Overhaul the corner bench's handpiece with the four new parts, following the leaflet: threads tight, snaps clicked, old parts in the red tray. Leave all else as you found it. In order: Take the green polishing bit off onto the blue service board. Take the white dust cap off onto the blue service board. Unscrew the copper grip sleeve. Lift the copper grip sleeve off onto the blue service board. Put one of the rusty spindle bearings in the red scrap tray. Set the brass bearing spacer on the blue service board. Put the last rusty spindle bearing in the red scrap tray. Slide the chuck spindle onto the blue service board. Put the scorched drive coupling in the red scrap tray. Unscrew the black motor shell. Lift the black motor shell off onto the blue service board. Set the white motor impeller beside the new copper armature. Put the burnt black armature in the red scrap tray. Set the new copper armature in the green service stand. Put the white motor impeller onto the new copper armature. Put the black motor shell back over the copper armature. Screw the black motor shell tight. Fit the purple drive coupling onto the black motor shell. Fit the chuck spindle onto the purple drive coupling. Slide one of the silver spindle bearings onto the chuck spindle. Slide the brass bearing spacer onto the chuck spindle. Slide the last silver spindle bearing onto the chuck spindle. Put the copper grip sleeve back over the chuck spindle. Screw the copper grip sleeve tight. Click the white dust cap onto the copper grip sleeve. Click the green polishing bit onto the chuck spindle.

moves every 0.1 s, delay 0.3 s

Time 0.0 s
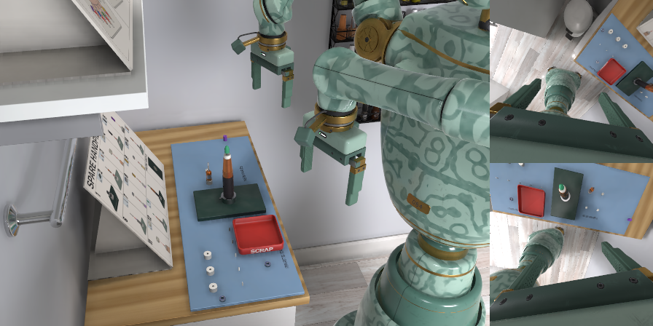C535 R515644526501600501444500583110e554546568 L535639430500600500445500583110e586578379

hold
L505499497
L512499491
R501499500 L523500482
L533500474
L540500469
L543500467
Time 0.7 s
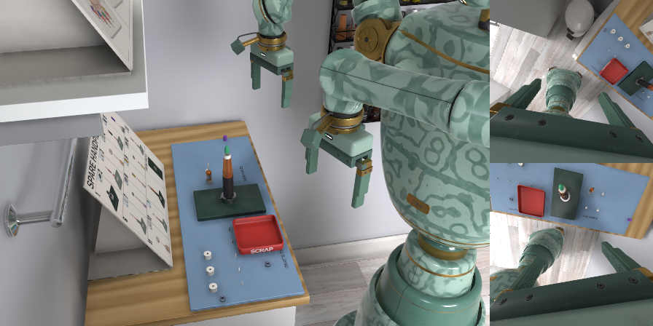C535 R515644526501600501444500583110e554546568 L540639426500600499444500583110e591578373

L543500466
L543499466
L544500467
L544500467
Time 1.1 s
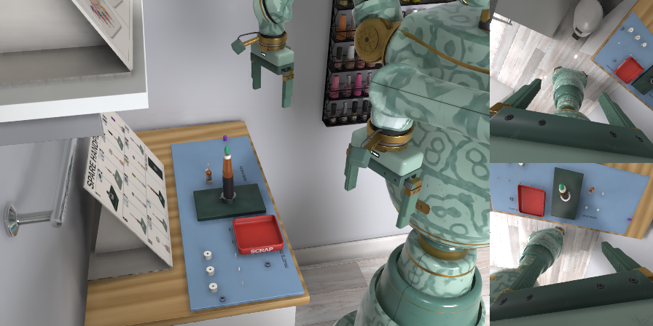C535 R515644526501600501444500583110e555546568 L558639412499600500445500583110e608578359

L543500467
L542500467500500499500
L535500473
L525500481
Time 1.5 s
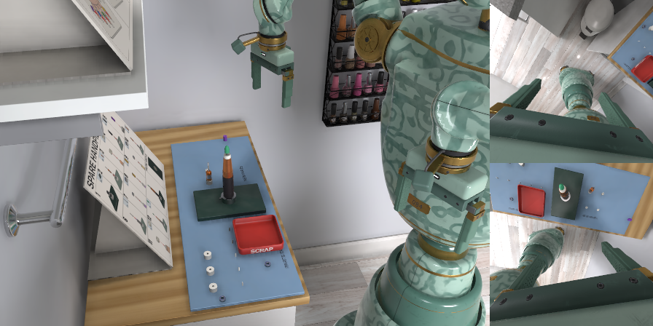C535 R515644526501600500444500583110e555546568 L576639397499600500444500583110e632581350

L514499489
hold
L501500499
hold
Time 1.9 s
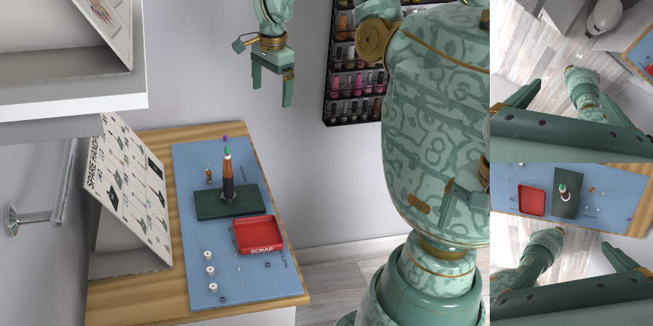C535 R515644526501600501444500583110e555546568 L587639388499600500445500583110e648584348

hold
hold
R499499502499502500500
R498499504498504500500e503506510
R497499505497506500500e504512517
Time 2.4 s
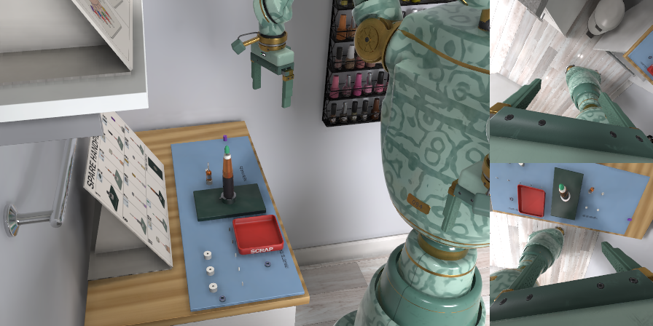C535 R515644526501600501444500583110e555546568 L588639388500600500444500583110e648584348

R496499507496508500500e505516521
R495499509495510499500e506521525
R495500509494512498500e505526527
R495503509493512497500e503532528
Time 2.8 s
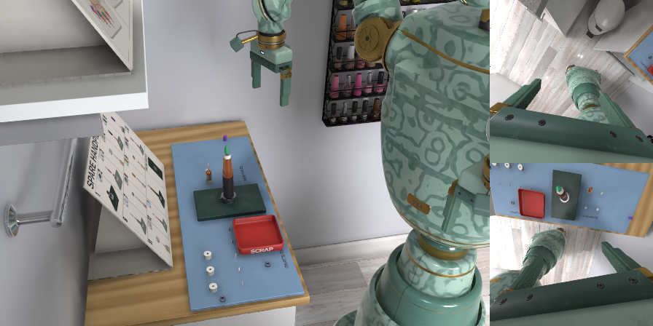C535 R514643527501600497450503587110e556551574 L588639388500600500444500583110e648585348

R494506507493512497500e501538529
R494509504493512496500e497543526
R494511500493511494500e492546522
R493512496494509493500e487548518
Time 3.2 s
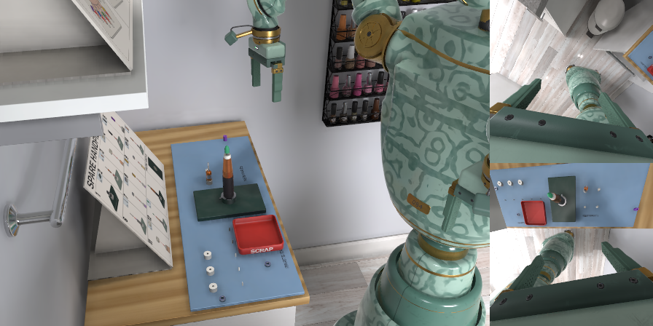C535 R511644531502599486467514593110e558565587 L588639388500600500444500583110e649584348

R492513491495506494500e482548512
R491513487497504494500e476547505
R490511483499503495500e472542498
R488509481501501496500e469537492
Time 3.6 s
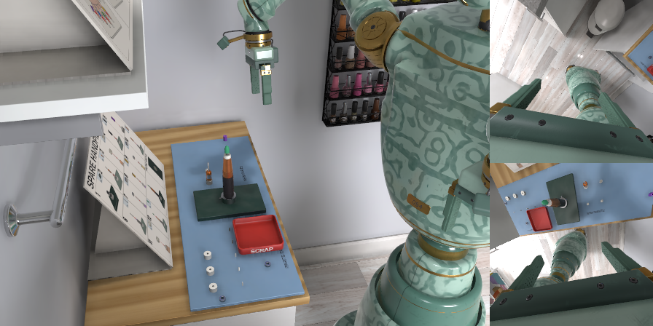C535 R508649530508597475483526595110e553586595 L588639388500600500444500583110e649584348

R486506480503499497500e467529487
R484502479505498499500e465521483
R484498480506498502500e467513480
R483494481508498504500e470507479
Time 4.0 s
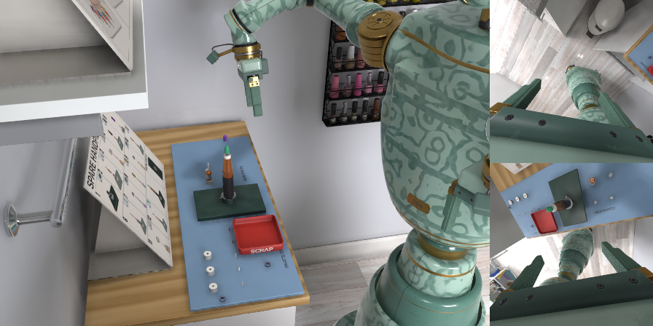C535 R503654523514595474488528595110e539602592 L588639388500600500444500583110e648584348

R483492484508499505500e471502478
R483490486508499506500e476496479 Le500498501
R484489489508499506500e480492481 Le500499501
R485488492507500506500e483491484
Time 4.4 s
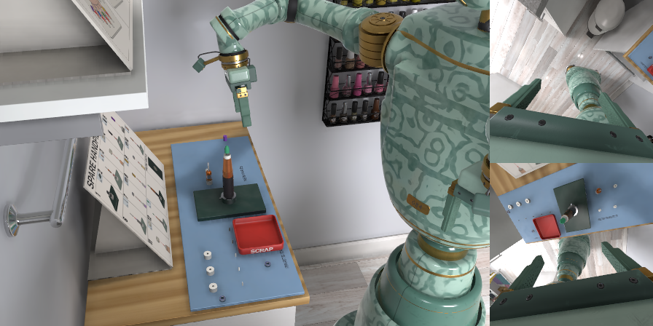C535 R496653514512598485484517597110e526606582 L588639388500600499444500583110e648584348

R488489494506500506500e488492487
R491490495505500505500
R495493497503500503500
R498497499501500502500
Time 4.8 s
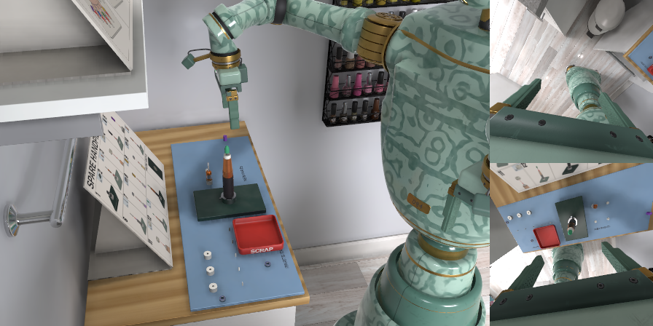C535 R489648510504600496483505598110e519602575 L588639388500600500444500583110e649584348

R499499500
hold
hold
hold
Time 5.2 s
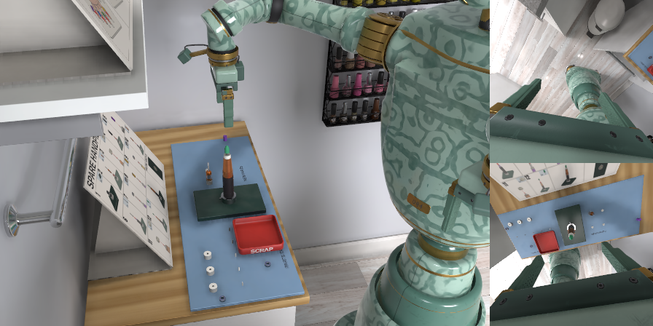C535 R487646509500600500483500598110e517601573 L588639388500600500444500583110e649584348

R500505500e499507499 L500504500e498512497
R500513500500500499500e497519499 L500513500e495527494
R500521499e496527499 L500521499e494536493
R499525499e497530499 L499525499500500499500e493537493
R500524500e497530500 L500524500e493536493
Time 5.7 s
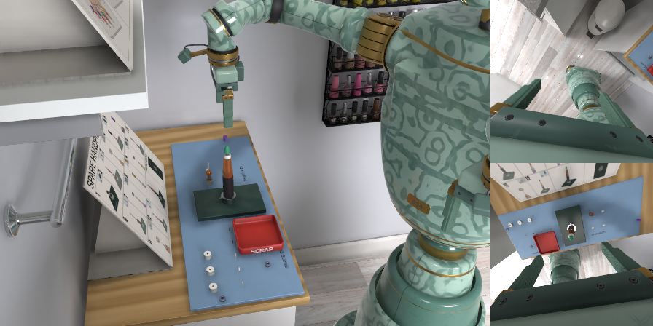C535 R486648509500600500483500598110e517605573 L588641388500600500444500583110e648590347

R501520501e497529500 L501519501e495533494
R502512501e498522500 L502512501e496525495
Re499511500 L501504501500500501500e498515499
R501499501
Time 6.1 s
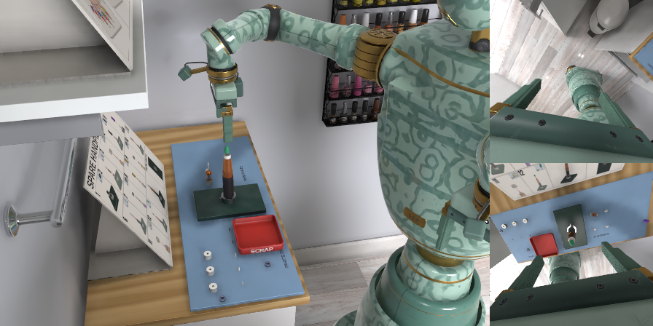C535 R486658509501600500483500599110e515618573 L587651388500600500444501583110e645605344

R501499501
L501501500
hold
R500502500500500500460
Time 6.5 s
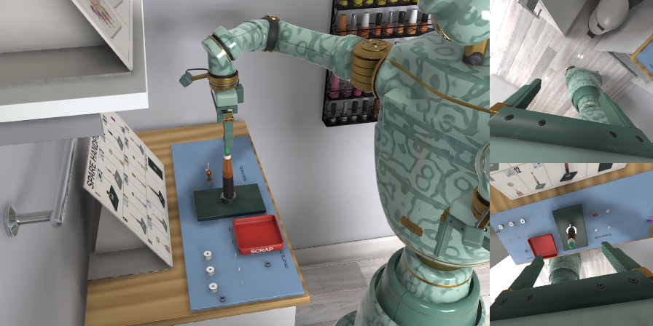C535 R487660509500600500483500598110e515620573 L588653388499600500444500583110e644609343

R501507500500500500460
R502514499500500500460
R501523499500500500460
R501527499500500500460
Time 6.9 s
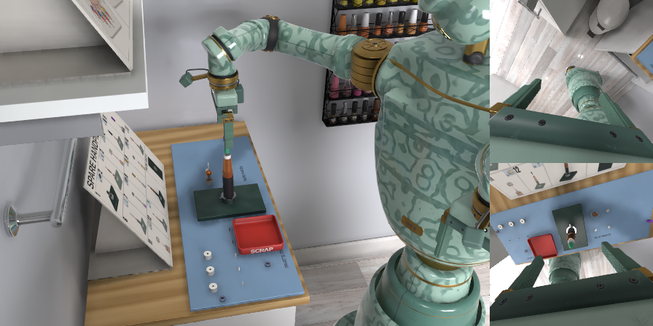C535 R486661509500600500483500599093e515621573 L588653388500600500444500583110e644609343

R501522500500500500484
R501514501
R501507500
hold
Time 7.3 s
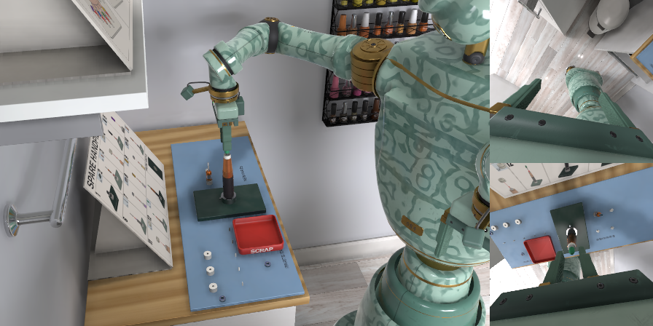C535 R487671508501600500483500598023e516623574 L588653388500600500444500583110e644609343

hold
R500499500500500500477
hold
hold
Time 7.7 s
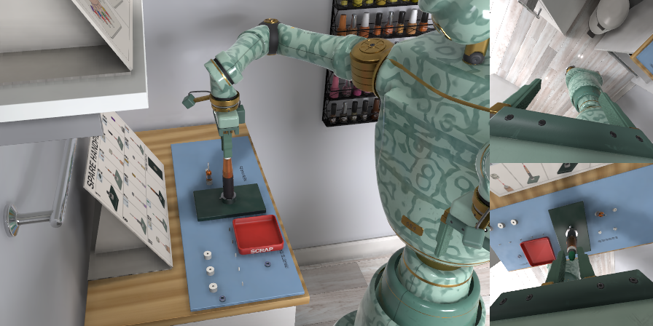C535 R487673508501600500483500598023e516623574 L588653388500600500444500583110e644609343

hold
R500495501
R500491501
R500485499500500501500
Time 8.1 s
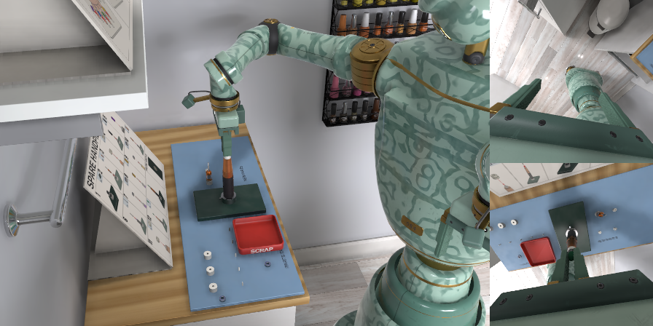C535 R487673508501600500483500598011e516623574 L588653388500600500444500583110e644609343

R500482496
R499491484500500502500
R496504471500500502500
R495515460499500503500
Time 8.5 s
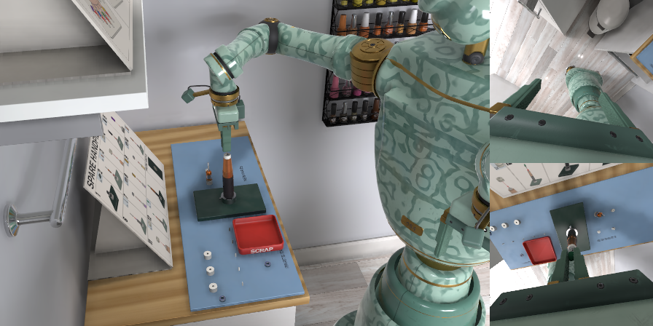C535 R487668508500600500483500598011e515622573 L588653388499600500444500583110e644609343

R494522453499500504500
R494524451499500504500
R494525451498500504500
R494525451498499505500
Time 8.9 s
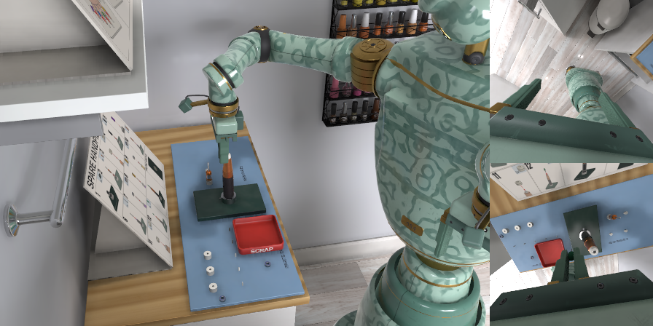C535 R484673492496600500483499599011e506626560 L588653388500600500444500583110e644609343

R495525451499499505500
R495525451499500505500
R494525452498500504500
R494525454498500504500
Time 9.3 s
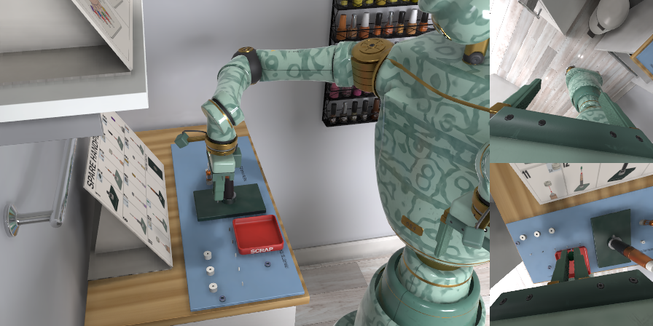C535 R482684470490600499482499598011e499634541 L588653388500600500444500583110e644609343

R495525459499500504500
R497524473499500504500
R499521488
R499512497499499502500
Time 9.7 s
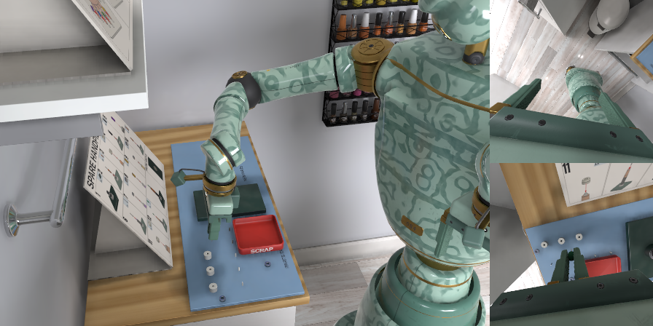C535 R479695450485599498483499598011e498641522 L588653388500600500444500583110e644609343

R500504500
hold
hold
R499507501
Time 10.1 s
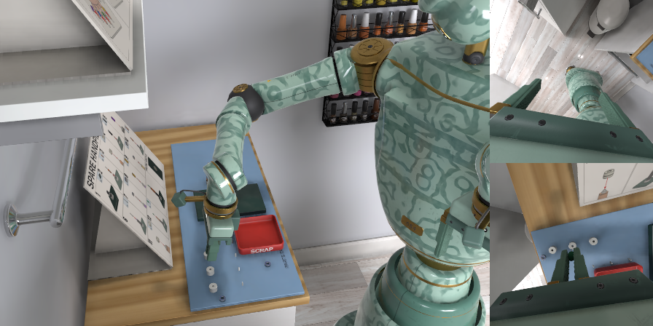C535 R478701447482598497482499598011e499645520 L588653388500600500444500583110e644609343

R499515502
R500516502
R500512501
R499509500
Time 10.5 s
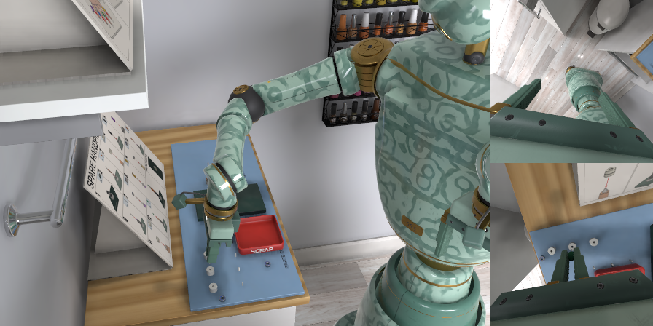C535 R478704447482598498482499598011e499646520 L588653388500600500444500583110e644609343

R500509500
R500506500
hold
hold
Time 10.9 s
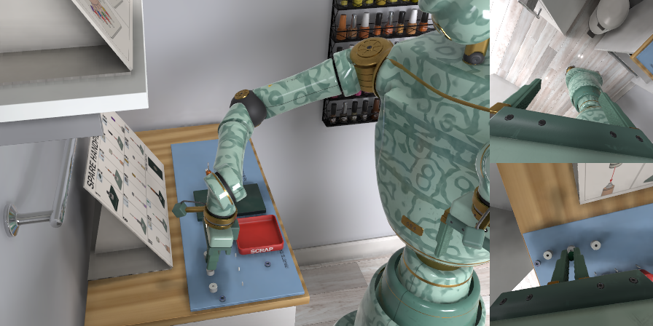C535 R478709448482598497482499598011e500649520 L588653388500600500444500583110e644609343

R500500500500500500512
hold
hold
hold
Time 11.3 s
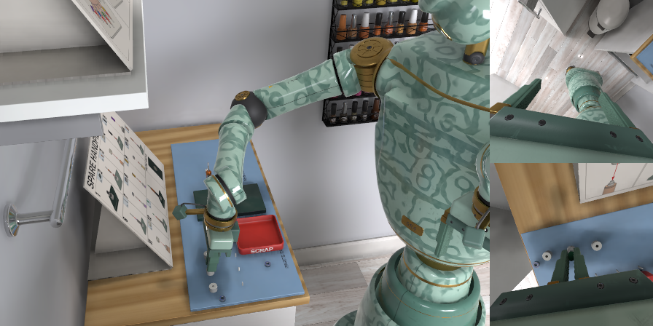C535 R478710448482598497482499598023e500649519 L588653388500600500444500583110e644609343

R500494500
R500486500
R501474501500501499500
R502461502500501497500
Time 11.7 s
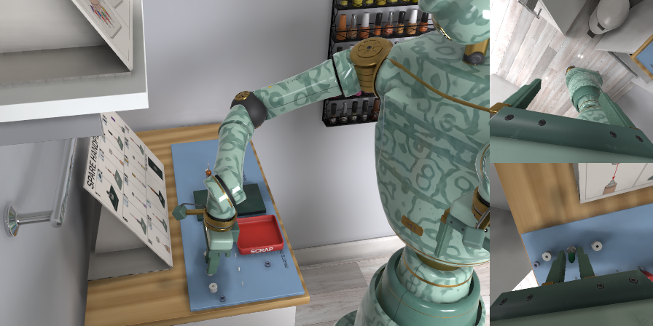C535 R478709447482598497482499598023e500649519 L588653388500600500444500583110e644609343

R502454508500500497506
R503455519501500497500
R505463532501500496500
R506473543501500496500
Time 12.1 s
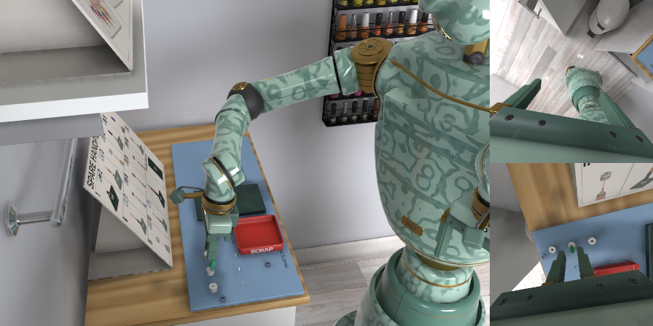C535 R478694449485599497483500598029e498641522 L588653388500600500444500583110e644609343

R507480549501500496500
R507482551501500496500
R508483551501500496500
R508483551501500496500
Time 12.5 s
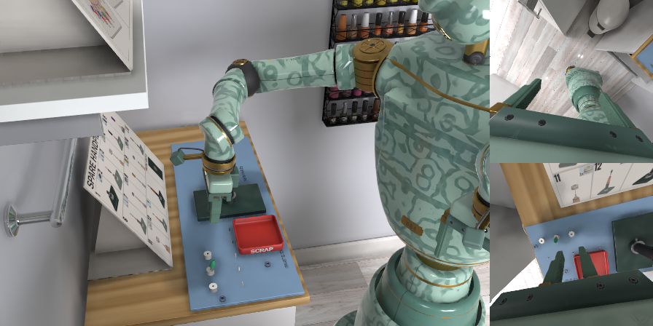C535 R481681466490599498482500598029e498633538 L588653388500600500444500583110e644609343

R507483551501500496500
R507483551502500496500
R507485549502500496500
R507487545501500496500
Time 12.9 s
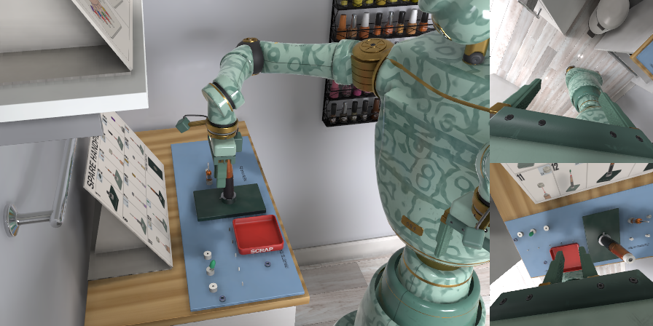C535 R484674487494600498482501598029e505627558 L588653388500600500444500583110e644609343

R506495536501500497500
R503507522501500498500
R501511510
hold
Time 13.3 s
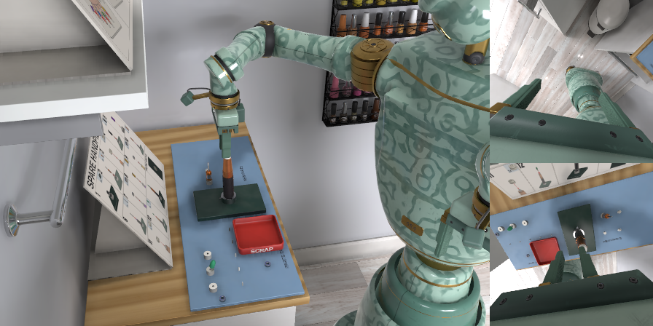C535 R487669506499600499482500598029e515623572 L588653388500600500444500583110e644609343

hold
hold
hold
R501504501500500499500
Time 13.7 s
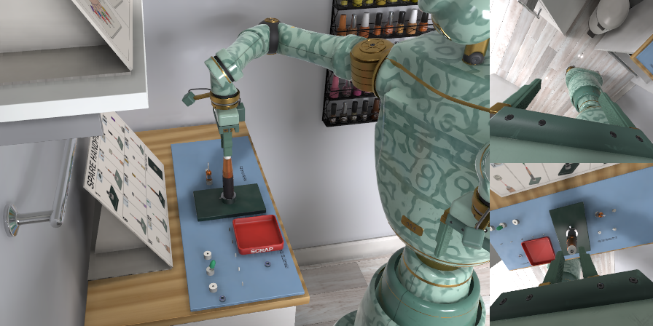C535 R487672508500600500482500598029e516623574 L588653388500600500444500583110e644609343

R501508501
R500510500
R500509500
R501505500
hold
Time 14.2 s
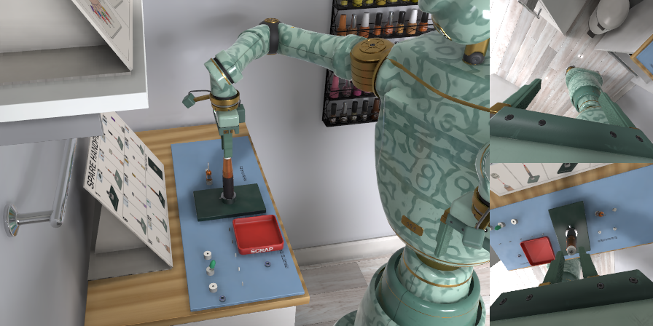C535 R487674509501600500482500598029e516623574 L588653388500600500444500583110e644609343

hold
R500500501500500500472
hold
hold
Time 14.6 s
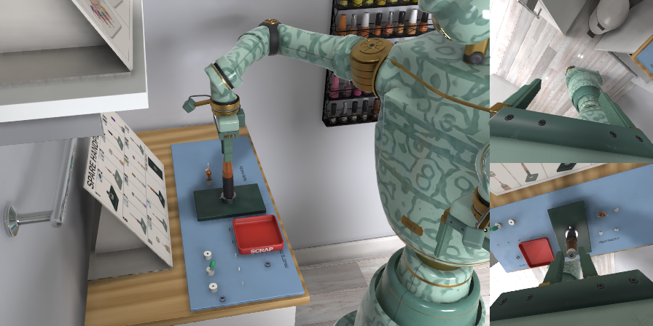C535 R487676509501600500482500598029e516624574 L588653388500600500444500583110e644609343

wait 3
R500496500
R500492500
R500486499
R500486497
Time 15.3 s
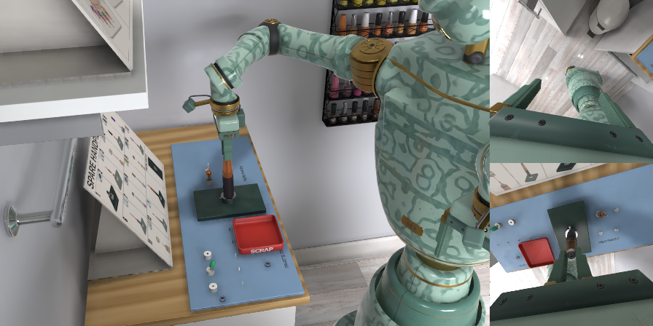C535 R487676509501600500482500598017e516624574 L588653388500600500444500583110e644609343

R498492487
R495500475
R492509464
R491517459
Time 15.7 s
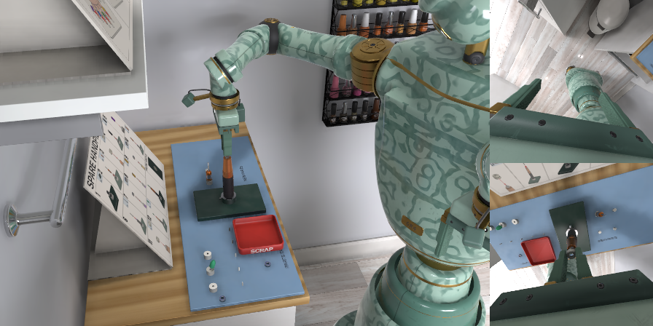C535 R487671508501600500482500598017e514623572 L588653388500600500444500583110e644609343

R492525460
R493532466
R496541478
R498547489
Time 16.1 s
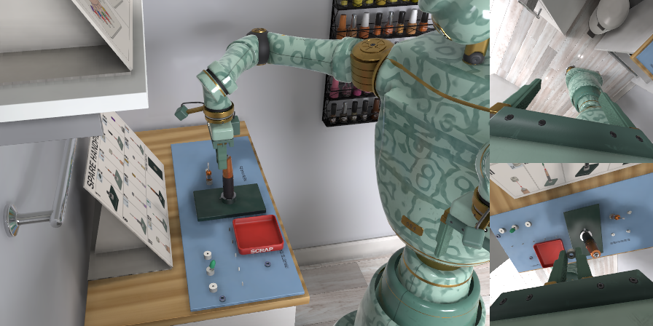C535 R483677492502600501482500598017e505628557 L588653388500600500444500583110e644609343

R500549496
R501549500
R501542501
R501533501
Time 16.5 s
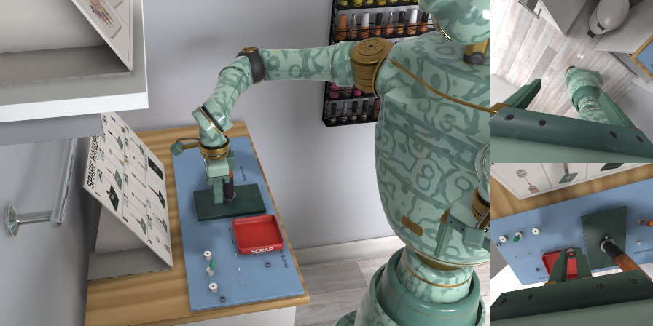C535 R481695483501600501482500598017e503638551 L588653388500600500444500583110e644609343

R501522501
R500513501
hold
hold
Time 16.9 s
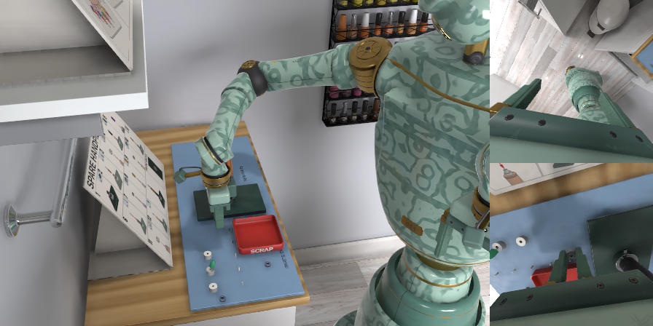C535 R482712483501600500482500598017e505644550 L588653388500600500444500583110e644609343

hold
R501500500500500500512
hold
hold
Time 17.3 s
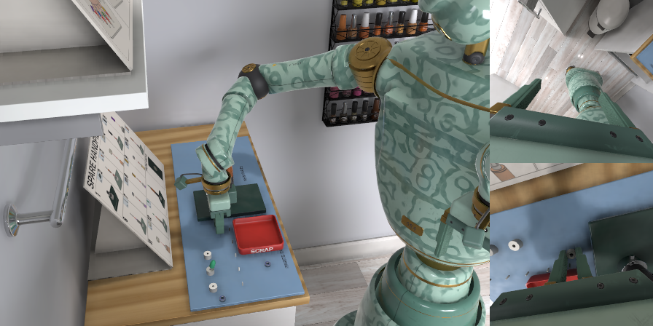C535 R481714483501600500482500598017e505645550 L588653388500600500444500583110e644609343

R500500501
R500495501500501500500
R500486500500502500500
R500473500500506500500
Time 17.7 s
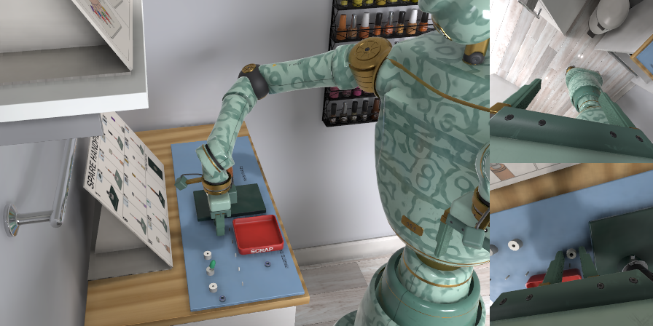C535 R482714483501600500482500598029e505645550 L588653388500600500444500583110e644609343

R500459500500513500500
R500451500500517500500
R500449500501518500500
R501448501501518499500
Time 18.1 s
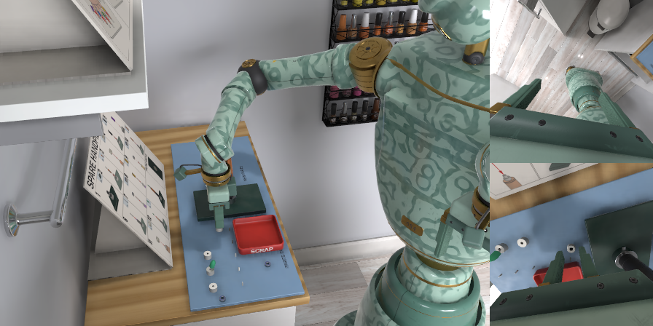C535 R481703483501600500493500600029e504640551 L588653388500600500444500583110e644609343

R501448503500518499500
R502455513500519500508
R506467528500519500500
R509481541500519499500
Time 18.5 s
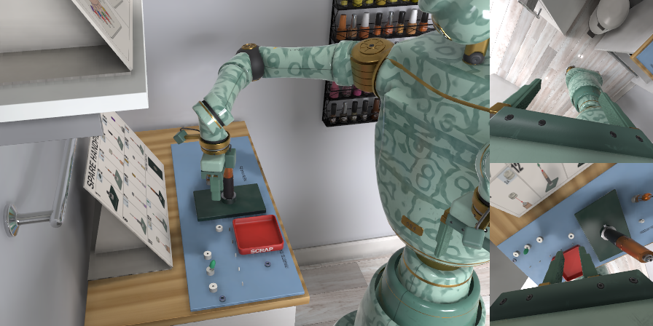C535 R482681484501600500520500598029e503629553 L588653388500600500444500583110e644609343

R511494547500518499500
R510501542501516499500
R507503532501512499500
R504502519501507500500
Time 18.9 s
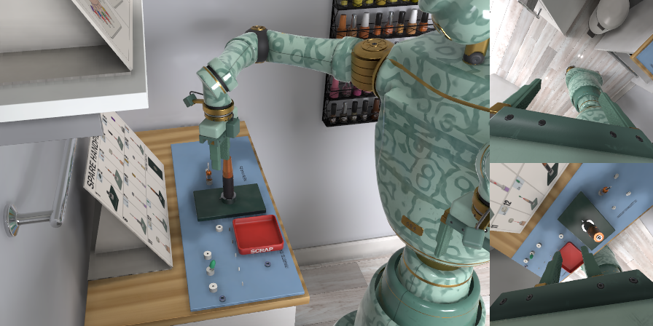C535 R485671500500600499546500589037e510623567 L588653388500600500444500583110e644609343

R502501508
R501500502
hold
hold
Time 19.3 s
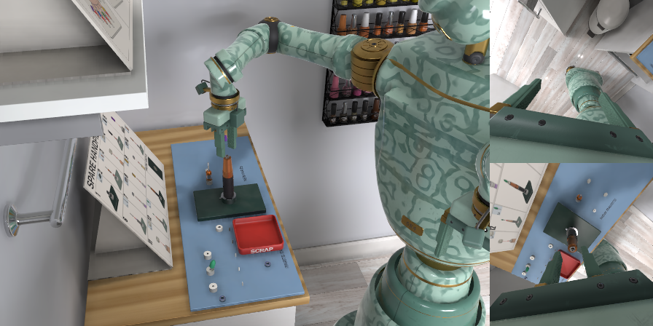C535 R487672508500600500556500583037e516622574 L588653388500600500444500583110e644609343

R500508500
R500518500
R500529501
R500536501
R501532500
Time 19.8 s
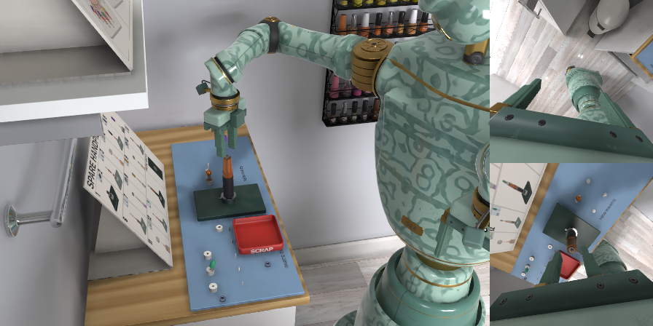C535 R487675509501600501556499583037e516623574 L588653388500600500444500583110e644609343

R501523500499500500500
R501511500
hold
hold
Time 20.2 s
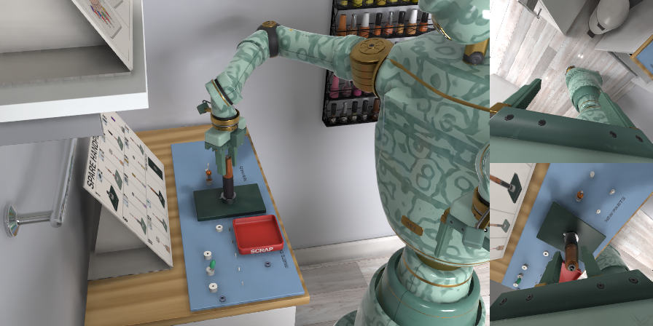C535 R487688509501600501556499583037e516626574 L588653388500600500444500583110e644609343

R500500500500500500463
hold
hold
hold
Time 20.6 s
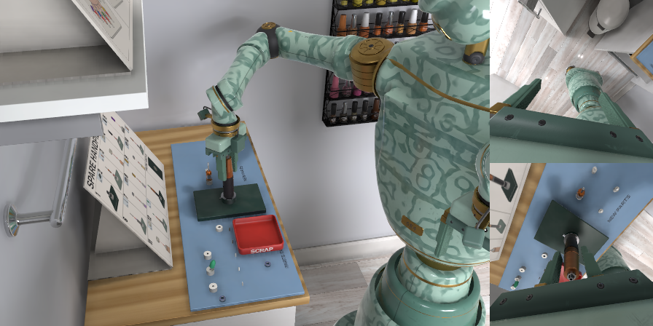C535 R487690509501600500556499583029e516626574 L588653388500600500444500583110e644609343

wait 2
R500500500500475500500
R500499500500450500500
R500499500500442500500
R500499500500441500500
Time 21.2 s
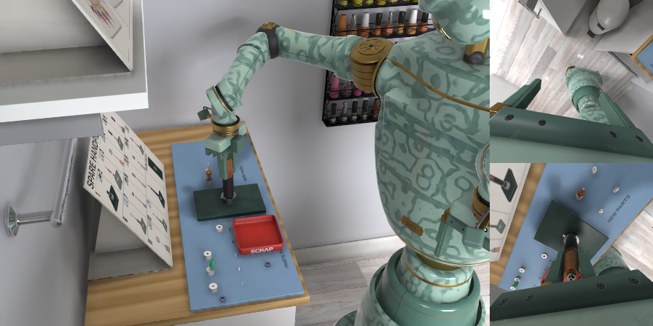C535 R487690509501600500544499590024e516626574 L588653388500600500444500583110e644609343

R500499500499441500500
R500499500499441500500
R500499500500441501500
R500500500499441500500
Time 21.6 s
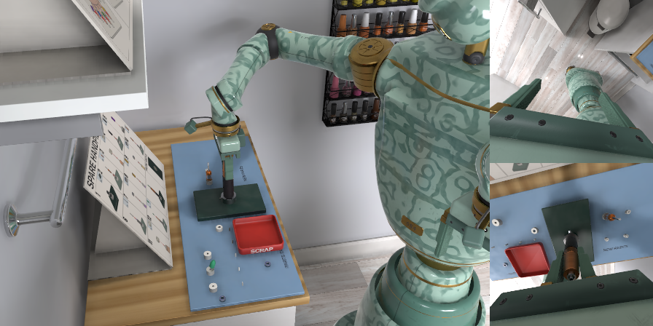C535 R487690509501600500458500591024e516627574 L588653388500600500444500583110e644609343

R500500500499441500500
R500499500499441500500
R500499500499441500500
R500500500499441500500e500498500
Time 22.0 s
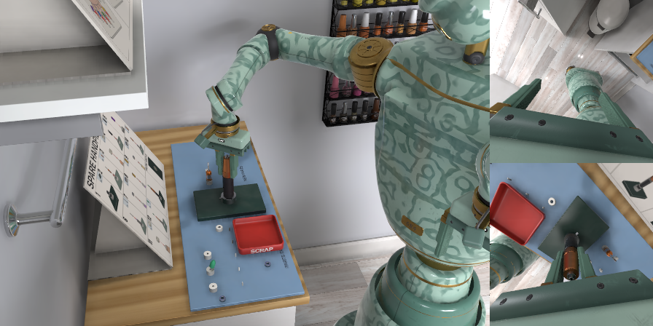C535 R487690509501600500403501524024e516627574 L588653388499600500444500583110e644609343

R500500500499441500500
R500499500499441500500
R500499500499441500500
R500500500499441500500
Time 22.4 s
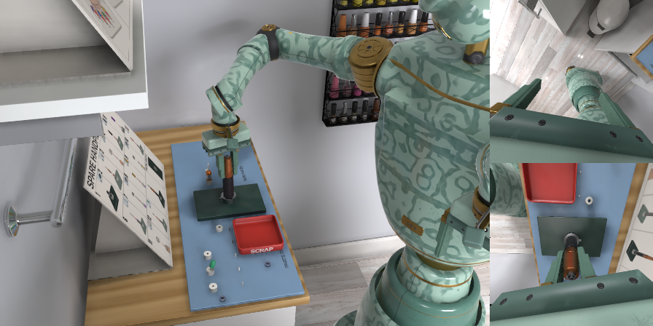C535 R487690509501600500421501439024e516627574 L588653388500600500444500583110e644609343

R500500500499441500500
R500500500499441500500
R500500500499441500500
R500500500499441500500
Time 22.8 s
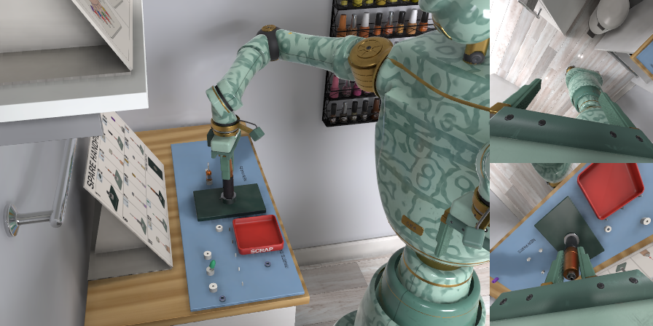C535 R487690509501600501498501400024e516628574 L588653388500600500444500583110e644609343

R500500500499441500500
R500500500499445500500
R500500500499465500500
hold
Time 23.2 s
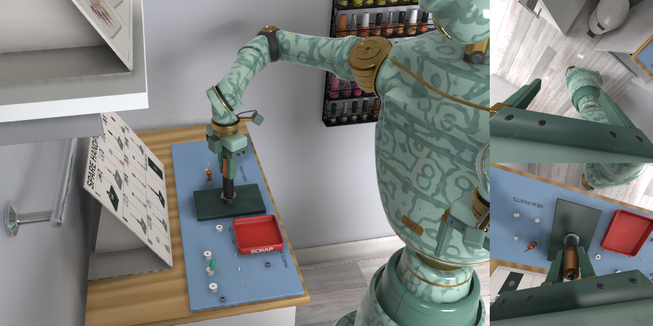C535 R487690509501600501577500436024e516628574 L588653388500600500444500583110e644609343

hold
hold
R500500500499500500511
hold
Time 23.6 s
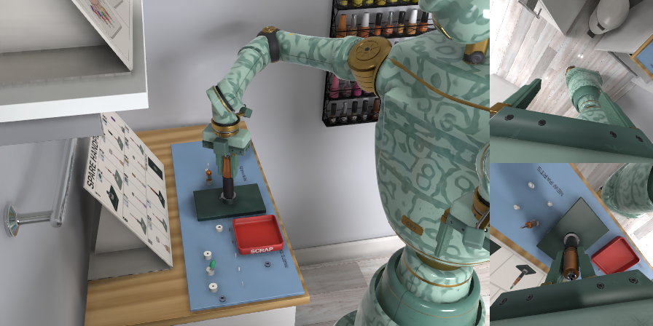C535 R487690509501600501593500463024e516629574 L588653388500600500444500583110e644609343

hold
hold
R500499500500513500500e499495500
R500499500500537499500
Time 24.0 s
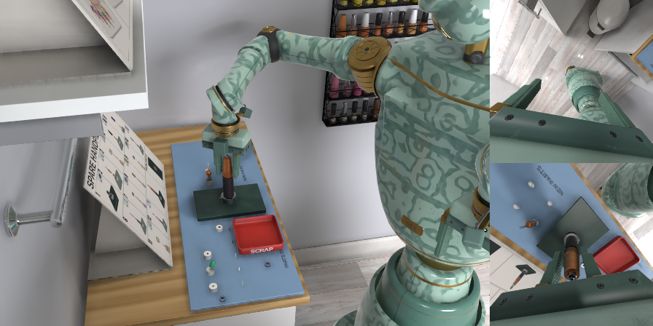C535 R487690509501600500593499463035e517628574 L588653388500600500444500583110e644609343

R500499500500554500500
R501500500501559500500
R501500500501559500500
R500500500500559500500
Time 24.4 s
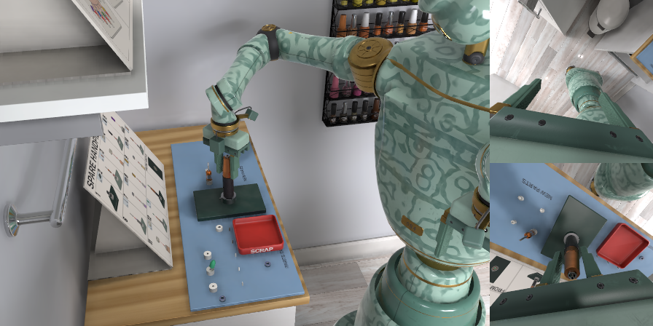C535 R487690509501600500565499424035e516627574 L588653388500600500444500583110e644609343

R500499500500559500500
R500499500500559500500
R501499500500559500500
R501500500500559500500
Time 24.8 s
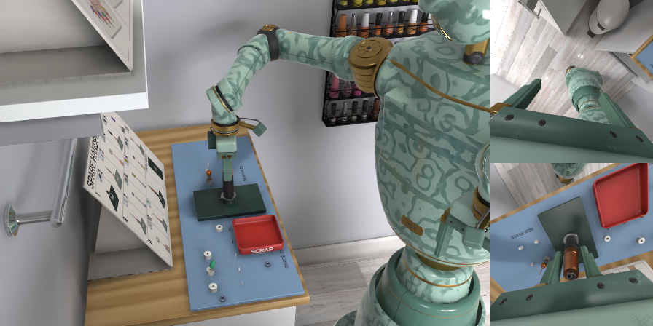C535 R487690509501600500481500402035e516627574 L588653388500600500444500583110e644609343

R500500500500559499500
R500499500500559499500
R500499500501559500500
R501500501501559500500
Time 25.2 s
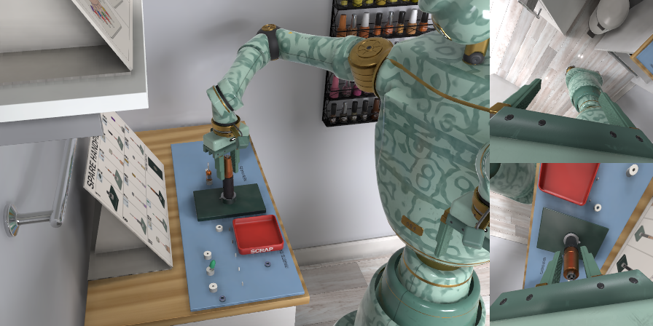C535 R487690509501600500412501453035e516627574 L588653388500600500444500583110e644609343

R501500501500559500500
R500500500500559500500
R500499500500559500500
R500499500500559499500
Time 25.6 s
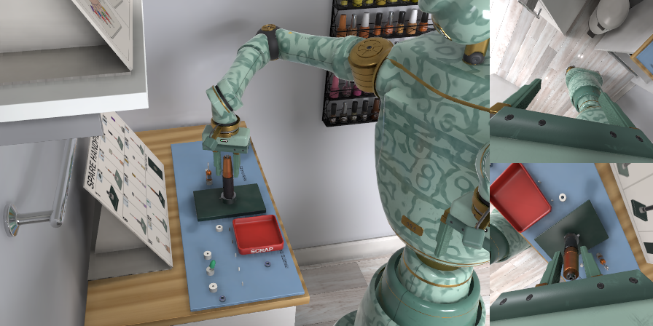C535 R487690509501600500408500540035e516627574 L588653388500600500444500583110e644609343

R501500500500559499500
R501500500500559500500
R500499500500559500500e500495501
R500499500500559500500
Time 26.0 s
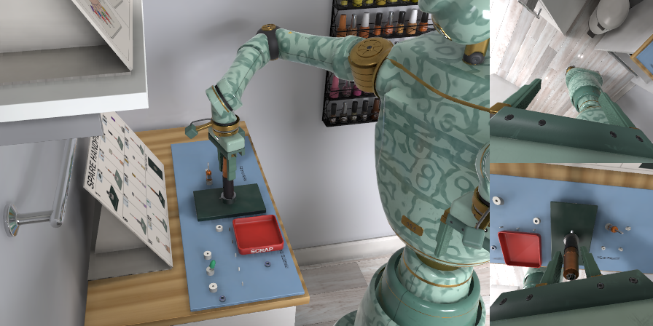C535 R487690509501600500474500597035e516627574 L588653388500600500444500583110e644609343

R500499500500545500465
R501500501500521500500
R500500501500506500500
R500500500
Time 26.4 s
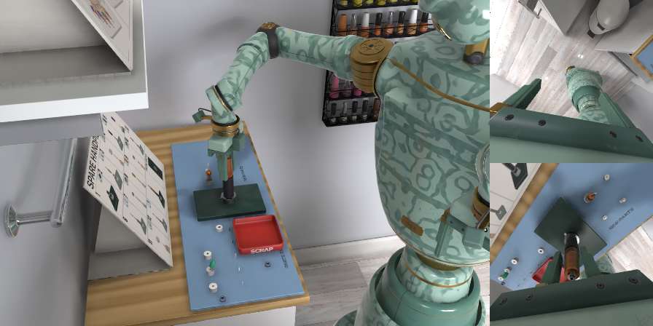C535 R487690509501600500552499585027e516626574 L588653388500600500444500583110e644609343

R500500500500486500500
R500500500500462500500
R500500500500446500500
R500500500500442500500
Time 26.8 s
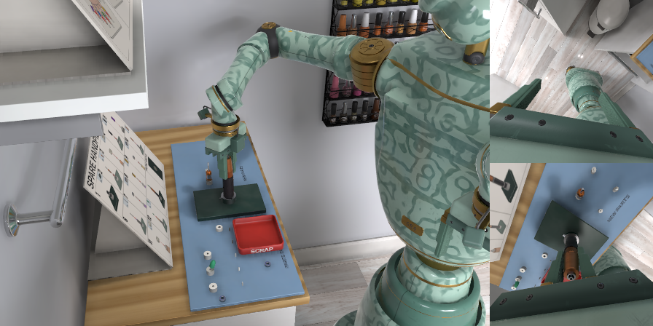C535 R487690509501600500550499587025e516626574 L588653388500600500444500583110e644609343

R500500500500441500500
R500500500500441500500
R500500500499441500500
R500500500499441500500
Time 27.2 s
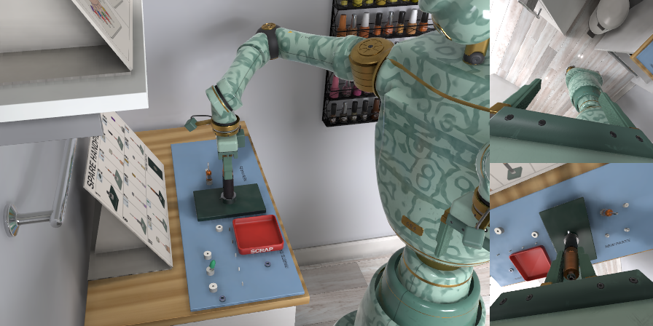C535 R487690509501600500468500595025e516626574 L588653388500600500444500583110e644609343

R500500500499441500500
R500500500499441500500
R500500500499441500500
R500500500499441500500
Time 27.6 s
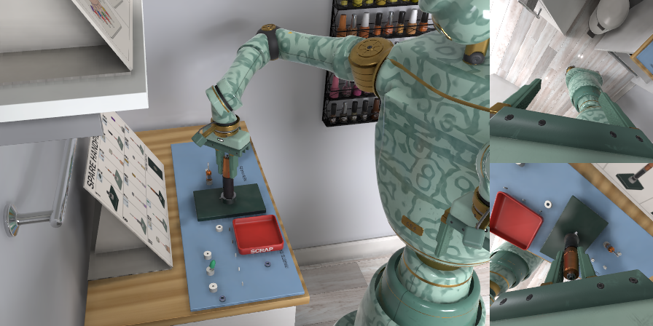C535 R487690509501600500406501534025e516627574 L588653388500600500444500583110e644609343

R500500500500441500500e500498501
R500500500500441500500
R500500500499441500500
R500500500499441500500
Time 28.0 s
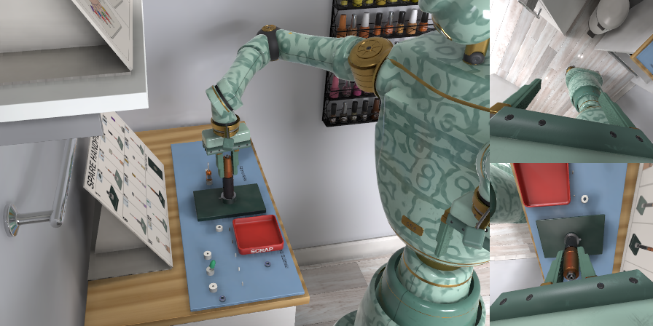C535 R487690509501600500415501448025e516627574 L588653388500600500444500583110e644609343

R500500500499441500500
R500500500499441501500
R500500500499441501500
R500500500499441500500
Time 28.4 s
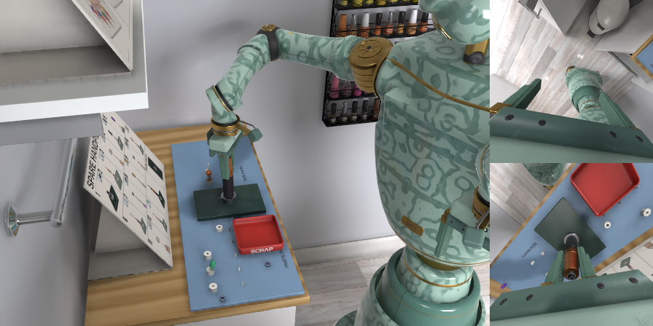C535 R487690509501600500487501401025e516627574 L588653388500600500444500583110e644609343

R500500500499441500500
R500500500499441500500
R500500500499454500500
R500500500500478500500
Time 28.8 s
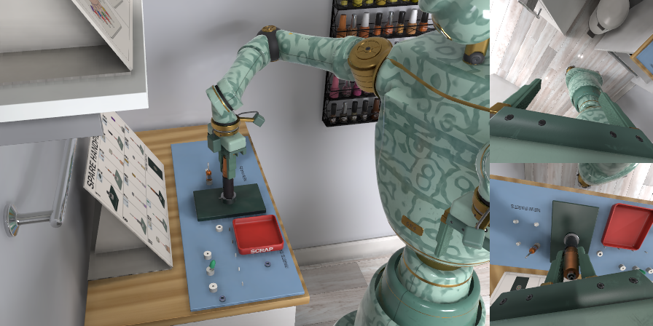C535 R487690509501600500569500428025e516628574 L588653388500600500444500583110e644609343

hold
hold
R500500500499500500511
hold
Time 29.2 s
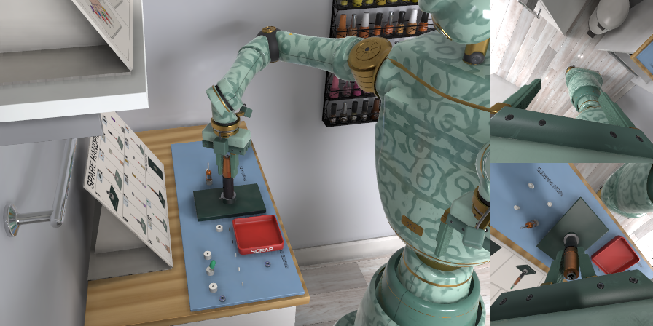C535 R487690509501600501593499463025e516629574 L588653388500600500444500583110e644609343

hold
hold
R500499500500504500500
R500499500500525500500
R500500500501547500500e499496500
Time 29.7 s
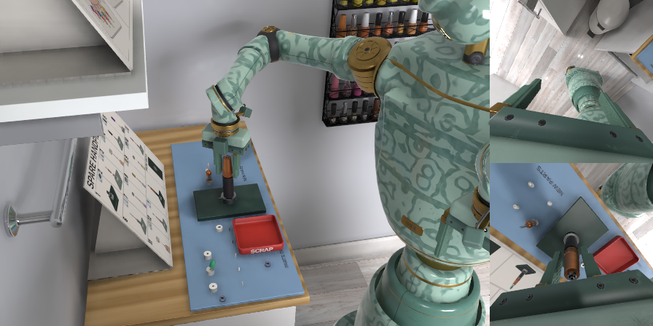C535 R487690509501600500593499463036e517628574 L588653388500600500444500583110e644609343

R501500500501557500500
R500499500500559500500
R500499500500559500500
R500499500500559500500
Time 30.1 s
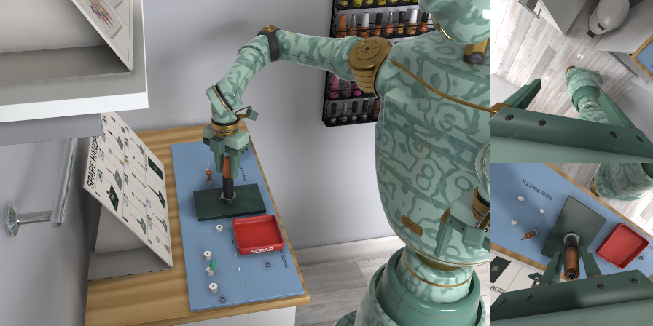C535 R487690509501600500565500424036e516627574 L588653388500600500444500583110e644609343

R501500500500559500500
R501500501500559500500
R500500501501559499500
R500500500501559499500
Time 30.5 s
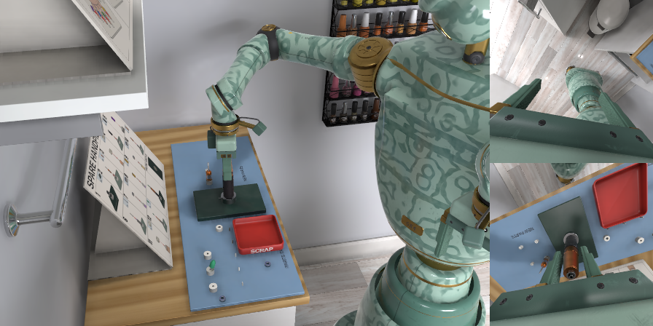C535 R487690509501600500482500402036e516627574 L588653388500600500444500583110e644609343

R500500500500559500500
R501499500500559500500
R501499500500559500500
R500499500500559500500
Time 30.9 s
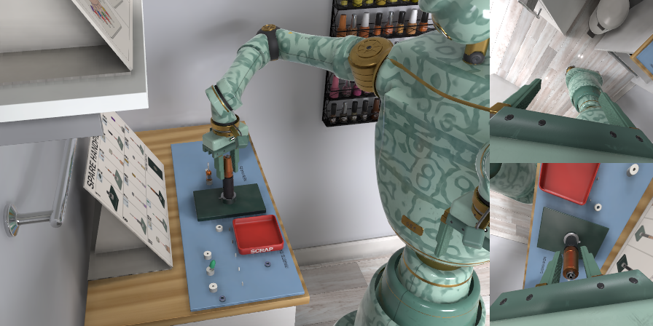C535 R487690509501600500412501453036e516627574 L588653388500600500444500583110e644609343

R500499500500559500500
R500500500500559499500
R500500500500559499500
R501500500501559500500
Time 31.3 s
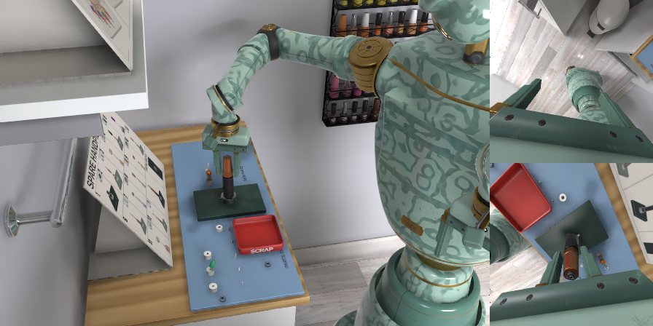C535 R487690509501600500408501540036e516627574 L588653388500600500444500583110e644609343

R501499500501559500500e499496500
R500499500500559500500
R500499500500559500500
R501500501500555500464
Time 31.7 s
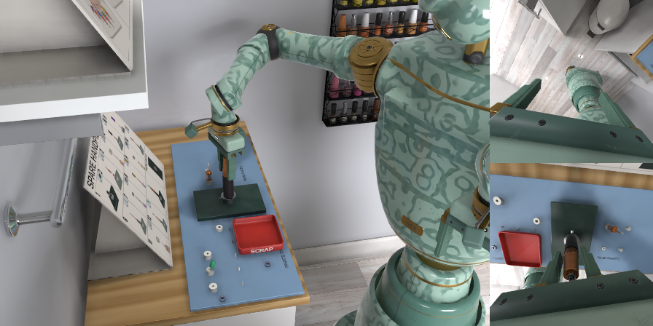C535 R487690509501600501474500596036e516626573 L588653388500600500444500583110e644609343

R501500500500534500500
R500500500500512500500
hold
R500500500500496500500
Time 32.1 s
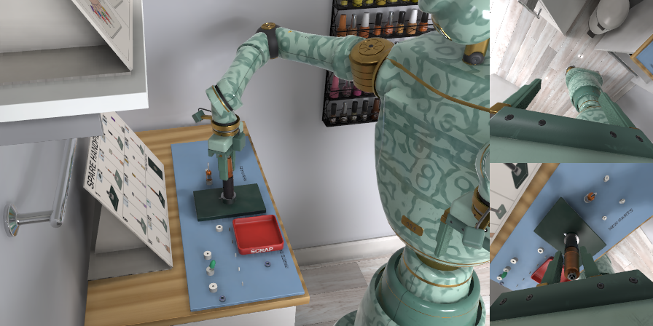C535 R487690509501600500553499585025e516626574 L588653388500600500444500583110e644609343

R500500500499475500500
R500500500499453500500
R500499500500443500500
R500499500500441500500
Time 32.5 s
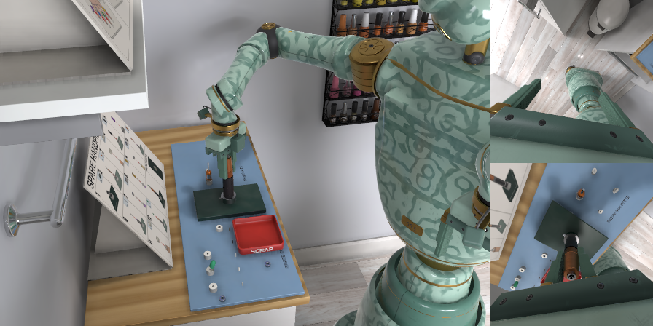C535 R487690509501600500550499586025e516626574 L588653388500600500444500583110e644609343

R500500500499441500500
R500500500499441500500
R500499500500441500500
R500499500500441500500
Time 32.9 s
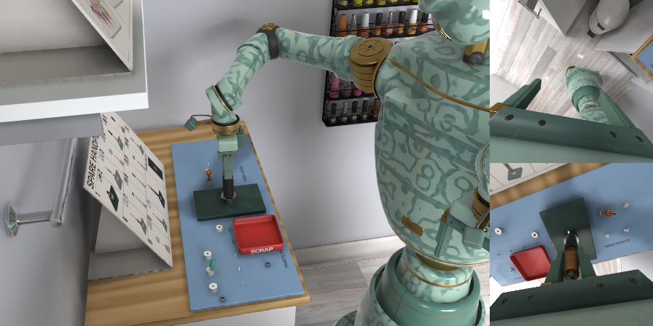C535 R487690509501600500468500595025e516627574 L588653388500600500444500583110e644609343

R500499500499441500500
R500499501499441500500e500496500
R500499501499441500500
R500499501500441500500
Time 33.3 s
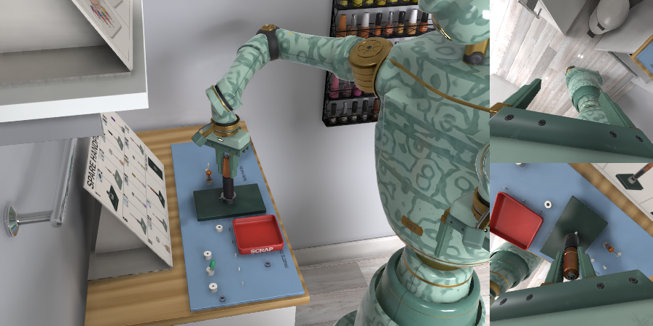C535 R487690509501600501406501534025e516627574 L588653388500600500444500583110e644609343

R500500501500441500500
R500500500500441500500
R500499500500441500500
R500499500499441500500
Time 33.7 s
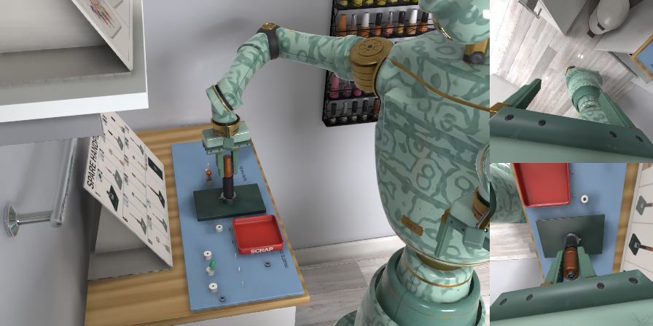C535 R487690509501600500415501448025e516627574 L588653388500600500444500583110e644609343

R499500500499441500500
R499500500499441500500
R499500500499441500500
R499500500499441500500
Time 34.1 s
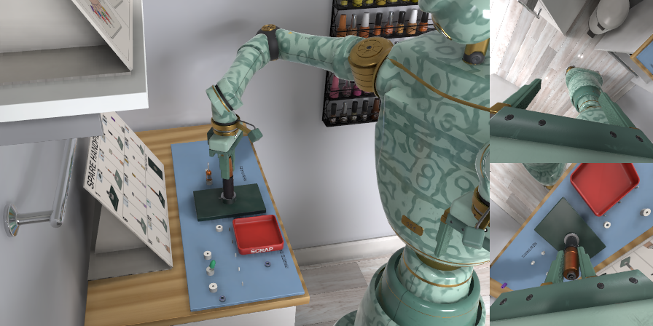C535 R487690509501600500487501401025e516627574 L588653388500600500444500583110e644609343

R500499500499441500500
R500499500499445500500
R500500500499465500500
hold
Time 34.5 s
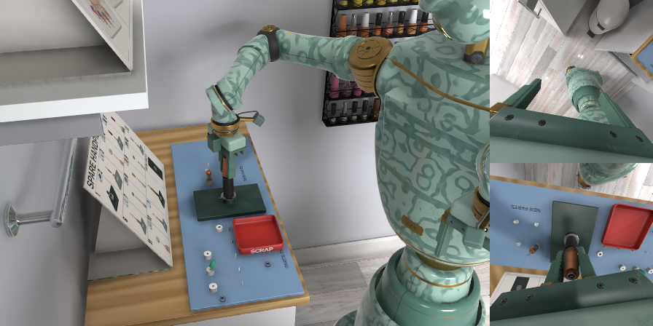C535 R487689509501600501569500428025e516628574 L588653388500600500444500583110e644609343

hold
hold
R500500499499500500511
hold
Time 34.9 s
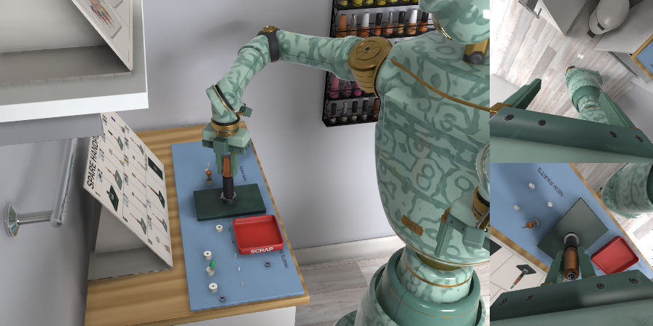C535 R487689509501600501593499463025e516628574 L588653388500600500444500583110e644609343

hold
R500499501
R500499501500513500500
R501499500501537500500
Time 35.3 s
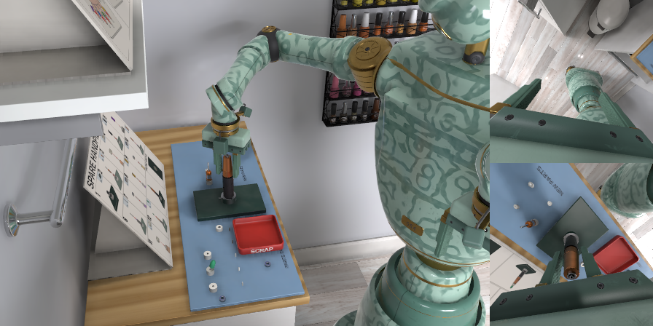C535 R487690509501600500593499463036e516628574 L588653388500600500444500583110e644609343

R501500500501554500500
R500500500500559500500
R500499500500559500500e500496501
R500499500500559500500
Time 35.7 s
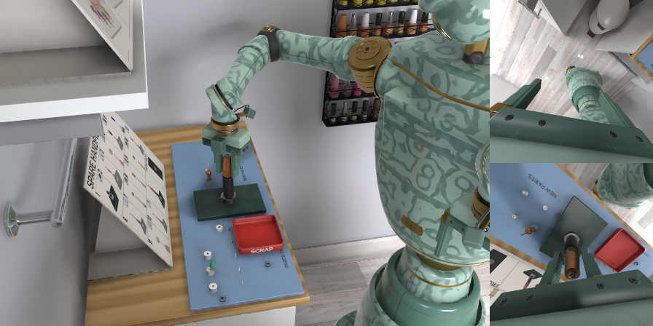C535 R487689509501600501573500432036e516628574 L588653388500600500444500583110e644609343

R500499500500559500500
R501500500500559500500
R501500500501559500500
R500500501501559499500
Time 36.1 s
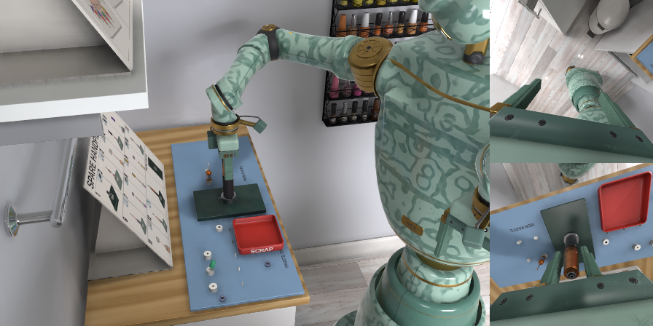C535 R487689509501600500492500400036e516627574 L588653388500600500444500583110e644609343

R500500500500559499500
R501499500500559500500
R501499500500559500500
R500500500500559500500
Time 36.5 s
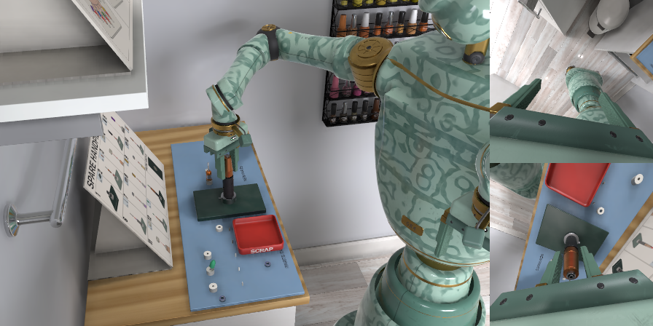C535 R487690509501600500417501444036e516627574 L588653388500600500444500583110e644609343

R500500500501559500500
R500499500501559500500
R500499500500559500500
R500500500500559500500
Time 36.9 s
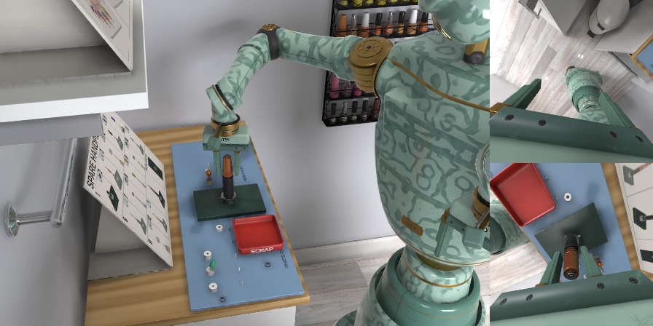C535 R487690509501600500404501529036e516627574 L588653388500600500444500583110e644609343

R501500501500559500500e500495501
R501499500500559500500
R500499500500559500500
R500500500500559500500
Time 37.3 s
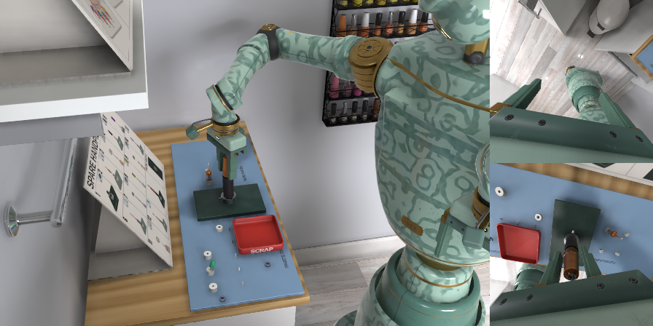C535 R487690509501600501463500593036e516626574 L588653388500600500444500583110e644609343

R500500500500545500464
R501499500500522500500
hold
hold
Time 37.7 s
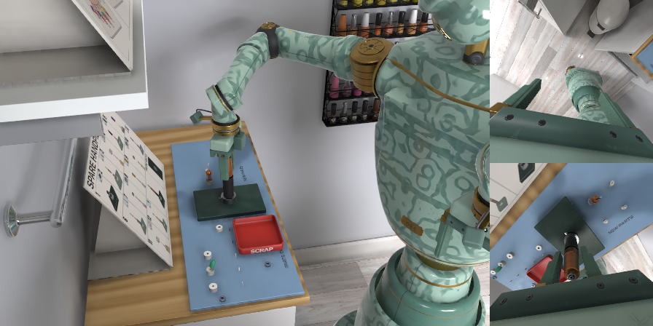C535 R487690509501600501547499588036e516626573 L588653388500600500444500583110e644609343

hold
hold
R500500500500486500500
R500500500499463500500
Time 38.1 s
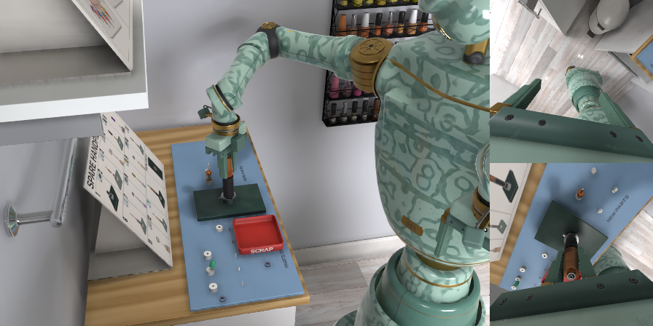C535 R487689509501600500557499582025e516626574 L588653388500600500444500583110e644609343

R500500500499447500500
R500500500500442500500
R500500500500441500500
R500500500499441500500
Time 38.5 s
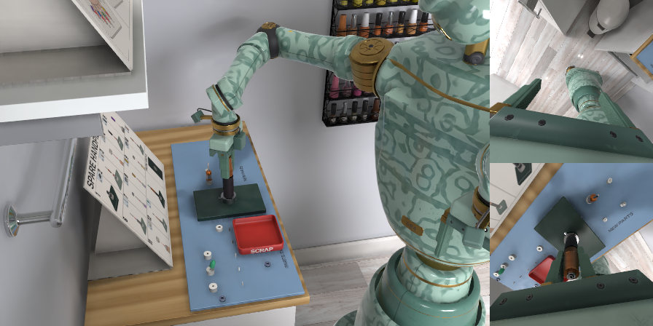C535 R487689509501600500512500599025e516626574 L588653388500600500444500583110e644609343

R500500500499441500500
R500500500500441500500
R500500500500440500500
R500500500499440500500
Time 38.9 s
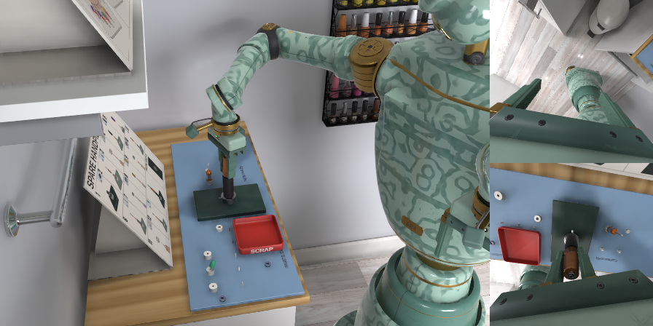C535 R487689509501600500430500572025e516627574 L588653388500600500444500583110e644609343

R500500500499441500500
R500500500500441500500e499498499
R500500500500441500500
R500500500500441500500
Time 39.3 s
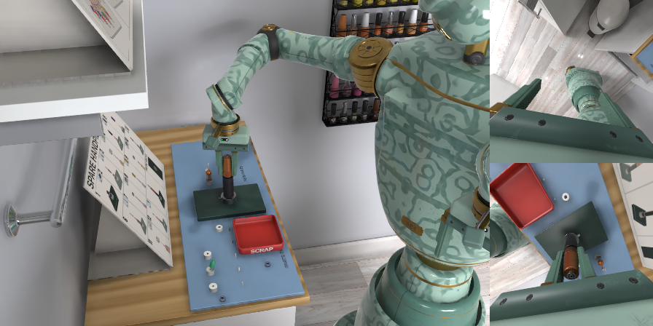C535 R487689509501600500401501490025e516627574 L588653388500600500444500583110e644609343

R500499500500441500500
R500499500499441500500
R500498500499441500500
R500498500499441500500
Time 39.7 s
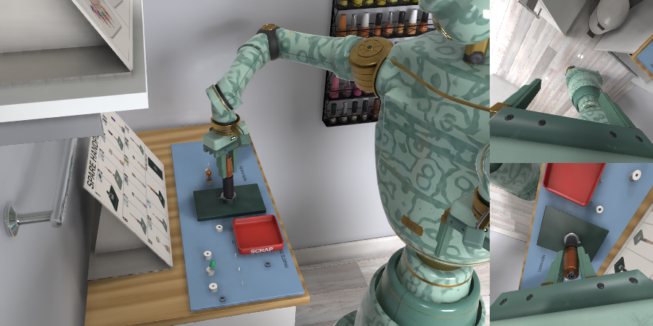C535 R487689509501600501446501416025e516627574 L588653388500600500444500583110e644609343

R500497500499441500500
R500497500499441501500
R500496500499441501500
R500496500499441500500
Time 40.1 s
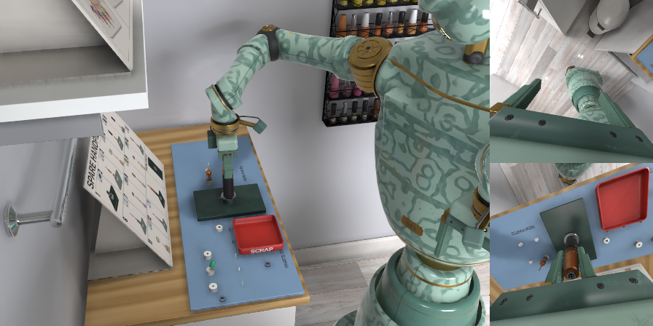C535 R487689509501600501532500405025e516628574 L588653388500600500444500583110e644609343

R501498500500454500500
R500500500500478500500
hold
hold
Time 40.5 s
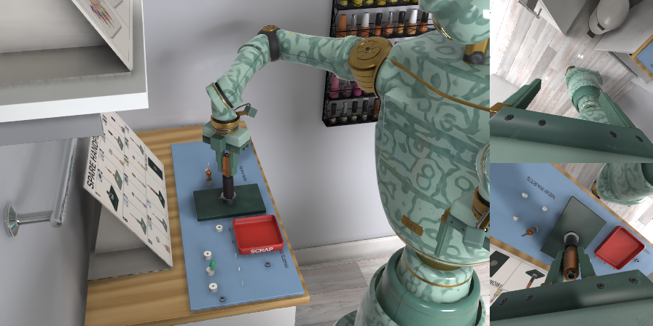C535 R487688509501600500591499458025e517628574 L588653388500600500444500583110e644609343

hold
hold
R501494500500509500500
R501489500500519500500
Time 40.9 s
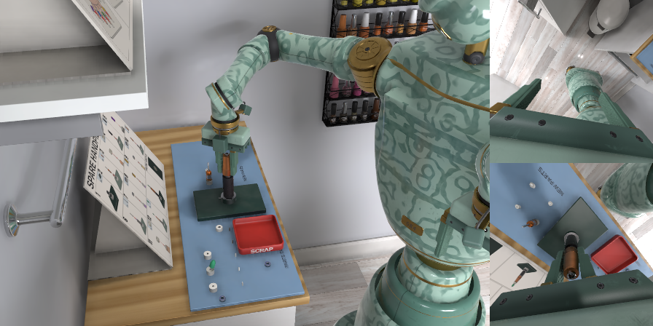C535 R487688509501600500593499463025e516628574 L588653388500600500444500583110e644609343

R500486500500526500500
R500484500500530500500
R501483501501532500500
R501482501501532500500
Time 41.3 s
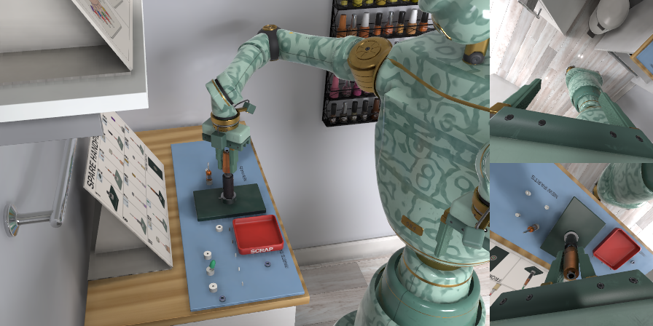C535 R487684509501600500581499441025e517627574 L588653388500600500444500583110e644609343

R500483500500532499500
R500483500500533499500
R499483499500534500500e498492499
R499484498500535500500e497492497
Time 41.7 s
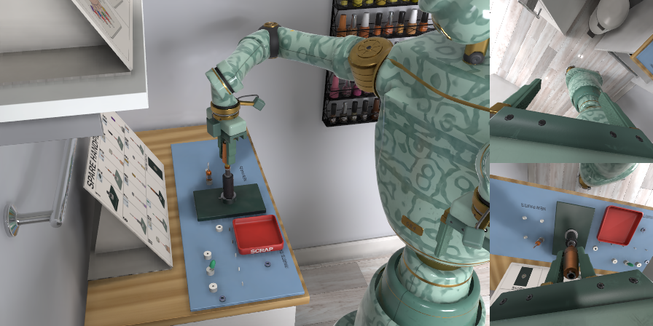C535 R487677509501600500544500410025e516625574 L588653388500600500444500583110e644609343

R497488494500536500500e494498493
R495494489501538500500
R492500485501541500500
R491504483500545500500
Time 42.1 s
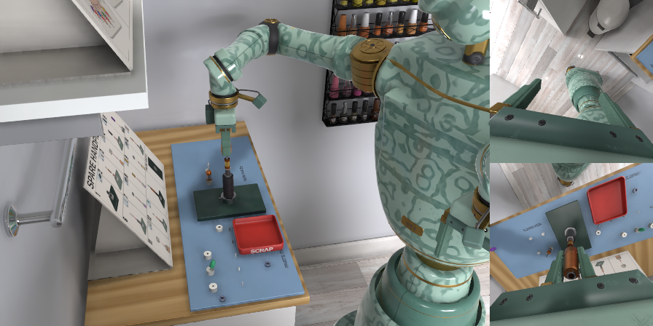C535 R486671507501600500492500400025e515623573 L588653388500600500444500583110e644609343

R491506481500550500500
R490507480500554500500
R489507480500555500500
R489507480500555500500
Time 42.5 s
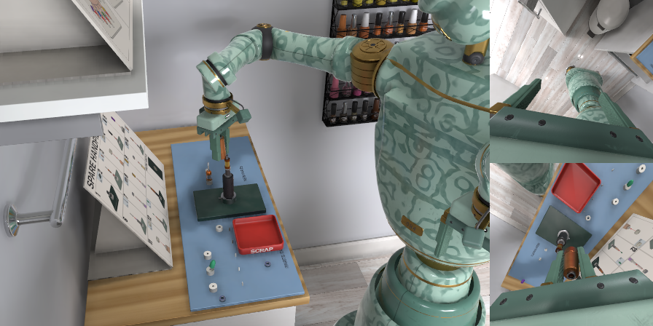C535 R482672500501600500431501428025e510625566 L588653388500600500444500583110e644609343

R489507480500556501500
R490507480500556501500
R490509480500555500500
R491512482500555500500
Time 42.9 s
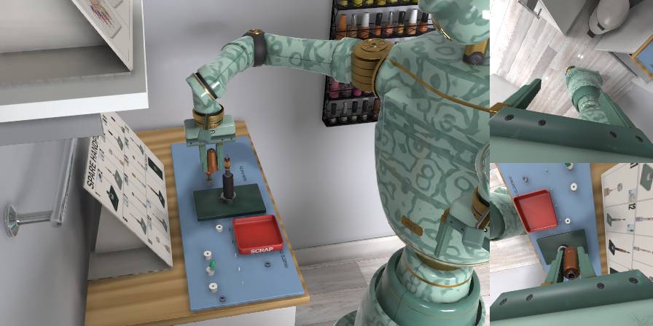C535 R477676491501600500400501503025e504625557 L588653388500600500444500583110e644609343

R492515485500556500500
R494519488500554501500
R496526491500544501500
R498534495499533500500
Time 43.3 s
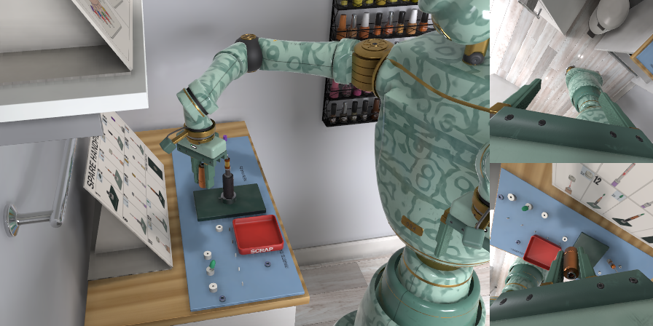C535 R473681483502600501436500577025e501625549 L588653388500600500444500583110e644609343

R499543498499518500500
R500549500
R501545500
R501537501500500501500e501513495
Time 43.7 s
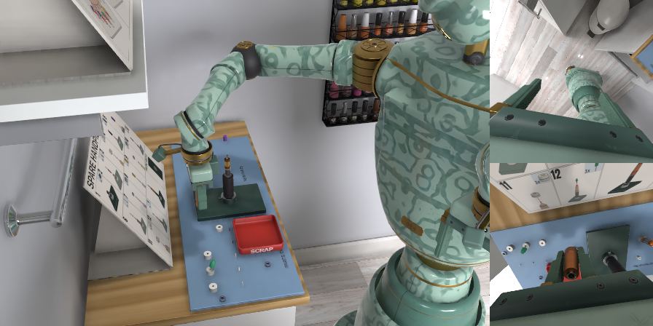C535 R472696480502600500482500598025e500630545 L588653388500600500444500583110e644609343

R501525501
R501514501
hold
R501501500
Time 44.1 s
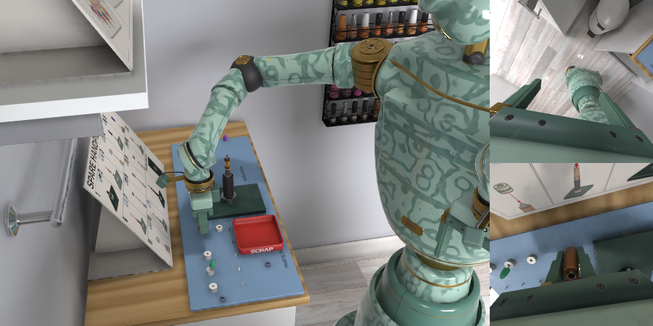C535 R472712480501600501483500599025e500636543 L588653388500600500444500583110e644609343

hold
hold
R500500500500500500513
hold
hold
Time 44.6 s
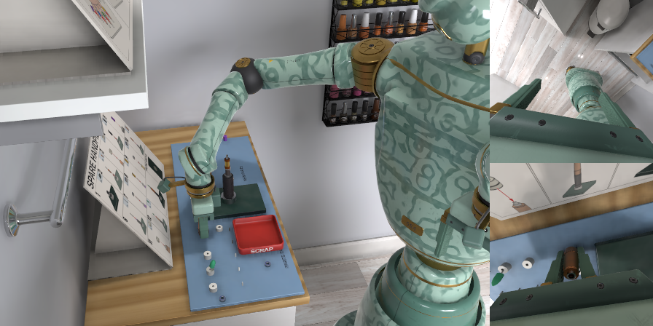C535 R472714480501600500483500598025e500637543 L588653388500600500444500583110e644609343

hold
R501497501
R501489501
R500479500
R500465500
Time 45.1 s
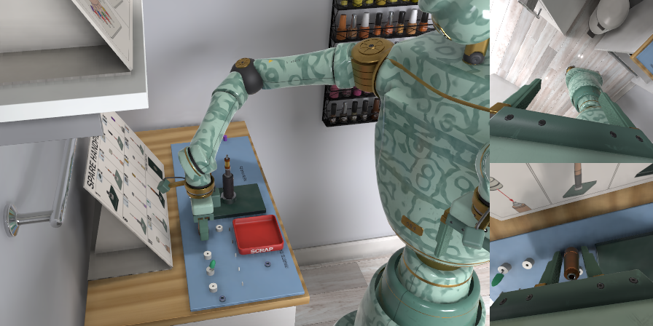C535 R472714480501600500483500598038e500637543 L588653388500600500444500583110e644609343

R500453500
R501447502
R503446506500500499488
R509451517
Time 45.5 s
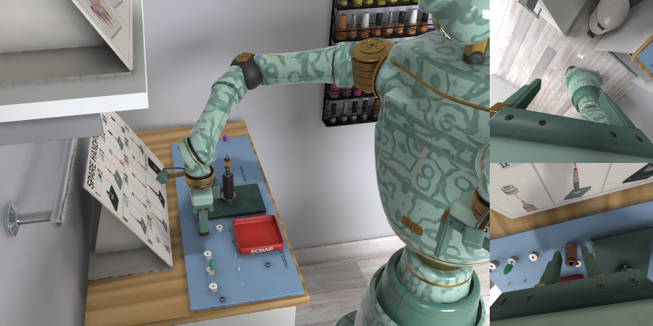C535 R472702480500600500483500598038e500631545 L588653388500600500444500583110e644609343

R516459530
R521468539
R523475543
R522479542
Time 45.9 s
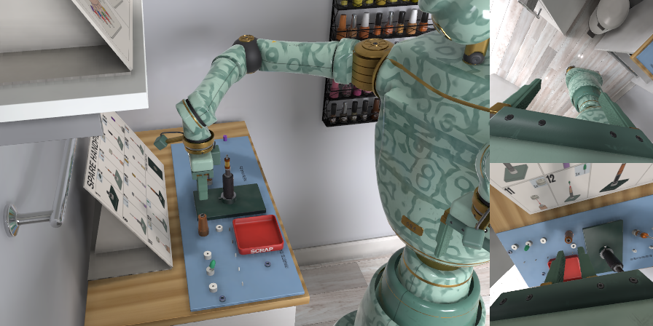C535 R474681485501600500482500598026e503622554 L588654388500600500444500583110e644609343

R520484538
R514497527
R508509515
R503509506
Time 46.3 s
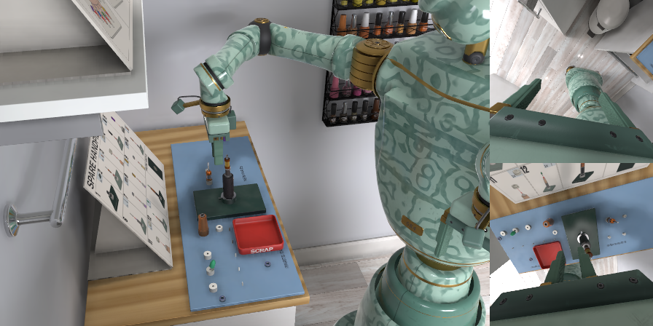C535 R484670503500600499482501598026e513619571 L588653388500600500444500583110e644609343

R501503502
hold
hold
R501507500
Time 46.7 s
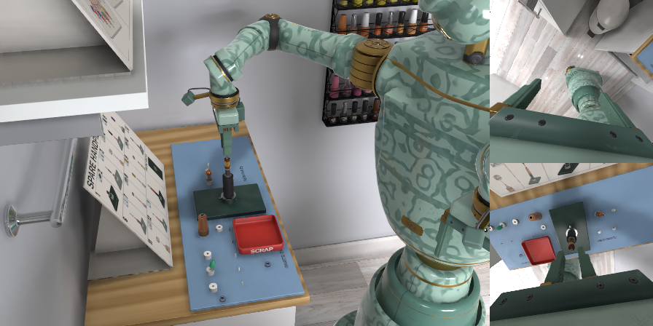C535 R487672509501600500482500598026e516620574 L588653388500600500444500583110e644609343

R501513500
R500515500
R500515500500500501500
R501509500
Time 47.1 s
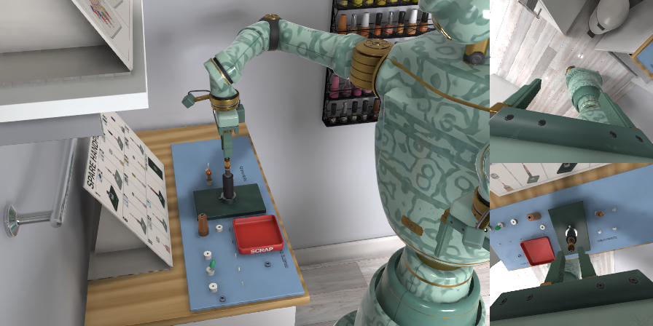C535 R487675509501600500483500598026e516621574 L588653388500600500444500583110e644609343

hold
hold
R500499500500500500475
hold
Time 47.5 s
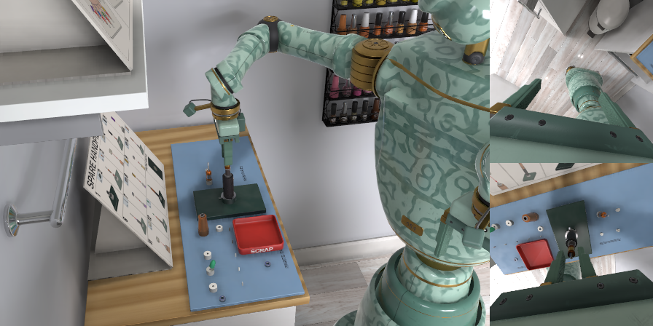C535 R487679509501600500483500598026e516621574 L588653388500600500444500583110e644609343

hold
hold
hold
hold
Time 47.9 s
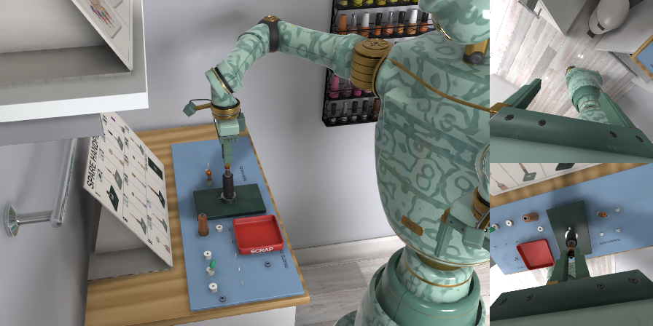C535 R487679509501600500483500598013e516621574 L588653388500600500444500583110e644609343

R500495501
R500489501
R501483500
R501480500
R500482500
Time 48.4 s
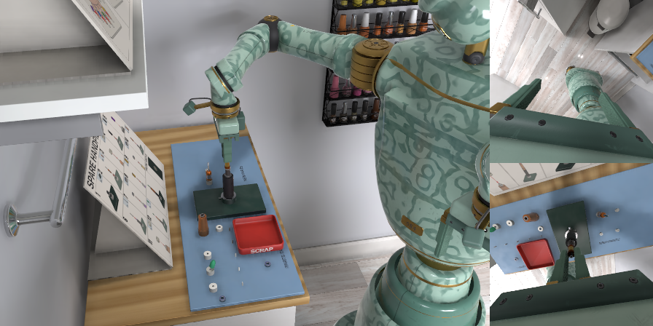C535 R487677509501600500483500598013e516621574 L588653388500600500444500583110e644609343

R500487500
R501493500
hold
hold
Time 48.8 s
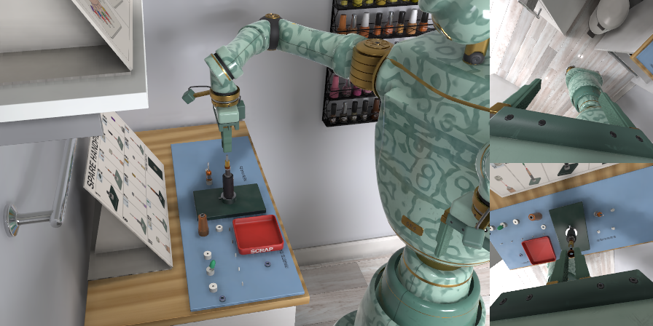C535 R487669509501600500483500598013e516620574 L588653388500600500444500583110e644609343

hold
R501494497
R503491493
R505502485
R508518477
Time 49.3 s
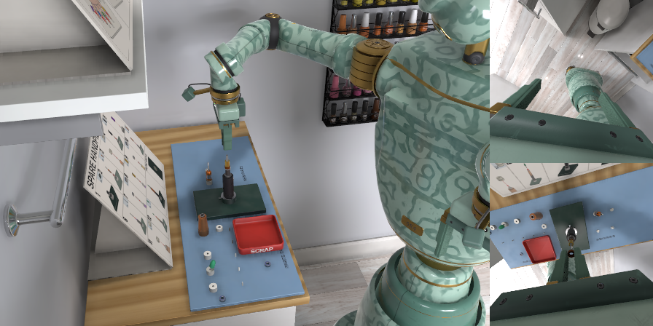C535 R487669509501600500483500598013e516619574 L588653388500600500444500583110e644609343

R510528471
R511532467e483506477
R512534466
R512534466
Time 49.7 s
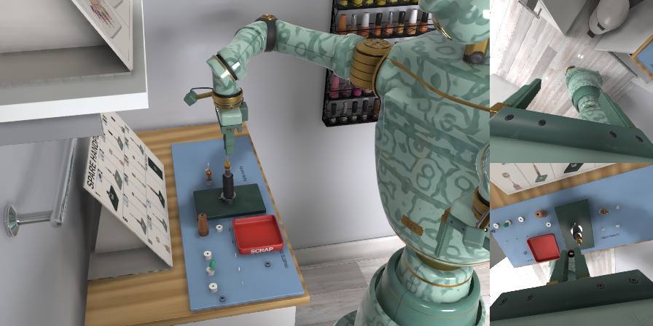C535 R490672501501600501483499598013e511621567 L588653388500600500444500583110e644609343

R512534467
R512534467
R512533468
R511530470
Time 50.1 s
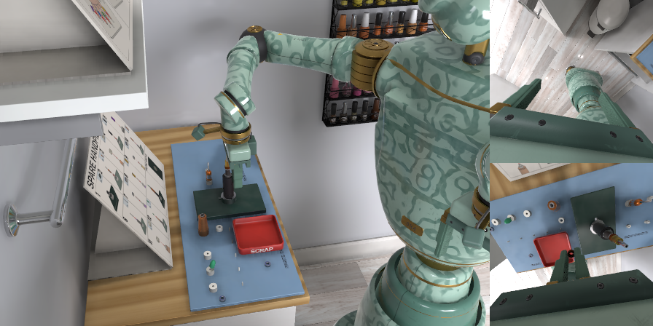C535 R495687486501600501483499598013e503625555 L588653388500600500444500583110e644609343

R509523477
R506515485
R503507493
hold
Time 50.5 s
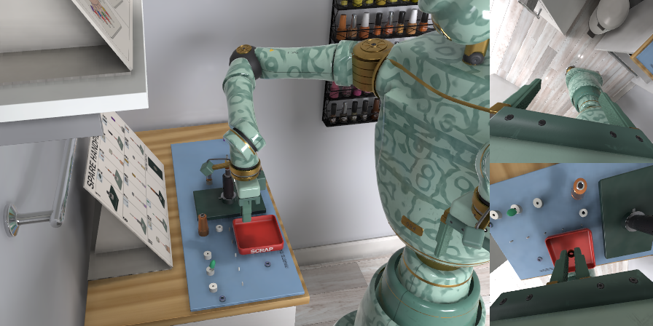C535 R499701473501600501483499598013e499632542 L588653388500600500444500583110e644609343

R500500500
hold
R500501500
R500505500
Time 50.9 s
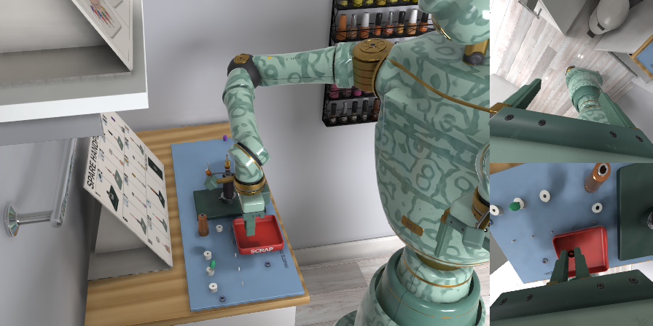C535 R500704470501600500483500598013e499634540 L588653388500600500444500583110e644609343

R500511501
R500516501
R500519500
R501515500
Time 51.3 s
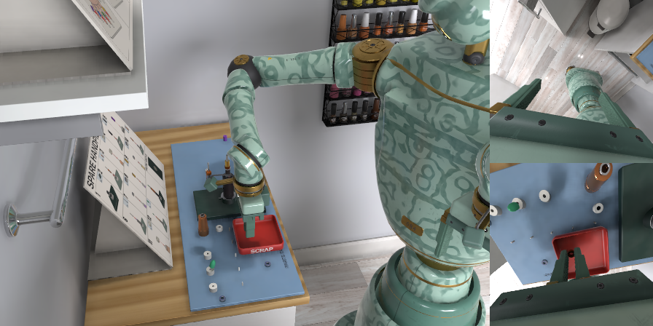C535 R500706470501600501483500598013e499635540 L588653388500600500444500583110e644609343

R501509500
R500503500
hold
hold
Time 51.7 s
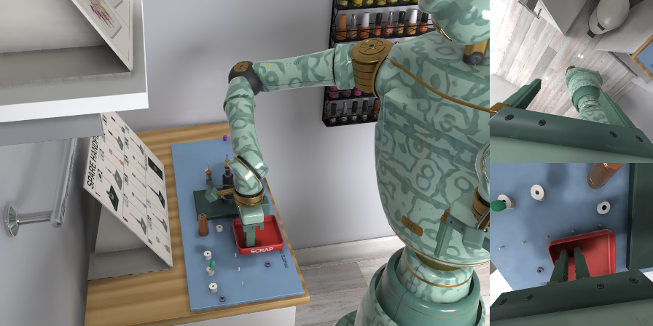C535 R500713470501600500483500598013e499638539 L588653388500600500444500583110e644609343

hold
R500500500500500500510
R500500500500500500509
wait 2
R501498501
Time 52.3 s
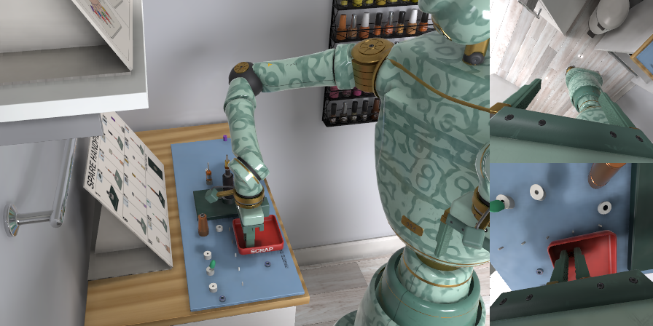C535 R500713470501600500483500598022e499638539 L588653388500600500444500583110e644609343

R501492501
R500483500
R500470500
R500459501
R498455508
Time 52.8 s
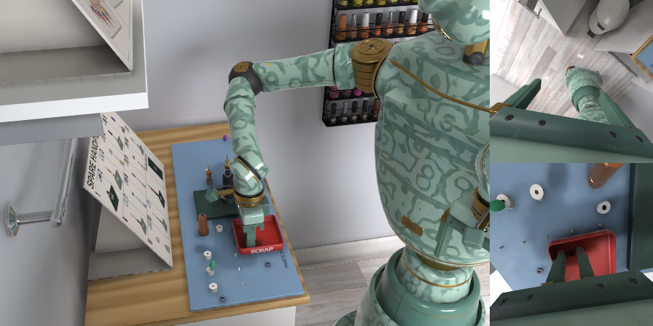C535 R500711470501600500483500598022e499637540 L588653388500600500444500583110e644609343

R495456516
R491462527
R488468535
R487472540
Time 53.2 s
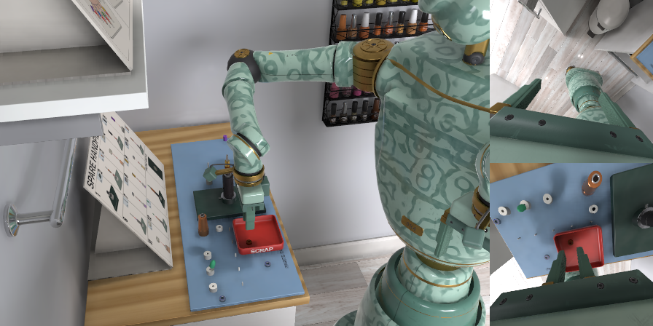C535 R499694472500600500483500598022e499627545 L588653388500600500444500583110e644609343

R486475542
R486475542
R486475541
R487479538
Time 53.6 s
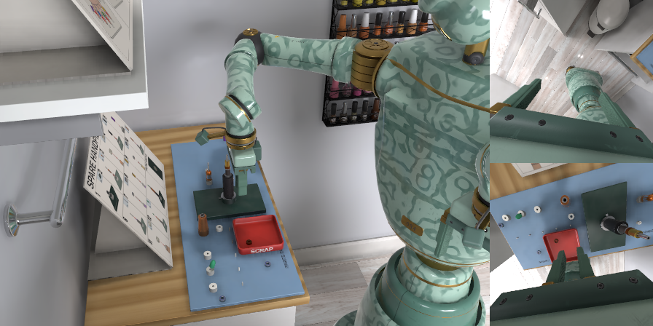C535 R494680487500600500483500598022e506622561 L588653388500600500444500583110e644609343

R489485533
R493497523
R496508513
R498508505
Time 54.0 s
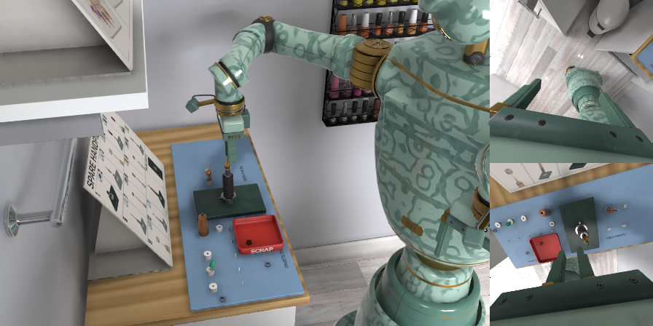C535 R489670504501600500482501598022e515620572 L588653388500600500444500583110e644609343

hold
hold
R501505500
R501511500
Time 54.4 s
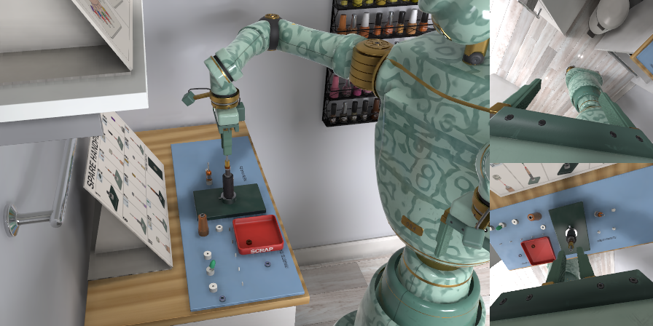C535 R487672509501600500482500598022e516620574 L588653388500600500444500583110e644609343

R500517500
R500520500
R501518500
R501513500
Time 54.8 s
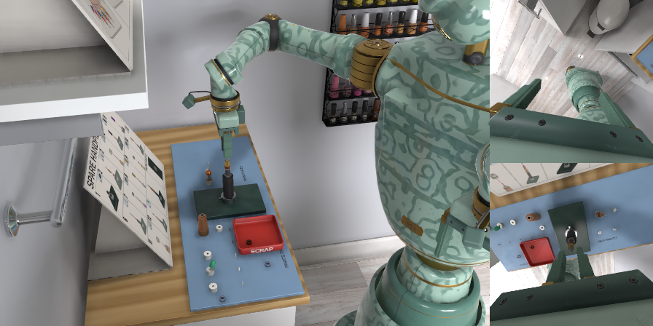C535 R487675509501600500483500598022e516621574 L588653388500600500444500583110e644609343

R500506500
hold
hold
R501499500500500500497
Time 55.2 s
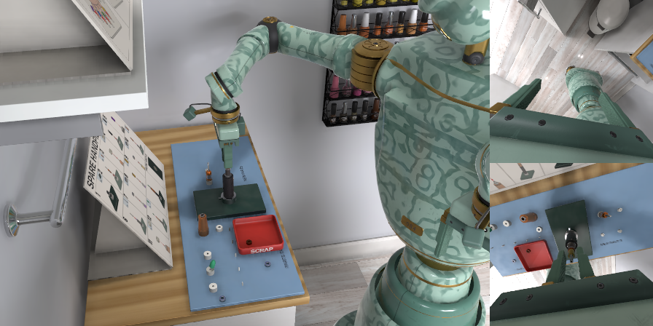C535 R487683509501600500483500598022e516622574 L588653388500600500444500583110e644609343

hold
hold
R500500500500500500497
hold
R500500501500500500497
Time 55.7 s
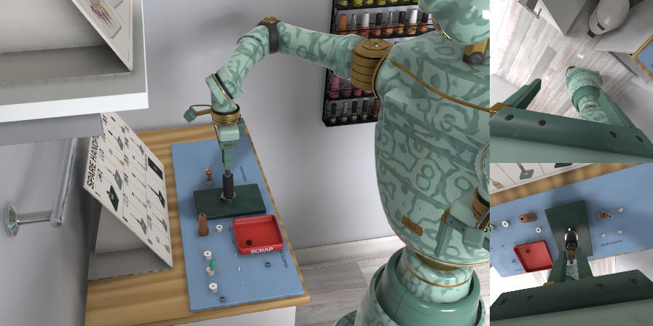C535 R487683509501600500483500598019e516622574 L588653388500600500444500583110e644609343

hold
R501499500500500500497
hold
hold
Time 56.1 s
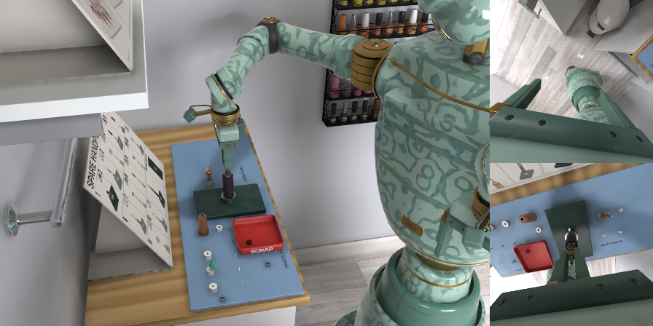C535 R487683509501600500483500598013e516622574 L588653388500600500444500583110e644609343

hold
hold
R500492500500500500494
R500484500500500500494
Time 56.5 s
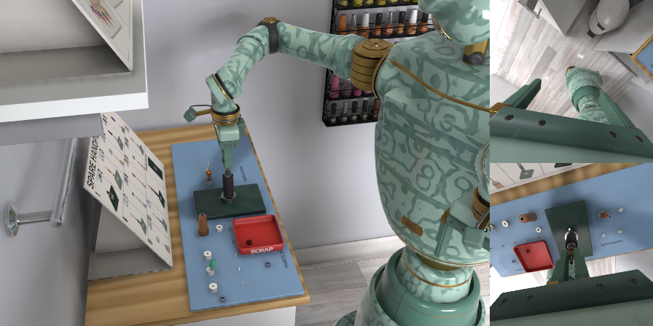C535 R487683509501600500482500598012e516622574 L588653388500600500444500583110e644609343

R500478501500500500495
R500475501
R501477500
R500481500
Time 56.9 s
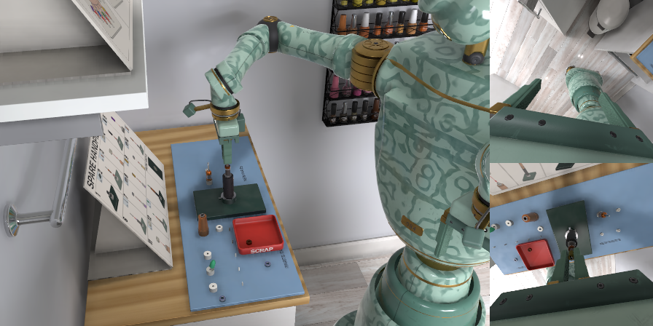C535 R487677509501600500482500598011e516621574 L588653388500600500444500583110e644609343

R500490500
hold
R501499500
hold
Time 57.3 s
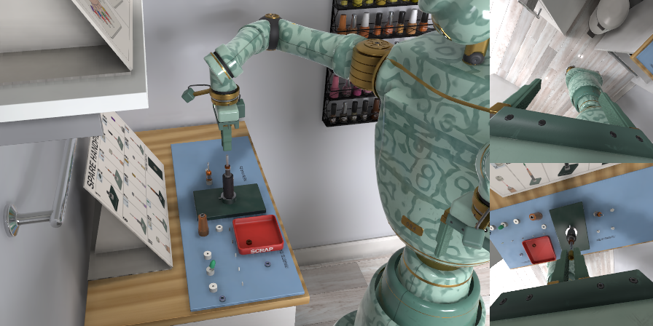C535 R487669509501600500482500598011e516620574 L588653388500600500444500583110e644609343

R500499500
R500495497
R500492492
R499504484
R498520477
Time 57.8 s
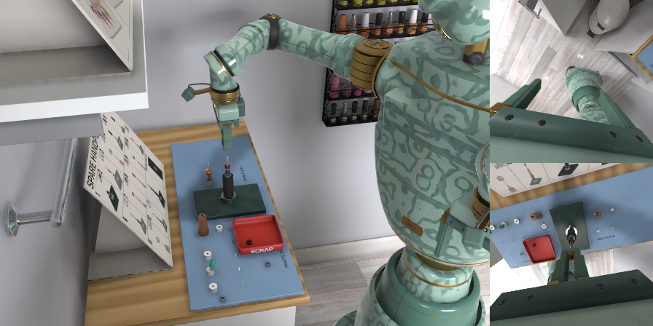C535 R487669508501600500482500598011e516620573 L588653388500600500444500583110e644609343

R497530471e484504480
R497534468
R497536466
R497537466
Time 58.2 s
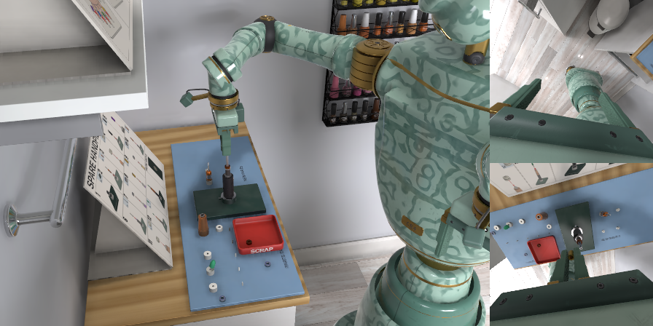C535 R486673500501600501483499598011e510621566 L588653388500600500444500583110e644609343

R497537467
R498537467
R498538469
R498539473
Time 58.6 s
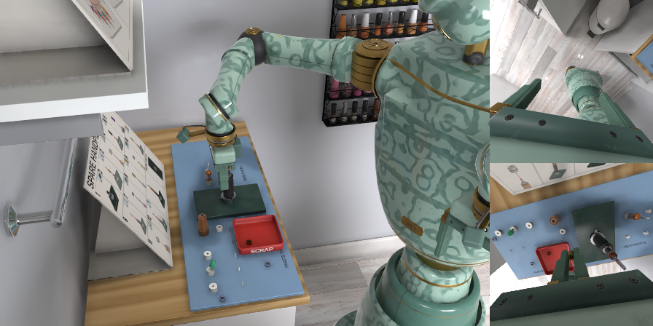C535 R485689486502600501482499598011e502626552 L588653388500600500444500583110e644609343

R499536483
R500530492
R500520497
R500512499
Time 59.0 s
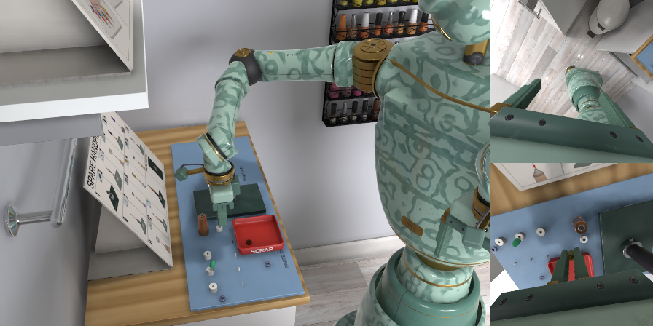C535 R484706474502600501482499598011e499635540 L588653388500600500444500583110e644609343

R500505500
hold
hold
hold
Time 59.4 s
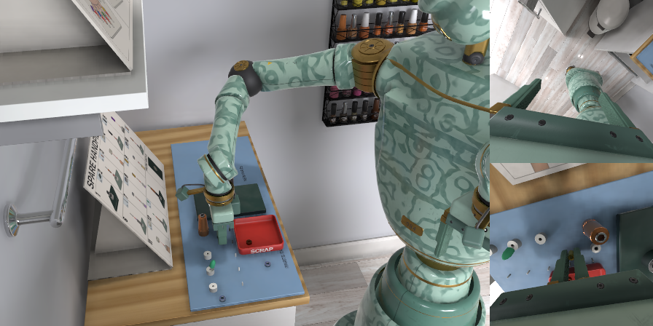C535 R484714472501600501482500598011e499638539 L588653388500600500444500583110e644609343

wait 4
R500499501499500500512
hold
hold
R501500500
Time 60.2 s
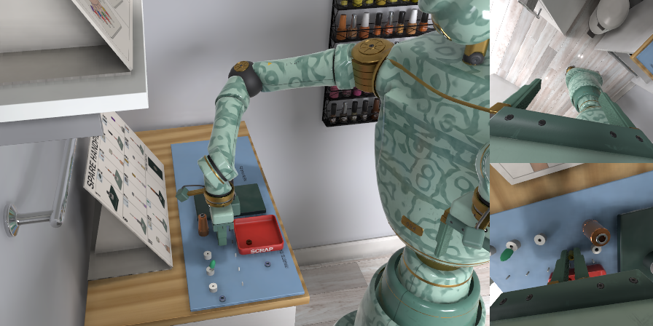C535 R483714472501600500482500598023e499638539 L588653388500600500444500583110e644609343

R501496500
R501488500
R500476500
R500464500
R500457502
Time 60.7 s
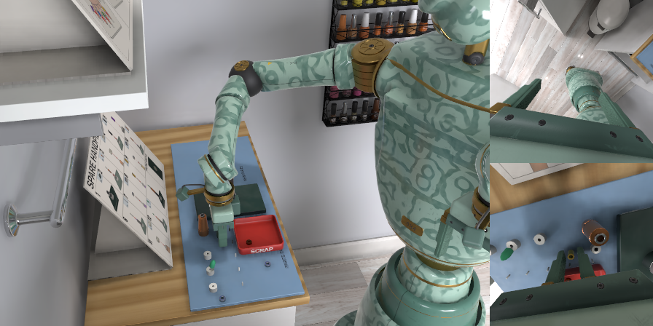C535 R484712472501600500482501598023e499637540 L588653388500600500444500583110e644609343

R501453505
R502455512501500500503
R503460523
R503466534
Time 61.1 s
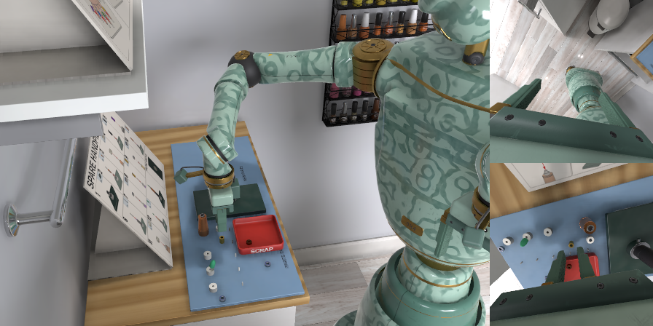C535 R484696473501600499482501598023e499629543 L588653388500600500444500583110e644609343

R504472541
R504476543
R504477544
R505479542
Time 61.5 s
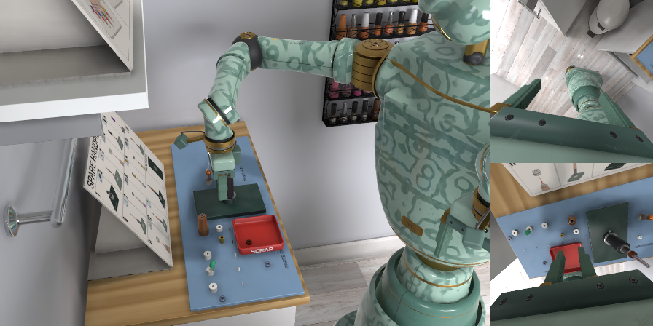C535 R485680484500600500482500598026e504622556 L588653388500600500444500583110e644609343

R504483538
R503492530
R502505518
R501510508
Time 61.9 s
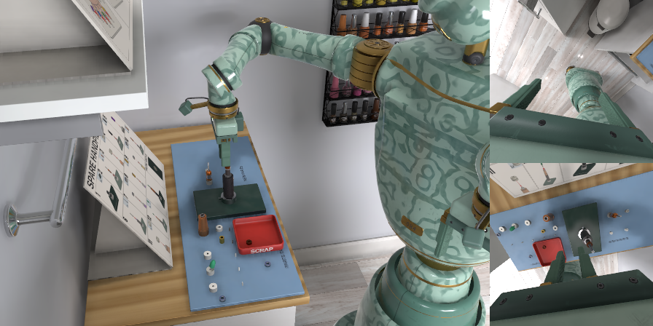C535 R487670502500600499482501598026e513619571 L588653388500600500444500583110e644609343

hold
hold
hold
R500506501
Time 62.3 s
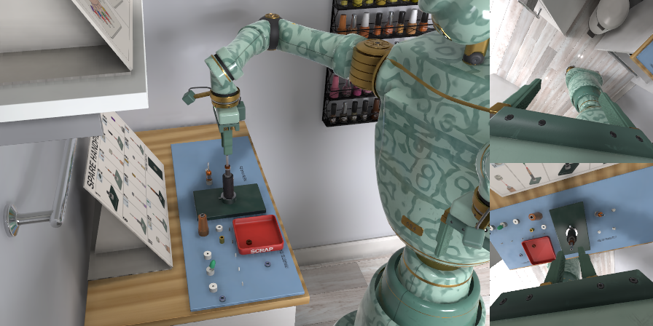C535 R487672509501600500482500598026e516620574 L588653388500600500444500583110e644609343

R500513500
R500520500
R500524500
R500522500
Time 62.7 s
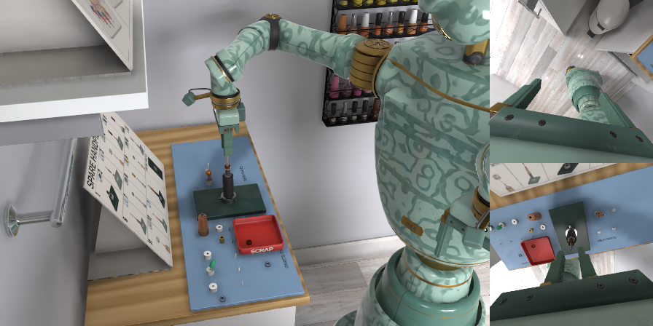C535 R487674509501600500482500598026e516621574 L588653388500600500444500583110e644609343

R501515500
R501507500
R500502501
hold
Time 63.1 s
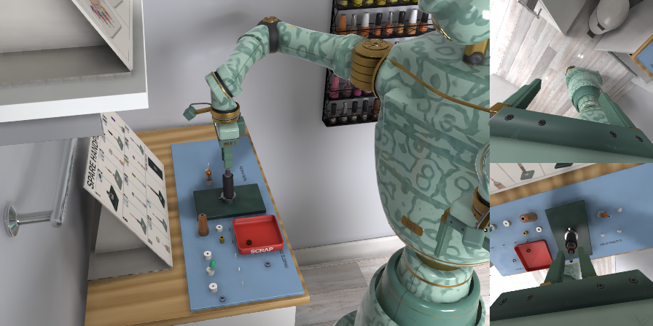C535 R487683509501600500482500598026e516622574 L588653388500600500444500583110e644609343

hold
R501499500500500500474
hold
hold
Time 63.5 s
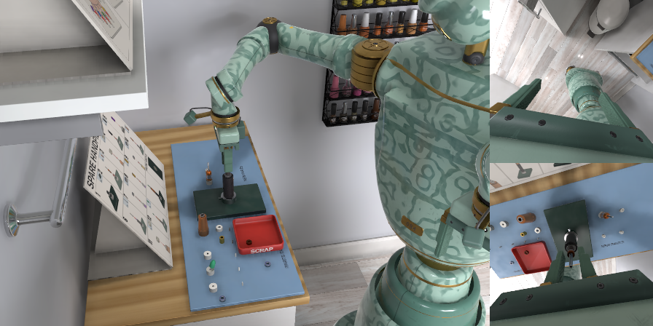C535 R487684509501600500482500598026e516622574 L588653388500600500444500583110e644609343

hold
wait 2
R500491500
R500482500
R500475500
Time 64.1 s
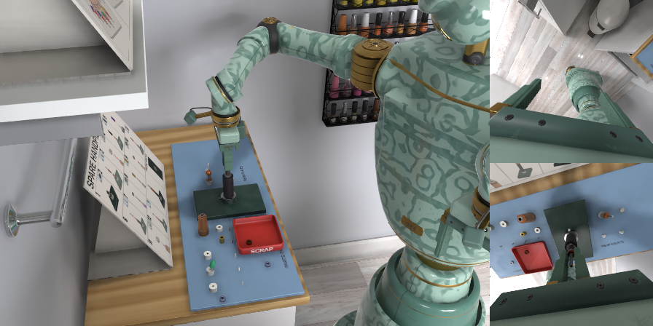C535 R487684509501600500482500598013e516622574 L588653388500600500444500583110e644609343

R501472500
R501474500
R500479500
R500488500
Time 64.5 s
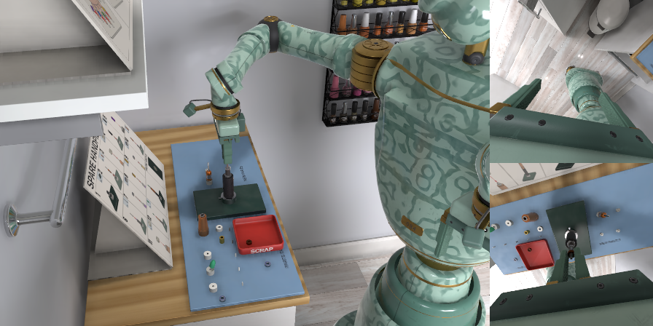C535 R487676509500600500482500598013e516621574 L588653388500600500444500583110e644609343

hold
R500499501
hold
R500499500
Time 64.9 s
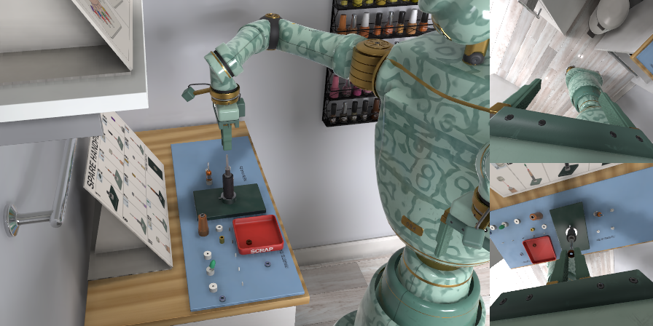C535 R487669509501600500482500598013e516620574 L588653388500600500444500583110e644609343

R502494497
R504491493
R509503485
R513518477e489499487
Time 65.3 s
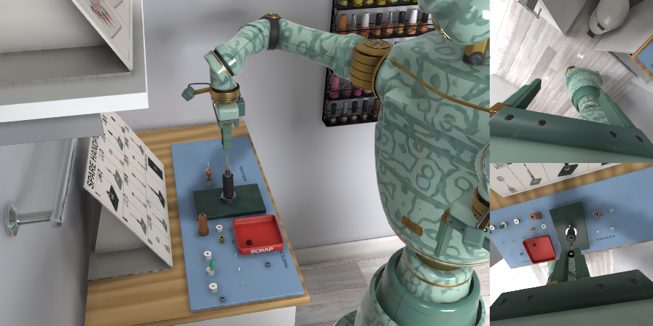C535 R487668509501600500482500598013e516620574 L588653388500600500444500583110e644609343

R515528471
R517532468
R519534468
R518534467
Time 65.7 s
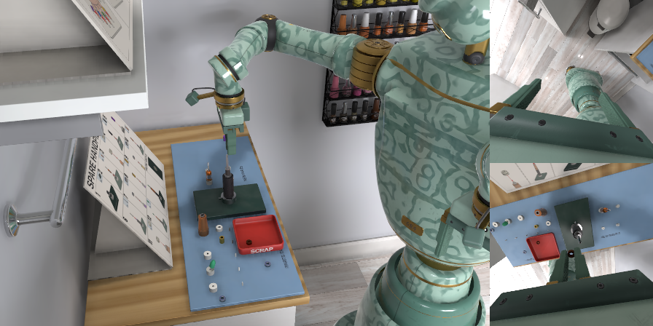C535 R491672501501600501482499598013e511619568 L588653388500600500444500583110e644609343

R518534467
R518534468
R517532469
R516530471
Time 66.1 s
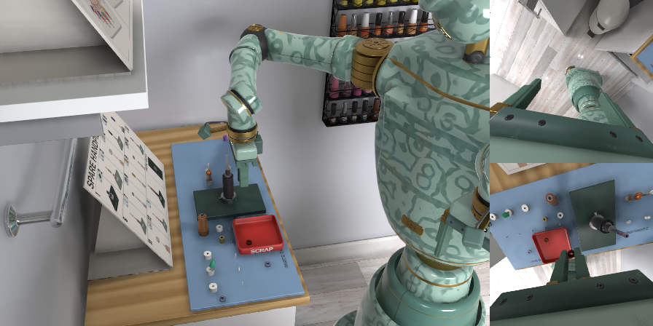C535 R499687487501600501482499598013e504625556 L588653388500600500444500583110e644609343

R513524477
R509516485
R505507493
R502502498499500500500
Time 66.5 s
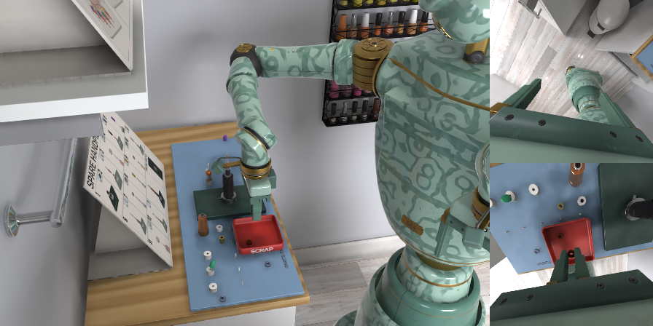C535 R506701474501600501482499598013e499632543 L588653388500600500444500583110e644609343

hold
hold
R500505500
R500512500
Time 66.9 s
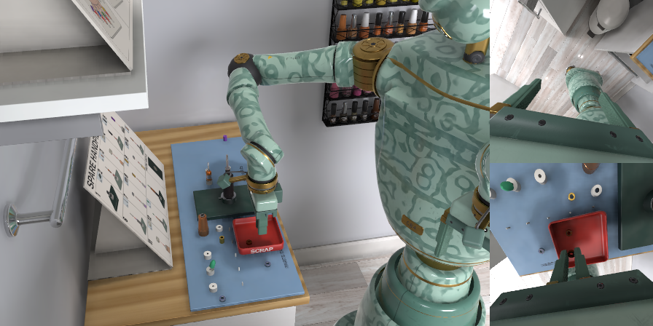C535 R507704471501600500482500598013e499633541 L588653388500600500444500583110e644609343

R501517500
R501518500
R500514500
R500509500
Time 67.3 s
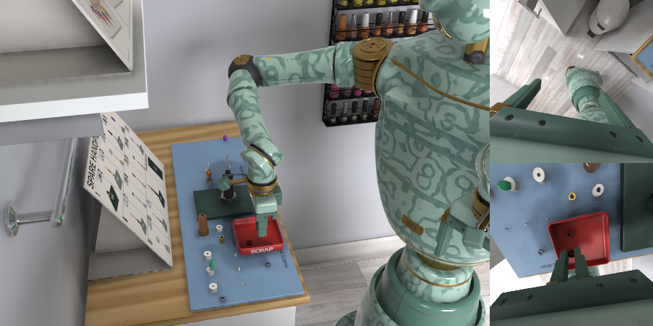C535 R507707471501600500482500598013e499636540 L588653388500600500444500583110e644609343

R500504500
R501501501
hold
hold
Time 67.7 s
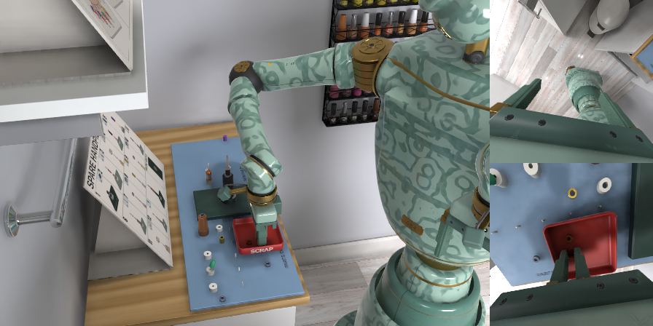C535 R507713471501600500482500598013e500638540 L588653388500600500444500583110e644609343

R500500500500500500510
R500500500500500500509
R500499500
R500499500
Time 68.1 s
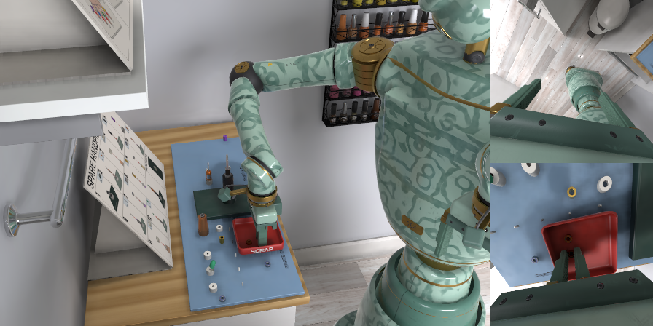C535 R507713471501600500482500598013e500638540 L588653388500600500444500583110e644609343

R500498500
R500491500
R500482500
R501470501
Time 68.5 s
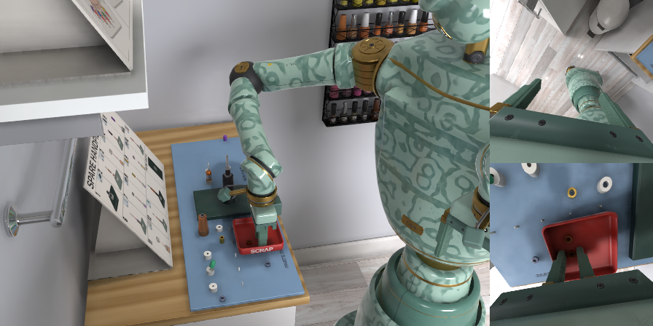C535 R507713471501600500482500598022e500638540 L588653388500600500444500583110e644609343

R500459502500500500496
R496454509
R492455517
R486462527
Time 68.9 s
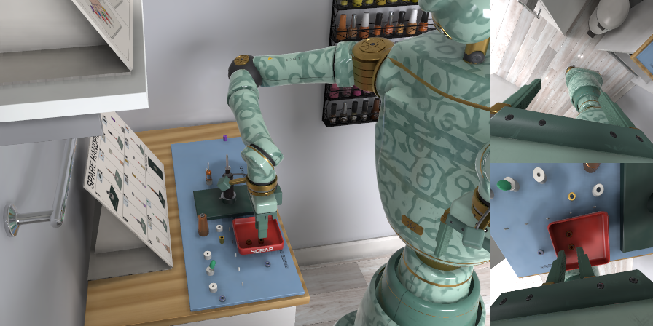C535 R507700471500600500482500598018e499632542 L588653388500600500444500583110e644609343

R482470534
R480474538
R479475540
R479475541501500500500
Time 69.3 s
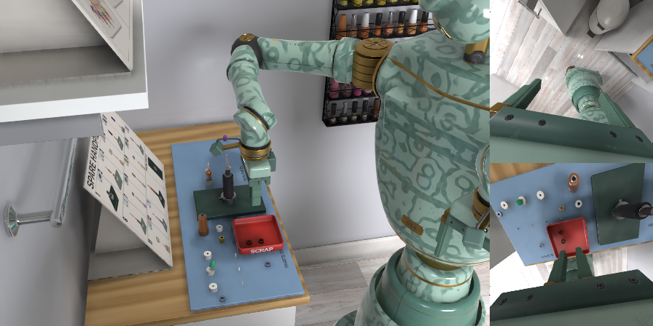C535 R501684482500600499482501598018e503623554 L588653388500600500444500583110e645609343

R479475540
R481479537
R483484532
R488497522
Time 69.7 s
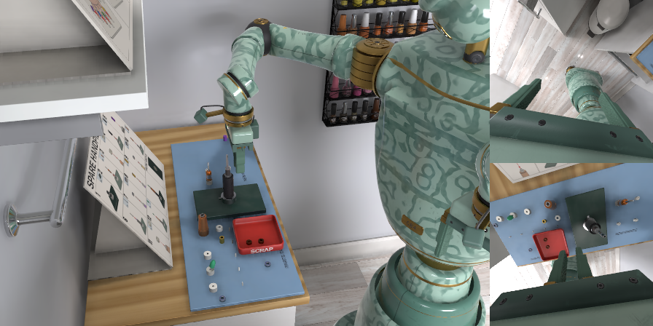C535 R493673499500600499482501598018e511620568 L588653388500600500444500583110e645609343

R494508512
R498508505
hold
R500500501
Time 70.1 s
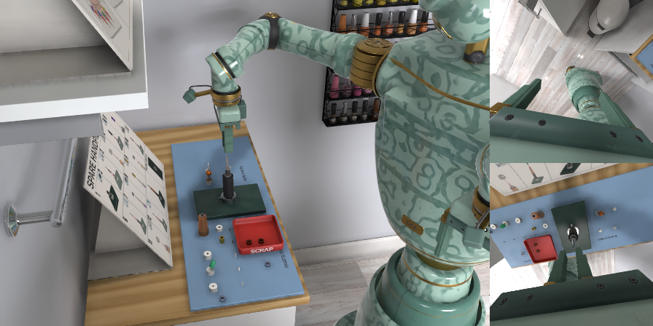C535 R487671508501600500482500598018e516620574 L588653388500600500444500583110e645609343

hold
R500501500
R500508500
R500516500
R500520500
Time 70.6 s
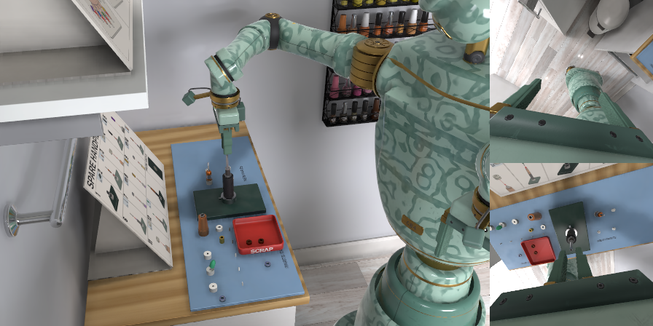C535 R487672509501600500482500598018e516620574 L588653388500600500444500583110e644609343

R500519500
R501511500
hold
hold
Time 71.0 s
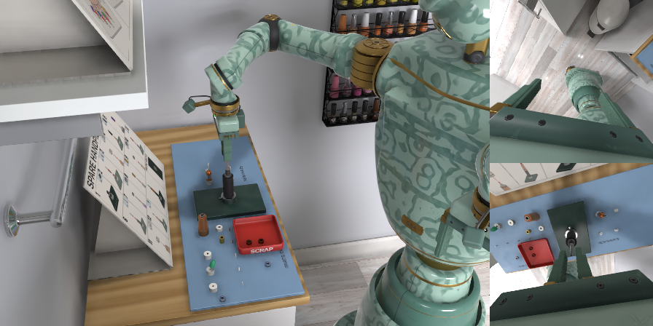C535 R487679509501600500482500598018e516621574 L588653388500600500444500583110e644609343

hold
R500500500500500500497
hold
R500499500500500500497
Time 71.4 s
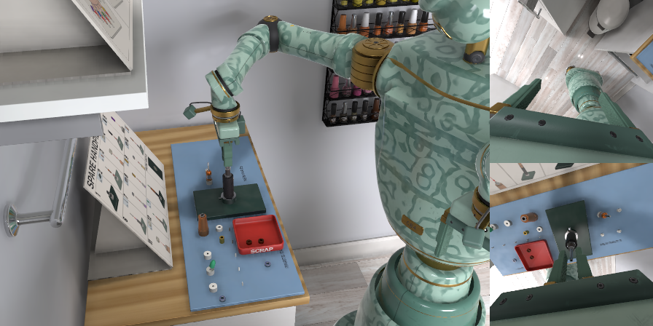C535 R487681509501600500482500598018e516621574 L588653388500600500444500583110e644609343

hold
R500499500500500500497
hold
R501500501500500500497
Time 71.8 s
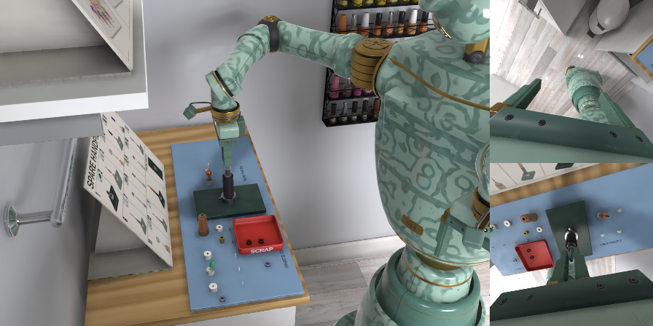C535 R487681509501600500482500598012e516621574 L588653388500600500444500583110e644609343

hold
hold
R500500500
hold
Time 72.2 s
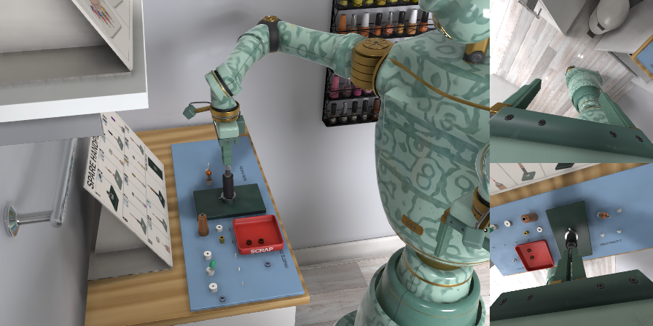C535 R487681509501600500482500598005e516621574 L588653388500600500444500583110e644609343

R500500500500500500507
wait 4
R500491500500500500490
R500485497
R498490486
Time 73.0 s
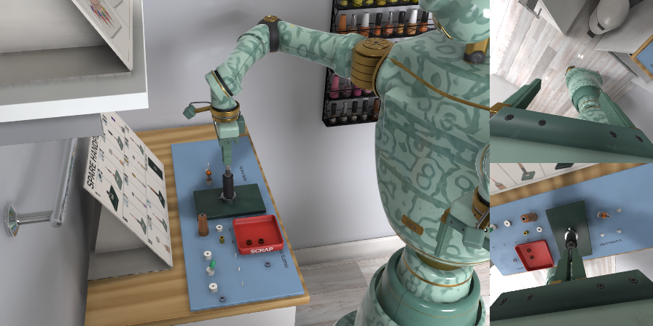C535 R487681509501600500482500598005e516621574 L588653388500600500444500583110e644609343

R494500474
R491511464e476500469
R490519458
R490521456
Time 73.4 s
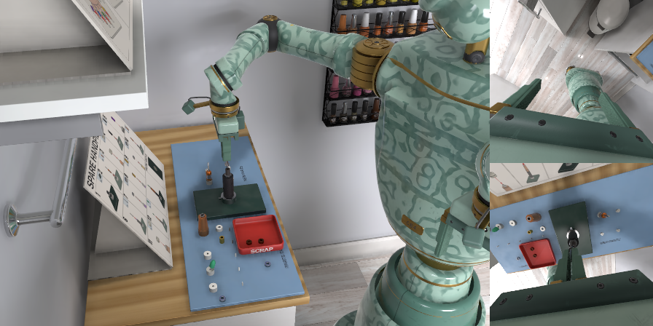C535 R486677505501600500482500598005e512621569 L588653388499600500444500583110e644609343

R491522455
R490523455
R490523456
R490522457
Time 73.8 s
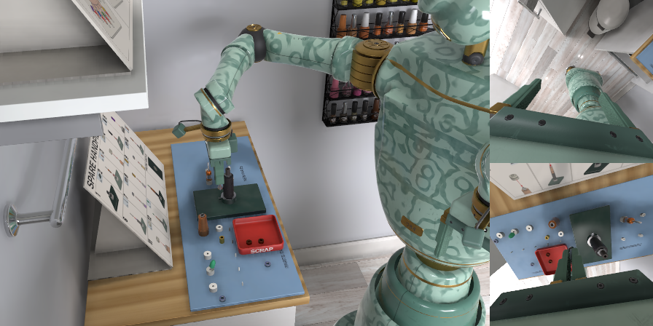C535 R482685487502600501482499598005e502623552 L588653388499600500444500583110e644609343

R491520460
R493516469
R495510479
R498505490
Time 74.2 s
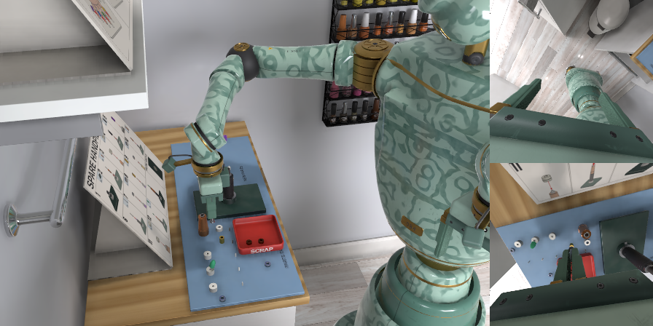C535 R477695468502600501482499598005e496628533 L588653388500600500444500583110e644609343

R500501497
hold
hold
R500506500
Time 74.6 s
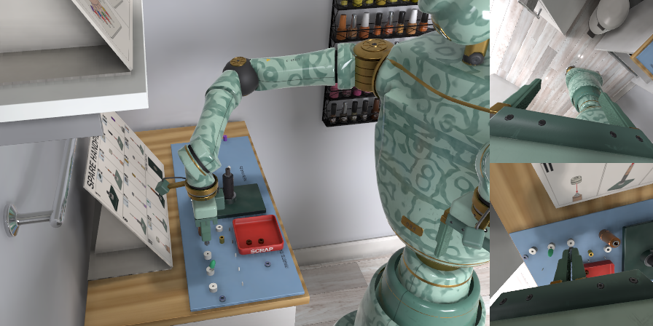C535 R475699460501600500482500598005e496630527 L588653388500600500444500583110e644609343

R500512500
R500513500
R501511501
R501509500
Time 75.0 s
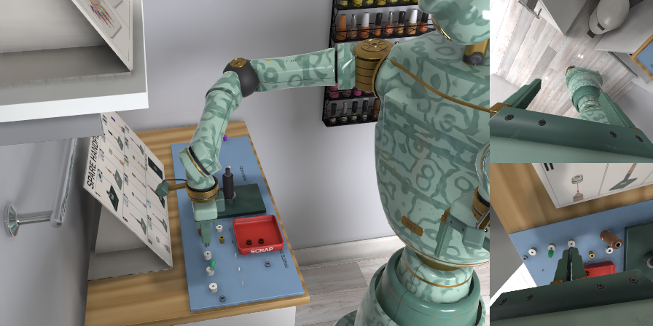C535 R475702460501600500482500598005e496632527 L588653388500600500444500583110e644609343

R501507500
hold
R500501501
hold
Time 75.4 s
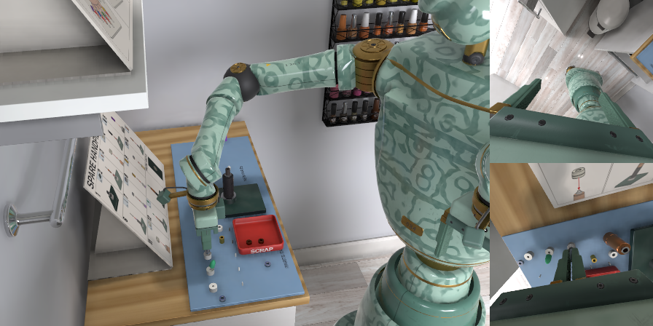C535 R475706460501600500482500598005e496634526 L588653388500600500444500583110e644609343

hold
R500499500500500500513
hold
hold
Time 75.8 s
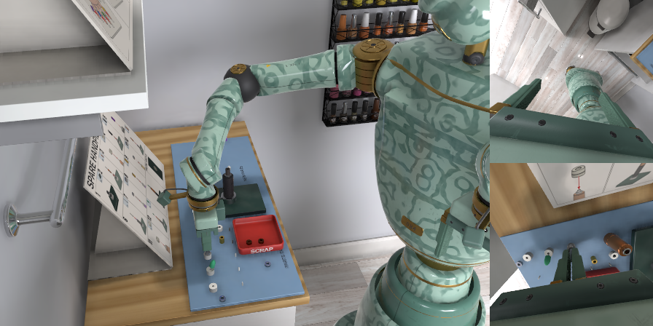C535 R475707460501600500482500598005e496634526 L588653388500600500444500583110e644609343

hold
R501498500
R501490500
R500479501
R501465502
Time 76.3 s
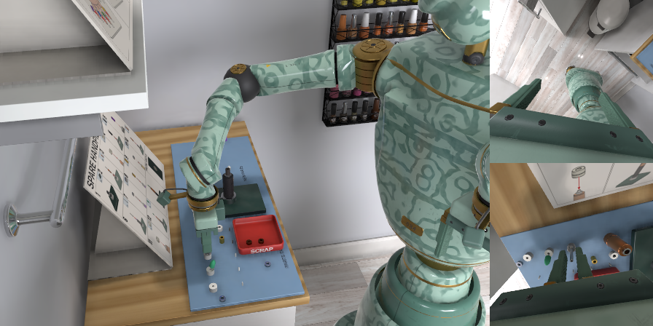C535 R475706460501600500482500598018e496634526 L588653388500600500444500583110e644609343

R502455505500500500505
R505458519
R508467534
R510482546
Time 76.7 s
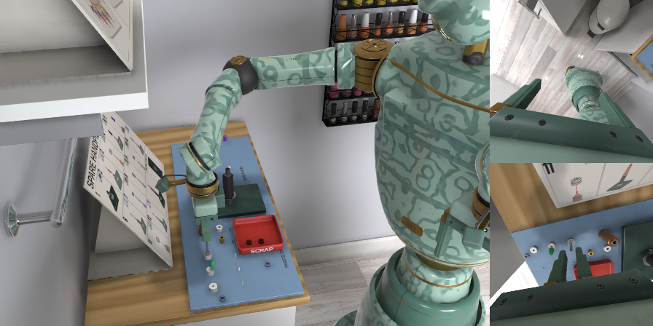C535 R476692461500600500482500598022e496627529 L588653388500600500444500583110e644609343

R512493553
R513498555
R513499555
R513499554
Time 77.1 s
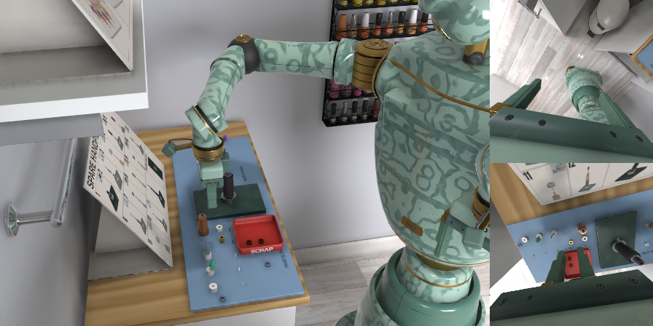C535 R480683479500600500482500598023e500622548 L588653388500600500444500583110e644609343

R512499550
R509499540
R507499527
R504500514
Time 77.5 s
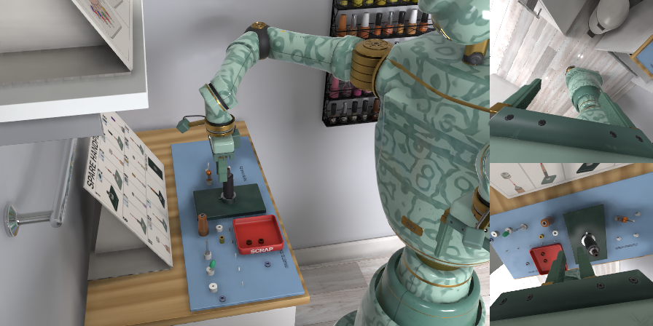C535 R485683501500600499482501598023e511622568 L588653388500600500444500583110e644609343

R501500505501500500500
R500500501
hold
R501501500
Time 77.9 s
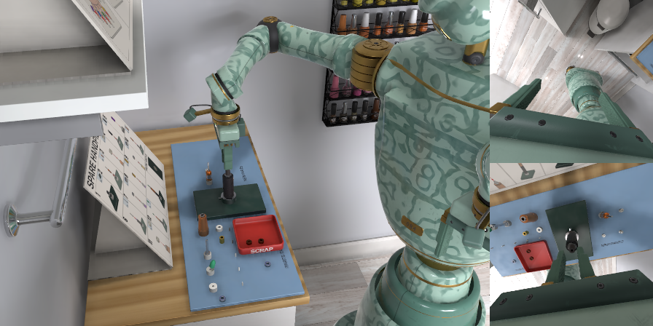C535 R487683509500600500482500598023e516622574 L588653388500600500444500583110e644609343

R500506501
R500512501
R501515500
R501514500
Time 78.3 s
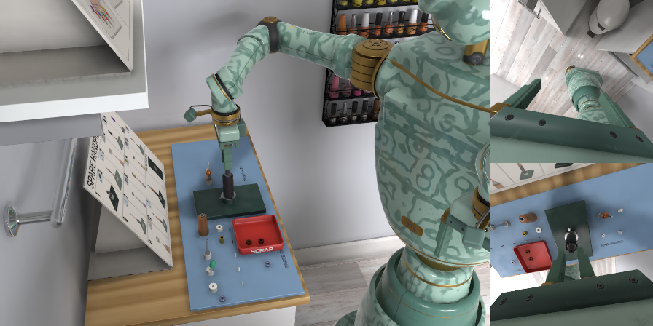C535 R487684509500600500482500598023e516622574 L588653388500600500444500583110e644609343

R501508500500500500500
hold
hold
R500499500500500500477
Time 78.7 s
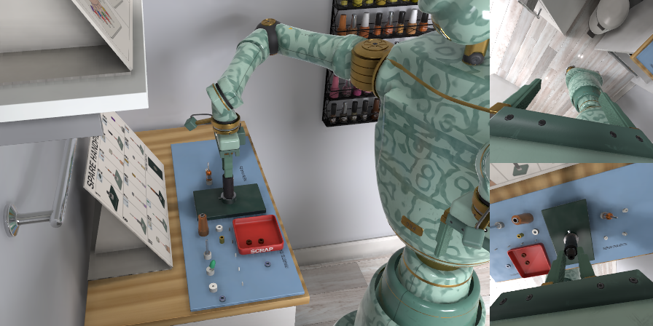C535 R487689509501600500482500598023e516623574 L588653388500600500444500583110e644609343

hold
hold
hold
hold
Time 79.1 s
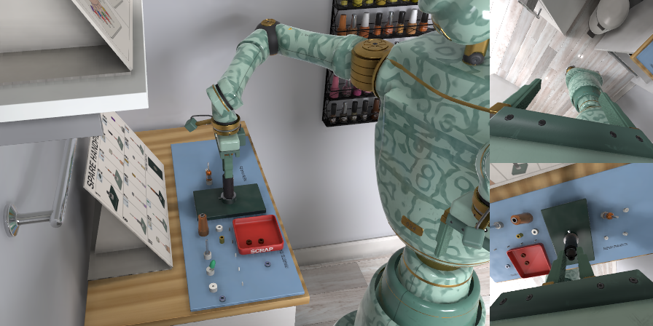C535 R487689509501600501482500598011e516623573 L588653388500600500444500583110e644609343

hold
R500491501
R502482499
R508475491
R514476482
R520493473
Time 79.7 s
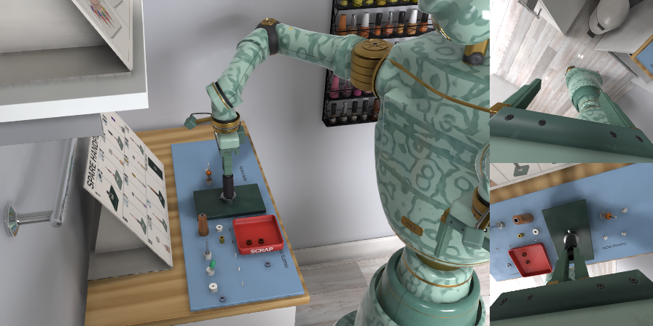C535 R487686509501600500482500598011e516623574 L588653388500600500444500583110e644609343

R525512466e482500478
R527522463
R528523463
R528523463
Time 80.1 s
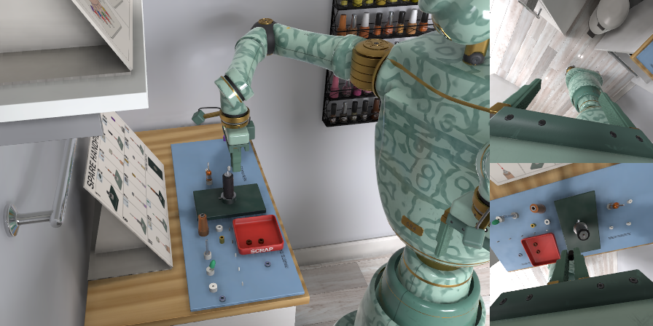C535 R496683498501600501482499598011e510622567 L588653388500600500444500583110e644609343

R528524463
R526525466
R522524470
R514522481
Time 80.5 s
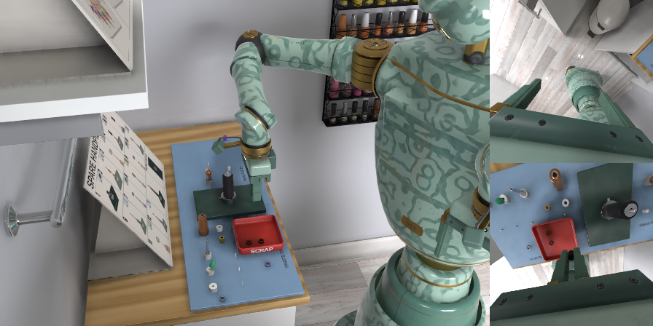C535 R507693482501600501482499598011e502626551 L588653388500600500444500583110e644609343

R507519492
R502511498
hold
R500500500
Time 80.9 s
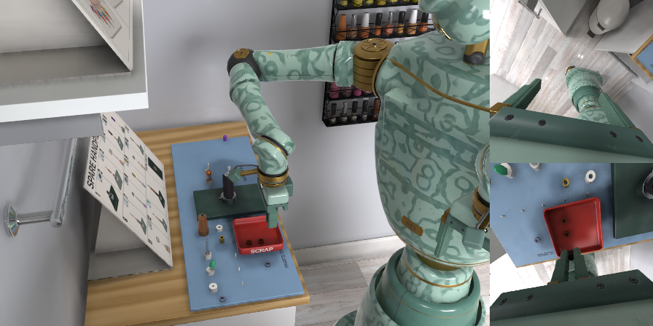C535 R514703473501600501482499598011e499632541 L588653388500600500444500583110e644609343

hold
R500501501
R500506501
R501511500
R501516500
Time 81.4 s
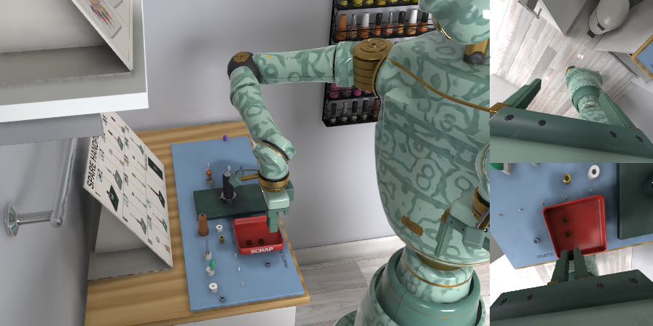C535 R514704473501600501482499598011e499632541 L588653388500600500444500583110e644609343

R500518500
R500515500
R501509500
R500504500
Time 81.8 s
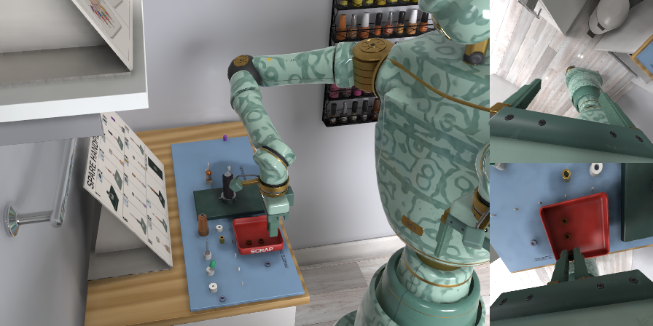C535 R514709473501600501482499598011e499636540 L588653388500600500444500583110e644609343

hold
hold
R500500500500500500510
R500500500500500500509
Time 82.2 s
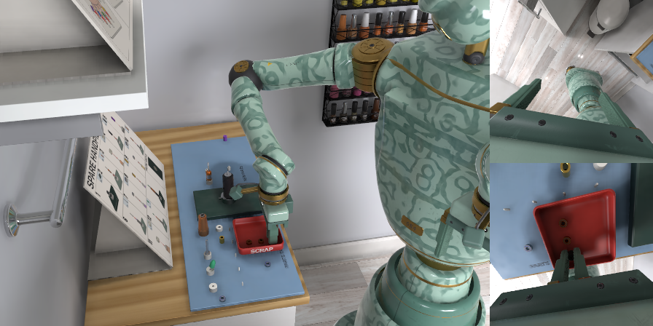C535 R514713473501600501482499598011e499637540 L588653388500600500444500583110e644609343

hold
hold
R501498500
R501492500500501500500
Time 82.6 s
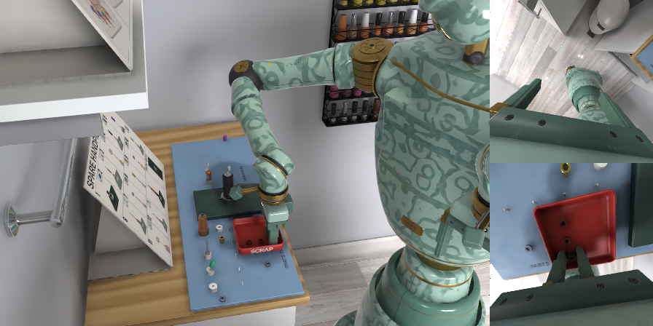C535 R514713473501600501482499598020e499638540 L588653388500600500444500583110e644609343

R500483501500502500500
R499471502500507500500
R498462504500513500519
R492461511500516500500
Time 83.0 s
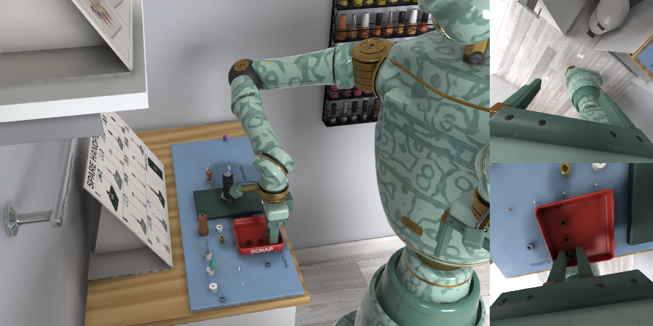C535 R514709473501600501484499599020e499636540 L588653388500600500444500583110e644609343

R485465520500517500500
R479474529500517500500
R476481534501517500500
R474485536501517500500
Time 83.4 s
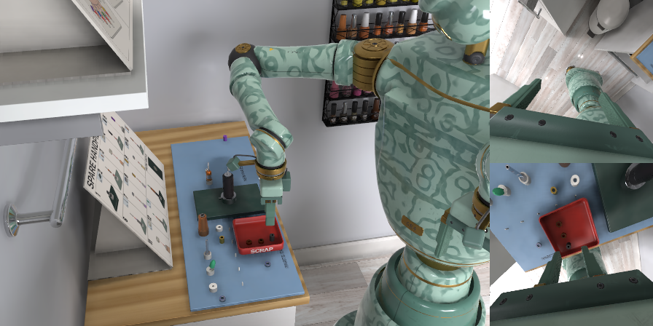C535 R510693477500600500506500600039e500626548 L588653388500600500444500583110e644609343

R474486536500517500500
R474486536500517500500
R474486535501517500500
R476488532501516500500
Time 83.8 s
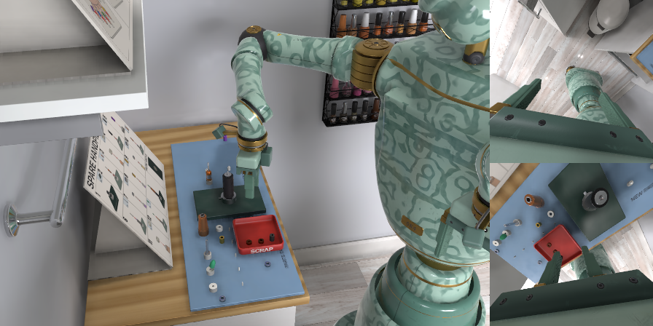C535 R499686492501600500531500595039e508622563 L588653388500600500444500583110e644609343

R479493529501514500500
R486503520501509500500
R493511510500505500500
R497509503
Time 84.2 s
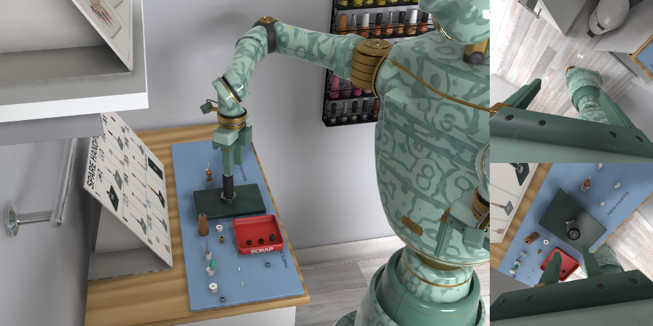C535 R489682506501600500553499585039e515621573 L588653388500600500444500583110e644609343

hold
hold
R501499500
hold
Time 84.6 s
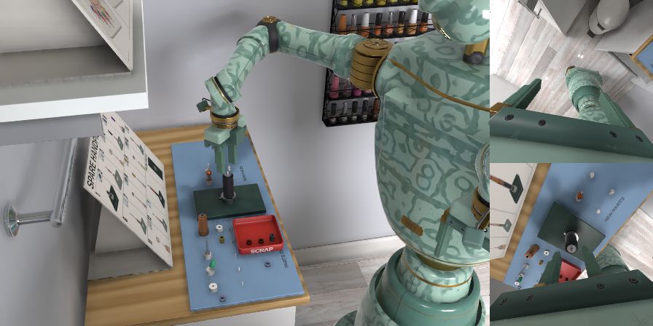C535 R487685509501600500557499582039e516622574 L588653388500600500444500583110e644609343

hold
R501505500
R501512500
R500520500
R500524500
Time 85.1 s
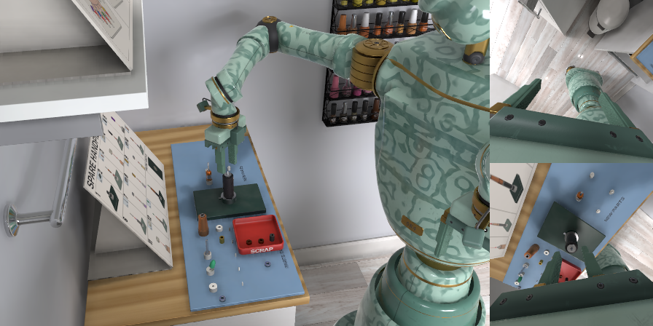C535 R487685509501600500556499583039e516622574 L588653388500600500444500583110e644609343

R500520500
R501514500
R501507500
hold
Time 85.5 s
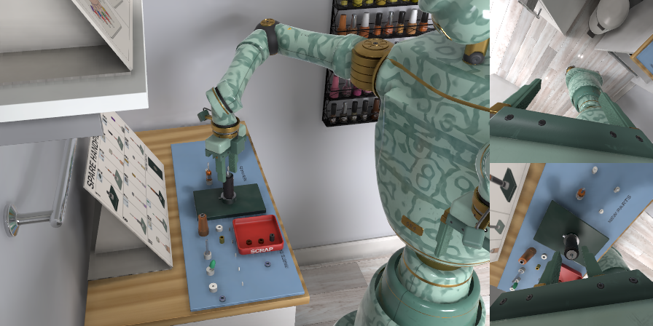C535 R487694509501600500556499583039e515624573 L588653388500600500444500583110e644609343

R500500500
R500500501500500500461
hold
hold
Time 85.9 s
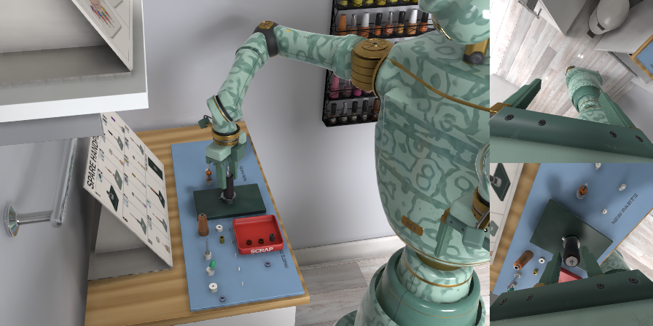C535 R487697509501600500556499583039e515624572 L588653388500600500444500583110e644609343

hold
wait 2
R501499500500475500500
R501499500500450500500
R501499500500441500500
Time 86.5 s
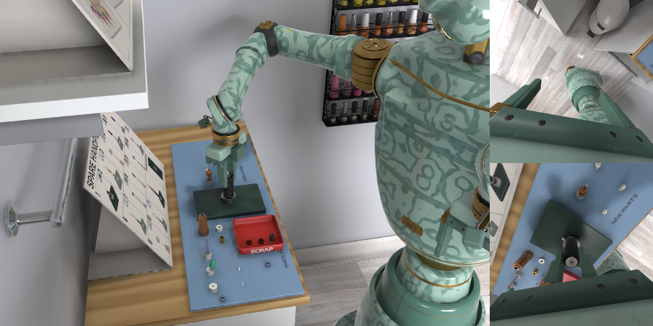C535 R487697509501600500556499583027e515624573 L588653388500600500444500583110e644609343

R501499500500441500500
R501499500500441500500e499497499
R501499500500441500500
R501499500500441500500
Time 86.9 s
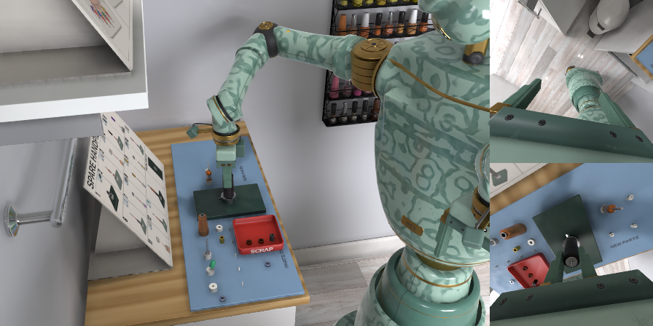C535 R487697509501600500479500598027e515625573 L588653388500600500444500583110e644609343

R501499501500441500500
R500499501500441500500
R500499501500441500500
R500499501500441500500
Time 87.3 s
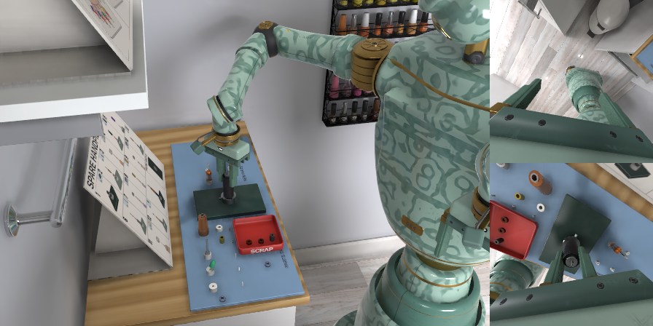C535 R487697509501600500410500544027e515624572 L588653388500600500444500583110e644609343

R500499501500441500500
R500499501500441500500
R500499501500441500500
R500499501500441500500
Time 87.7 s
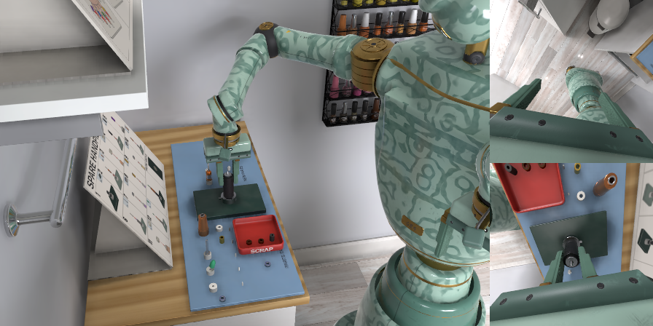C535 R487696509500600500409501458027e515625573 L588653388500600500444500583110e644609343

R500499501500441500500e499497499
R499499501500441500500
R499499500500441500500
R499499500500441500500
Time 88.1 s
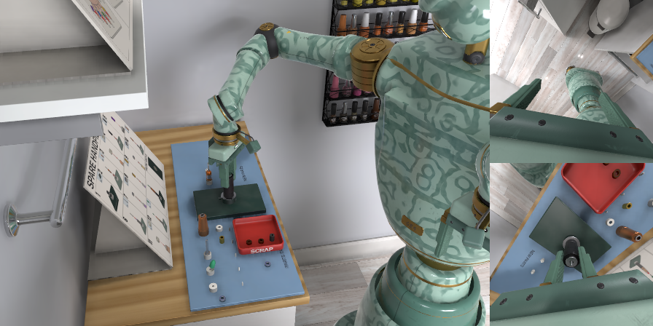C535 R487696509501600500476500403027e515625573 L588653388500600500444500583110e644609343

R499499500500440500500
R499499500500440500500
R500499500500445500500
R500499500500466500500
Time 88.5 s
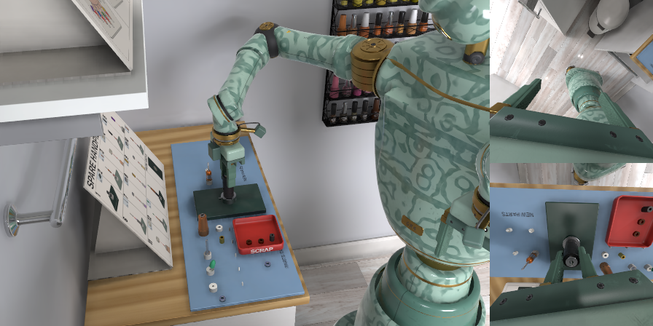C535 R487696509501600500561500421027e515625573 L588653388500600500444500583110e644609343

hold
hold
R500499499500500500500
R500499499500500500511
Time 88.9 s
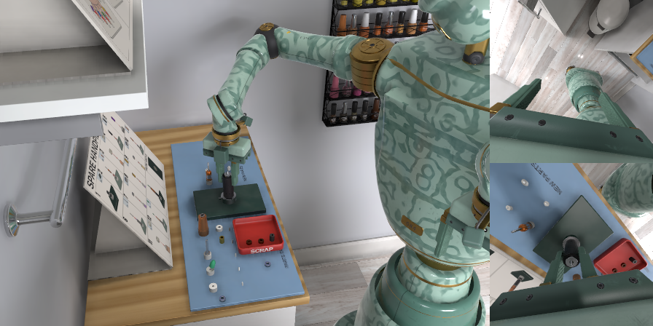C535 R487696509501600500593499463027e515626573 L588653388500600500444500583110e644609343

hold
R500500500
hold
R500500501500504500500
R500499500500525500500
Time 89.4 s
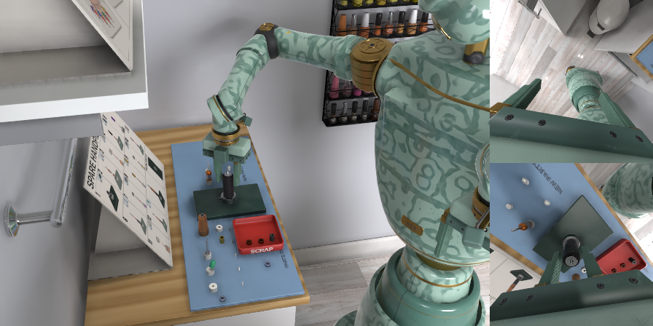C535 R487696509501600500593499463038e515626573 L588653388500600500444500583110e644609343

R501499500500547500500
R501500500500557500500
R500500500501559500500
R500499500501559500500e499497500
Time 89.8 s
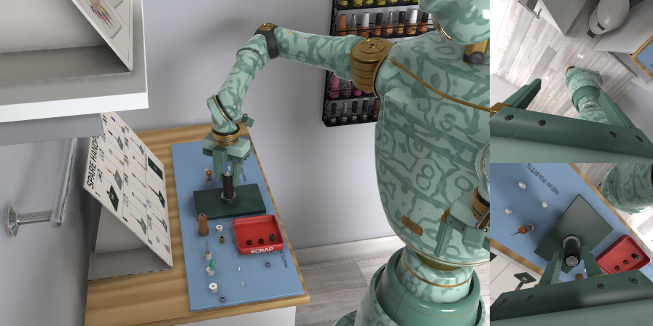C535 R487696509501600500580499440038e515626573 L588653388500600500444500583110e644609343

R501499500500559500500
R501499500500559501500
R500500501500559500500
R500500500500559500500
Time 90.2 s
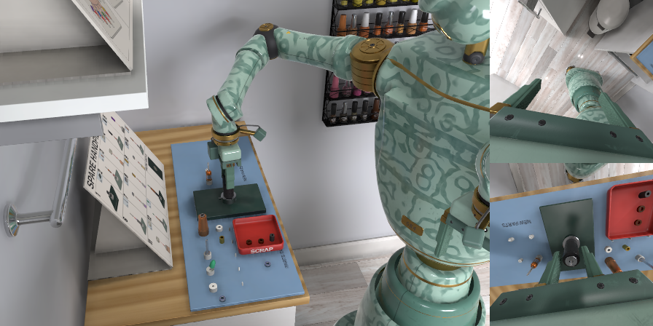C535 R487696509501600500504500400038e515625573 L588653388500600500444500583110e644609343

R500500500500559500500
R501500500500559500500
R500499500500559500500e499497499
R500499500500559500500
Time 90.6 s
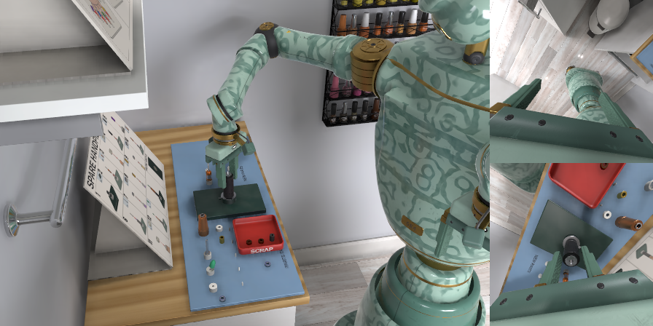C535 R487696509501600500424501435038e515625573 L588653388500600500444500583110e644609343

R500499500500559500500
R501500501500559500500
R500500501500559500500
R500500500500559500500
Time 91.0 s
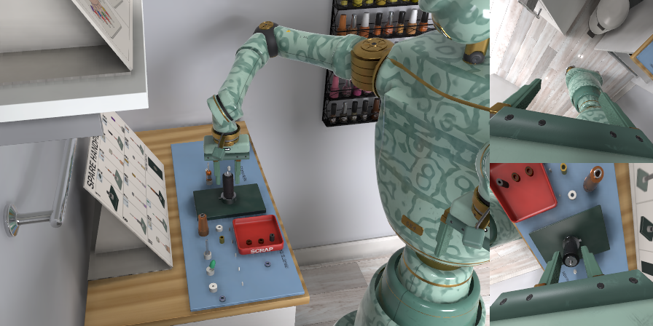C535 R487696509501600500402501518038e515625573 L588653388500600500444500583110e644609343

R500499500500559500500
R501499500500559500500
R501500500500559500500e498496498
R500500500500559500500
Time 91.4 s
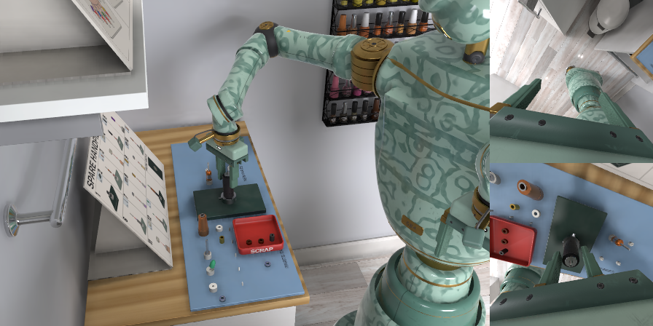C535 R487696509500600500453500588038e515625573 L588653388500600500444500583110e644609343

R500499500500555500462
R501499500500534500500
hold
R500499500500502500500
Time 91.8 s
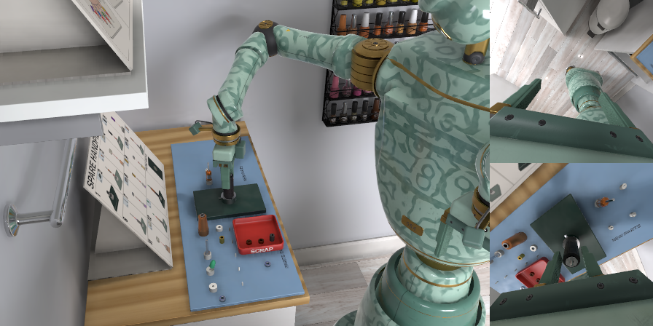C535 R487696509501600501539499592038e515624572 L588653388500600500444500583110e644609343

R500499500500496500500
R500499500499475500500
R500499500499453500500
R500499500500443500500
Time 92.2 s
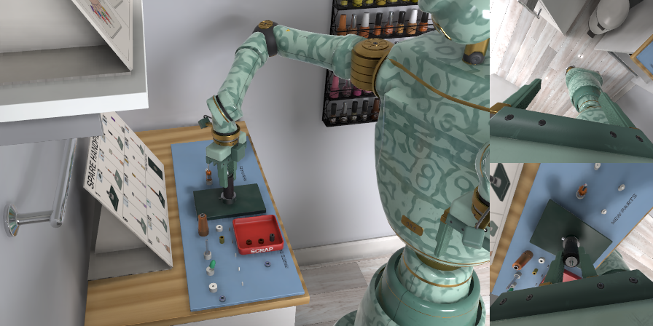C535 R487696509501600501556499583027e515624572 L588653388500600500444500583110e644609343

R500499500500441500500
R500499500500441500500
R500499500500441500500
R500499500500441500500
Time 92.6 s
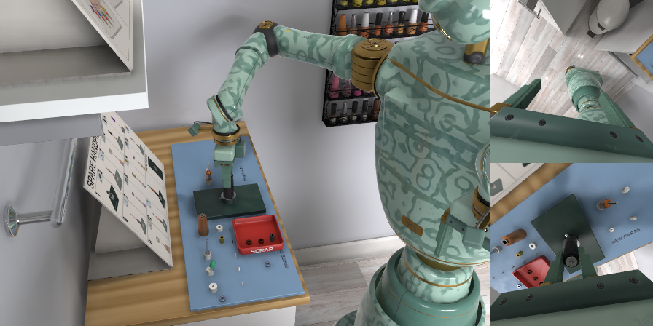C535 R487696509501600501490499599027e515624572 L588653388500600500444500583110e644609343

R500499500500441500500
R500499500500441500500e499497499
R500499500500441500500
R500499500500440500500
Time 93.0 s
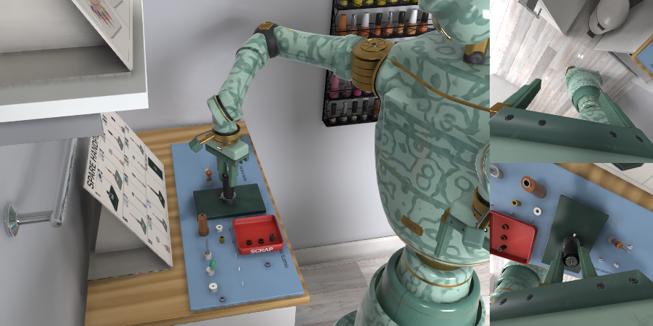C535 R487696509501600501416500554027e515625573 L588653388500600500444500583110e644609343

R500499501500440500500
R500499501500441500500
R500499500500441500500
R500499500500441500500
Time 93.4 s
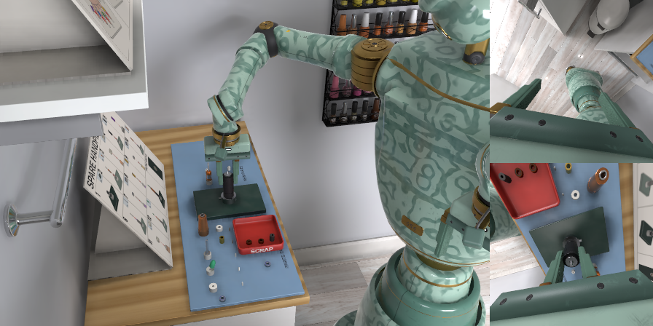C535 R487696509500600500405500468027e515625573 L588653388500600500444500583110e644609343

R500499500500441500500
R500499500501441500500
R500499500501441500500
R500499500500441500500
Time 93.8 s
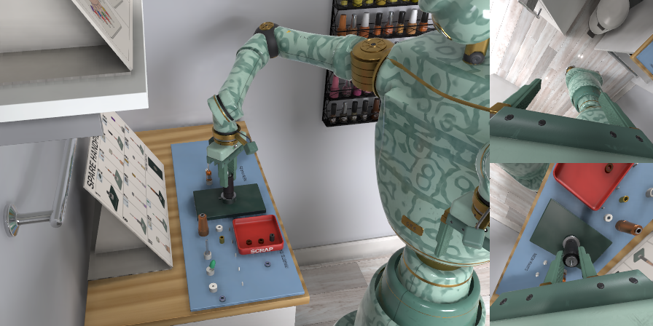C535 R487696509500600500466500406027e515625573 L588653388500600500444500583110e644609343

R500499500500441500500e499497499
R500499500500441500500
R500499500500445500500
R500499500500466500500
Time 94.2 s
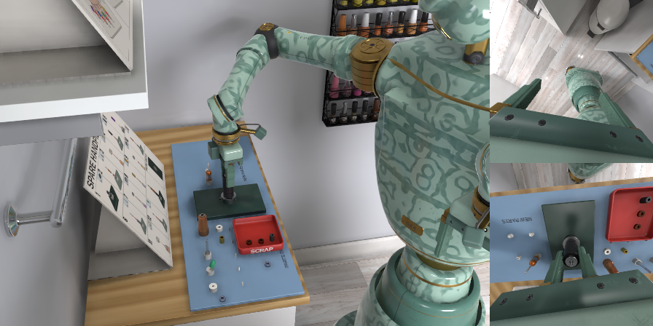C535 R487696509501600500552500415027e515625573 L588653388500600500444500583110e644609343

R500499500500488500500
hold
hold
R500499500500500500511
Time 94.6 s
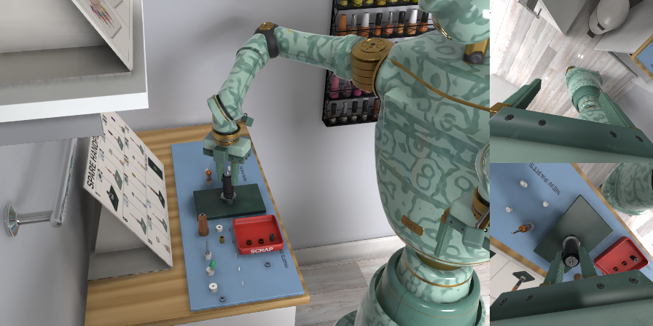C535 R487696509501600500593499462027e515625573 L588653388500600500444500583110e644609343

hold
hold
hold
R501500500500504500500
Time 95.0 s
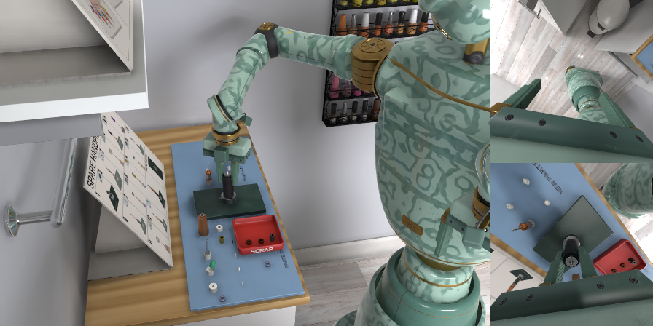C535 R487696509501600500593499463038e515625573 L588653388500600500444500583110e644609343

R501500500500525500500
R500500500500547500500
R500500500500557500500
R501499500500559500500
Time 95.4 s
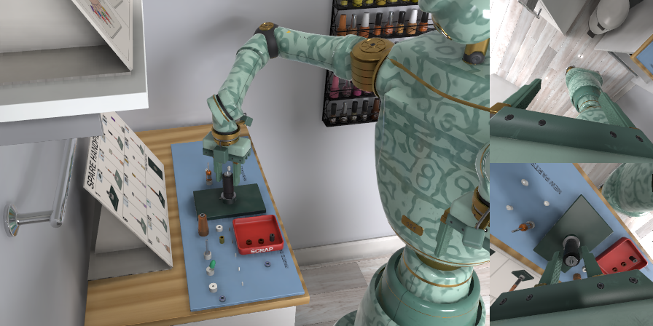C535 R487696509501600500586500449038e515625573 L588653388500600500444500583110e644609343

R501499500500559500500
R500500501500559500500
R500500501500559500500
R500499500500559500500
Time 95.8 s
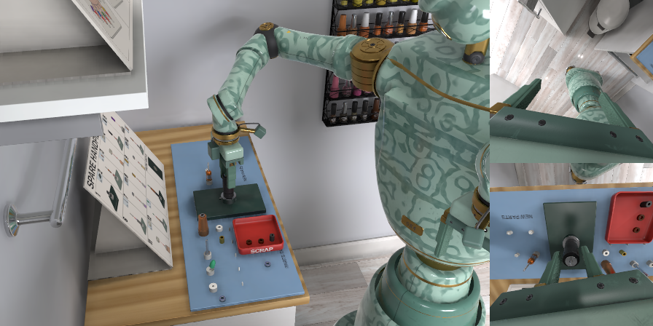C535 R487696509501600500515500401038e515625573 L588653388500600500444500583110e644609343

R500499500500559500500e498496498
R500500500500559500500
R500499500500559500500
R501500501500559500500
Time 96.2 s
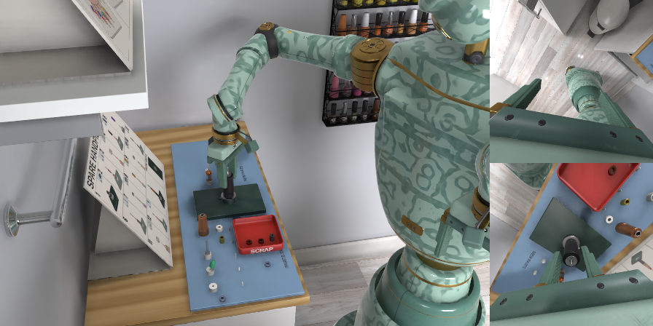C535 R487696509501600500432500426038e515625573 L588653388500600500444500583110e644609343

R501500500500559500500
R501500500500559499500
R500499500500559499500
R500499500500559500500
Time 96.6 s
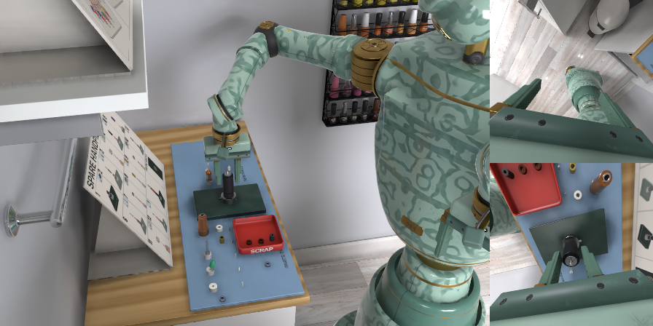C535 R487696509500600500400500507038e515625573 L588653388500600500444500583110e644609343

R500500500500559500500
R501500500500559500500
R501499500500559500500
R500499500500559500500e499496499
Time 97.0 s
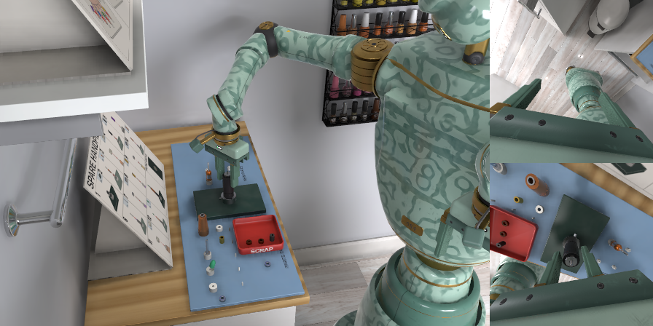C535 R487696509501600500443500582038e515625573 L588653388500600500444500583110e644609343

R500499501500559500500
R500499501500555500462
R501500500500534500500
R500500500500512500500
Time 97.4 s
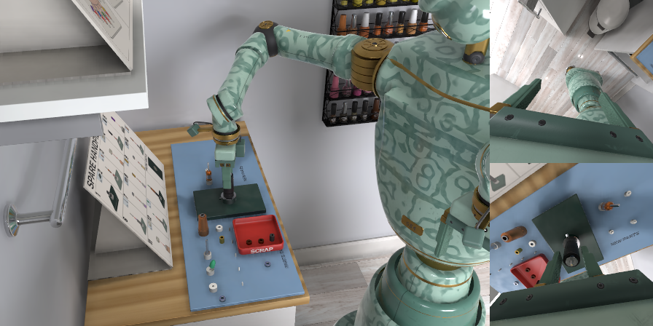C535 R487696509501600500529499596038e515624572 L588653388500600500444500583110e644609343

hold
R500500500500496500500
R500500500500475500500
R501500500500453500500
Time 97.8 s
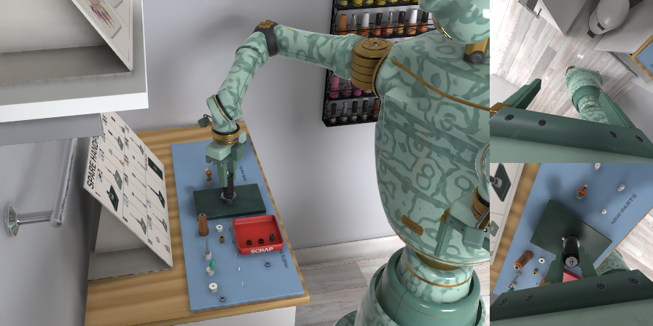C535 R487696509501600500557499582027e515624572 L588653388500600500444500583110e644609343

R501500500500443500500
R501500500500441500500
R501500500500441500500
R501500500500441500500
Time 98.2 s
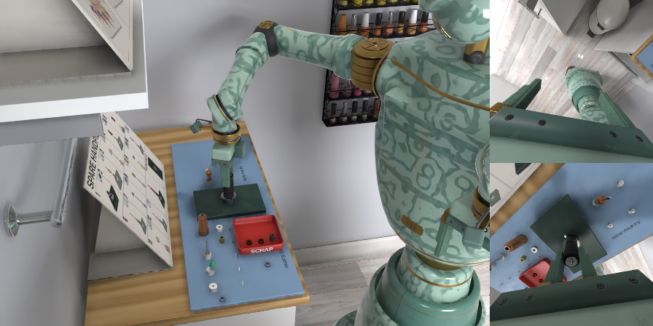C535 R487696509501600501501499600027e515624572 L588653388500600500444500583110e644609343

R501500500500441500500
R500500501500441500500e499497499
R500500501500441500500
R500500501500441500500
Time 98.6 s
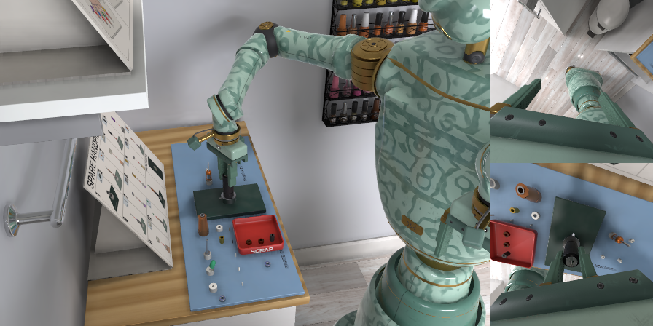C535 R487696509500600501423500563027e515625573 L588653388500600500444500583110e644609343

R500500501500441500500
R500500501500441500500
R500500501500440500500
R500500501501440500500
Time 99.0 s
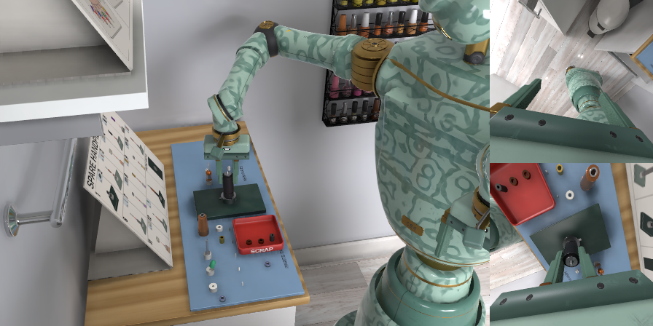C535 R487696509500600500402500479027e515624573 L588653388500600500444500583110e644609343

R500500501501441500500
R500500501500441500500
R500500500500441500500
R499500500500441500500
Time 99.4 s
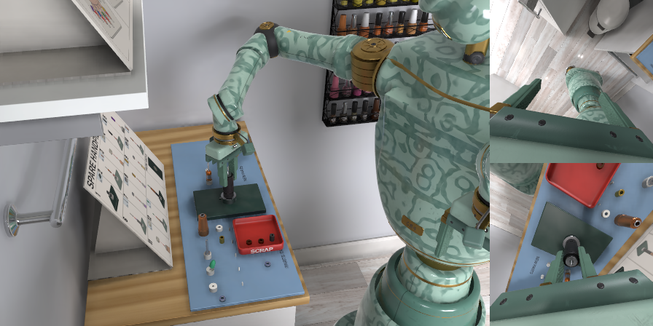C535 R487696509501600500456500410027e515625573 L588653388500600500444500583110e644609343

R499500500500441500500e499498499
R499500500500441500500
R500500500500441500500
R500500500500445500500
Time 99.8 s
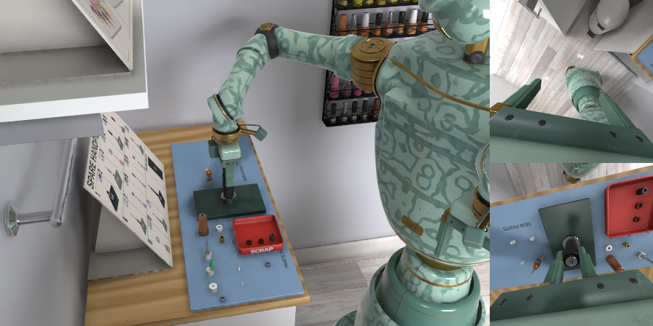C535 R487696509501600500542500409027e515625573 L588653388499600500444500583110e644609343

R500500500500466500500
R500500500500488500500
hold
hold
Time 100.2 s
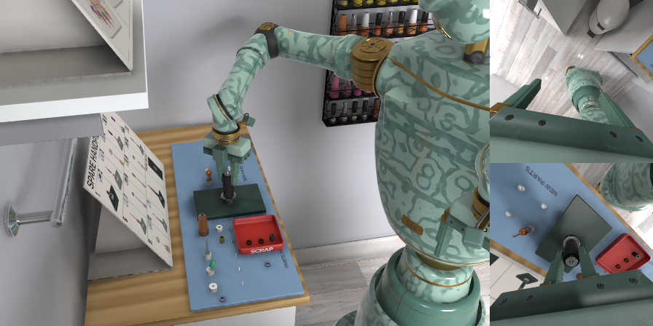C535 R487696509501600500592499461027e515625573 L588653388500600500444500583110e644609343

R500500500500500500511
hold
hold
hold
R500499500500504500500
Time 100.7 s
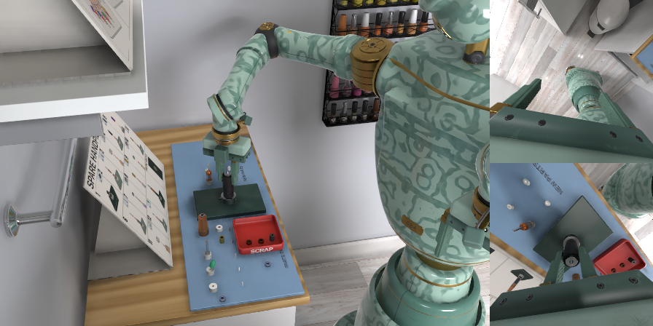C535 R487696509501600500593499463038e515626573 L588653388500600500444500583110e644609343

R500499500500525500500
R500500500500547500500
R501500500500557500500
R501499500500559500500
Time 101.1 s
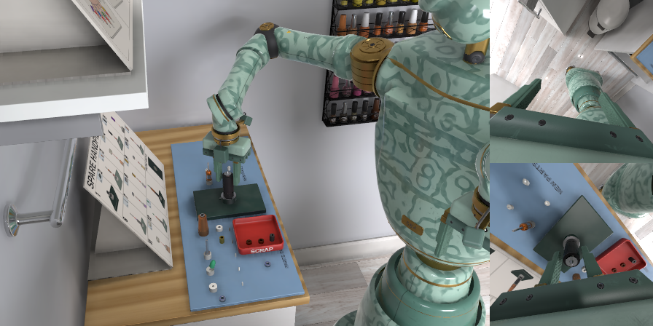C535 R487696509501600500590499456038e515626573 L588653388500600500444500583110e644609343

R500499500500559500500
R500500500501559500500
R500500500501559500500e498496499
R501499500500559500500
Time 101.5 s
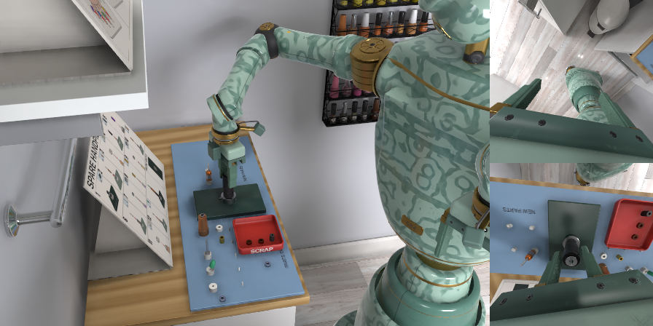C535 R487696509501600500526500403038e515626573 L588653388500600500444500583110e644609343

R500499500500559500500
R501500501500559500500
R500500500500559500500
R500499500500559500500
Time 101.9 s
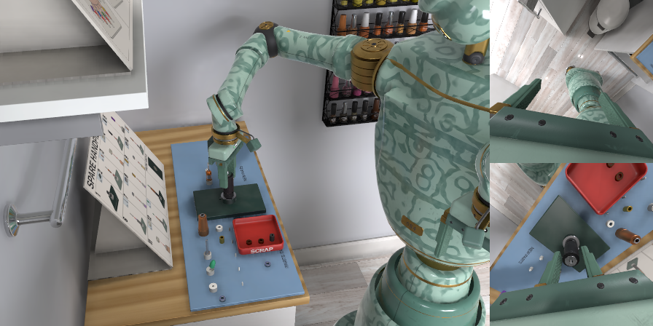C535 R487696509501600500441501419038e515625573 L588653388500600500444500583110e644609343

R500499500500559500500
R501500500500559500500
R501500500500559500500
R500500500500559500500
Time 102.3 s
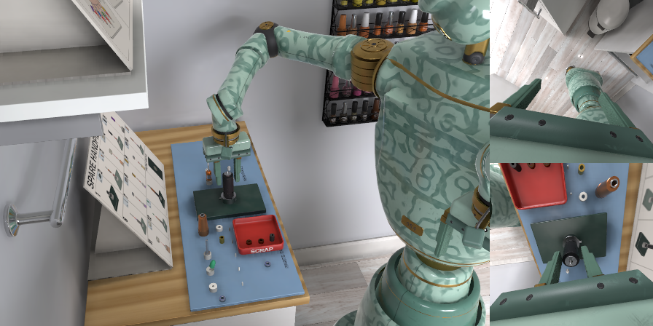C535 R487696509501600500400501496038e515625573 L588653388500600500444500583110e644609343

R500500500500559500500e499495500
R500499500500559500500
R500499500500559500500
R501500501500559500500
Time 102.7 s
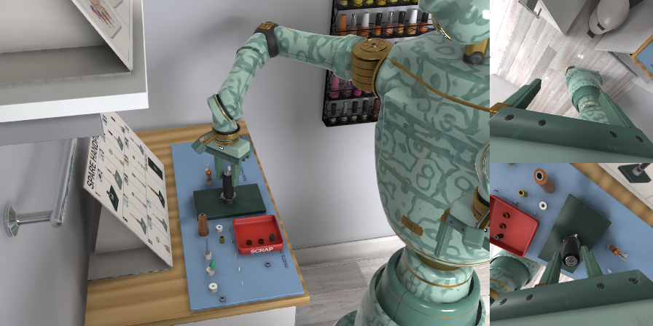C535 R487696509501600500434500575038e515624573 L588653388500600500444500583110e644609343

R501499501500559500500
R500499500500555500462
R500500500500534500500
R500500500500512500500
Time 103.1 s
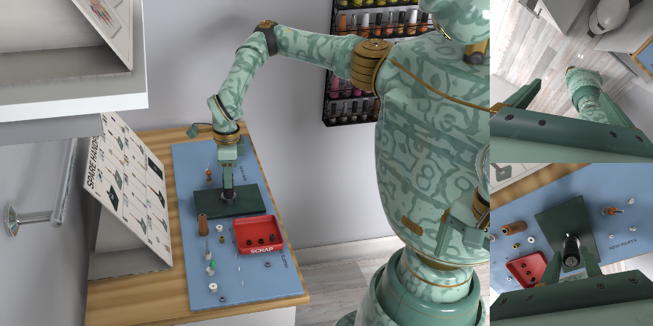C535 R487696509501600501518499598038e515624573 L588653388500600500444500583110e644609343

hold
R500500500500496500500
R500500500500475500500
R500500500500453500500
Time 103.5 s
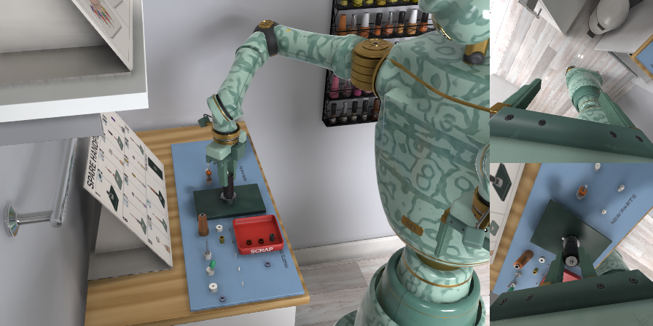C535 R487696509501600501557499582027e515624572 L588653388500600500444500583110e644609343

R500500500500443500500
R500500500500441500500
R500500500500441500500
R500500500500441500500
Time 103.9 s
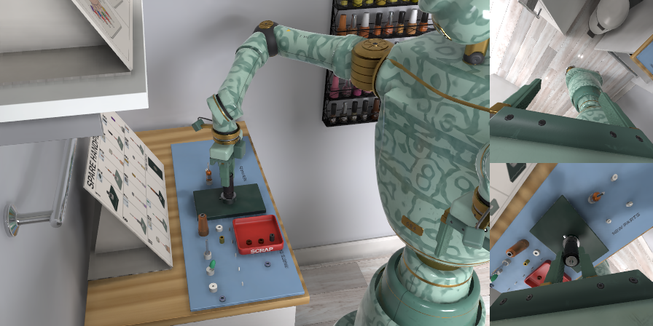C535 R487696509501600501512499599027e515624572 L588653388500600500444500583110e644609343

R500500500500441500500e500499500
R500500500500441500500
R500500500500441500500
R500500501500441500500
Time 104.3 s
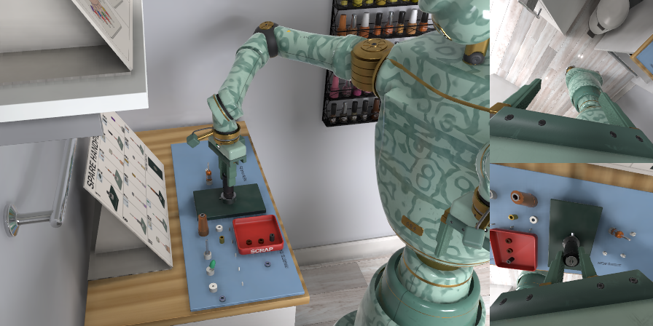C535 R487696509500600500430500572027e515625573 L588653388500600500444500583110e644609343

R500500501500441500500
R500500501501440500500
R500500500501441500500
R500500500500441500500e499498499
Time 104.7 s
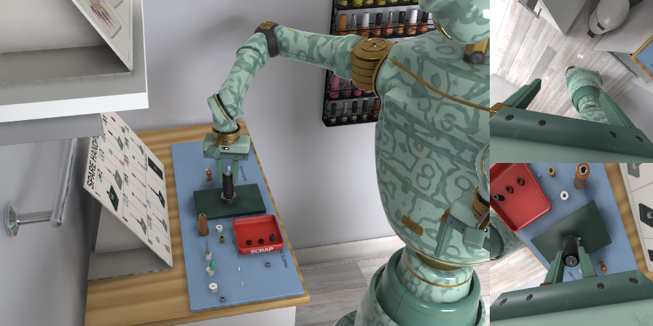C535 R487696509500600500400500490027e515625573 L588653388500600500444500583110e644609343

R500499500500441500500
R500499500500441500500
R500498500500441500500
R500498500500441500500
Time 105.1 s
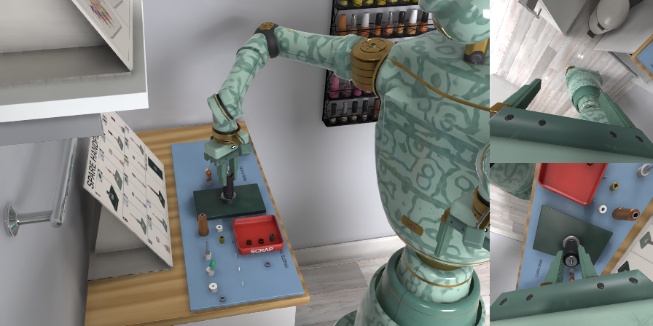C535 R487696509501600500446500416027e515625573 L588653388500600500444500583110e644609343

R500497500500441500500
R500496500500441500500
R500496500500441500500
R500497500500445500500
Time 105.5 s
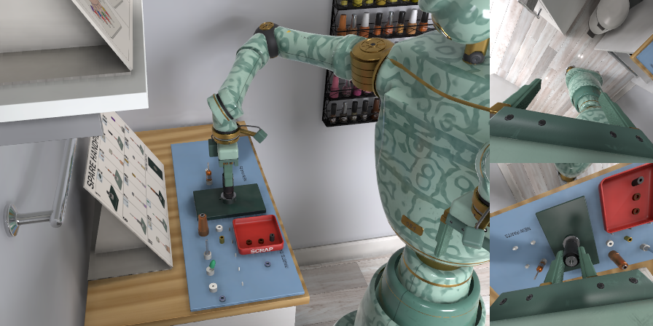C535 R487695509501600500531500405027e515625573 L588653388500600500444500583110e644609343

R500499500500465500500
hold
hold
R501500501500500500500
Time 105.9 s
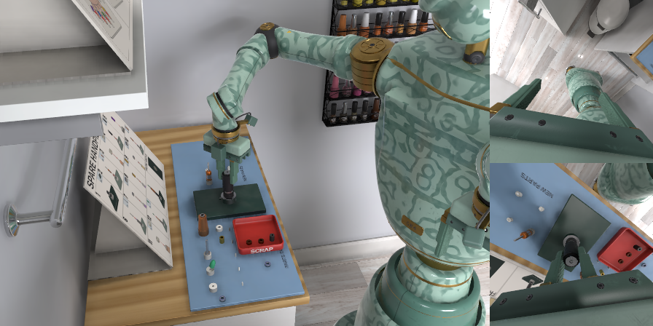C535 R487694509501600501591500459027e515626573 L588653388500600500444500583110e644609343

hold
hold
R500494500500509500500
R500489500500519500500
R501486500500526500500
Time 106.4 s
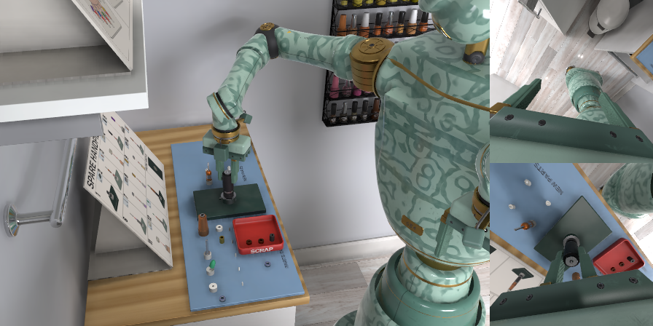C535 R487694509501600500593500463027e516626573 L588653388500600500444500583110e644609343

R501484500500530500500e500493501
R500482500500532500500
R500482500500532500500
R501483500500532500500
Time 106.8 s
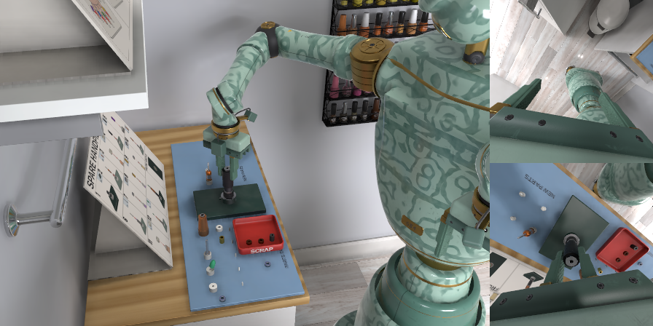C535 R487690509501600500577500437027e516624574 L588653388500600500444500583110e644609343

R500482500500532500500
R500478497501530500500
R500477492501529499500
R500487483500535500500
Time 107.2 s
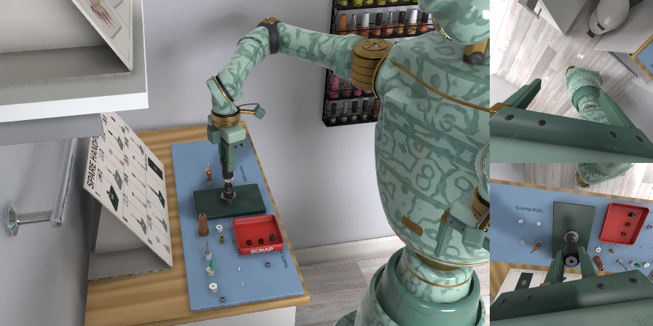C535 R487682509500600500538500408027e516622574 L588653388500600500444500583110e644609343

R500501474500543500500
R499511469500549500500e481499475
R499515467500553500500e481499472
R499516467500555501500e482500471
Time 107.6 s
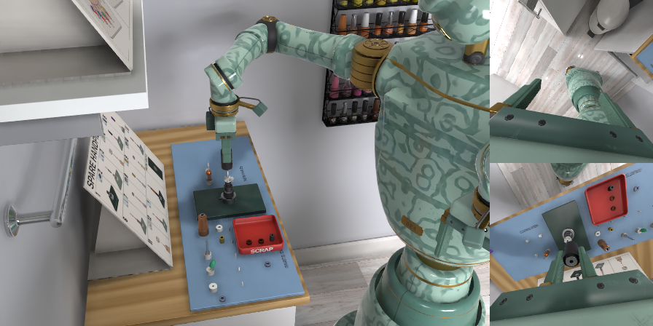C535 R487676503500600501488501401027e512621569 L588653388500600500444500583110e644609343

R500518467500556501500e484501472
R500517467499556501500
R500517467499555500500
R499517466499555500500
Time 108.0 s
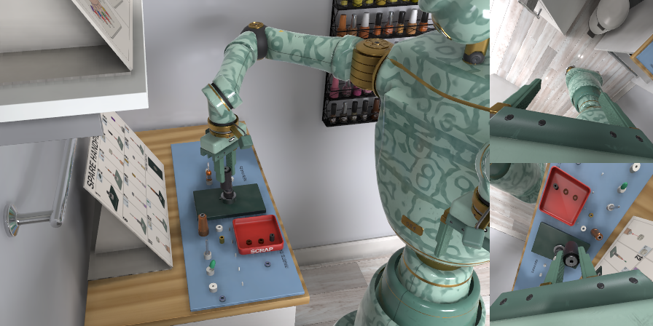C535 R487682489501600501420502440027e503621556 L588653388500600500444500583110e644609343

R499517466499555501500
R500517467500556501500
R500517467499555500500
R500518468499554500500e494500465
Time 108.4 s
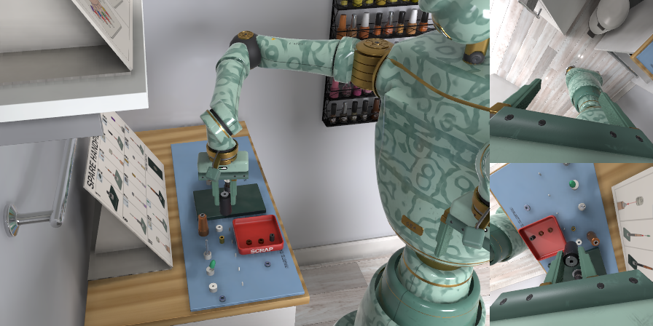C535 R486690474501600501402501519027e498622541 L588653388500600500444500583110e644609343

R499518471499551500500
R499519478499541501500
R500521487500530501500
R500518494500516500500
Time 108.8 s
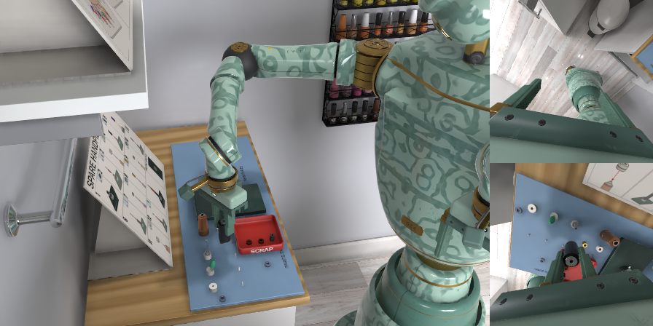C535 R486698460501600501447500585027e495623526 L588653388500600500444500583110e644609343

R500513499499505500500
hold
R501501501
hold
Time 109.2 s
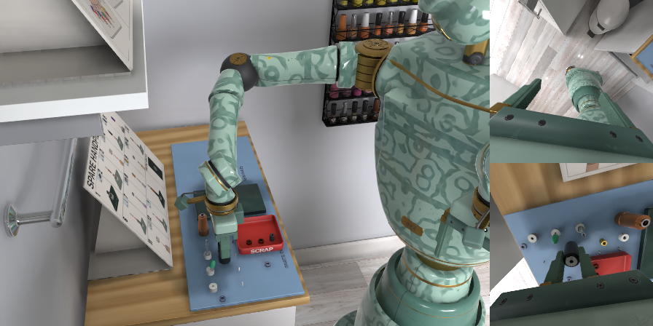C535 R485706455501600501482499598027e495626521 L588653388500600500444500583110e644609343

hold
R500500500500500500512
hold
hold
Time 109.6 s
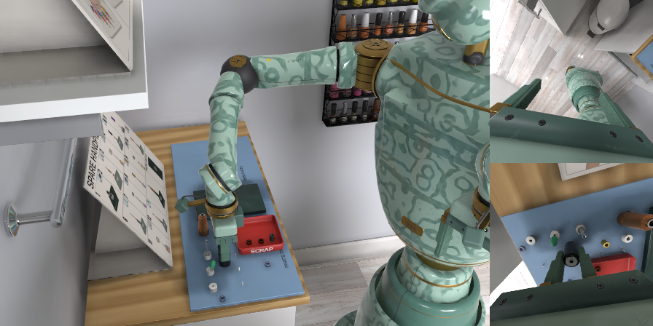C535 R485707455501600500482500598027e495626521 L588653388500600500444500583110e644609343

hold
R501495500
R500487500
R500475500
R501463501
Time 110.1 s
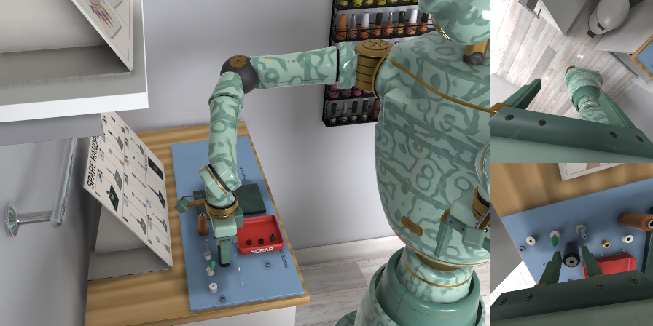C535 R485707455501600500482500598039e495626521 L588653388500600500444500583110e644609343

R501458508500500500493
R501461520
R501471532
R501485543
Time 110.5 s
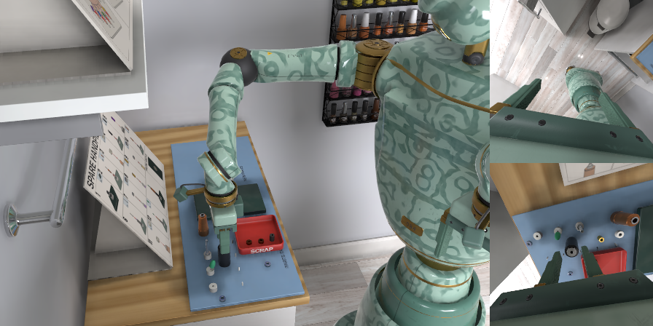C535 R485695455501600500482500598036e495618525 L588653388500600500444500583110e644609343

R501495550
R502499552
R502500552
R502500552
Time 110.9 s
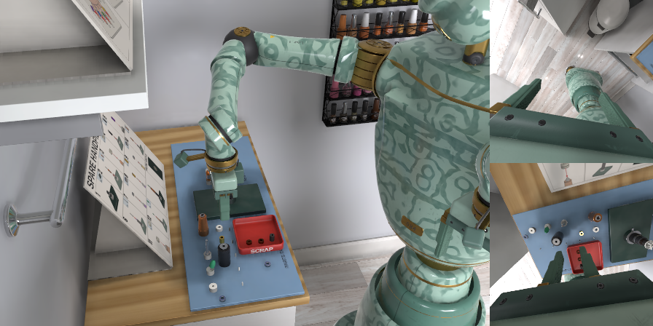C535 R486685470500600499482501598032e499615543 L588653388500600500444500583110e644609343

R502500551
R501500549
R501500541
R501500530
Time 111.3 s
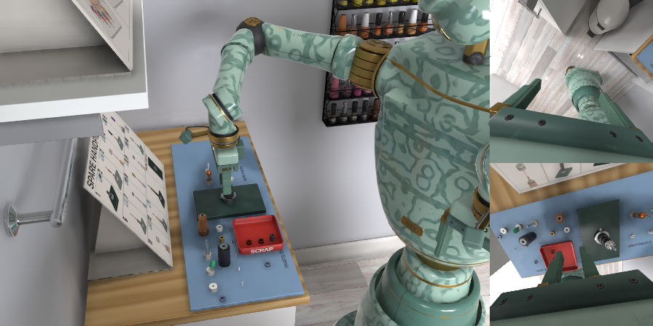C535 R487684492500600499482501598032e508617563 L588653388500600500444500583110e644609343

R501500518
hold
R500500502501500500500
hold
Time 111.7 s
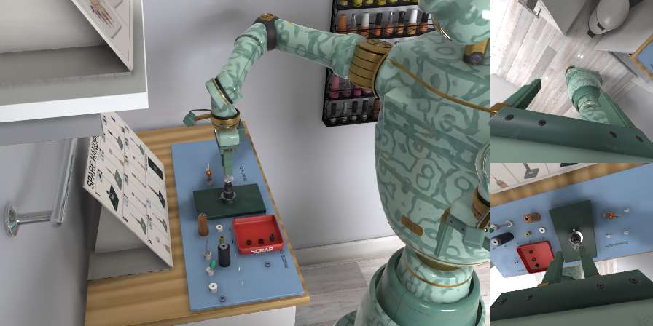C535 R487684508501600499482501598032e516620574 L588653388500600500444500583110e644609343

hold
R501510500
R501519500
R501522500
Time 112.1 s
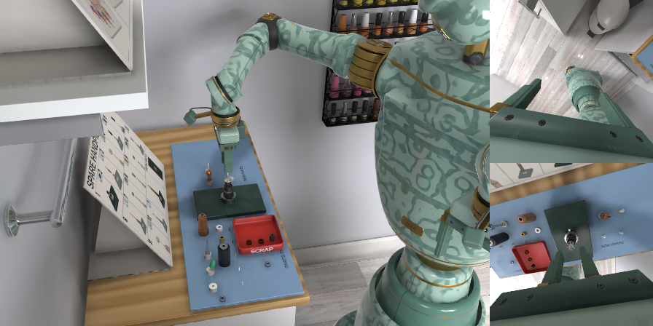C535 R487684509501600500482500598032e516620574 L588653388500600500444500583110e644609343

R501520500
R501512500
R500504501
hold
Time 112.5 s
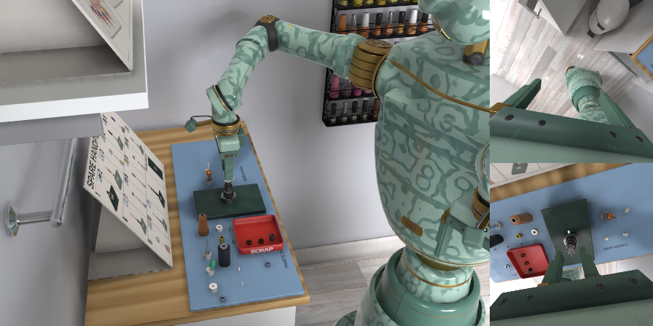C535 R487692509501600500482500598032e515621572 L588653388500600500444500583110e644609343

R500499500500500500497
hold
R500500500500500500497
R501500500500500500497
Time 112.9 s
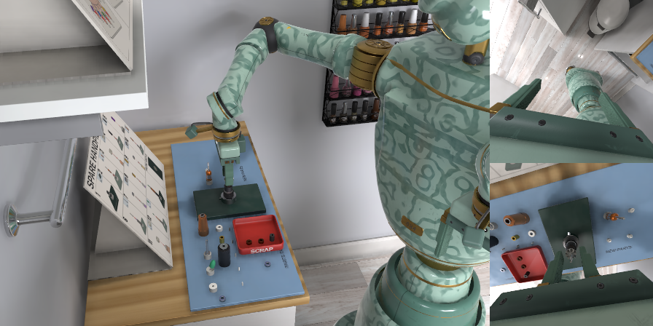C535 R487694509501600500482500598032e515621572 L588653388500600500444500583110e644609343

R501499501500500500497
hold
R500500500
R500500500500500500497
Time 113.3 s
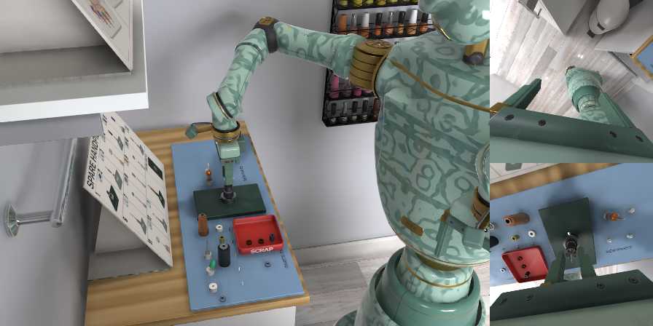C535 R487694509501600500482500598024e515621572 L588653388500600500444500583110e644609343

hold
R500499500500500500497
hold
R501500500500500500497
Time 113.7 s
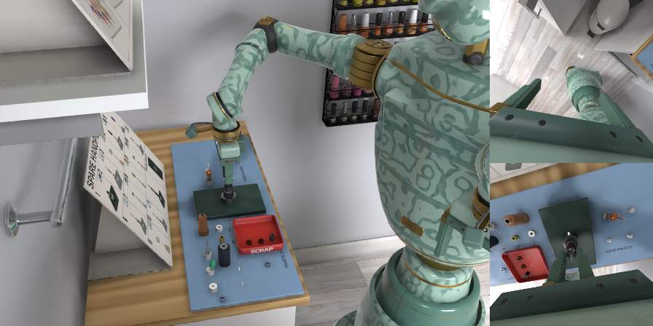C535 R487694509501600500482500598021e515621572 L588653388500600500444500583110e644609343

R501500500
hold
hold
R500492500500500500490
R500483500500501500490
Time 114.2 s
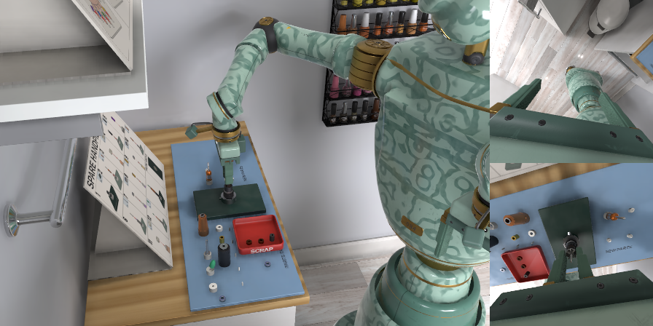C535 R487694509501600500482500598020e515621572 L588653388500600500444500583110e644609343

R500476501500501501490
R500473504
R497480515
R494491527
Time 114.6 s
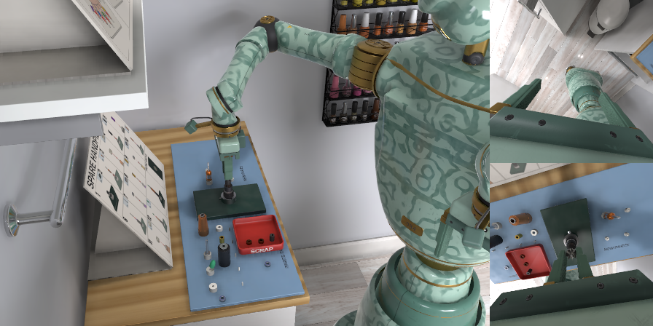C535 R487688509500600500483500598019e516621573 L588653388500600500444500583110e644609343

R492505537
R490517540
R491528536
R493535529
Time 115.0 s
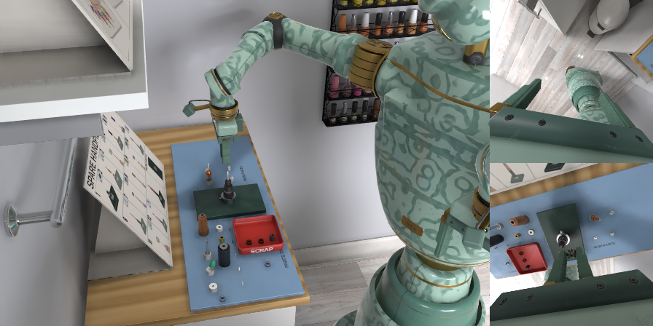C535 R485684519500600500483500598019e522621580 L588653388500600500444500583110e644609343

R496542517
R498544507
R500539502
R500530500
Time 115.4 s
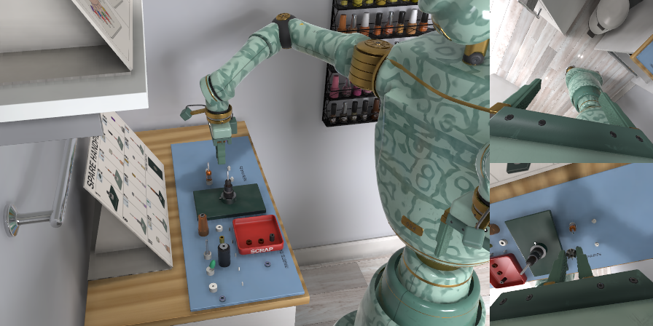C535 R482699531501600500483500598019e526623583 L588653388500600500444500583110e644609343

R501520499
R501512499
hold
R500501500
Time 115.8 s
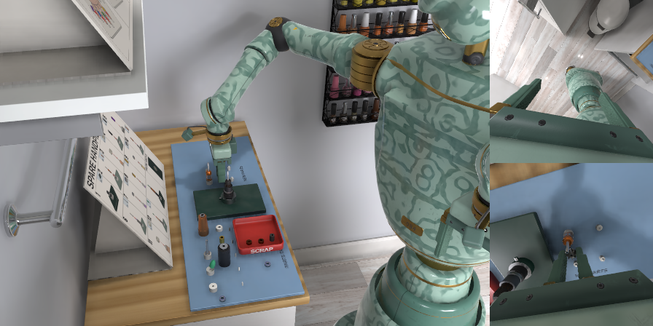C535 R482713532500600501483500599019e523624580 L588653388500600500444500583110e644609343

hold
hold
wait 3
R501500499
hold
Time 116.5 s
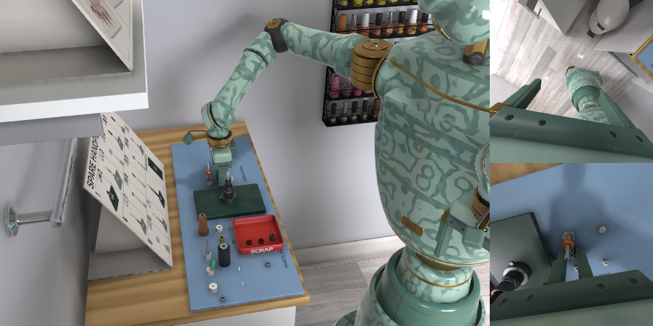C535 R482714532500600500483500599019e522625580 L588653388500600500444500583110e644609343

hold
R500499500
hold
R500499500500500500512
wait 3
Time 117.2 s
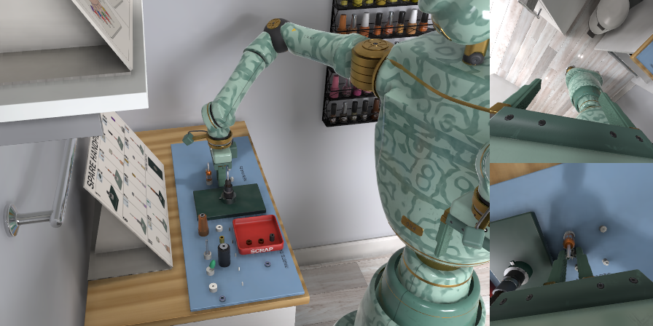C535 R482714532500600500483500599020e522625580 L588653388500600500444500583110e644609343

R500496500
R500488500
R501475500
R501463500
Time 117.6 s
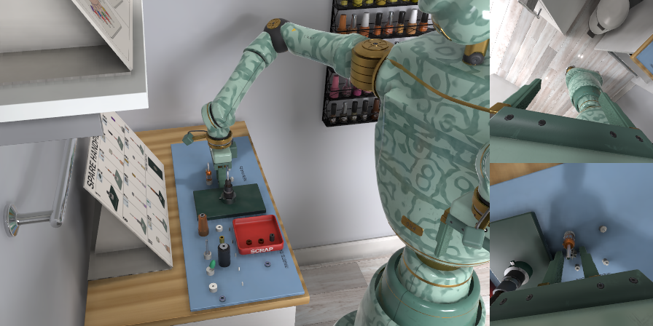C535 R482713532500600500483500598031e522625580 L588653388500600500444500583110e644609343

R502456496500500499487
R504455487
R506460476
R508467465
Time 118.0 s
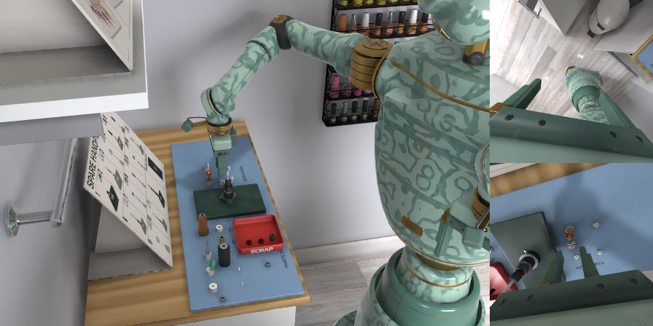C535 R482699531500600500483500598023e526623583 L588653388500600500444500583110e644609343

R510475460
R510481462
R508491471500500500500
R504504482
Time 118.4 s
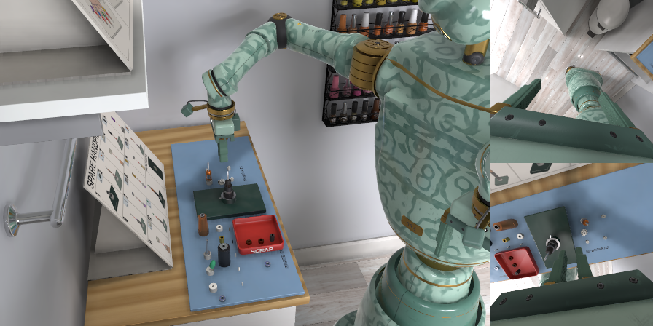C535 R485684517501600500483500598018e521621579 L588653388500600500444500583110e644609343

R502510492
hold
hold
hold
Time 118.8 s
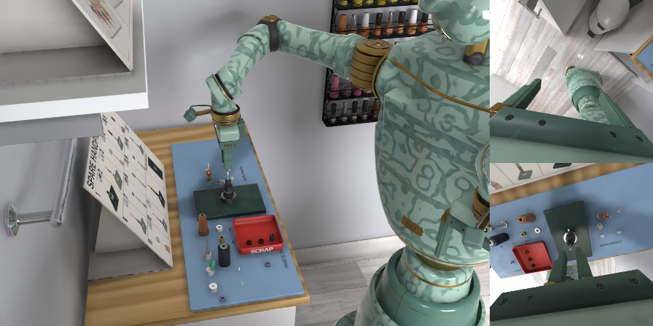C535 R487684509501600501483499598018e516621574 L588653388500600500444500583110e644609343

hold
R500505500
R500510500
R501513500
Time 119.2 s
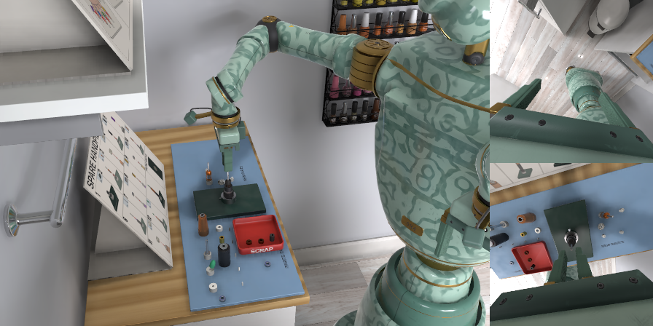C535 R487684509501600500482500598018e516621574 L588653388500600500444500583110e644609343

R501512500
hold
R500502500
hold
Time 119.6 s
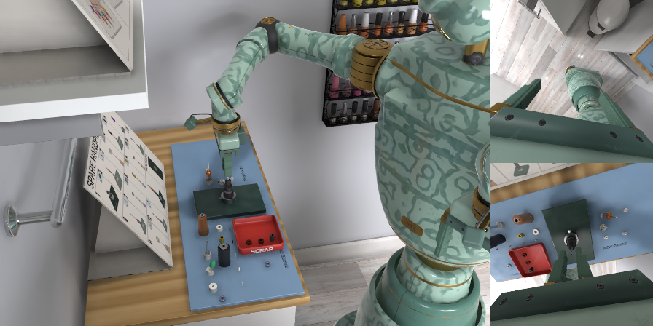C535 R487690508501600501483500598018e515622573 L588653388500600500444500583110e644609343

R501500501500500500482
R501499501
hold
R500499500
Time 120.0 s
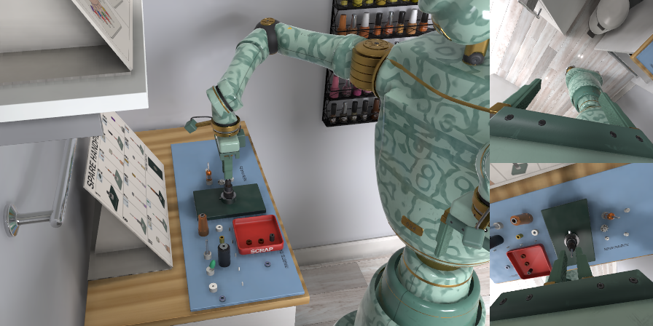C535 R487690509501600500483500598004e515622573 L588653388500600500444500583110e644609343

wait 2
R500491500
R501483499
R503478496499500504500
R505479490499500508500
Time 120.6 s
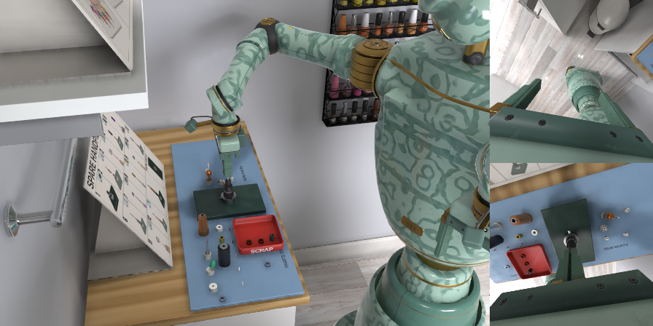C535 R487690509501600501483500598003e516622573 L588653388500600500444500583110e644609343

R511492481499500511500
R516507471498500513500e489499488
R520515465496500515500e484499480
R521516463496500516500e479503472
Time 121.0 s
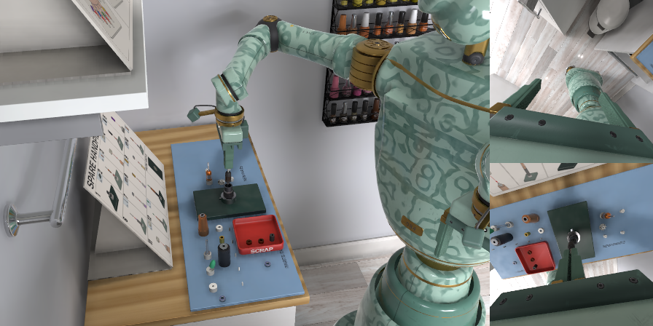C535 R489681505492600499483499598003e515621573 L588653388500600500444500583110e644609343

R522516464496499516500
R521516466496499516500
R517512473497500512500
R512507481498500508500
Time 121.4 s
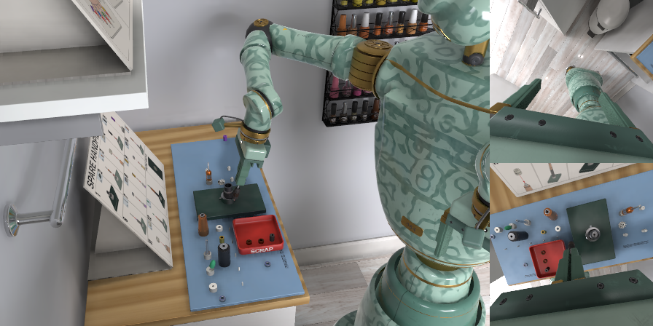C535 R497688490470595496483499599003e506622561 L588653388500600500444500583110e644609343

R506503491
R503501498
R501500500
hold
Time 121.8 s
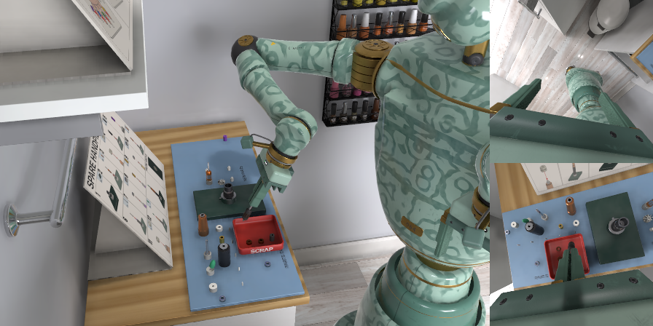C535 R503693480455589492483500598003e500626548 L588653388500600500444500583110e644609343

R500501500500500501506
R500507501
R500514501
R500518500500500500506
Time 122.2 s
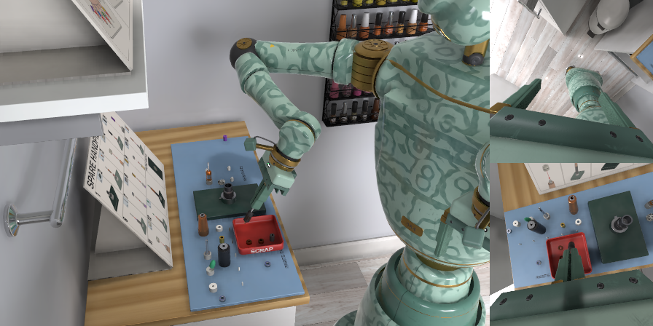C535 R503693480455589492483500598003e500626548 L588653388500600500444500583110e644609343

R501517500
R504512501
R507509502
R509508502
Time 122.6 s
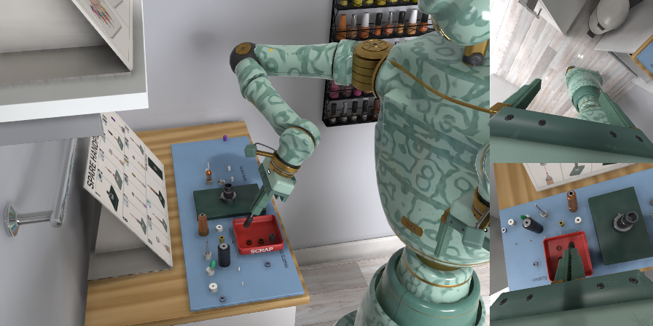C535 R503699480454588493483499599003e500630547 L588653388500600500444500583110e644609343

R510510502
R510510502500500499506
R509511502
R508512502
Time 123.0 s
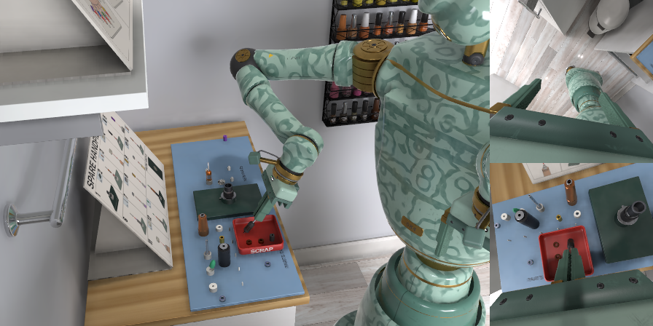C535 R506703481454588492483500599003e500633545 L588653388500600500444500583110e644609343

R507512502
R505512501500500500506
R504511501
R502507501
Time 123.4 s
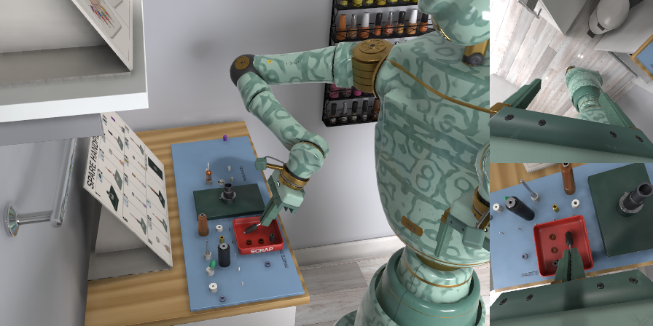C535 R510708481454589492483500598004e500637544 L588653388500600500444500583110e644609343

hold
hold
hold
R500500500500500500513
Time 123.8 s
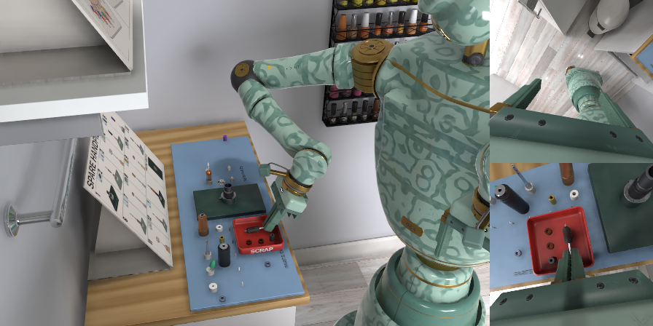C535 R511712482454588492483500598004e501639543 L588653388500600500444500583110e644609343

hold
hold
hold
R501495500
R501487500500500499500e498490501
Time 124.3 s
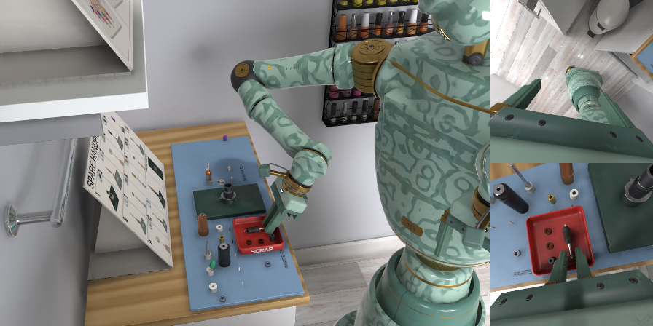C535 R511712482454588492483500598016e501639543 L588653388500600500444500583110e644609343

R500476500501500497500e497481504
R500467500501500495500
R500476500501500496500
R500491500
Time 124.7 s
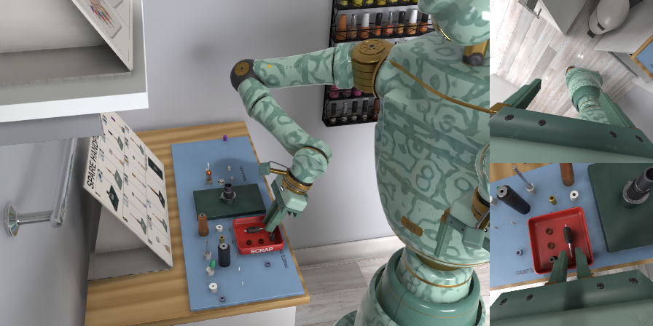C535 R511708481455589492482500598016e500635544 L588653388500600500444500583110e644609343

R500499500
hold
hold
hold
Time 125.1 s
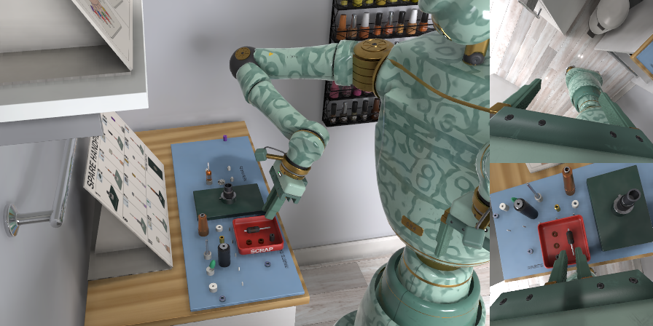C535 R511700481459591493482500598016e500631546 L588653388500600500444500583110e644609343

R497495503501500494503
R493490506502500487500
R491487507503500484500
R492484506503500483500
R494481504502500487500
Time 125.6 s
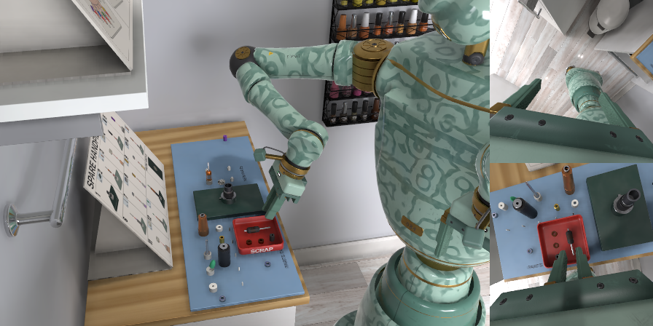C535 R510699482465593494482499598019e501628550 L588653388500600500444500583110e644609343

R495481505501500493500
R490487513501500496500
R483494523501500497500
R476500534500500497500
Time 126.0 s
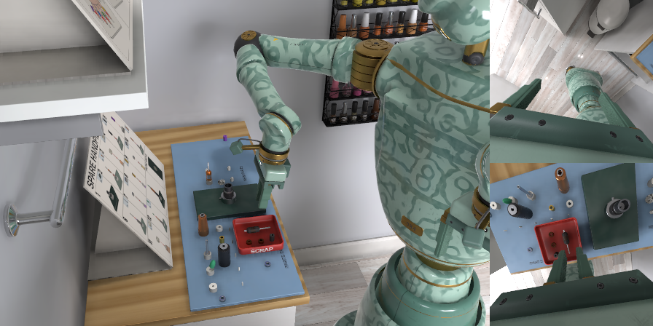C535 R507692484485599497482500598019e504622556 L588653388500600500444500583110e644609343

R471503541501501497500
R470504543501501497500
R469504543501500497500
R468503544501500496500
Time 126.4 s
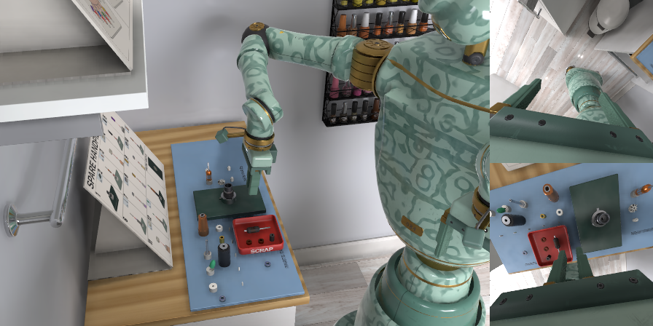C535 R499690496490600498482501598019e512622569 L588653388500600500444500583110e644609343

R468503544501500496500
R469503543502500497500
R472503539502500498500
R481502527501500498500
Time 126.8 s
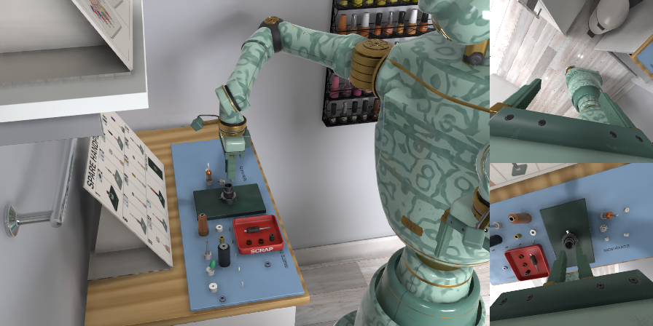C535 R485692515497600498483501598019e521623579 L588653388499600500444500583110e644609343

R490501515
R494500509
R495500507501500500500
R497500505
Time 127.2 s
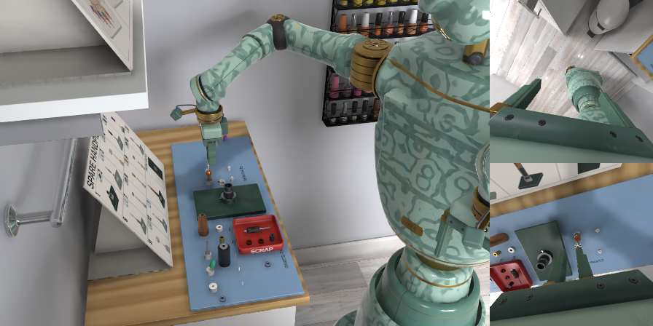C535 R475693529501600500483501598019e523623580 L588653388500600500444500583110e644609343

hold
R500500500
hold
R500501500
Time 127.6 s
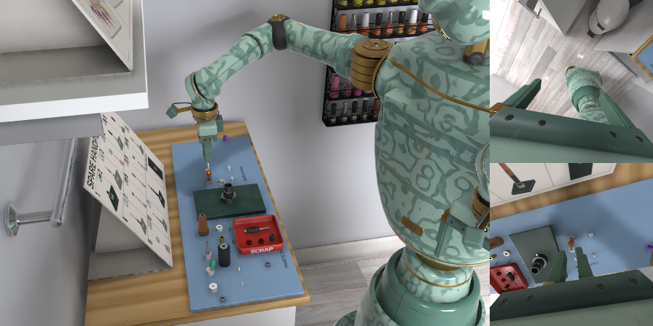C535 R473693532501600500483500598019e523623580 L588653388500600500444500583110e644609343

R502509499
R503517499
R502521499
R501520500
R500512500
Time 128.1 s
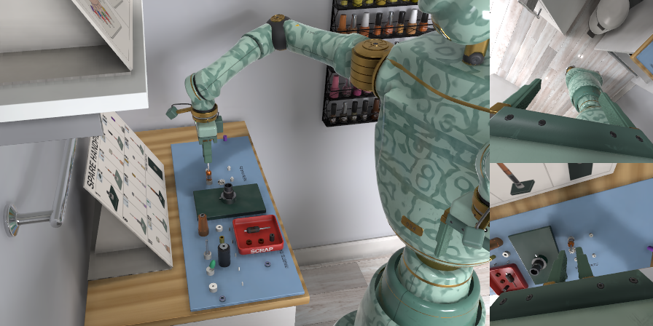C535 R473696531501600501483500598019e522623580 L588653388500600500444500583110e644609343

hold
hold
R501499500500500500497
hold
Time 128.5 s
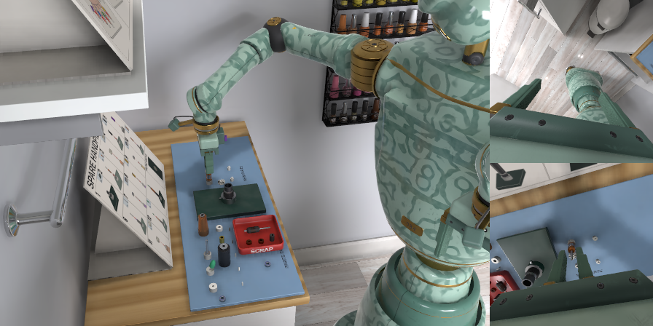C535 R473703531501600501483500598019e521624579 L588653388500600500444500583110e644609343

R500499500500500500497
hold
R500499500499500500497
hold
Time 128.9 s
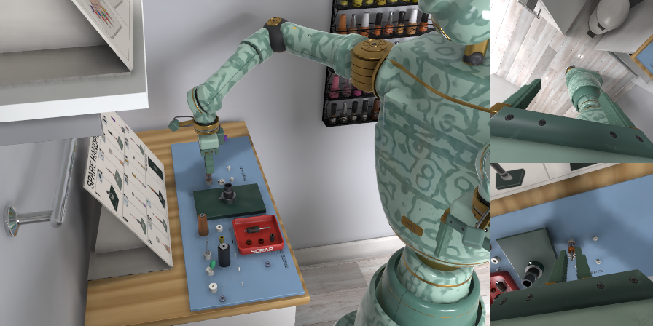C535 R474703531501600501483500598013e521624579 L588653388500600500444500583110e644609343

R501500501500500500497
hold
R500500500500500500497
hold
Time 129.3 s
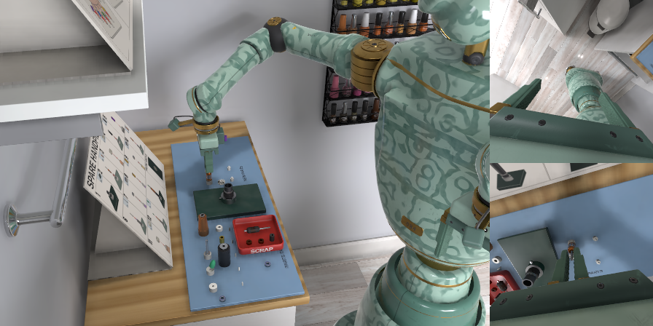C535 R474702531501600500483500598004e521624579 L588653388500600500444500583110e644609343

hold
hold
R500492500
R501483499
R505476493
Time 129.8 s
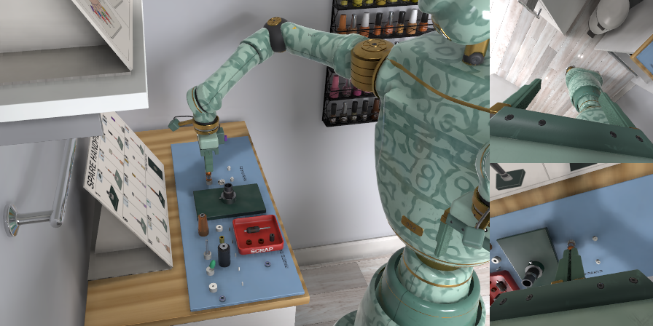C535 R474703531501600500483500598003e521624579 L588653388500600500444500583110e644609343

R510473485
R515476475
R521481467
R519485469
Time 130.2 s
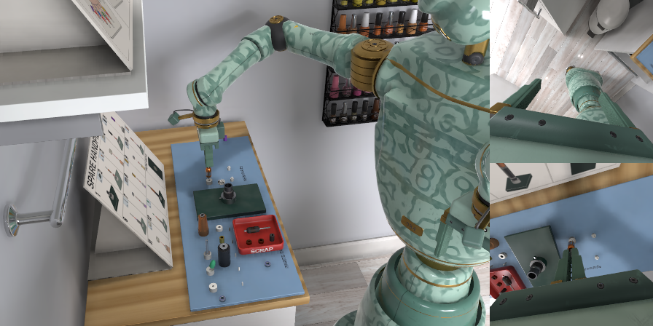C535 R475695529501600500483500598004e522623580 L588653388500600500444500583110e644609343

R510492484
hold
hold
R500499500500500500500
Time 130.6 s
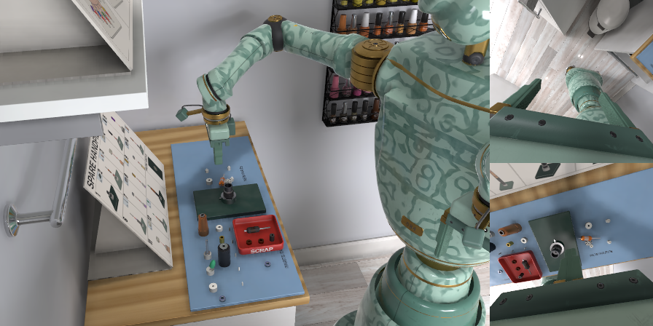C535 R482687517500600500482500598000e519622577 L588653388500600500444500583110e644609343

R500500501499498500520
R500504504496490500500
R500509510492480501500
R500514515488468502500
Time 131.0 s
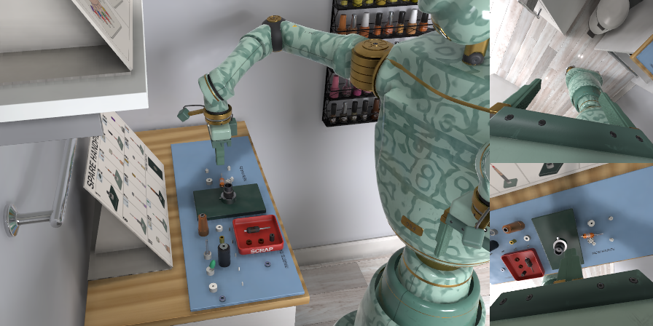C535 R482687517501600500482500598000e520622578 L588653388500600500444500583110e644609343

R500518519484459504500
R499519520483457507500
R499518519482458509500
R500518519483459511500
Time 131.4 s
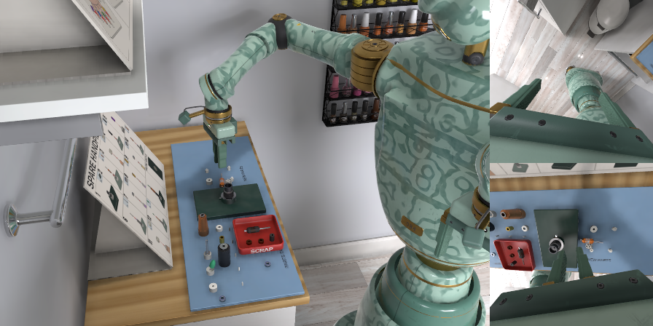C535 R482692521502599486448513584020e528622584 L588653388500600500444500583110e644609343

R499517520483461515500e514503509
R499516519483463516500
R499513515486470515500
R500509511490478512500
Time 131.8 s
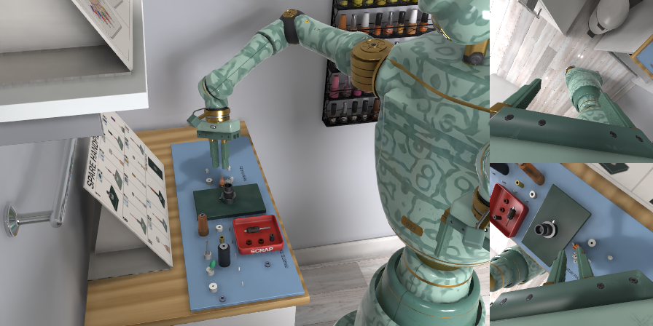C535 R482700530505592462407518533020e535622589 L588653388500600500444500583110e644609343

R501505506494488507500
R500501502e502504501 Le500500501
hold
hold
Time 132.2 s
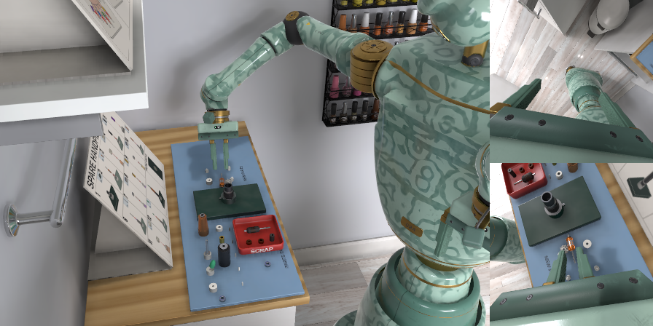C535 R482705536506584447400502492020e536623589 L588653388499600500444500583110e644609343

R501508499501500500496
R501516499
R501516500
R501513500
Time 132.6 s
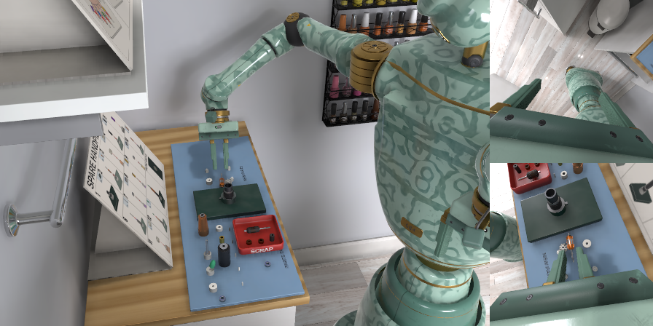C535 R481706536505584446400500491020e536624589 L588653388500600500444500583110e644609343

R501509500
R501506500
R500503500500500500500
hold
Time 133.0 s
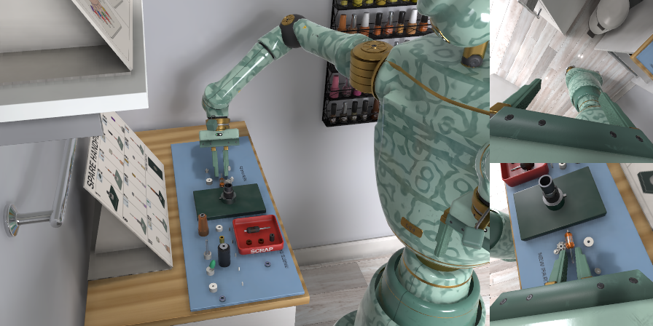C535 R482713535506584446400501491016e533625588 L588653388500600500444500583110e644609343

hold
R500501500
R500499500500500500497
hold
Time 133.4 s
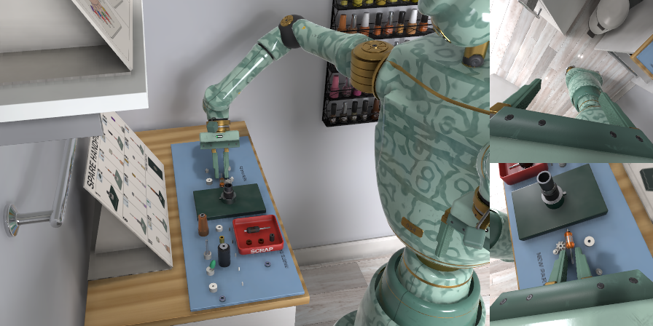C535 R482713536505584446400501491016e533625587 L588653388499600500444500583110e644609343

R500499500500500500497
hold
R500499500500500500497
hold
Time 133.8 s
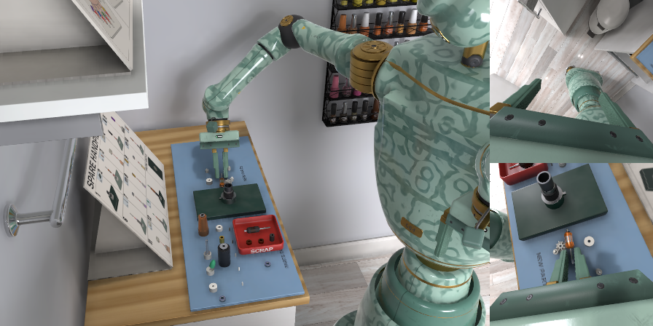C535 R482713536506584446400501491010e533625588 L588653388500600500444500583110e644609343

R500499500500500500497
hold
hold
R501490500
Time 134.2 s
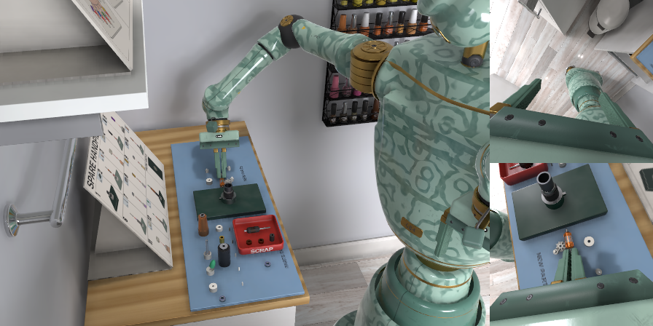C535 R482713536506584446400501491003e533625588 L588653388500600500444500583110e644609343

R501479500502500500500
R501470499510500500500
R501466497520500501500
R500473487532499502500
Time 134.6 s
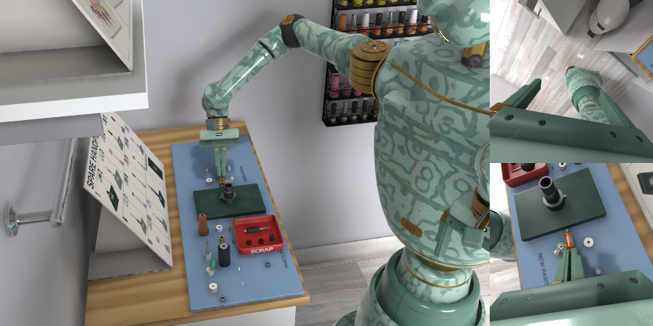C535 R482708536506585447400501491003e535624589 L588653388500600500444500583110e644609343

R499482476542500503500
R497485468548500504500e437506453
R497483465551500505500e425504426
R497480465552500506500e428495407
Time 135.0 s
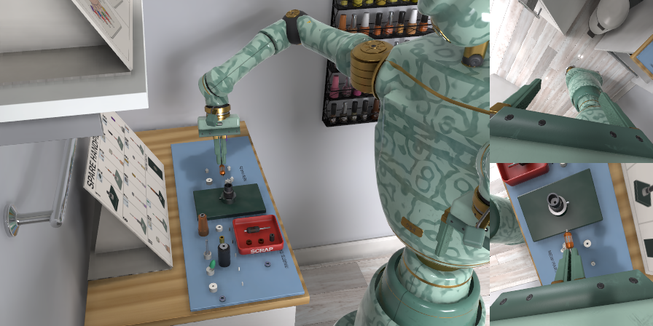C535 R482697530504599489400503491003e529623585 L588653388500600500444500583110e644609343

R497479465550499506500e441485393
R497479467544498505500
R498481474534499504500
R499486482522500503500
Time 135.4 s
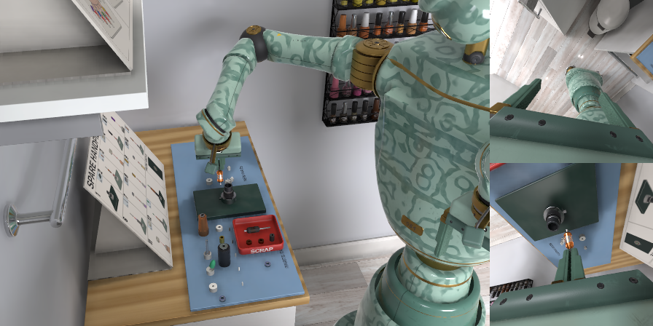C535 R481690516497580559400502492003e500621549 L588653388500600500444500583110e644609343

R500493492510500501500
hold
hold
hold
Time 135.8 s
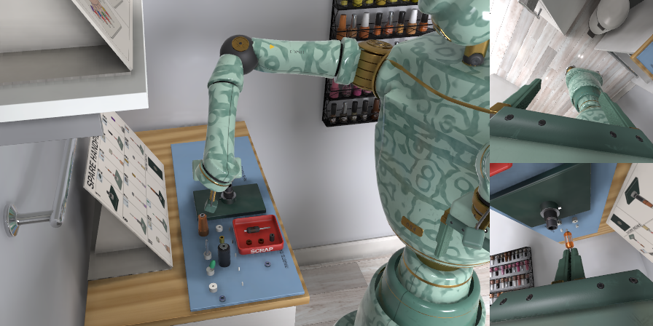C535 R480684508494554584400501492003e495614520 L588653388500600500444500583110e644609343

R509500501
R516501503
R517504504
R514508504
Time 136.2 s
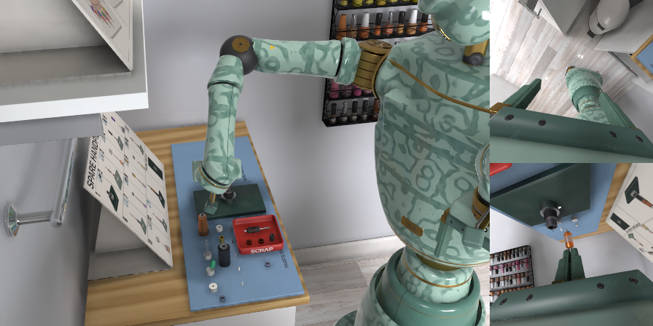C535 R481684508494554584400501492003e495613521 L588653388500600500444500583110e644609343

R509512503
R503513501
R500511500
R500508500
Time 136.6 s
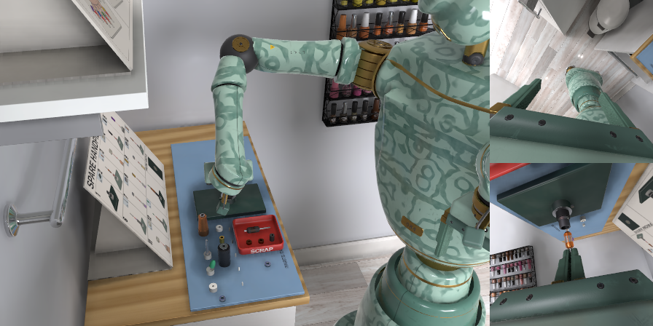C535 R487687509494554584400501492003e495615521 L588653388500600500444500583110e644609343

R501507500
R501506500
hold
hold
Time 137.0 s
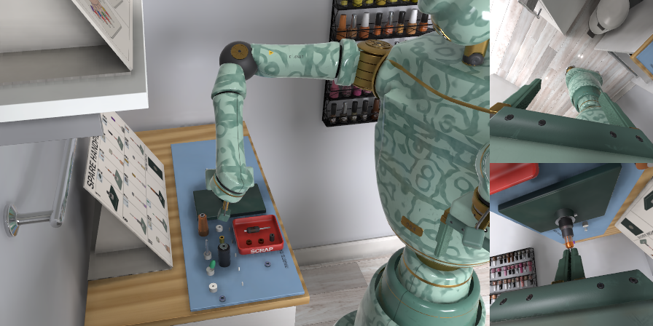C535 R487692509494554584400501492003e495618520 L588653388500600500444500583110e644609343

hold
R500501500499500500500
R500501500499500500517
hold
R500500501
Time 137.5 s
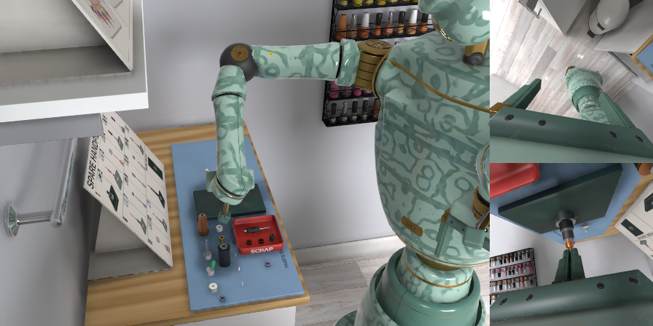C535 R487692509493554584400501492003e495618520 L588653388500600500444500583110e644609343

R501499501
R501498500
R500492500e500497503
R500484500
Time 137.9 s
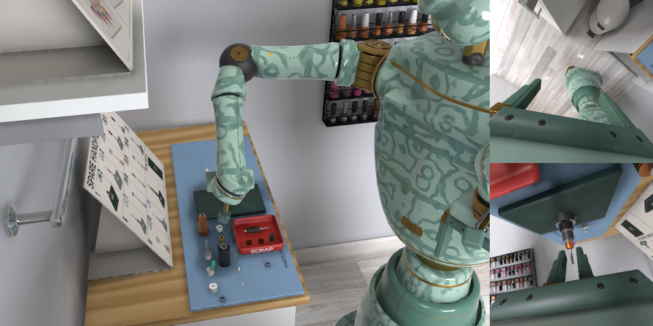C535 R487692509493554584400501492020e495619520 L588653388500600500444500583110e644609343

R501476501
R501473502498502502511
R500484509491505506500
R499500518483509509500
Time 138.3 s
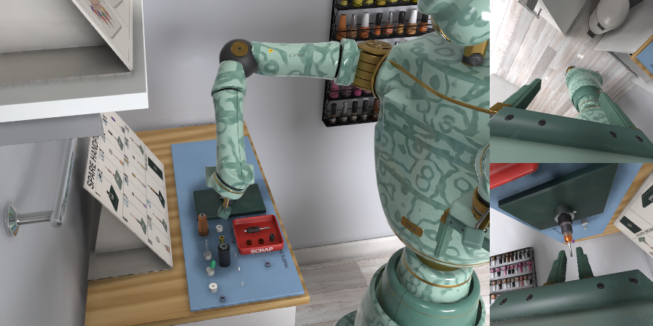C535 R487686509493555583400501491020e495614522 L588653388500600500444500583110e644609343

R499514529475515512500
R499522535469520515500
R499525537467524514500
R499527535466526511500
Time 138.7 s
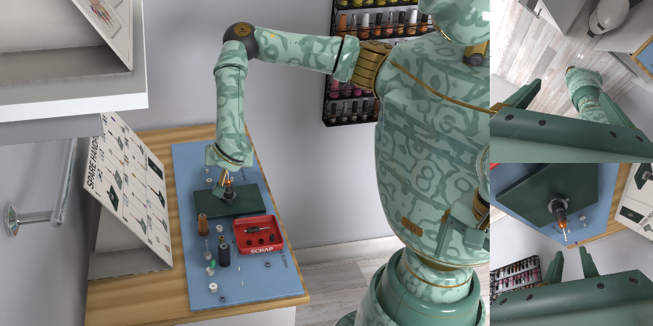C535 R487685516496573569401488507031e499613543 L588653388500600500444500583110e644609343

R499532527467527508500
R499535517470526505500
R499530508476520502500
R500521501484513500500
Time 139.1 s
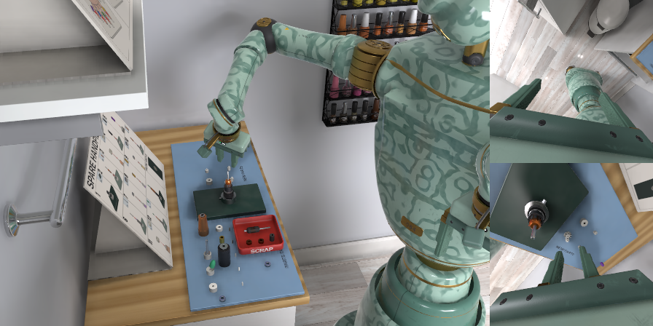C535 R487697530500597526416486552031e519623577 L588653388499600500444500583110e645609343

R501511499492507500500
R501504499497502500500
hold
hold
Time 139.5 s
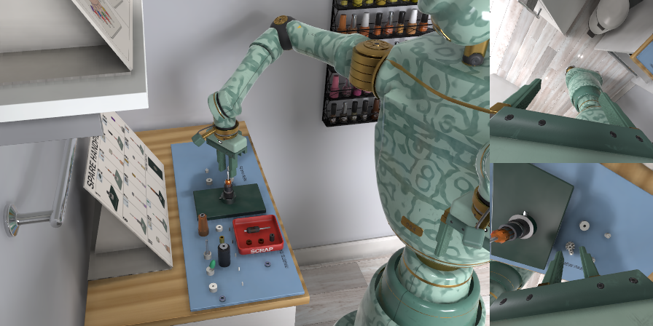C535 R486707532501600501430500571031e527624584 L588653388500600500444500583110e644609343

R500506500
R501513500
R501516499
R501515499
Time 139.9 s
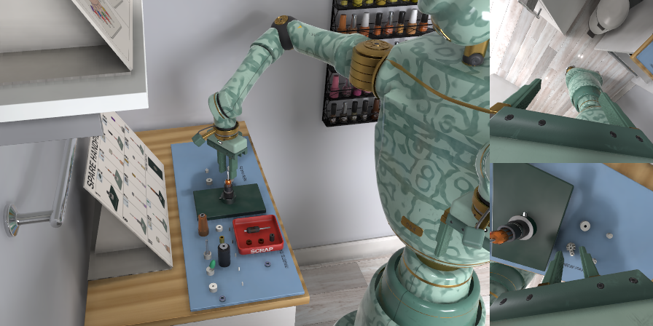C535 R487708532501600500430500571031e527624583 L588653388500600500444500583110e644609343

R501509500
hold
hold
R500499500500500500497
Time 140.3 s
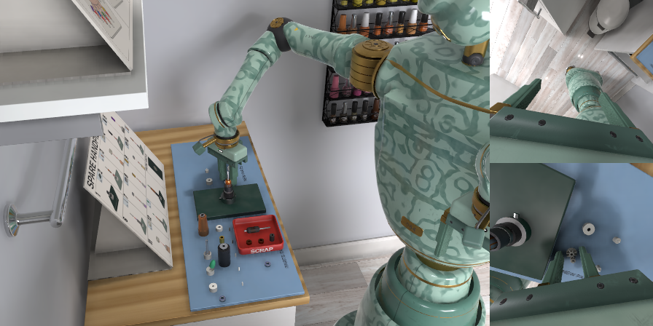C535 R487714532501600501430500571031e525625582 L588653388500600500444500583110e644609343

hold
R500499500500500500497
hold
R500500500500500500497
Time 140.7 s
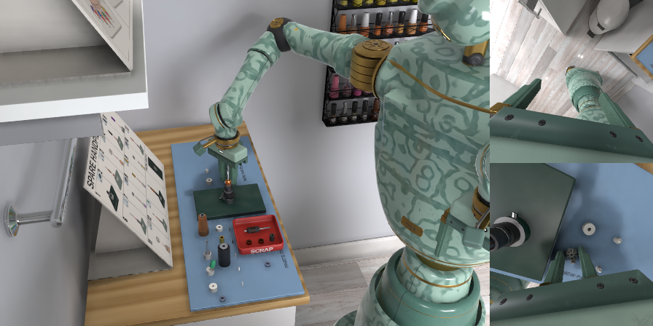C535 R487714532501600501430500571028e525625582 L588653388500600500444500583110e644609343

hold
R501500500500500500497
hold
R500499500500500500497
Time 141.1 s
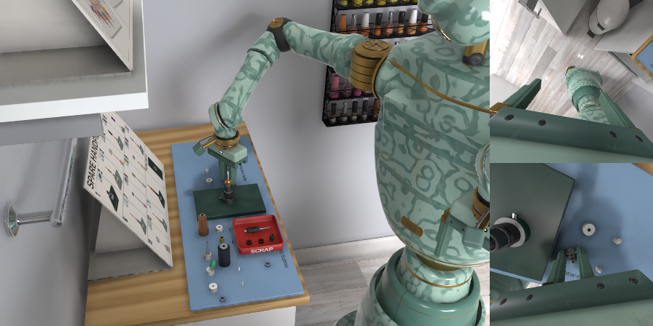C535 R487714532501600501430500571022e524625582 L588653388500600500444500583110e644609343

hold
hold
hold
R501491500500500500491
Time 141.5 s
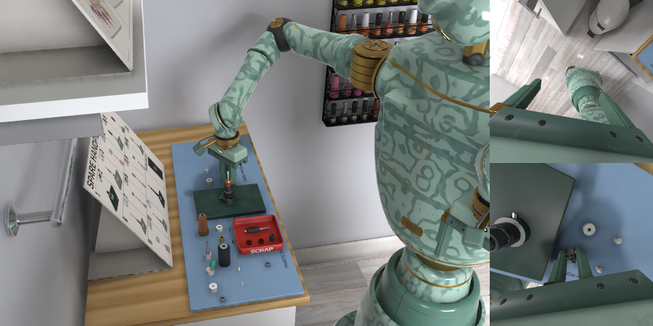C535 R487714532501600501430500571019e524625582 L588653388500600500444500583110e644609343

R501481501500502500491
R500470501500508501491
R500462499500514500500
R501458494500517500500
R501459487500518500500
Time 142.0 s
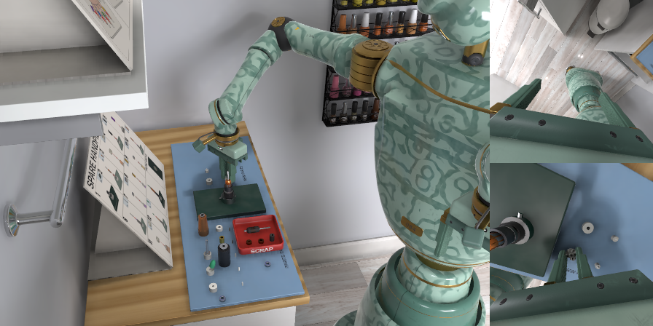C535 R487709532501600501432500573018e528624584 L588653388500600500444500583110e644609343

R501466478500518499500
R501472469500518499500
R501477463500518500500
R501480463500517500500
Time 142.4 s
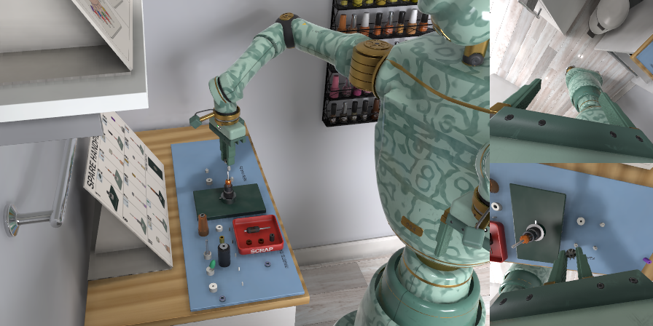C535 R487691528500600500452500588018e528623584 L588653388500600500444500583110e644609343

R501485470499513500500
R501490479499509500500e487494488
R501494489499505500500e493494493
hold
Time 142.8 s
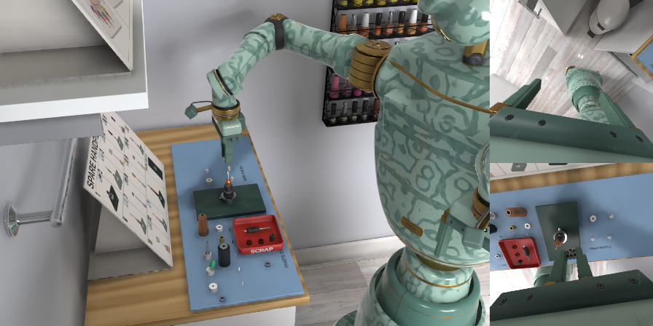C535 R487682513500600501476499597018e518621576 L588653388500600500444500583110e644609343

hold
hold
hold
R500505500
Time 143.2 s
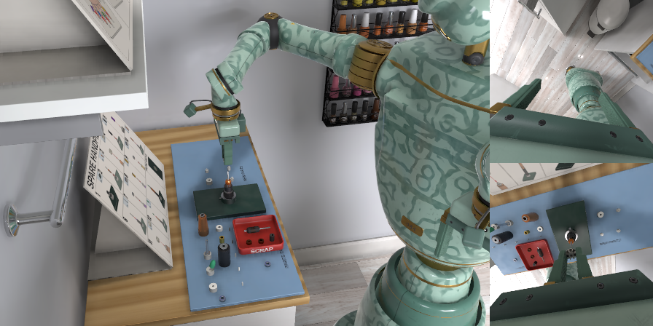C535 R487680509500600500482500598018e516620574 L588653388500600500444500583110e644609343

R501511500
R501516500
R501516500
R501513500
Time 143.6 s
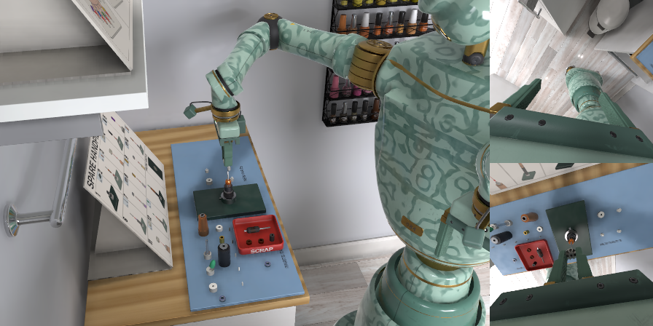C535 R487682509501600500482500598018e516620574 L588653388500600500444500583110e644609343

R500508500
R500504500
hold
hold
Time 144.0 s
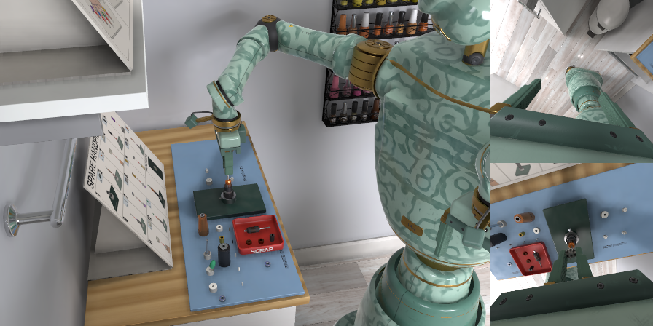C535 R488688509501600500482500598018e516621574 L588653388500600500444500583110e644609343

hold
R500507500
R500514500
R500514500
R501510500
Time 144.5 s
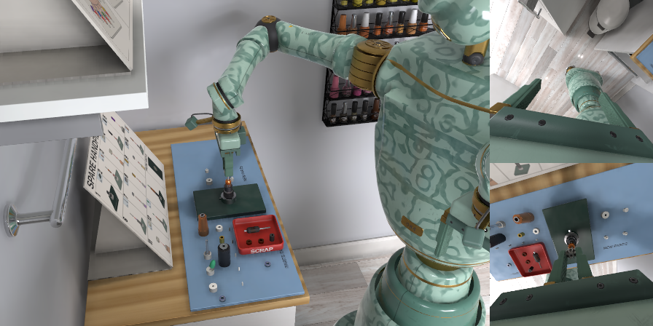C535 R487690508501600500482500598018e516621573 L588653388500600500444500583110e644609343

R501505501
hold
hold
hold
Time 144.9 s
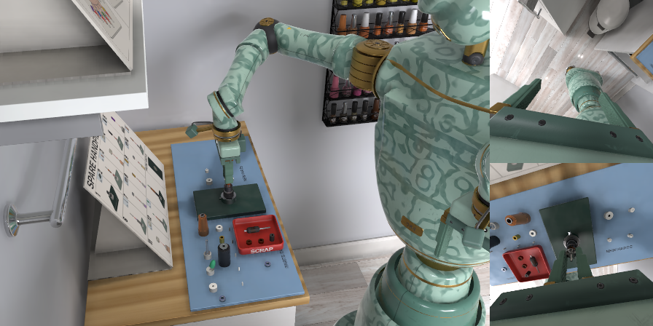C535 R488694509501600500482500598018e515622573 L588653388500600500444500583110e644609343

R500500500500500500513
hold
hold
hold
R501494500
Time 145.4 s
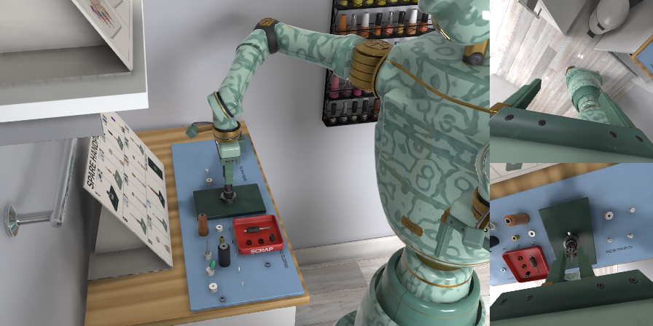C535 R487694509501600500482500598031e515622573 L588653388500600500444500583110e644609343

R501486500
R500474500
R500462499
R500462491501500500508
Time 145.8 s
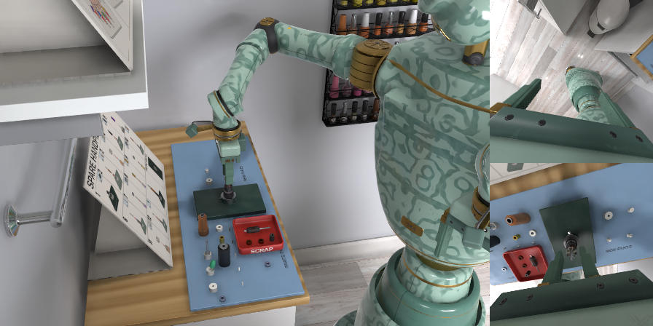C535 R488692509500600500482500598031e516622573 L588653388500600500444500583110e644609343

R500473475
R499490462
R498508455
R499519453e475498460
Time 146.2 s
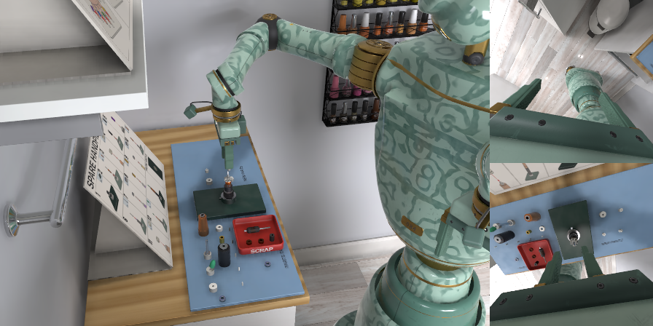C535 R487677504500600500482500598039e513619570 L588653388500600500444500583110e644609343

R500523453499500500500e478500458
R499522453
R499522452
R499522453499500500500
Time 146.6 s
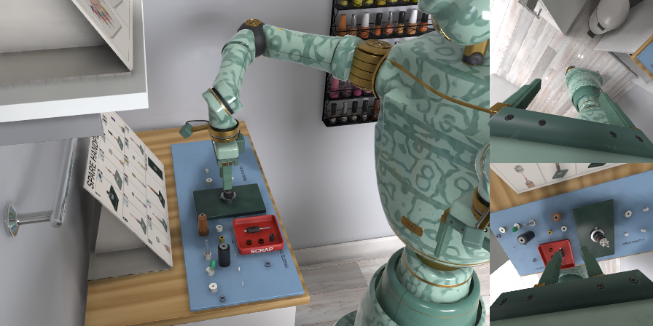C535 R487684484501600501482499598039e502618553 L588653388500600500444500583110e644609343

R499521454
R499518461
R500513472
R500508484
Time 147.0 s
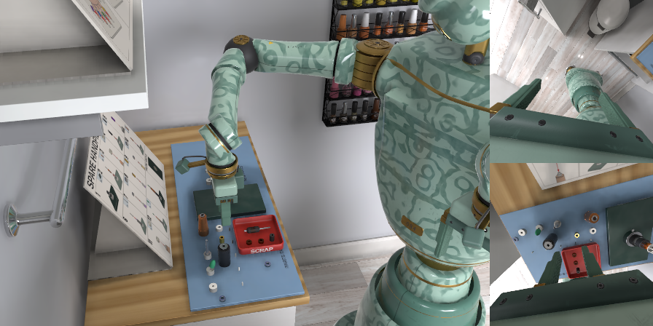C535 R486693463501600501482499598039e496622532 L588653388500600500444500583110e644609343

R500503494
hold
hold
hold
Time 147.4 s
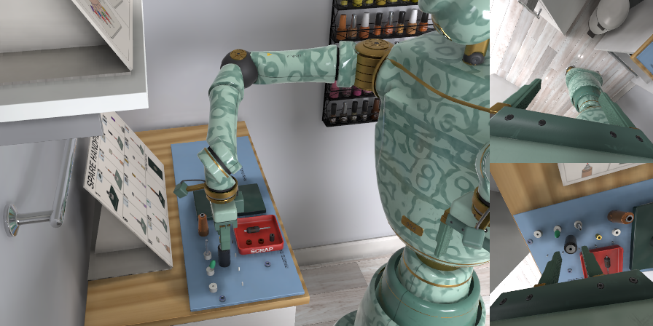C535 R486697455501600501482500598039e495624524 L588653388500600500444500583110e644609343

hold
R500500501
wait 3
R500509500
R500519500
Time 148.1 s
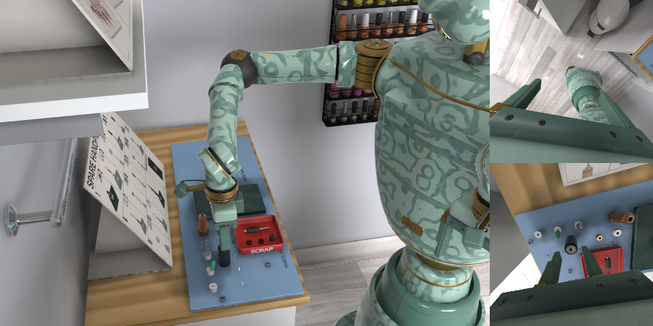C535 R486697455501600500482500598039e495624524 L588653388500600500444500583110e644609343

R500523500
R500520500
R501512501
R501504501
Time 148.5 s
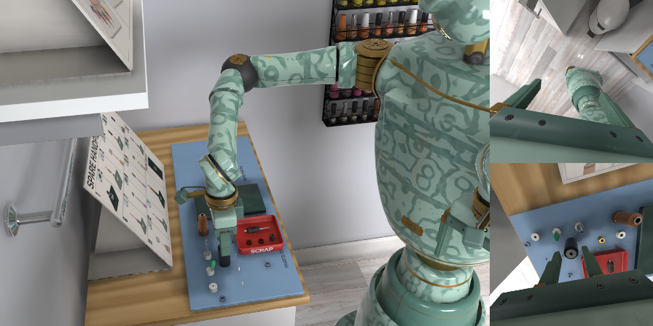C535 R485704455501600500482500598039e495628523 L588653388500600500444500583110e644609343

hold
R500499500500500500497
hold
R500499500500500500497
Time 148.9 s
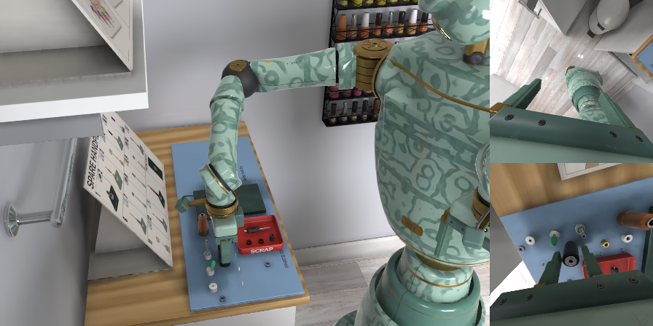C535 R485707455501600500482500598039e496630523 L588653388500600500444500583110e644609343

hold
R501500500500500500497
hold
R500500500500500500497
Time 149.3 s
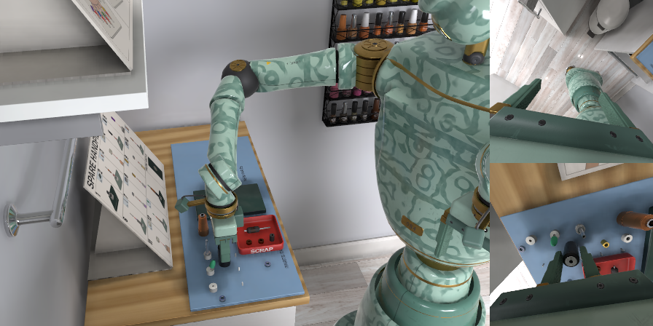C535 R485707455501600500482500598033e496630523 L588653388500600500444500583110e644609343

R500499500
R500499501500500500497
hold
hold
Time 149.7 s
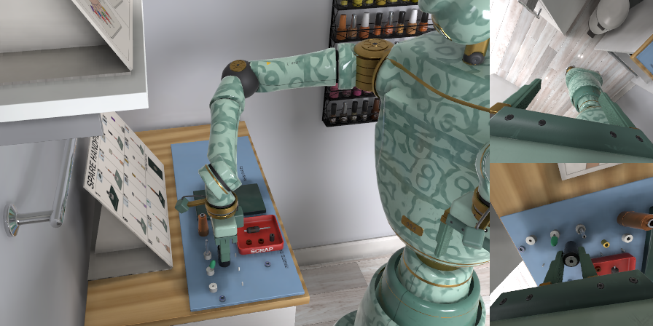C535 R485707455501600500482500598028e496630522 L588653388500600500444500583110e644609343

hold
R501492501500499500490
R501484503500494500490
R501481508500479500490
R500482513500463500500
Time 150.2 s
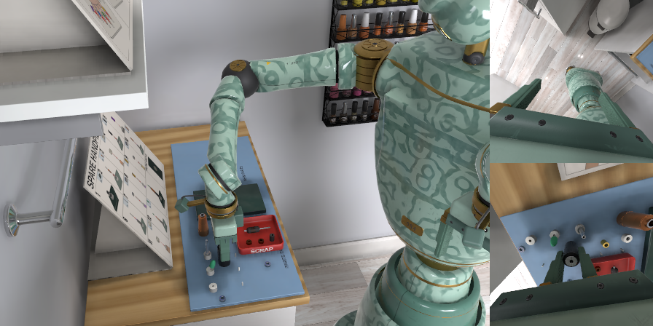C535 R485707455501600501482500598027e496629523 L588653388500600500444500583110e644609343

R500484518500453500500
R501486522500449500500
R501486524500447500500
R501486524500446500500
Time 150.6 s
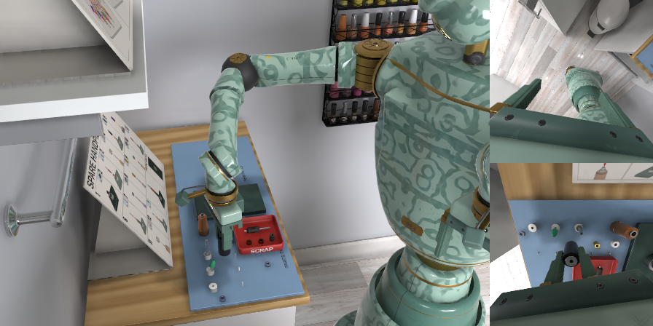C535 R486699459501600500445500584027e496627530 L588653388500600500444500583110e644609343

R501486524500446500500
R501487524501446500500
R501487524501446500500
R502486524500446500500
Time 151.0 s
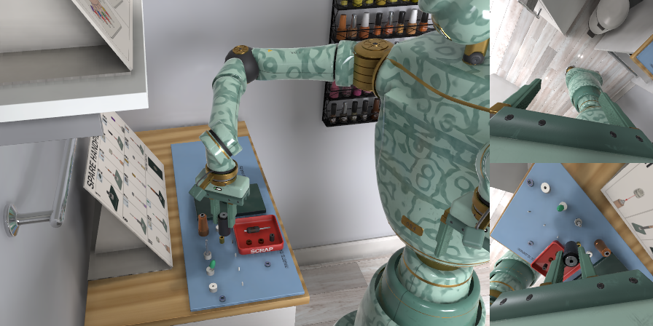C535 R486693470501600500402501518026e498627541 L588653388500600500444500583110e645609343

R501486524500446500500
R501486524500446500500
R501486524500446500500e510496522
R501487524500446500500e510494521
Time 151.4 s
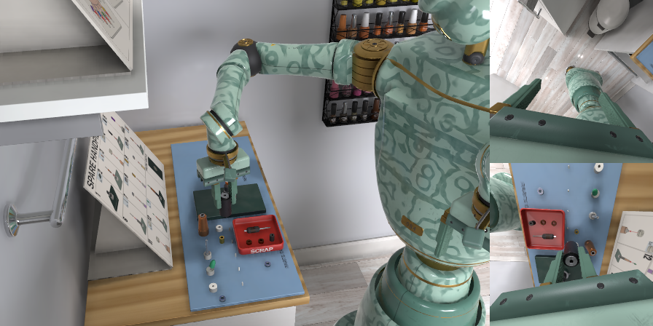C535 R486687480501600500420500440026e502627551 L588653388500600500444500583110e645609343

R501486524500446501500
R501486524500446501500
R501486524501445500500
R501487524501446500500
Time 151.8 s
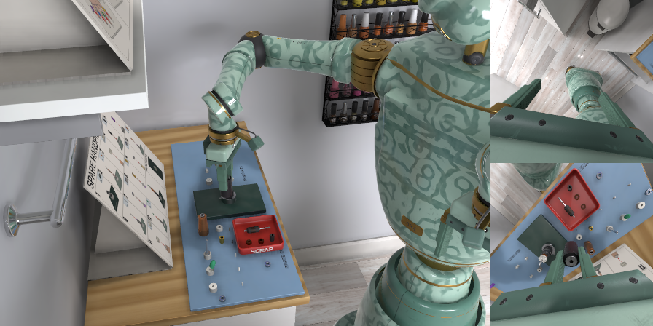C535 R487681491501600500489500401026e506625561 L588653388500600500444500583110e644609343

R501488523500449500500
R501488521500452500500
R501493519500457500500
R501500515500463500500
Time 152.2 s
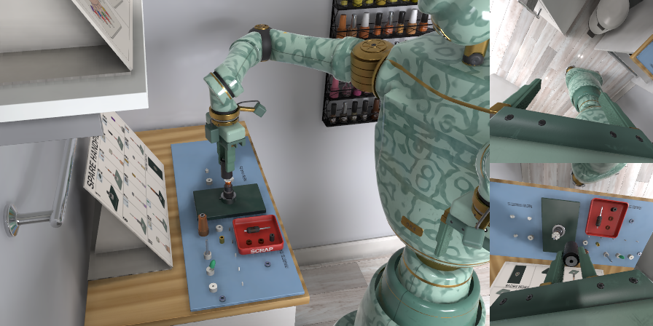C535 R487675501500600500565500424026e512624569 L588653388500600500444500583110e644609343

R500506509500470500500
R500508504501477500500
R500506502500488500500
R500501500500496500500
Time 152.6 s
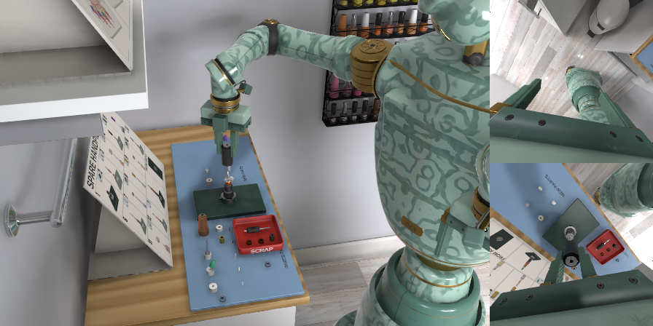C535 R487674508500600500597500476026e516623574 L588653388500600500444500583110e644609343

R501499500
hold
hold
hold
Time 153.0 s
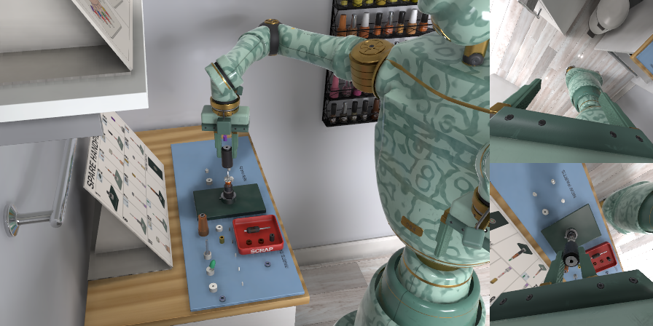C535 R487676509501600500600499492027e516624574 L588653388500600500444500583110e644609343

R500506500
R500514500
R500524500
R500531500
R500530500
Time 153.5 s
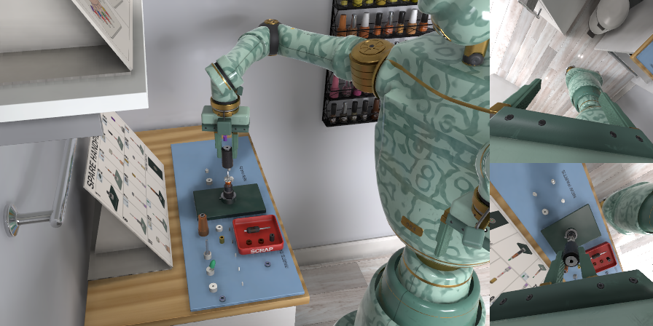C535 R487678509501600500600499492027e516624574 L588653388500600500444500583110e644609343

R500523500
R500515500
R501509500
R501504501
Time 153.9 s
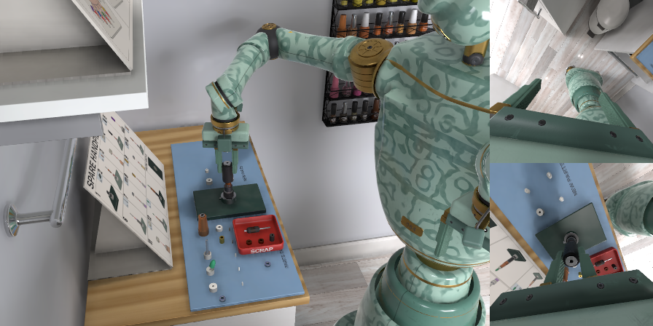C535 R487690509501600501600499491027e516627574 L588653388500600500444500583110e644609343

hold
hold
hold
R500503499
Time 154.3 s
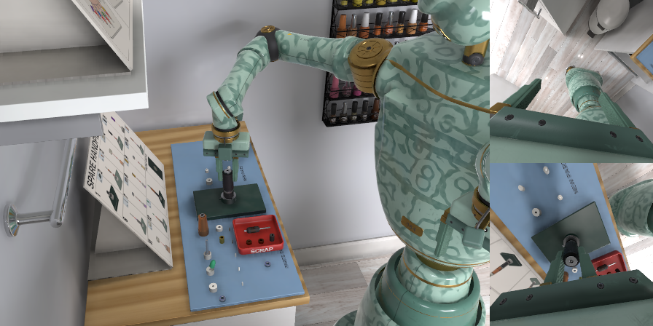C535 R487694509501600500600499491027e516628574 L588653388500600500444500583110e644609343

R500507499
R500505500
hold
hold
R500501500500525500500
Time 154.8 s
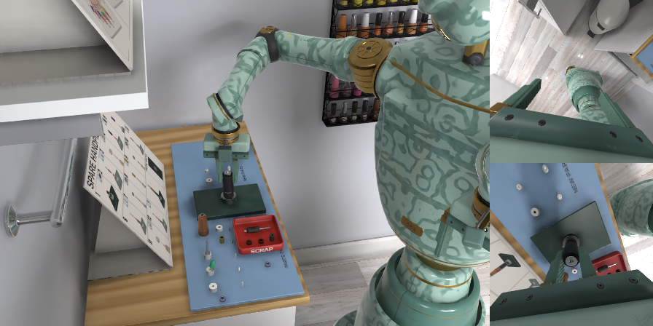C535 R487696509501600500600499492027e516628573 L588653388500600500444500583110e644609343

R500501500500550500500e500496501
R500501500500559500500
R500501500500559500500
R500501500500559500500
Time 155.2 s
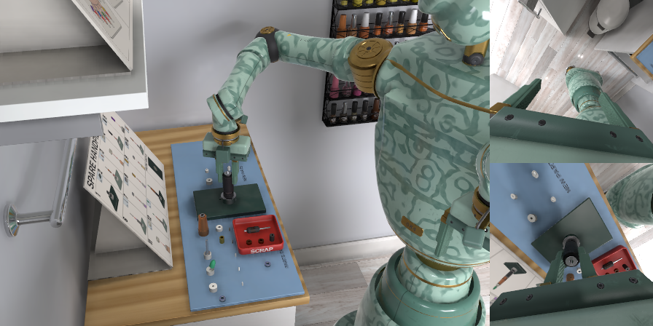C535 R487696509501600500590500457027e516628573 L588653388500600500444500583110e644609343

R500501500500559500500
R500501500500559500500
R500501500500559500500
R500501500500559500500
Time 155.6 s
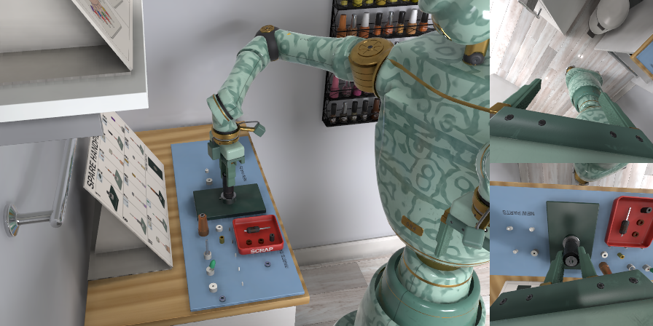C535 R487696509501600500522500403027e516627573 L588653388500600500444500583110e644609343

R500501500500559500500
R500501500500560500500
R500501500500560500500
R500501500500559500500
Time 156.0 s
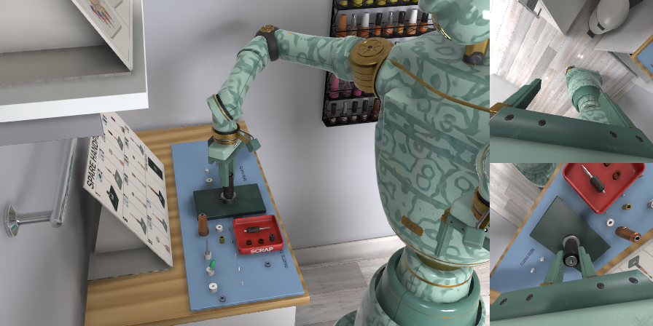C535 R487696509501600500438501421027e516627573 L588653388500600500444500583110e644609343

R500501500500559500500e499495500
R500501500500559500500
R500501500500559500500
R500501500500559500500
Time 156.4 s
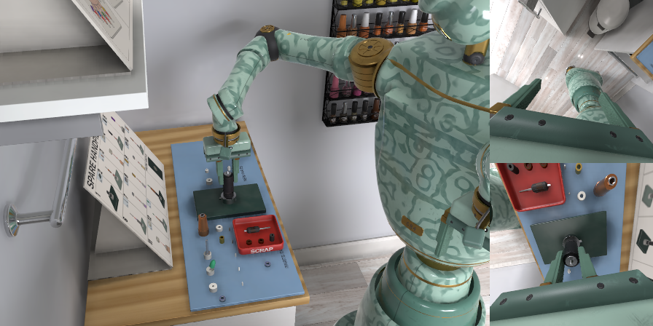C535 R487696509500600500400500500027e515627573 L588653388500600500444500583110e644609343

R500501500500559500500
R500501500500559500500
R500501500500559500500
R500501500500559500500
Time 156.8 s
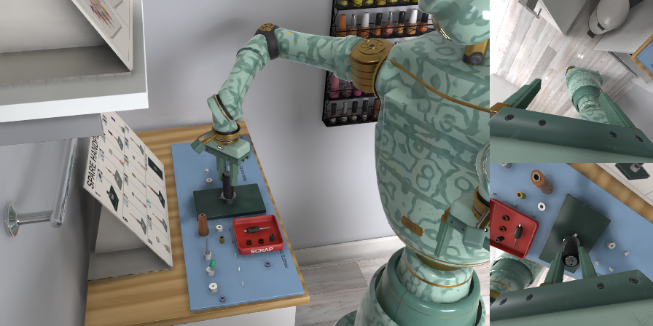C535 R487696509501600500437500578027e515626573 L588653388500600500444500583110e644609343

R500501500500559500500
R500501500500559500500
R500501500500555500500
R500501500500535500500
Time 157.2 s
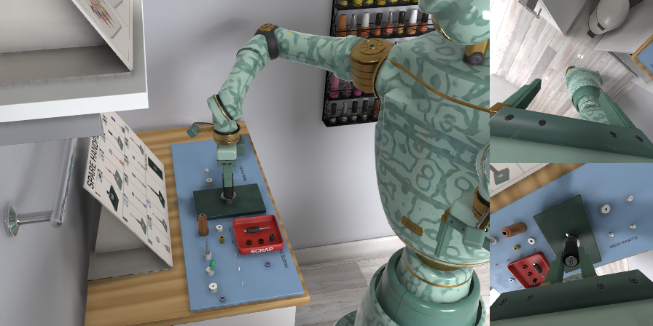C535 R487696509501600500521499598027e515626573 L588653388500600500444500583110e644609343

hold
hold
hold
R500501500500500500512
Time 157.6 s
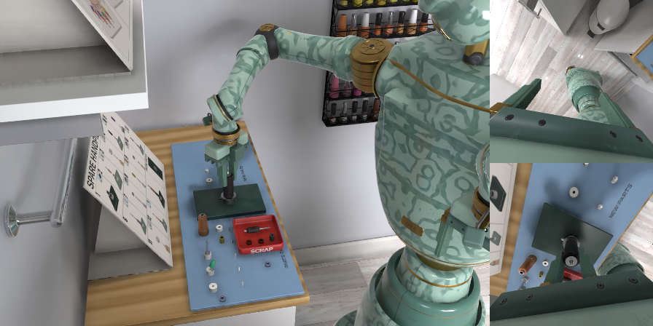C535 R487696509501600500568499573026e515626573 L588653388500600500444500583110e644609343

hold
hold
hold
R501499501500486500500
R500499501500462500500
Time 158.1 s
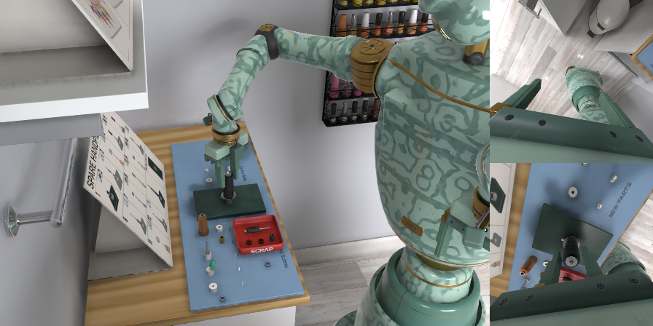C535 R487696509501600500568499573038e515626573 L588653388500600500444500583110e644609343

R500500500499446500500
R500500500499442500500
R501499500500441500500
R501499500500441501500e499499498
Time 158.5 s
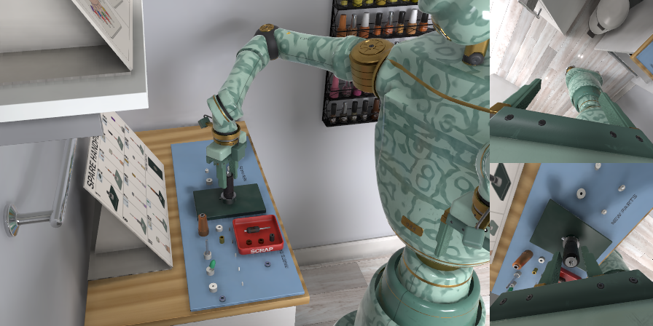C535 R487696509501600500537499593038e516627573 L588653388500600500444500583110e644609343

R500500500500441500500
R500500501500441500500
R501500500500441500500
R501500500500441501500
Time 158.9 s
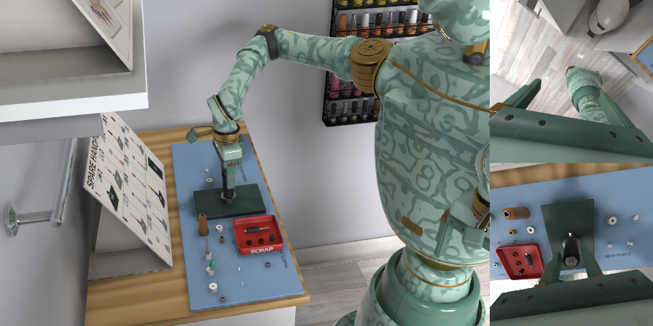C535 R487696509501600500451500587038e516627573 L588653388500600500444500583110e644609343

R500499500500441501500
R500499500500441500500
R500500500500441500500
R500500500500441500500e499499499
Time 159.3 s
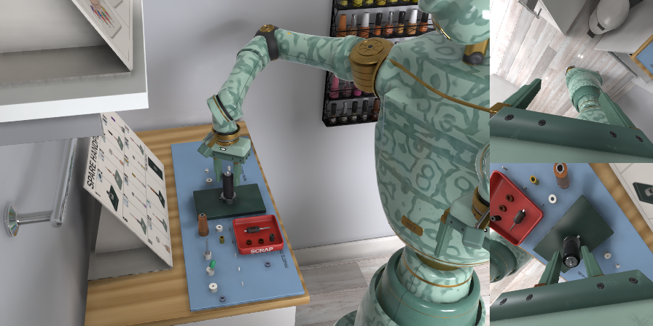C535 R487696509500600500401500516038e516627573 L588653388500600500444500583110e644609343

R501500501500441500500
R500499500500441501500
R500500500500441501500
R500499500500441500500
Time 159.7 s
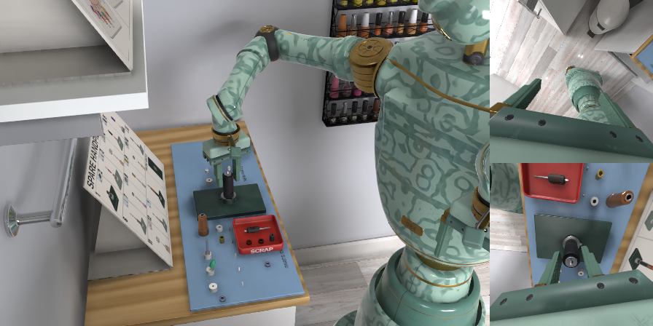C535 R487696509501600500426501433038e516627573 L588653388500600500444500583110e644609343

R501500501500441500500
R501500500500441500500
R500499500500441500500
R500499500499441500500e500498500
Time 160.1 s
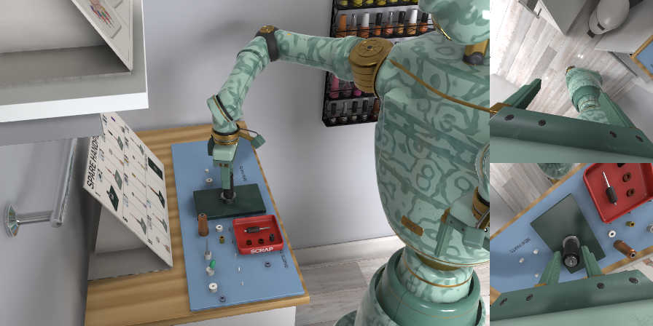C535 R487696509501600500506500400038e516628573 L588653388500600500444500583110e644609343

R500500500499455500462
R500500501500478501500
hold
R500500501500500500500
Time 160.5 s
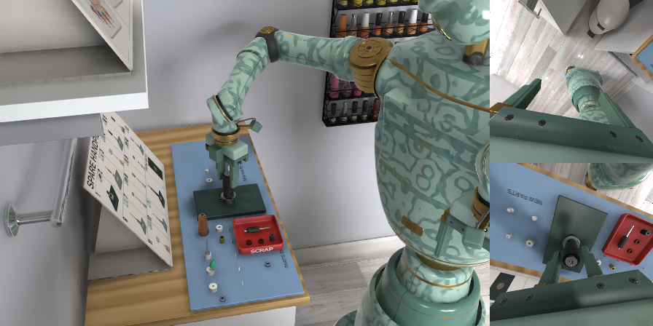C535 R487696509501600500580499440036e516628573 L588653388500600500444500583110e644609343

R500500501500514500500
R500500500500538500500
R500500500500554500500
R500500500500558500500
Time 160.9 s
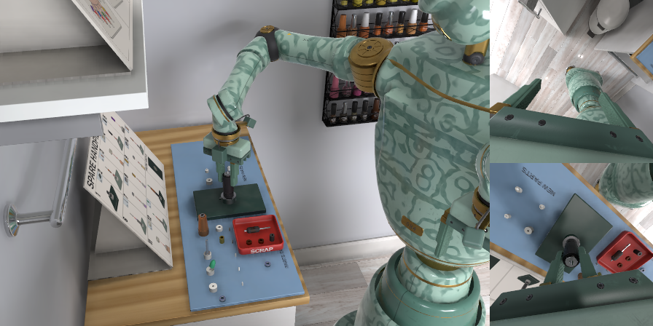C535 R487696509501600500585500447027e516628573 L588653388500600500444500583110e644609343

R501500500500559500500
R501500500500559500500
R501500500500559499500
R501500500500559500500
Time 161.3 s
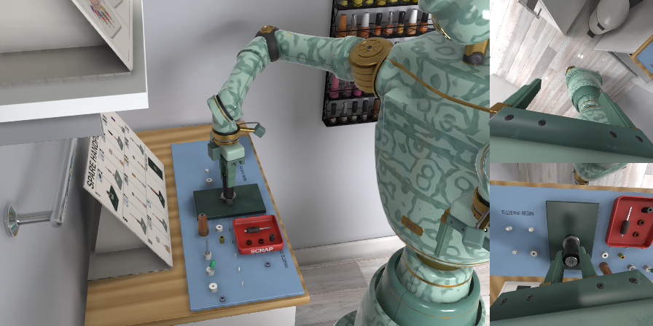C535 R487696509500600500522500403027e516628573 L588653388500600500444500583110e644609343

R501500500500559500500
R500500500500559500500e499496500
R500500500500559500500
R500500500499559500500
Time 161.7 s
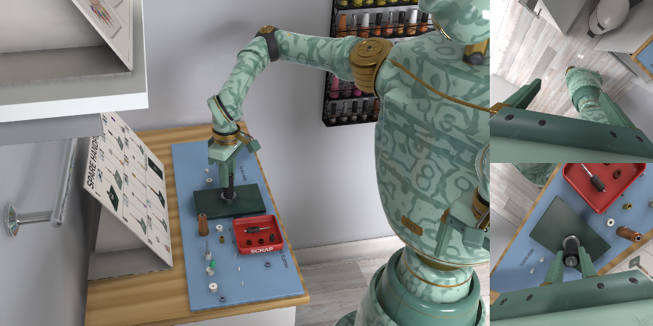C535 R487696509500600500438500422027e516628573 L588653388500600500444500583110e644609343

R500500500499559500500
R500500500500559500500
R500500500500559500500
R500500500499559500500
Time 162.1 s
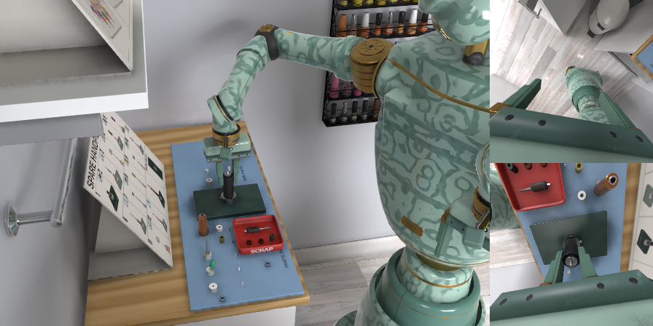C535 R487696509500600500400500499027e516627573 L588653388500600500444500583110e644609343

R500500500500559500500
R500500500500559500500
R500500500500560500500
R500500500500560500500
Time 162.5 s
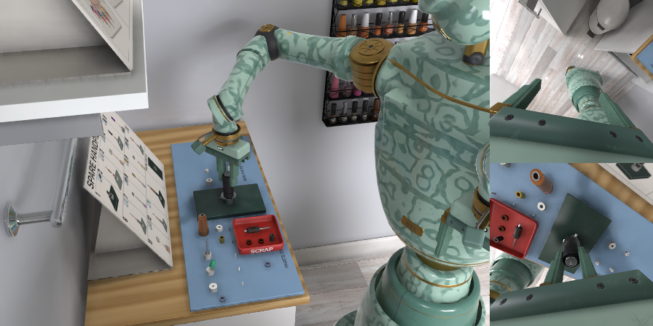C535 R487696509500600500437500578027e515627573 L588653388500600500444500583110e644609343

R500500500500559500500
R500500500500559500500
R500500500500546500500e500497501
R500500501500522500500
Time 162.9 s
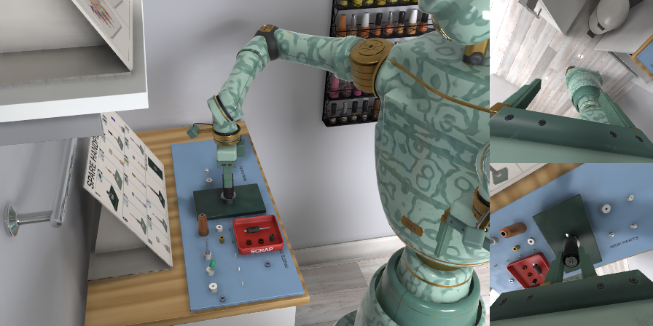C535 R487696509501600500522499598027e515627573 L588653388500600500444500583110e644609343

hold
hold
R500500500500500500511
hold
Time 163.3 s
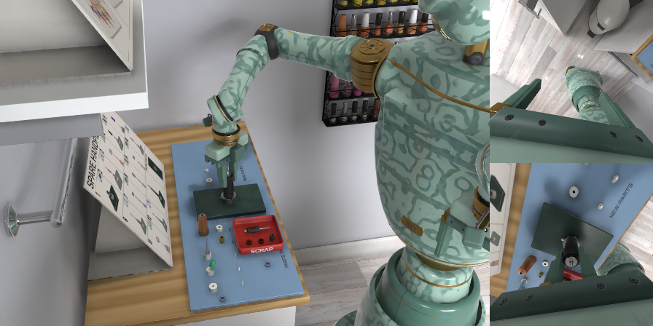C535 R487696509501600500568499573027e515626573 L588653388500600500444500583110e644609343

R500499500500495500500
R500499500500475500500
R501500500500453500500
R501500501500443500500
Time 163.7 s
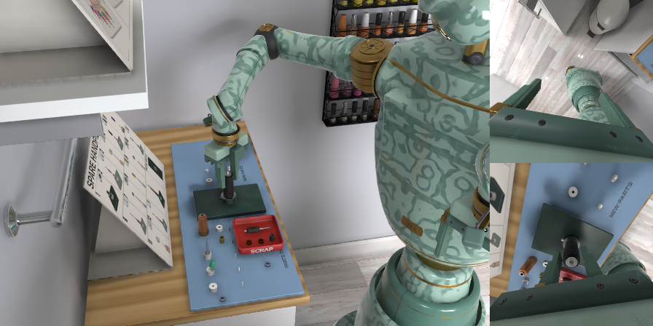C535 R487697509501600500568499574038e515626573 L588653388500600500444500583110e644609343

R500499501500441500500
R500499500500441500500
R500500499500441500500
R501500500500441500500
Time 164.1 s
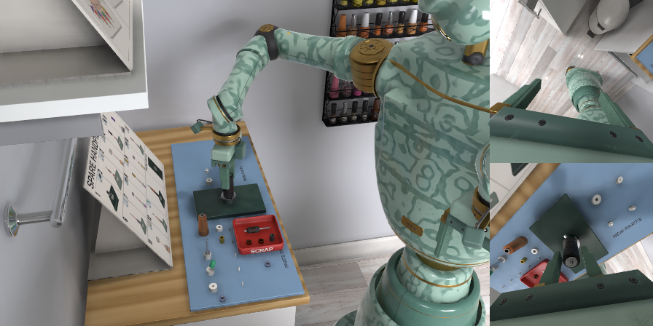C535 R487696509501600500505500600038e516627573 L588653388500600500444500583110e644609343

R501500500500441500500e500497501
R500499500500441500500
R500499500500441500500
R500500501500441500500
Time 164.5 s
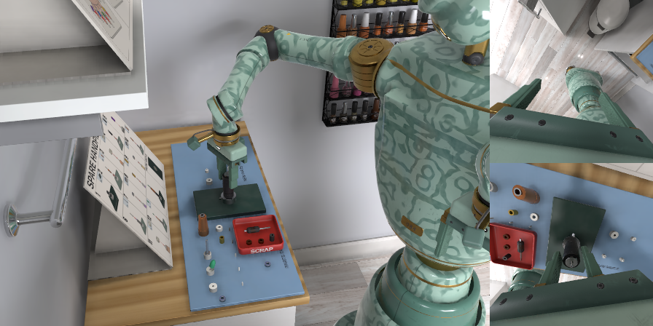C535 R487697509501600500425500566038e515627573 L588653388500600500444500583110e644609343

R500500501500441500500
R500499500500441500500
R501500500500441500500
R501500500499441500500
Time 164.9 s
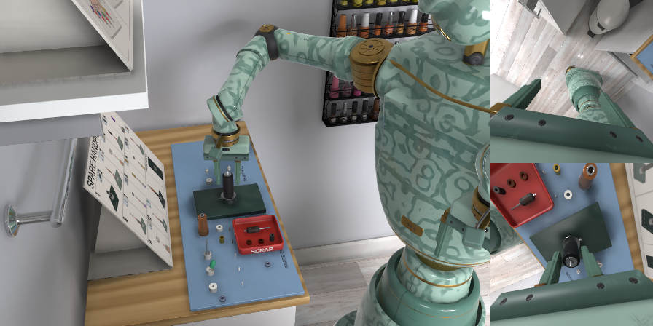C535 R487696509501600500402501483038e515627573 L588653388500600500444500583110e644609343

R501500500499441500500
R500499500500441501500
R500499500500441501500
R500500500500441500500
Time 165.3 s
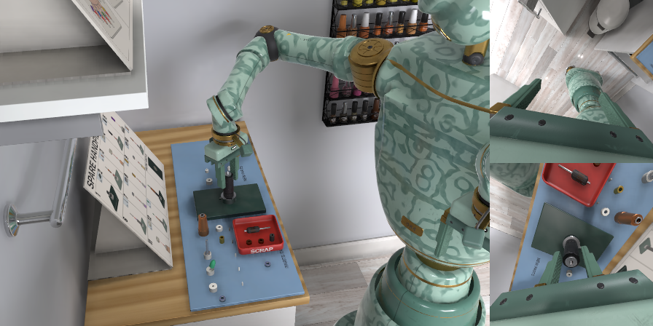C535 R487697509501600500452501412038e516628573 L588653388500600500444500583110e644609343

R500500501500441500500e500496501
R500500501500441500500
R500499500500445500462
R501499500499466500500
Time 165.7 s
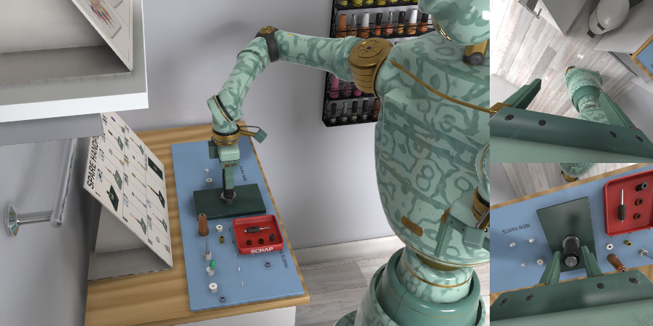C535 R487697509501600500539500408038e516628573 L588653388500600500444500583110e644609343

R501500500499488500500
hold
R500500500500504500500
R500500500500525500500
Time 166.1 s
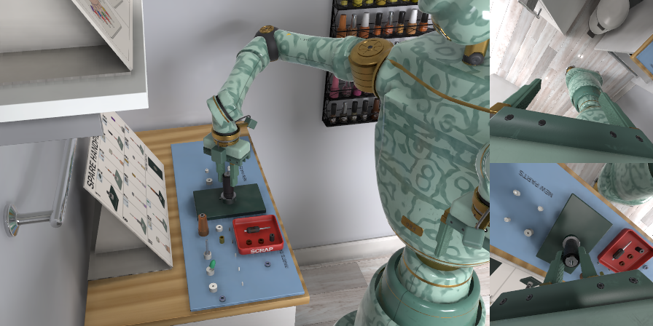C535 R487696509501600500586499449027e516627573 L588653388500600500444500583110e644609343

R500500501500548500500
R500500501500558500500
R501500501500559500500
R501500500500559500500
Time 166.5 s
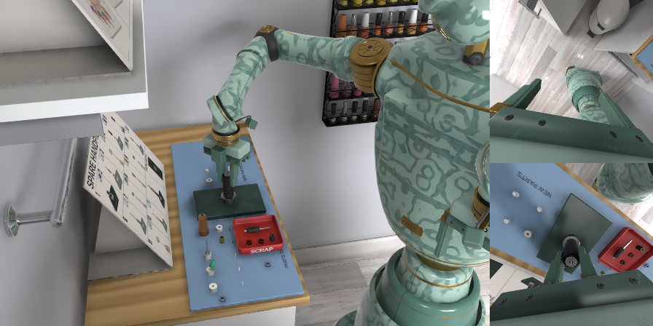C535 R487696509501600500570500429027e516628573 L588653388500600500444500583110e644609343

R501500500500559500500
R501500500500559500500
R501500500500559500500
R501500500500559500500
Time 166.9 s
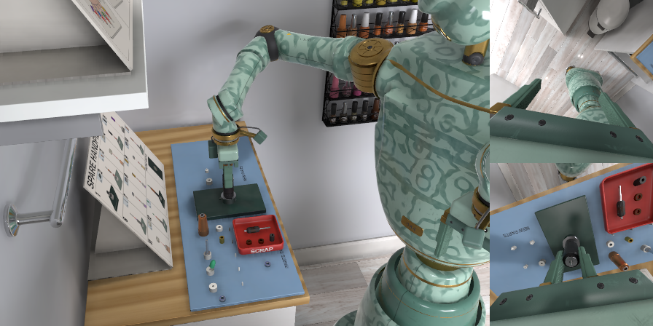C535 R487697509500600500489500401027e516628573 L588653388500600500444500583110e644609343

R500500500500559500500
R500500500500559500500
R500500500500559500500
R500500500500559500500e499495500
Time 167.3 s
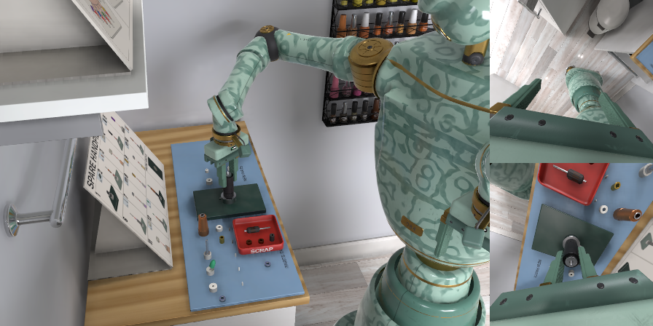C535 R487697509500600500415500447027e516628573 L588653388500600500444500583110e644609343

R500500500499559500500
R500500500500559500500
R500500500500559500500
R500500500499559500500
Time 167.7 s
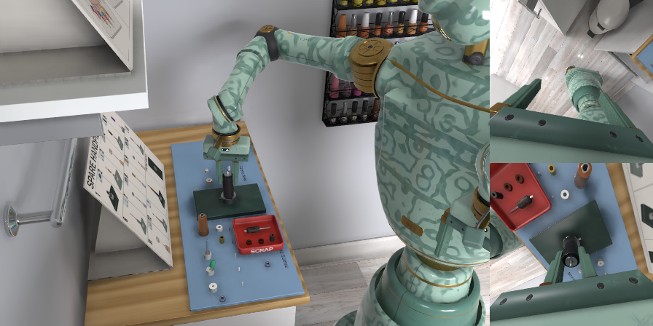C535 R487697509500600500406500533027e515626573 L588653388500600500444500583110e644609343

R500500500500559500500
R500500500500559500500
R500500500499559500500
R500500500500559500500
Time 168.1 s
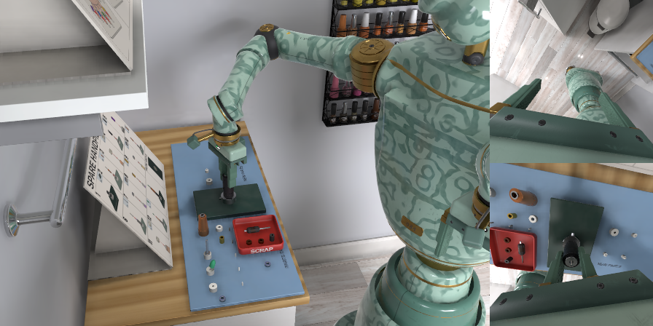C535 R487697509501600500466500594027e515627573 L588653388500600500444500583110e644609343

R500500500500555500500
R500500500500534500500
R500500501500512500500
hold
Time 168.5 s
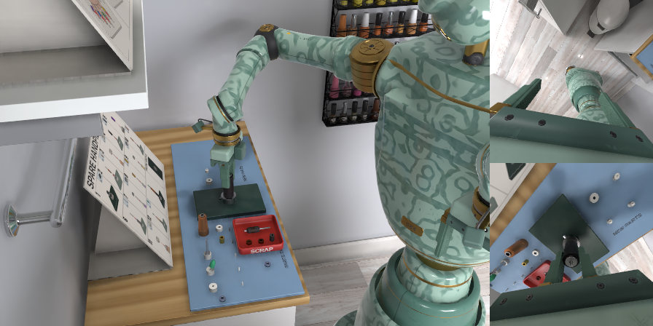C535 R487697509501600500552499586027e515627573 L588653388500600500444500583110e644609343

hold
R500500500500500500511
hold
hold
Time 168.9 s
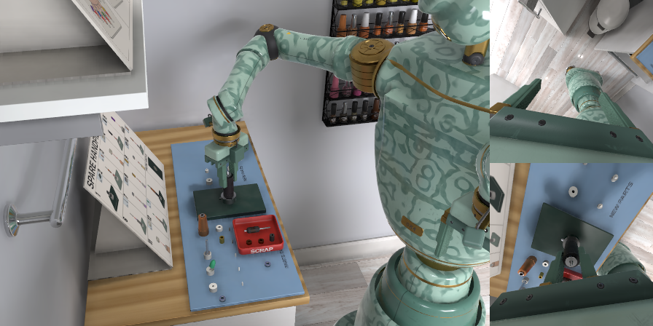C535 R487697509501600500568499573027e515627573 L588653388500600500444500583110e644609343

hold
R500499500500487500500
R500499501500463500500
R500500501500446500500
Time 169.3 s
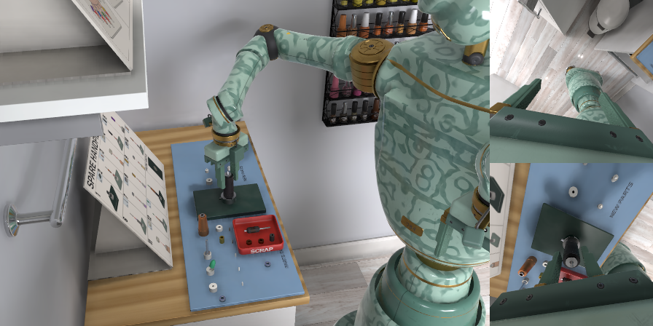C535 R487697509501600500568499573038e515627573 L588653388500600500444500583110e644609343

R501500500500441500500
R501499500500441500500
R500499500499441500500e500497500
R500500500500441500500
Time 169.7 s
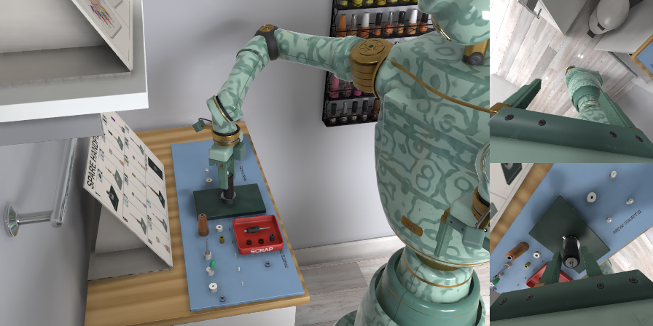C535 R487697509501600501516499599038e515627573 L588653388500600500444500583110e644609343

R500500500500441501500
R501500500500441500500
R500499500500441500500
R500499500500441500500
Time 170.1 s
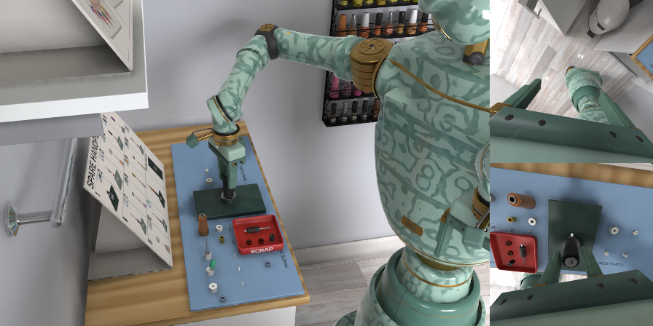C535 R487697509501600500433500574038e515627573 L588653388500600500444500583110e644609343

R501500501500441500500
R501500500500441500500
R500500500500441501500
R500499500500441501500
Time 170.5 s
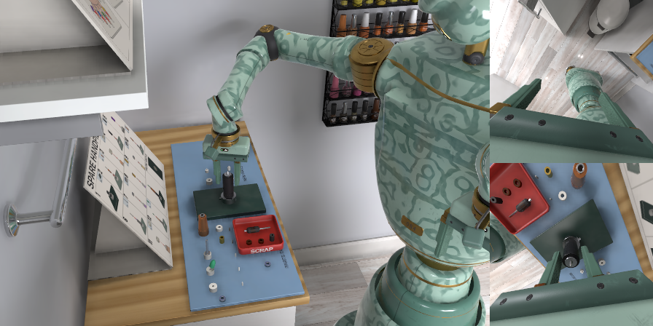C535 R487697509501600500400501494038e516627573 L588653388500600500444500583110e644609343

R500499501500441500500
R500500500500441500500e500498501
R500500500500441500500
R501499500500441500500
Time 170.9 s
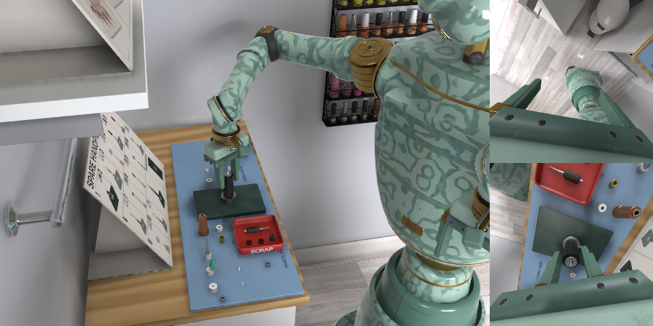C535 R487697509501600500443501418038e516628573 L588653388500600500444500583110e644609343

R501500500500441500500
R500499500499441500500
R500500501499441500500
R500500501500455500462
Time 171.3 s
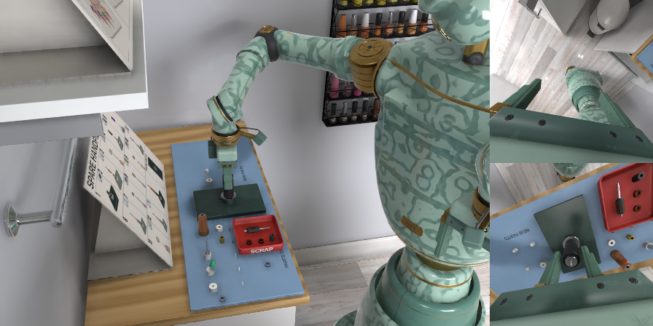C535 R487697509501600501528500404038e516628573 L588653388500600500444500583110e644609343

R501500500500478500500
hold
hold
R500499500500514500500
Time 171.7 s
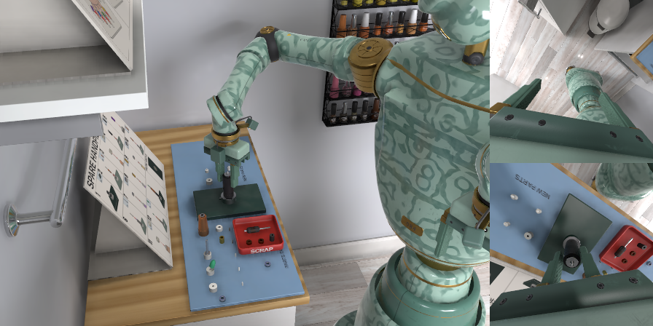C535 R487697509501600500585499448027e516628573 L588653388500600500444500583110e644609343

R500499500500538500500
R500499500500554500500
R500499500500558500500
R500499500500559500500e499497499
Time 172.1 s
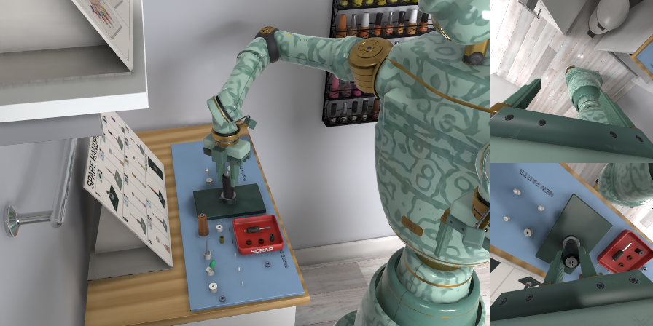C535 R487697509501600500577499436027e516628573 L588653388500600500444500583110e644609343

R500499500500559500500
R500499500500559500500
R500499500500559500500
R500499500500559500500
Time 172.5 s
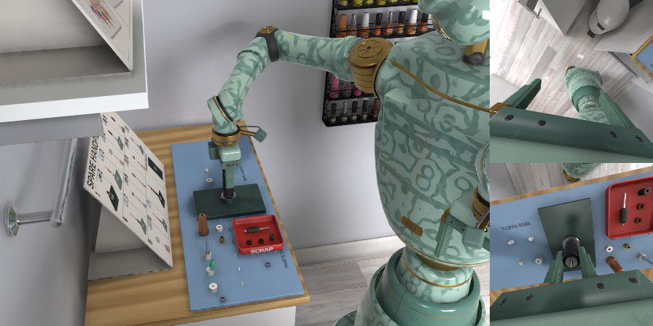C535 R487697509501600500500500400027e516628573 L588653388500600500444500583110e644609343

R500499500500559500500
R500499501500559500500
R500499501500559500500
R500499501500559499500
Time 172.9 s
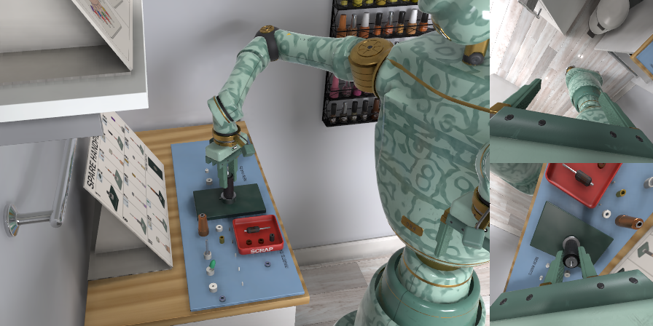C535 R487697509500600500422500437027e516628573 L588653388500600500444500583110e644609343

R500499500500559499500
R500499500500559500500e498496498
R500499501500559500500
R500499501500559500500
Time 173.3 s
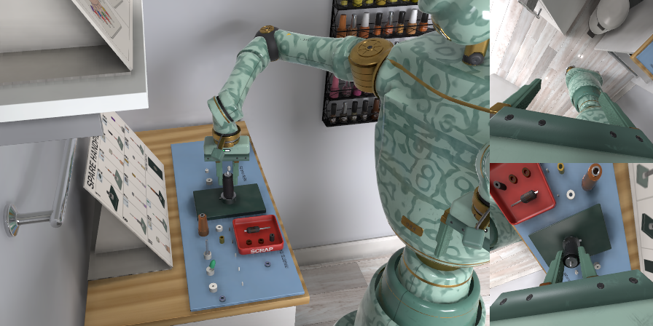C535 R487697509500600500402500522027e516628573 L588653388500600500444500583110e644609343

R500499501500559500500
R500499500499560500500
R500499500500560500500
R501500500500560499500
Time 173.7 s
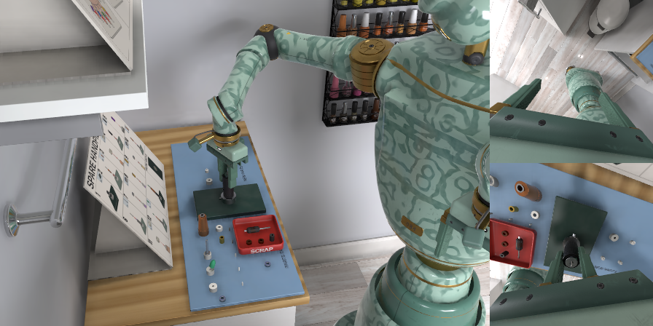C535 R487697509500600500456500590027e515627573 L588653388500600500444500583110e644609343

R501500500500560500500
R501500500500547500500
R501500500500523500500
hold
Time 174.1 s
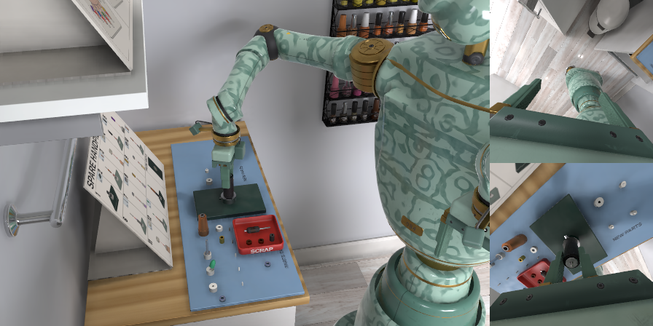C535 R487697509501600500542499591028e515627573 L588653388500600500444500583110e644609343

hold
R500500500500500500512
hold
hold
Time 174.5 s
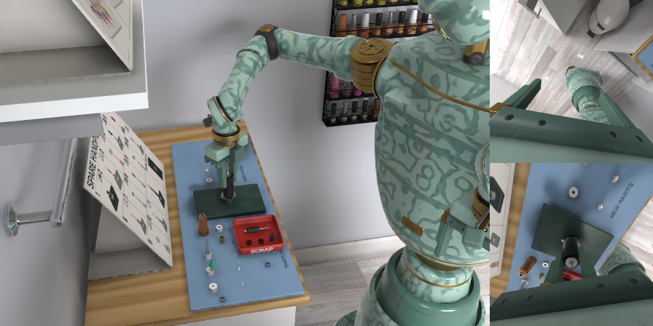C535 R487697509501600500568499573027e515627573 L588653388500600500444500583110e644609343

hold
R501498500
R501490500500498500500
R500479501500495500500
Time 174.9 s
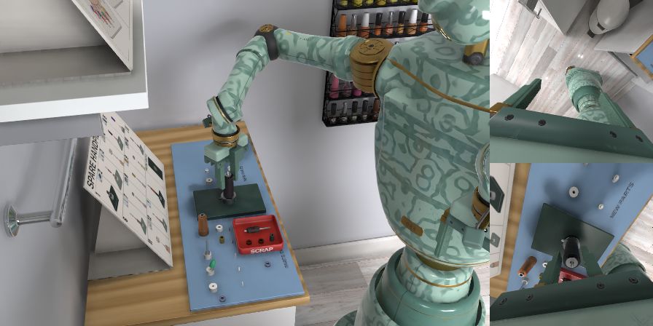C535 R487697509501600500568499573039e515627573 L588653388500600500444500583110e644609343

R500466501500491500500
R501458505500488500484
R500466520500487500500
R498481536500487500500
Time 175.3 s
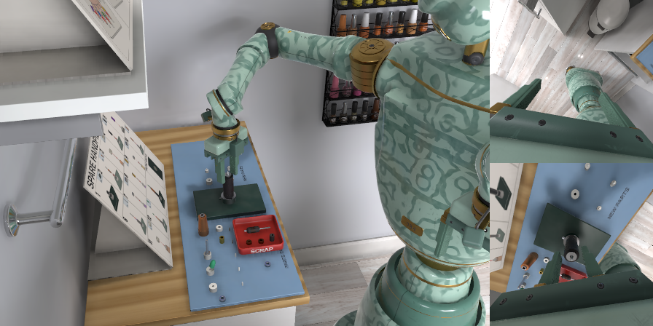C535 R487688509501600500562499578039e516625574 L588653388500600500444500583110e644609343

R497499546500486500500
R497513550500486499500
R497519551501486499500e530497521 Le500500501
R497519550501486500500e528498518
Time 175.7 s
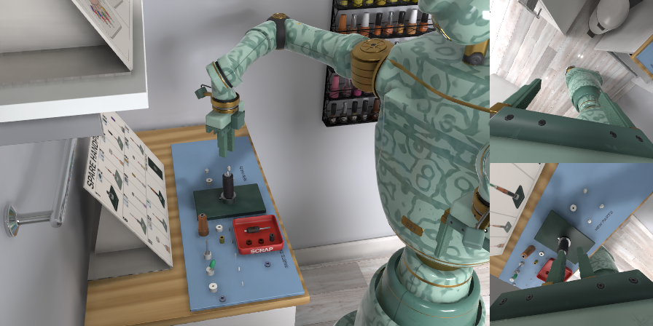C535 R486680522500600500545500589023e526621583 L588653388500600500444500583110e644609343

R497518550500486501500e527498515
R498518551500486501500e524497512
R498519552501486500500e521500510 Le498504499
R497519551501486500500
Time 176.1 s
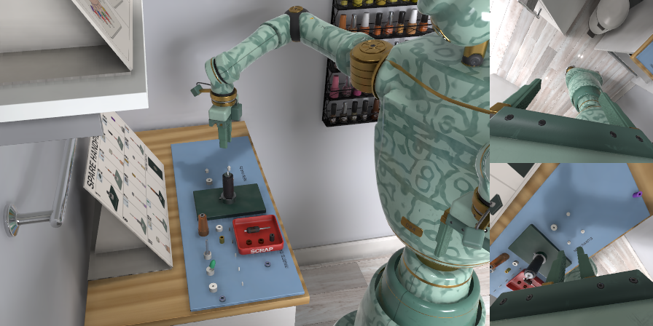C535 R485688544501600500525500597023e538619590 L588653388500600500444500583110e645608343

R497519550500486500500
R498518550500486500500
R497518549501486501500
R497517546501487501500e506506502
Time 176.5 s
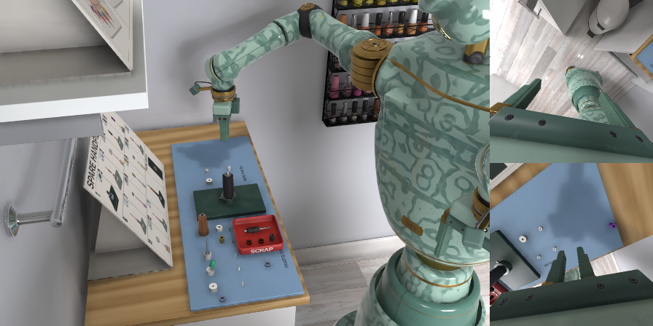C535 R484697566501600500504500600023e546619594 L588653388499600500444500583110e644609343

R498513536501490500500e504506501
R499508524500493500500e500504500
R499503511e500502500
R500501503
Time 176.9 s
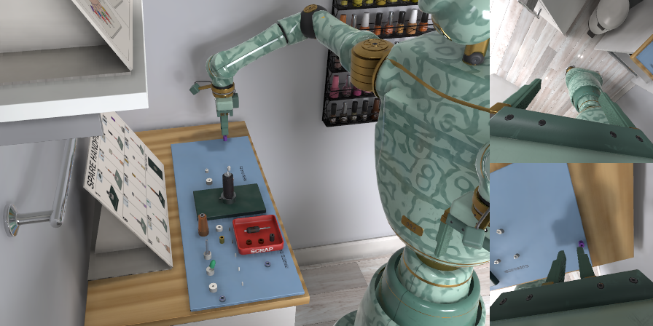C535 R483704586501600500486500599023e548621595 L588653388499600500444500583110e644609343

R500500500501499500500
hold
R500500499
R501507498
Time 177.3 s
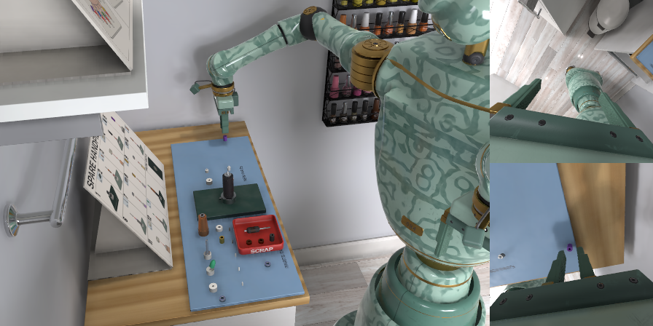C535 R483705589501600500482500598023e548622595 L588653388500600500444500583110e644609343

R501514497
R501518498
R500517499
R500510500
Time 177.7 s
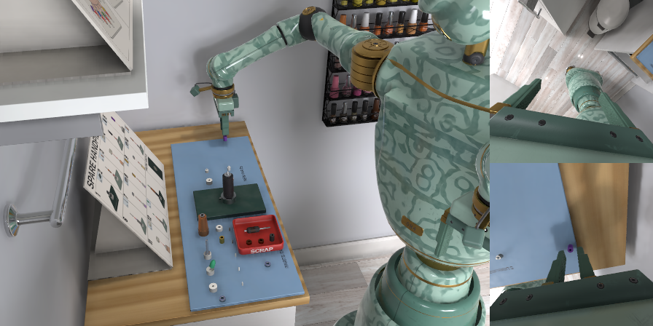C535 R483709588501600500482500598023e547622594 L588653388500600500444500583110e644609343

R500503500501500501500
hold
R501499500500500500497
hold
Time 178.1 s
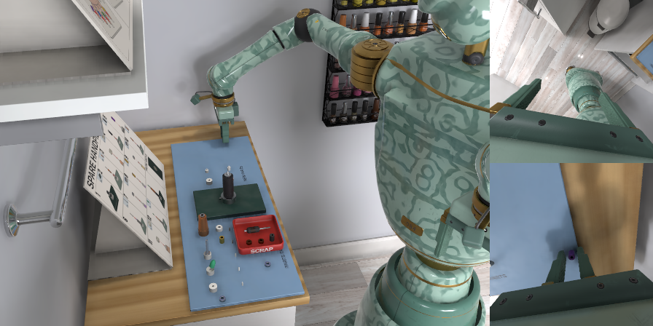C535 R483714588501600501482499598023e545622593 L588653388500600500444500583110e644609343

R500499501500500500497
hold
R500500500500500500497
hold
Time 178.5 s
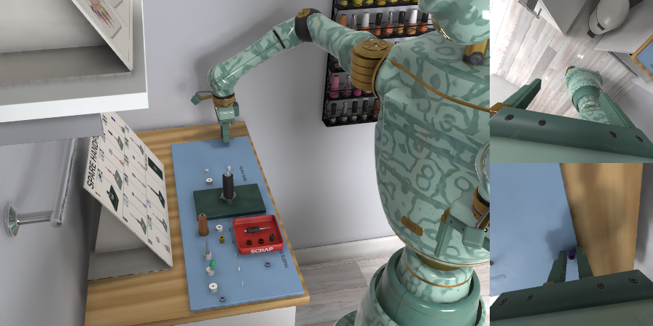C535 R483713588501600501482499598017e545622593 L588653388500600500444500583110e644609343

R501500500500500500497
R501499500
R500499500500500500497
hold
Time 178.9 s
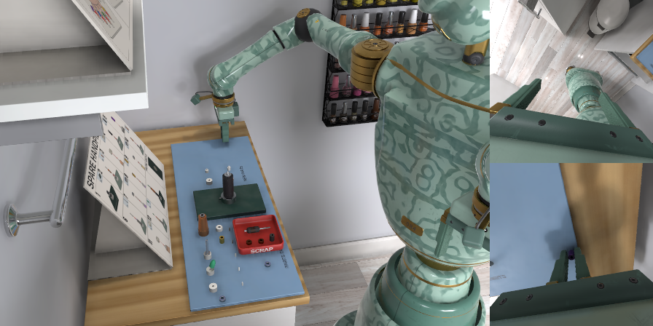C535 R483713588501600501482499598012e545622593 L588653388500600500444500583110e644609343

hold
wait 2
R501491498500500500494
R501483494500500500494
R502480482500500500495
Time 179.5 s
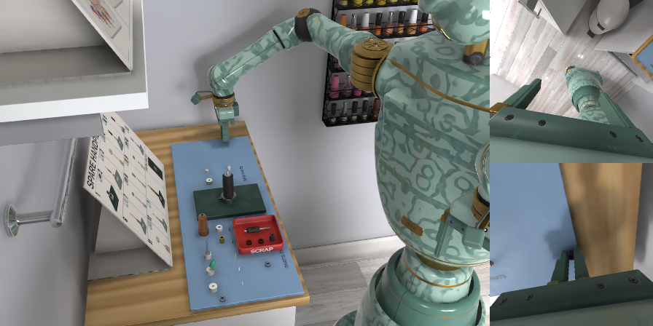C535 R483713588501600501482499598011e545622593 L588653388500600500444500583110e644609343

R502480467e503498501
R502481457e500499500
R502482451e494499498
R503483449
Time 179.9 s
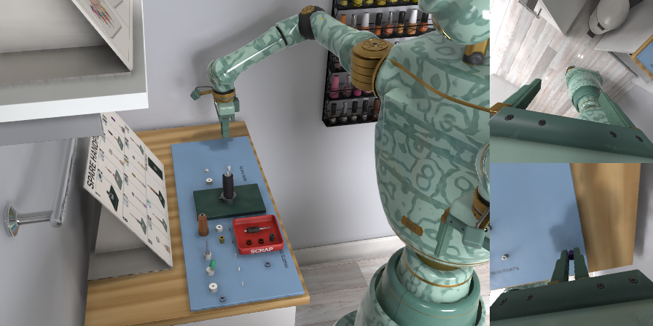C535 R484705580500600501482499598011e547621594 L588653388500600500444500583110e644609343

R503484449499500500500
R503484449
R503483449
R503483450
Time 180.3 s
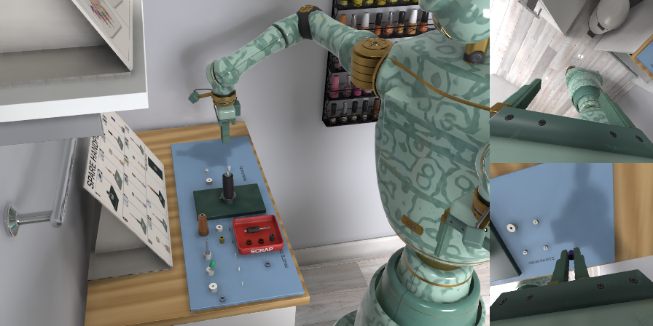C535 R484698558500600501482499598011e543620593 L588653388500600500444500583110e644609343

R503483450
R503483449
R504483449
R503484451
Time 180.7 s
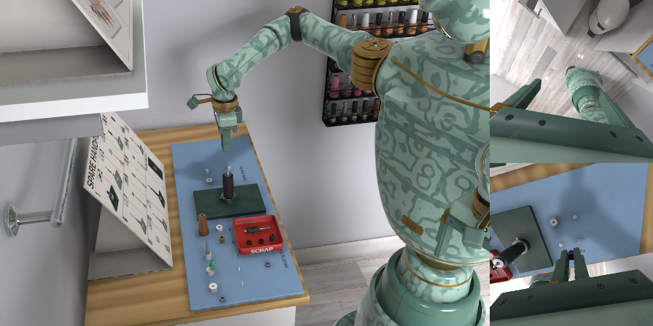C535 R486690536500600501482499598011e533620588 L588653388500600500444500583110e644609343

R503485455
R502488465
R502491476499500500500
R501495488
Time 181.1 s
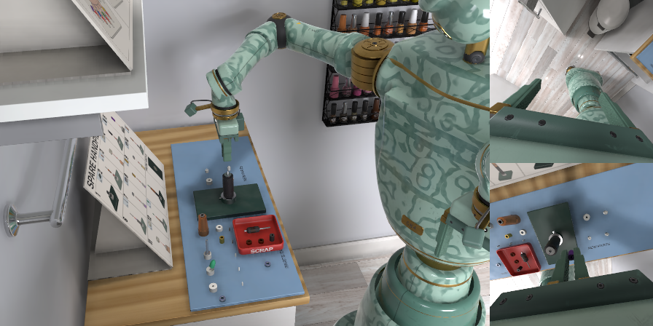C535 R487683515500600501482499598011e520622578 L588653388500600500444500583110e644609343

hold
hold
hold
R501505500
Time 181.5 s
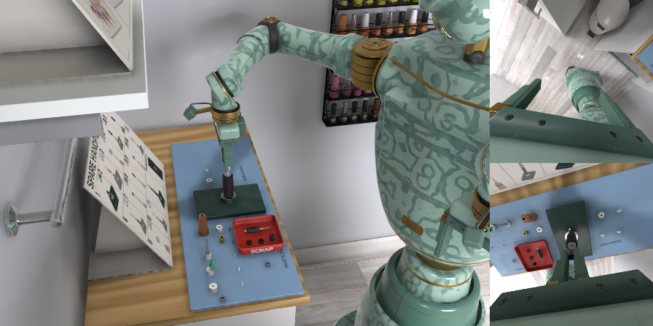C535 R487681508500600501482499598011e516622574 L588653388500600500444500583110e644609343

R501510500
R500512501
R500512501
R501509500
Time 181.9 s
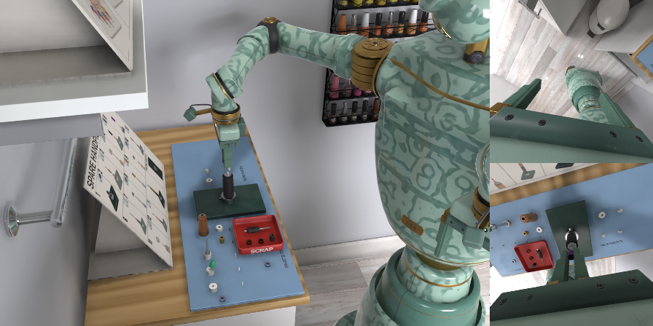C535 R487683508500600501482499598011e516623574 L588653388500600500444500583110e644609343

R501507500
hold
hold
hold
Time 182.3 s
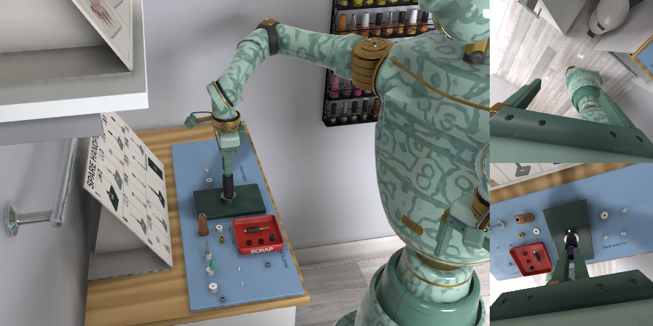C535 R487688508500600501482499598011e516624573 L588653388500600500444500583110e644609343

R500502500
R500504500
hold
hold
R501501500500500500512
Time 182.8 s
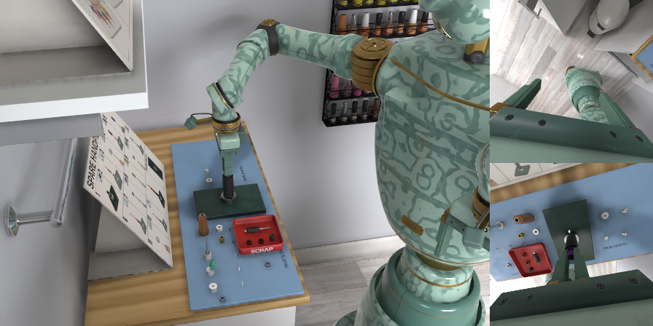C535 R487689508500600501482500598011e516624573 L588653388500600500444500583110e644609343

hold
hold
R500499500
R500498500
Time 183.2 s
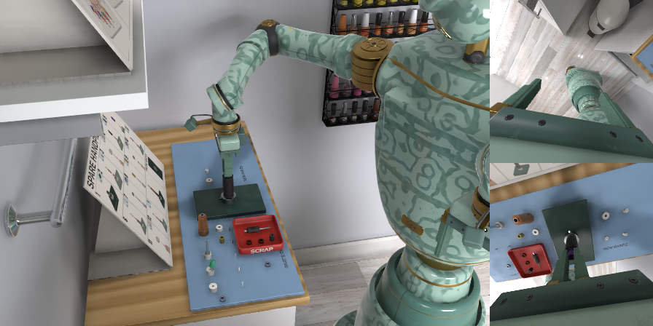C535 R487689508500600501482499598023e516624573 L588653388500600500444500583110e644609343

R500491500
R500483500
R500471499
R500465495500500500495
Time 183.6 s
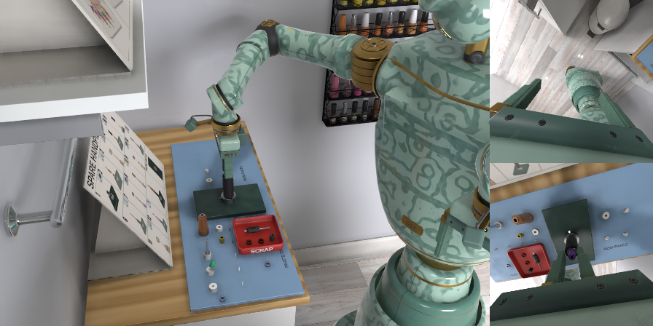C535 R487689508500600501482500598023e516624573 L588653388500600500444500583110e644609343

R496476481
R492493467e477497472
R491508459
R490517458
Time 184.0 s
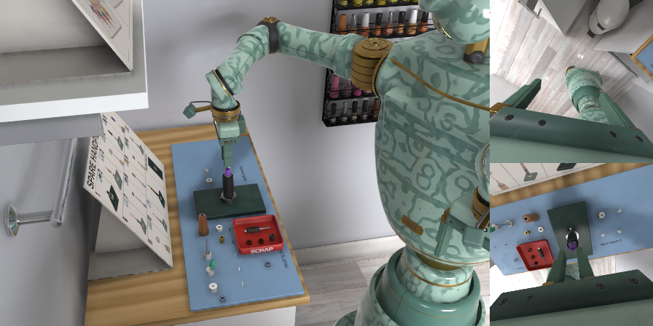C535 R487677506500600500482500598018e514622571 L588653388500600500444500583110e644609343

R491522458
R491523458499500500500
R491524458
R491524459
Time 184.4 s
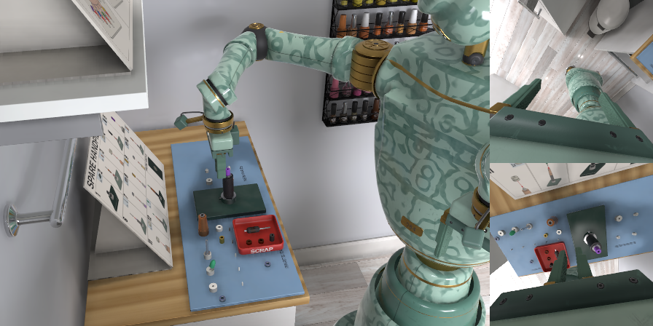C535 R482681489501600501482499598018e503623555 L588653388500600500444500583110e644609343

R492522460
R493520463
R494516472
R496511481
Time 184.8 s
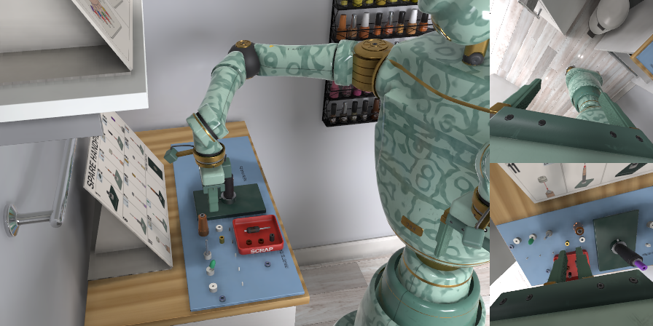C535 R478691471501600501482499598018e497628537 L588653388500600500444500583110e644609343

R498505491
hold
hold
R500509501
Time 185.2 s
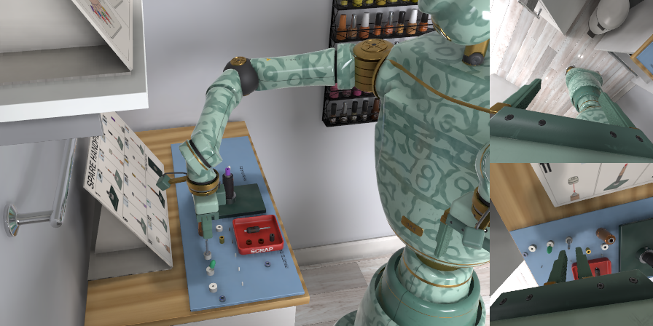C535 R476697460501600501482499598018e496631527 L588653388500600500444500583110e644609343

R500518501
R500521501
R500519500
R501511500
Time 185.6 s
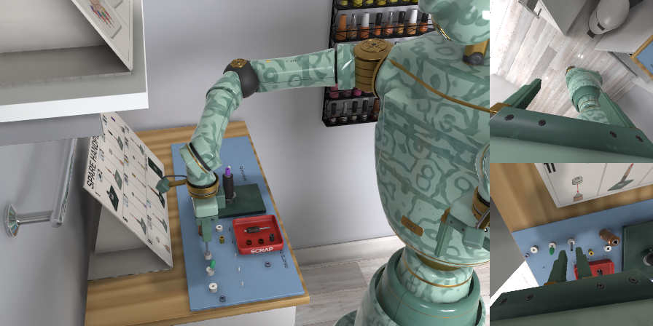C535 R476700460501600500482500598018e496634527 L588653388500600500444500583110e644609343

R501503500
hold
hold
R500499500500500500497
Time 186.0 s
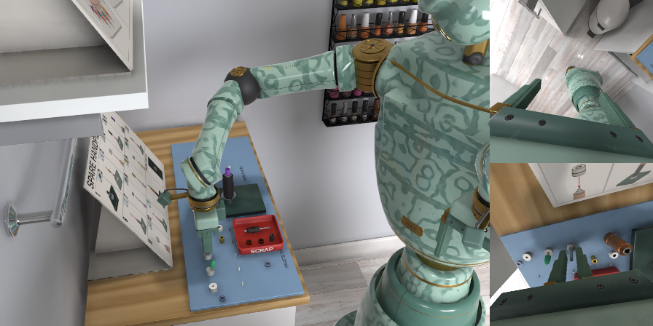C535 R476707460501600500482500598018e497636527 L588653388500600500444500583110e644609343

hold
R500499500500500500497
hold
R501500501500500500497
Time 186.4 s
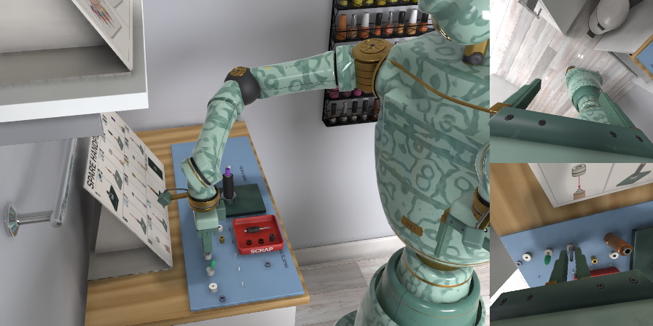C535 R475707460501600500482500598015e497636527 L588653388500600500444500583110e644609343

hold
R500500500500500500497
R500499500
hold
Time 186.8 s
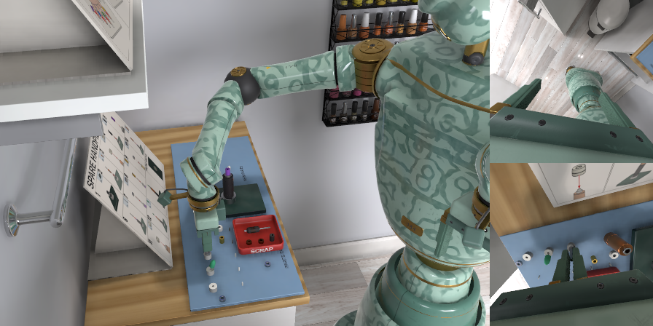C535 R476707460501600500482500598008e497636527 L588653388500600500444500583110e644609343

hold
hold
R500500500500500500507
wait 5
R501491500500500500490
R501481502
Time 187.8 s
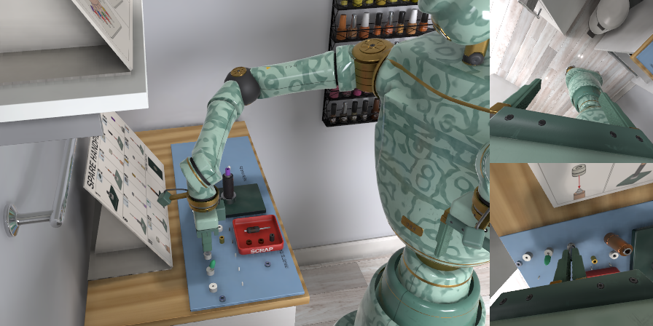C535 R475707460501600500482500598006e497636527 L588653388500600500444500583110e644609343

R503473511
R505471522
R508472533
R510476542
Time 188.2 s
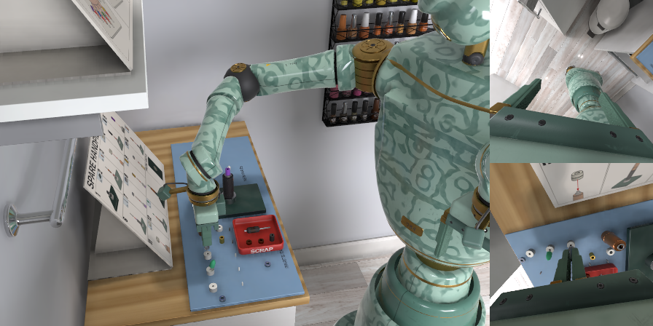C535 R476700462500600500482500598005e496633530 L588653388500600500444500583110e644609343

R511477546
R512477547
R512477547
R511477547
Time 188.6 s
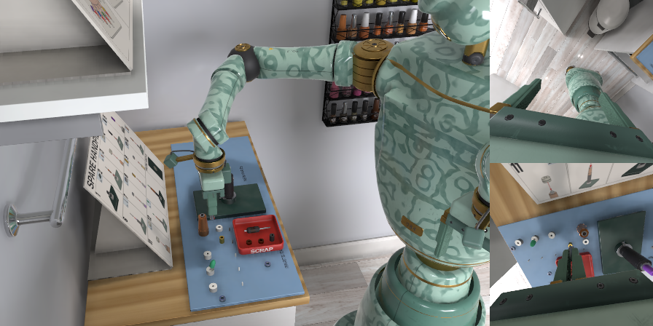C535 R480689478500600500482500598005e500627547 L588653388500600500444500583110e644609343

R511478546
R511480543
R508484533
R505489522
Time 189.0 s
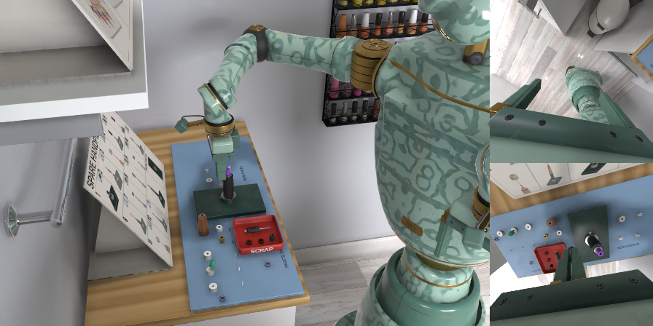C535 R485679498500600500482500598005e510622566 L588653388500600500444500583110e644609343

R503494511
R501498504
R501500501500501500500
hold
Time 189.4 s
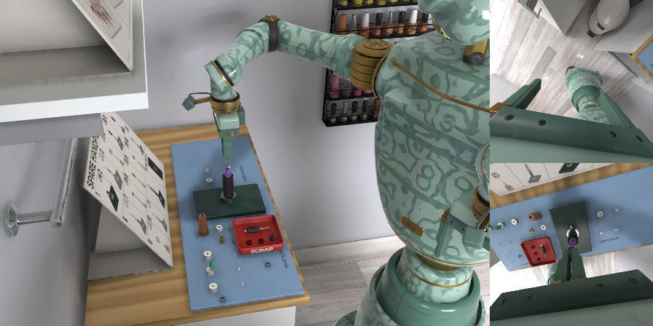C535 R487674508501600500482500598005e516621574 L588653388500600500444500583110e644609343

hold
R500505500
R500511500
R500512500
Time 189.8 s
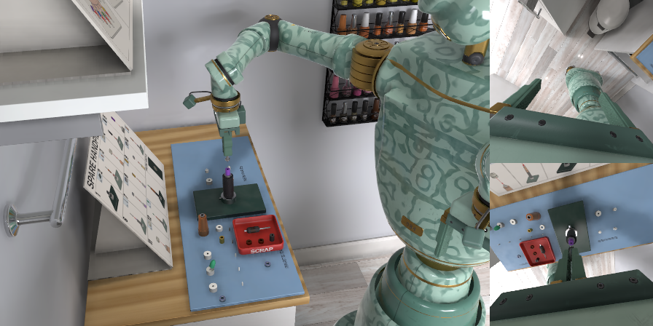C535 R487674509501600500483500598005e516621574 L588653388500600500444500583110e644609343

R500511500
R500510500
R500507500
R501504500
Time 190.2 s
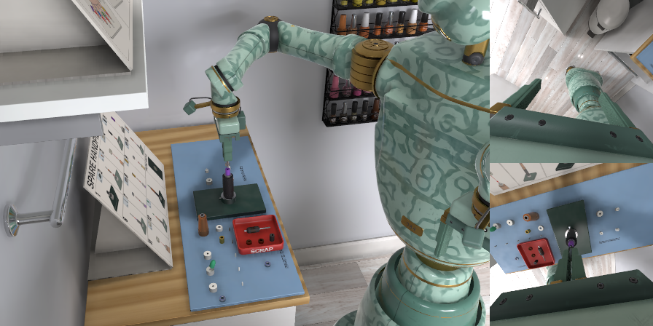C535 R487679509501600500483500599005e516622574 L588653388500600500444500583110e644609343

hold
hold
hold
R500500501500500500513
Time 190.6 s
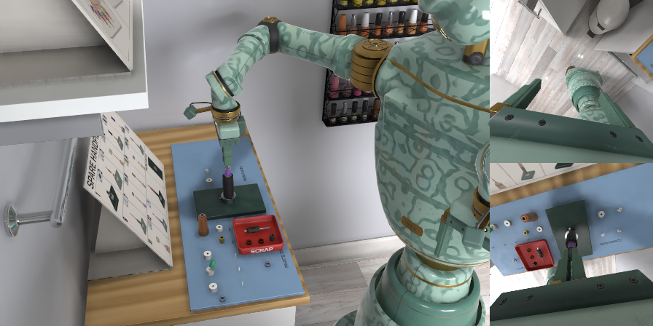C535 R487681509501600500483500599005e516622574 L588653388500600500444500583110e644609343

hold
hold
R501500500
R501495500
R500487500
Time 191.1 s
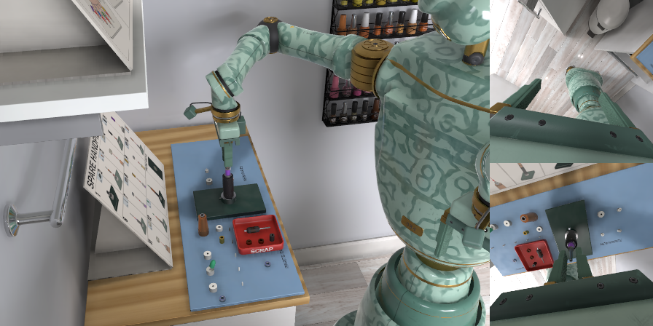C535 R487681509501600500483500598018e516622574 L588653388500600500444500583110e644609343

R500476500
R501464500
R504464493500500500507
R508475481
R512495471
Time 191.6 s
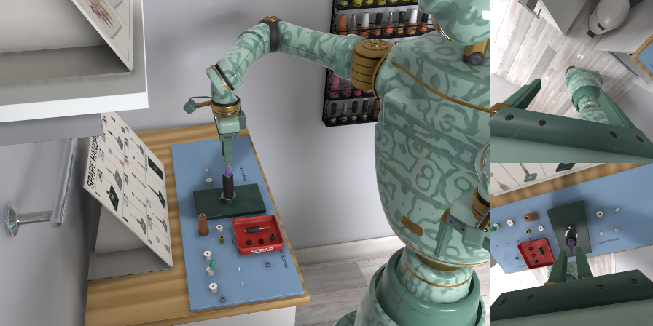C535 R487673509500600500483500599018e516620574 L588653388500600500444500583110e644609343

R514515466
R515527465
R516531464e482506472
R516532464
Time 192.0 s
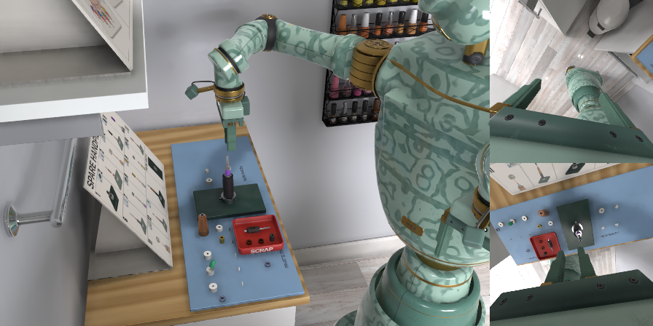C535 R491667499500600500483500599025e510620567 L588653388500600500444500583110e644609343

R516531464
R516532464
R515532463
R515532464
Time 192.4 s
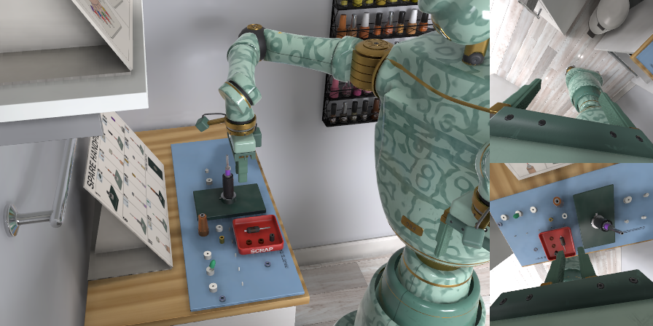C535 R498680484501600501483499599025e502624553 L588653388500600500444500583110e644609343

R516531464
R516530464
R515530466
R512525471
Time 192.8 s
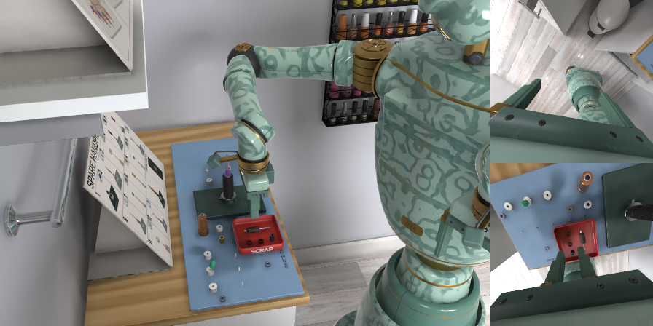C535 R504694468501600501483499599025e497631537 L588653388500600500444500583110e644609343

R509518479
R505511488
hold
hold
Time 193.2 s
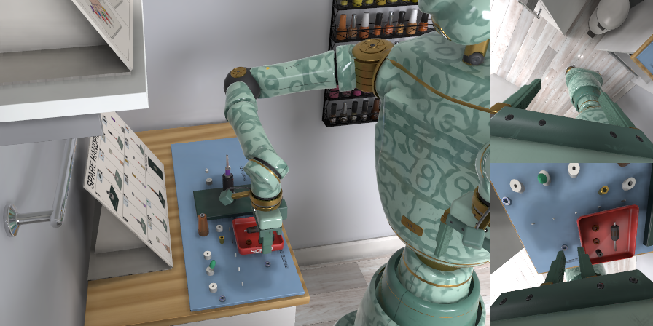C535 R510706454501600501483499598025e497638523 L588653388500600500444500583110e644609343

hold
R500506501
R500512501
R500515501
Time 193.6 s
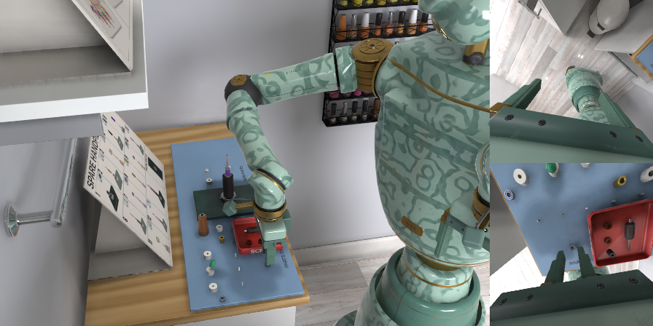C535 R511708453500600500483500599025e497639522 L588653388500600500444500583110e644609343

R499514502
R500508501
hold
hold
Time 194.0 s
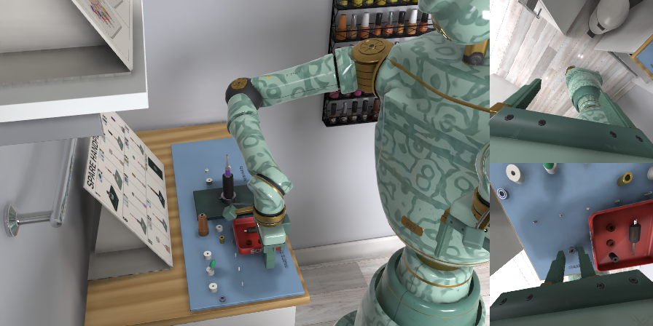C535 R510713453500600500483500599025e498642522 L588653388500600500444500583110e644609343

R500499501500500500497
hold
R500500500500500500497
hold
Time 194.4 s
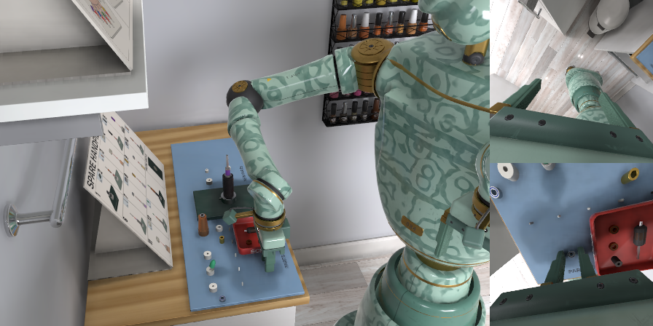C535 R510714453500600500483500598022e498643522 L588653388500600500444500583110e644609343

hold
R500499500500500500497
hold
R500499500499500500497
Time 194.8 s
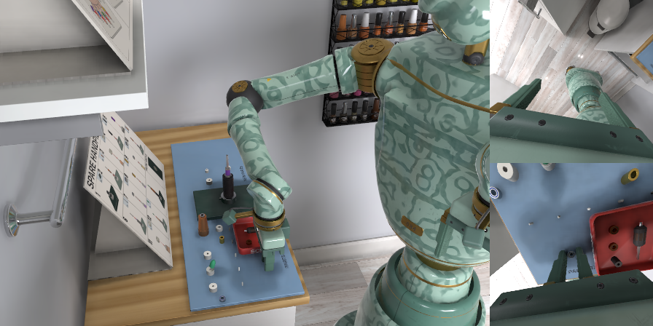C535 R510714453500600500483500598019e498643522 L588653388500600500444500583110e644609343

hold
R501500501500500500497
hold
hold
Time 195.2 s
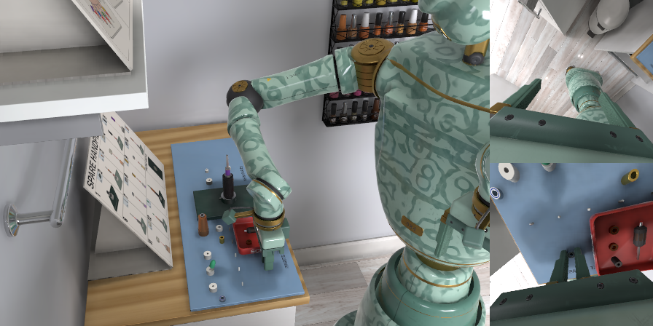C535 R510714453501600500483500598014e498643522 L588653388500600500444500583110e644609343

hold
R500491500500500500493
R500482500500500500493
R500470502500500500494
R499460504
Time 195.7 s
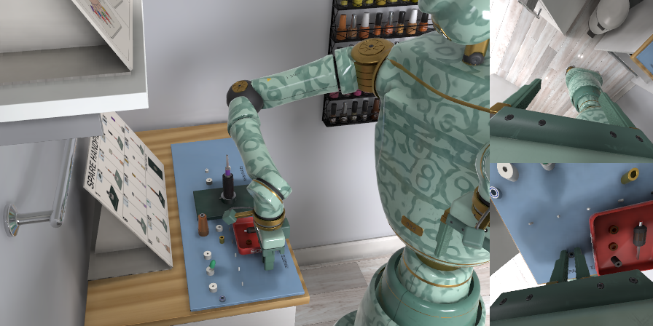C535 R510713453501600500483500598013e498642522 L588653388500600500444500583110e644609343

R495458514
R490461524
R486469534
R484476540
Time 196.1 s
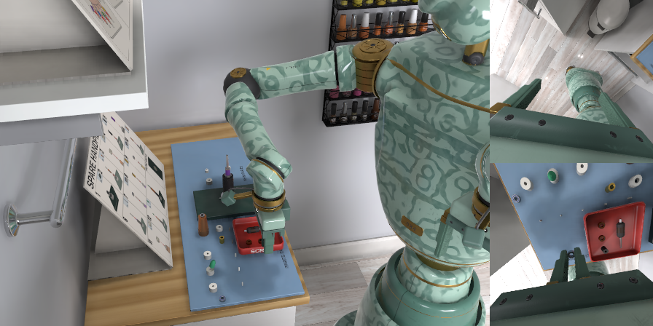C535 R509698456500600499483501598013e496633526 L588653388500600500444500583110e644609343

R483480543
R482480544
R482480544
R482480543
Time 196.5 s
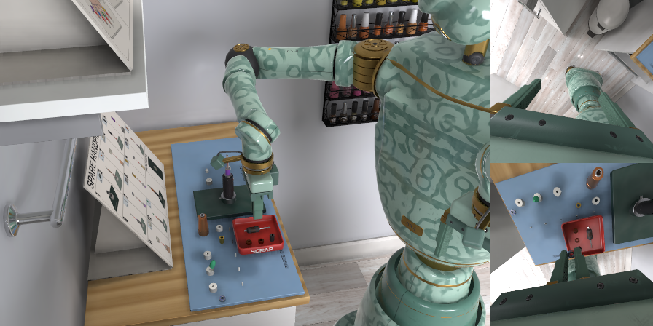C535 R503686472500600499483501598013e499625544 L588653388500600500444500583110e644609343

R482481544
R482481543
R483481542
R484483539
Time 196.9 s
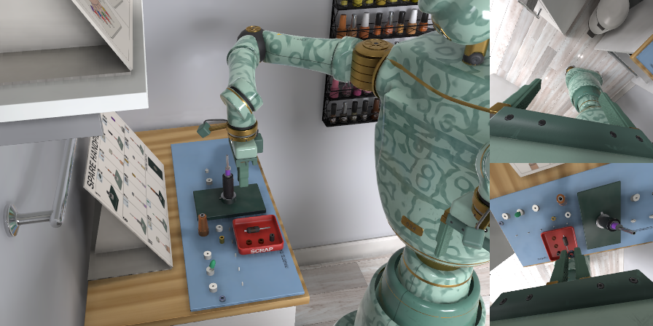C535 R495677490501600499483501598013e507622562 L588653388500600500444500583110e644609343

R488487531
R492491521
R496495510
R498498503501500500500
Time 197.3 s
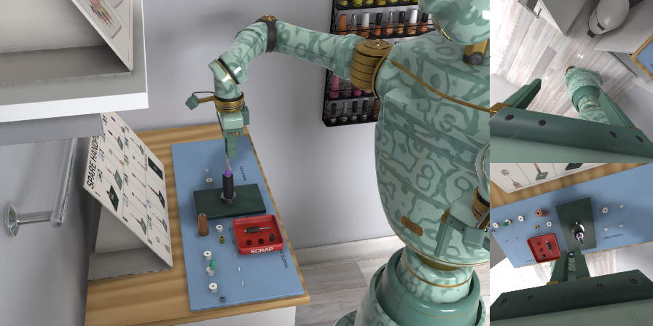C535 R488670506501600499483501598013e515620573 L588653388500600500444500583110e644609343

hold
hold
R501508500
R501516500
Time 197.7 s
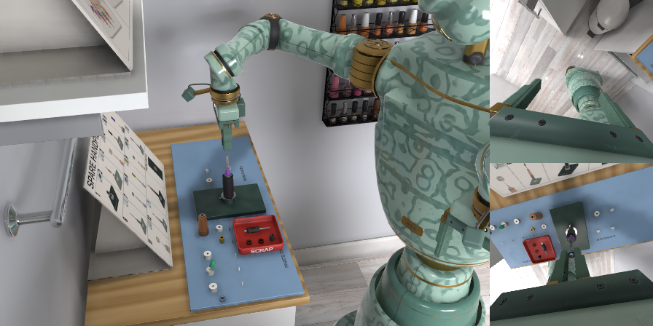C535 R487669509501600500483500598013e516620574 L588653388500600500444500583110e644609343

R500516500
R500511500
R500506500
hold
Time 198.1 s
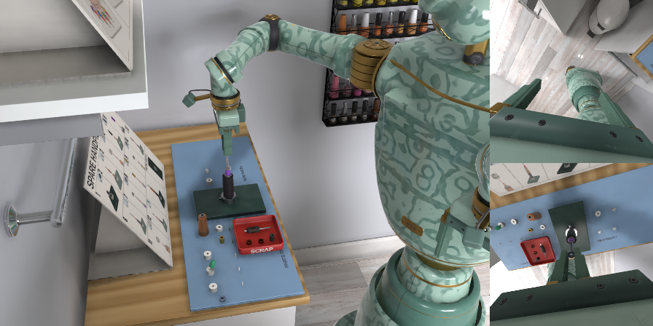C535 R487674509501600500483500598013e516621574 L588653388500600500444500583110e644609343

hold
hold
R501505500
R501512500
R500516500
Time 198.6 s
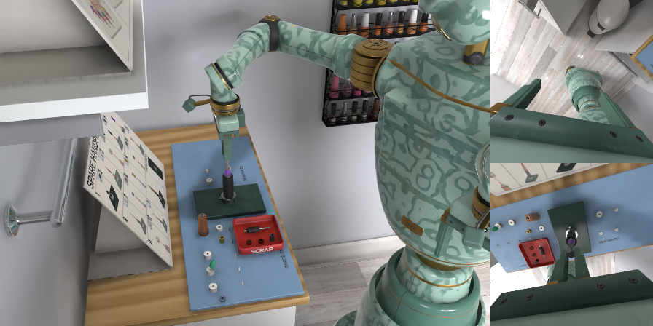C535 R487676509501600500483500598013e516621574 L588653388500600500444500583110e644609343

R500516500
R500512500
R500508500
R501504500
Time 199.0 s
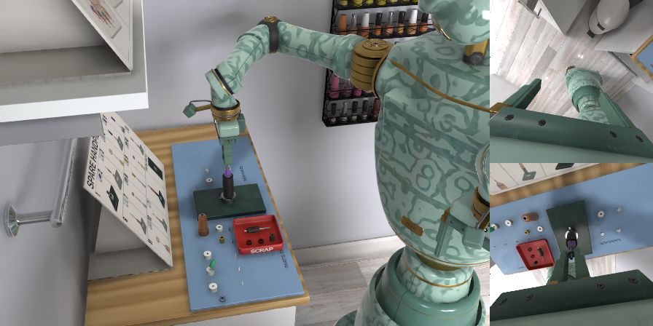C535 R487681508501600500483500598013e516622574 L588653388500600500444500583110e644609343

R501501500
hold
hold
hold
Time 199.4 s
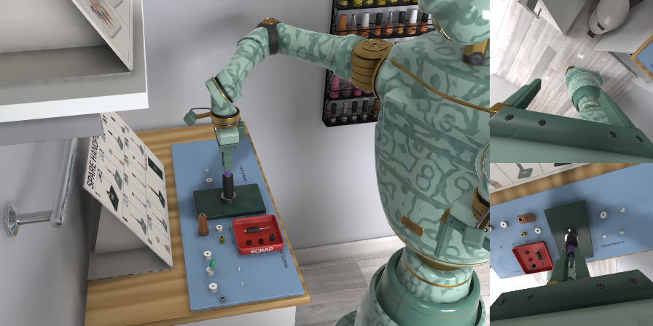C535 R487685508501600500483500598013e516623574 L588653388500600500444500583110e644609343

R500500501500500500512
hold
hold
hold
R501494500
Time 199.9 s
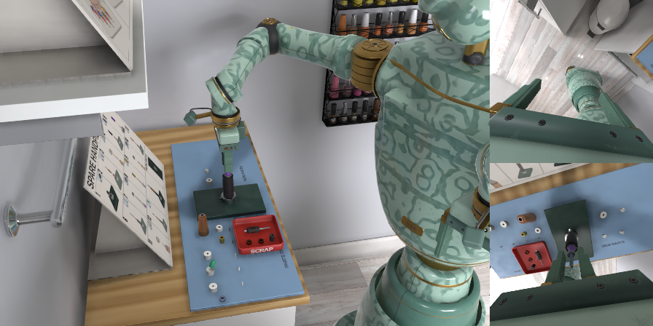C535 R487685509501600500483500598025e516623574 L588653388500600500444500583110e644609343

R501485500
R500472500
R500459500
R500457495500500500497
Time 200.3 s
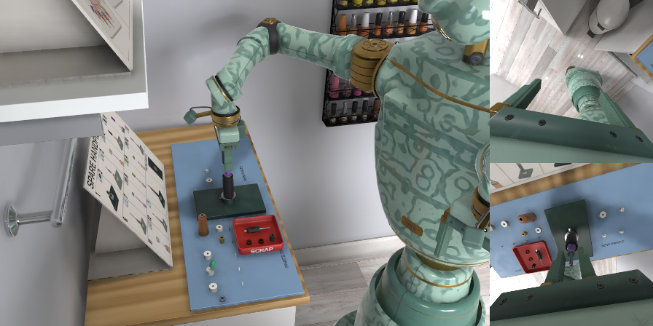C535 R487682509501600500483500598025e516622574 L588653388500600500444500583110e644609343

R499467486500500500497
R498491477
R497519470
R497537468
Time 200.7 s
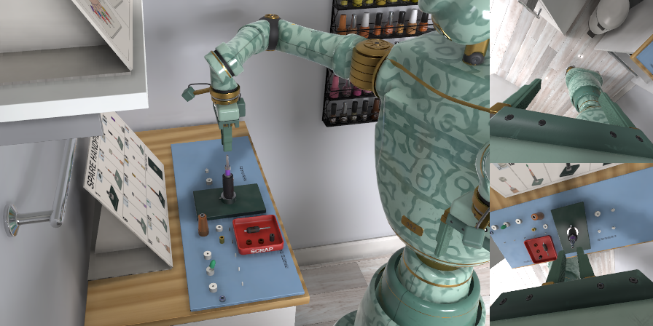C535 R487666506500600500483500598022e514619572 L588653388500600500444500583110e644609343

R497543467
R497544467e483512470
R498544467e485515470
R497543467
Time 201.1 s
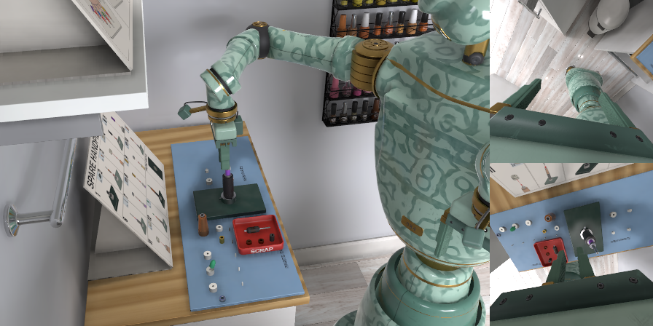C535 R485678492501600501483500598022e506623561 L588653388500600500444500583110e644609343

R497542468
R498536473
R499526480
R500516488
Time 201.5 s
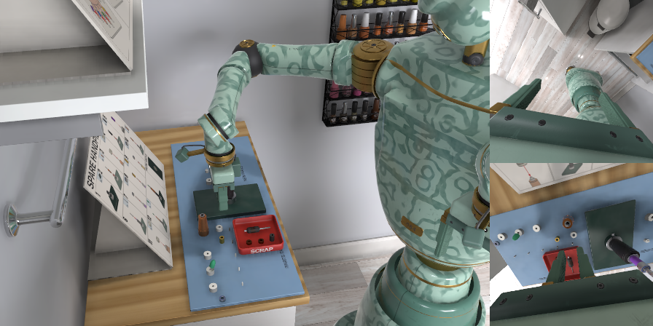C535 R484697478501600501483499598022e500631547 L588653388500600500444500583110e644609343

hold
R500501499
hold
R500500500500499500500
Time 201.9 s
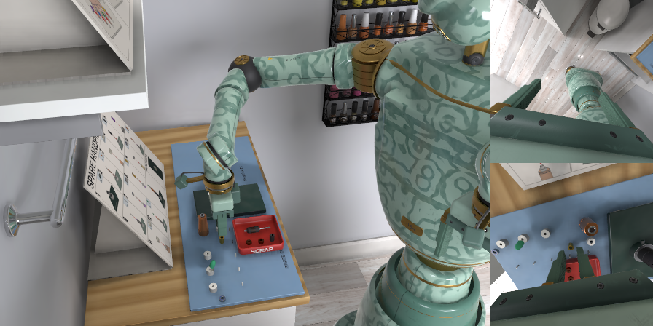C535 R484705472501600500483500598022e499635541 L588653388500600500444500583110e644609343

hold
R500499500500500500500
R500503500
R501512501
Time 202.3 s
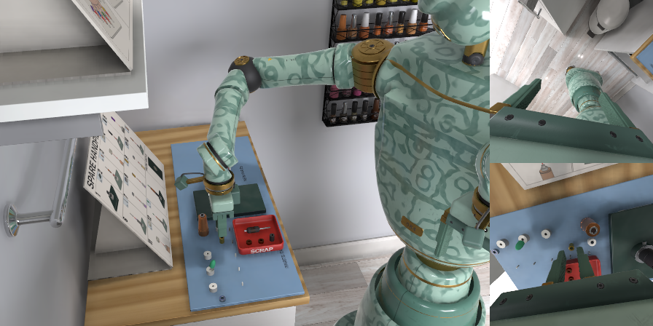C535 R483705472501600500482500598022e499635541 L588653388500600500444500583110e644609343

R501518501
R501519500
R500514500
hold
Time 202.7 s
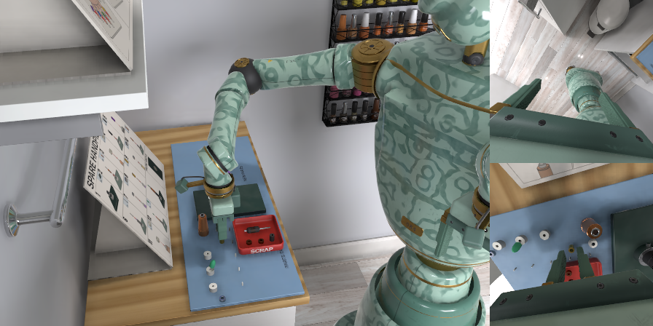C535 R484710472501600500482500598022e499638540 L588653388500600500444500583110e644609343

R501501501
hold
R500500500500500500497
hold
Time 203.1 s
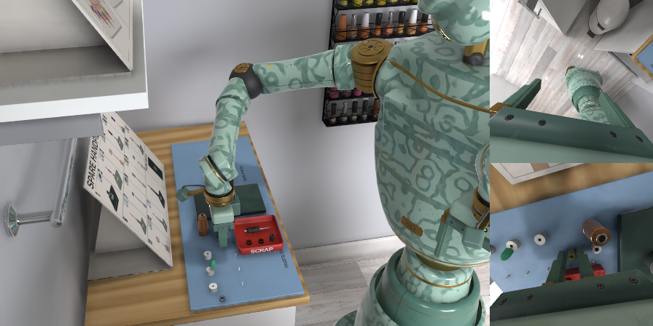C535 R484714472501600500482500598022e500639540 L588653388500600500444500583110e644609343

R500499500500500500497
hold
R501499500500500500497
hold
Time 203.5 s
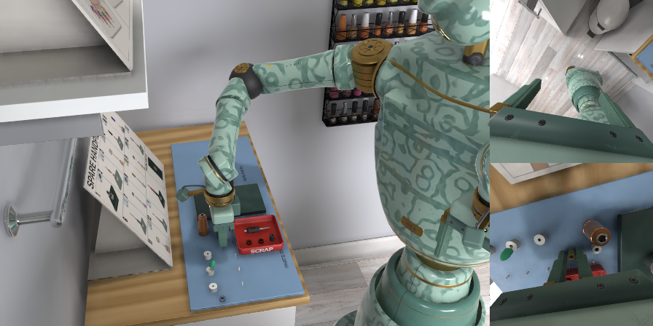C535 R484714472501600500482500598016e500639540 L588653388500600500444500583110e644609343

R500500500500500500497
hold
hold
hold
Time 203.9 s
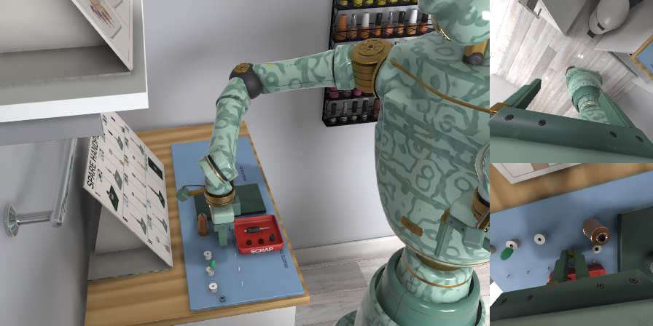C535 R484714472501600500482500598012e500639539 L588653388500600500444500583110e644609343

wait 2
R501491501500500500494
R501480502500500500494
R501466507500500500494
R501458515
R502456525
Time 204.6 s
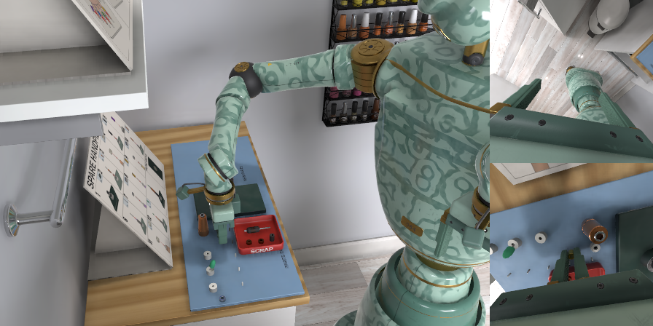C535 R484710473501600500482500598011e499637540 L588653388500600500444500583110e644609343

R503458532
R504460536
R504461537
R504461538
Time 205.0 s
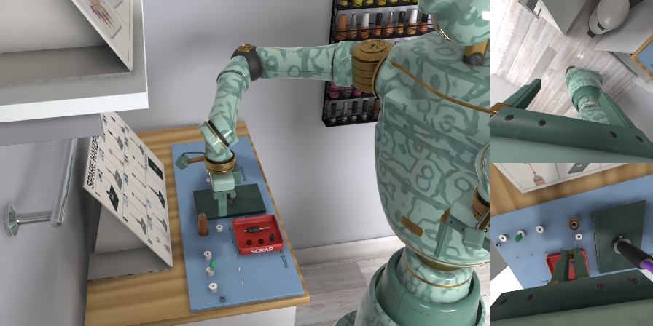C535 R484691482500600500482500598011e502628552 L588653388500600500444500583110e644609343

R504461538
R504464535
R503470531
R502487523
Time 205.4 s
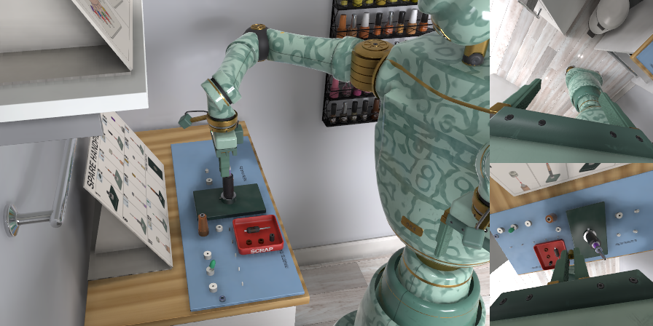C535 R486674498500600500482500598011e510622566 L588653388500600500444500583110e644609343

R501503514
R501506506
R501502502
hold
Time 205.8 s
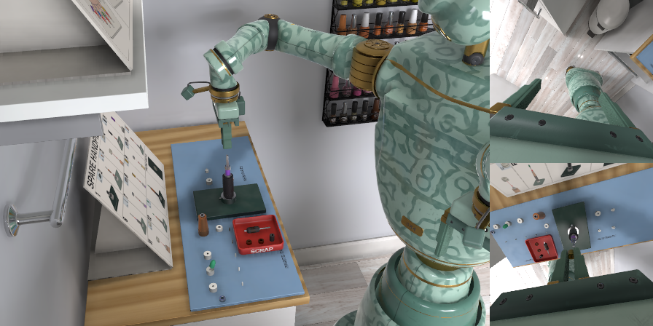C535 R487668508501600500482500598011e516620574 L588653388500600500444500583110e644609343

hold
R500507500
R500515500
R500515500
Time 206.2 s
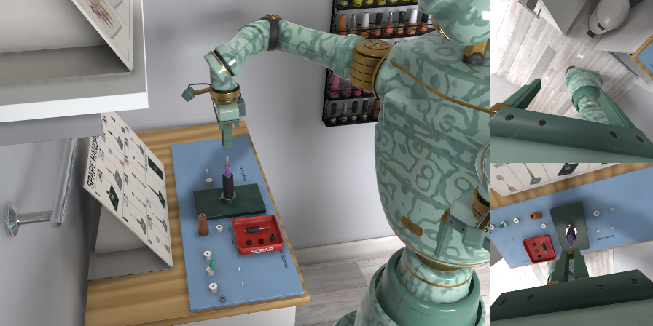C535 R487669509501600500482500598011e516620574 L588653388500600500444500583110e644609343

R500511500
R501506500
hold
hold
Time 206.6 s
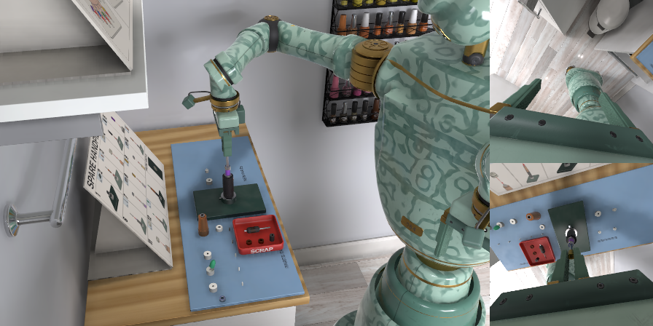C535 R487675509501600500482500598011e516621574 L588653388500600500444500583110e644609343

hold
R500504500
R500510500
R500513500
R500513500
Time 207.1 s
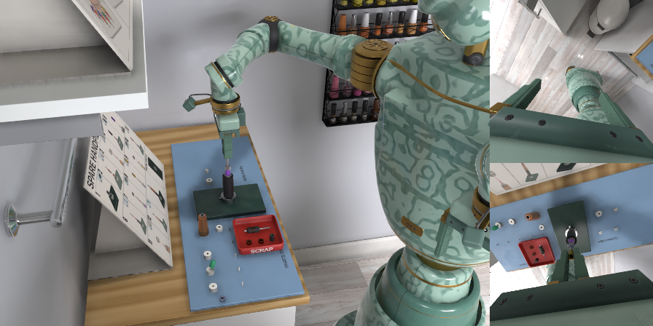C535 R487675509501600500482500598011e516622574 L588653388500600500444500583110e644609343

R500510500
R501507501
R501504501
hold
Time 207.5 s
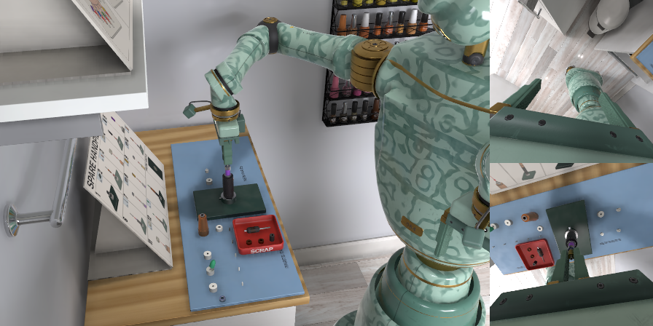C535 R487681508501600500482500598011e516623574 L588653388500600500444500583110e644609343

R500500500
hold
hold
R500500500500500500512
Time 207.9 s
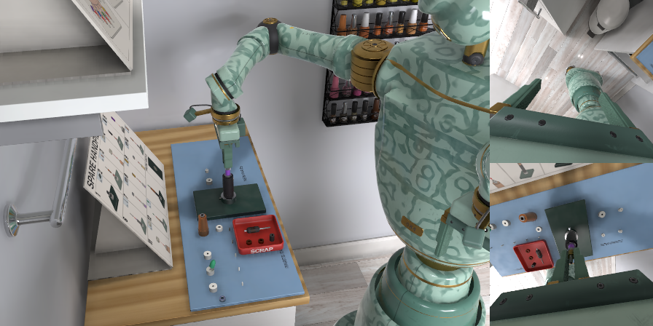C535 R487682509501600500482500598011e516623574 L588653388500600500444500583110e644609343

hold
hold
hold
R501498500
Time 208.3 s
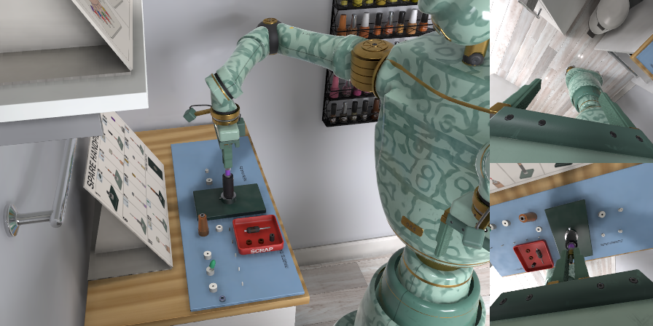C535 R487682509501600500482500598023e516623574 L588653388500600500444500583110e644609343

R501491500500501500500
R500481500
R500468500500502500500
R501460497500503500503
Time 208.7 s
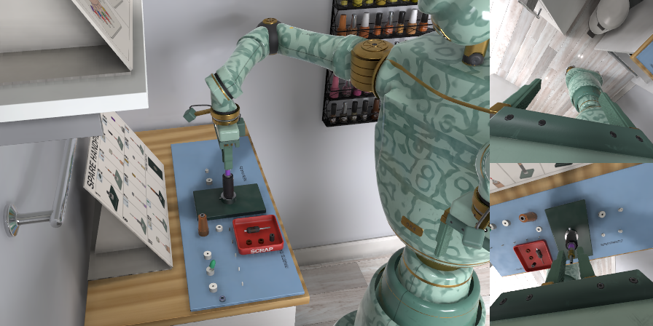C535 R487681509501600500483500598023e516623574 L588653388500600500444500583110e644609343

R501468484500504500500
R499483469500504500500
R499503459500503500500e476497468
R499519455500503500500
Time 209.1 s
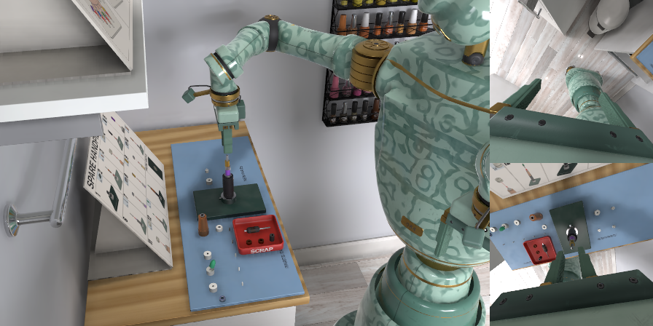C535 R487667506501600500487500599026e514620572 L588653388499600500444500583110e644609343

R499525455500504500500
R500527455500504500500
R500527454499503501500
R500527454499503501500
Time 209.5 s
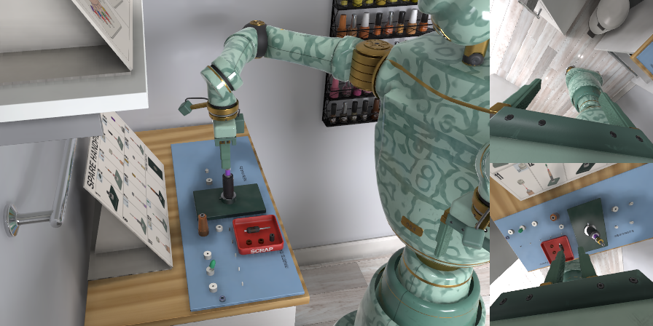C535 R486673487501600501492499600026e504621556 L588653388500600500444500583110e644609343

R500526455499504500500
R500526455499504500500
R499527455499503501500
R499527455499503501500
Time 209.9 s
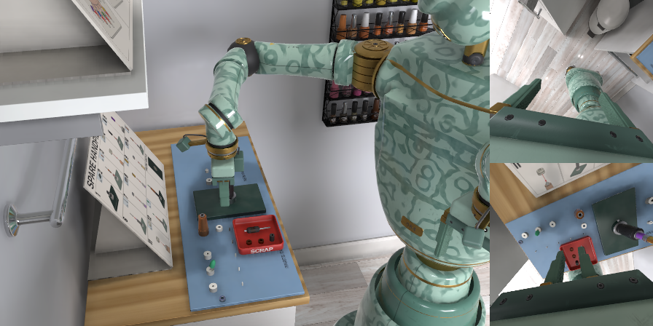C535 R486684467502600501498499600026e497626538 L588653388500600500444500583110e644609343

R500526454499504501500
R500526455499504501500
R500526456499503501500
R499524459499503501500
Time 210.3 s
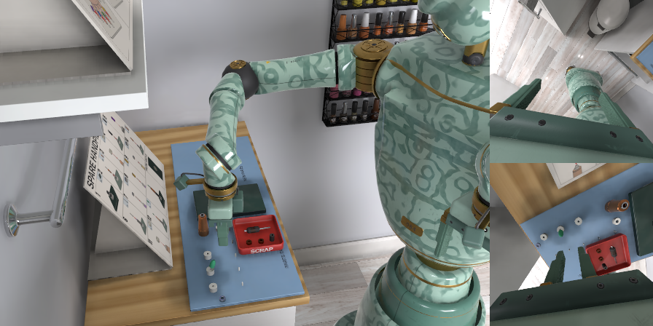C535 R486696448501600501503499600026e496632518 L588653388500600500444500583110e644609343

R499519469
R500512479499502501500
R500506490
R500502497
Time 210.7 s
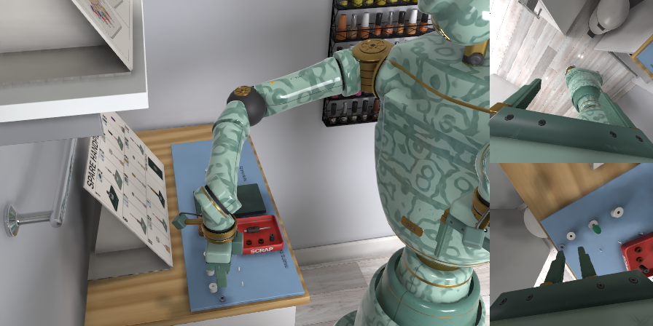C535 R485706431501600501507499600026e500638499 L588653388500600500444500583110e644609343

hold
hold
R500506500
R500512501
R499514501
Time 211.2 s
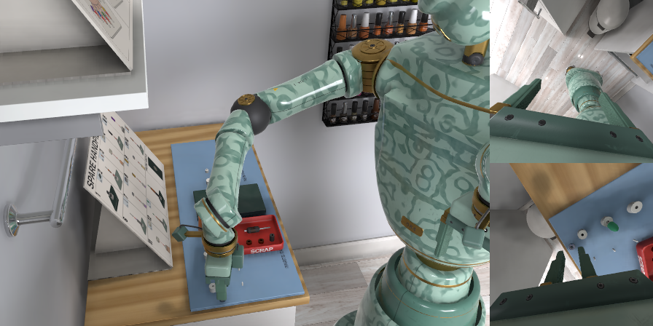C535 R485708428501600501509499600026e501639497 L588653388500600500444500583110e644609343

R499513501
R500508501
hold
hold
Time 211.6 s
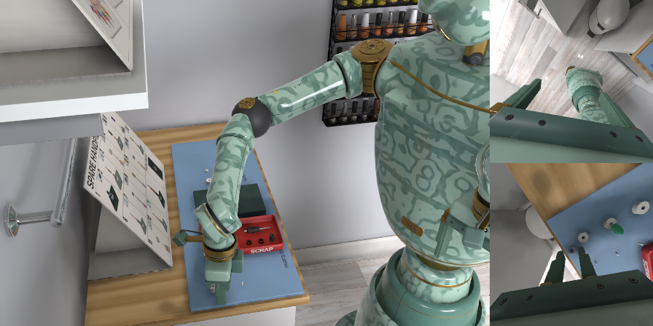C535 R485713428501600500509499600026e502643496 L588653388500600500444500583110e644609343

R501499500500500500497
hold
R500499500500500500497
hold
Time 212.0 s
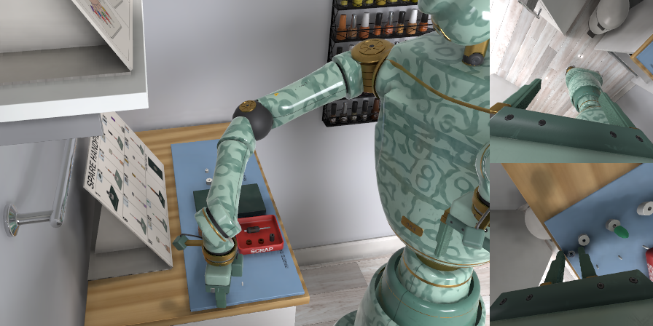C535 R485714428500600500509500600025e502643496 L588653388500600500444500583110e644609343

hold
R501500500499500500497
hold
R500500501500500500497
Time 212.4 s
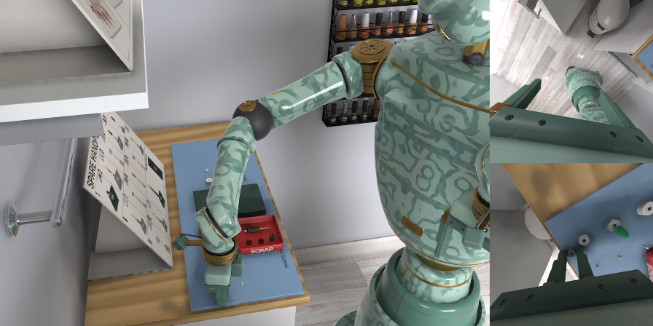C535 R485714428500600500509500600020e502643496 L588653388500600500444500583110e644609343

hold
R500499500500500500497
hold
R501499500500500500497
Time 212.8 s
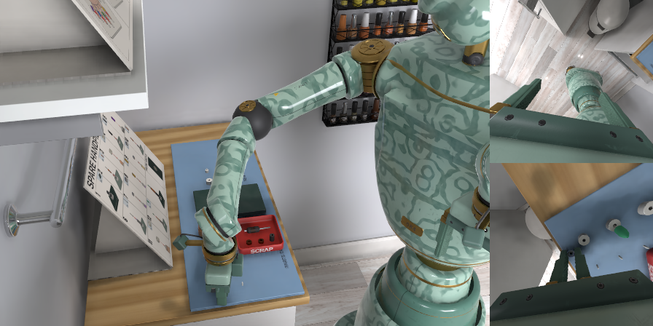C535 R485714428501600500509500600014e502643496 L588653388500600500444500583110e644609343

hold
hold
hold
R500491500500500500490
R500480501
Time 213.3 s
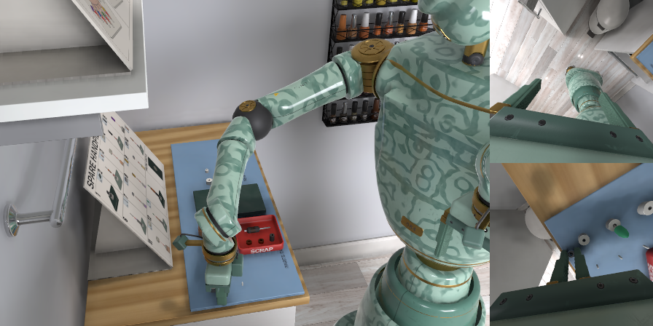C535 R485714428501600500509500600013e502643496 L588653388500600500444500583110e644609343

R500468506500498500500
R500460513500496500500
R501462527500496499500
R501470540501496499500
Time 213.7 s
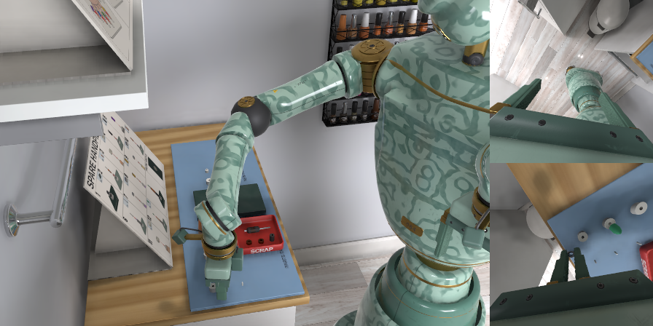C535 R485706429500600500508500600012e500639498 L588653388500600500444500583110e644609343

R501477547501496499500
R501481549501496499500
R501482550501496499500
R501482551501496500500
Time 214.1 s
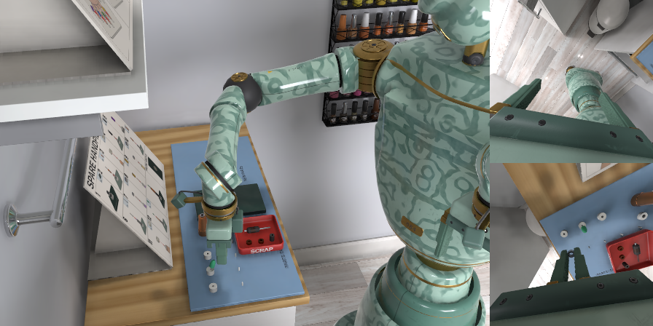C535 R485692444500600499501501600012e496631515 L588653388500600500444500583110e644609343

R502482551501496500500
R501482551501495499500
R501483550501495499500
R501483550501496499500
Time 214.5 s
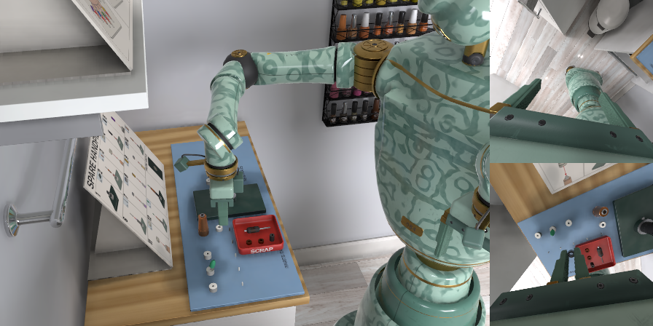C535 R486684465500600499495501600012e497626537 L588653388500600500444500583110e644609343

R502482550501496499500
R502482551501496500500
R501482549501496500500
R501484546501496499500
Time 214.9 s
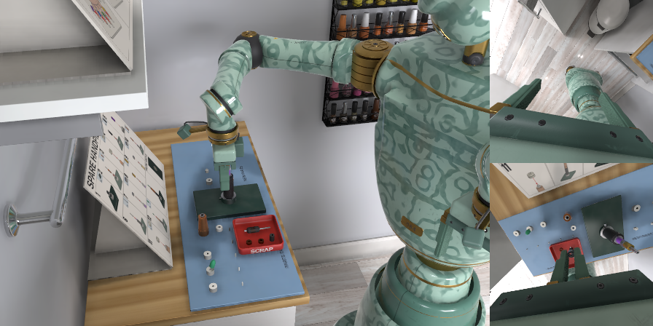C535 R486677487501600500488501599012e504623557 L588653388500600500444500583110e644609343

R501488536501497499500
R501491524
R500495512500499500500
R500499504
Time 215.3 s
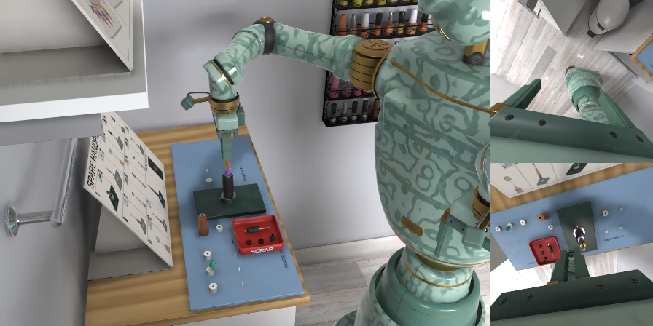C535 R487670506501600500483500599012e514621572 L588653388500600500444500583110e644609343

hold
R500500501501500500500
hold
hold
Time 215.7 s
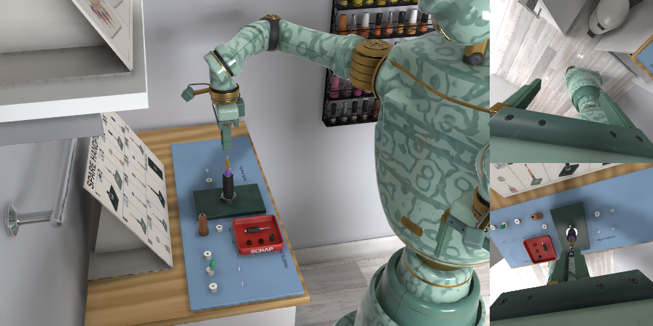C535 R487669509501600500482500598012e516620574 L588653388500600500444500583110e644609343

R501508499
R501515499
R500515500
R500512500
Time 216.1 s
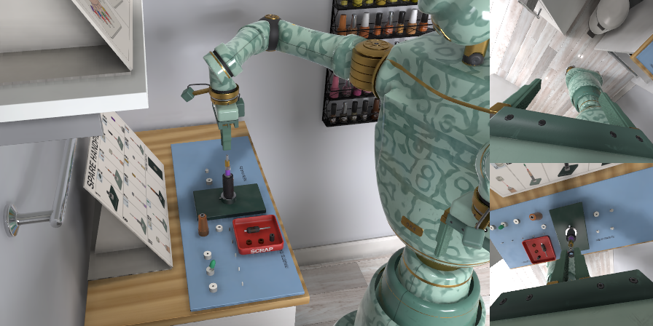C535 R487670509501600501482500598012e516621574 L588653388500600500444500583110e644609343

hold
R501503501
hold
hold
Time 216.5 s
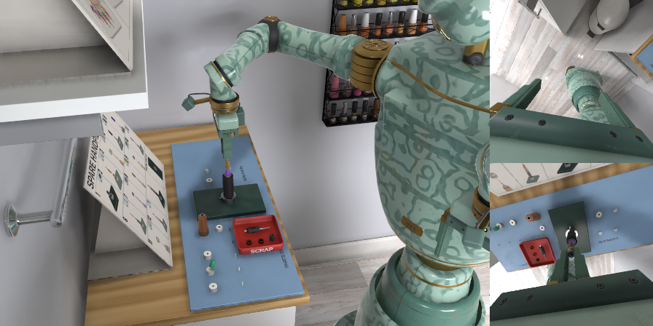C535 R487675508501600500482500598012e516622574 L588653388499600500444500583110e644609343

R500497500
R500490500
R500485500
R501485500
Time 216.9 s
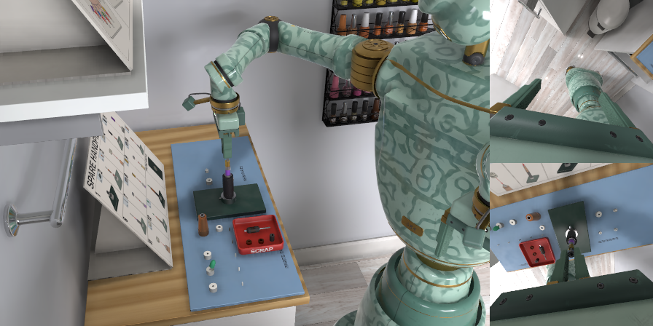C535 R487674508501600500482500598012e516622574 L588653388500600500444500583110e644609343

R501491501
R500496501
hold
hold
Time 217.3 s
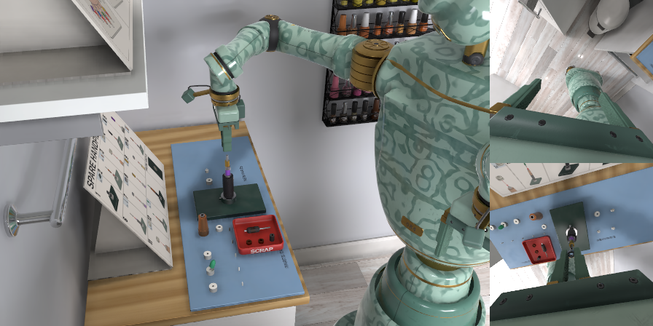C535 R487669508501600500482500598012e516621574 L588653388500600500444500583110e644609343

R500508499
R500516499
R500516500
R501512501
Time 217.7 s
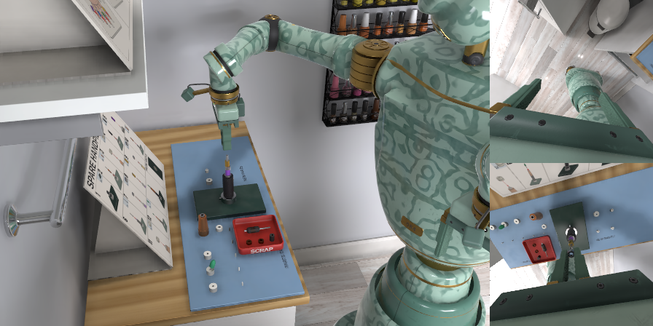C535 R487670508501600500482500598012e516621574 L588653388500600500444500583110e644609343

R501506501
hold
hold
R500497500
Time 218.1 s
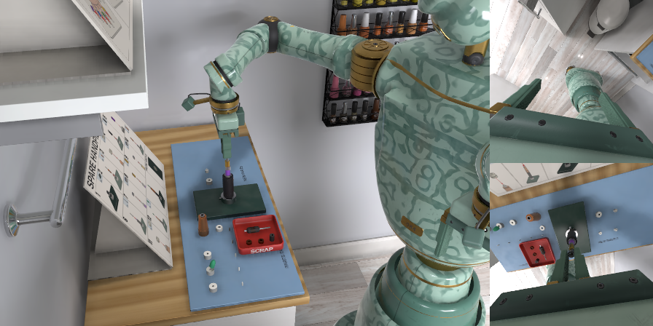C535 R487675508501600500482500598012e516622574 L588653388499600500444500583110e644609343

R500490500
R500485500
R501485500
R501490500
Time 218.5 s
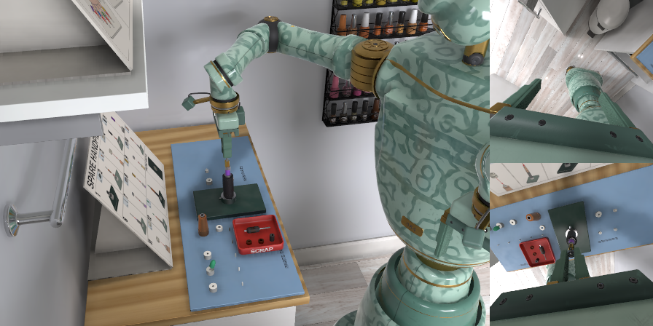C535 R487673508501600500482500598012e516621574 L588653388500600500444500583110e644609343

hold
hold
hold
R501508501
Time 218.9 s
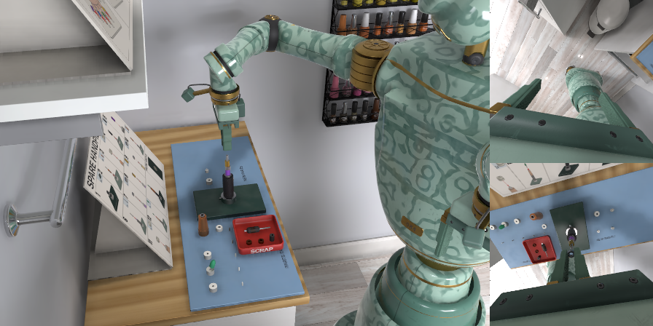C535 R487669508501600500482500598012e516621574 L588653388500600500444500583110e644609343

R502516501
R502516500
R501511500
R500506500
hold
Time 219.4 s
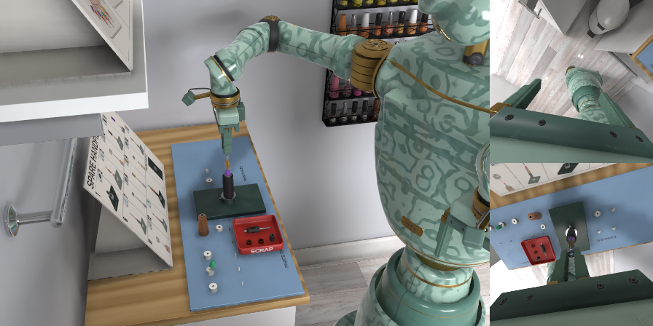C535 R487673509501600501482500598012e516622574 L588653388500600500444500583110e644609343

hold
hold
R501503500
R501507500
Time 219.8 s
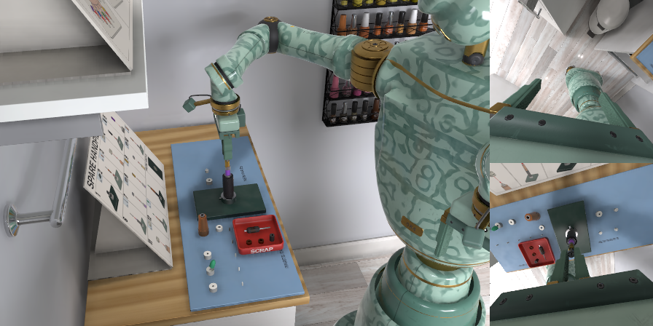C535 R487676508501600500482500598012e516622574 L588653388500600500444500583110e644609343

R500508501
R500506501
hold
hold
hold
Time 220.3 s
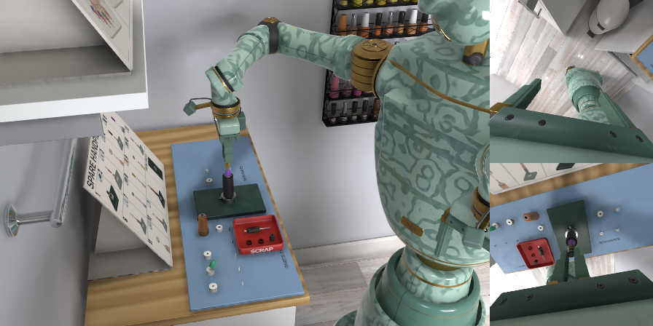C535 R487679509501600501482500598012e516623574 L588653388500600500444500583110e644609343

R500501500500500500513
hold
hold
hold
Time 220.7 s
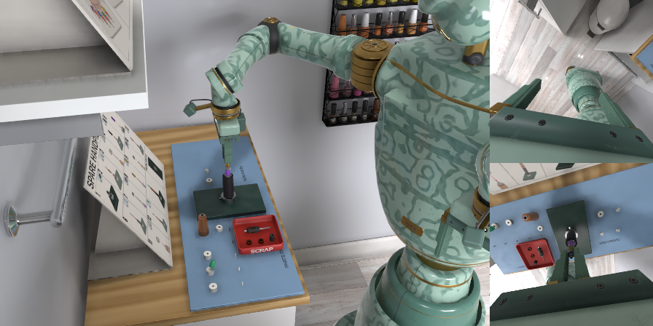C535 R487679509501600500482500598012e516623574 L588653388500600500444500583110e644609343

R500498500
R500491500
R500482500
R500471499
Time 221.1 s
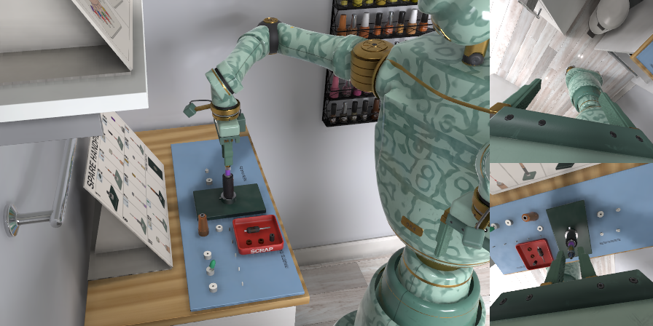C535 R487679509501600500482500598025e516623574 L588653388500600500444500583110e644609343

R499467496500500500512
R493484485
R486507474
R484525470e480504473
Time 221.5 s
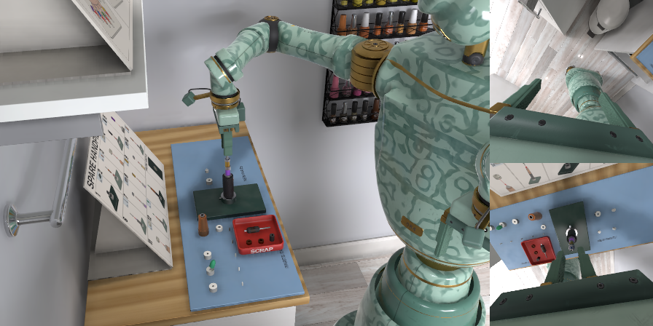C535 R487668508500600500482500598038e515621573 L588653388500600500444500583110e644609343

R484533470
R485536471
R485537472
R485535472
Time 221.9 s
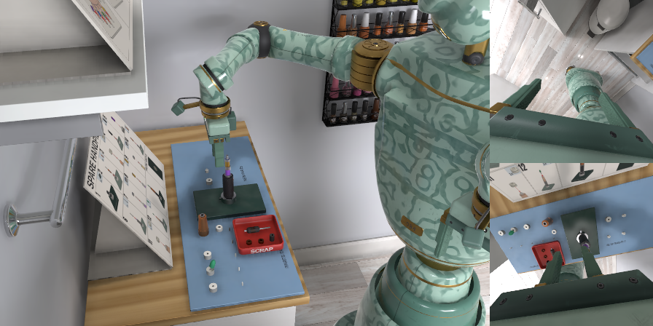C535 R480676496501600501482499598037e507623562 L588653388500600500444500583110e644609343

R486533474
R490525480499500501500
R494517487
R497508494
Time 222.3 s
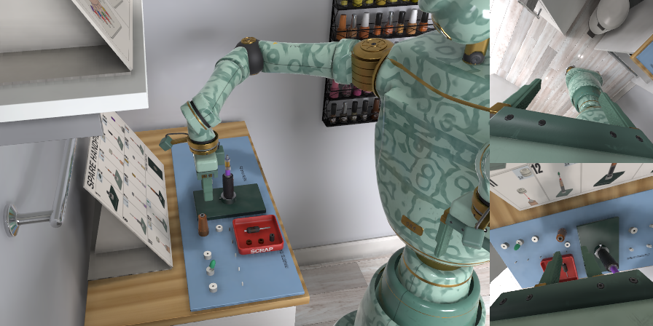C535 R474691484501600501482499598037e501629549 L588653388500600500444500583110e644609343

R499502498
R500500500
hold
R500501500
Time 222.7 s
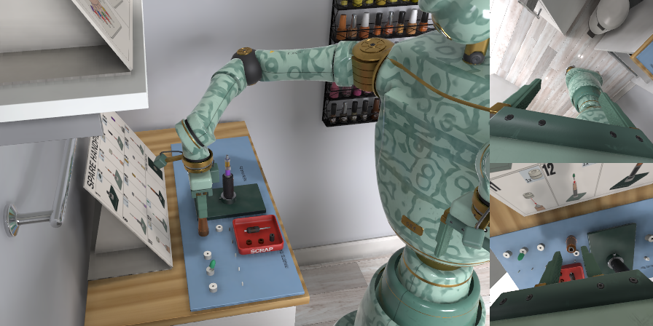C535 R472696480501600500482500598037e500632545 L588653388500600500444500583110e644609343

R501508500
R501517500
R500528501
R500535501
R501531500
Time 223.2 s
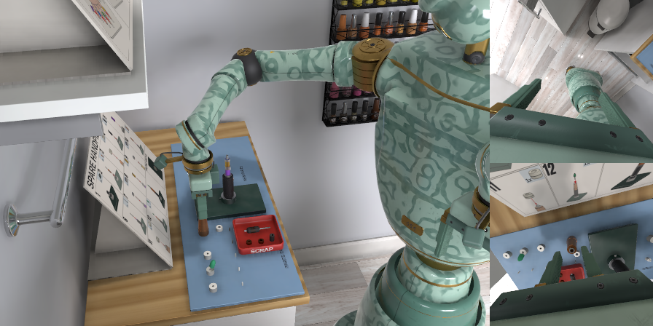C535 R472699480501600500482500598037e500634545 L588653388500600500444500583110e644609343

R501522500
R500511500
R501503500
hold
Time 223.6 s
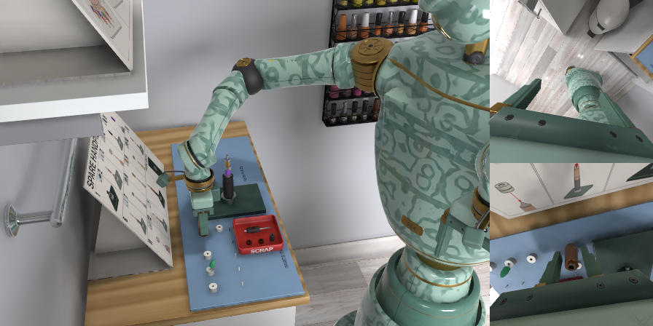C535 R472712480501600500482500598037e501639543 L588653388500600500444500583110e644609343

R500499501500500500497
hold
R500499500500500500497
hold
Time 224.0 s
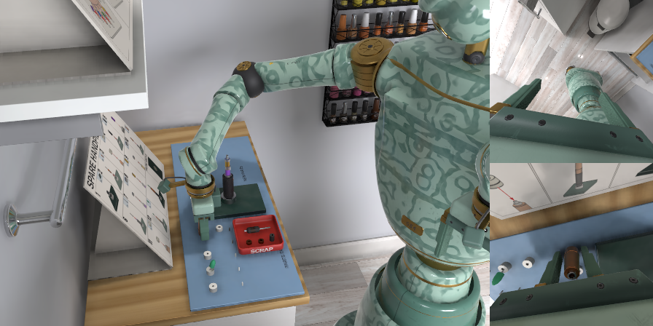C535 R472714480501600500482500598037e501640543 L588653388500600500444500583110e644609343

R501500500500500500497
hold
R500499500500500500497
R500499500
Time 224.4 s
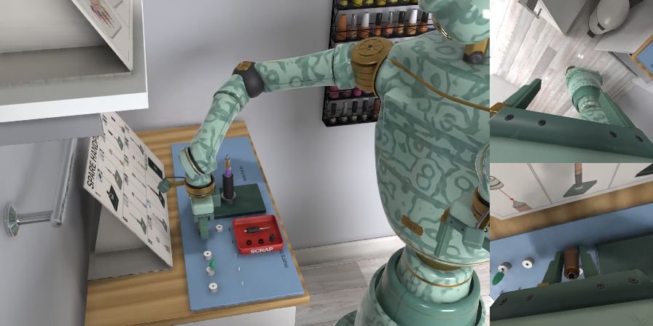C535 R472714480501600500482500598028e501640543 L588653388500600500444500583110e644609343

R500499500500500500497
hold
hold
hold
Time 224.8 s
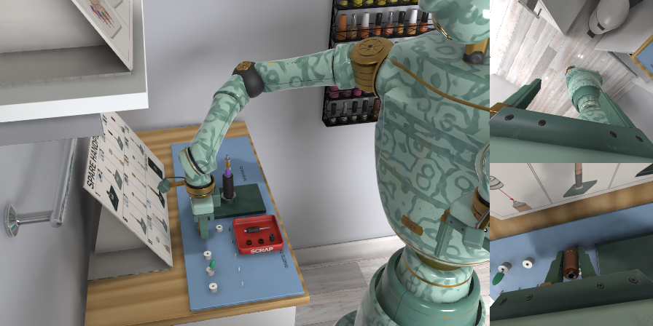C535 R472714480501600500482500598025e501640543 L588653388500600500444500583110e644609343

R501491500499498500490
R501482500499493500490
R500477501500474500490
R500476501500455500500
R501475501500446500500
R502475503500443500500
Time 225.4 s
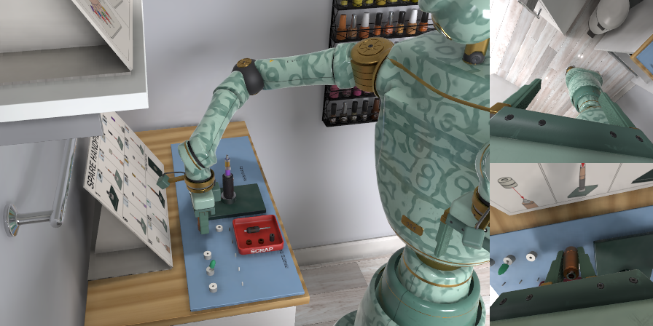C535 R472707480501600500464501593025e501638545 L588653388500600500444500583110e644609343

R503476506500442501500
R504476508500443501500
R506478510500443500500
R507479513500442500500
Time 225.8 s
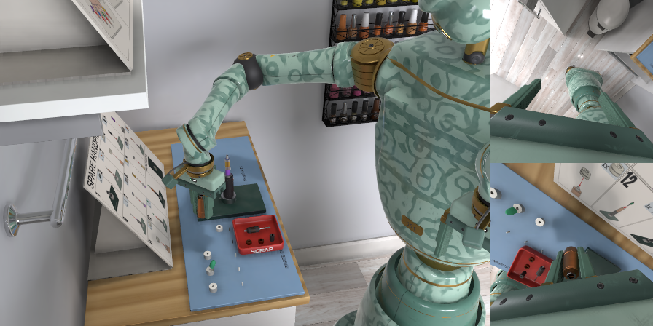C535 R473697482501600499406501535025e501635547 L588653388500600500444500583110e644609343

R508481515500442500500
R509482516500442500500
R509483517500442500500
R509483517500443500500
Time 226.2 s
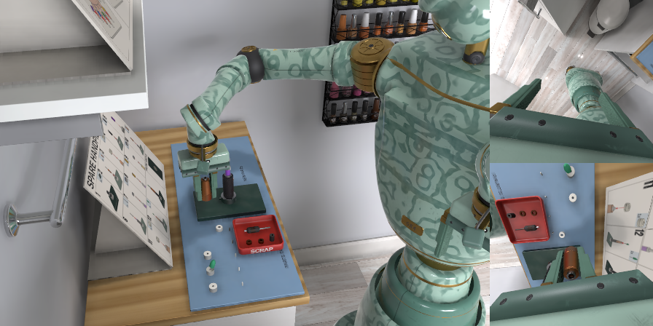C535 R475687487501600499413500450025e503633553 L588653388500600500444500583110e644609343

R509483517500443500500
R509484517500442501500
R509483516500442501500
R509483516500443500500
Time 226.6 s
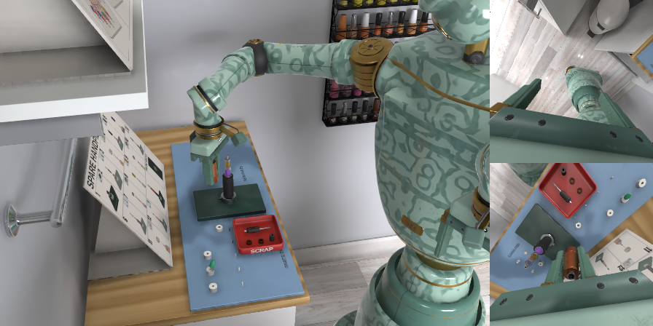C535 R479680494501600500482500402025e507631560 L588653388500600500444500583110e644609343

R509483517500443500500e509491515
R509483517500442500500e509490514
R509483517500443500500
R509484515500447500500
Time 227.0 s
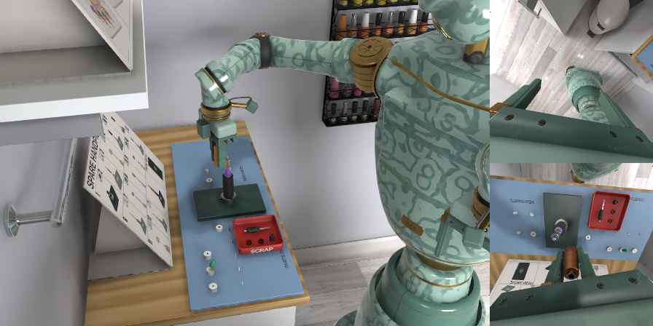C535 R483673501500600500564500423025e511628567 L588653388500600500444500583110e644609343

R507488512500458500500
R504492508500471499500
R502496504500485499500
hold
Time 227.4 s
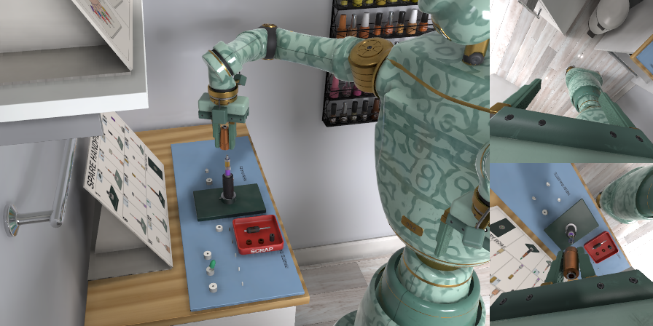C535 R487666508500600499599500490025e515625573 L588653388500600500444500583110e644609343

hold
R500506500
R500513500
R500523500
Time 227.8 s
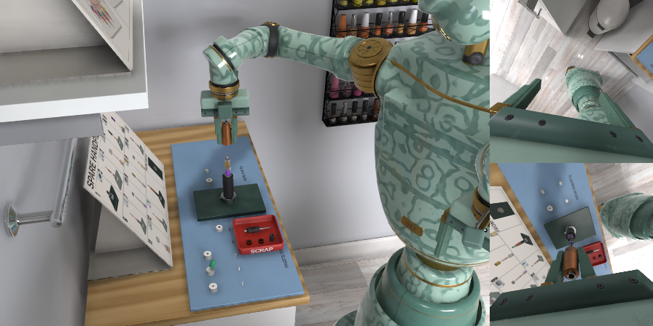C535 R487665509501600500600499503025e516625573 L588653388500600500444500583110e644609343

R500529499500500501500
R500528500
R500523500
R500515500
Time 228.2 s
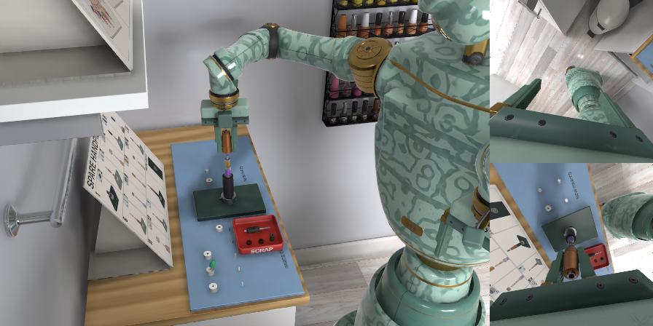C535 R487675509501600500600499503025e516627574 L588653388500600500444500583110e644609343

R501509500
hold
hold
hold
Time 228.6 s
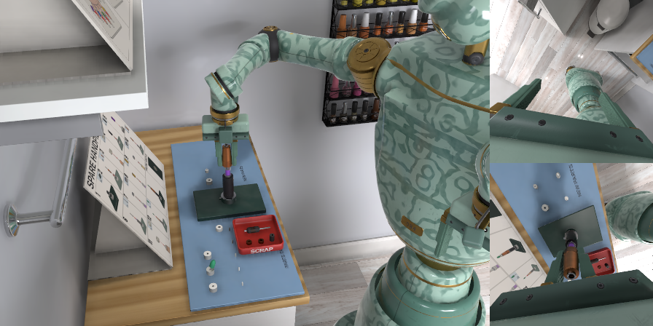C535 R487682508501600500600499503025e517628574 L588653388500600500444500583110e644609343

R500505500
R500510500
R500512500
R501511500
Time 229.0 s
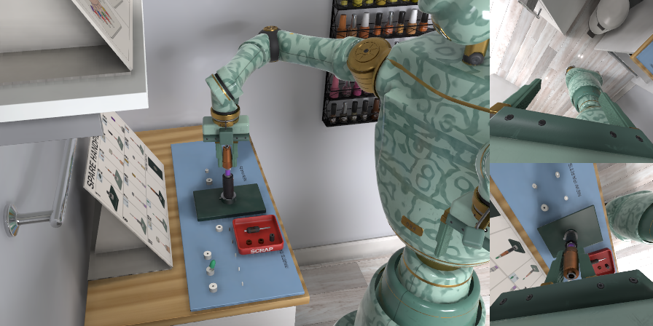C535 R487684509501600500600499503025e517629574 L588653388500600500444500583110e644609343

R501509500
R501508501
R500505501
hold
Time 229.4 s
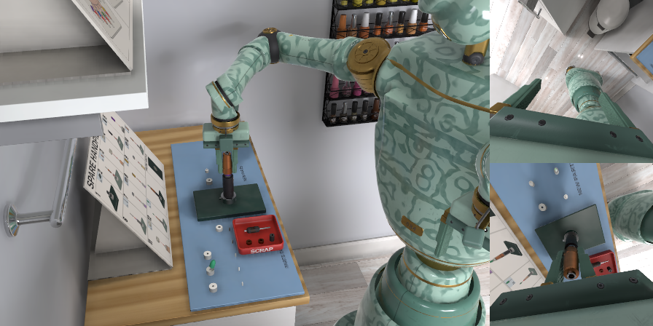C535 R487688508501600500600499503025e517630574 L588653388499600500444500583110e644609343

hold
hold
R500501500500525499500
R500501500500550499500
R501501500500559500500
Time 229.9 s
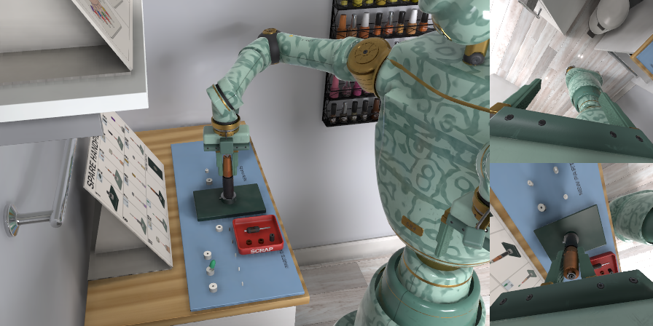C535 R487689509500600500600500503025e517630574 L588653388500600500444500583110e644609343

R501501500500559499500
R501501500500559499500
R501501500500560499500
R501501500500560499500
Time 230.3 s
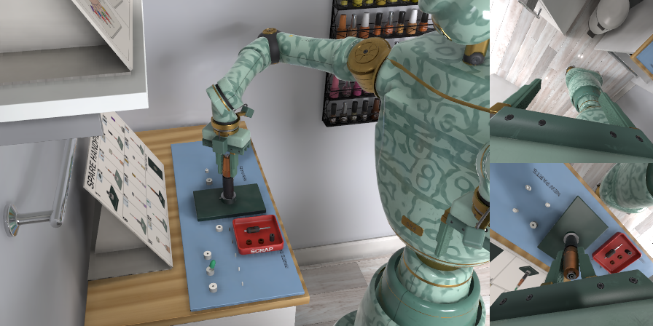C535 R487689509500600500579500438025e517630574 L588653388500600500444500583110e644609343

R501501500500560499500
R501501500500560499500
R501501500500559499500
R501501499500559499500
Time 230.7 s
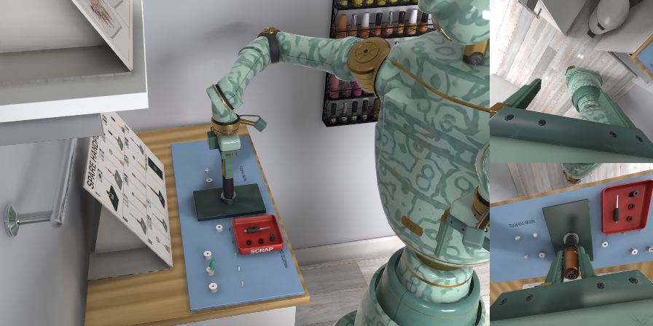C535 R487689509500600500501500400025e517629574 L588653388500600500444500583110e644609343

R501501499500560499500
R501501499499560499500
R501501499499560499500
R501501499500560499500
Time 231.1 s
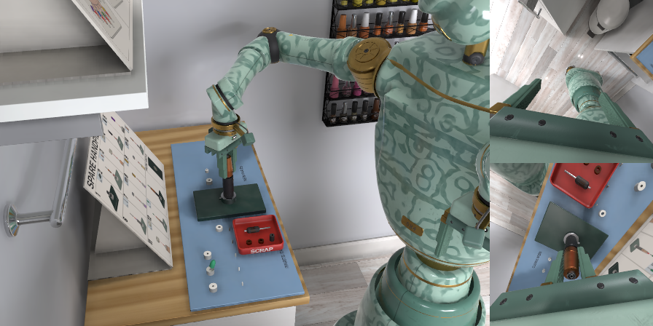C535 R487689509500600501423501437025e517629574 L588653388500600500444500583110e644609343

R500501499500560499500e499496500
R500501499500559500500
R500501499500559500500
R500501499500560499500
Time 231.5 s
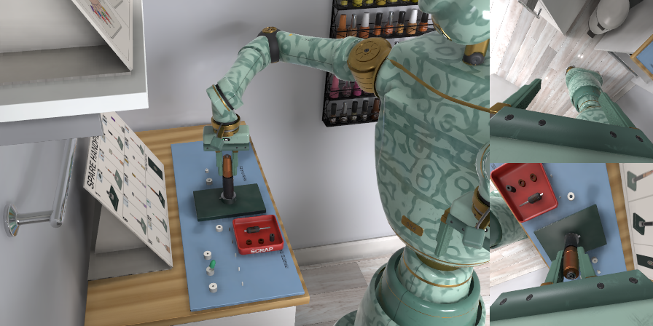C535 R487689509500600500402500521025e516628574 L588653388500600500444500583110e644609343

R500501499500560500500
R500501499500560500500
R500501500499560500500
R500501500499559500500
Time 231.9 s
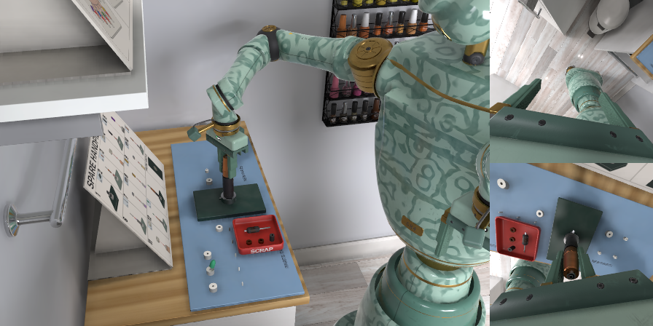C535 R487689509501600501456500590025e516628574 L588653388500600500444500583110e644609343

R500501500500555500500
R500501500500535500500
R500501500500513500500
hold
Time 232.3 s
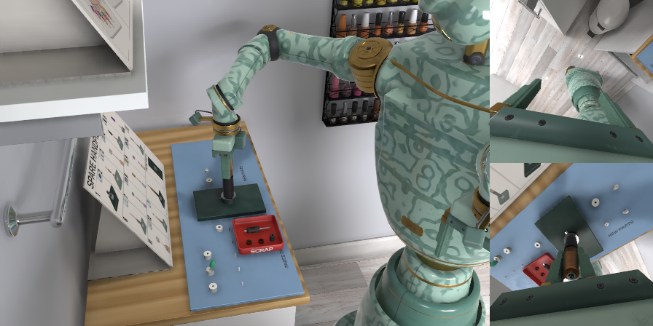C535 R487690509501600500541499591025e516628574 L588653388499600500444500583110e644609343

hold
R500501500500500500511
hold
hold
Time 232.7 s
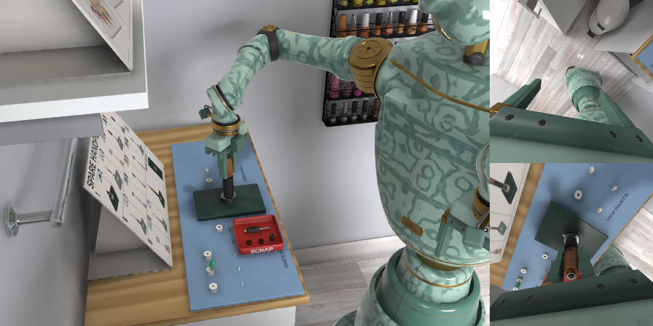C535 R487690509501600500559499581025e516628574 L588653388500600500444500583110e644609343

R500499500
R500499500500496500500
R500499500499476500500
R500499500499453500500
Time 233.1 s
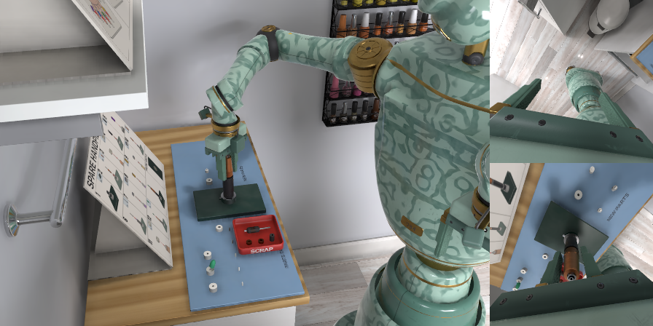C535 R487690509501600501559499581036e516628574 L588653388500600500444500583110e644609343

R501499500500443500500
R501500500500441500500
R500500500500441500500
R500500501500441501500
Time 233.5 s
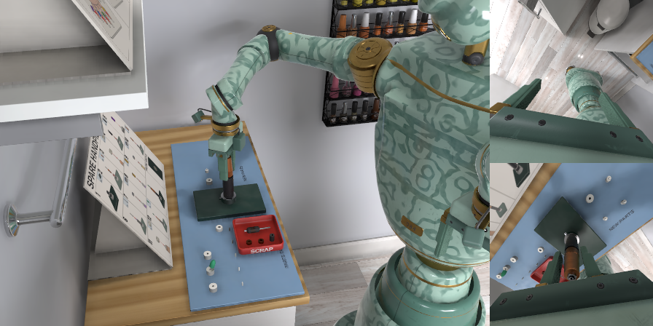C535 R487690509501600500515500599036e516628574 L588653388500600500444500583110e644609343

R500499500500441501500
R501500500500441500500
R501500500500441500500e499497499
R500500500500441500500
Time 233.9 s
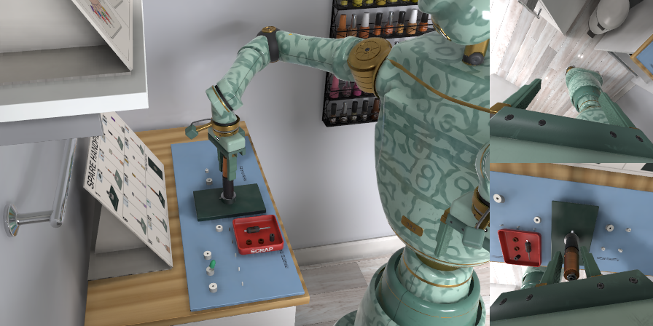C535 R487690509500600500433500574036e516629574 L588653388500600500444500583110e644609343

R500499500500441500500
R501500500500441500500
R500500501500441501500
R500499501499441501500
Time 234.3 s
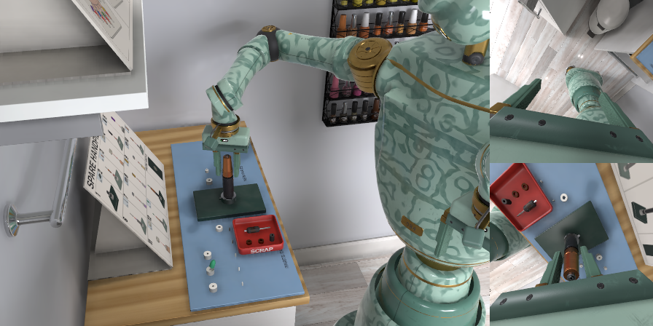C535 R487690508501600500400501494036e516628574 L588653388500600500444500583110e644609343

R501499500500441500500
R501500500500441500500
R500500500500441500500
R500500501500441500500
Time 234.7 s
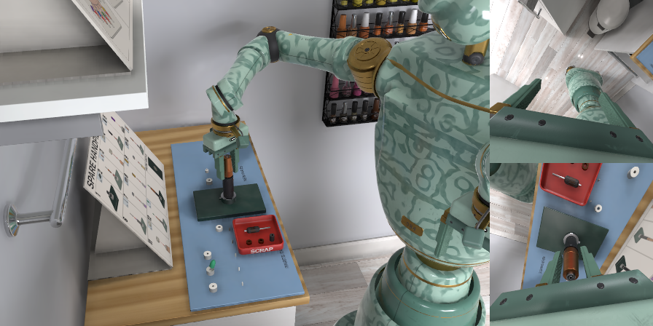C535 R487690509501600500443500418036e516629574 L588653388500600500444500583110e644609343

R500499500499441500500
R500499500499441500500
R500500500500441501500
R501500500500445501465
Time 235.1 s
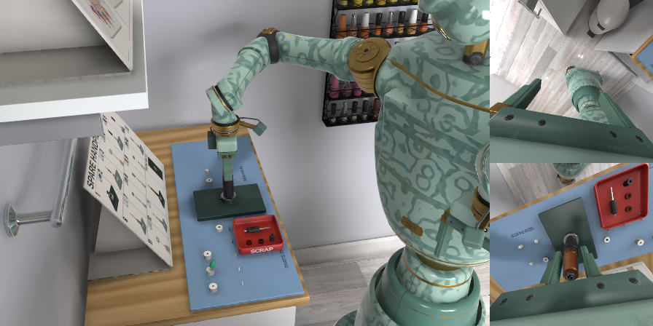C535 R487690509501600501528500404036e516630574 L588653388500600500444500583110e644609343

R501500501500466500500
R501499500500488500500
hold
R501499500500504500500
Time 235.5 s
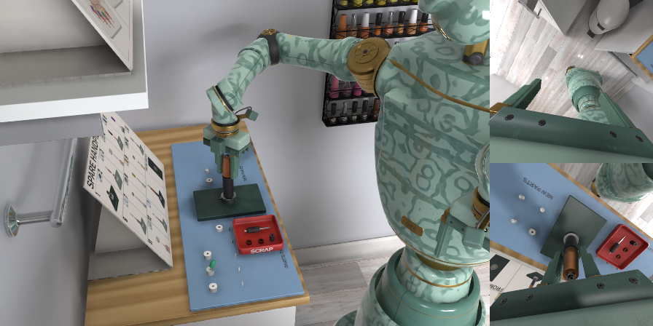C535 R487690509500600500590500456025e517630574 L588653388500600500444500583110e644609343

R501499500500525500500
R501499500500547500500
R501499500500558500500
R501499500500560500500
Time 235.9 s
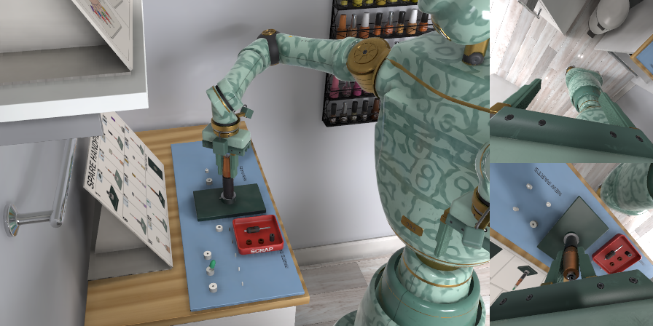C535 R487690509500600501588500453025e517630574 L588653388500600500444500583110e644609343

R501499500500559500500
R501499500500559500500
R501499500500560500500
R501499500500560499500
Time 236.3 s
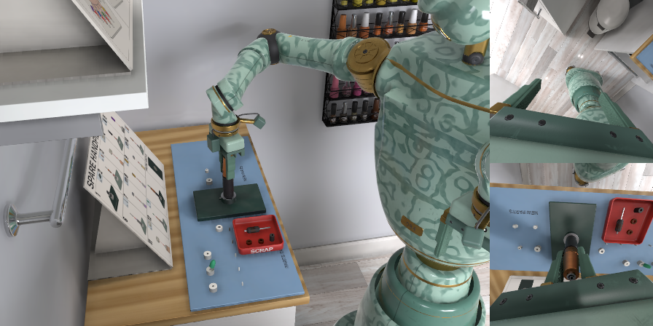C535 R487690509500600500523500403025e517630574 L588653388500600500444500583110e644609343

R501499500500559499500
R501499499500559500500
R501499499500559500500e499495500
R501499499500559500500
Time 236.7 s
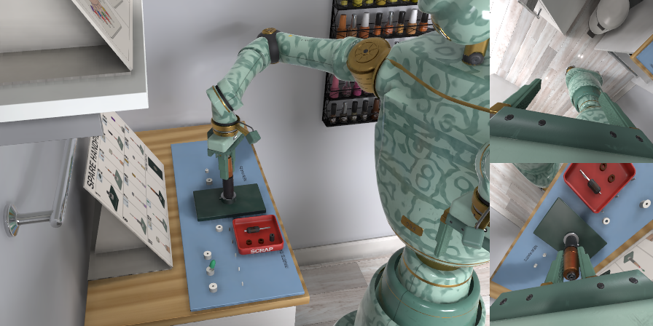C535 R487690509501600500438501421025e517629574 L588653388500600500444500583110e644609343

R501499499500559500500
R500499499500559500500
R500499499500559500500
R500499499499559500500
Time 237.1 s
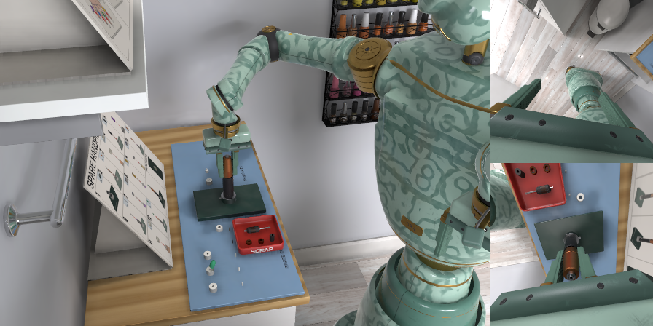C535 R487690509500600501400500499025e516628574 L588653388500600500444500583110e644609343

R500499499499559500500
R500499499500559500500
R500499499500559500500
R500499499499559500500
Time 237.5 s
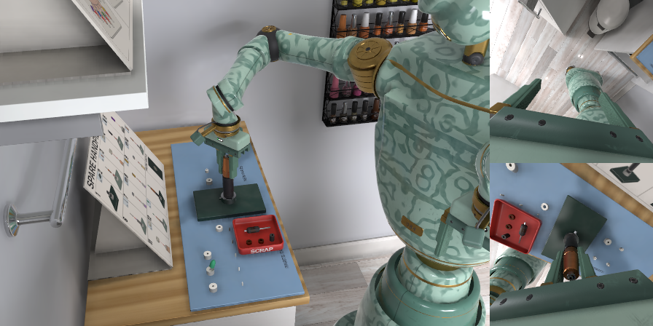C535 R487690509500600500437500578025e516628574 L588653388500600500444500583110e644609343

R500499500499559500500
R500499500500555500500
R500499500500534500500
R500499500500512500500
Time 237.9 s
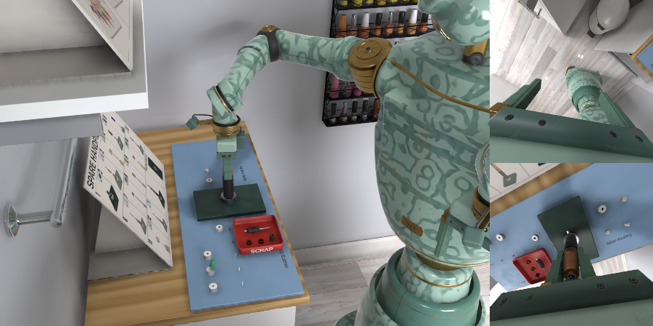C535 R487690509501600500521500598025e516628574 L588653388500600500444500583110e644609343

hold
hold
R500499500500500500511
hold
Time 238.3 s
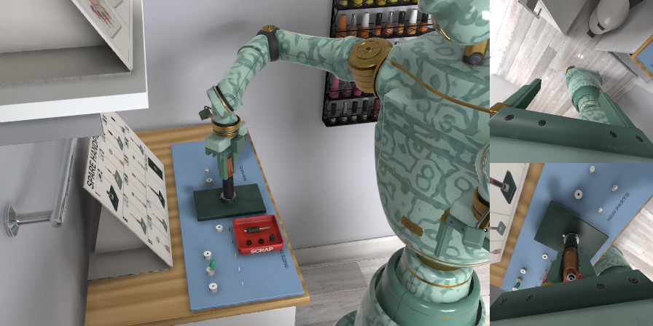C535 R487690509501600500559499581025e516628574 L588653388500600500444500583110e644609343

hold
R500500500
R500500500500496500500
R501500500500475500500
R501500500500453500500
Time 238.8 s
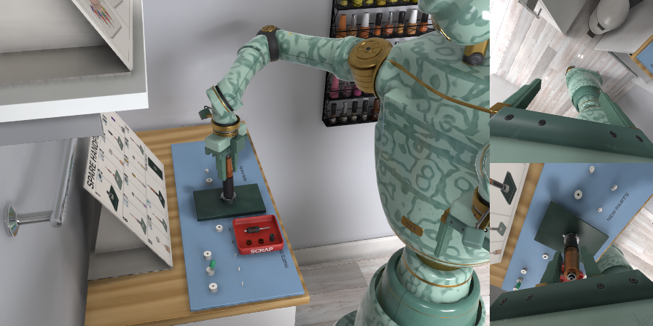C535 R487690509501600500559499581036e516628574 L588653388500600500444500583110e644609343

R500500500500443500500
R500500501500441500500
R500499501499441500500
R501499501500441500500
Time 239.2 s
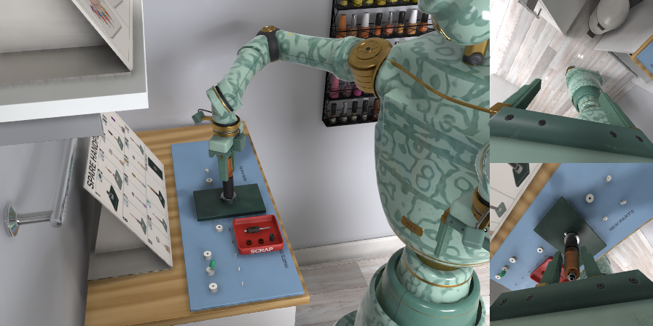C535 R487690508501600501516499599036e516628573 L588653388500600500444500583110e644609343

R501499500500441500500
R501500500500441500500e499497499
R500500500500441500500
R500499500500441501500
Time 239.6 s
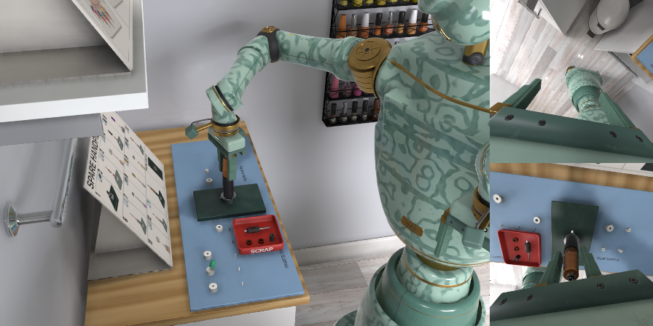C535 R487690509501600500433500574036e516629574 L588653388500600500444500583110e644609343

R501500500500441500500
R500500500500441500500
R500500500500441500500
R500499501499441500500
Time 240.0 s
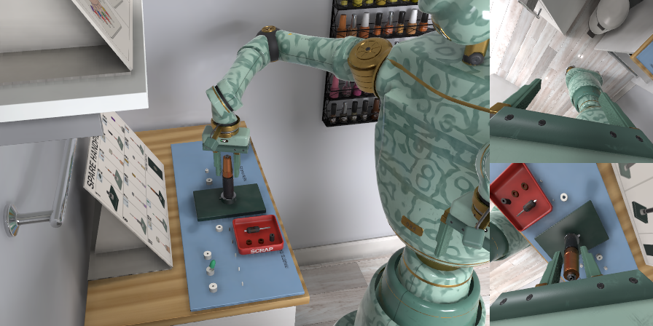C535 R487690509501600500400501494036e516628574 L588653388500600500444500583110e644609343

R501500501499441500500
R500499500500441501500
R500500500500441501500
R500500500500441500500
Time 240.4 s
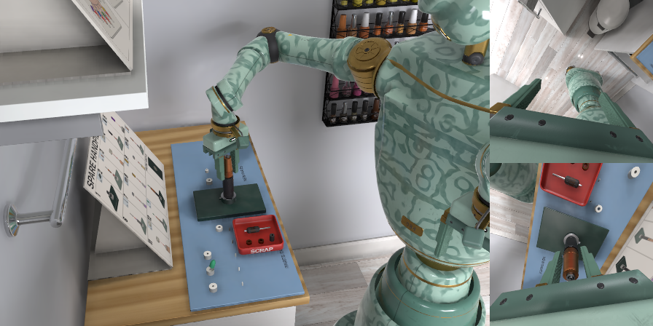C535 R487690509501600500443501418036e517629574 L588653388500600500444500583110e644609343

R501499500500441500500
R501499500499441500500
R500500501499441500500
R500500501500445500464
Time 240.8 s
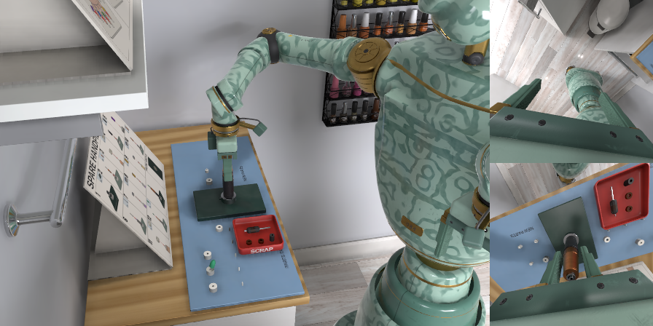C535 R487690509501600501528500404036e516630574 L588653388500600500444500583110e644609343

R500499500500466501500
R500499500500488500500
hold
R500499500500504500500
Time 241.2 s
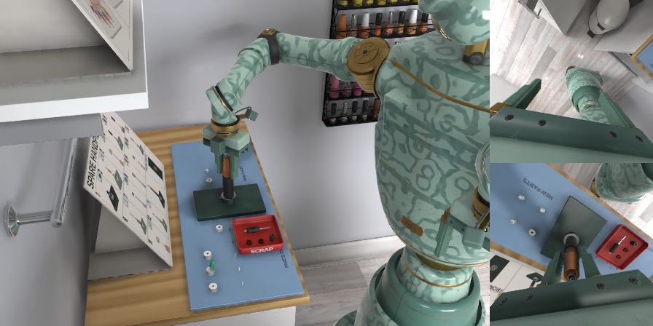C535 R487690509501600501590499456025e517630574 L588653388500600500444500583110e644609343

R500499500500525500500
R500499500500548500500
R500499500500558500500
R500499500500559500500
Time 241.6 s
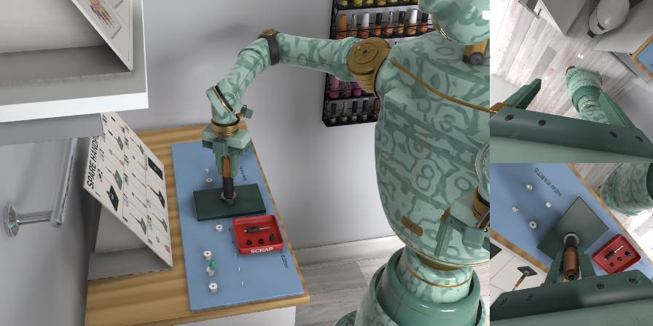C535 R487690509501600500588499453025e517630574 L588653388500600500444500583110e644609343

R500499500500559500500
R500499500500559500500
R500499500500559500500e499496499
R500499500500559500500
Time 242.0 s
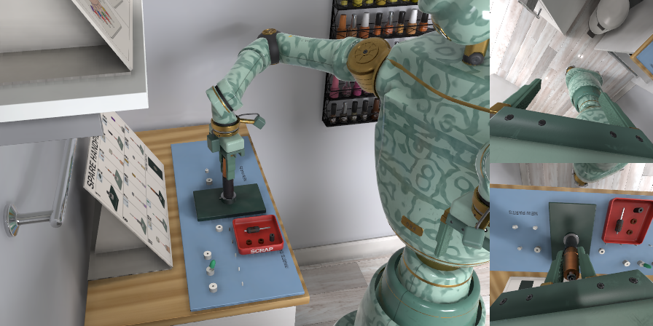C535 R487690509501600500522500403025e517630574 L588653388500600500444500583110e644609343

R500499500500559500500
R500499500500559500500
R500499500500559499500
R500499500500559499500
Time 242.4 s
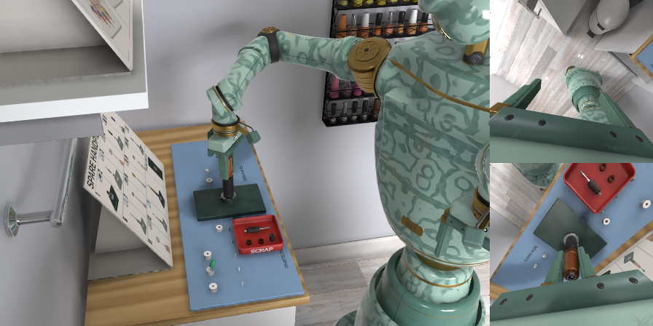C535 R487690509500600500438500422025e517629574 L588653388500600500444500583110e644609343

R500499500500559500500
R500499500500559500500
R500499500500559500500
R500499500500559500500
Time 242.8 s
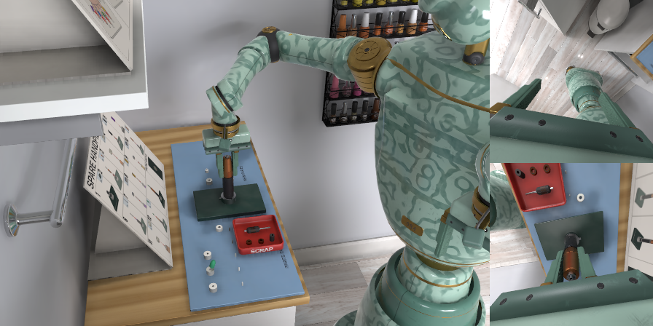C535 R487690509501600500400501500025e517629574 L588653388500600500444500583110e644609343

R500499500500559499500
R500499500500559499500
R500499500500559500500
R500499500500559500500
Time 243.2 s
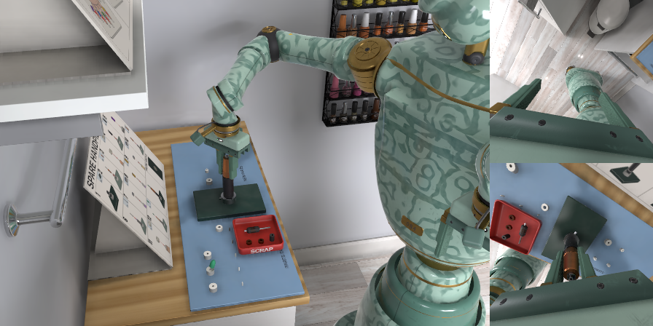C535 R487690509500600500437500578025e516628574 L588653388500600500444500583110e644609343

R500499500500559500500
R500499500500555500500
R500499500500534500500
R500499500500512500500
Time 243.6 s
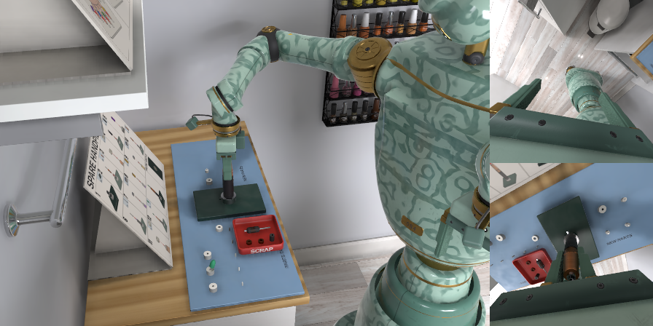C535 R487690509501600500522499598025e516628574 L588653388500600500444500583110e644609343

hold
hold
R500499500500500500511
hold
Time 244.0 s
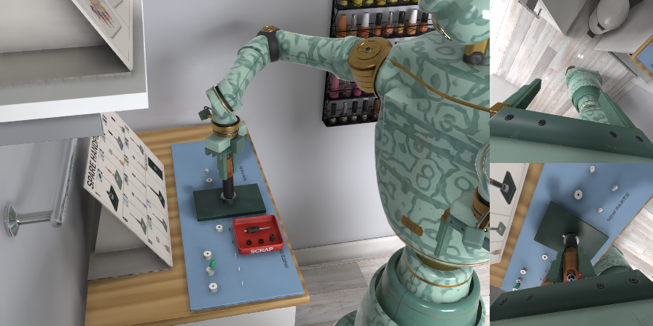C535 R487690509501600500559499580025e516628574 L588653388500600500444500583110e644609343

hold
R501500500
R501500500500495500500
R501500500500475500500
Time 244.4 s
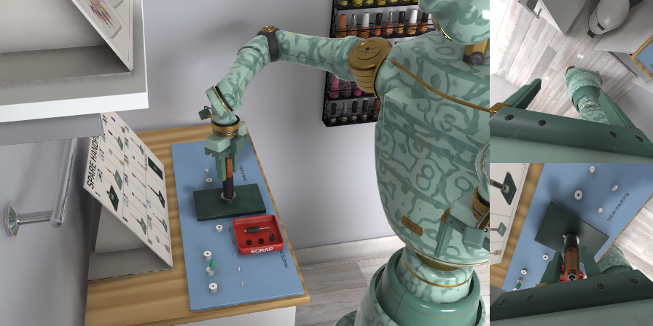C535 R487690509501600500560499580036e516628574 L588653388500600500444500583110e644609343

R501500500500453500500
R500500500500443500500e500498501
R500499500499441500500
R500499500500441500500
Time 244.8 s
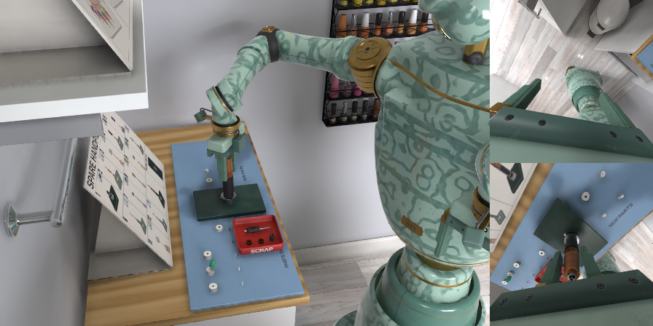C535 R487690509501600501526499596036e516628574 L588653388500600500444500583110e644609343

R501500501500441500500
R500500500500441500500
R500500500500441500500
R501500500500441500500
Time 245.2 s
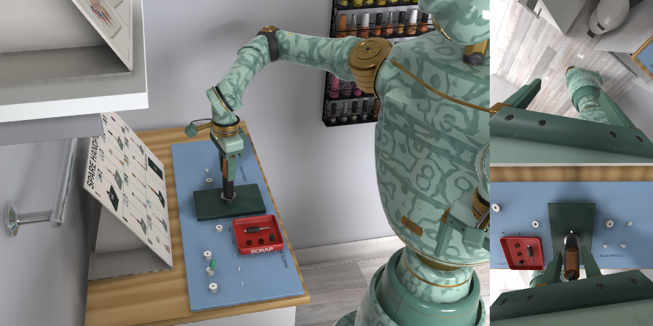C535 R487690509501600500441500581036e516628574 L588653388500600500444500583110e644609343

R500499501499441501500
R500499501500441501500
R500499500500441500500
R501500500500441500500
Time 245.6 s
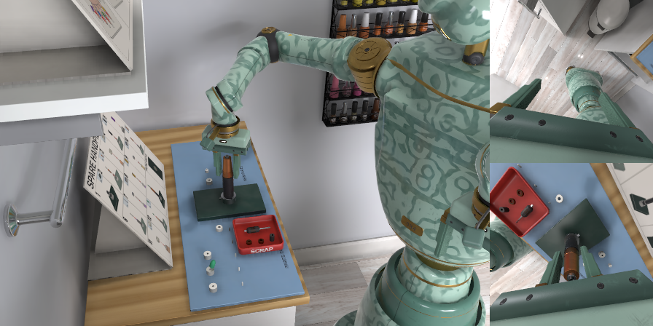C535 R487690509501600500400501505036e517629574 L588653388500600500444500583110e644609343

R500500500500441500500
R501500500500441500500
R501499500499441500500e500498500
R500499501499441501500
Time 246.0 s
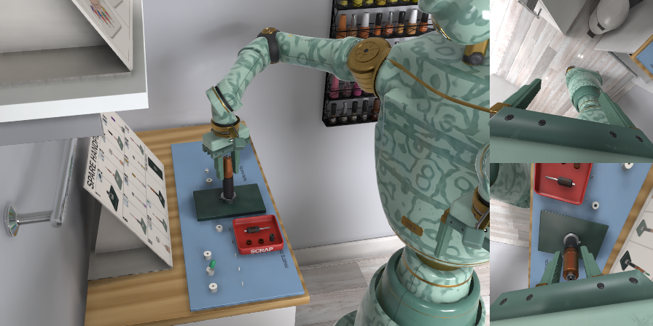C535 R487690509501600501434501425036e516630574 L588653388500600500444500583110e644609343

R500499500499441501500
R501500500500441500500
R500500500500441500500
R500500500500441501500
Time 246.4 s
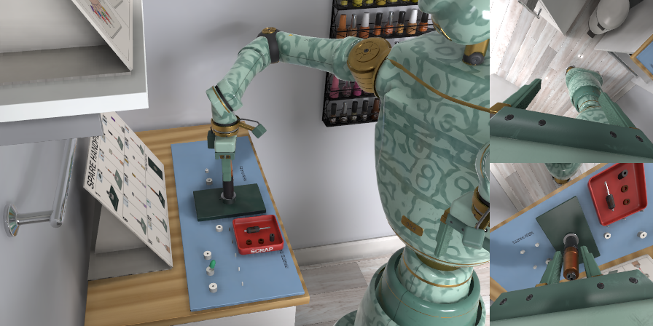C535 R487690509501600500518500402036e517629574 L588653388500600500444500583110e644609343

R500500500500445501464
R500499501500466500500
R500499501500488500500
hold
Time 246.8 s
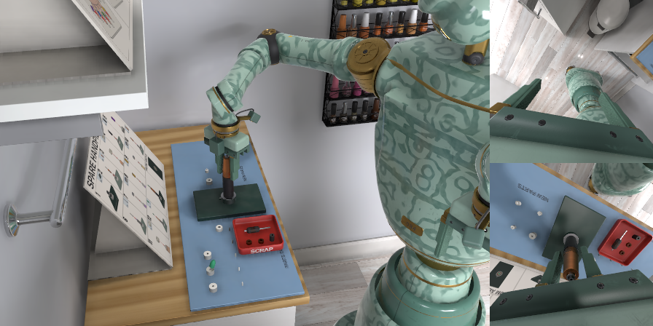C535 R487690508500600500587500450028e517630574 L588653388500600500444500583110e644609343

R501499500500504500500
R501499500500525500500
R501499500500548500500
R501499500500558499500
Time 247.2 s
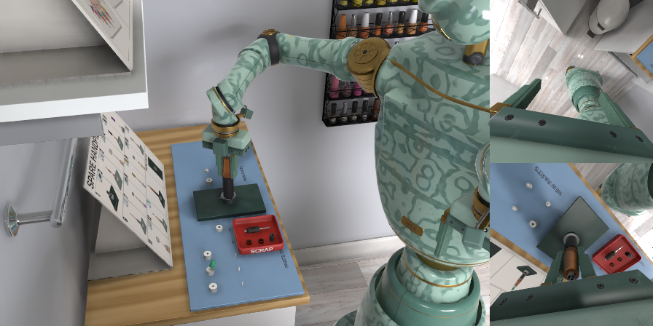C535 R487690508500600500591500458025e517630574 L588653388500600500444500583110e644609343

R501499500500559499500
R501499500500559500500
R501499500500559500500
R501499500500559499500
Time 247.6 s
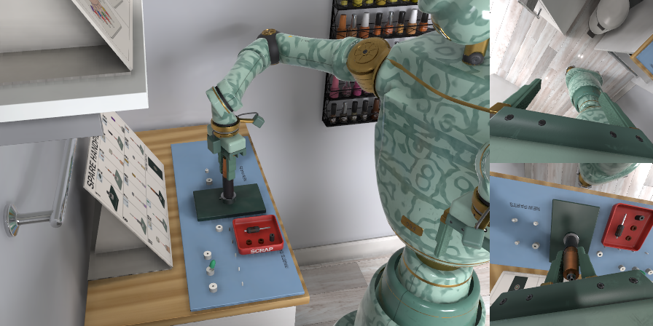C535 R487690509501600500533500406025e517630574 L588653388500600500444500583110e644609343

R501499500500559499500
R501499500500559500500
R501499499500559500500e499495500
R501499499500559500500
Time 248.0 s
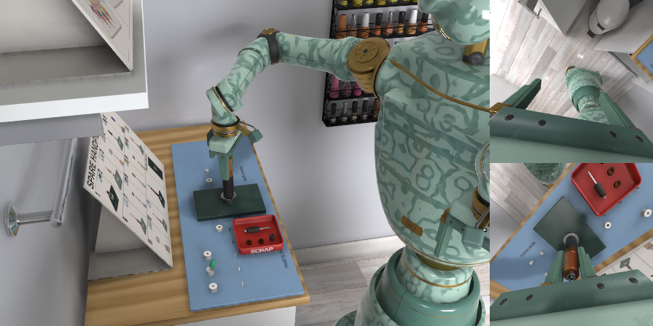C535 R487691509501600500447501415025e517630574 L588653388500600500444500583110e644609343

R501499499500559500500
R501499499500559500500
R500499499500559500500
R500499499499559500500
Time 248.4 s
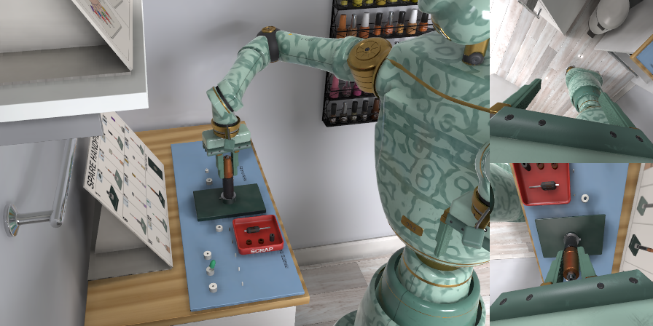C535 R487691509500600501401500488025e516628574 L588653388500600500444500583110e644609343

R500499499500559500500
R500499499500559500500
R500499499499559500500
R500499499499559500500
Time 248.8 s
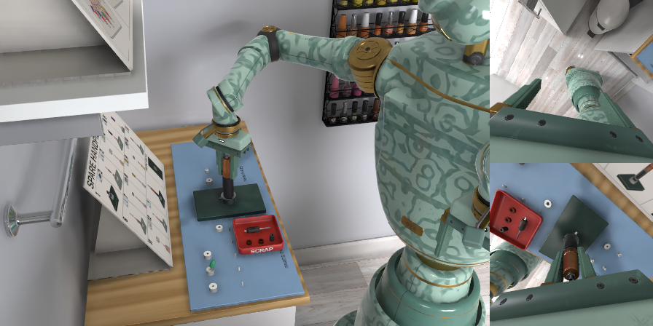C535 R487691509501600501429500570025e516628574 L588653388500600500444500583110e644609343

R500499499500559500500
R500499500500559500500
R501500500499556500500
R501500500500536500500
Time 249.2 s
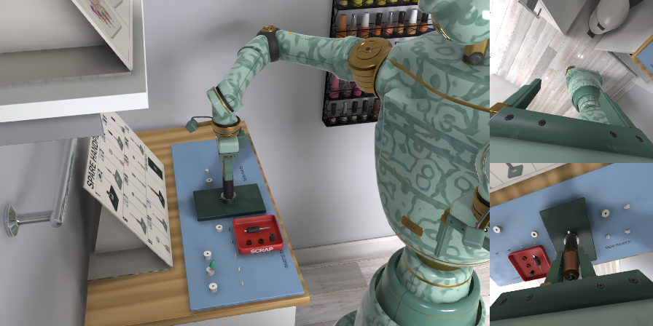C535 R487691509500600501510499600025e516628574 L588653388500600500444500583110e644609343

hold
hold
hold
R500500500500501500513
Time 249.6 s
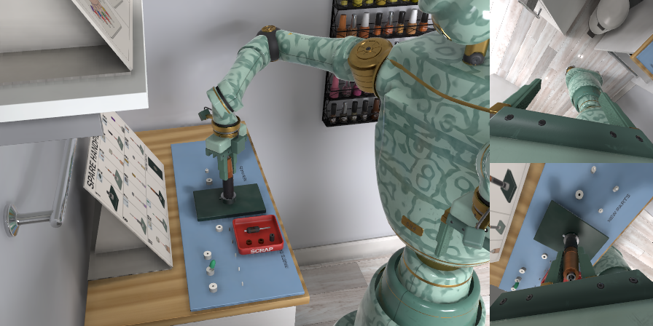C535 R487691509501600501558499581025e516628574 L588653388500600500444500583110e644609343

hold
hold
hold
R500498500
R500491500500498500500
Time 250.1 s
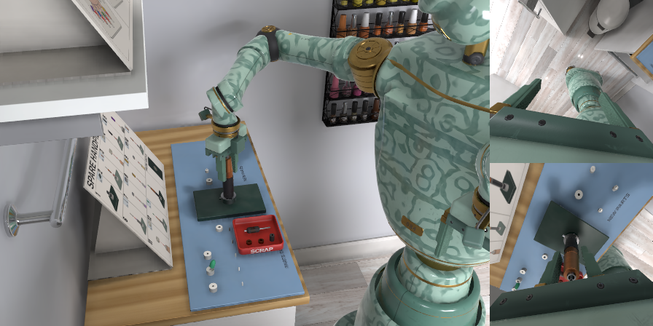C535 R487691509501600501559499581037e516628574 L588653388500600500444500583110e644609343

R500482500500495500500
R501470500500492500500
R501460500500489500500
R500454500500487500500
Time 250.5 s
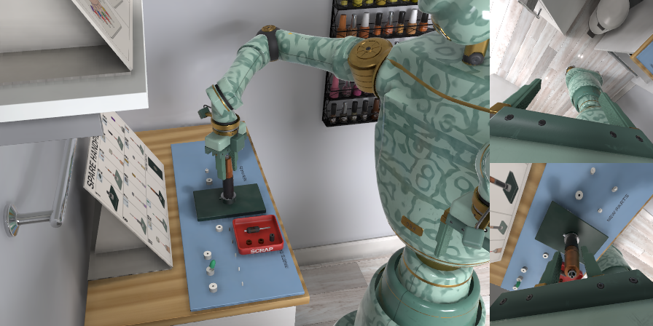C535 R487687509501600501556499583037e516627574 L588653388500600500444500583110e644609343

R500455498500486500492
R498472489500486499500
R495494478500487499500
R494517472500487500500
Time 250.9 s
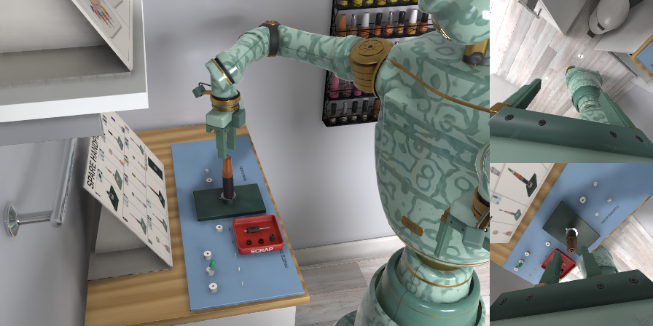C535 R487668508500600500540500592029e516624573 L588653388500600500444500583110e644609343

R493532471500486500500e485513478
R494538471500486500500e486517476
R494539471500486501500
R495542473500486501500
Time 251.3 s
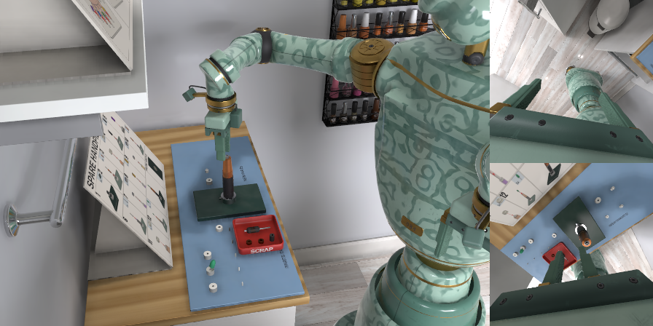C535 R484674497501600500520500598029e509628564 L588653388500600500444500583110e644609343

R495543477499485501500
R497544485499486500500
R499543492499487500500
R500534496499490501500
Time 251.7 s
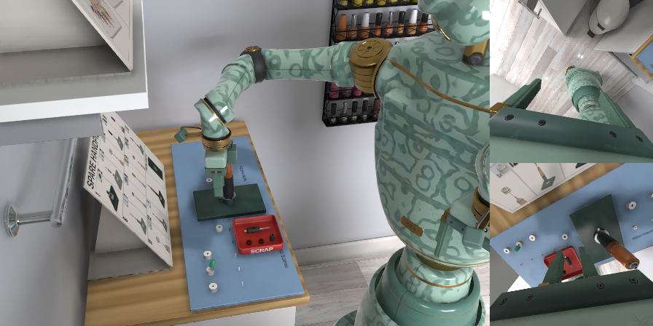C535 R482691486501600501498499600029e504638553 L588653388500600500444500583110e644609343

R500522499500494501500
R500511501500497501500
hold
hold
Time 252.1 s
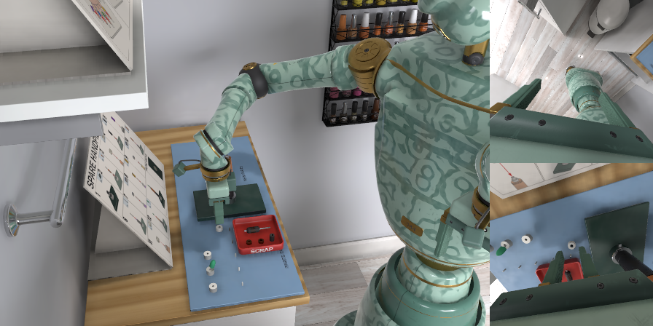C535 R481706483501600501483500599029e505645550 L588653388500600500444500583110e644609343

hold
R500506500
R500513500
R500515500
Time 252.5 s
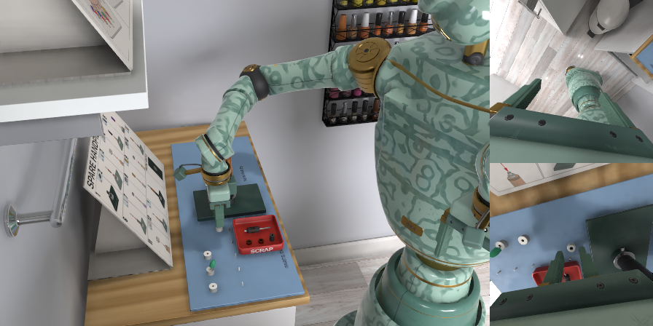C535 R481707483501600500482500598029e505646551 L588653388500600500444500583110e644609343

R500513500
R500508500
hold
hold
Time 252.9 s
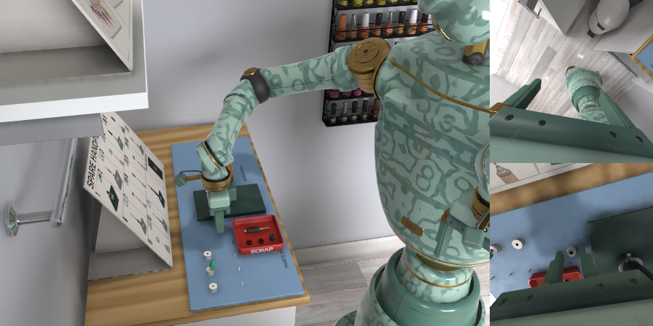C535 R481713483501600500483500598029e506648550 L588653388500600500444500583110e644609343

R501499501500500500497
hold
R500500500500500500497
hold
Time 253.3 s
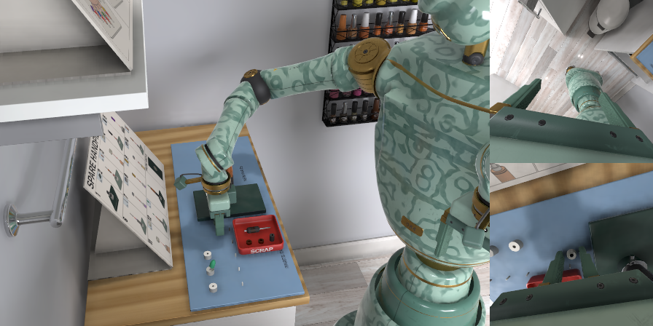C535 R481714483501600500483500598026e506649550 L588653388500600500444500583110e644609343

hold
R501499500500500500497
hold
R500499501500500500497
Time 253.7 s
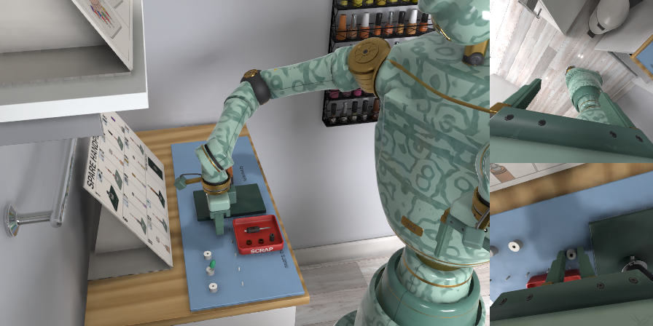C535 R481714483501600500483500598023e506649550 L588653388500600500444500583110e644609343

hold
R500500500500500500497
hold
hold
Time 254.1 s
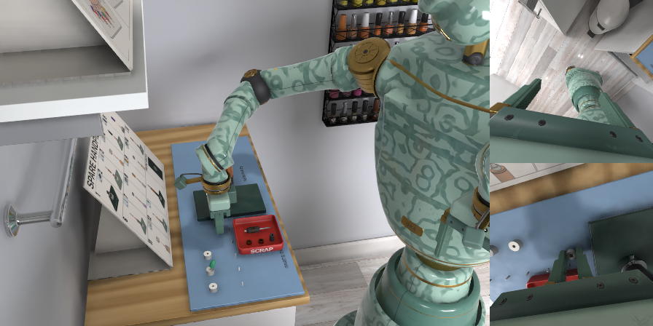C535 R481714483501600500483500598018e506649550 L588653388500600500444500583110e644609343

hold
R501491500500500500491
R501482500500500500491
R500470500500500500491
R500459500
R500453501
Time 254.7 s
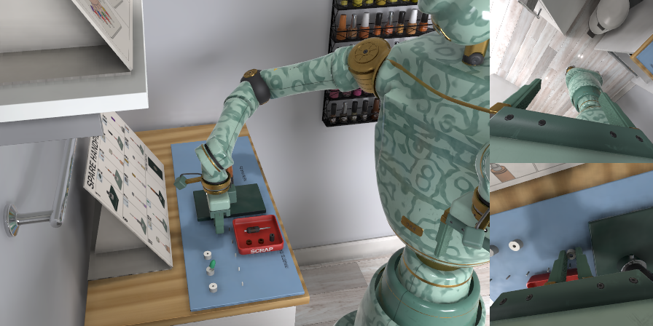C535 R481711483501600500482500598017e506647550 L588653388500600500444500583110e644609343

R501451502
R502453508
R504456517
R507463529
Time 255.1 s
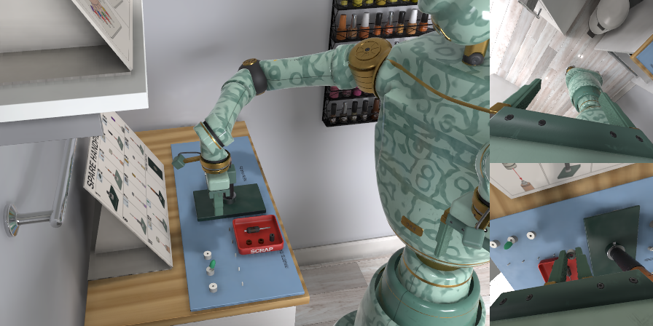C535 R481694484500600500482500598017e504638552 L588653388500600500444500583110e644609343

R508470538
R509476541
R509480538
R507485530
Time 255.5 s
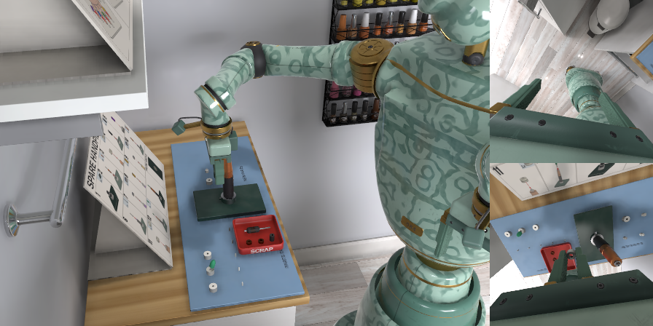C535 R483676493500600500483500598017e507629562 L588653388500600500444500583110e644609343

R505490520
R502495510
R501498504500500500500
hold
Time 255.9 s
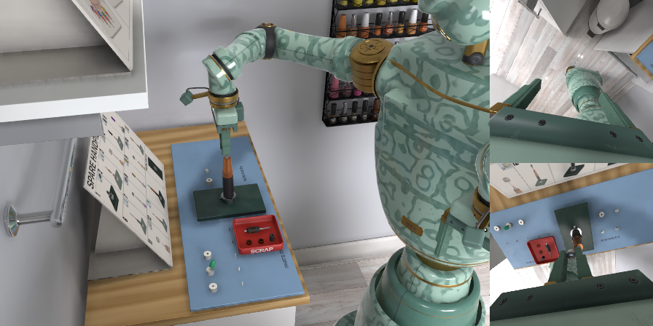C535 R487668507501600500483500598017e515624573 L588653388500600500444500583110e644609343

hold
R500506500
R500512500
R500515500
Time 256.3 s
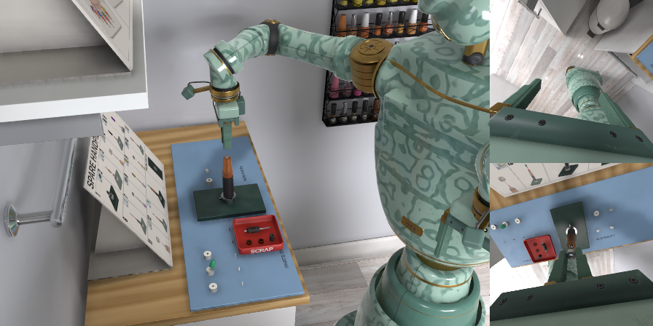C535 R487668509501600500482500598017e516623574 L588653388500600500444500583110e644609343

R500516500
R500513500
R500508500
R501504501
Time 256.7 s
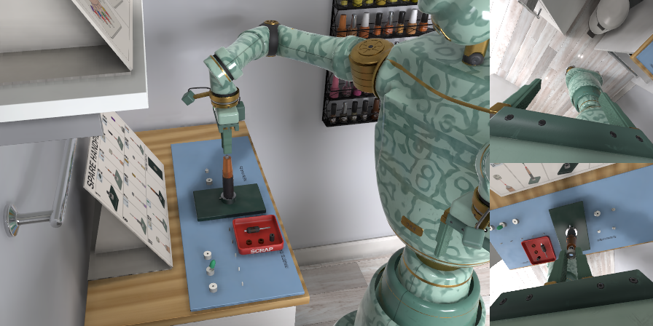C535 R487673509501600500483500598017e516625574 L588653388500600500444500583110e644609343

hold
hold
R500500500
R500501500
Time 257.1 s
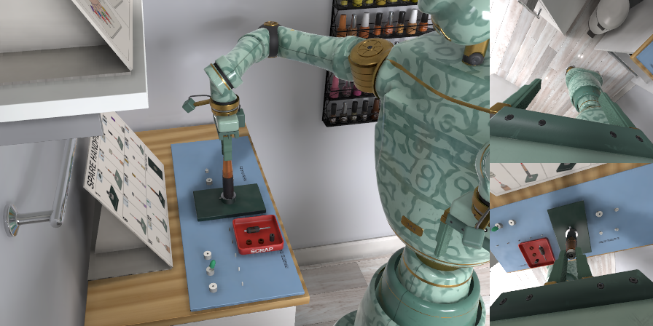C535 R487676509501600500483500598017e516625574 L588653388500600500444500583110e644609343

R500503500
R500506500
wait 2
R500502500
R500500500
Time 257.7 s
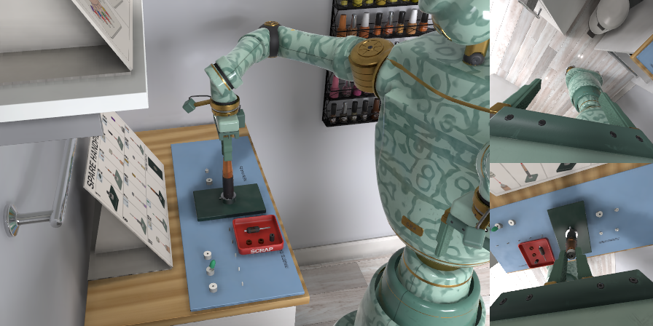C535 R487677509501600500482500598017e516625574 L588653388499600500444500583110e644609343

R500497500
R501495500
hold
R500494500
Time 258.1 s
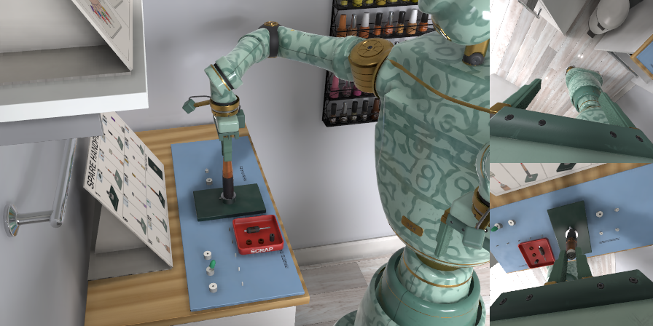C535 R487677509501600500483500598017e516625574 L588653388500600500444500583110e644609343

hold
hold
R501497500
R501499500500500501512
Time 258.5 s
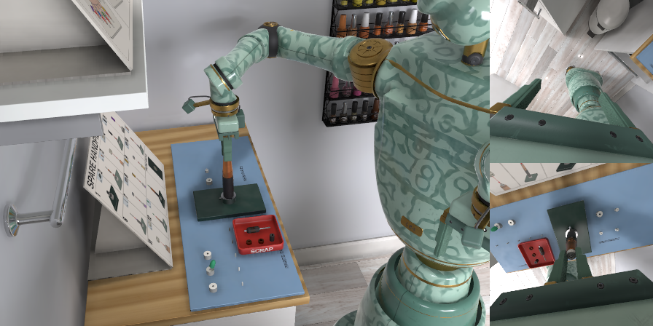C535 R487677509501600500482500598017e516625574 L588653388500600500444500583110e644609343

R501500500
hold
hold
R500499501
R500491501
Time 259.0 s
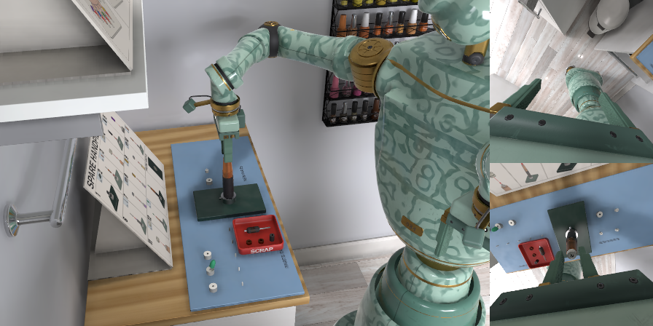C535 R487676508500600500482500598029e516625574 L588653388500600500444500583110e644609343

R500481498500500502494
R499476487499500503500
R498478475499500504500
R497497464500500504500
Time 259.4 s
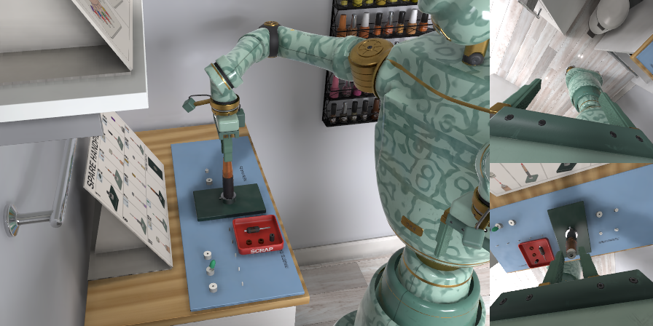C535 R487674509500600500482500598029e516624574 L588653388500600500444500583110e644609343

R496518457500500504500
R495529454499500505500
R496530454498500505500
R496530454498500505500
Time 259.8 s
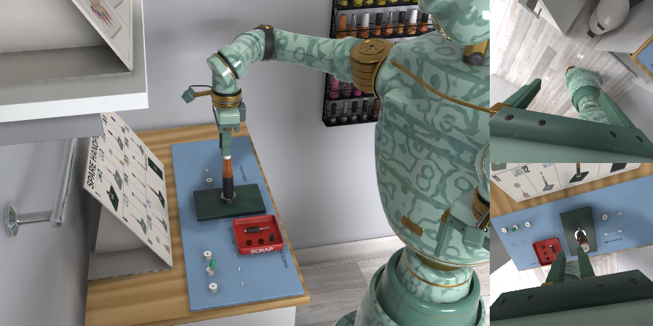C535 R486670496494600499482499598023e508628563 L588653388500600500444500583110e644609343

R496530453499500505500
R496531453499500505500
R496531454498500506500
R497530455498500506500
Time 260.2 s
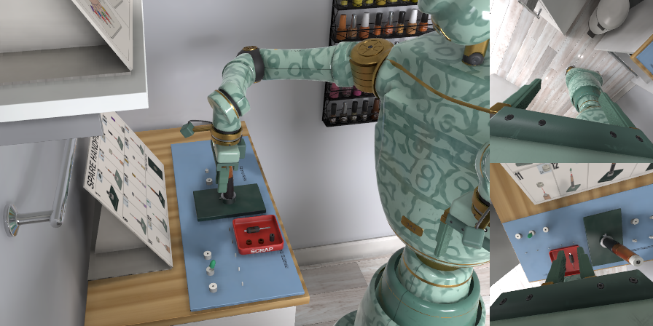C535 R483682476487599498483500598023e501637545 L588653388500600500444500583110e644609343

R497527458498500505500e503524461
R497521467499499504500
R499515478499499503500
R500508489499500502500
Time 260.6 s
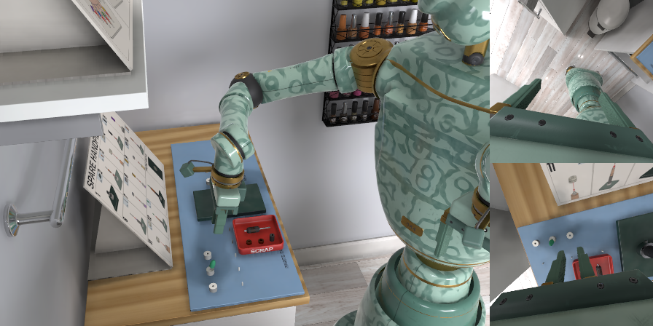C535 R481695456480598497483500599023e500647527 L588653388500600500444500583110e644609343

R500503497
hold
hold
R499508500499500504500
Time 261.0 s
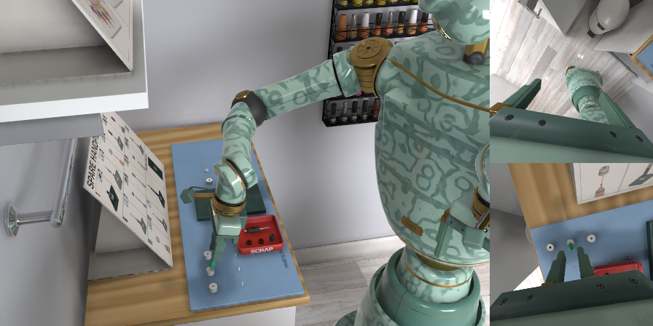C535 R480701448477597496483500598023e501650522 L588653388500600500444500583110e644609343

R497516499499500507500
R496519499499500506500
R495517499
R498511500
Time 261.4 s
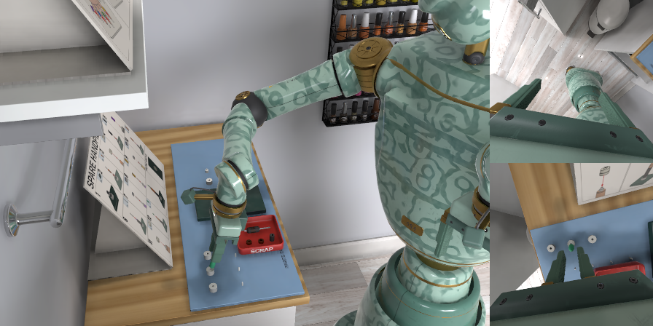C535 R480704448473596496483500598023e502653522 L588653388500600500444500583110e644609343

hold
hold
R500499500500500500497
hold
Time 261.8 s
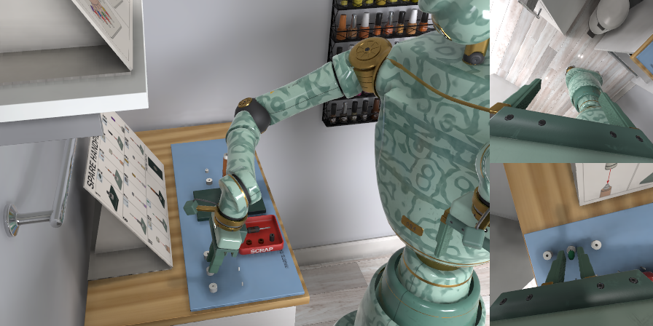C535 R478710448470595495483500598023e503655522 L588653388500600500444500583110e644609343

R500499500500500500497
hold
R501500501500500500497
hold
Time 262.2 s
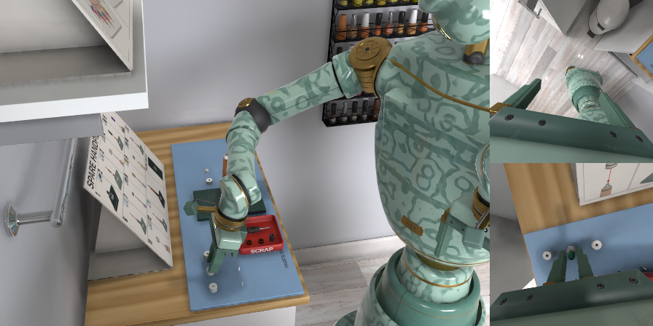C535 R478709448470595495483500598017e503655522 L588653388500600500444500583110e644609343

R500500500500500500497
R500499500
R500499500500500500497
hold
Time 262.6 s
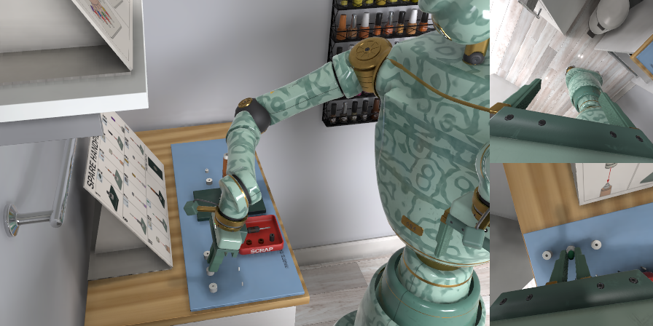C535 R479710448470595495483500598012e503655522 L588653388500600500444500583110e644609343

hold
hold
R502492501500500500495
R504482501
R504470502500500499500
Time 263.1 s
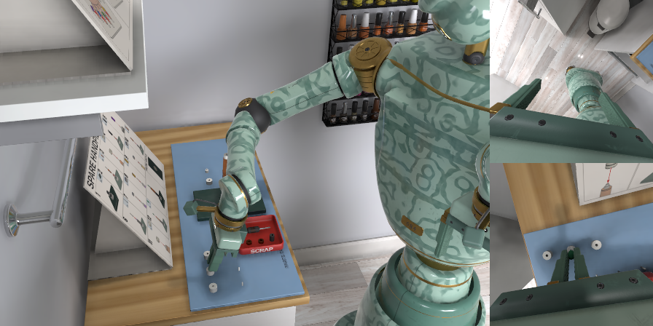C535 R478709448470595495483500598011e503655522 L588653388500600500444500583110e644609343

R503461506501500497500
R503459516501500495500
R503462527501500494500
R504469538502500493500
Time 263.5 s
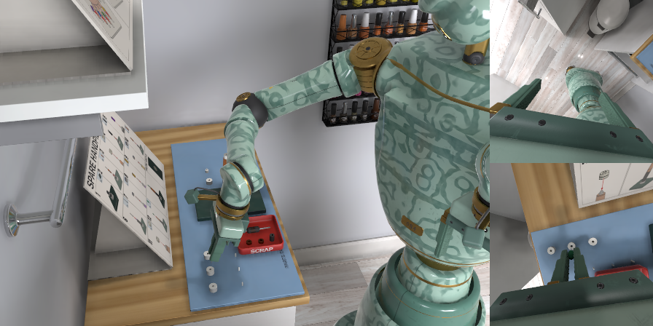C535 R480698449471596495483500598011e501649523 L588653388500600500444500583110e644609343

R505476544502500493500
R505479547502500493500
R505479547501500493500
R506479547501500493500
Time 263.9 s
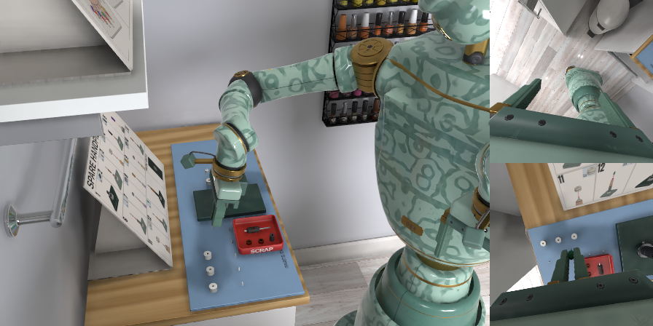C535 R482684464480598496482500598011e499640537 L588653388500600500444500583110e644609343

R506479547502500494500
R505479547502500494500
R505480547502500493500
R505480545502500493500
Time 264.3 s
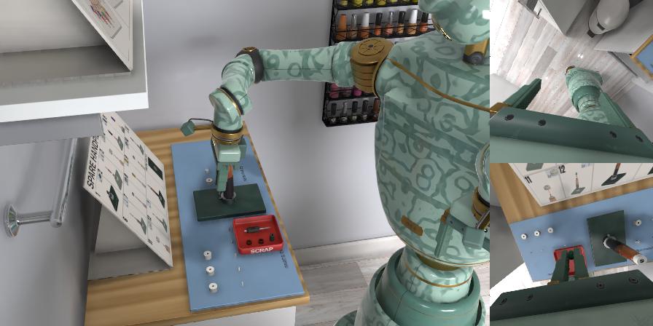C535 R484675484489599498482500598011e504631555 L588653388500600500444500583110e644609343

R505481542501500494500
R504485533501500495500
R503490522
R501495511501500498500
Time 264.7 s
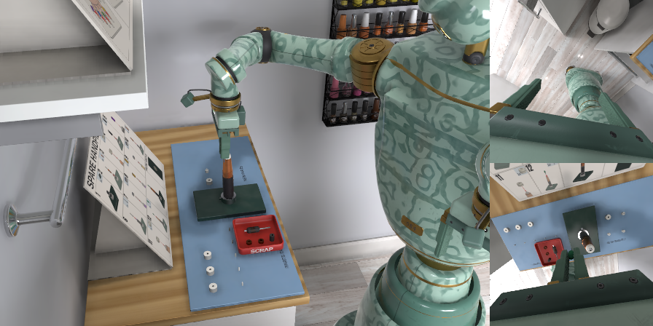C535 R486666503498600499482501598011e512624570 L588653388500600500444500583110e644609343

hold
hold
hold
R501505500
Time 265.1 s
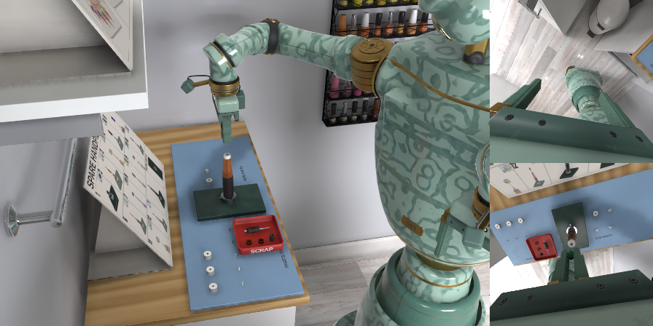C535 R487664509501600500482500598011e515623573 L588653388500600500444500583110e644609343

R501510500
R501512500
R501513500
R501511500
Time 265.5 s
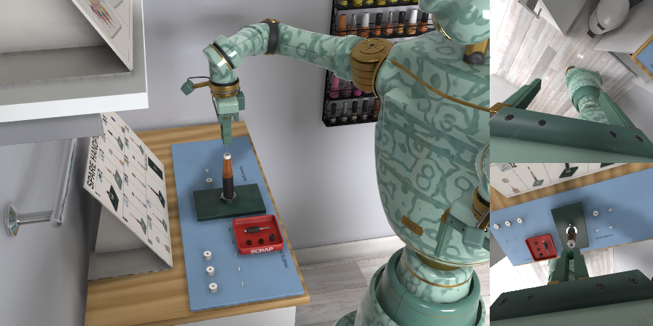C535 R487666509501600500482500598011e515623573 L588653388500600500444500583110e644609343

R500507500
hold
hold
hold
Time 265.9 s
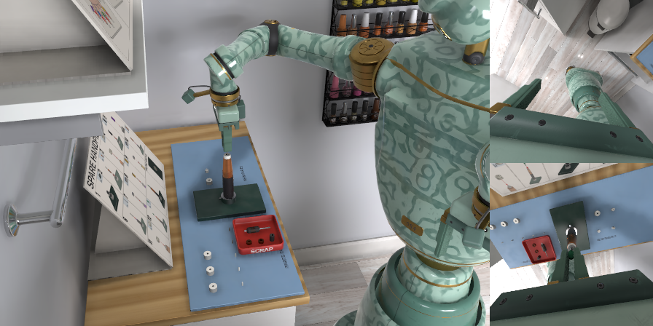C535 R487671508501600500482500598011e516624574 L588653388500600500444500583110e644609343

R501503501
R501505501
R500506500
R500507500
R500508500
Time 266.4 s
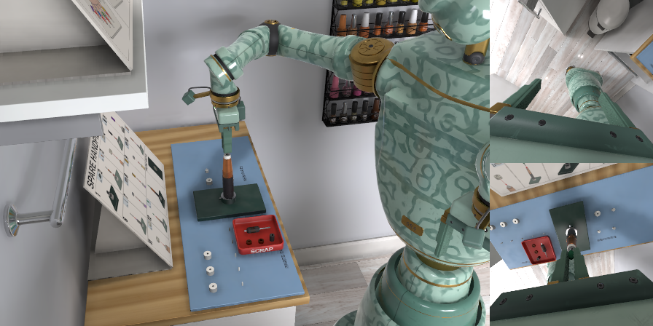C535 R487671509501600500482500598011e516624574 L588653388500600500444500583110e644609343

R500508501
R500506500
hold
hold
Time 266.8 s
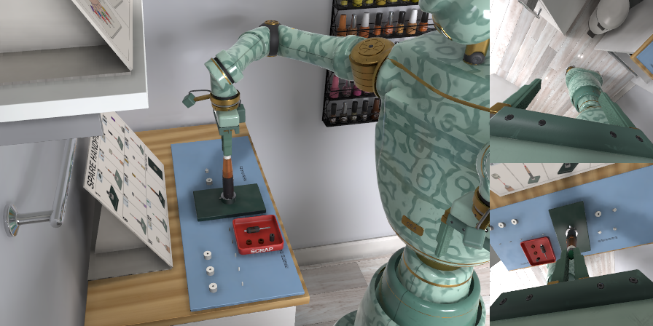C535 R487673508501600500482500598011e516624574 L588653388500600500444500583110e644609343

hold
R501503501
R501501501
R500499500
R500498500
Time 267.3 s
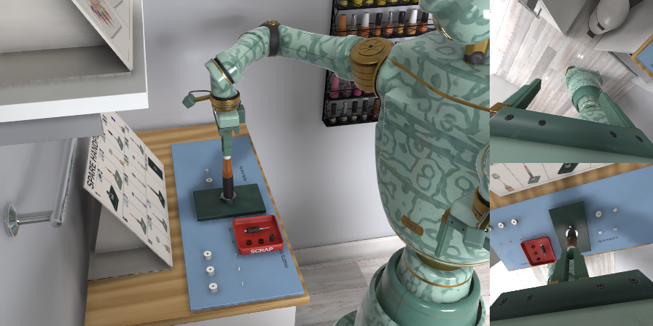C535 R487673508500600500482500598011e516624574 L588653388500600500444500583110e644609343

R500497500
hold
hold
hold
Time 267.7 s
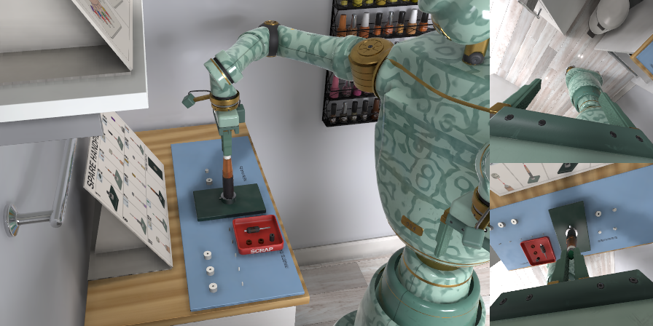C535 R487673509501600500482500598011e516624574 L588653388500600500444500583110e644609343

R501502500
R501504500
R501502501
R500501501500500500512
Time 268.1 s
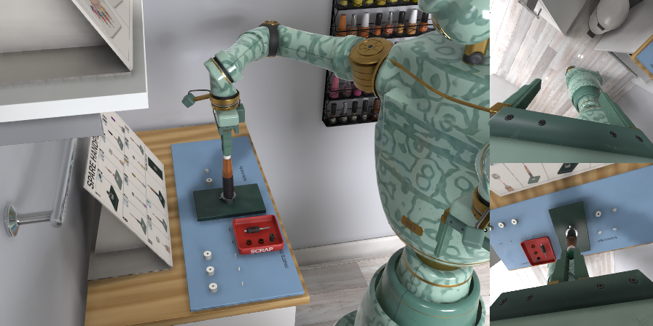C535 R487673508501600500482500598011e516624574 L588653388500600500444500583110e644609343

hold
hold
R501499500
R501498500500500500540
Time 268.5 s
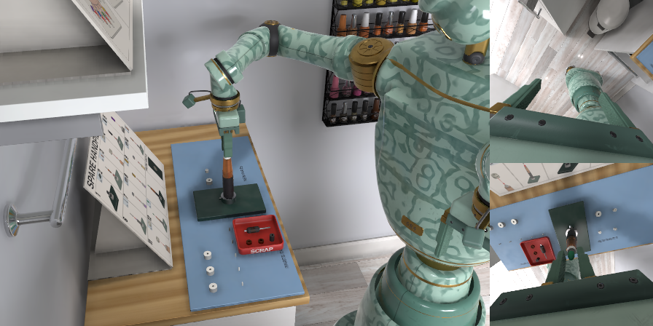C535 R487673509501600500482500598023e516624574 L588653388500600500444500583110e644609343

R503492501500500500540
R505483501500500500518
R509472502
R511466502
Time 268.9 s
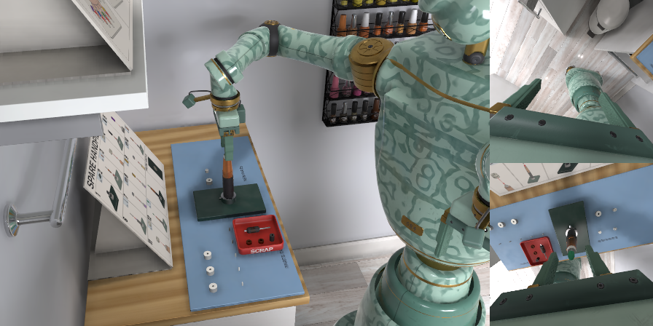C535 R488672509501600500482500598063e516624574 L588653388500600500444500583110e644609343

R509470502
R507478502
R504489501
hold
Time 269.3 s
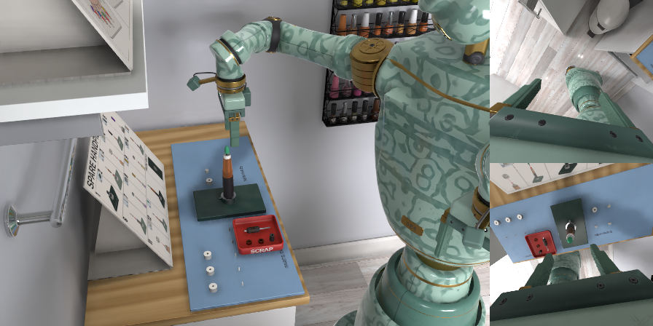C535 R491659509500600500482500598070e517621575 L588653388500600500444500583110e644609343

hold
hold
R500499500
hold
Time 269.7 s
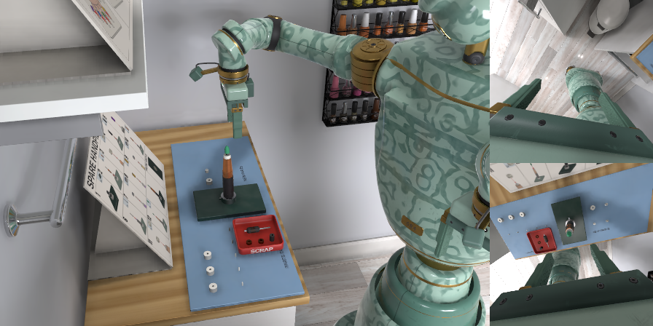C535 R492657510501600500482500598070e517621574 L588653388500600500444500583110e644609343

hold
hold
hold
hold
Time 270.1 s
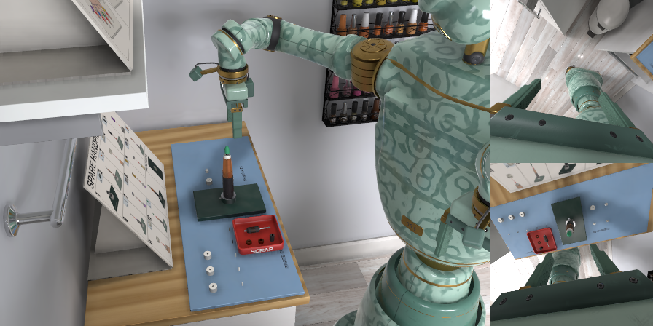C535 R492657510501600500482500598070e516621574 L588653388500600500444500583110e644609343

hold
hold
hold
hold
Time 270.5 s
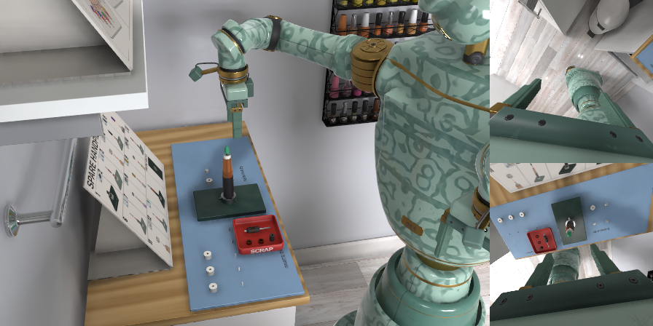C535 R492657510501600500482500598070e516621574 L588653388500600500444500583110e644609343

done
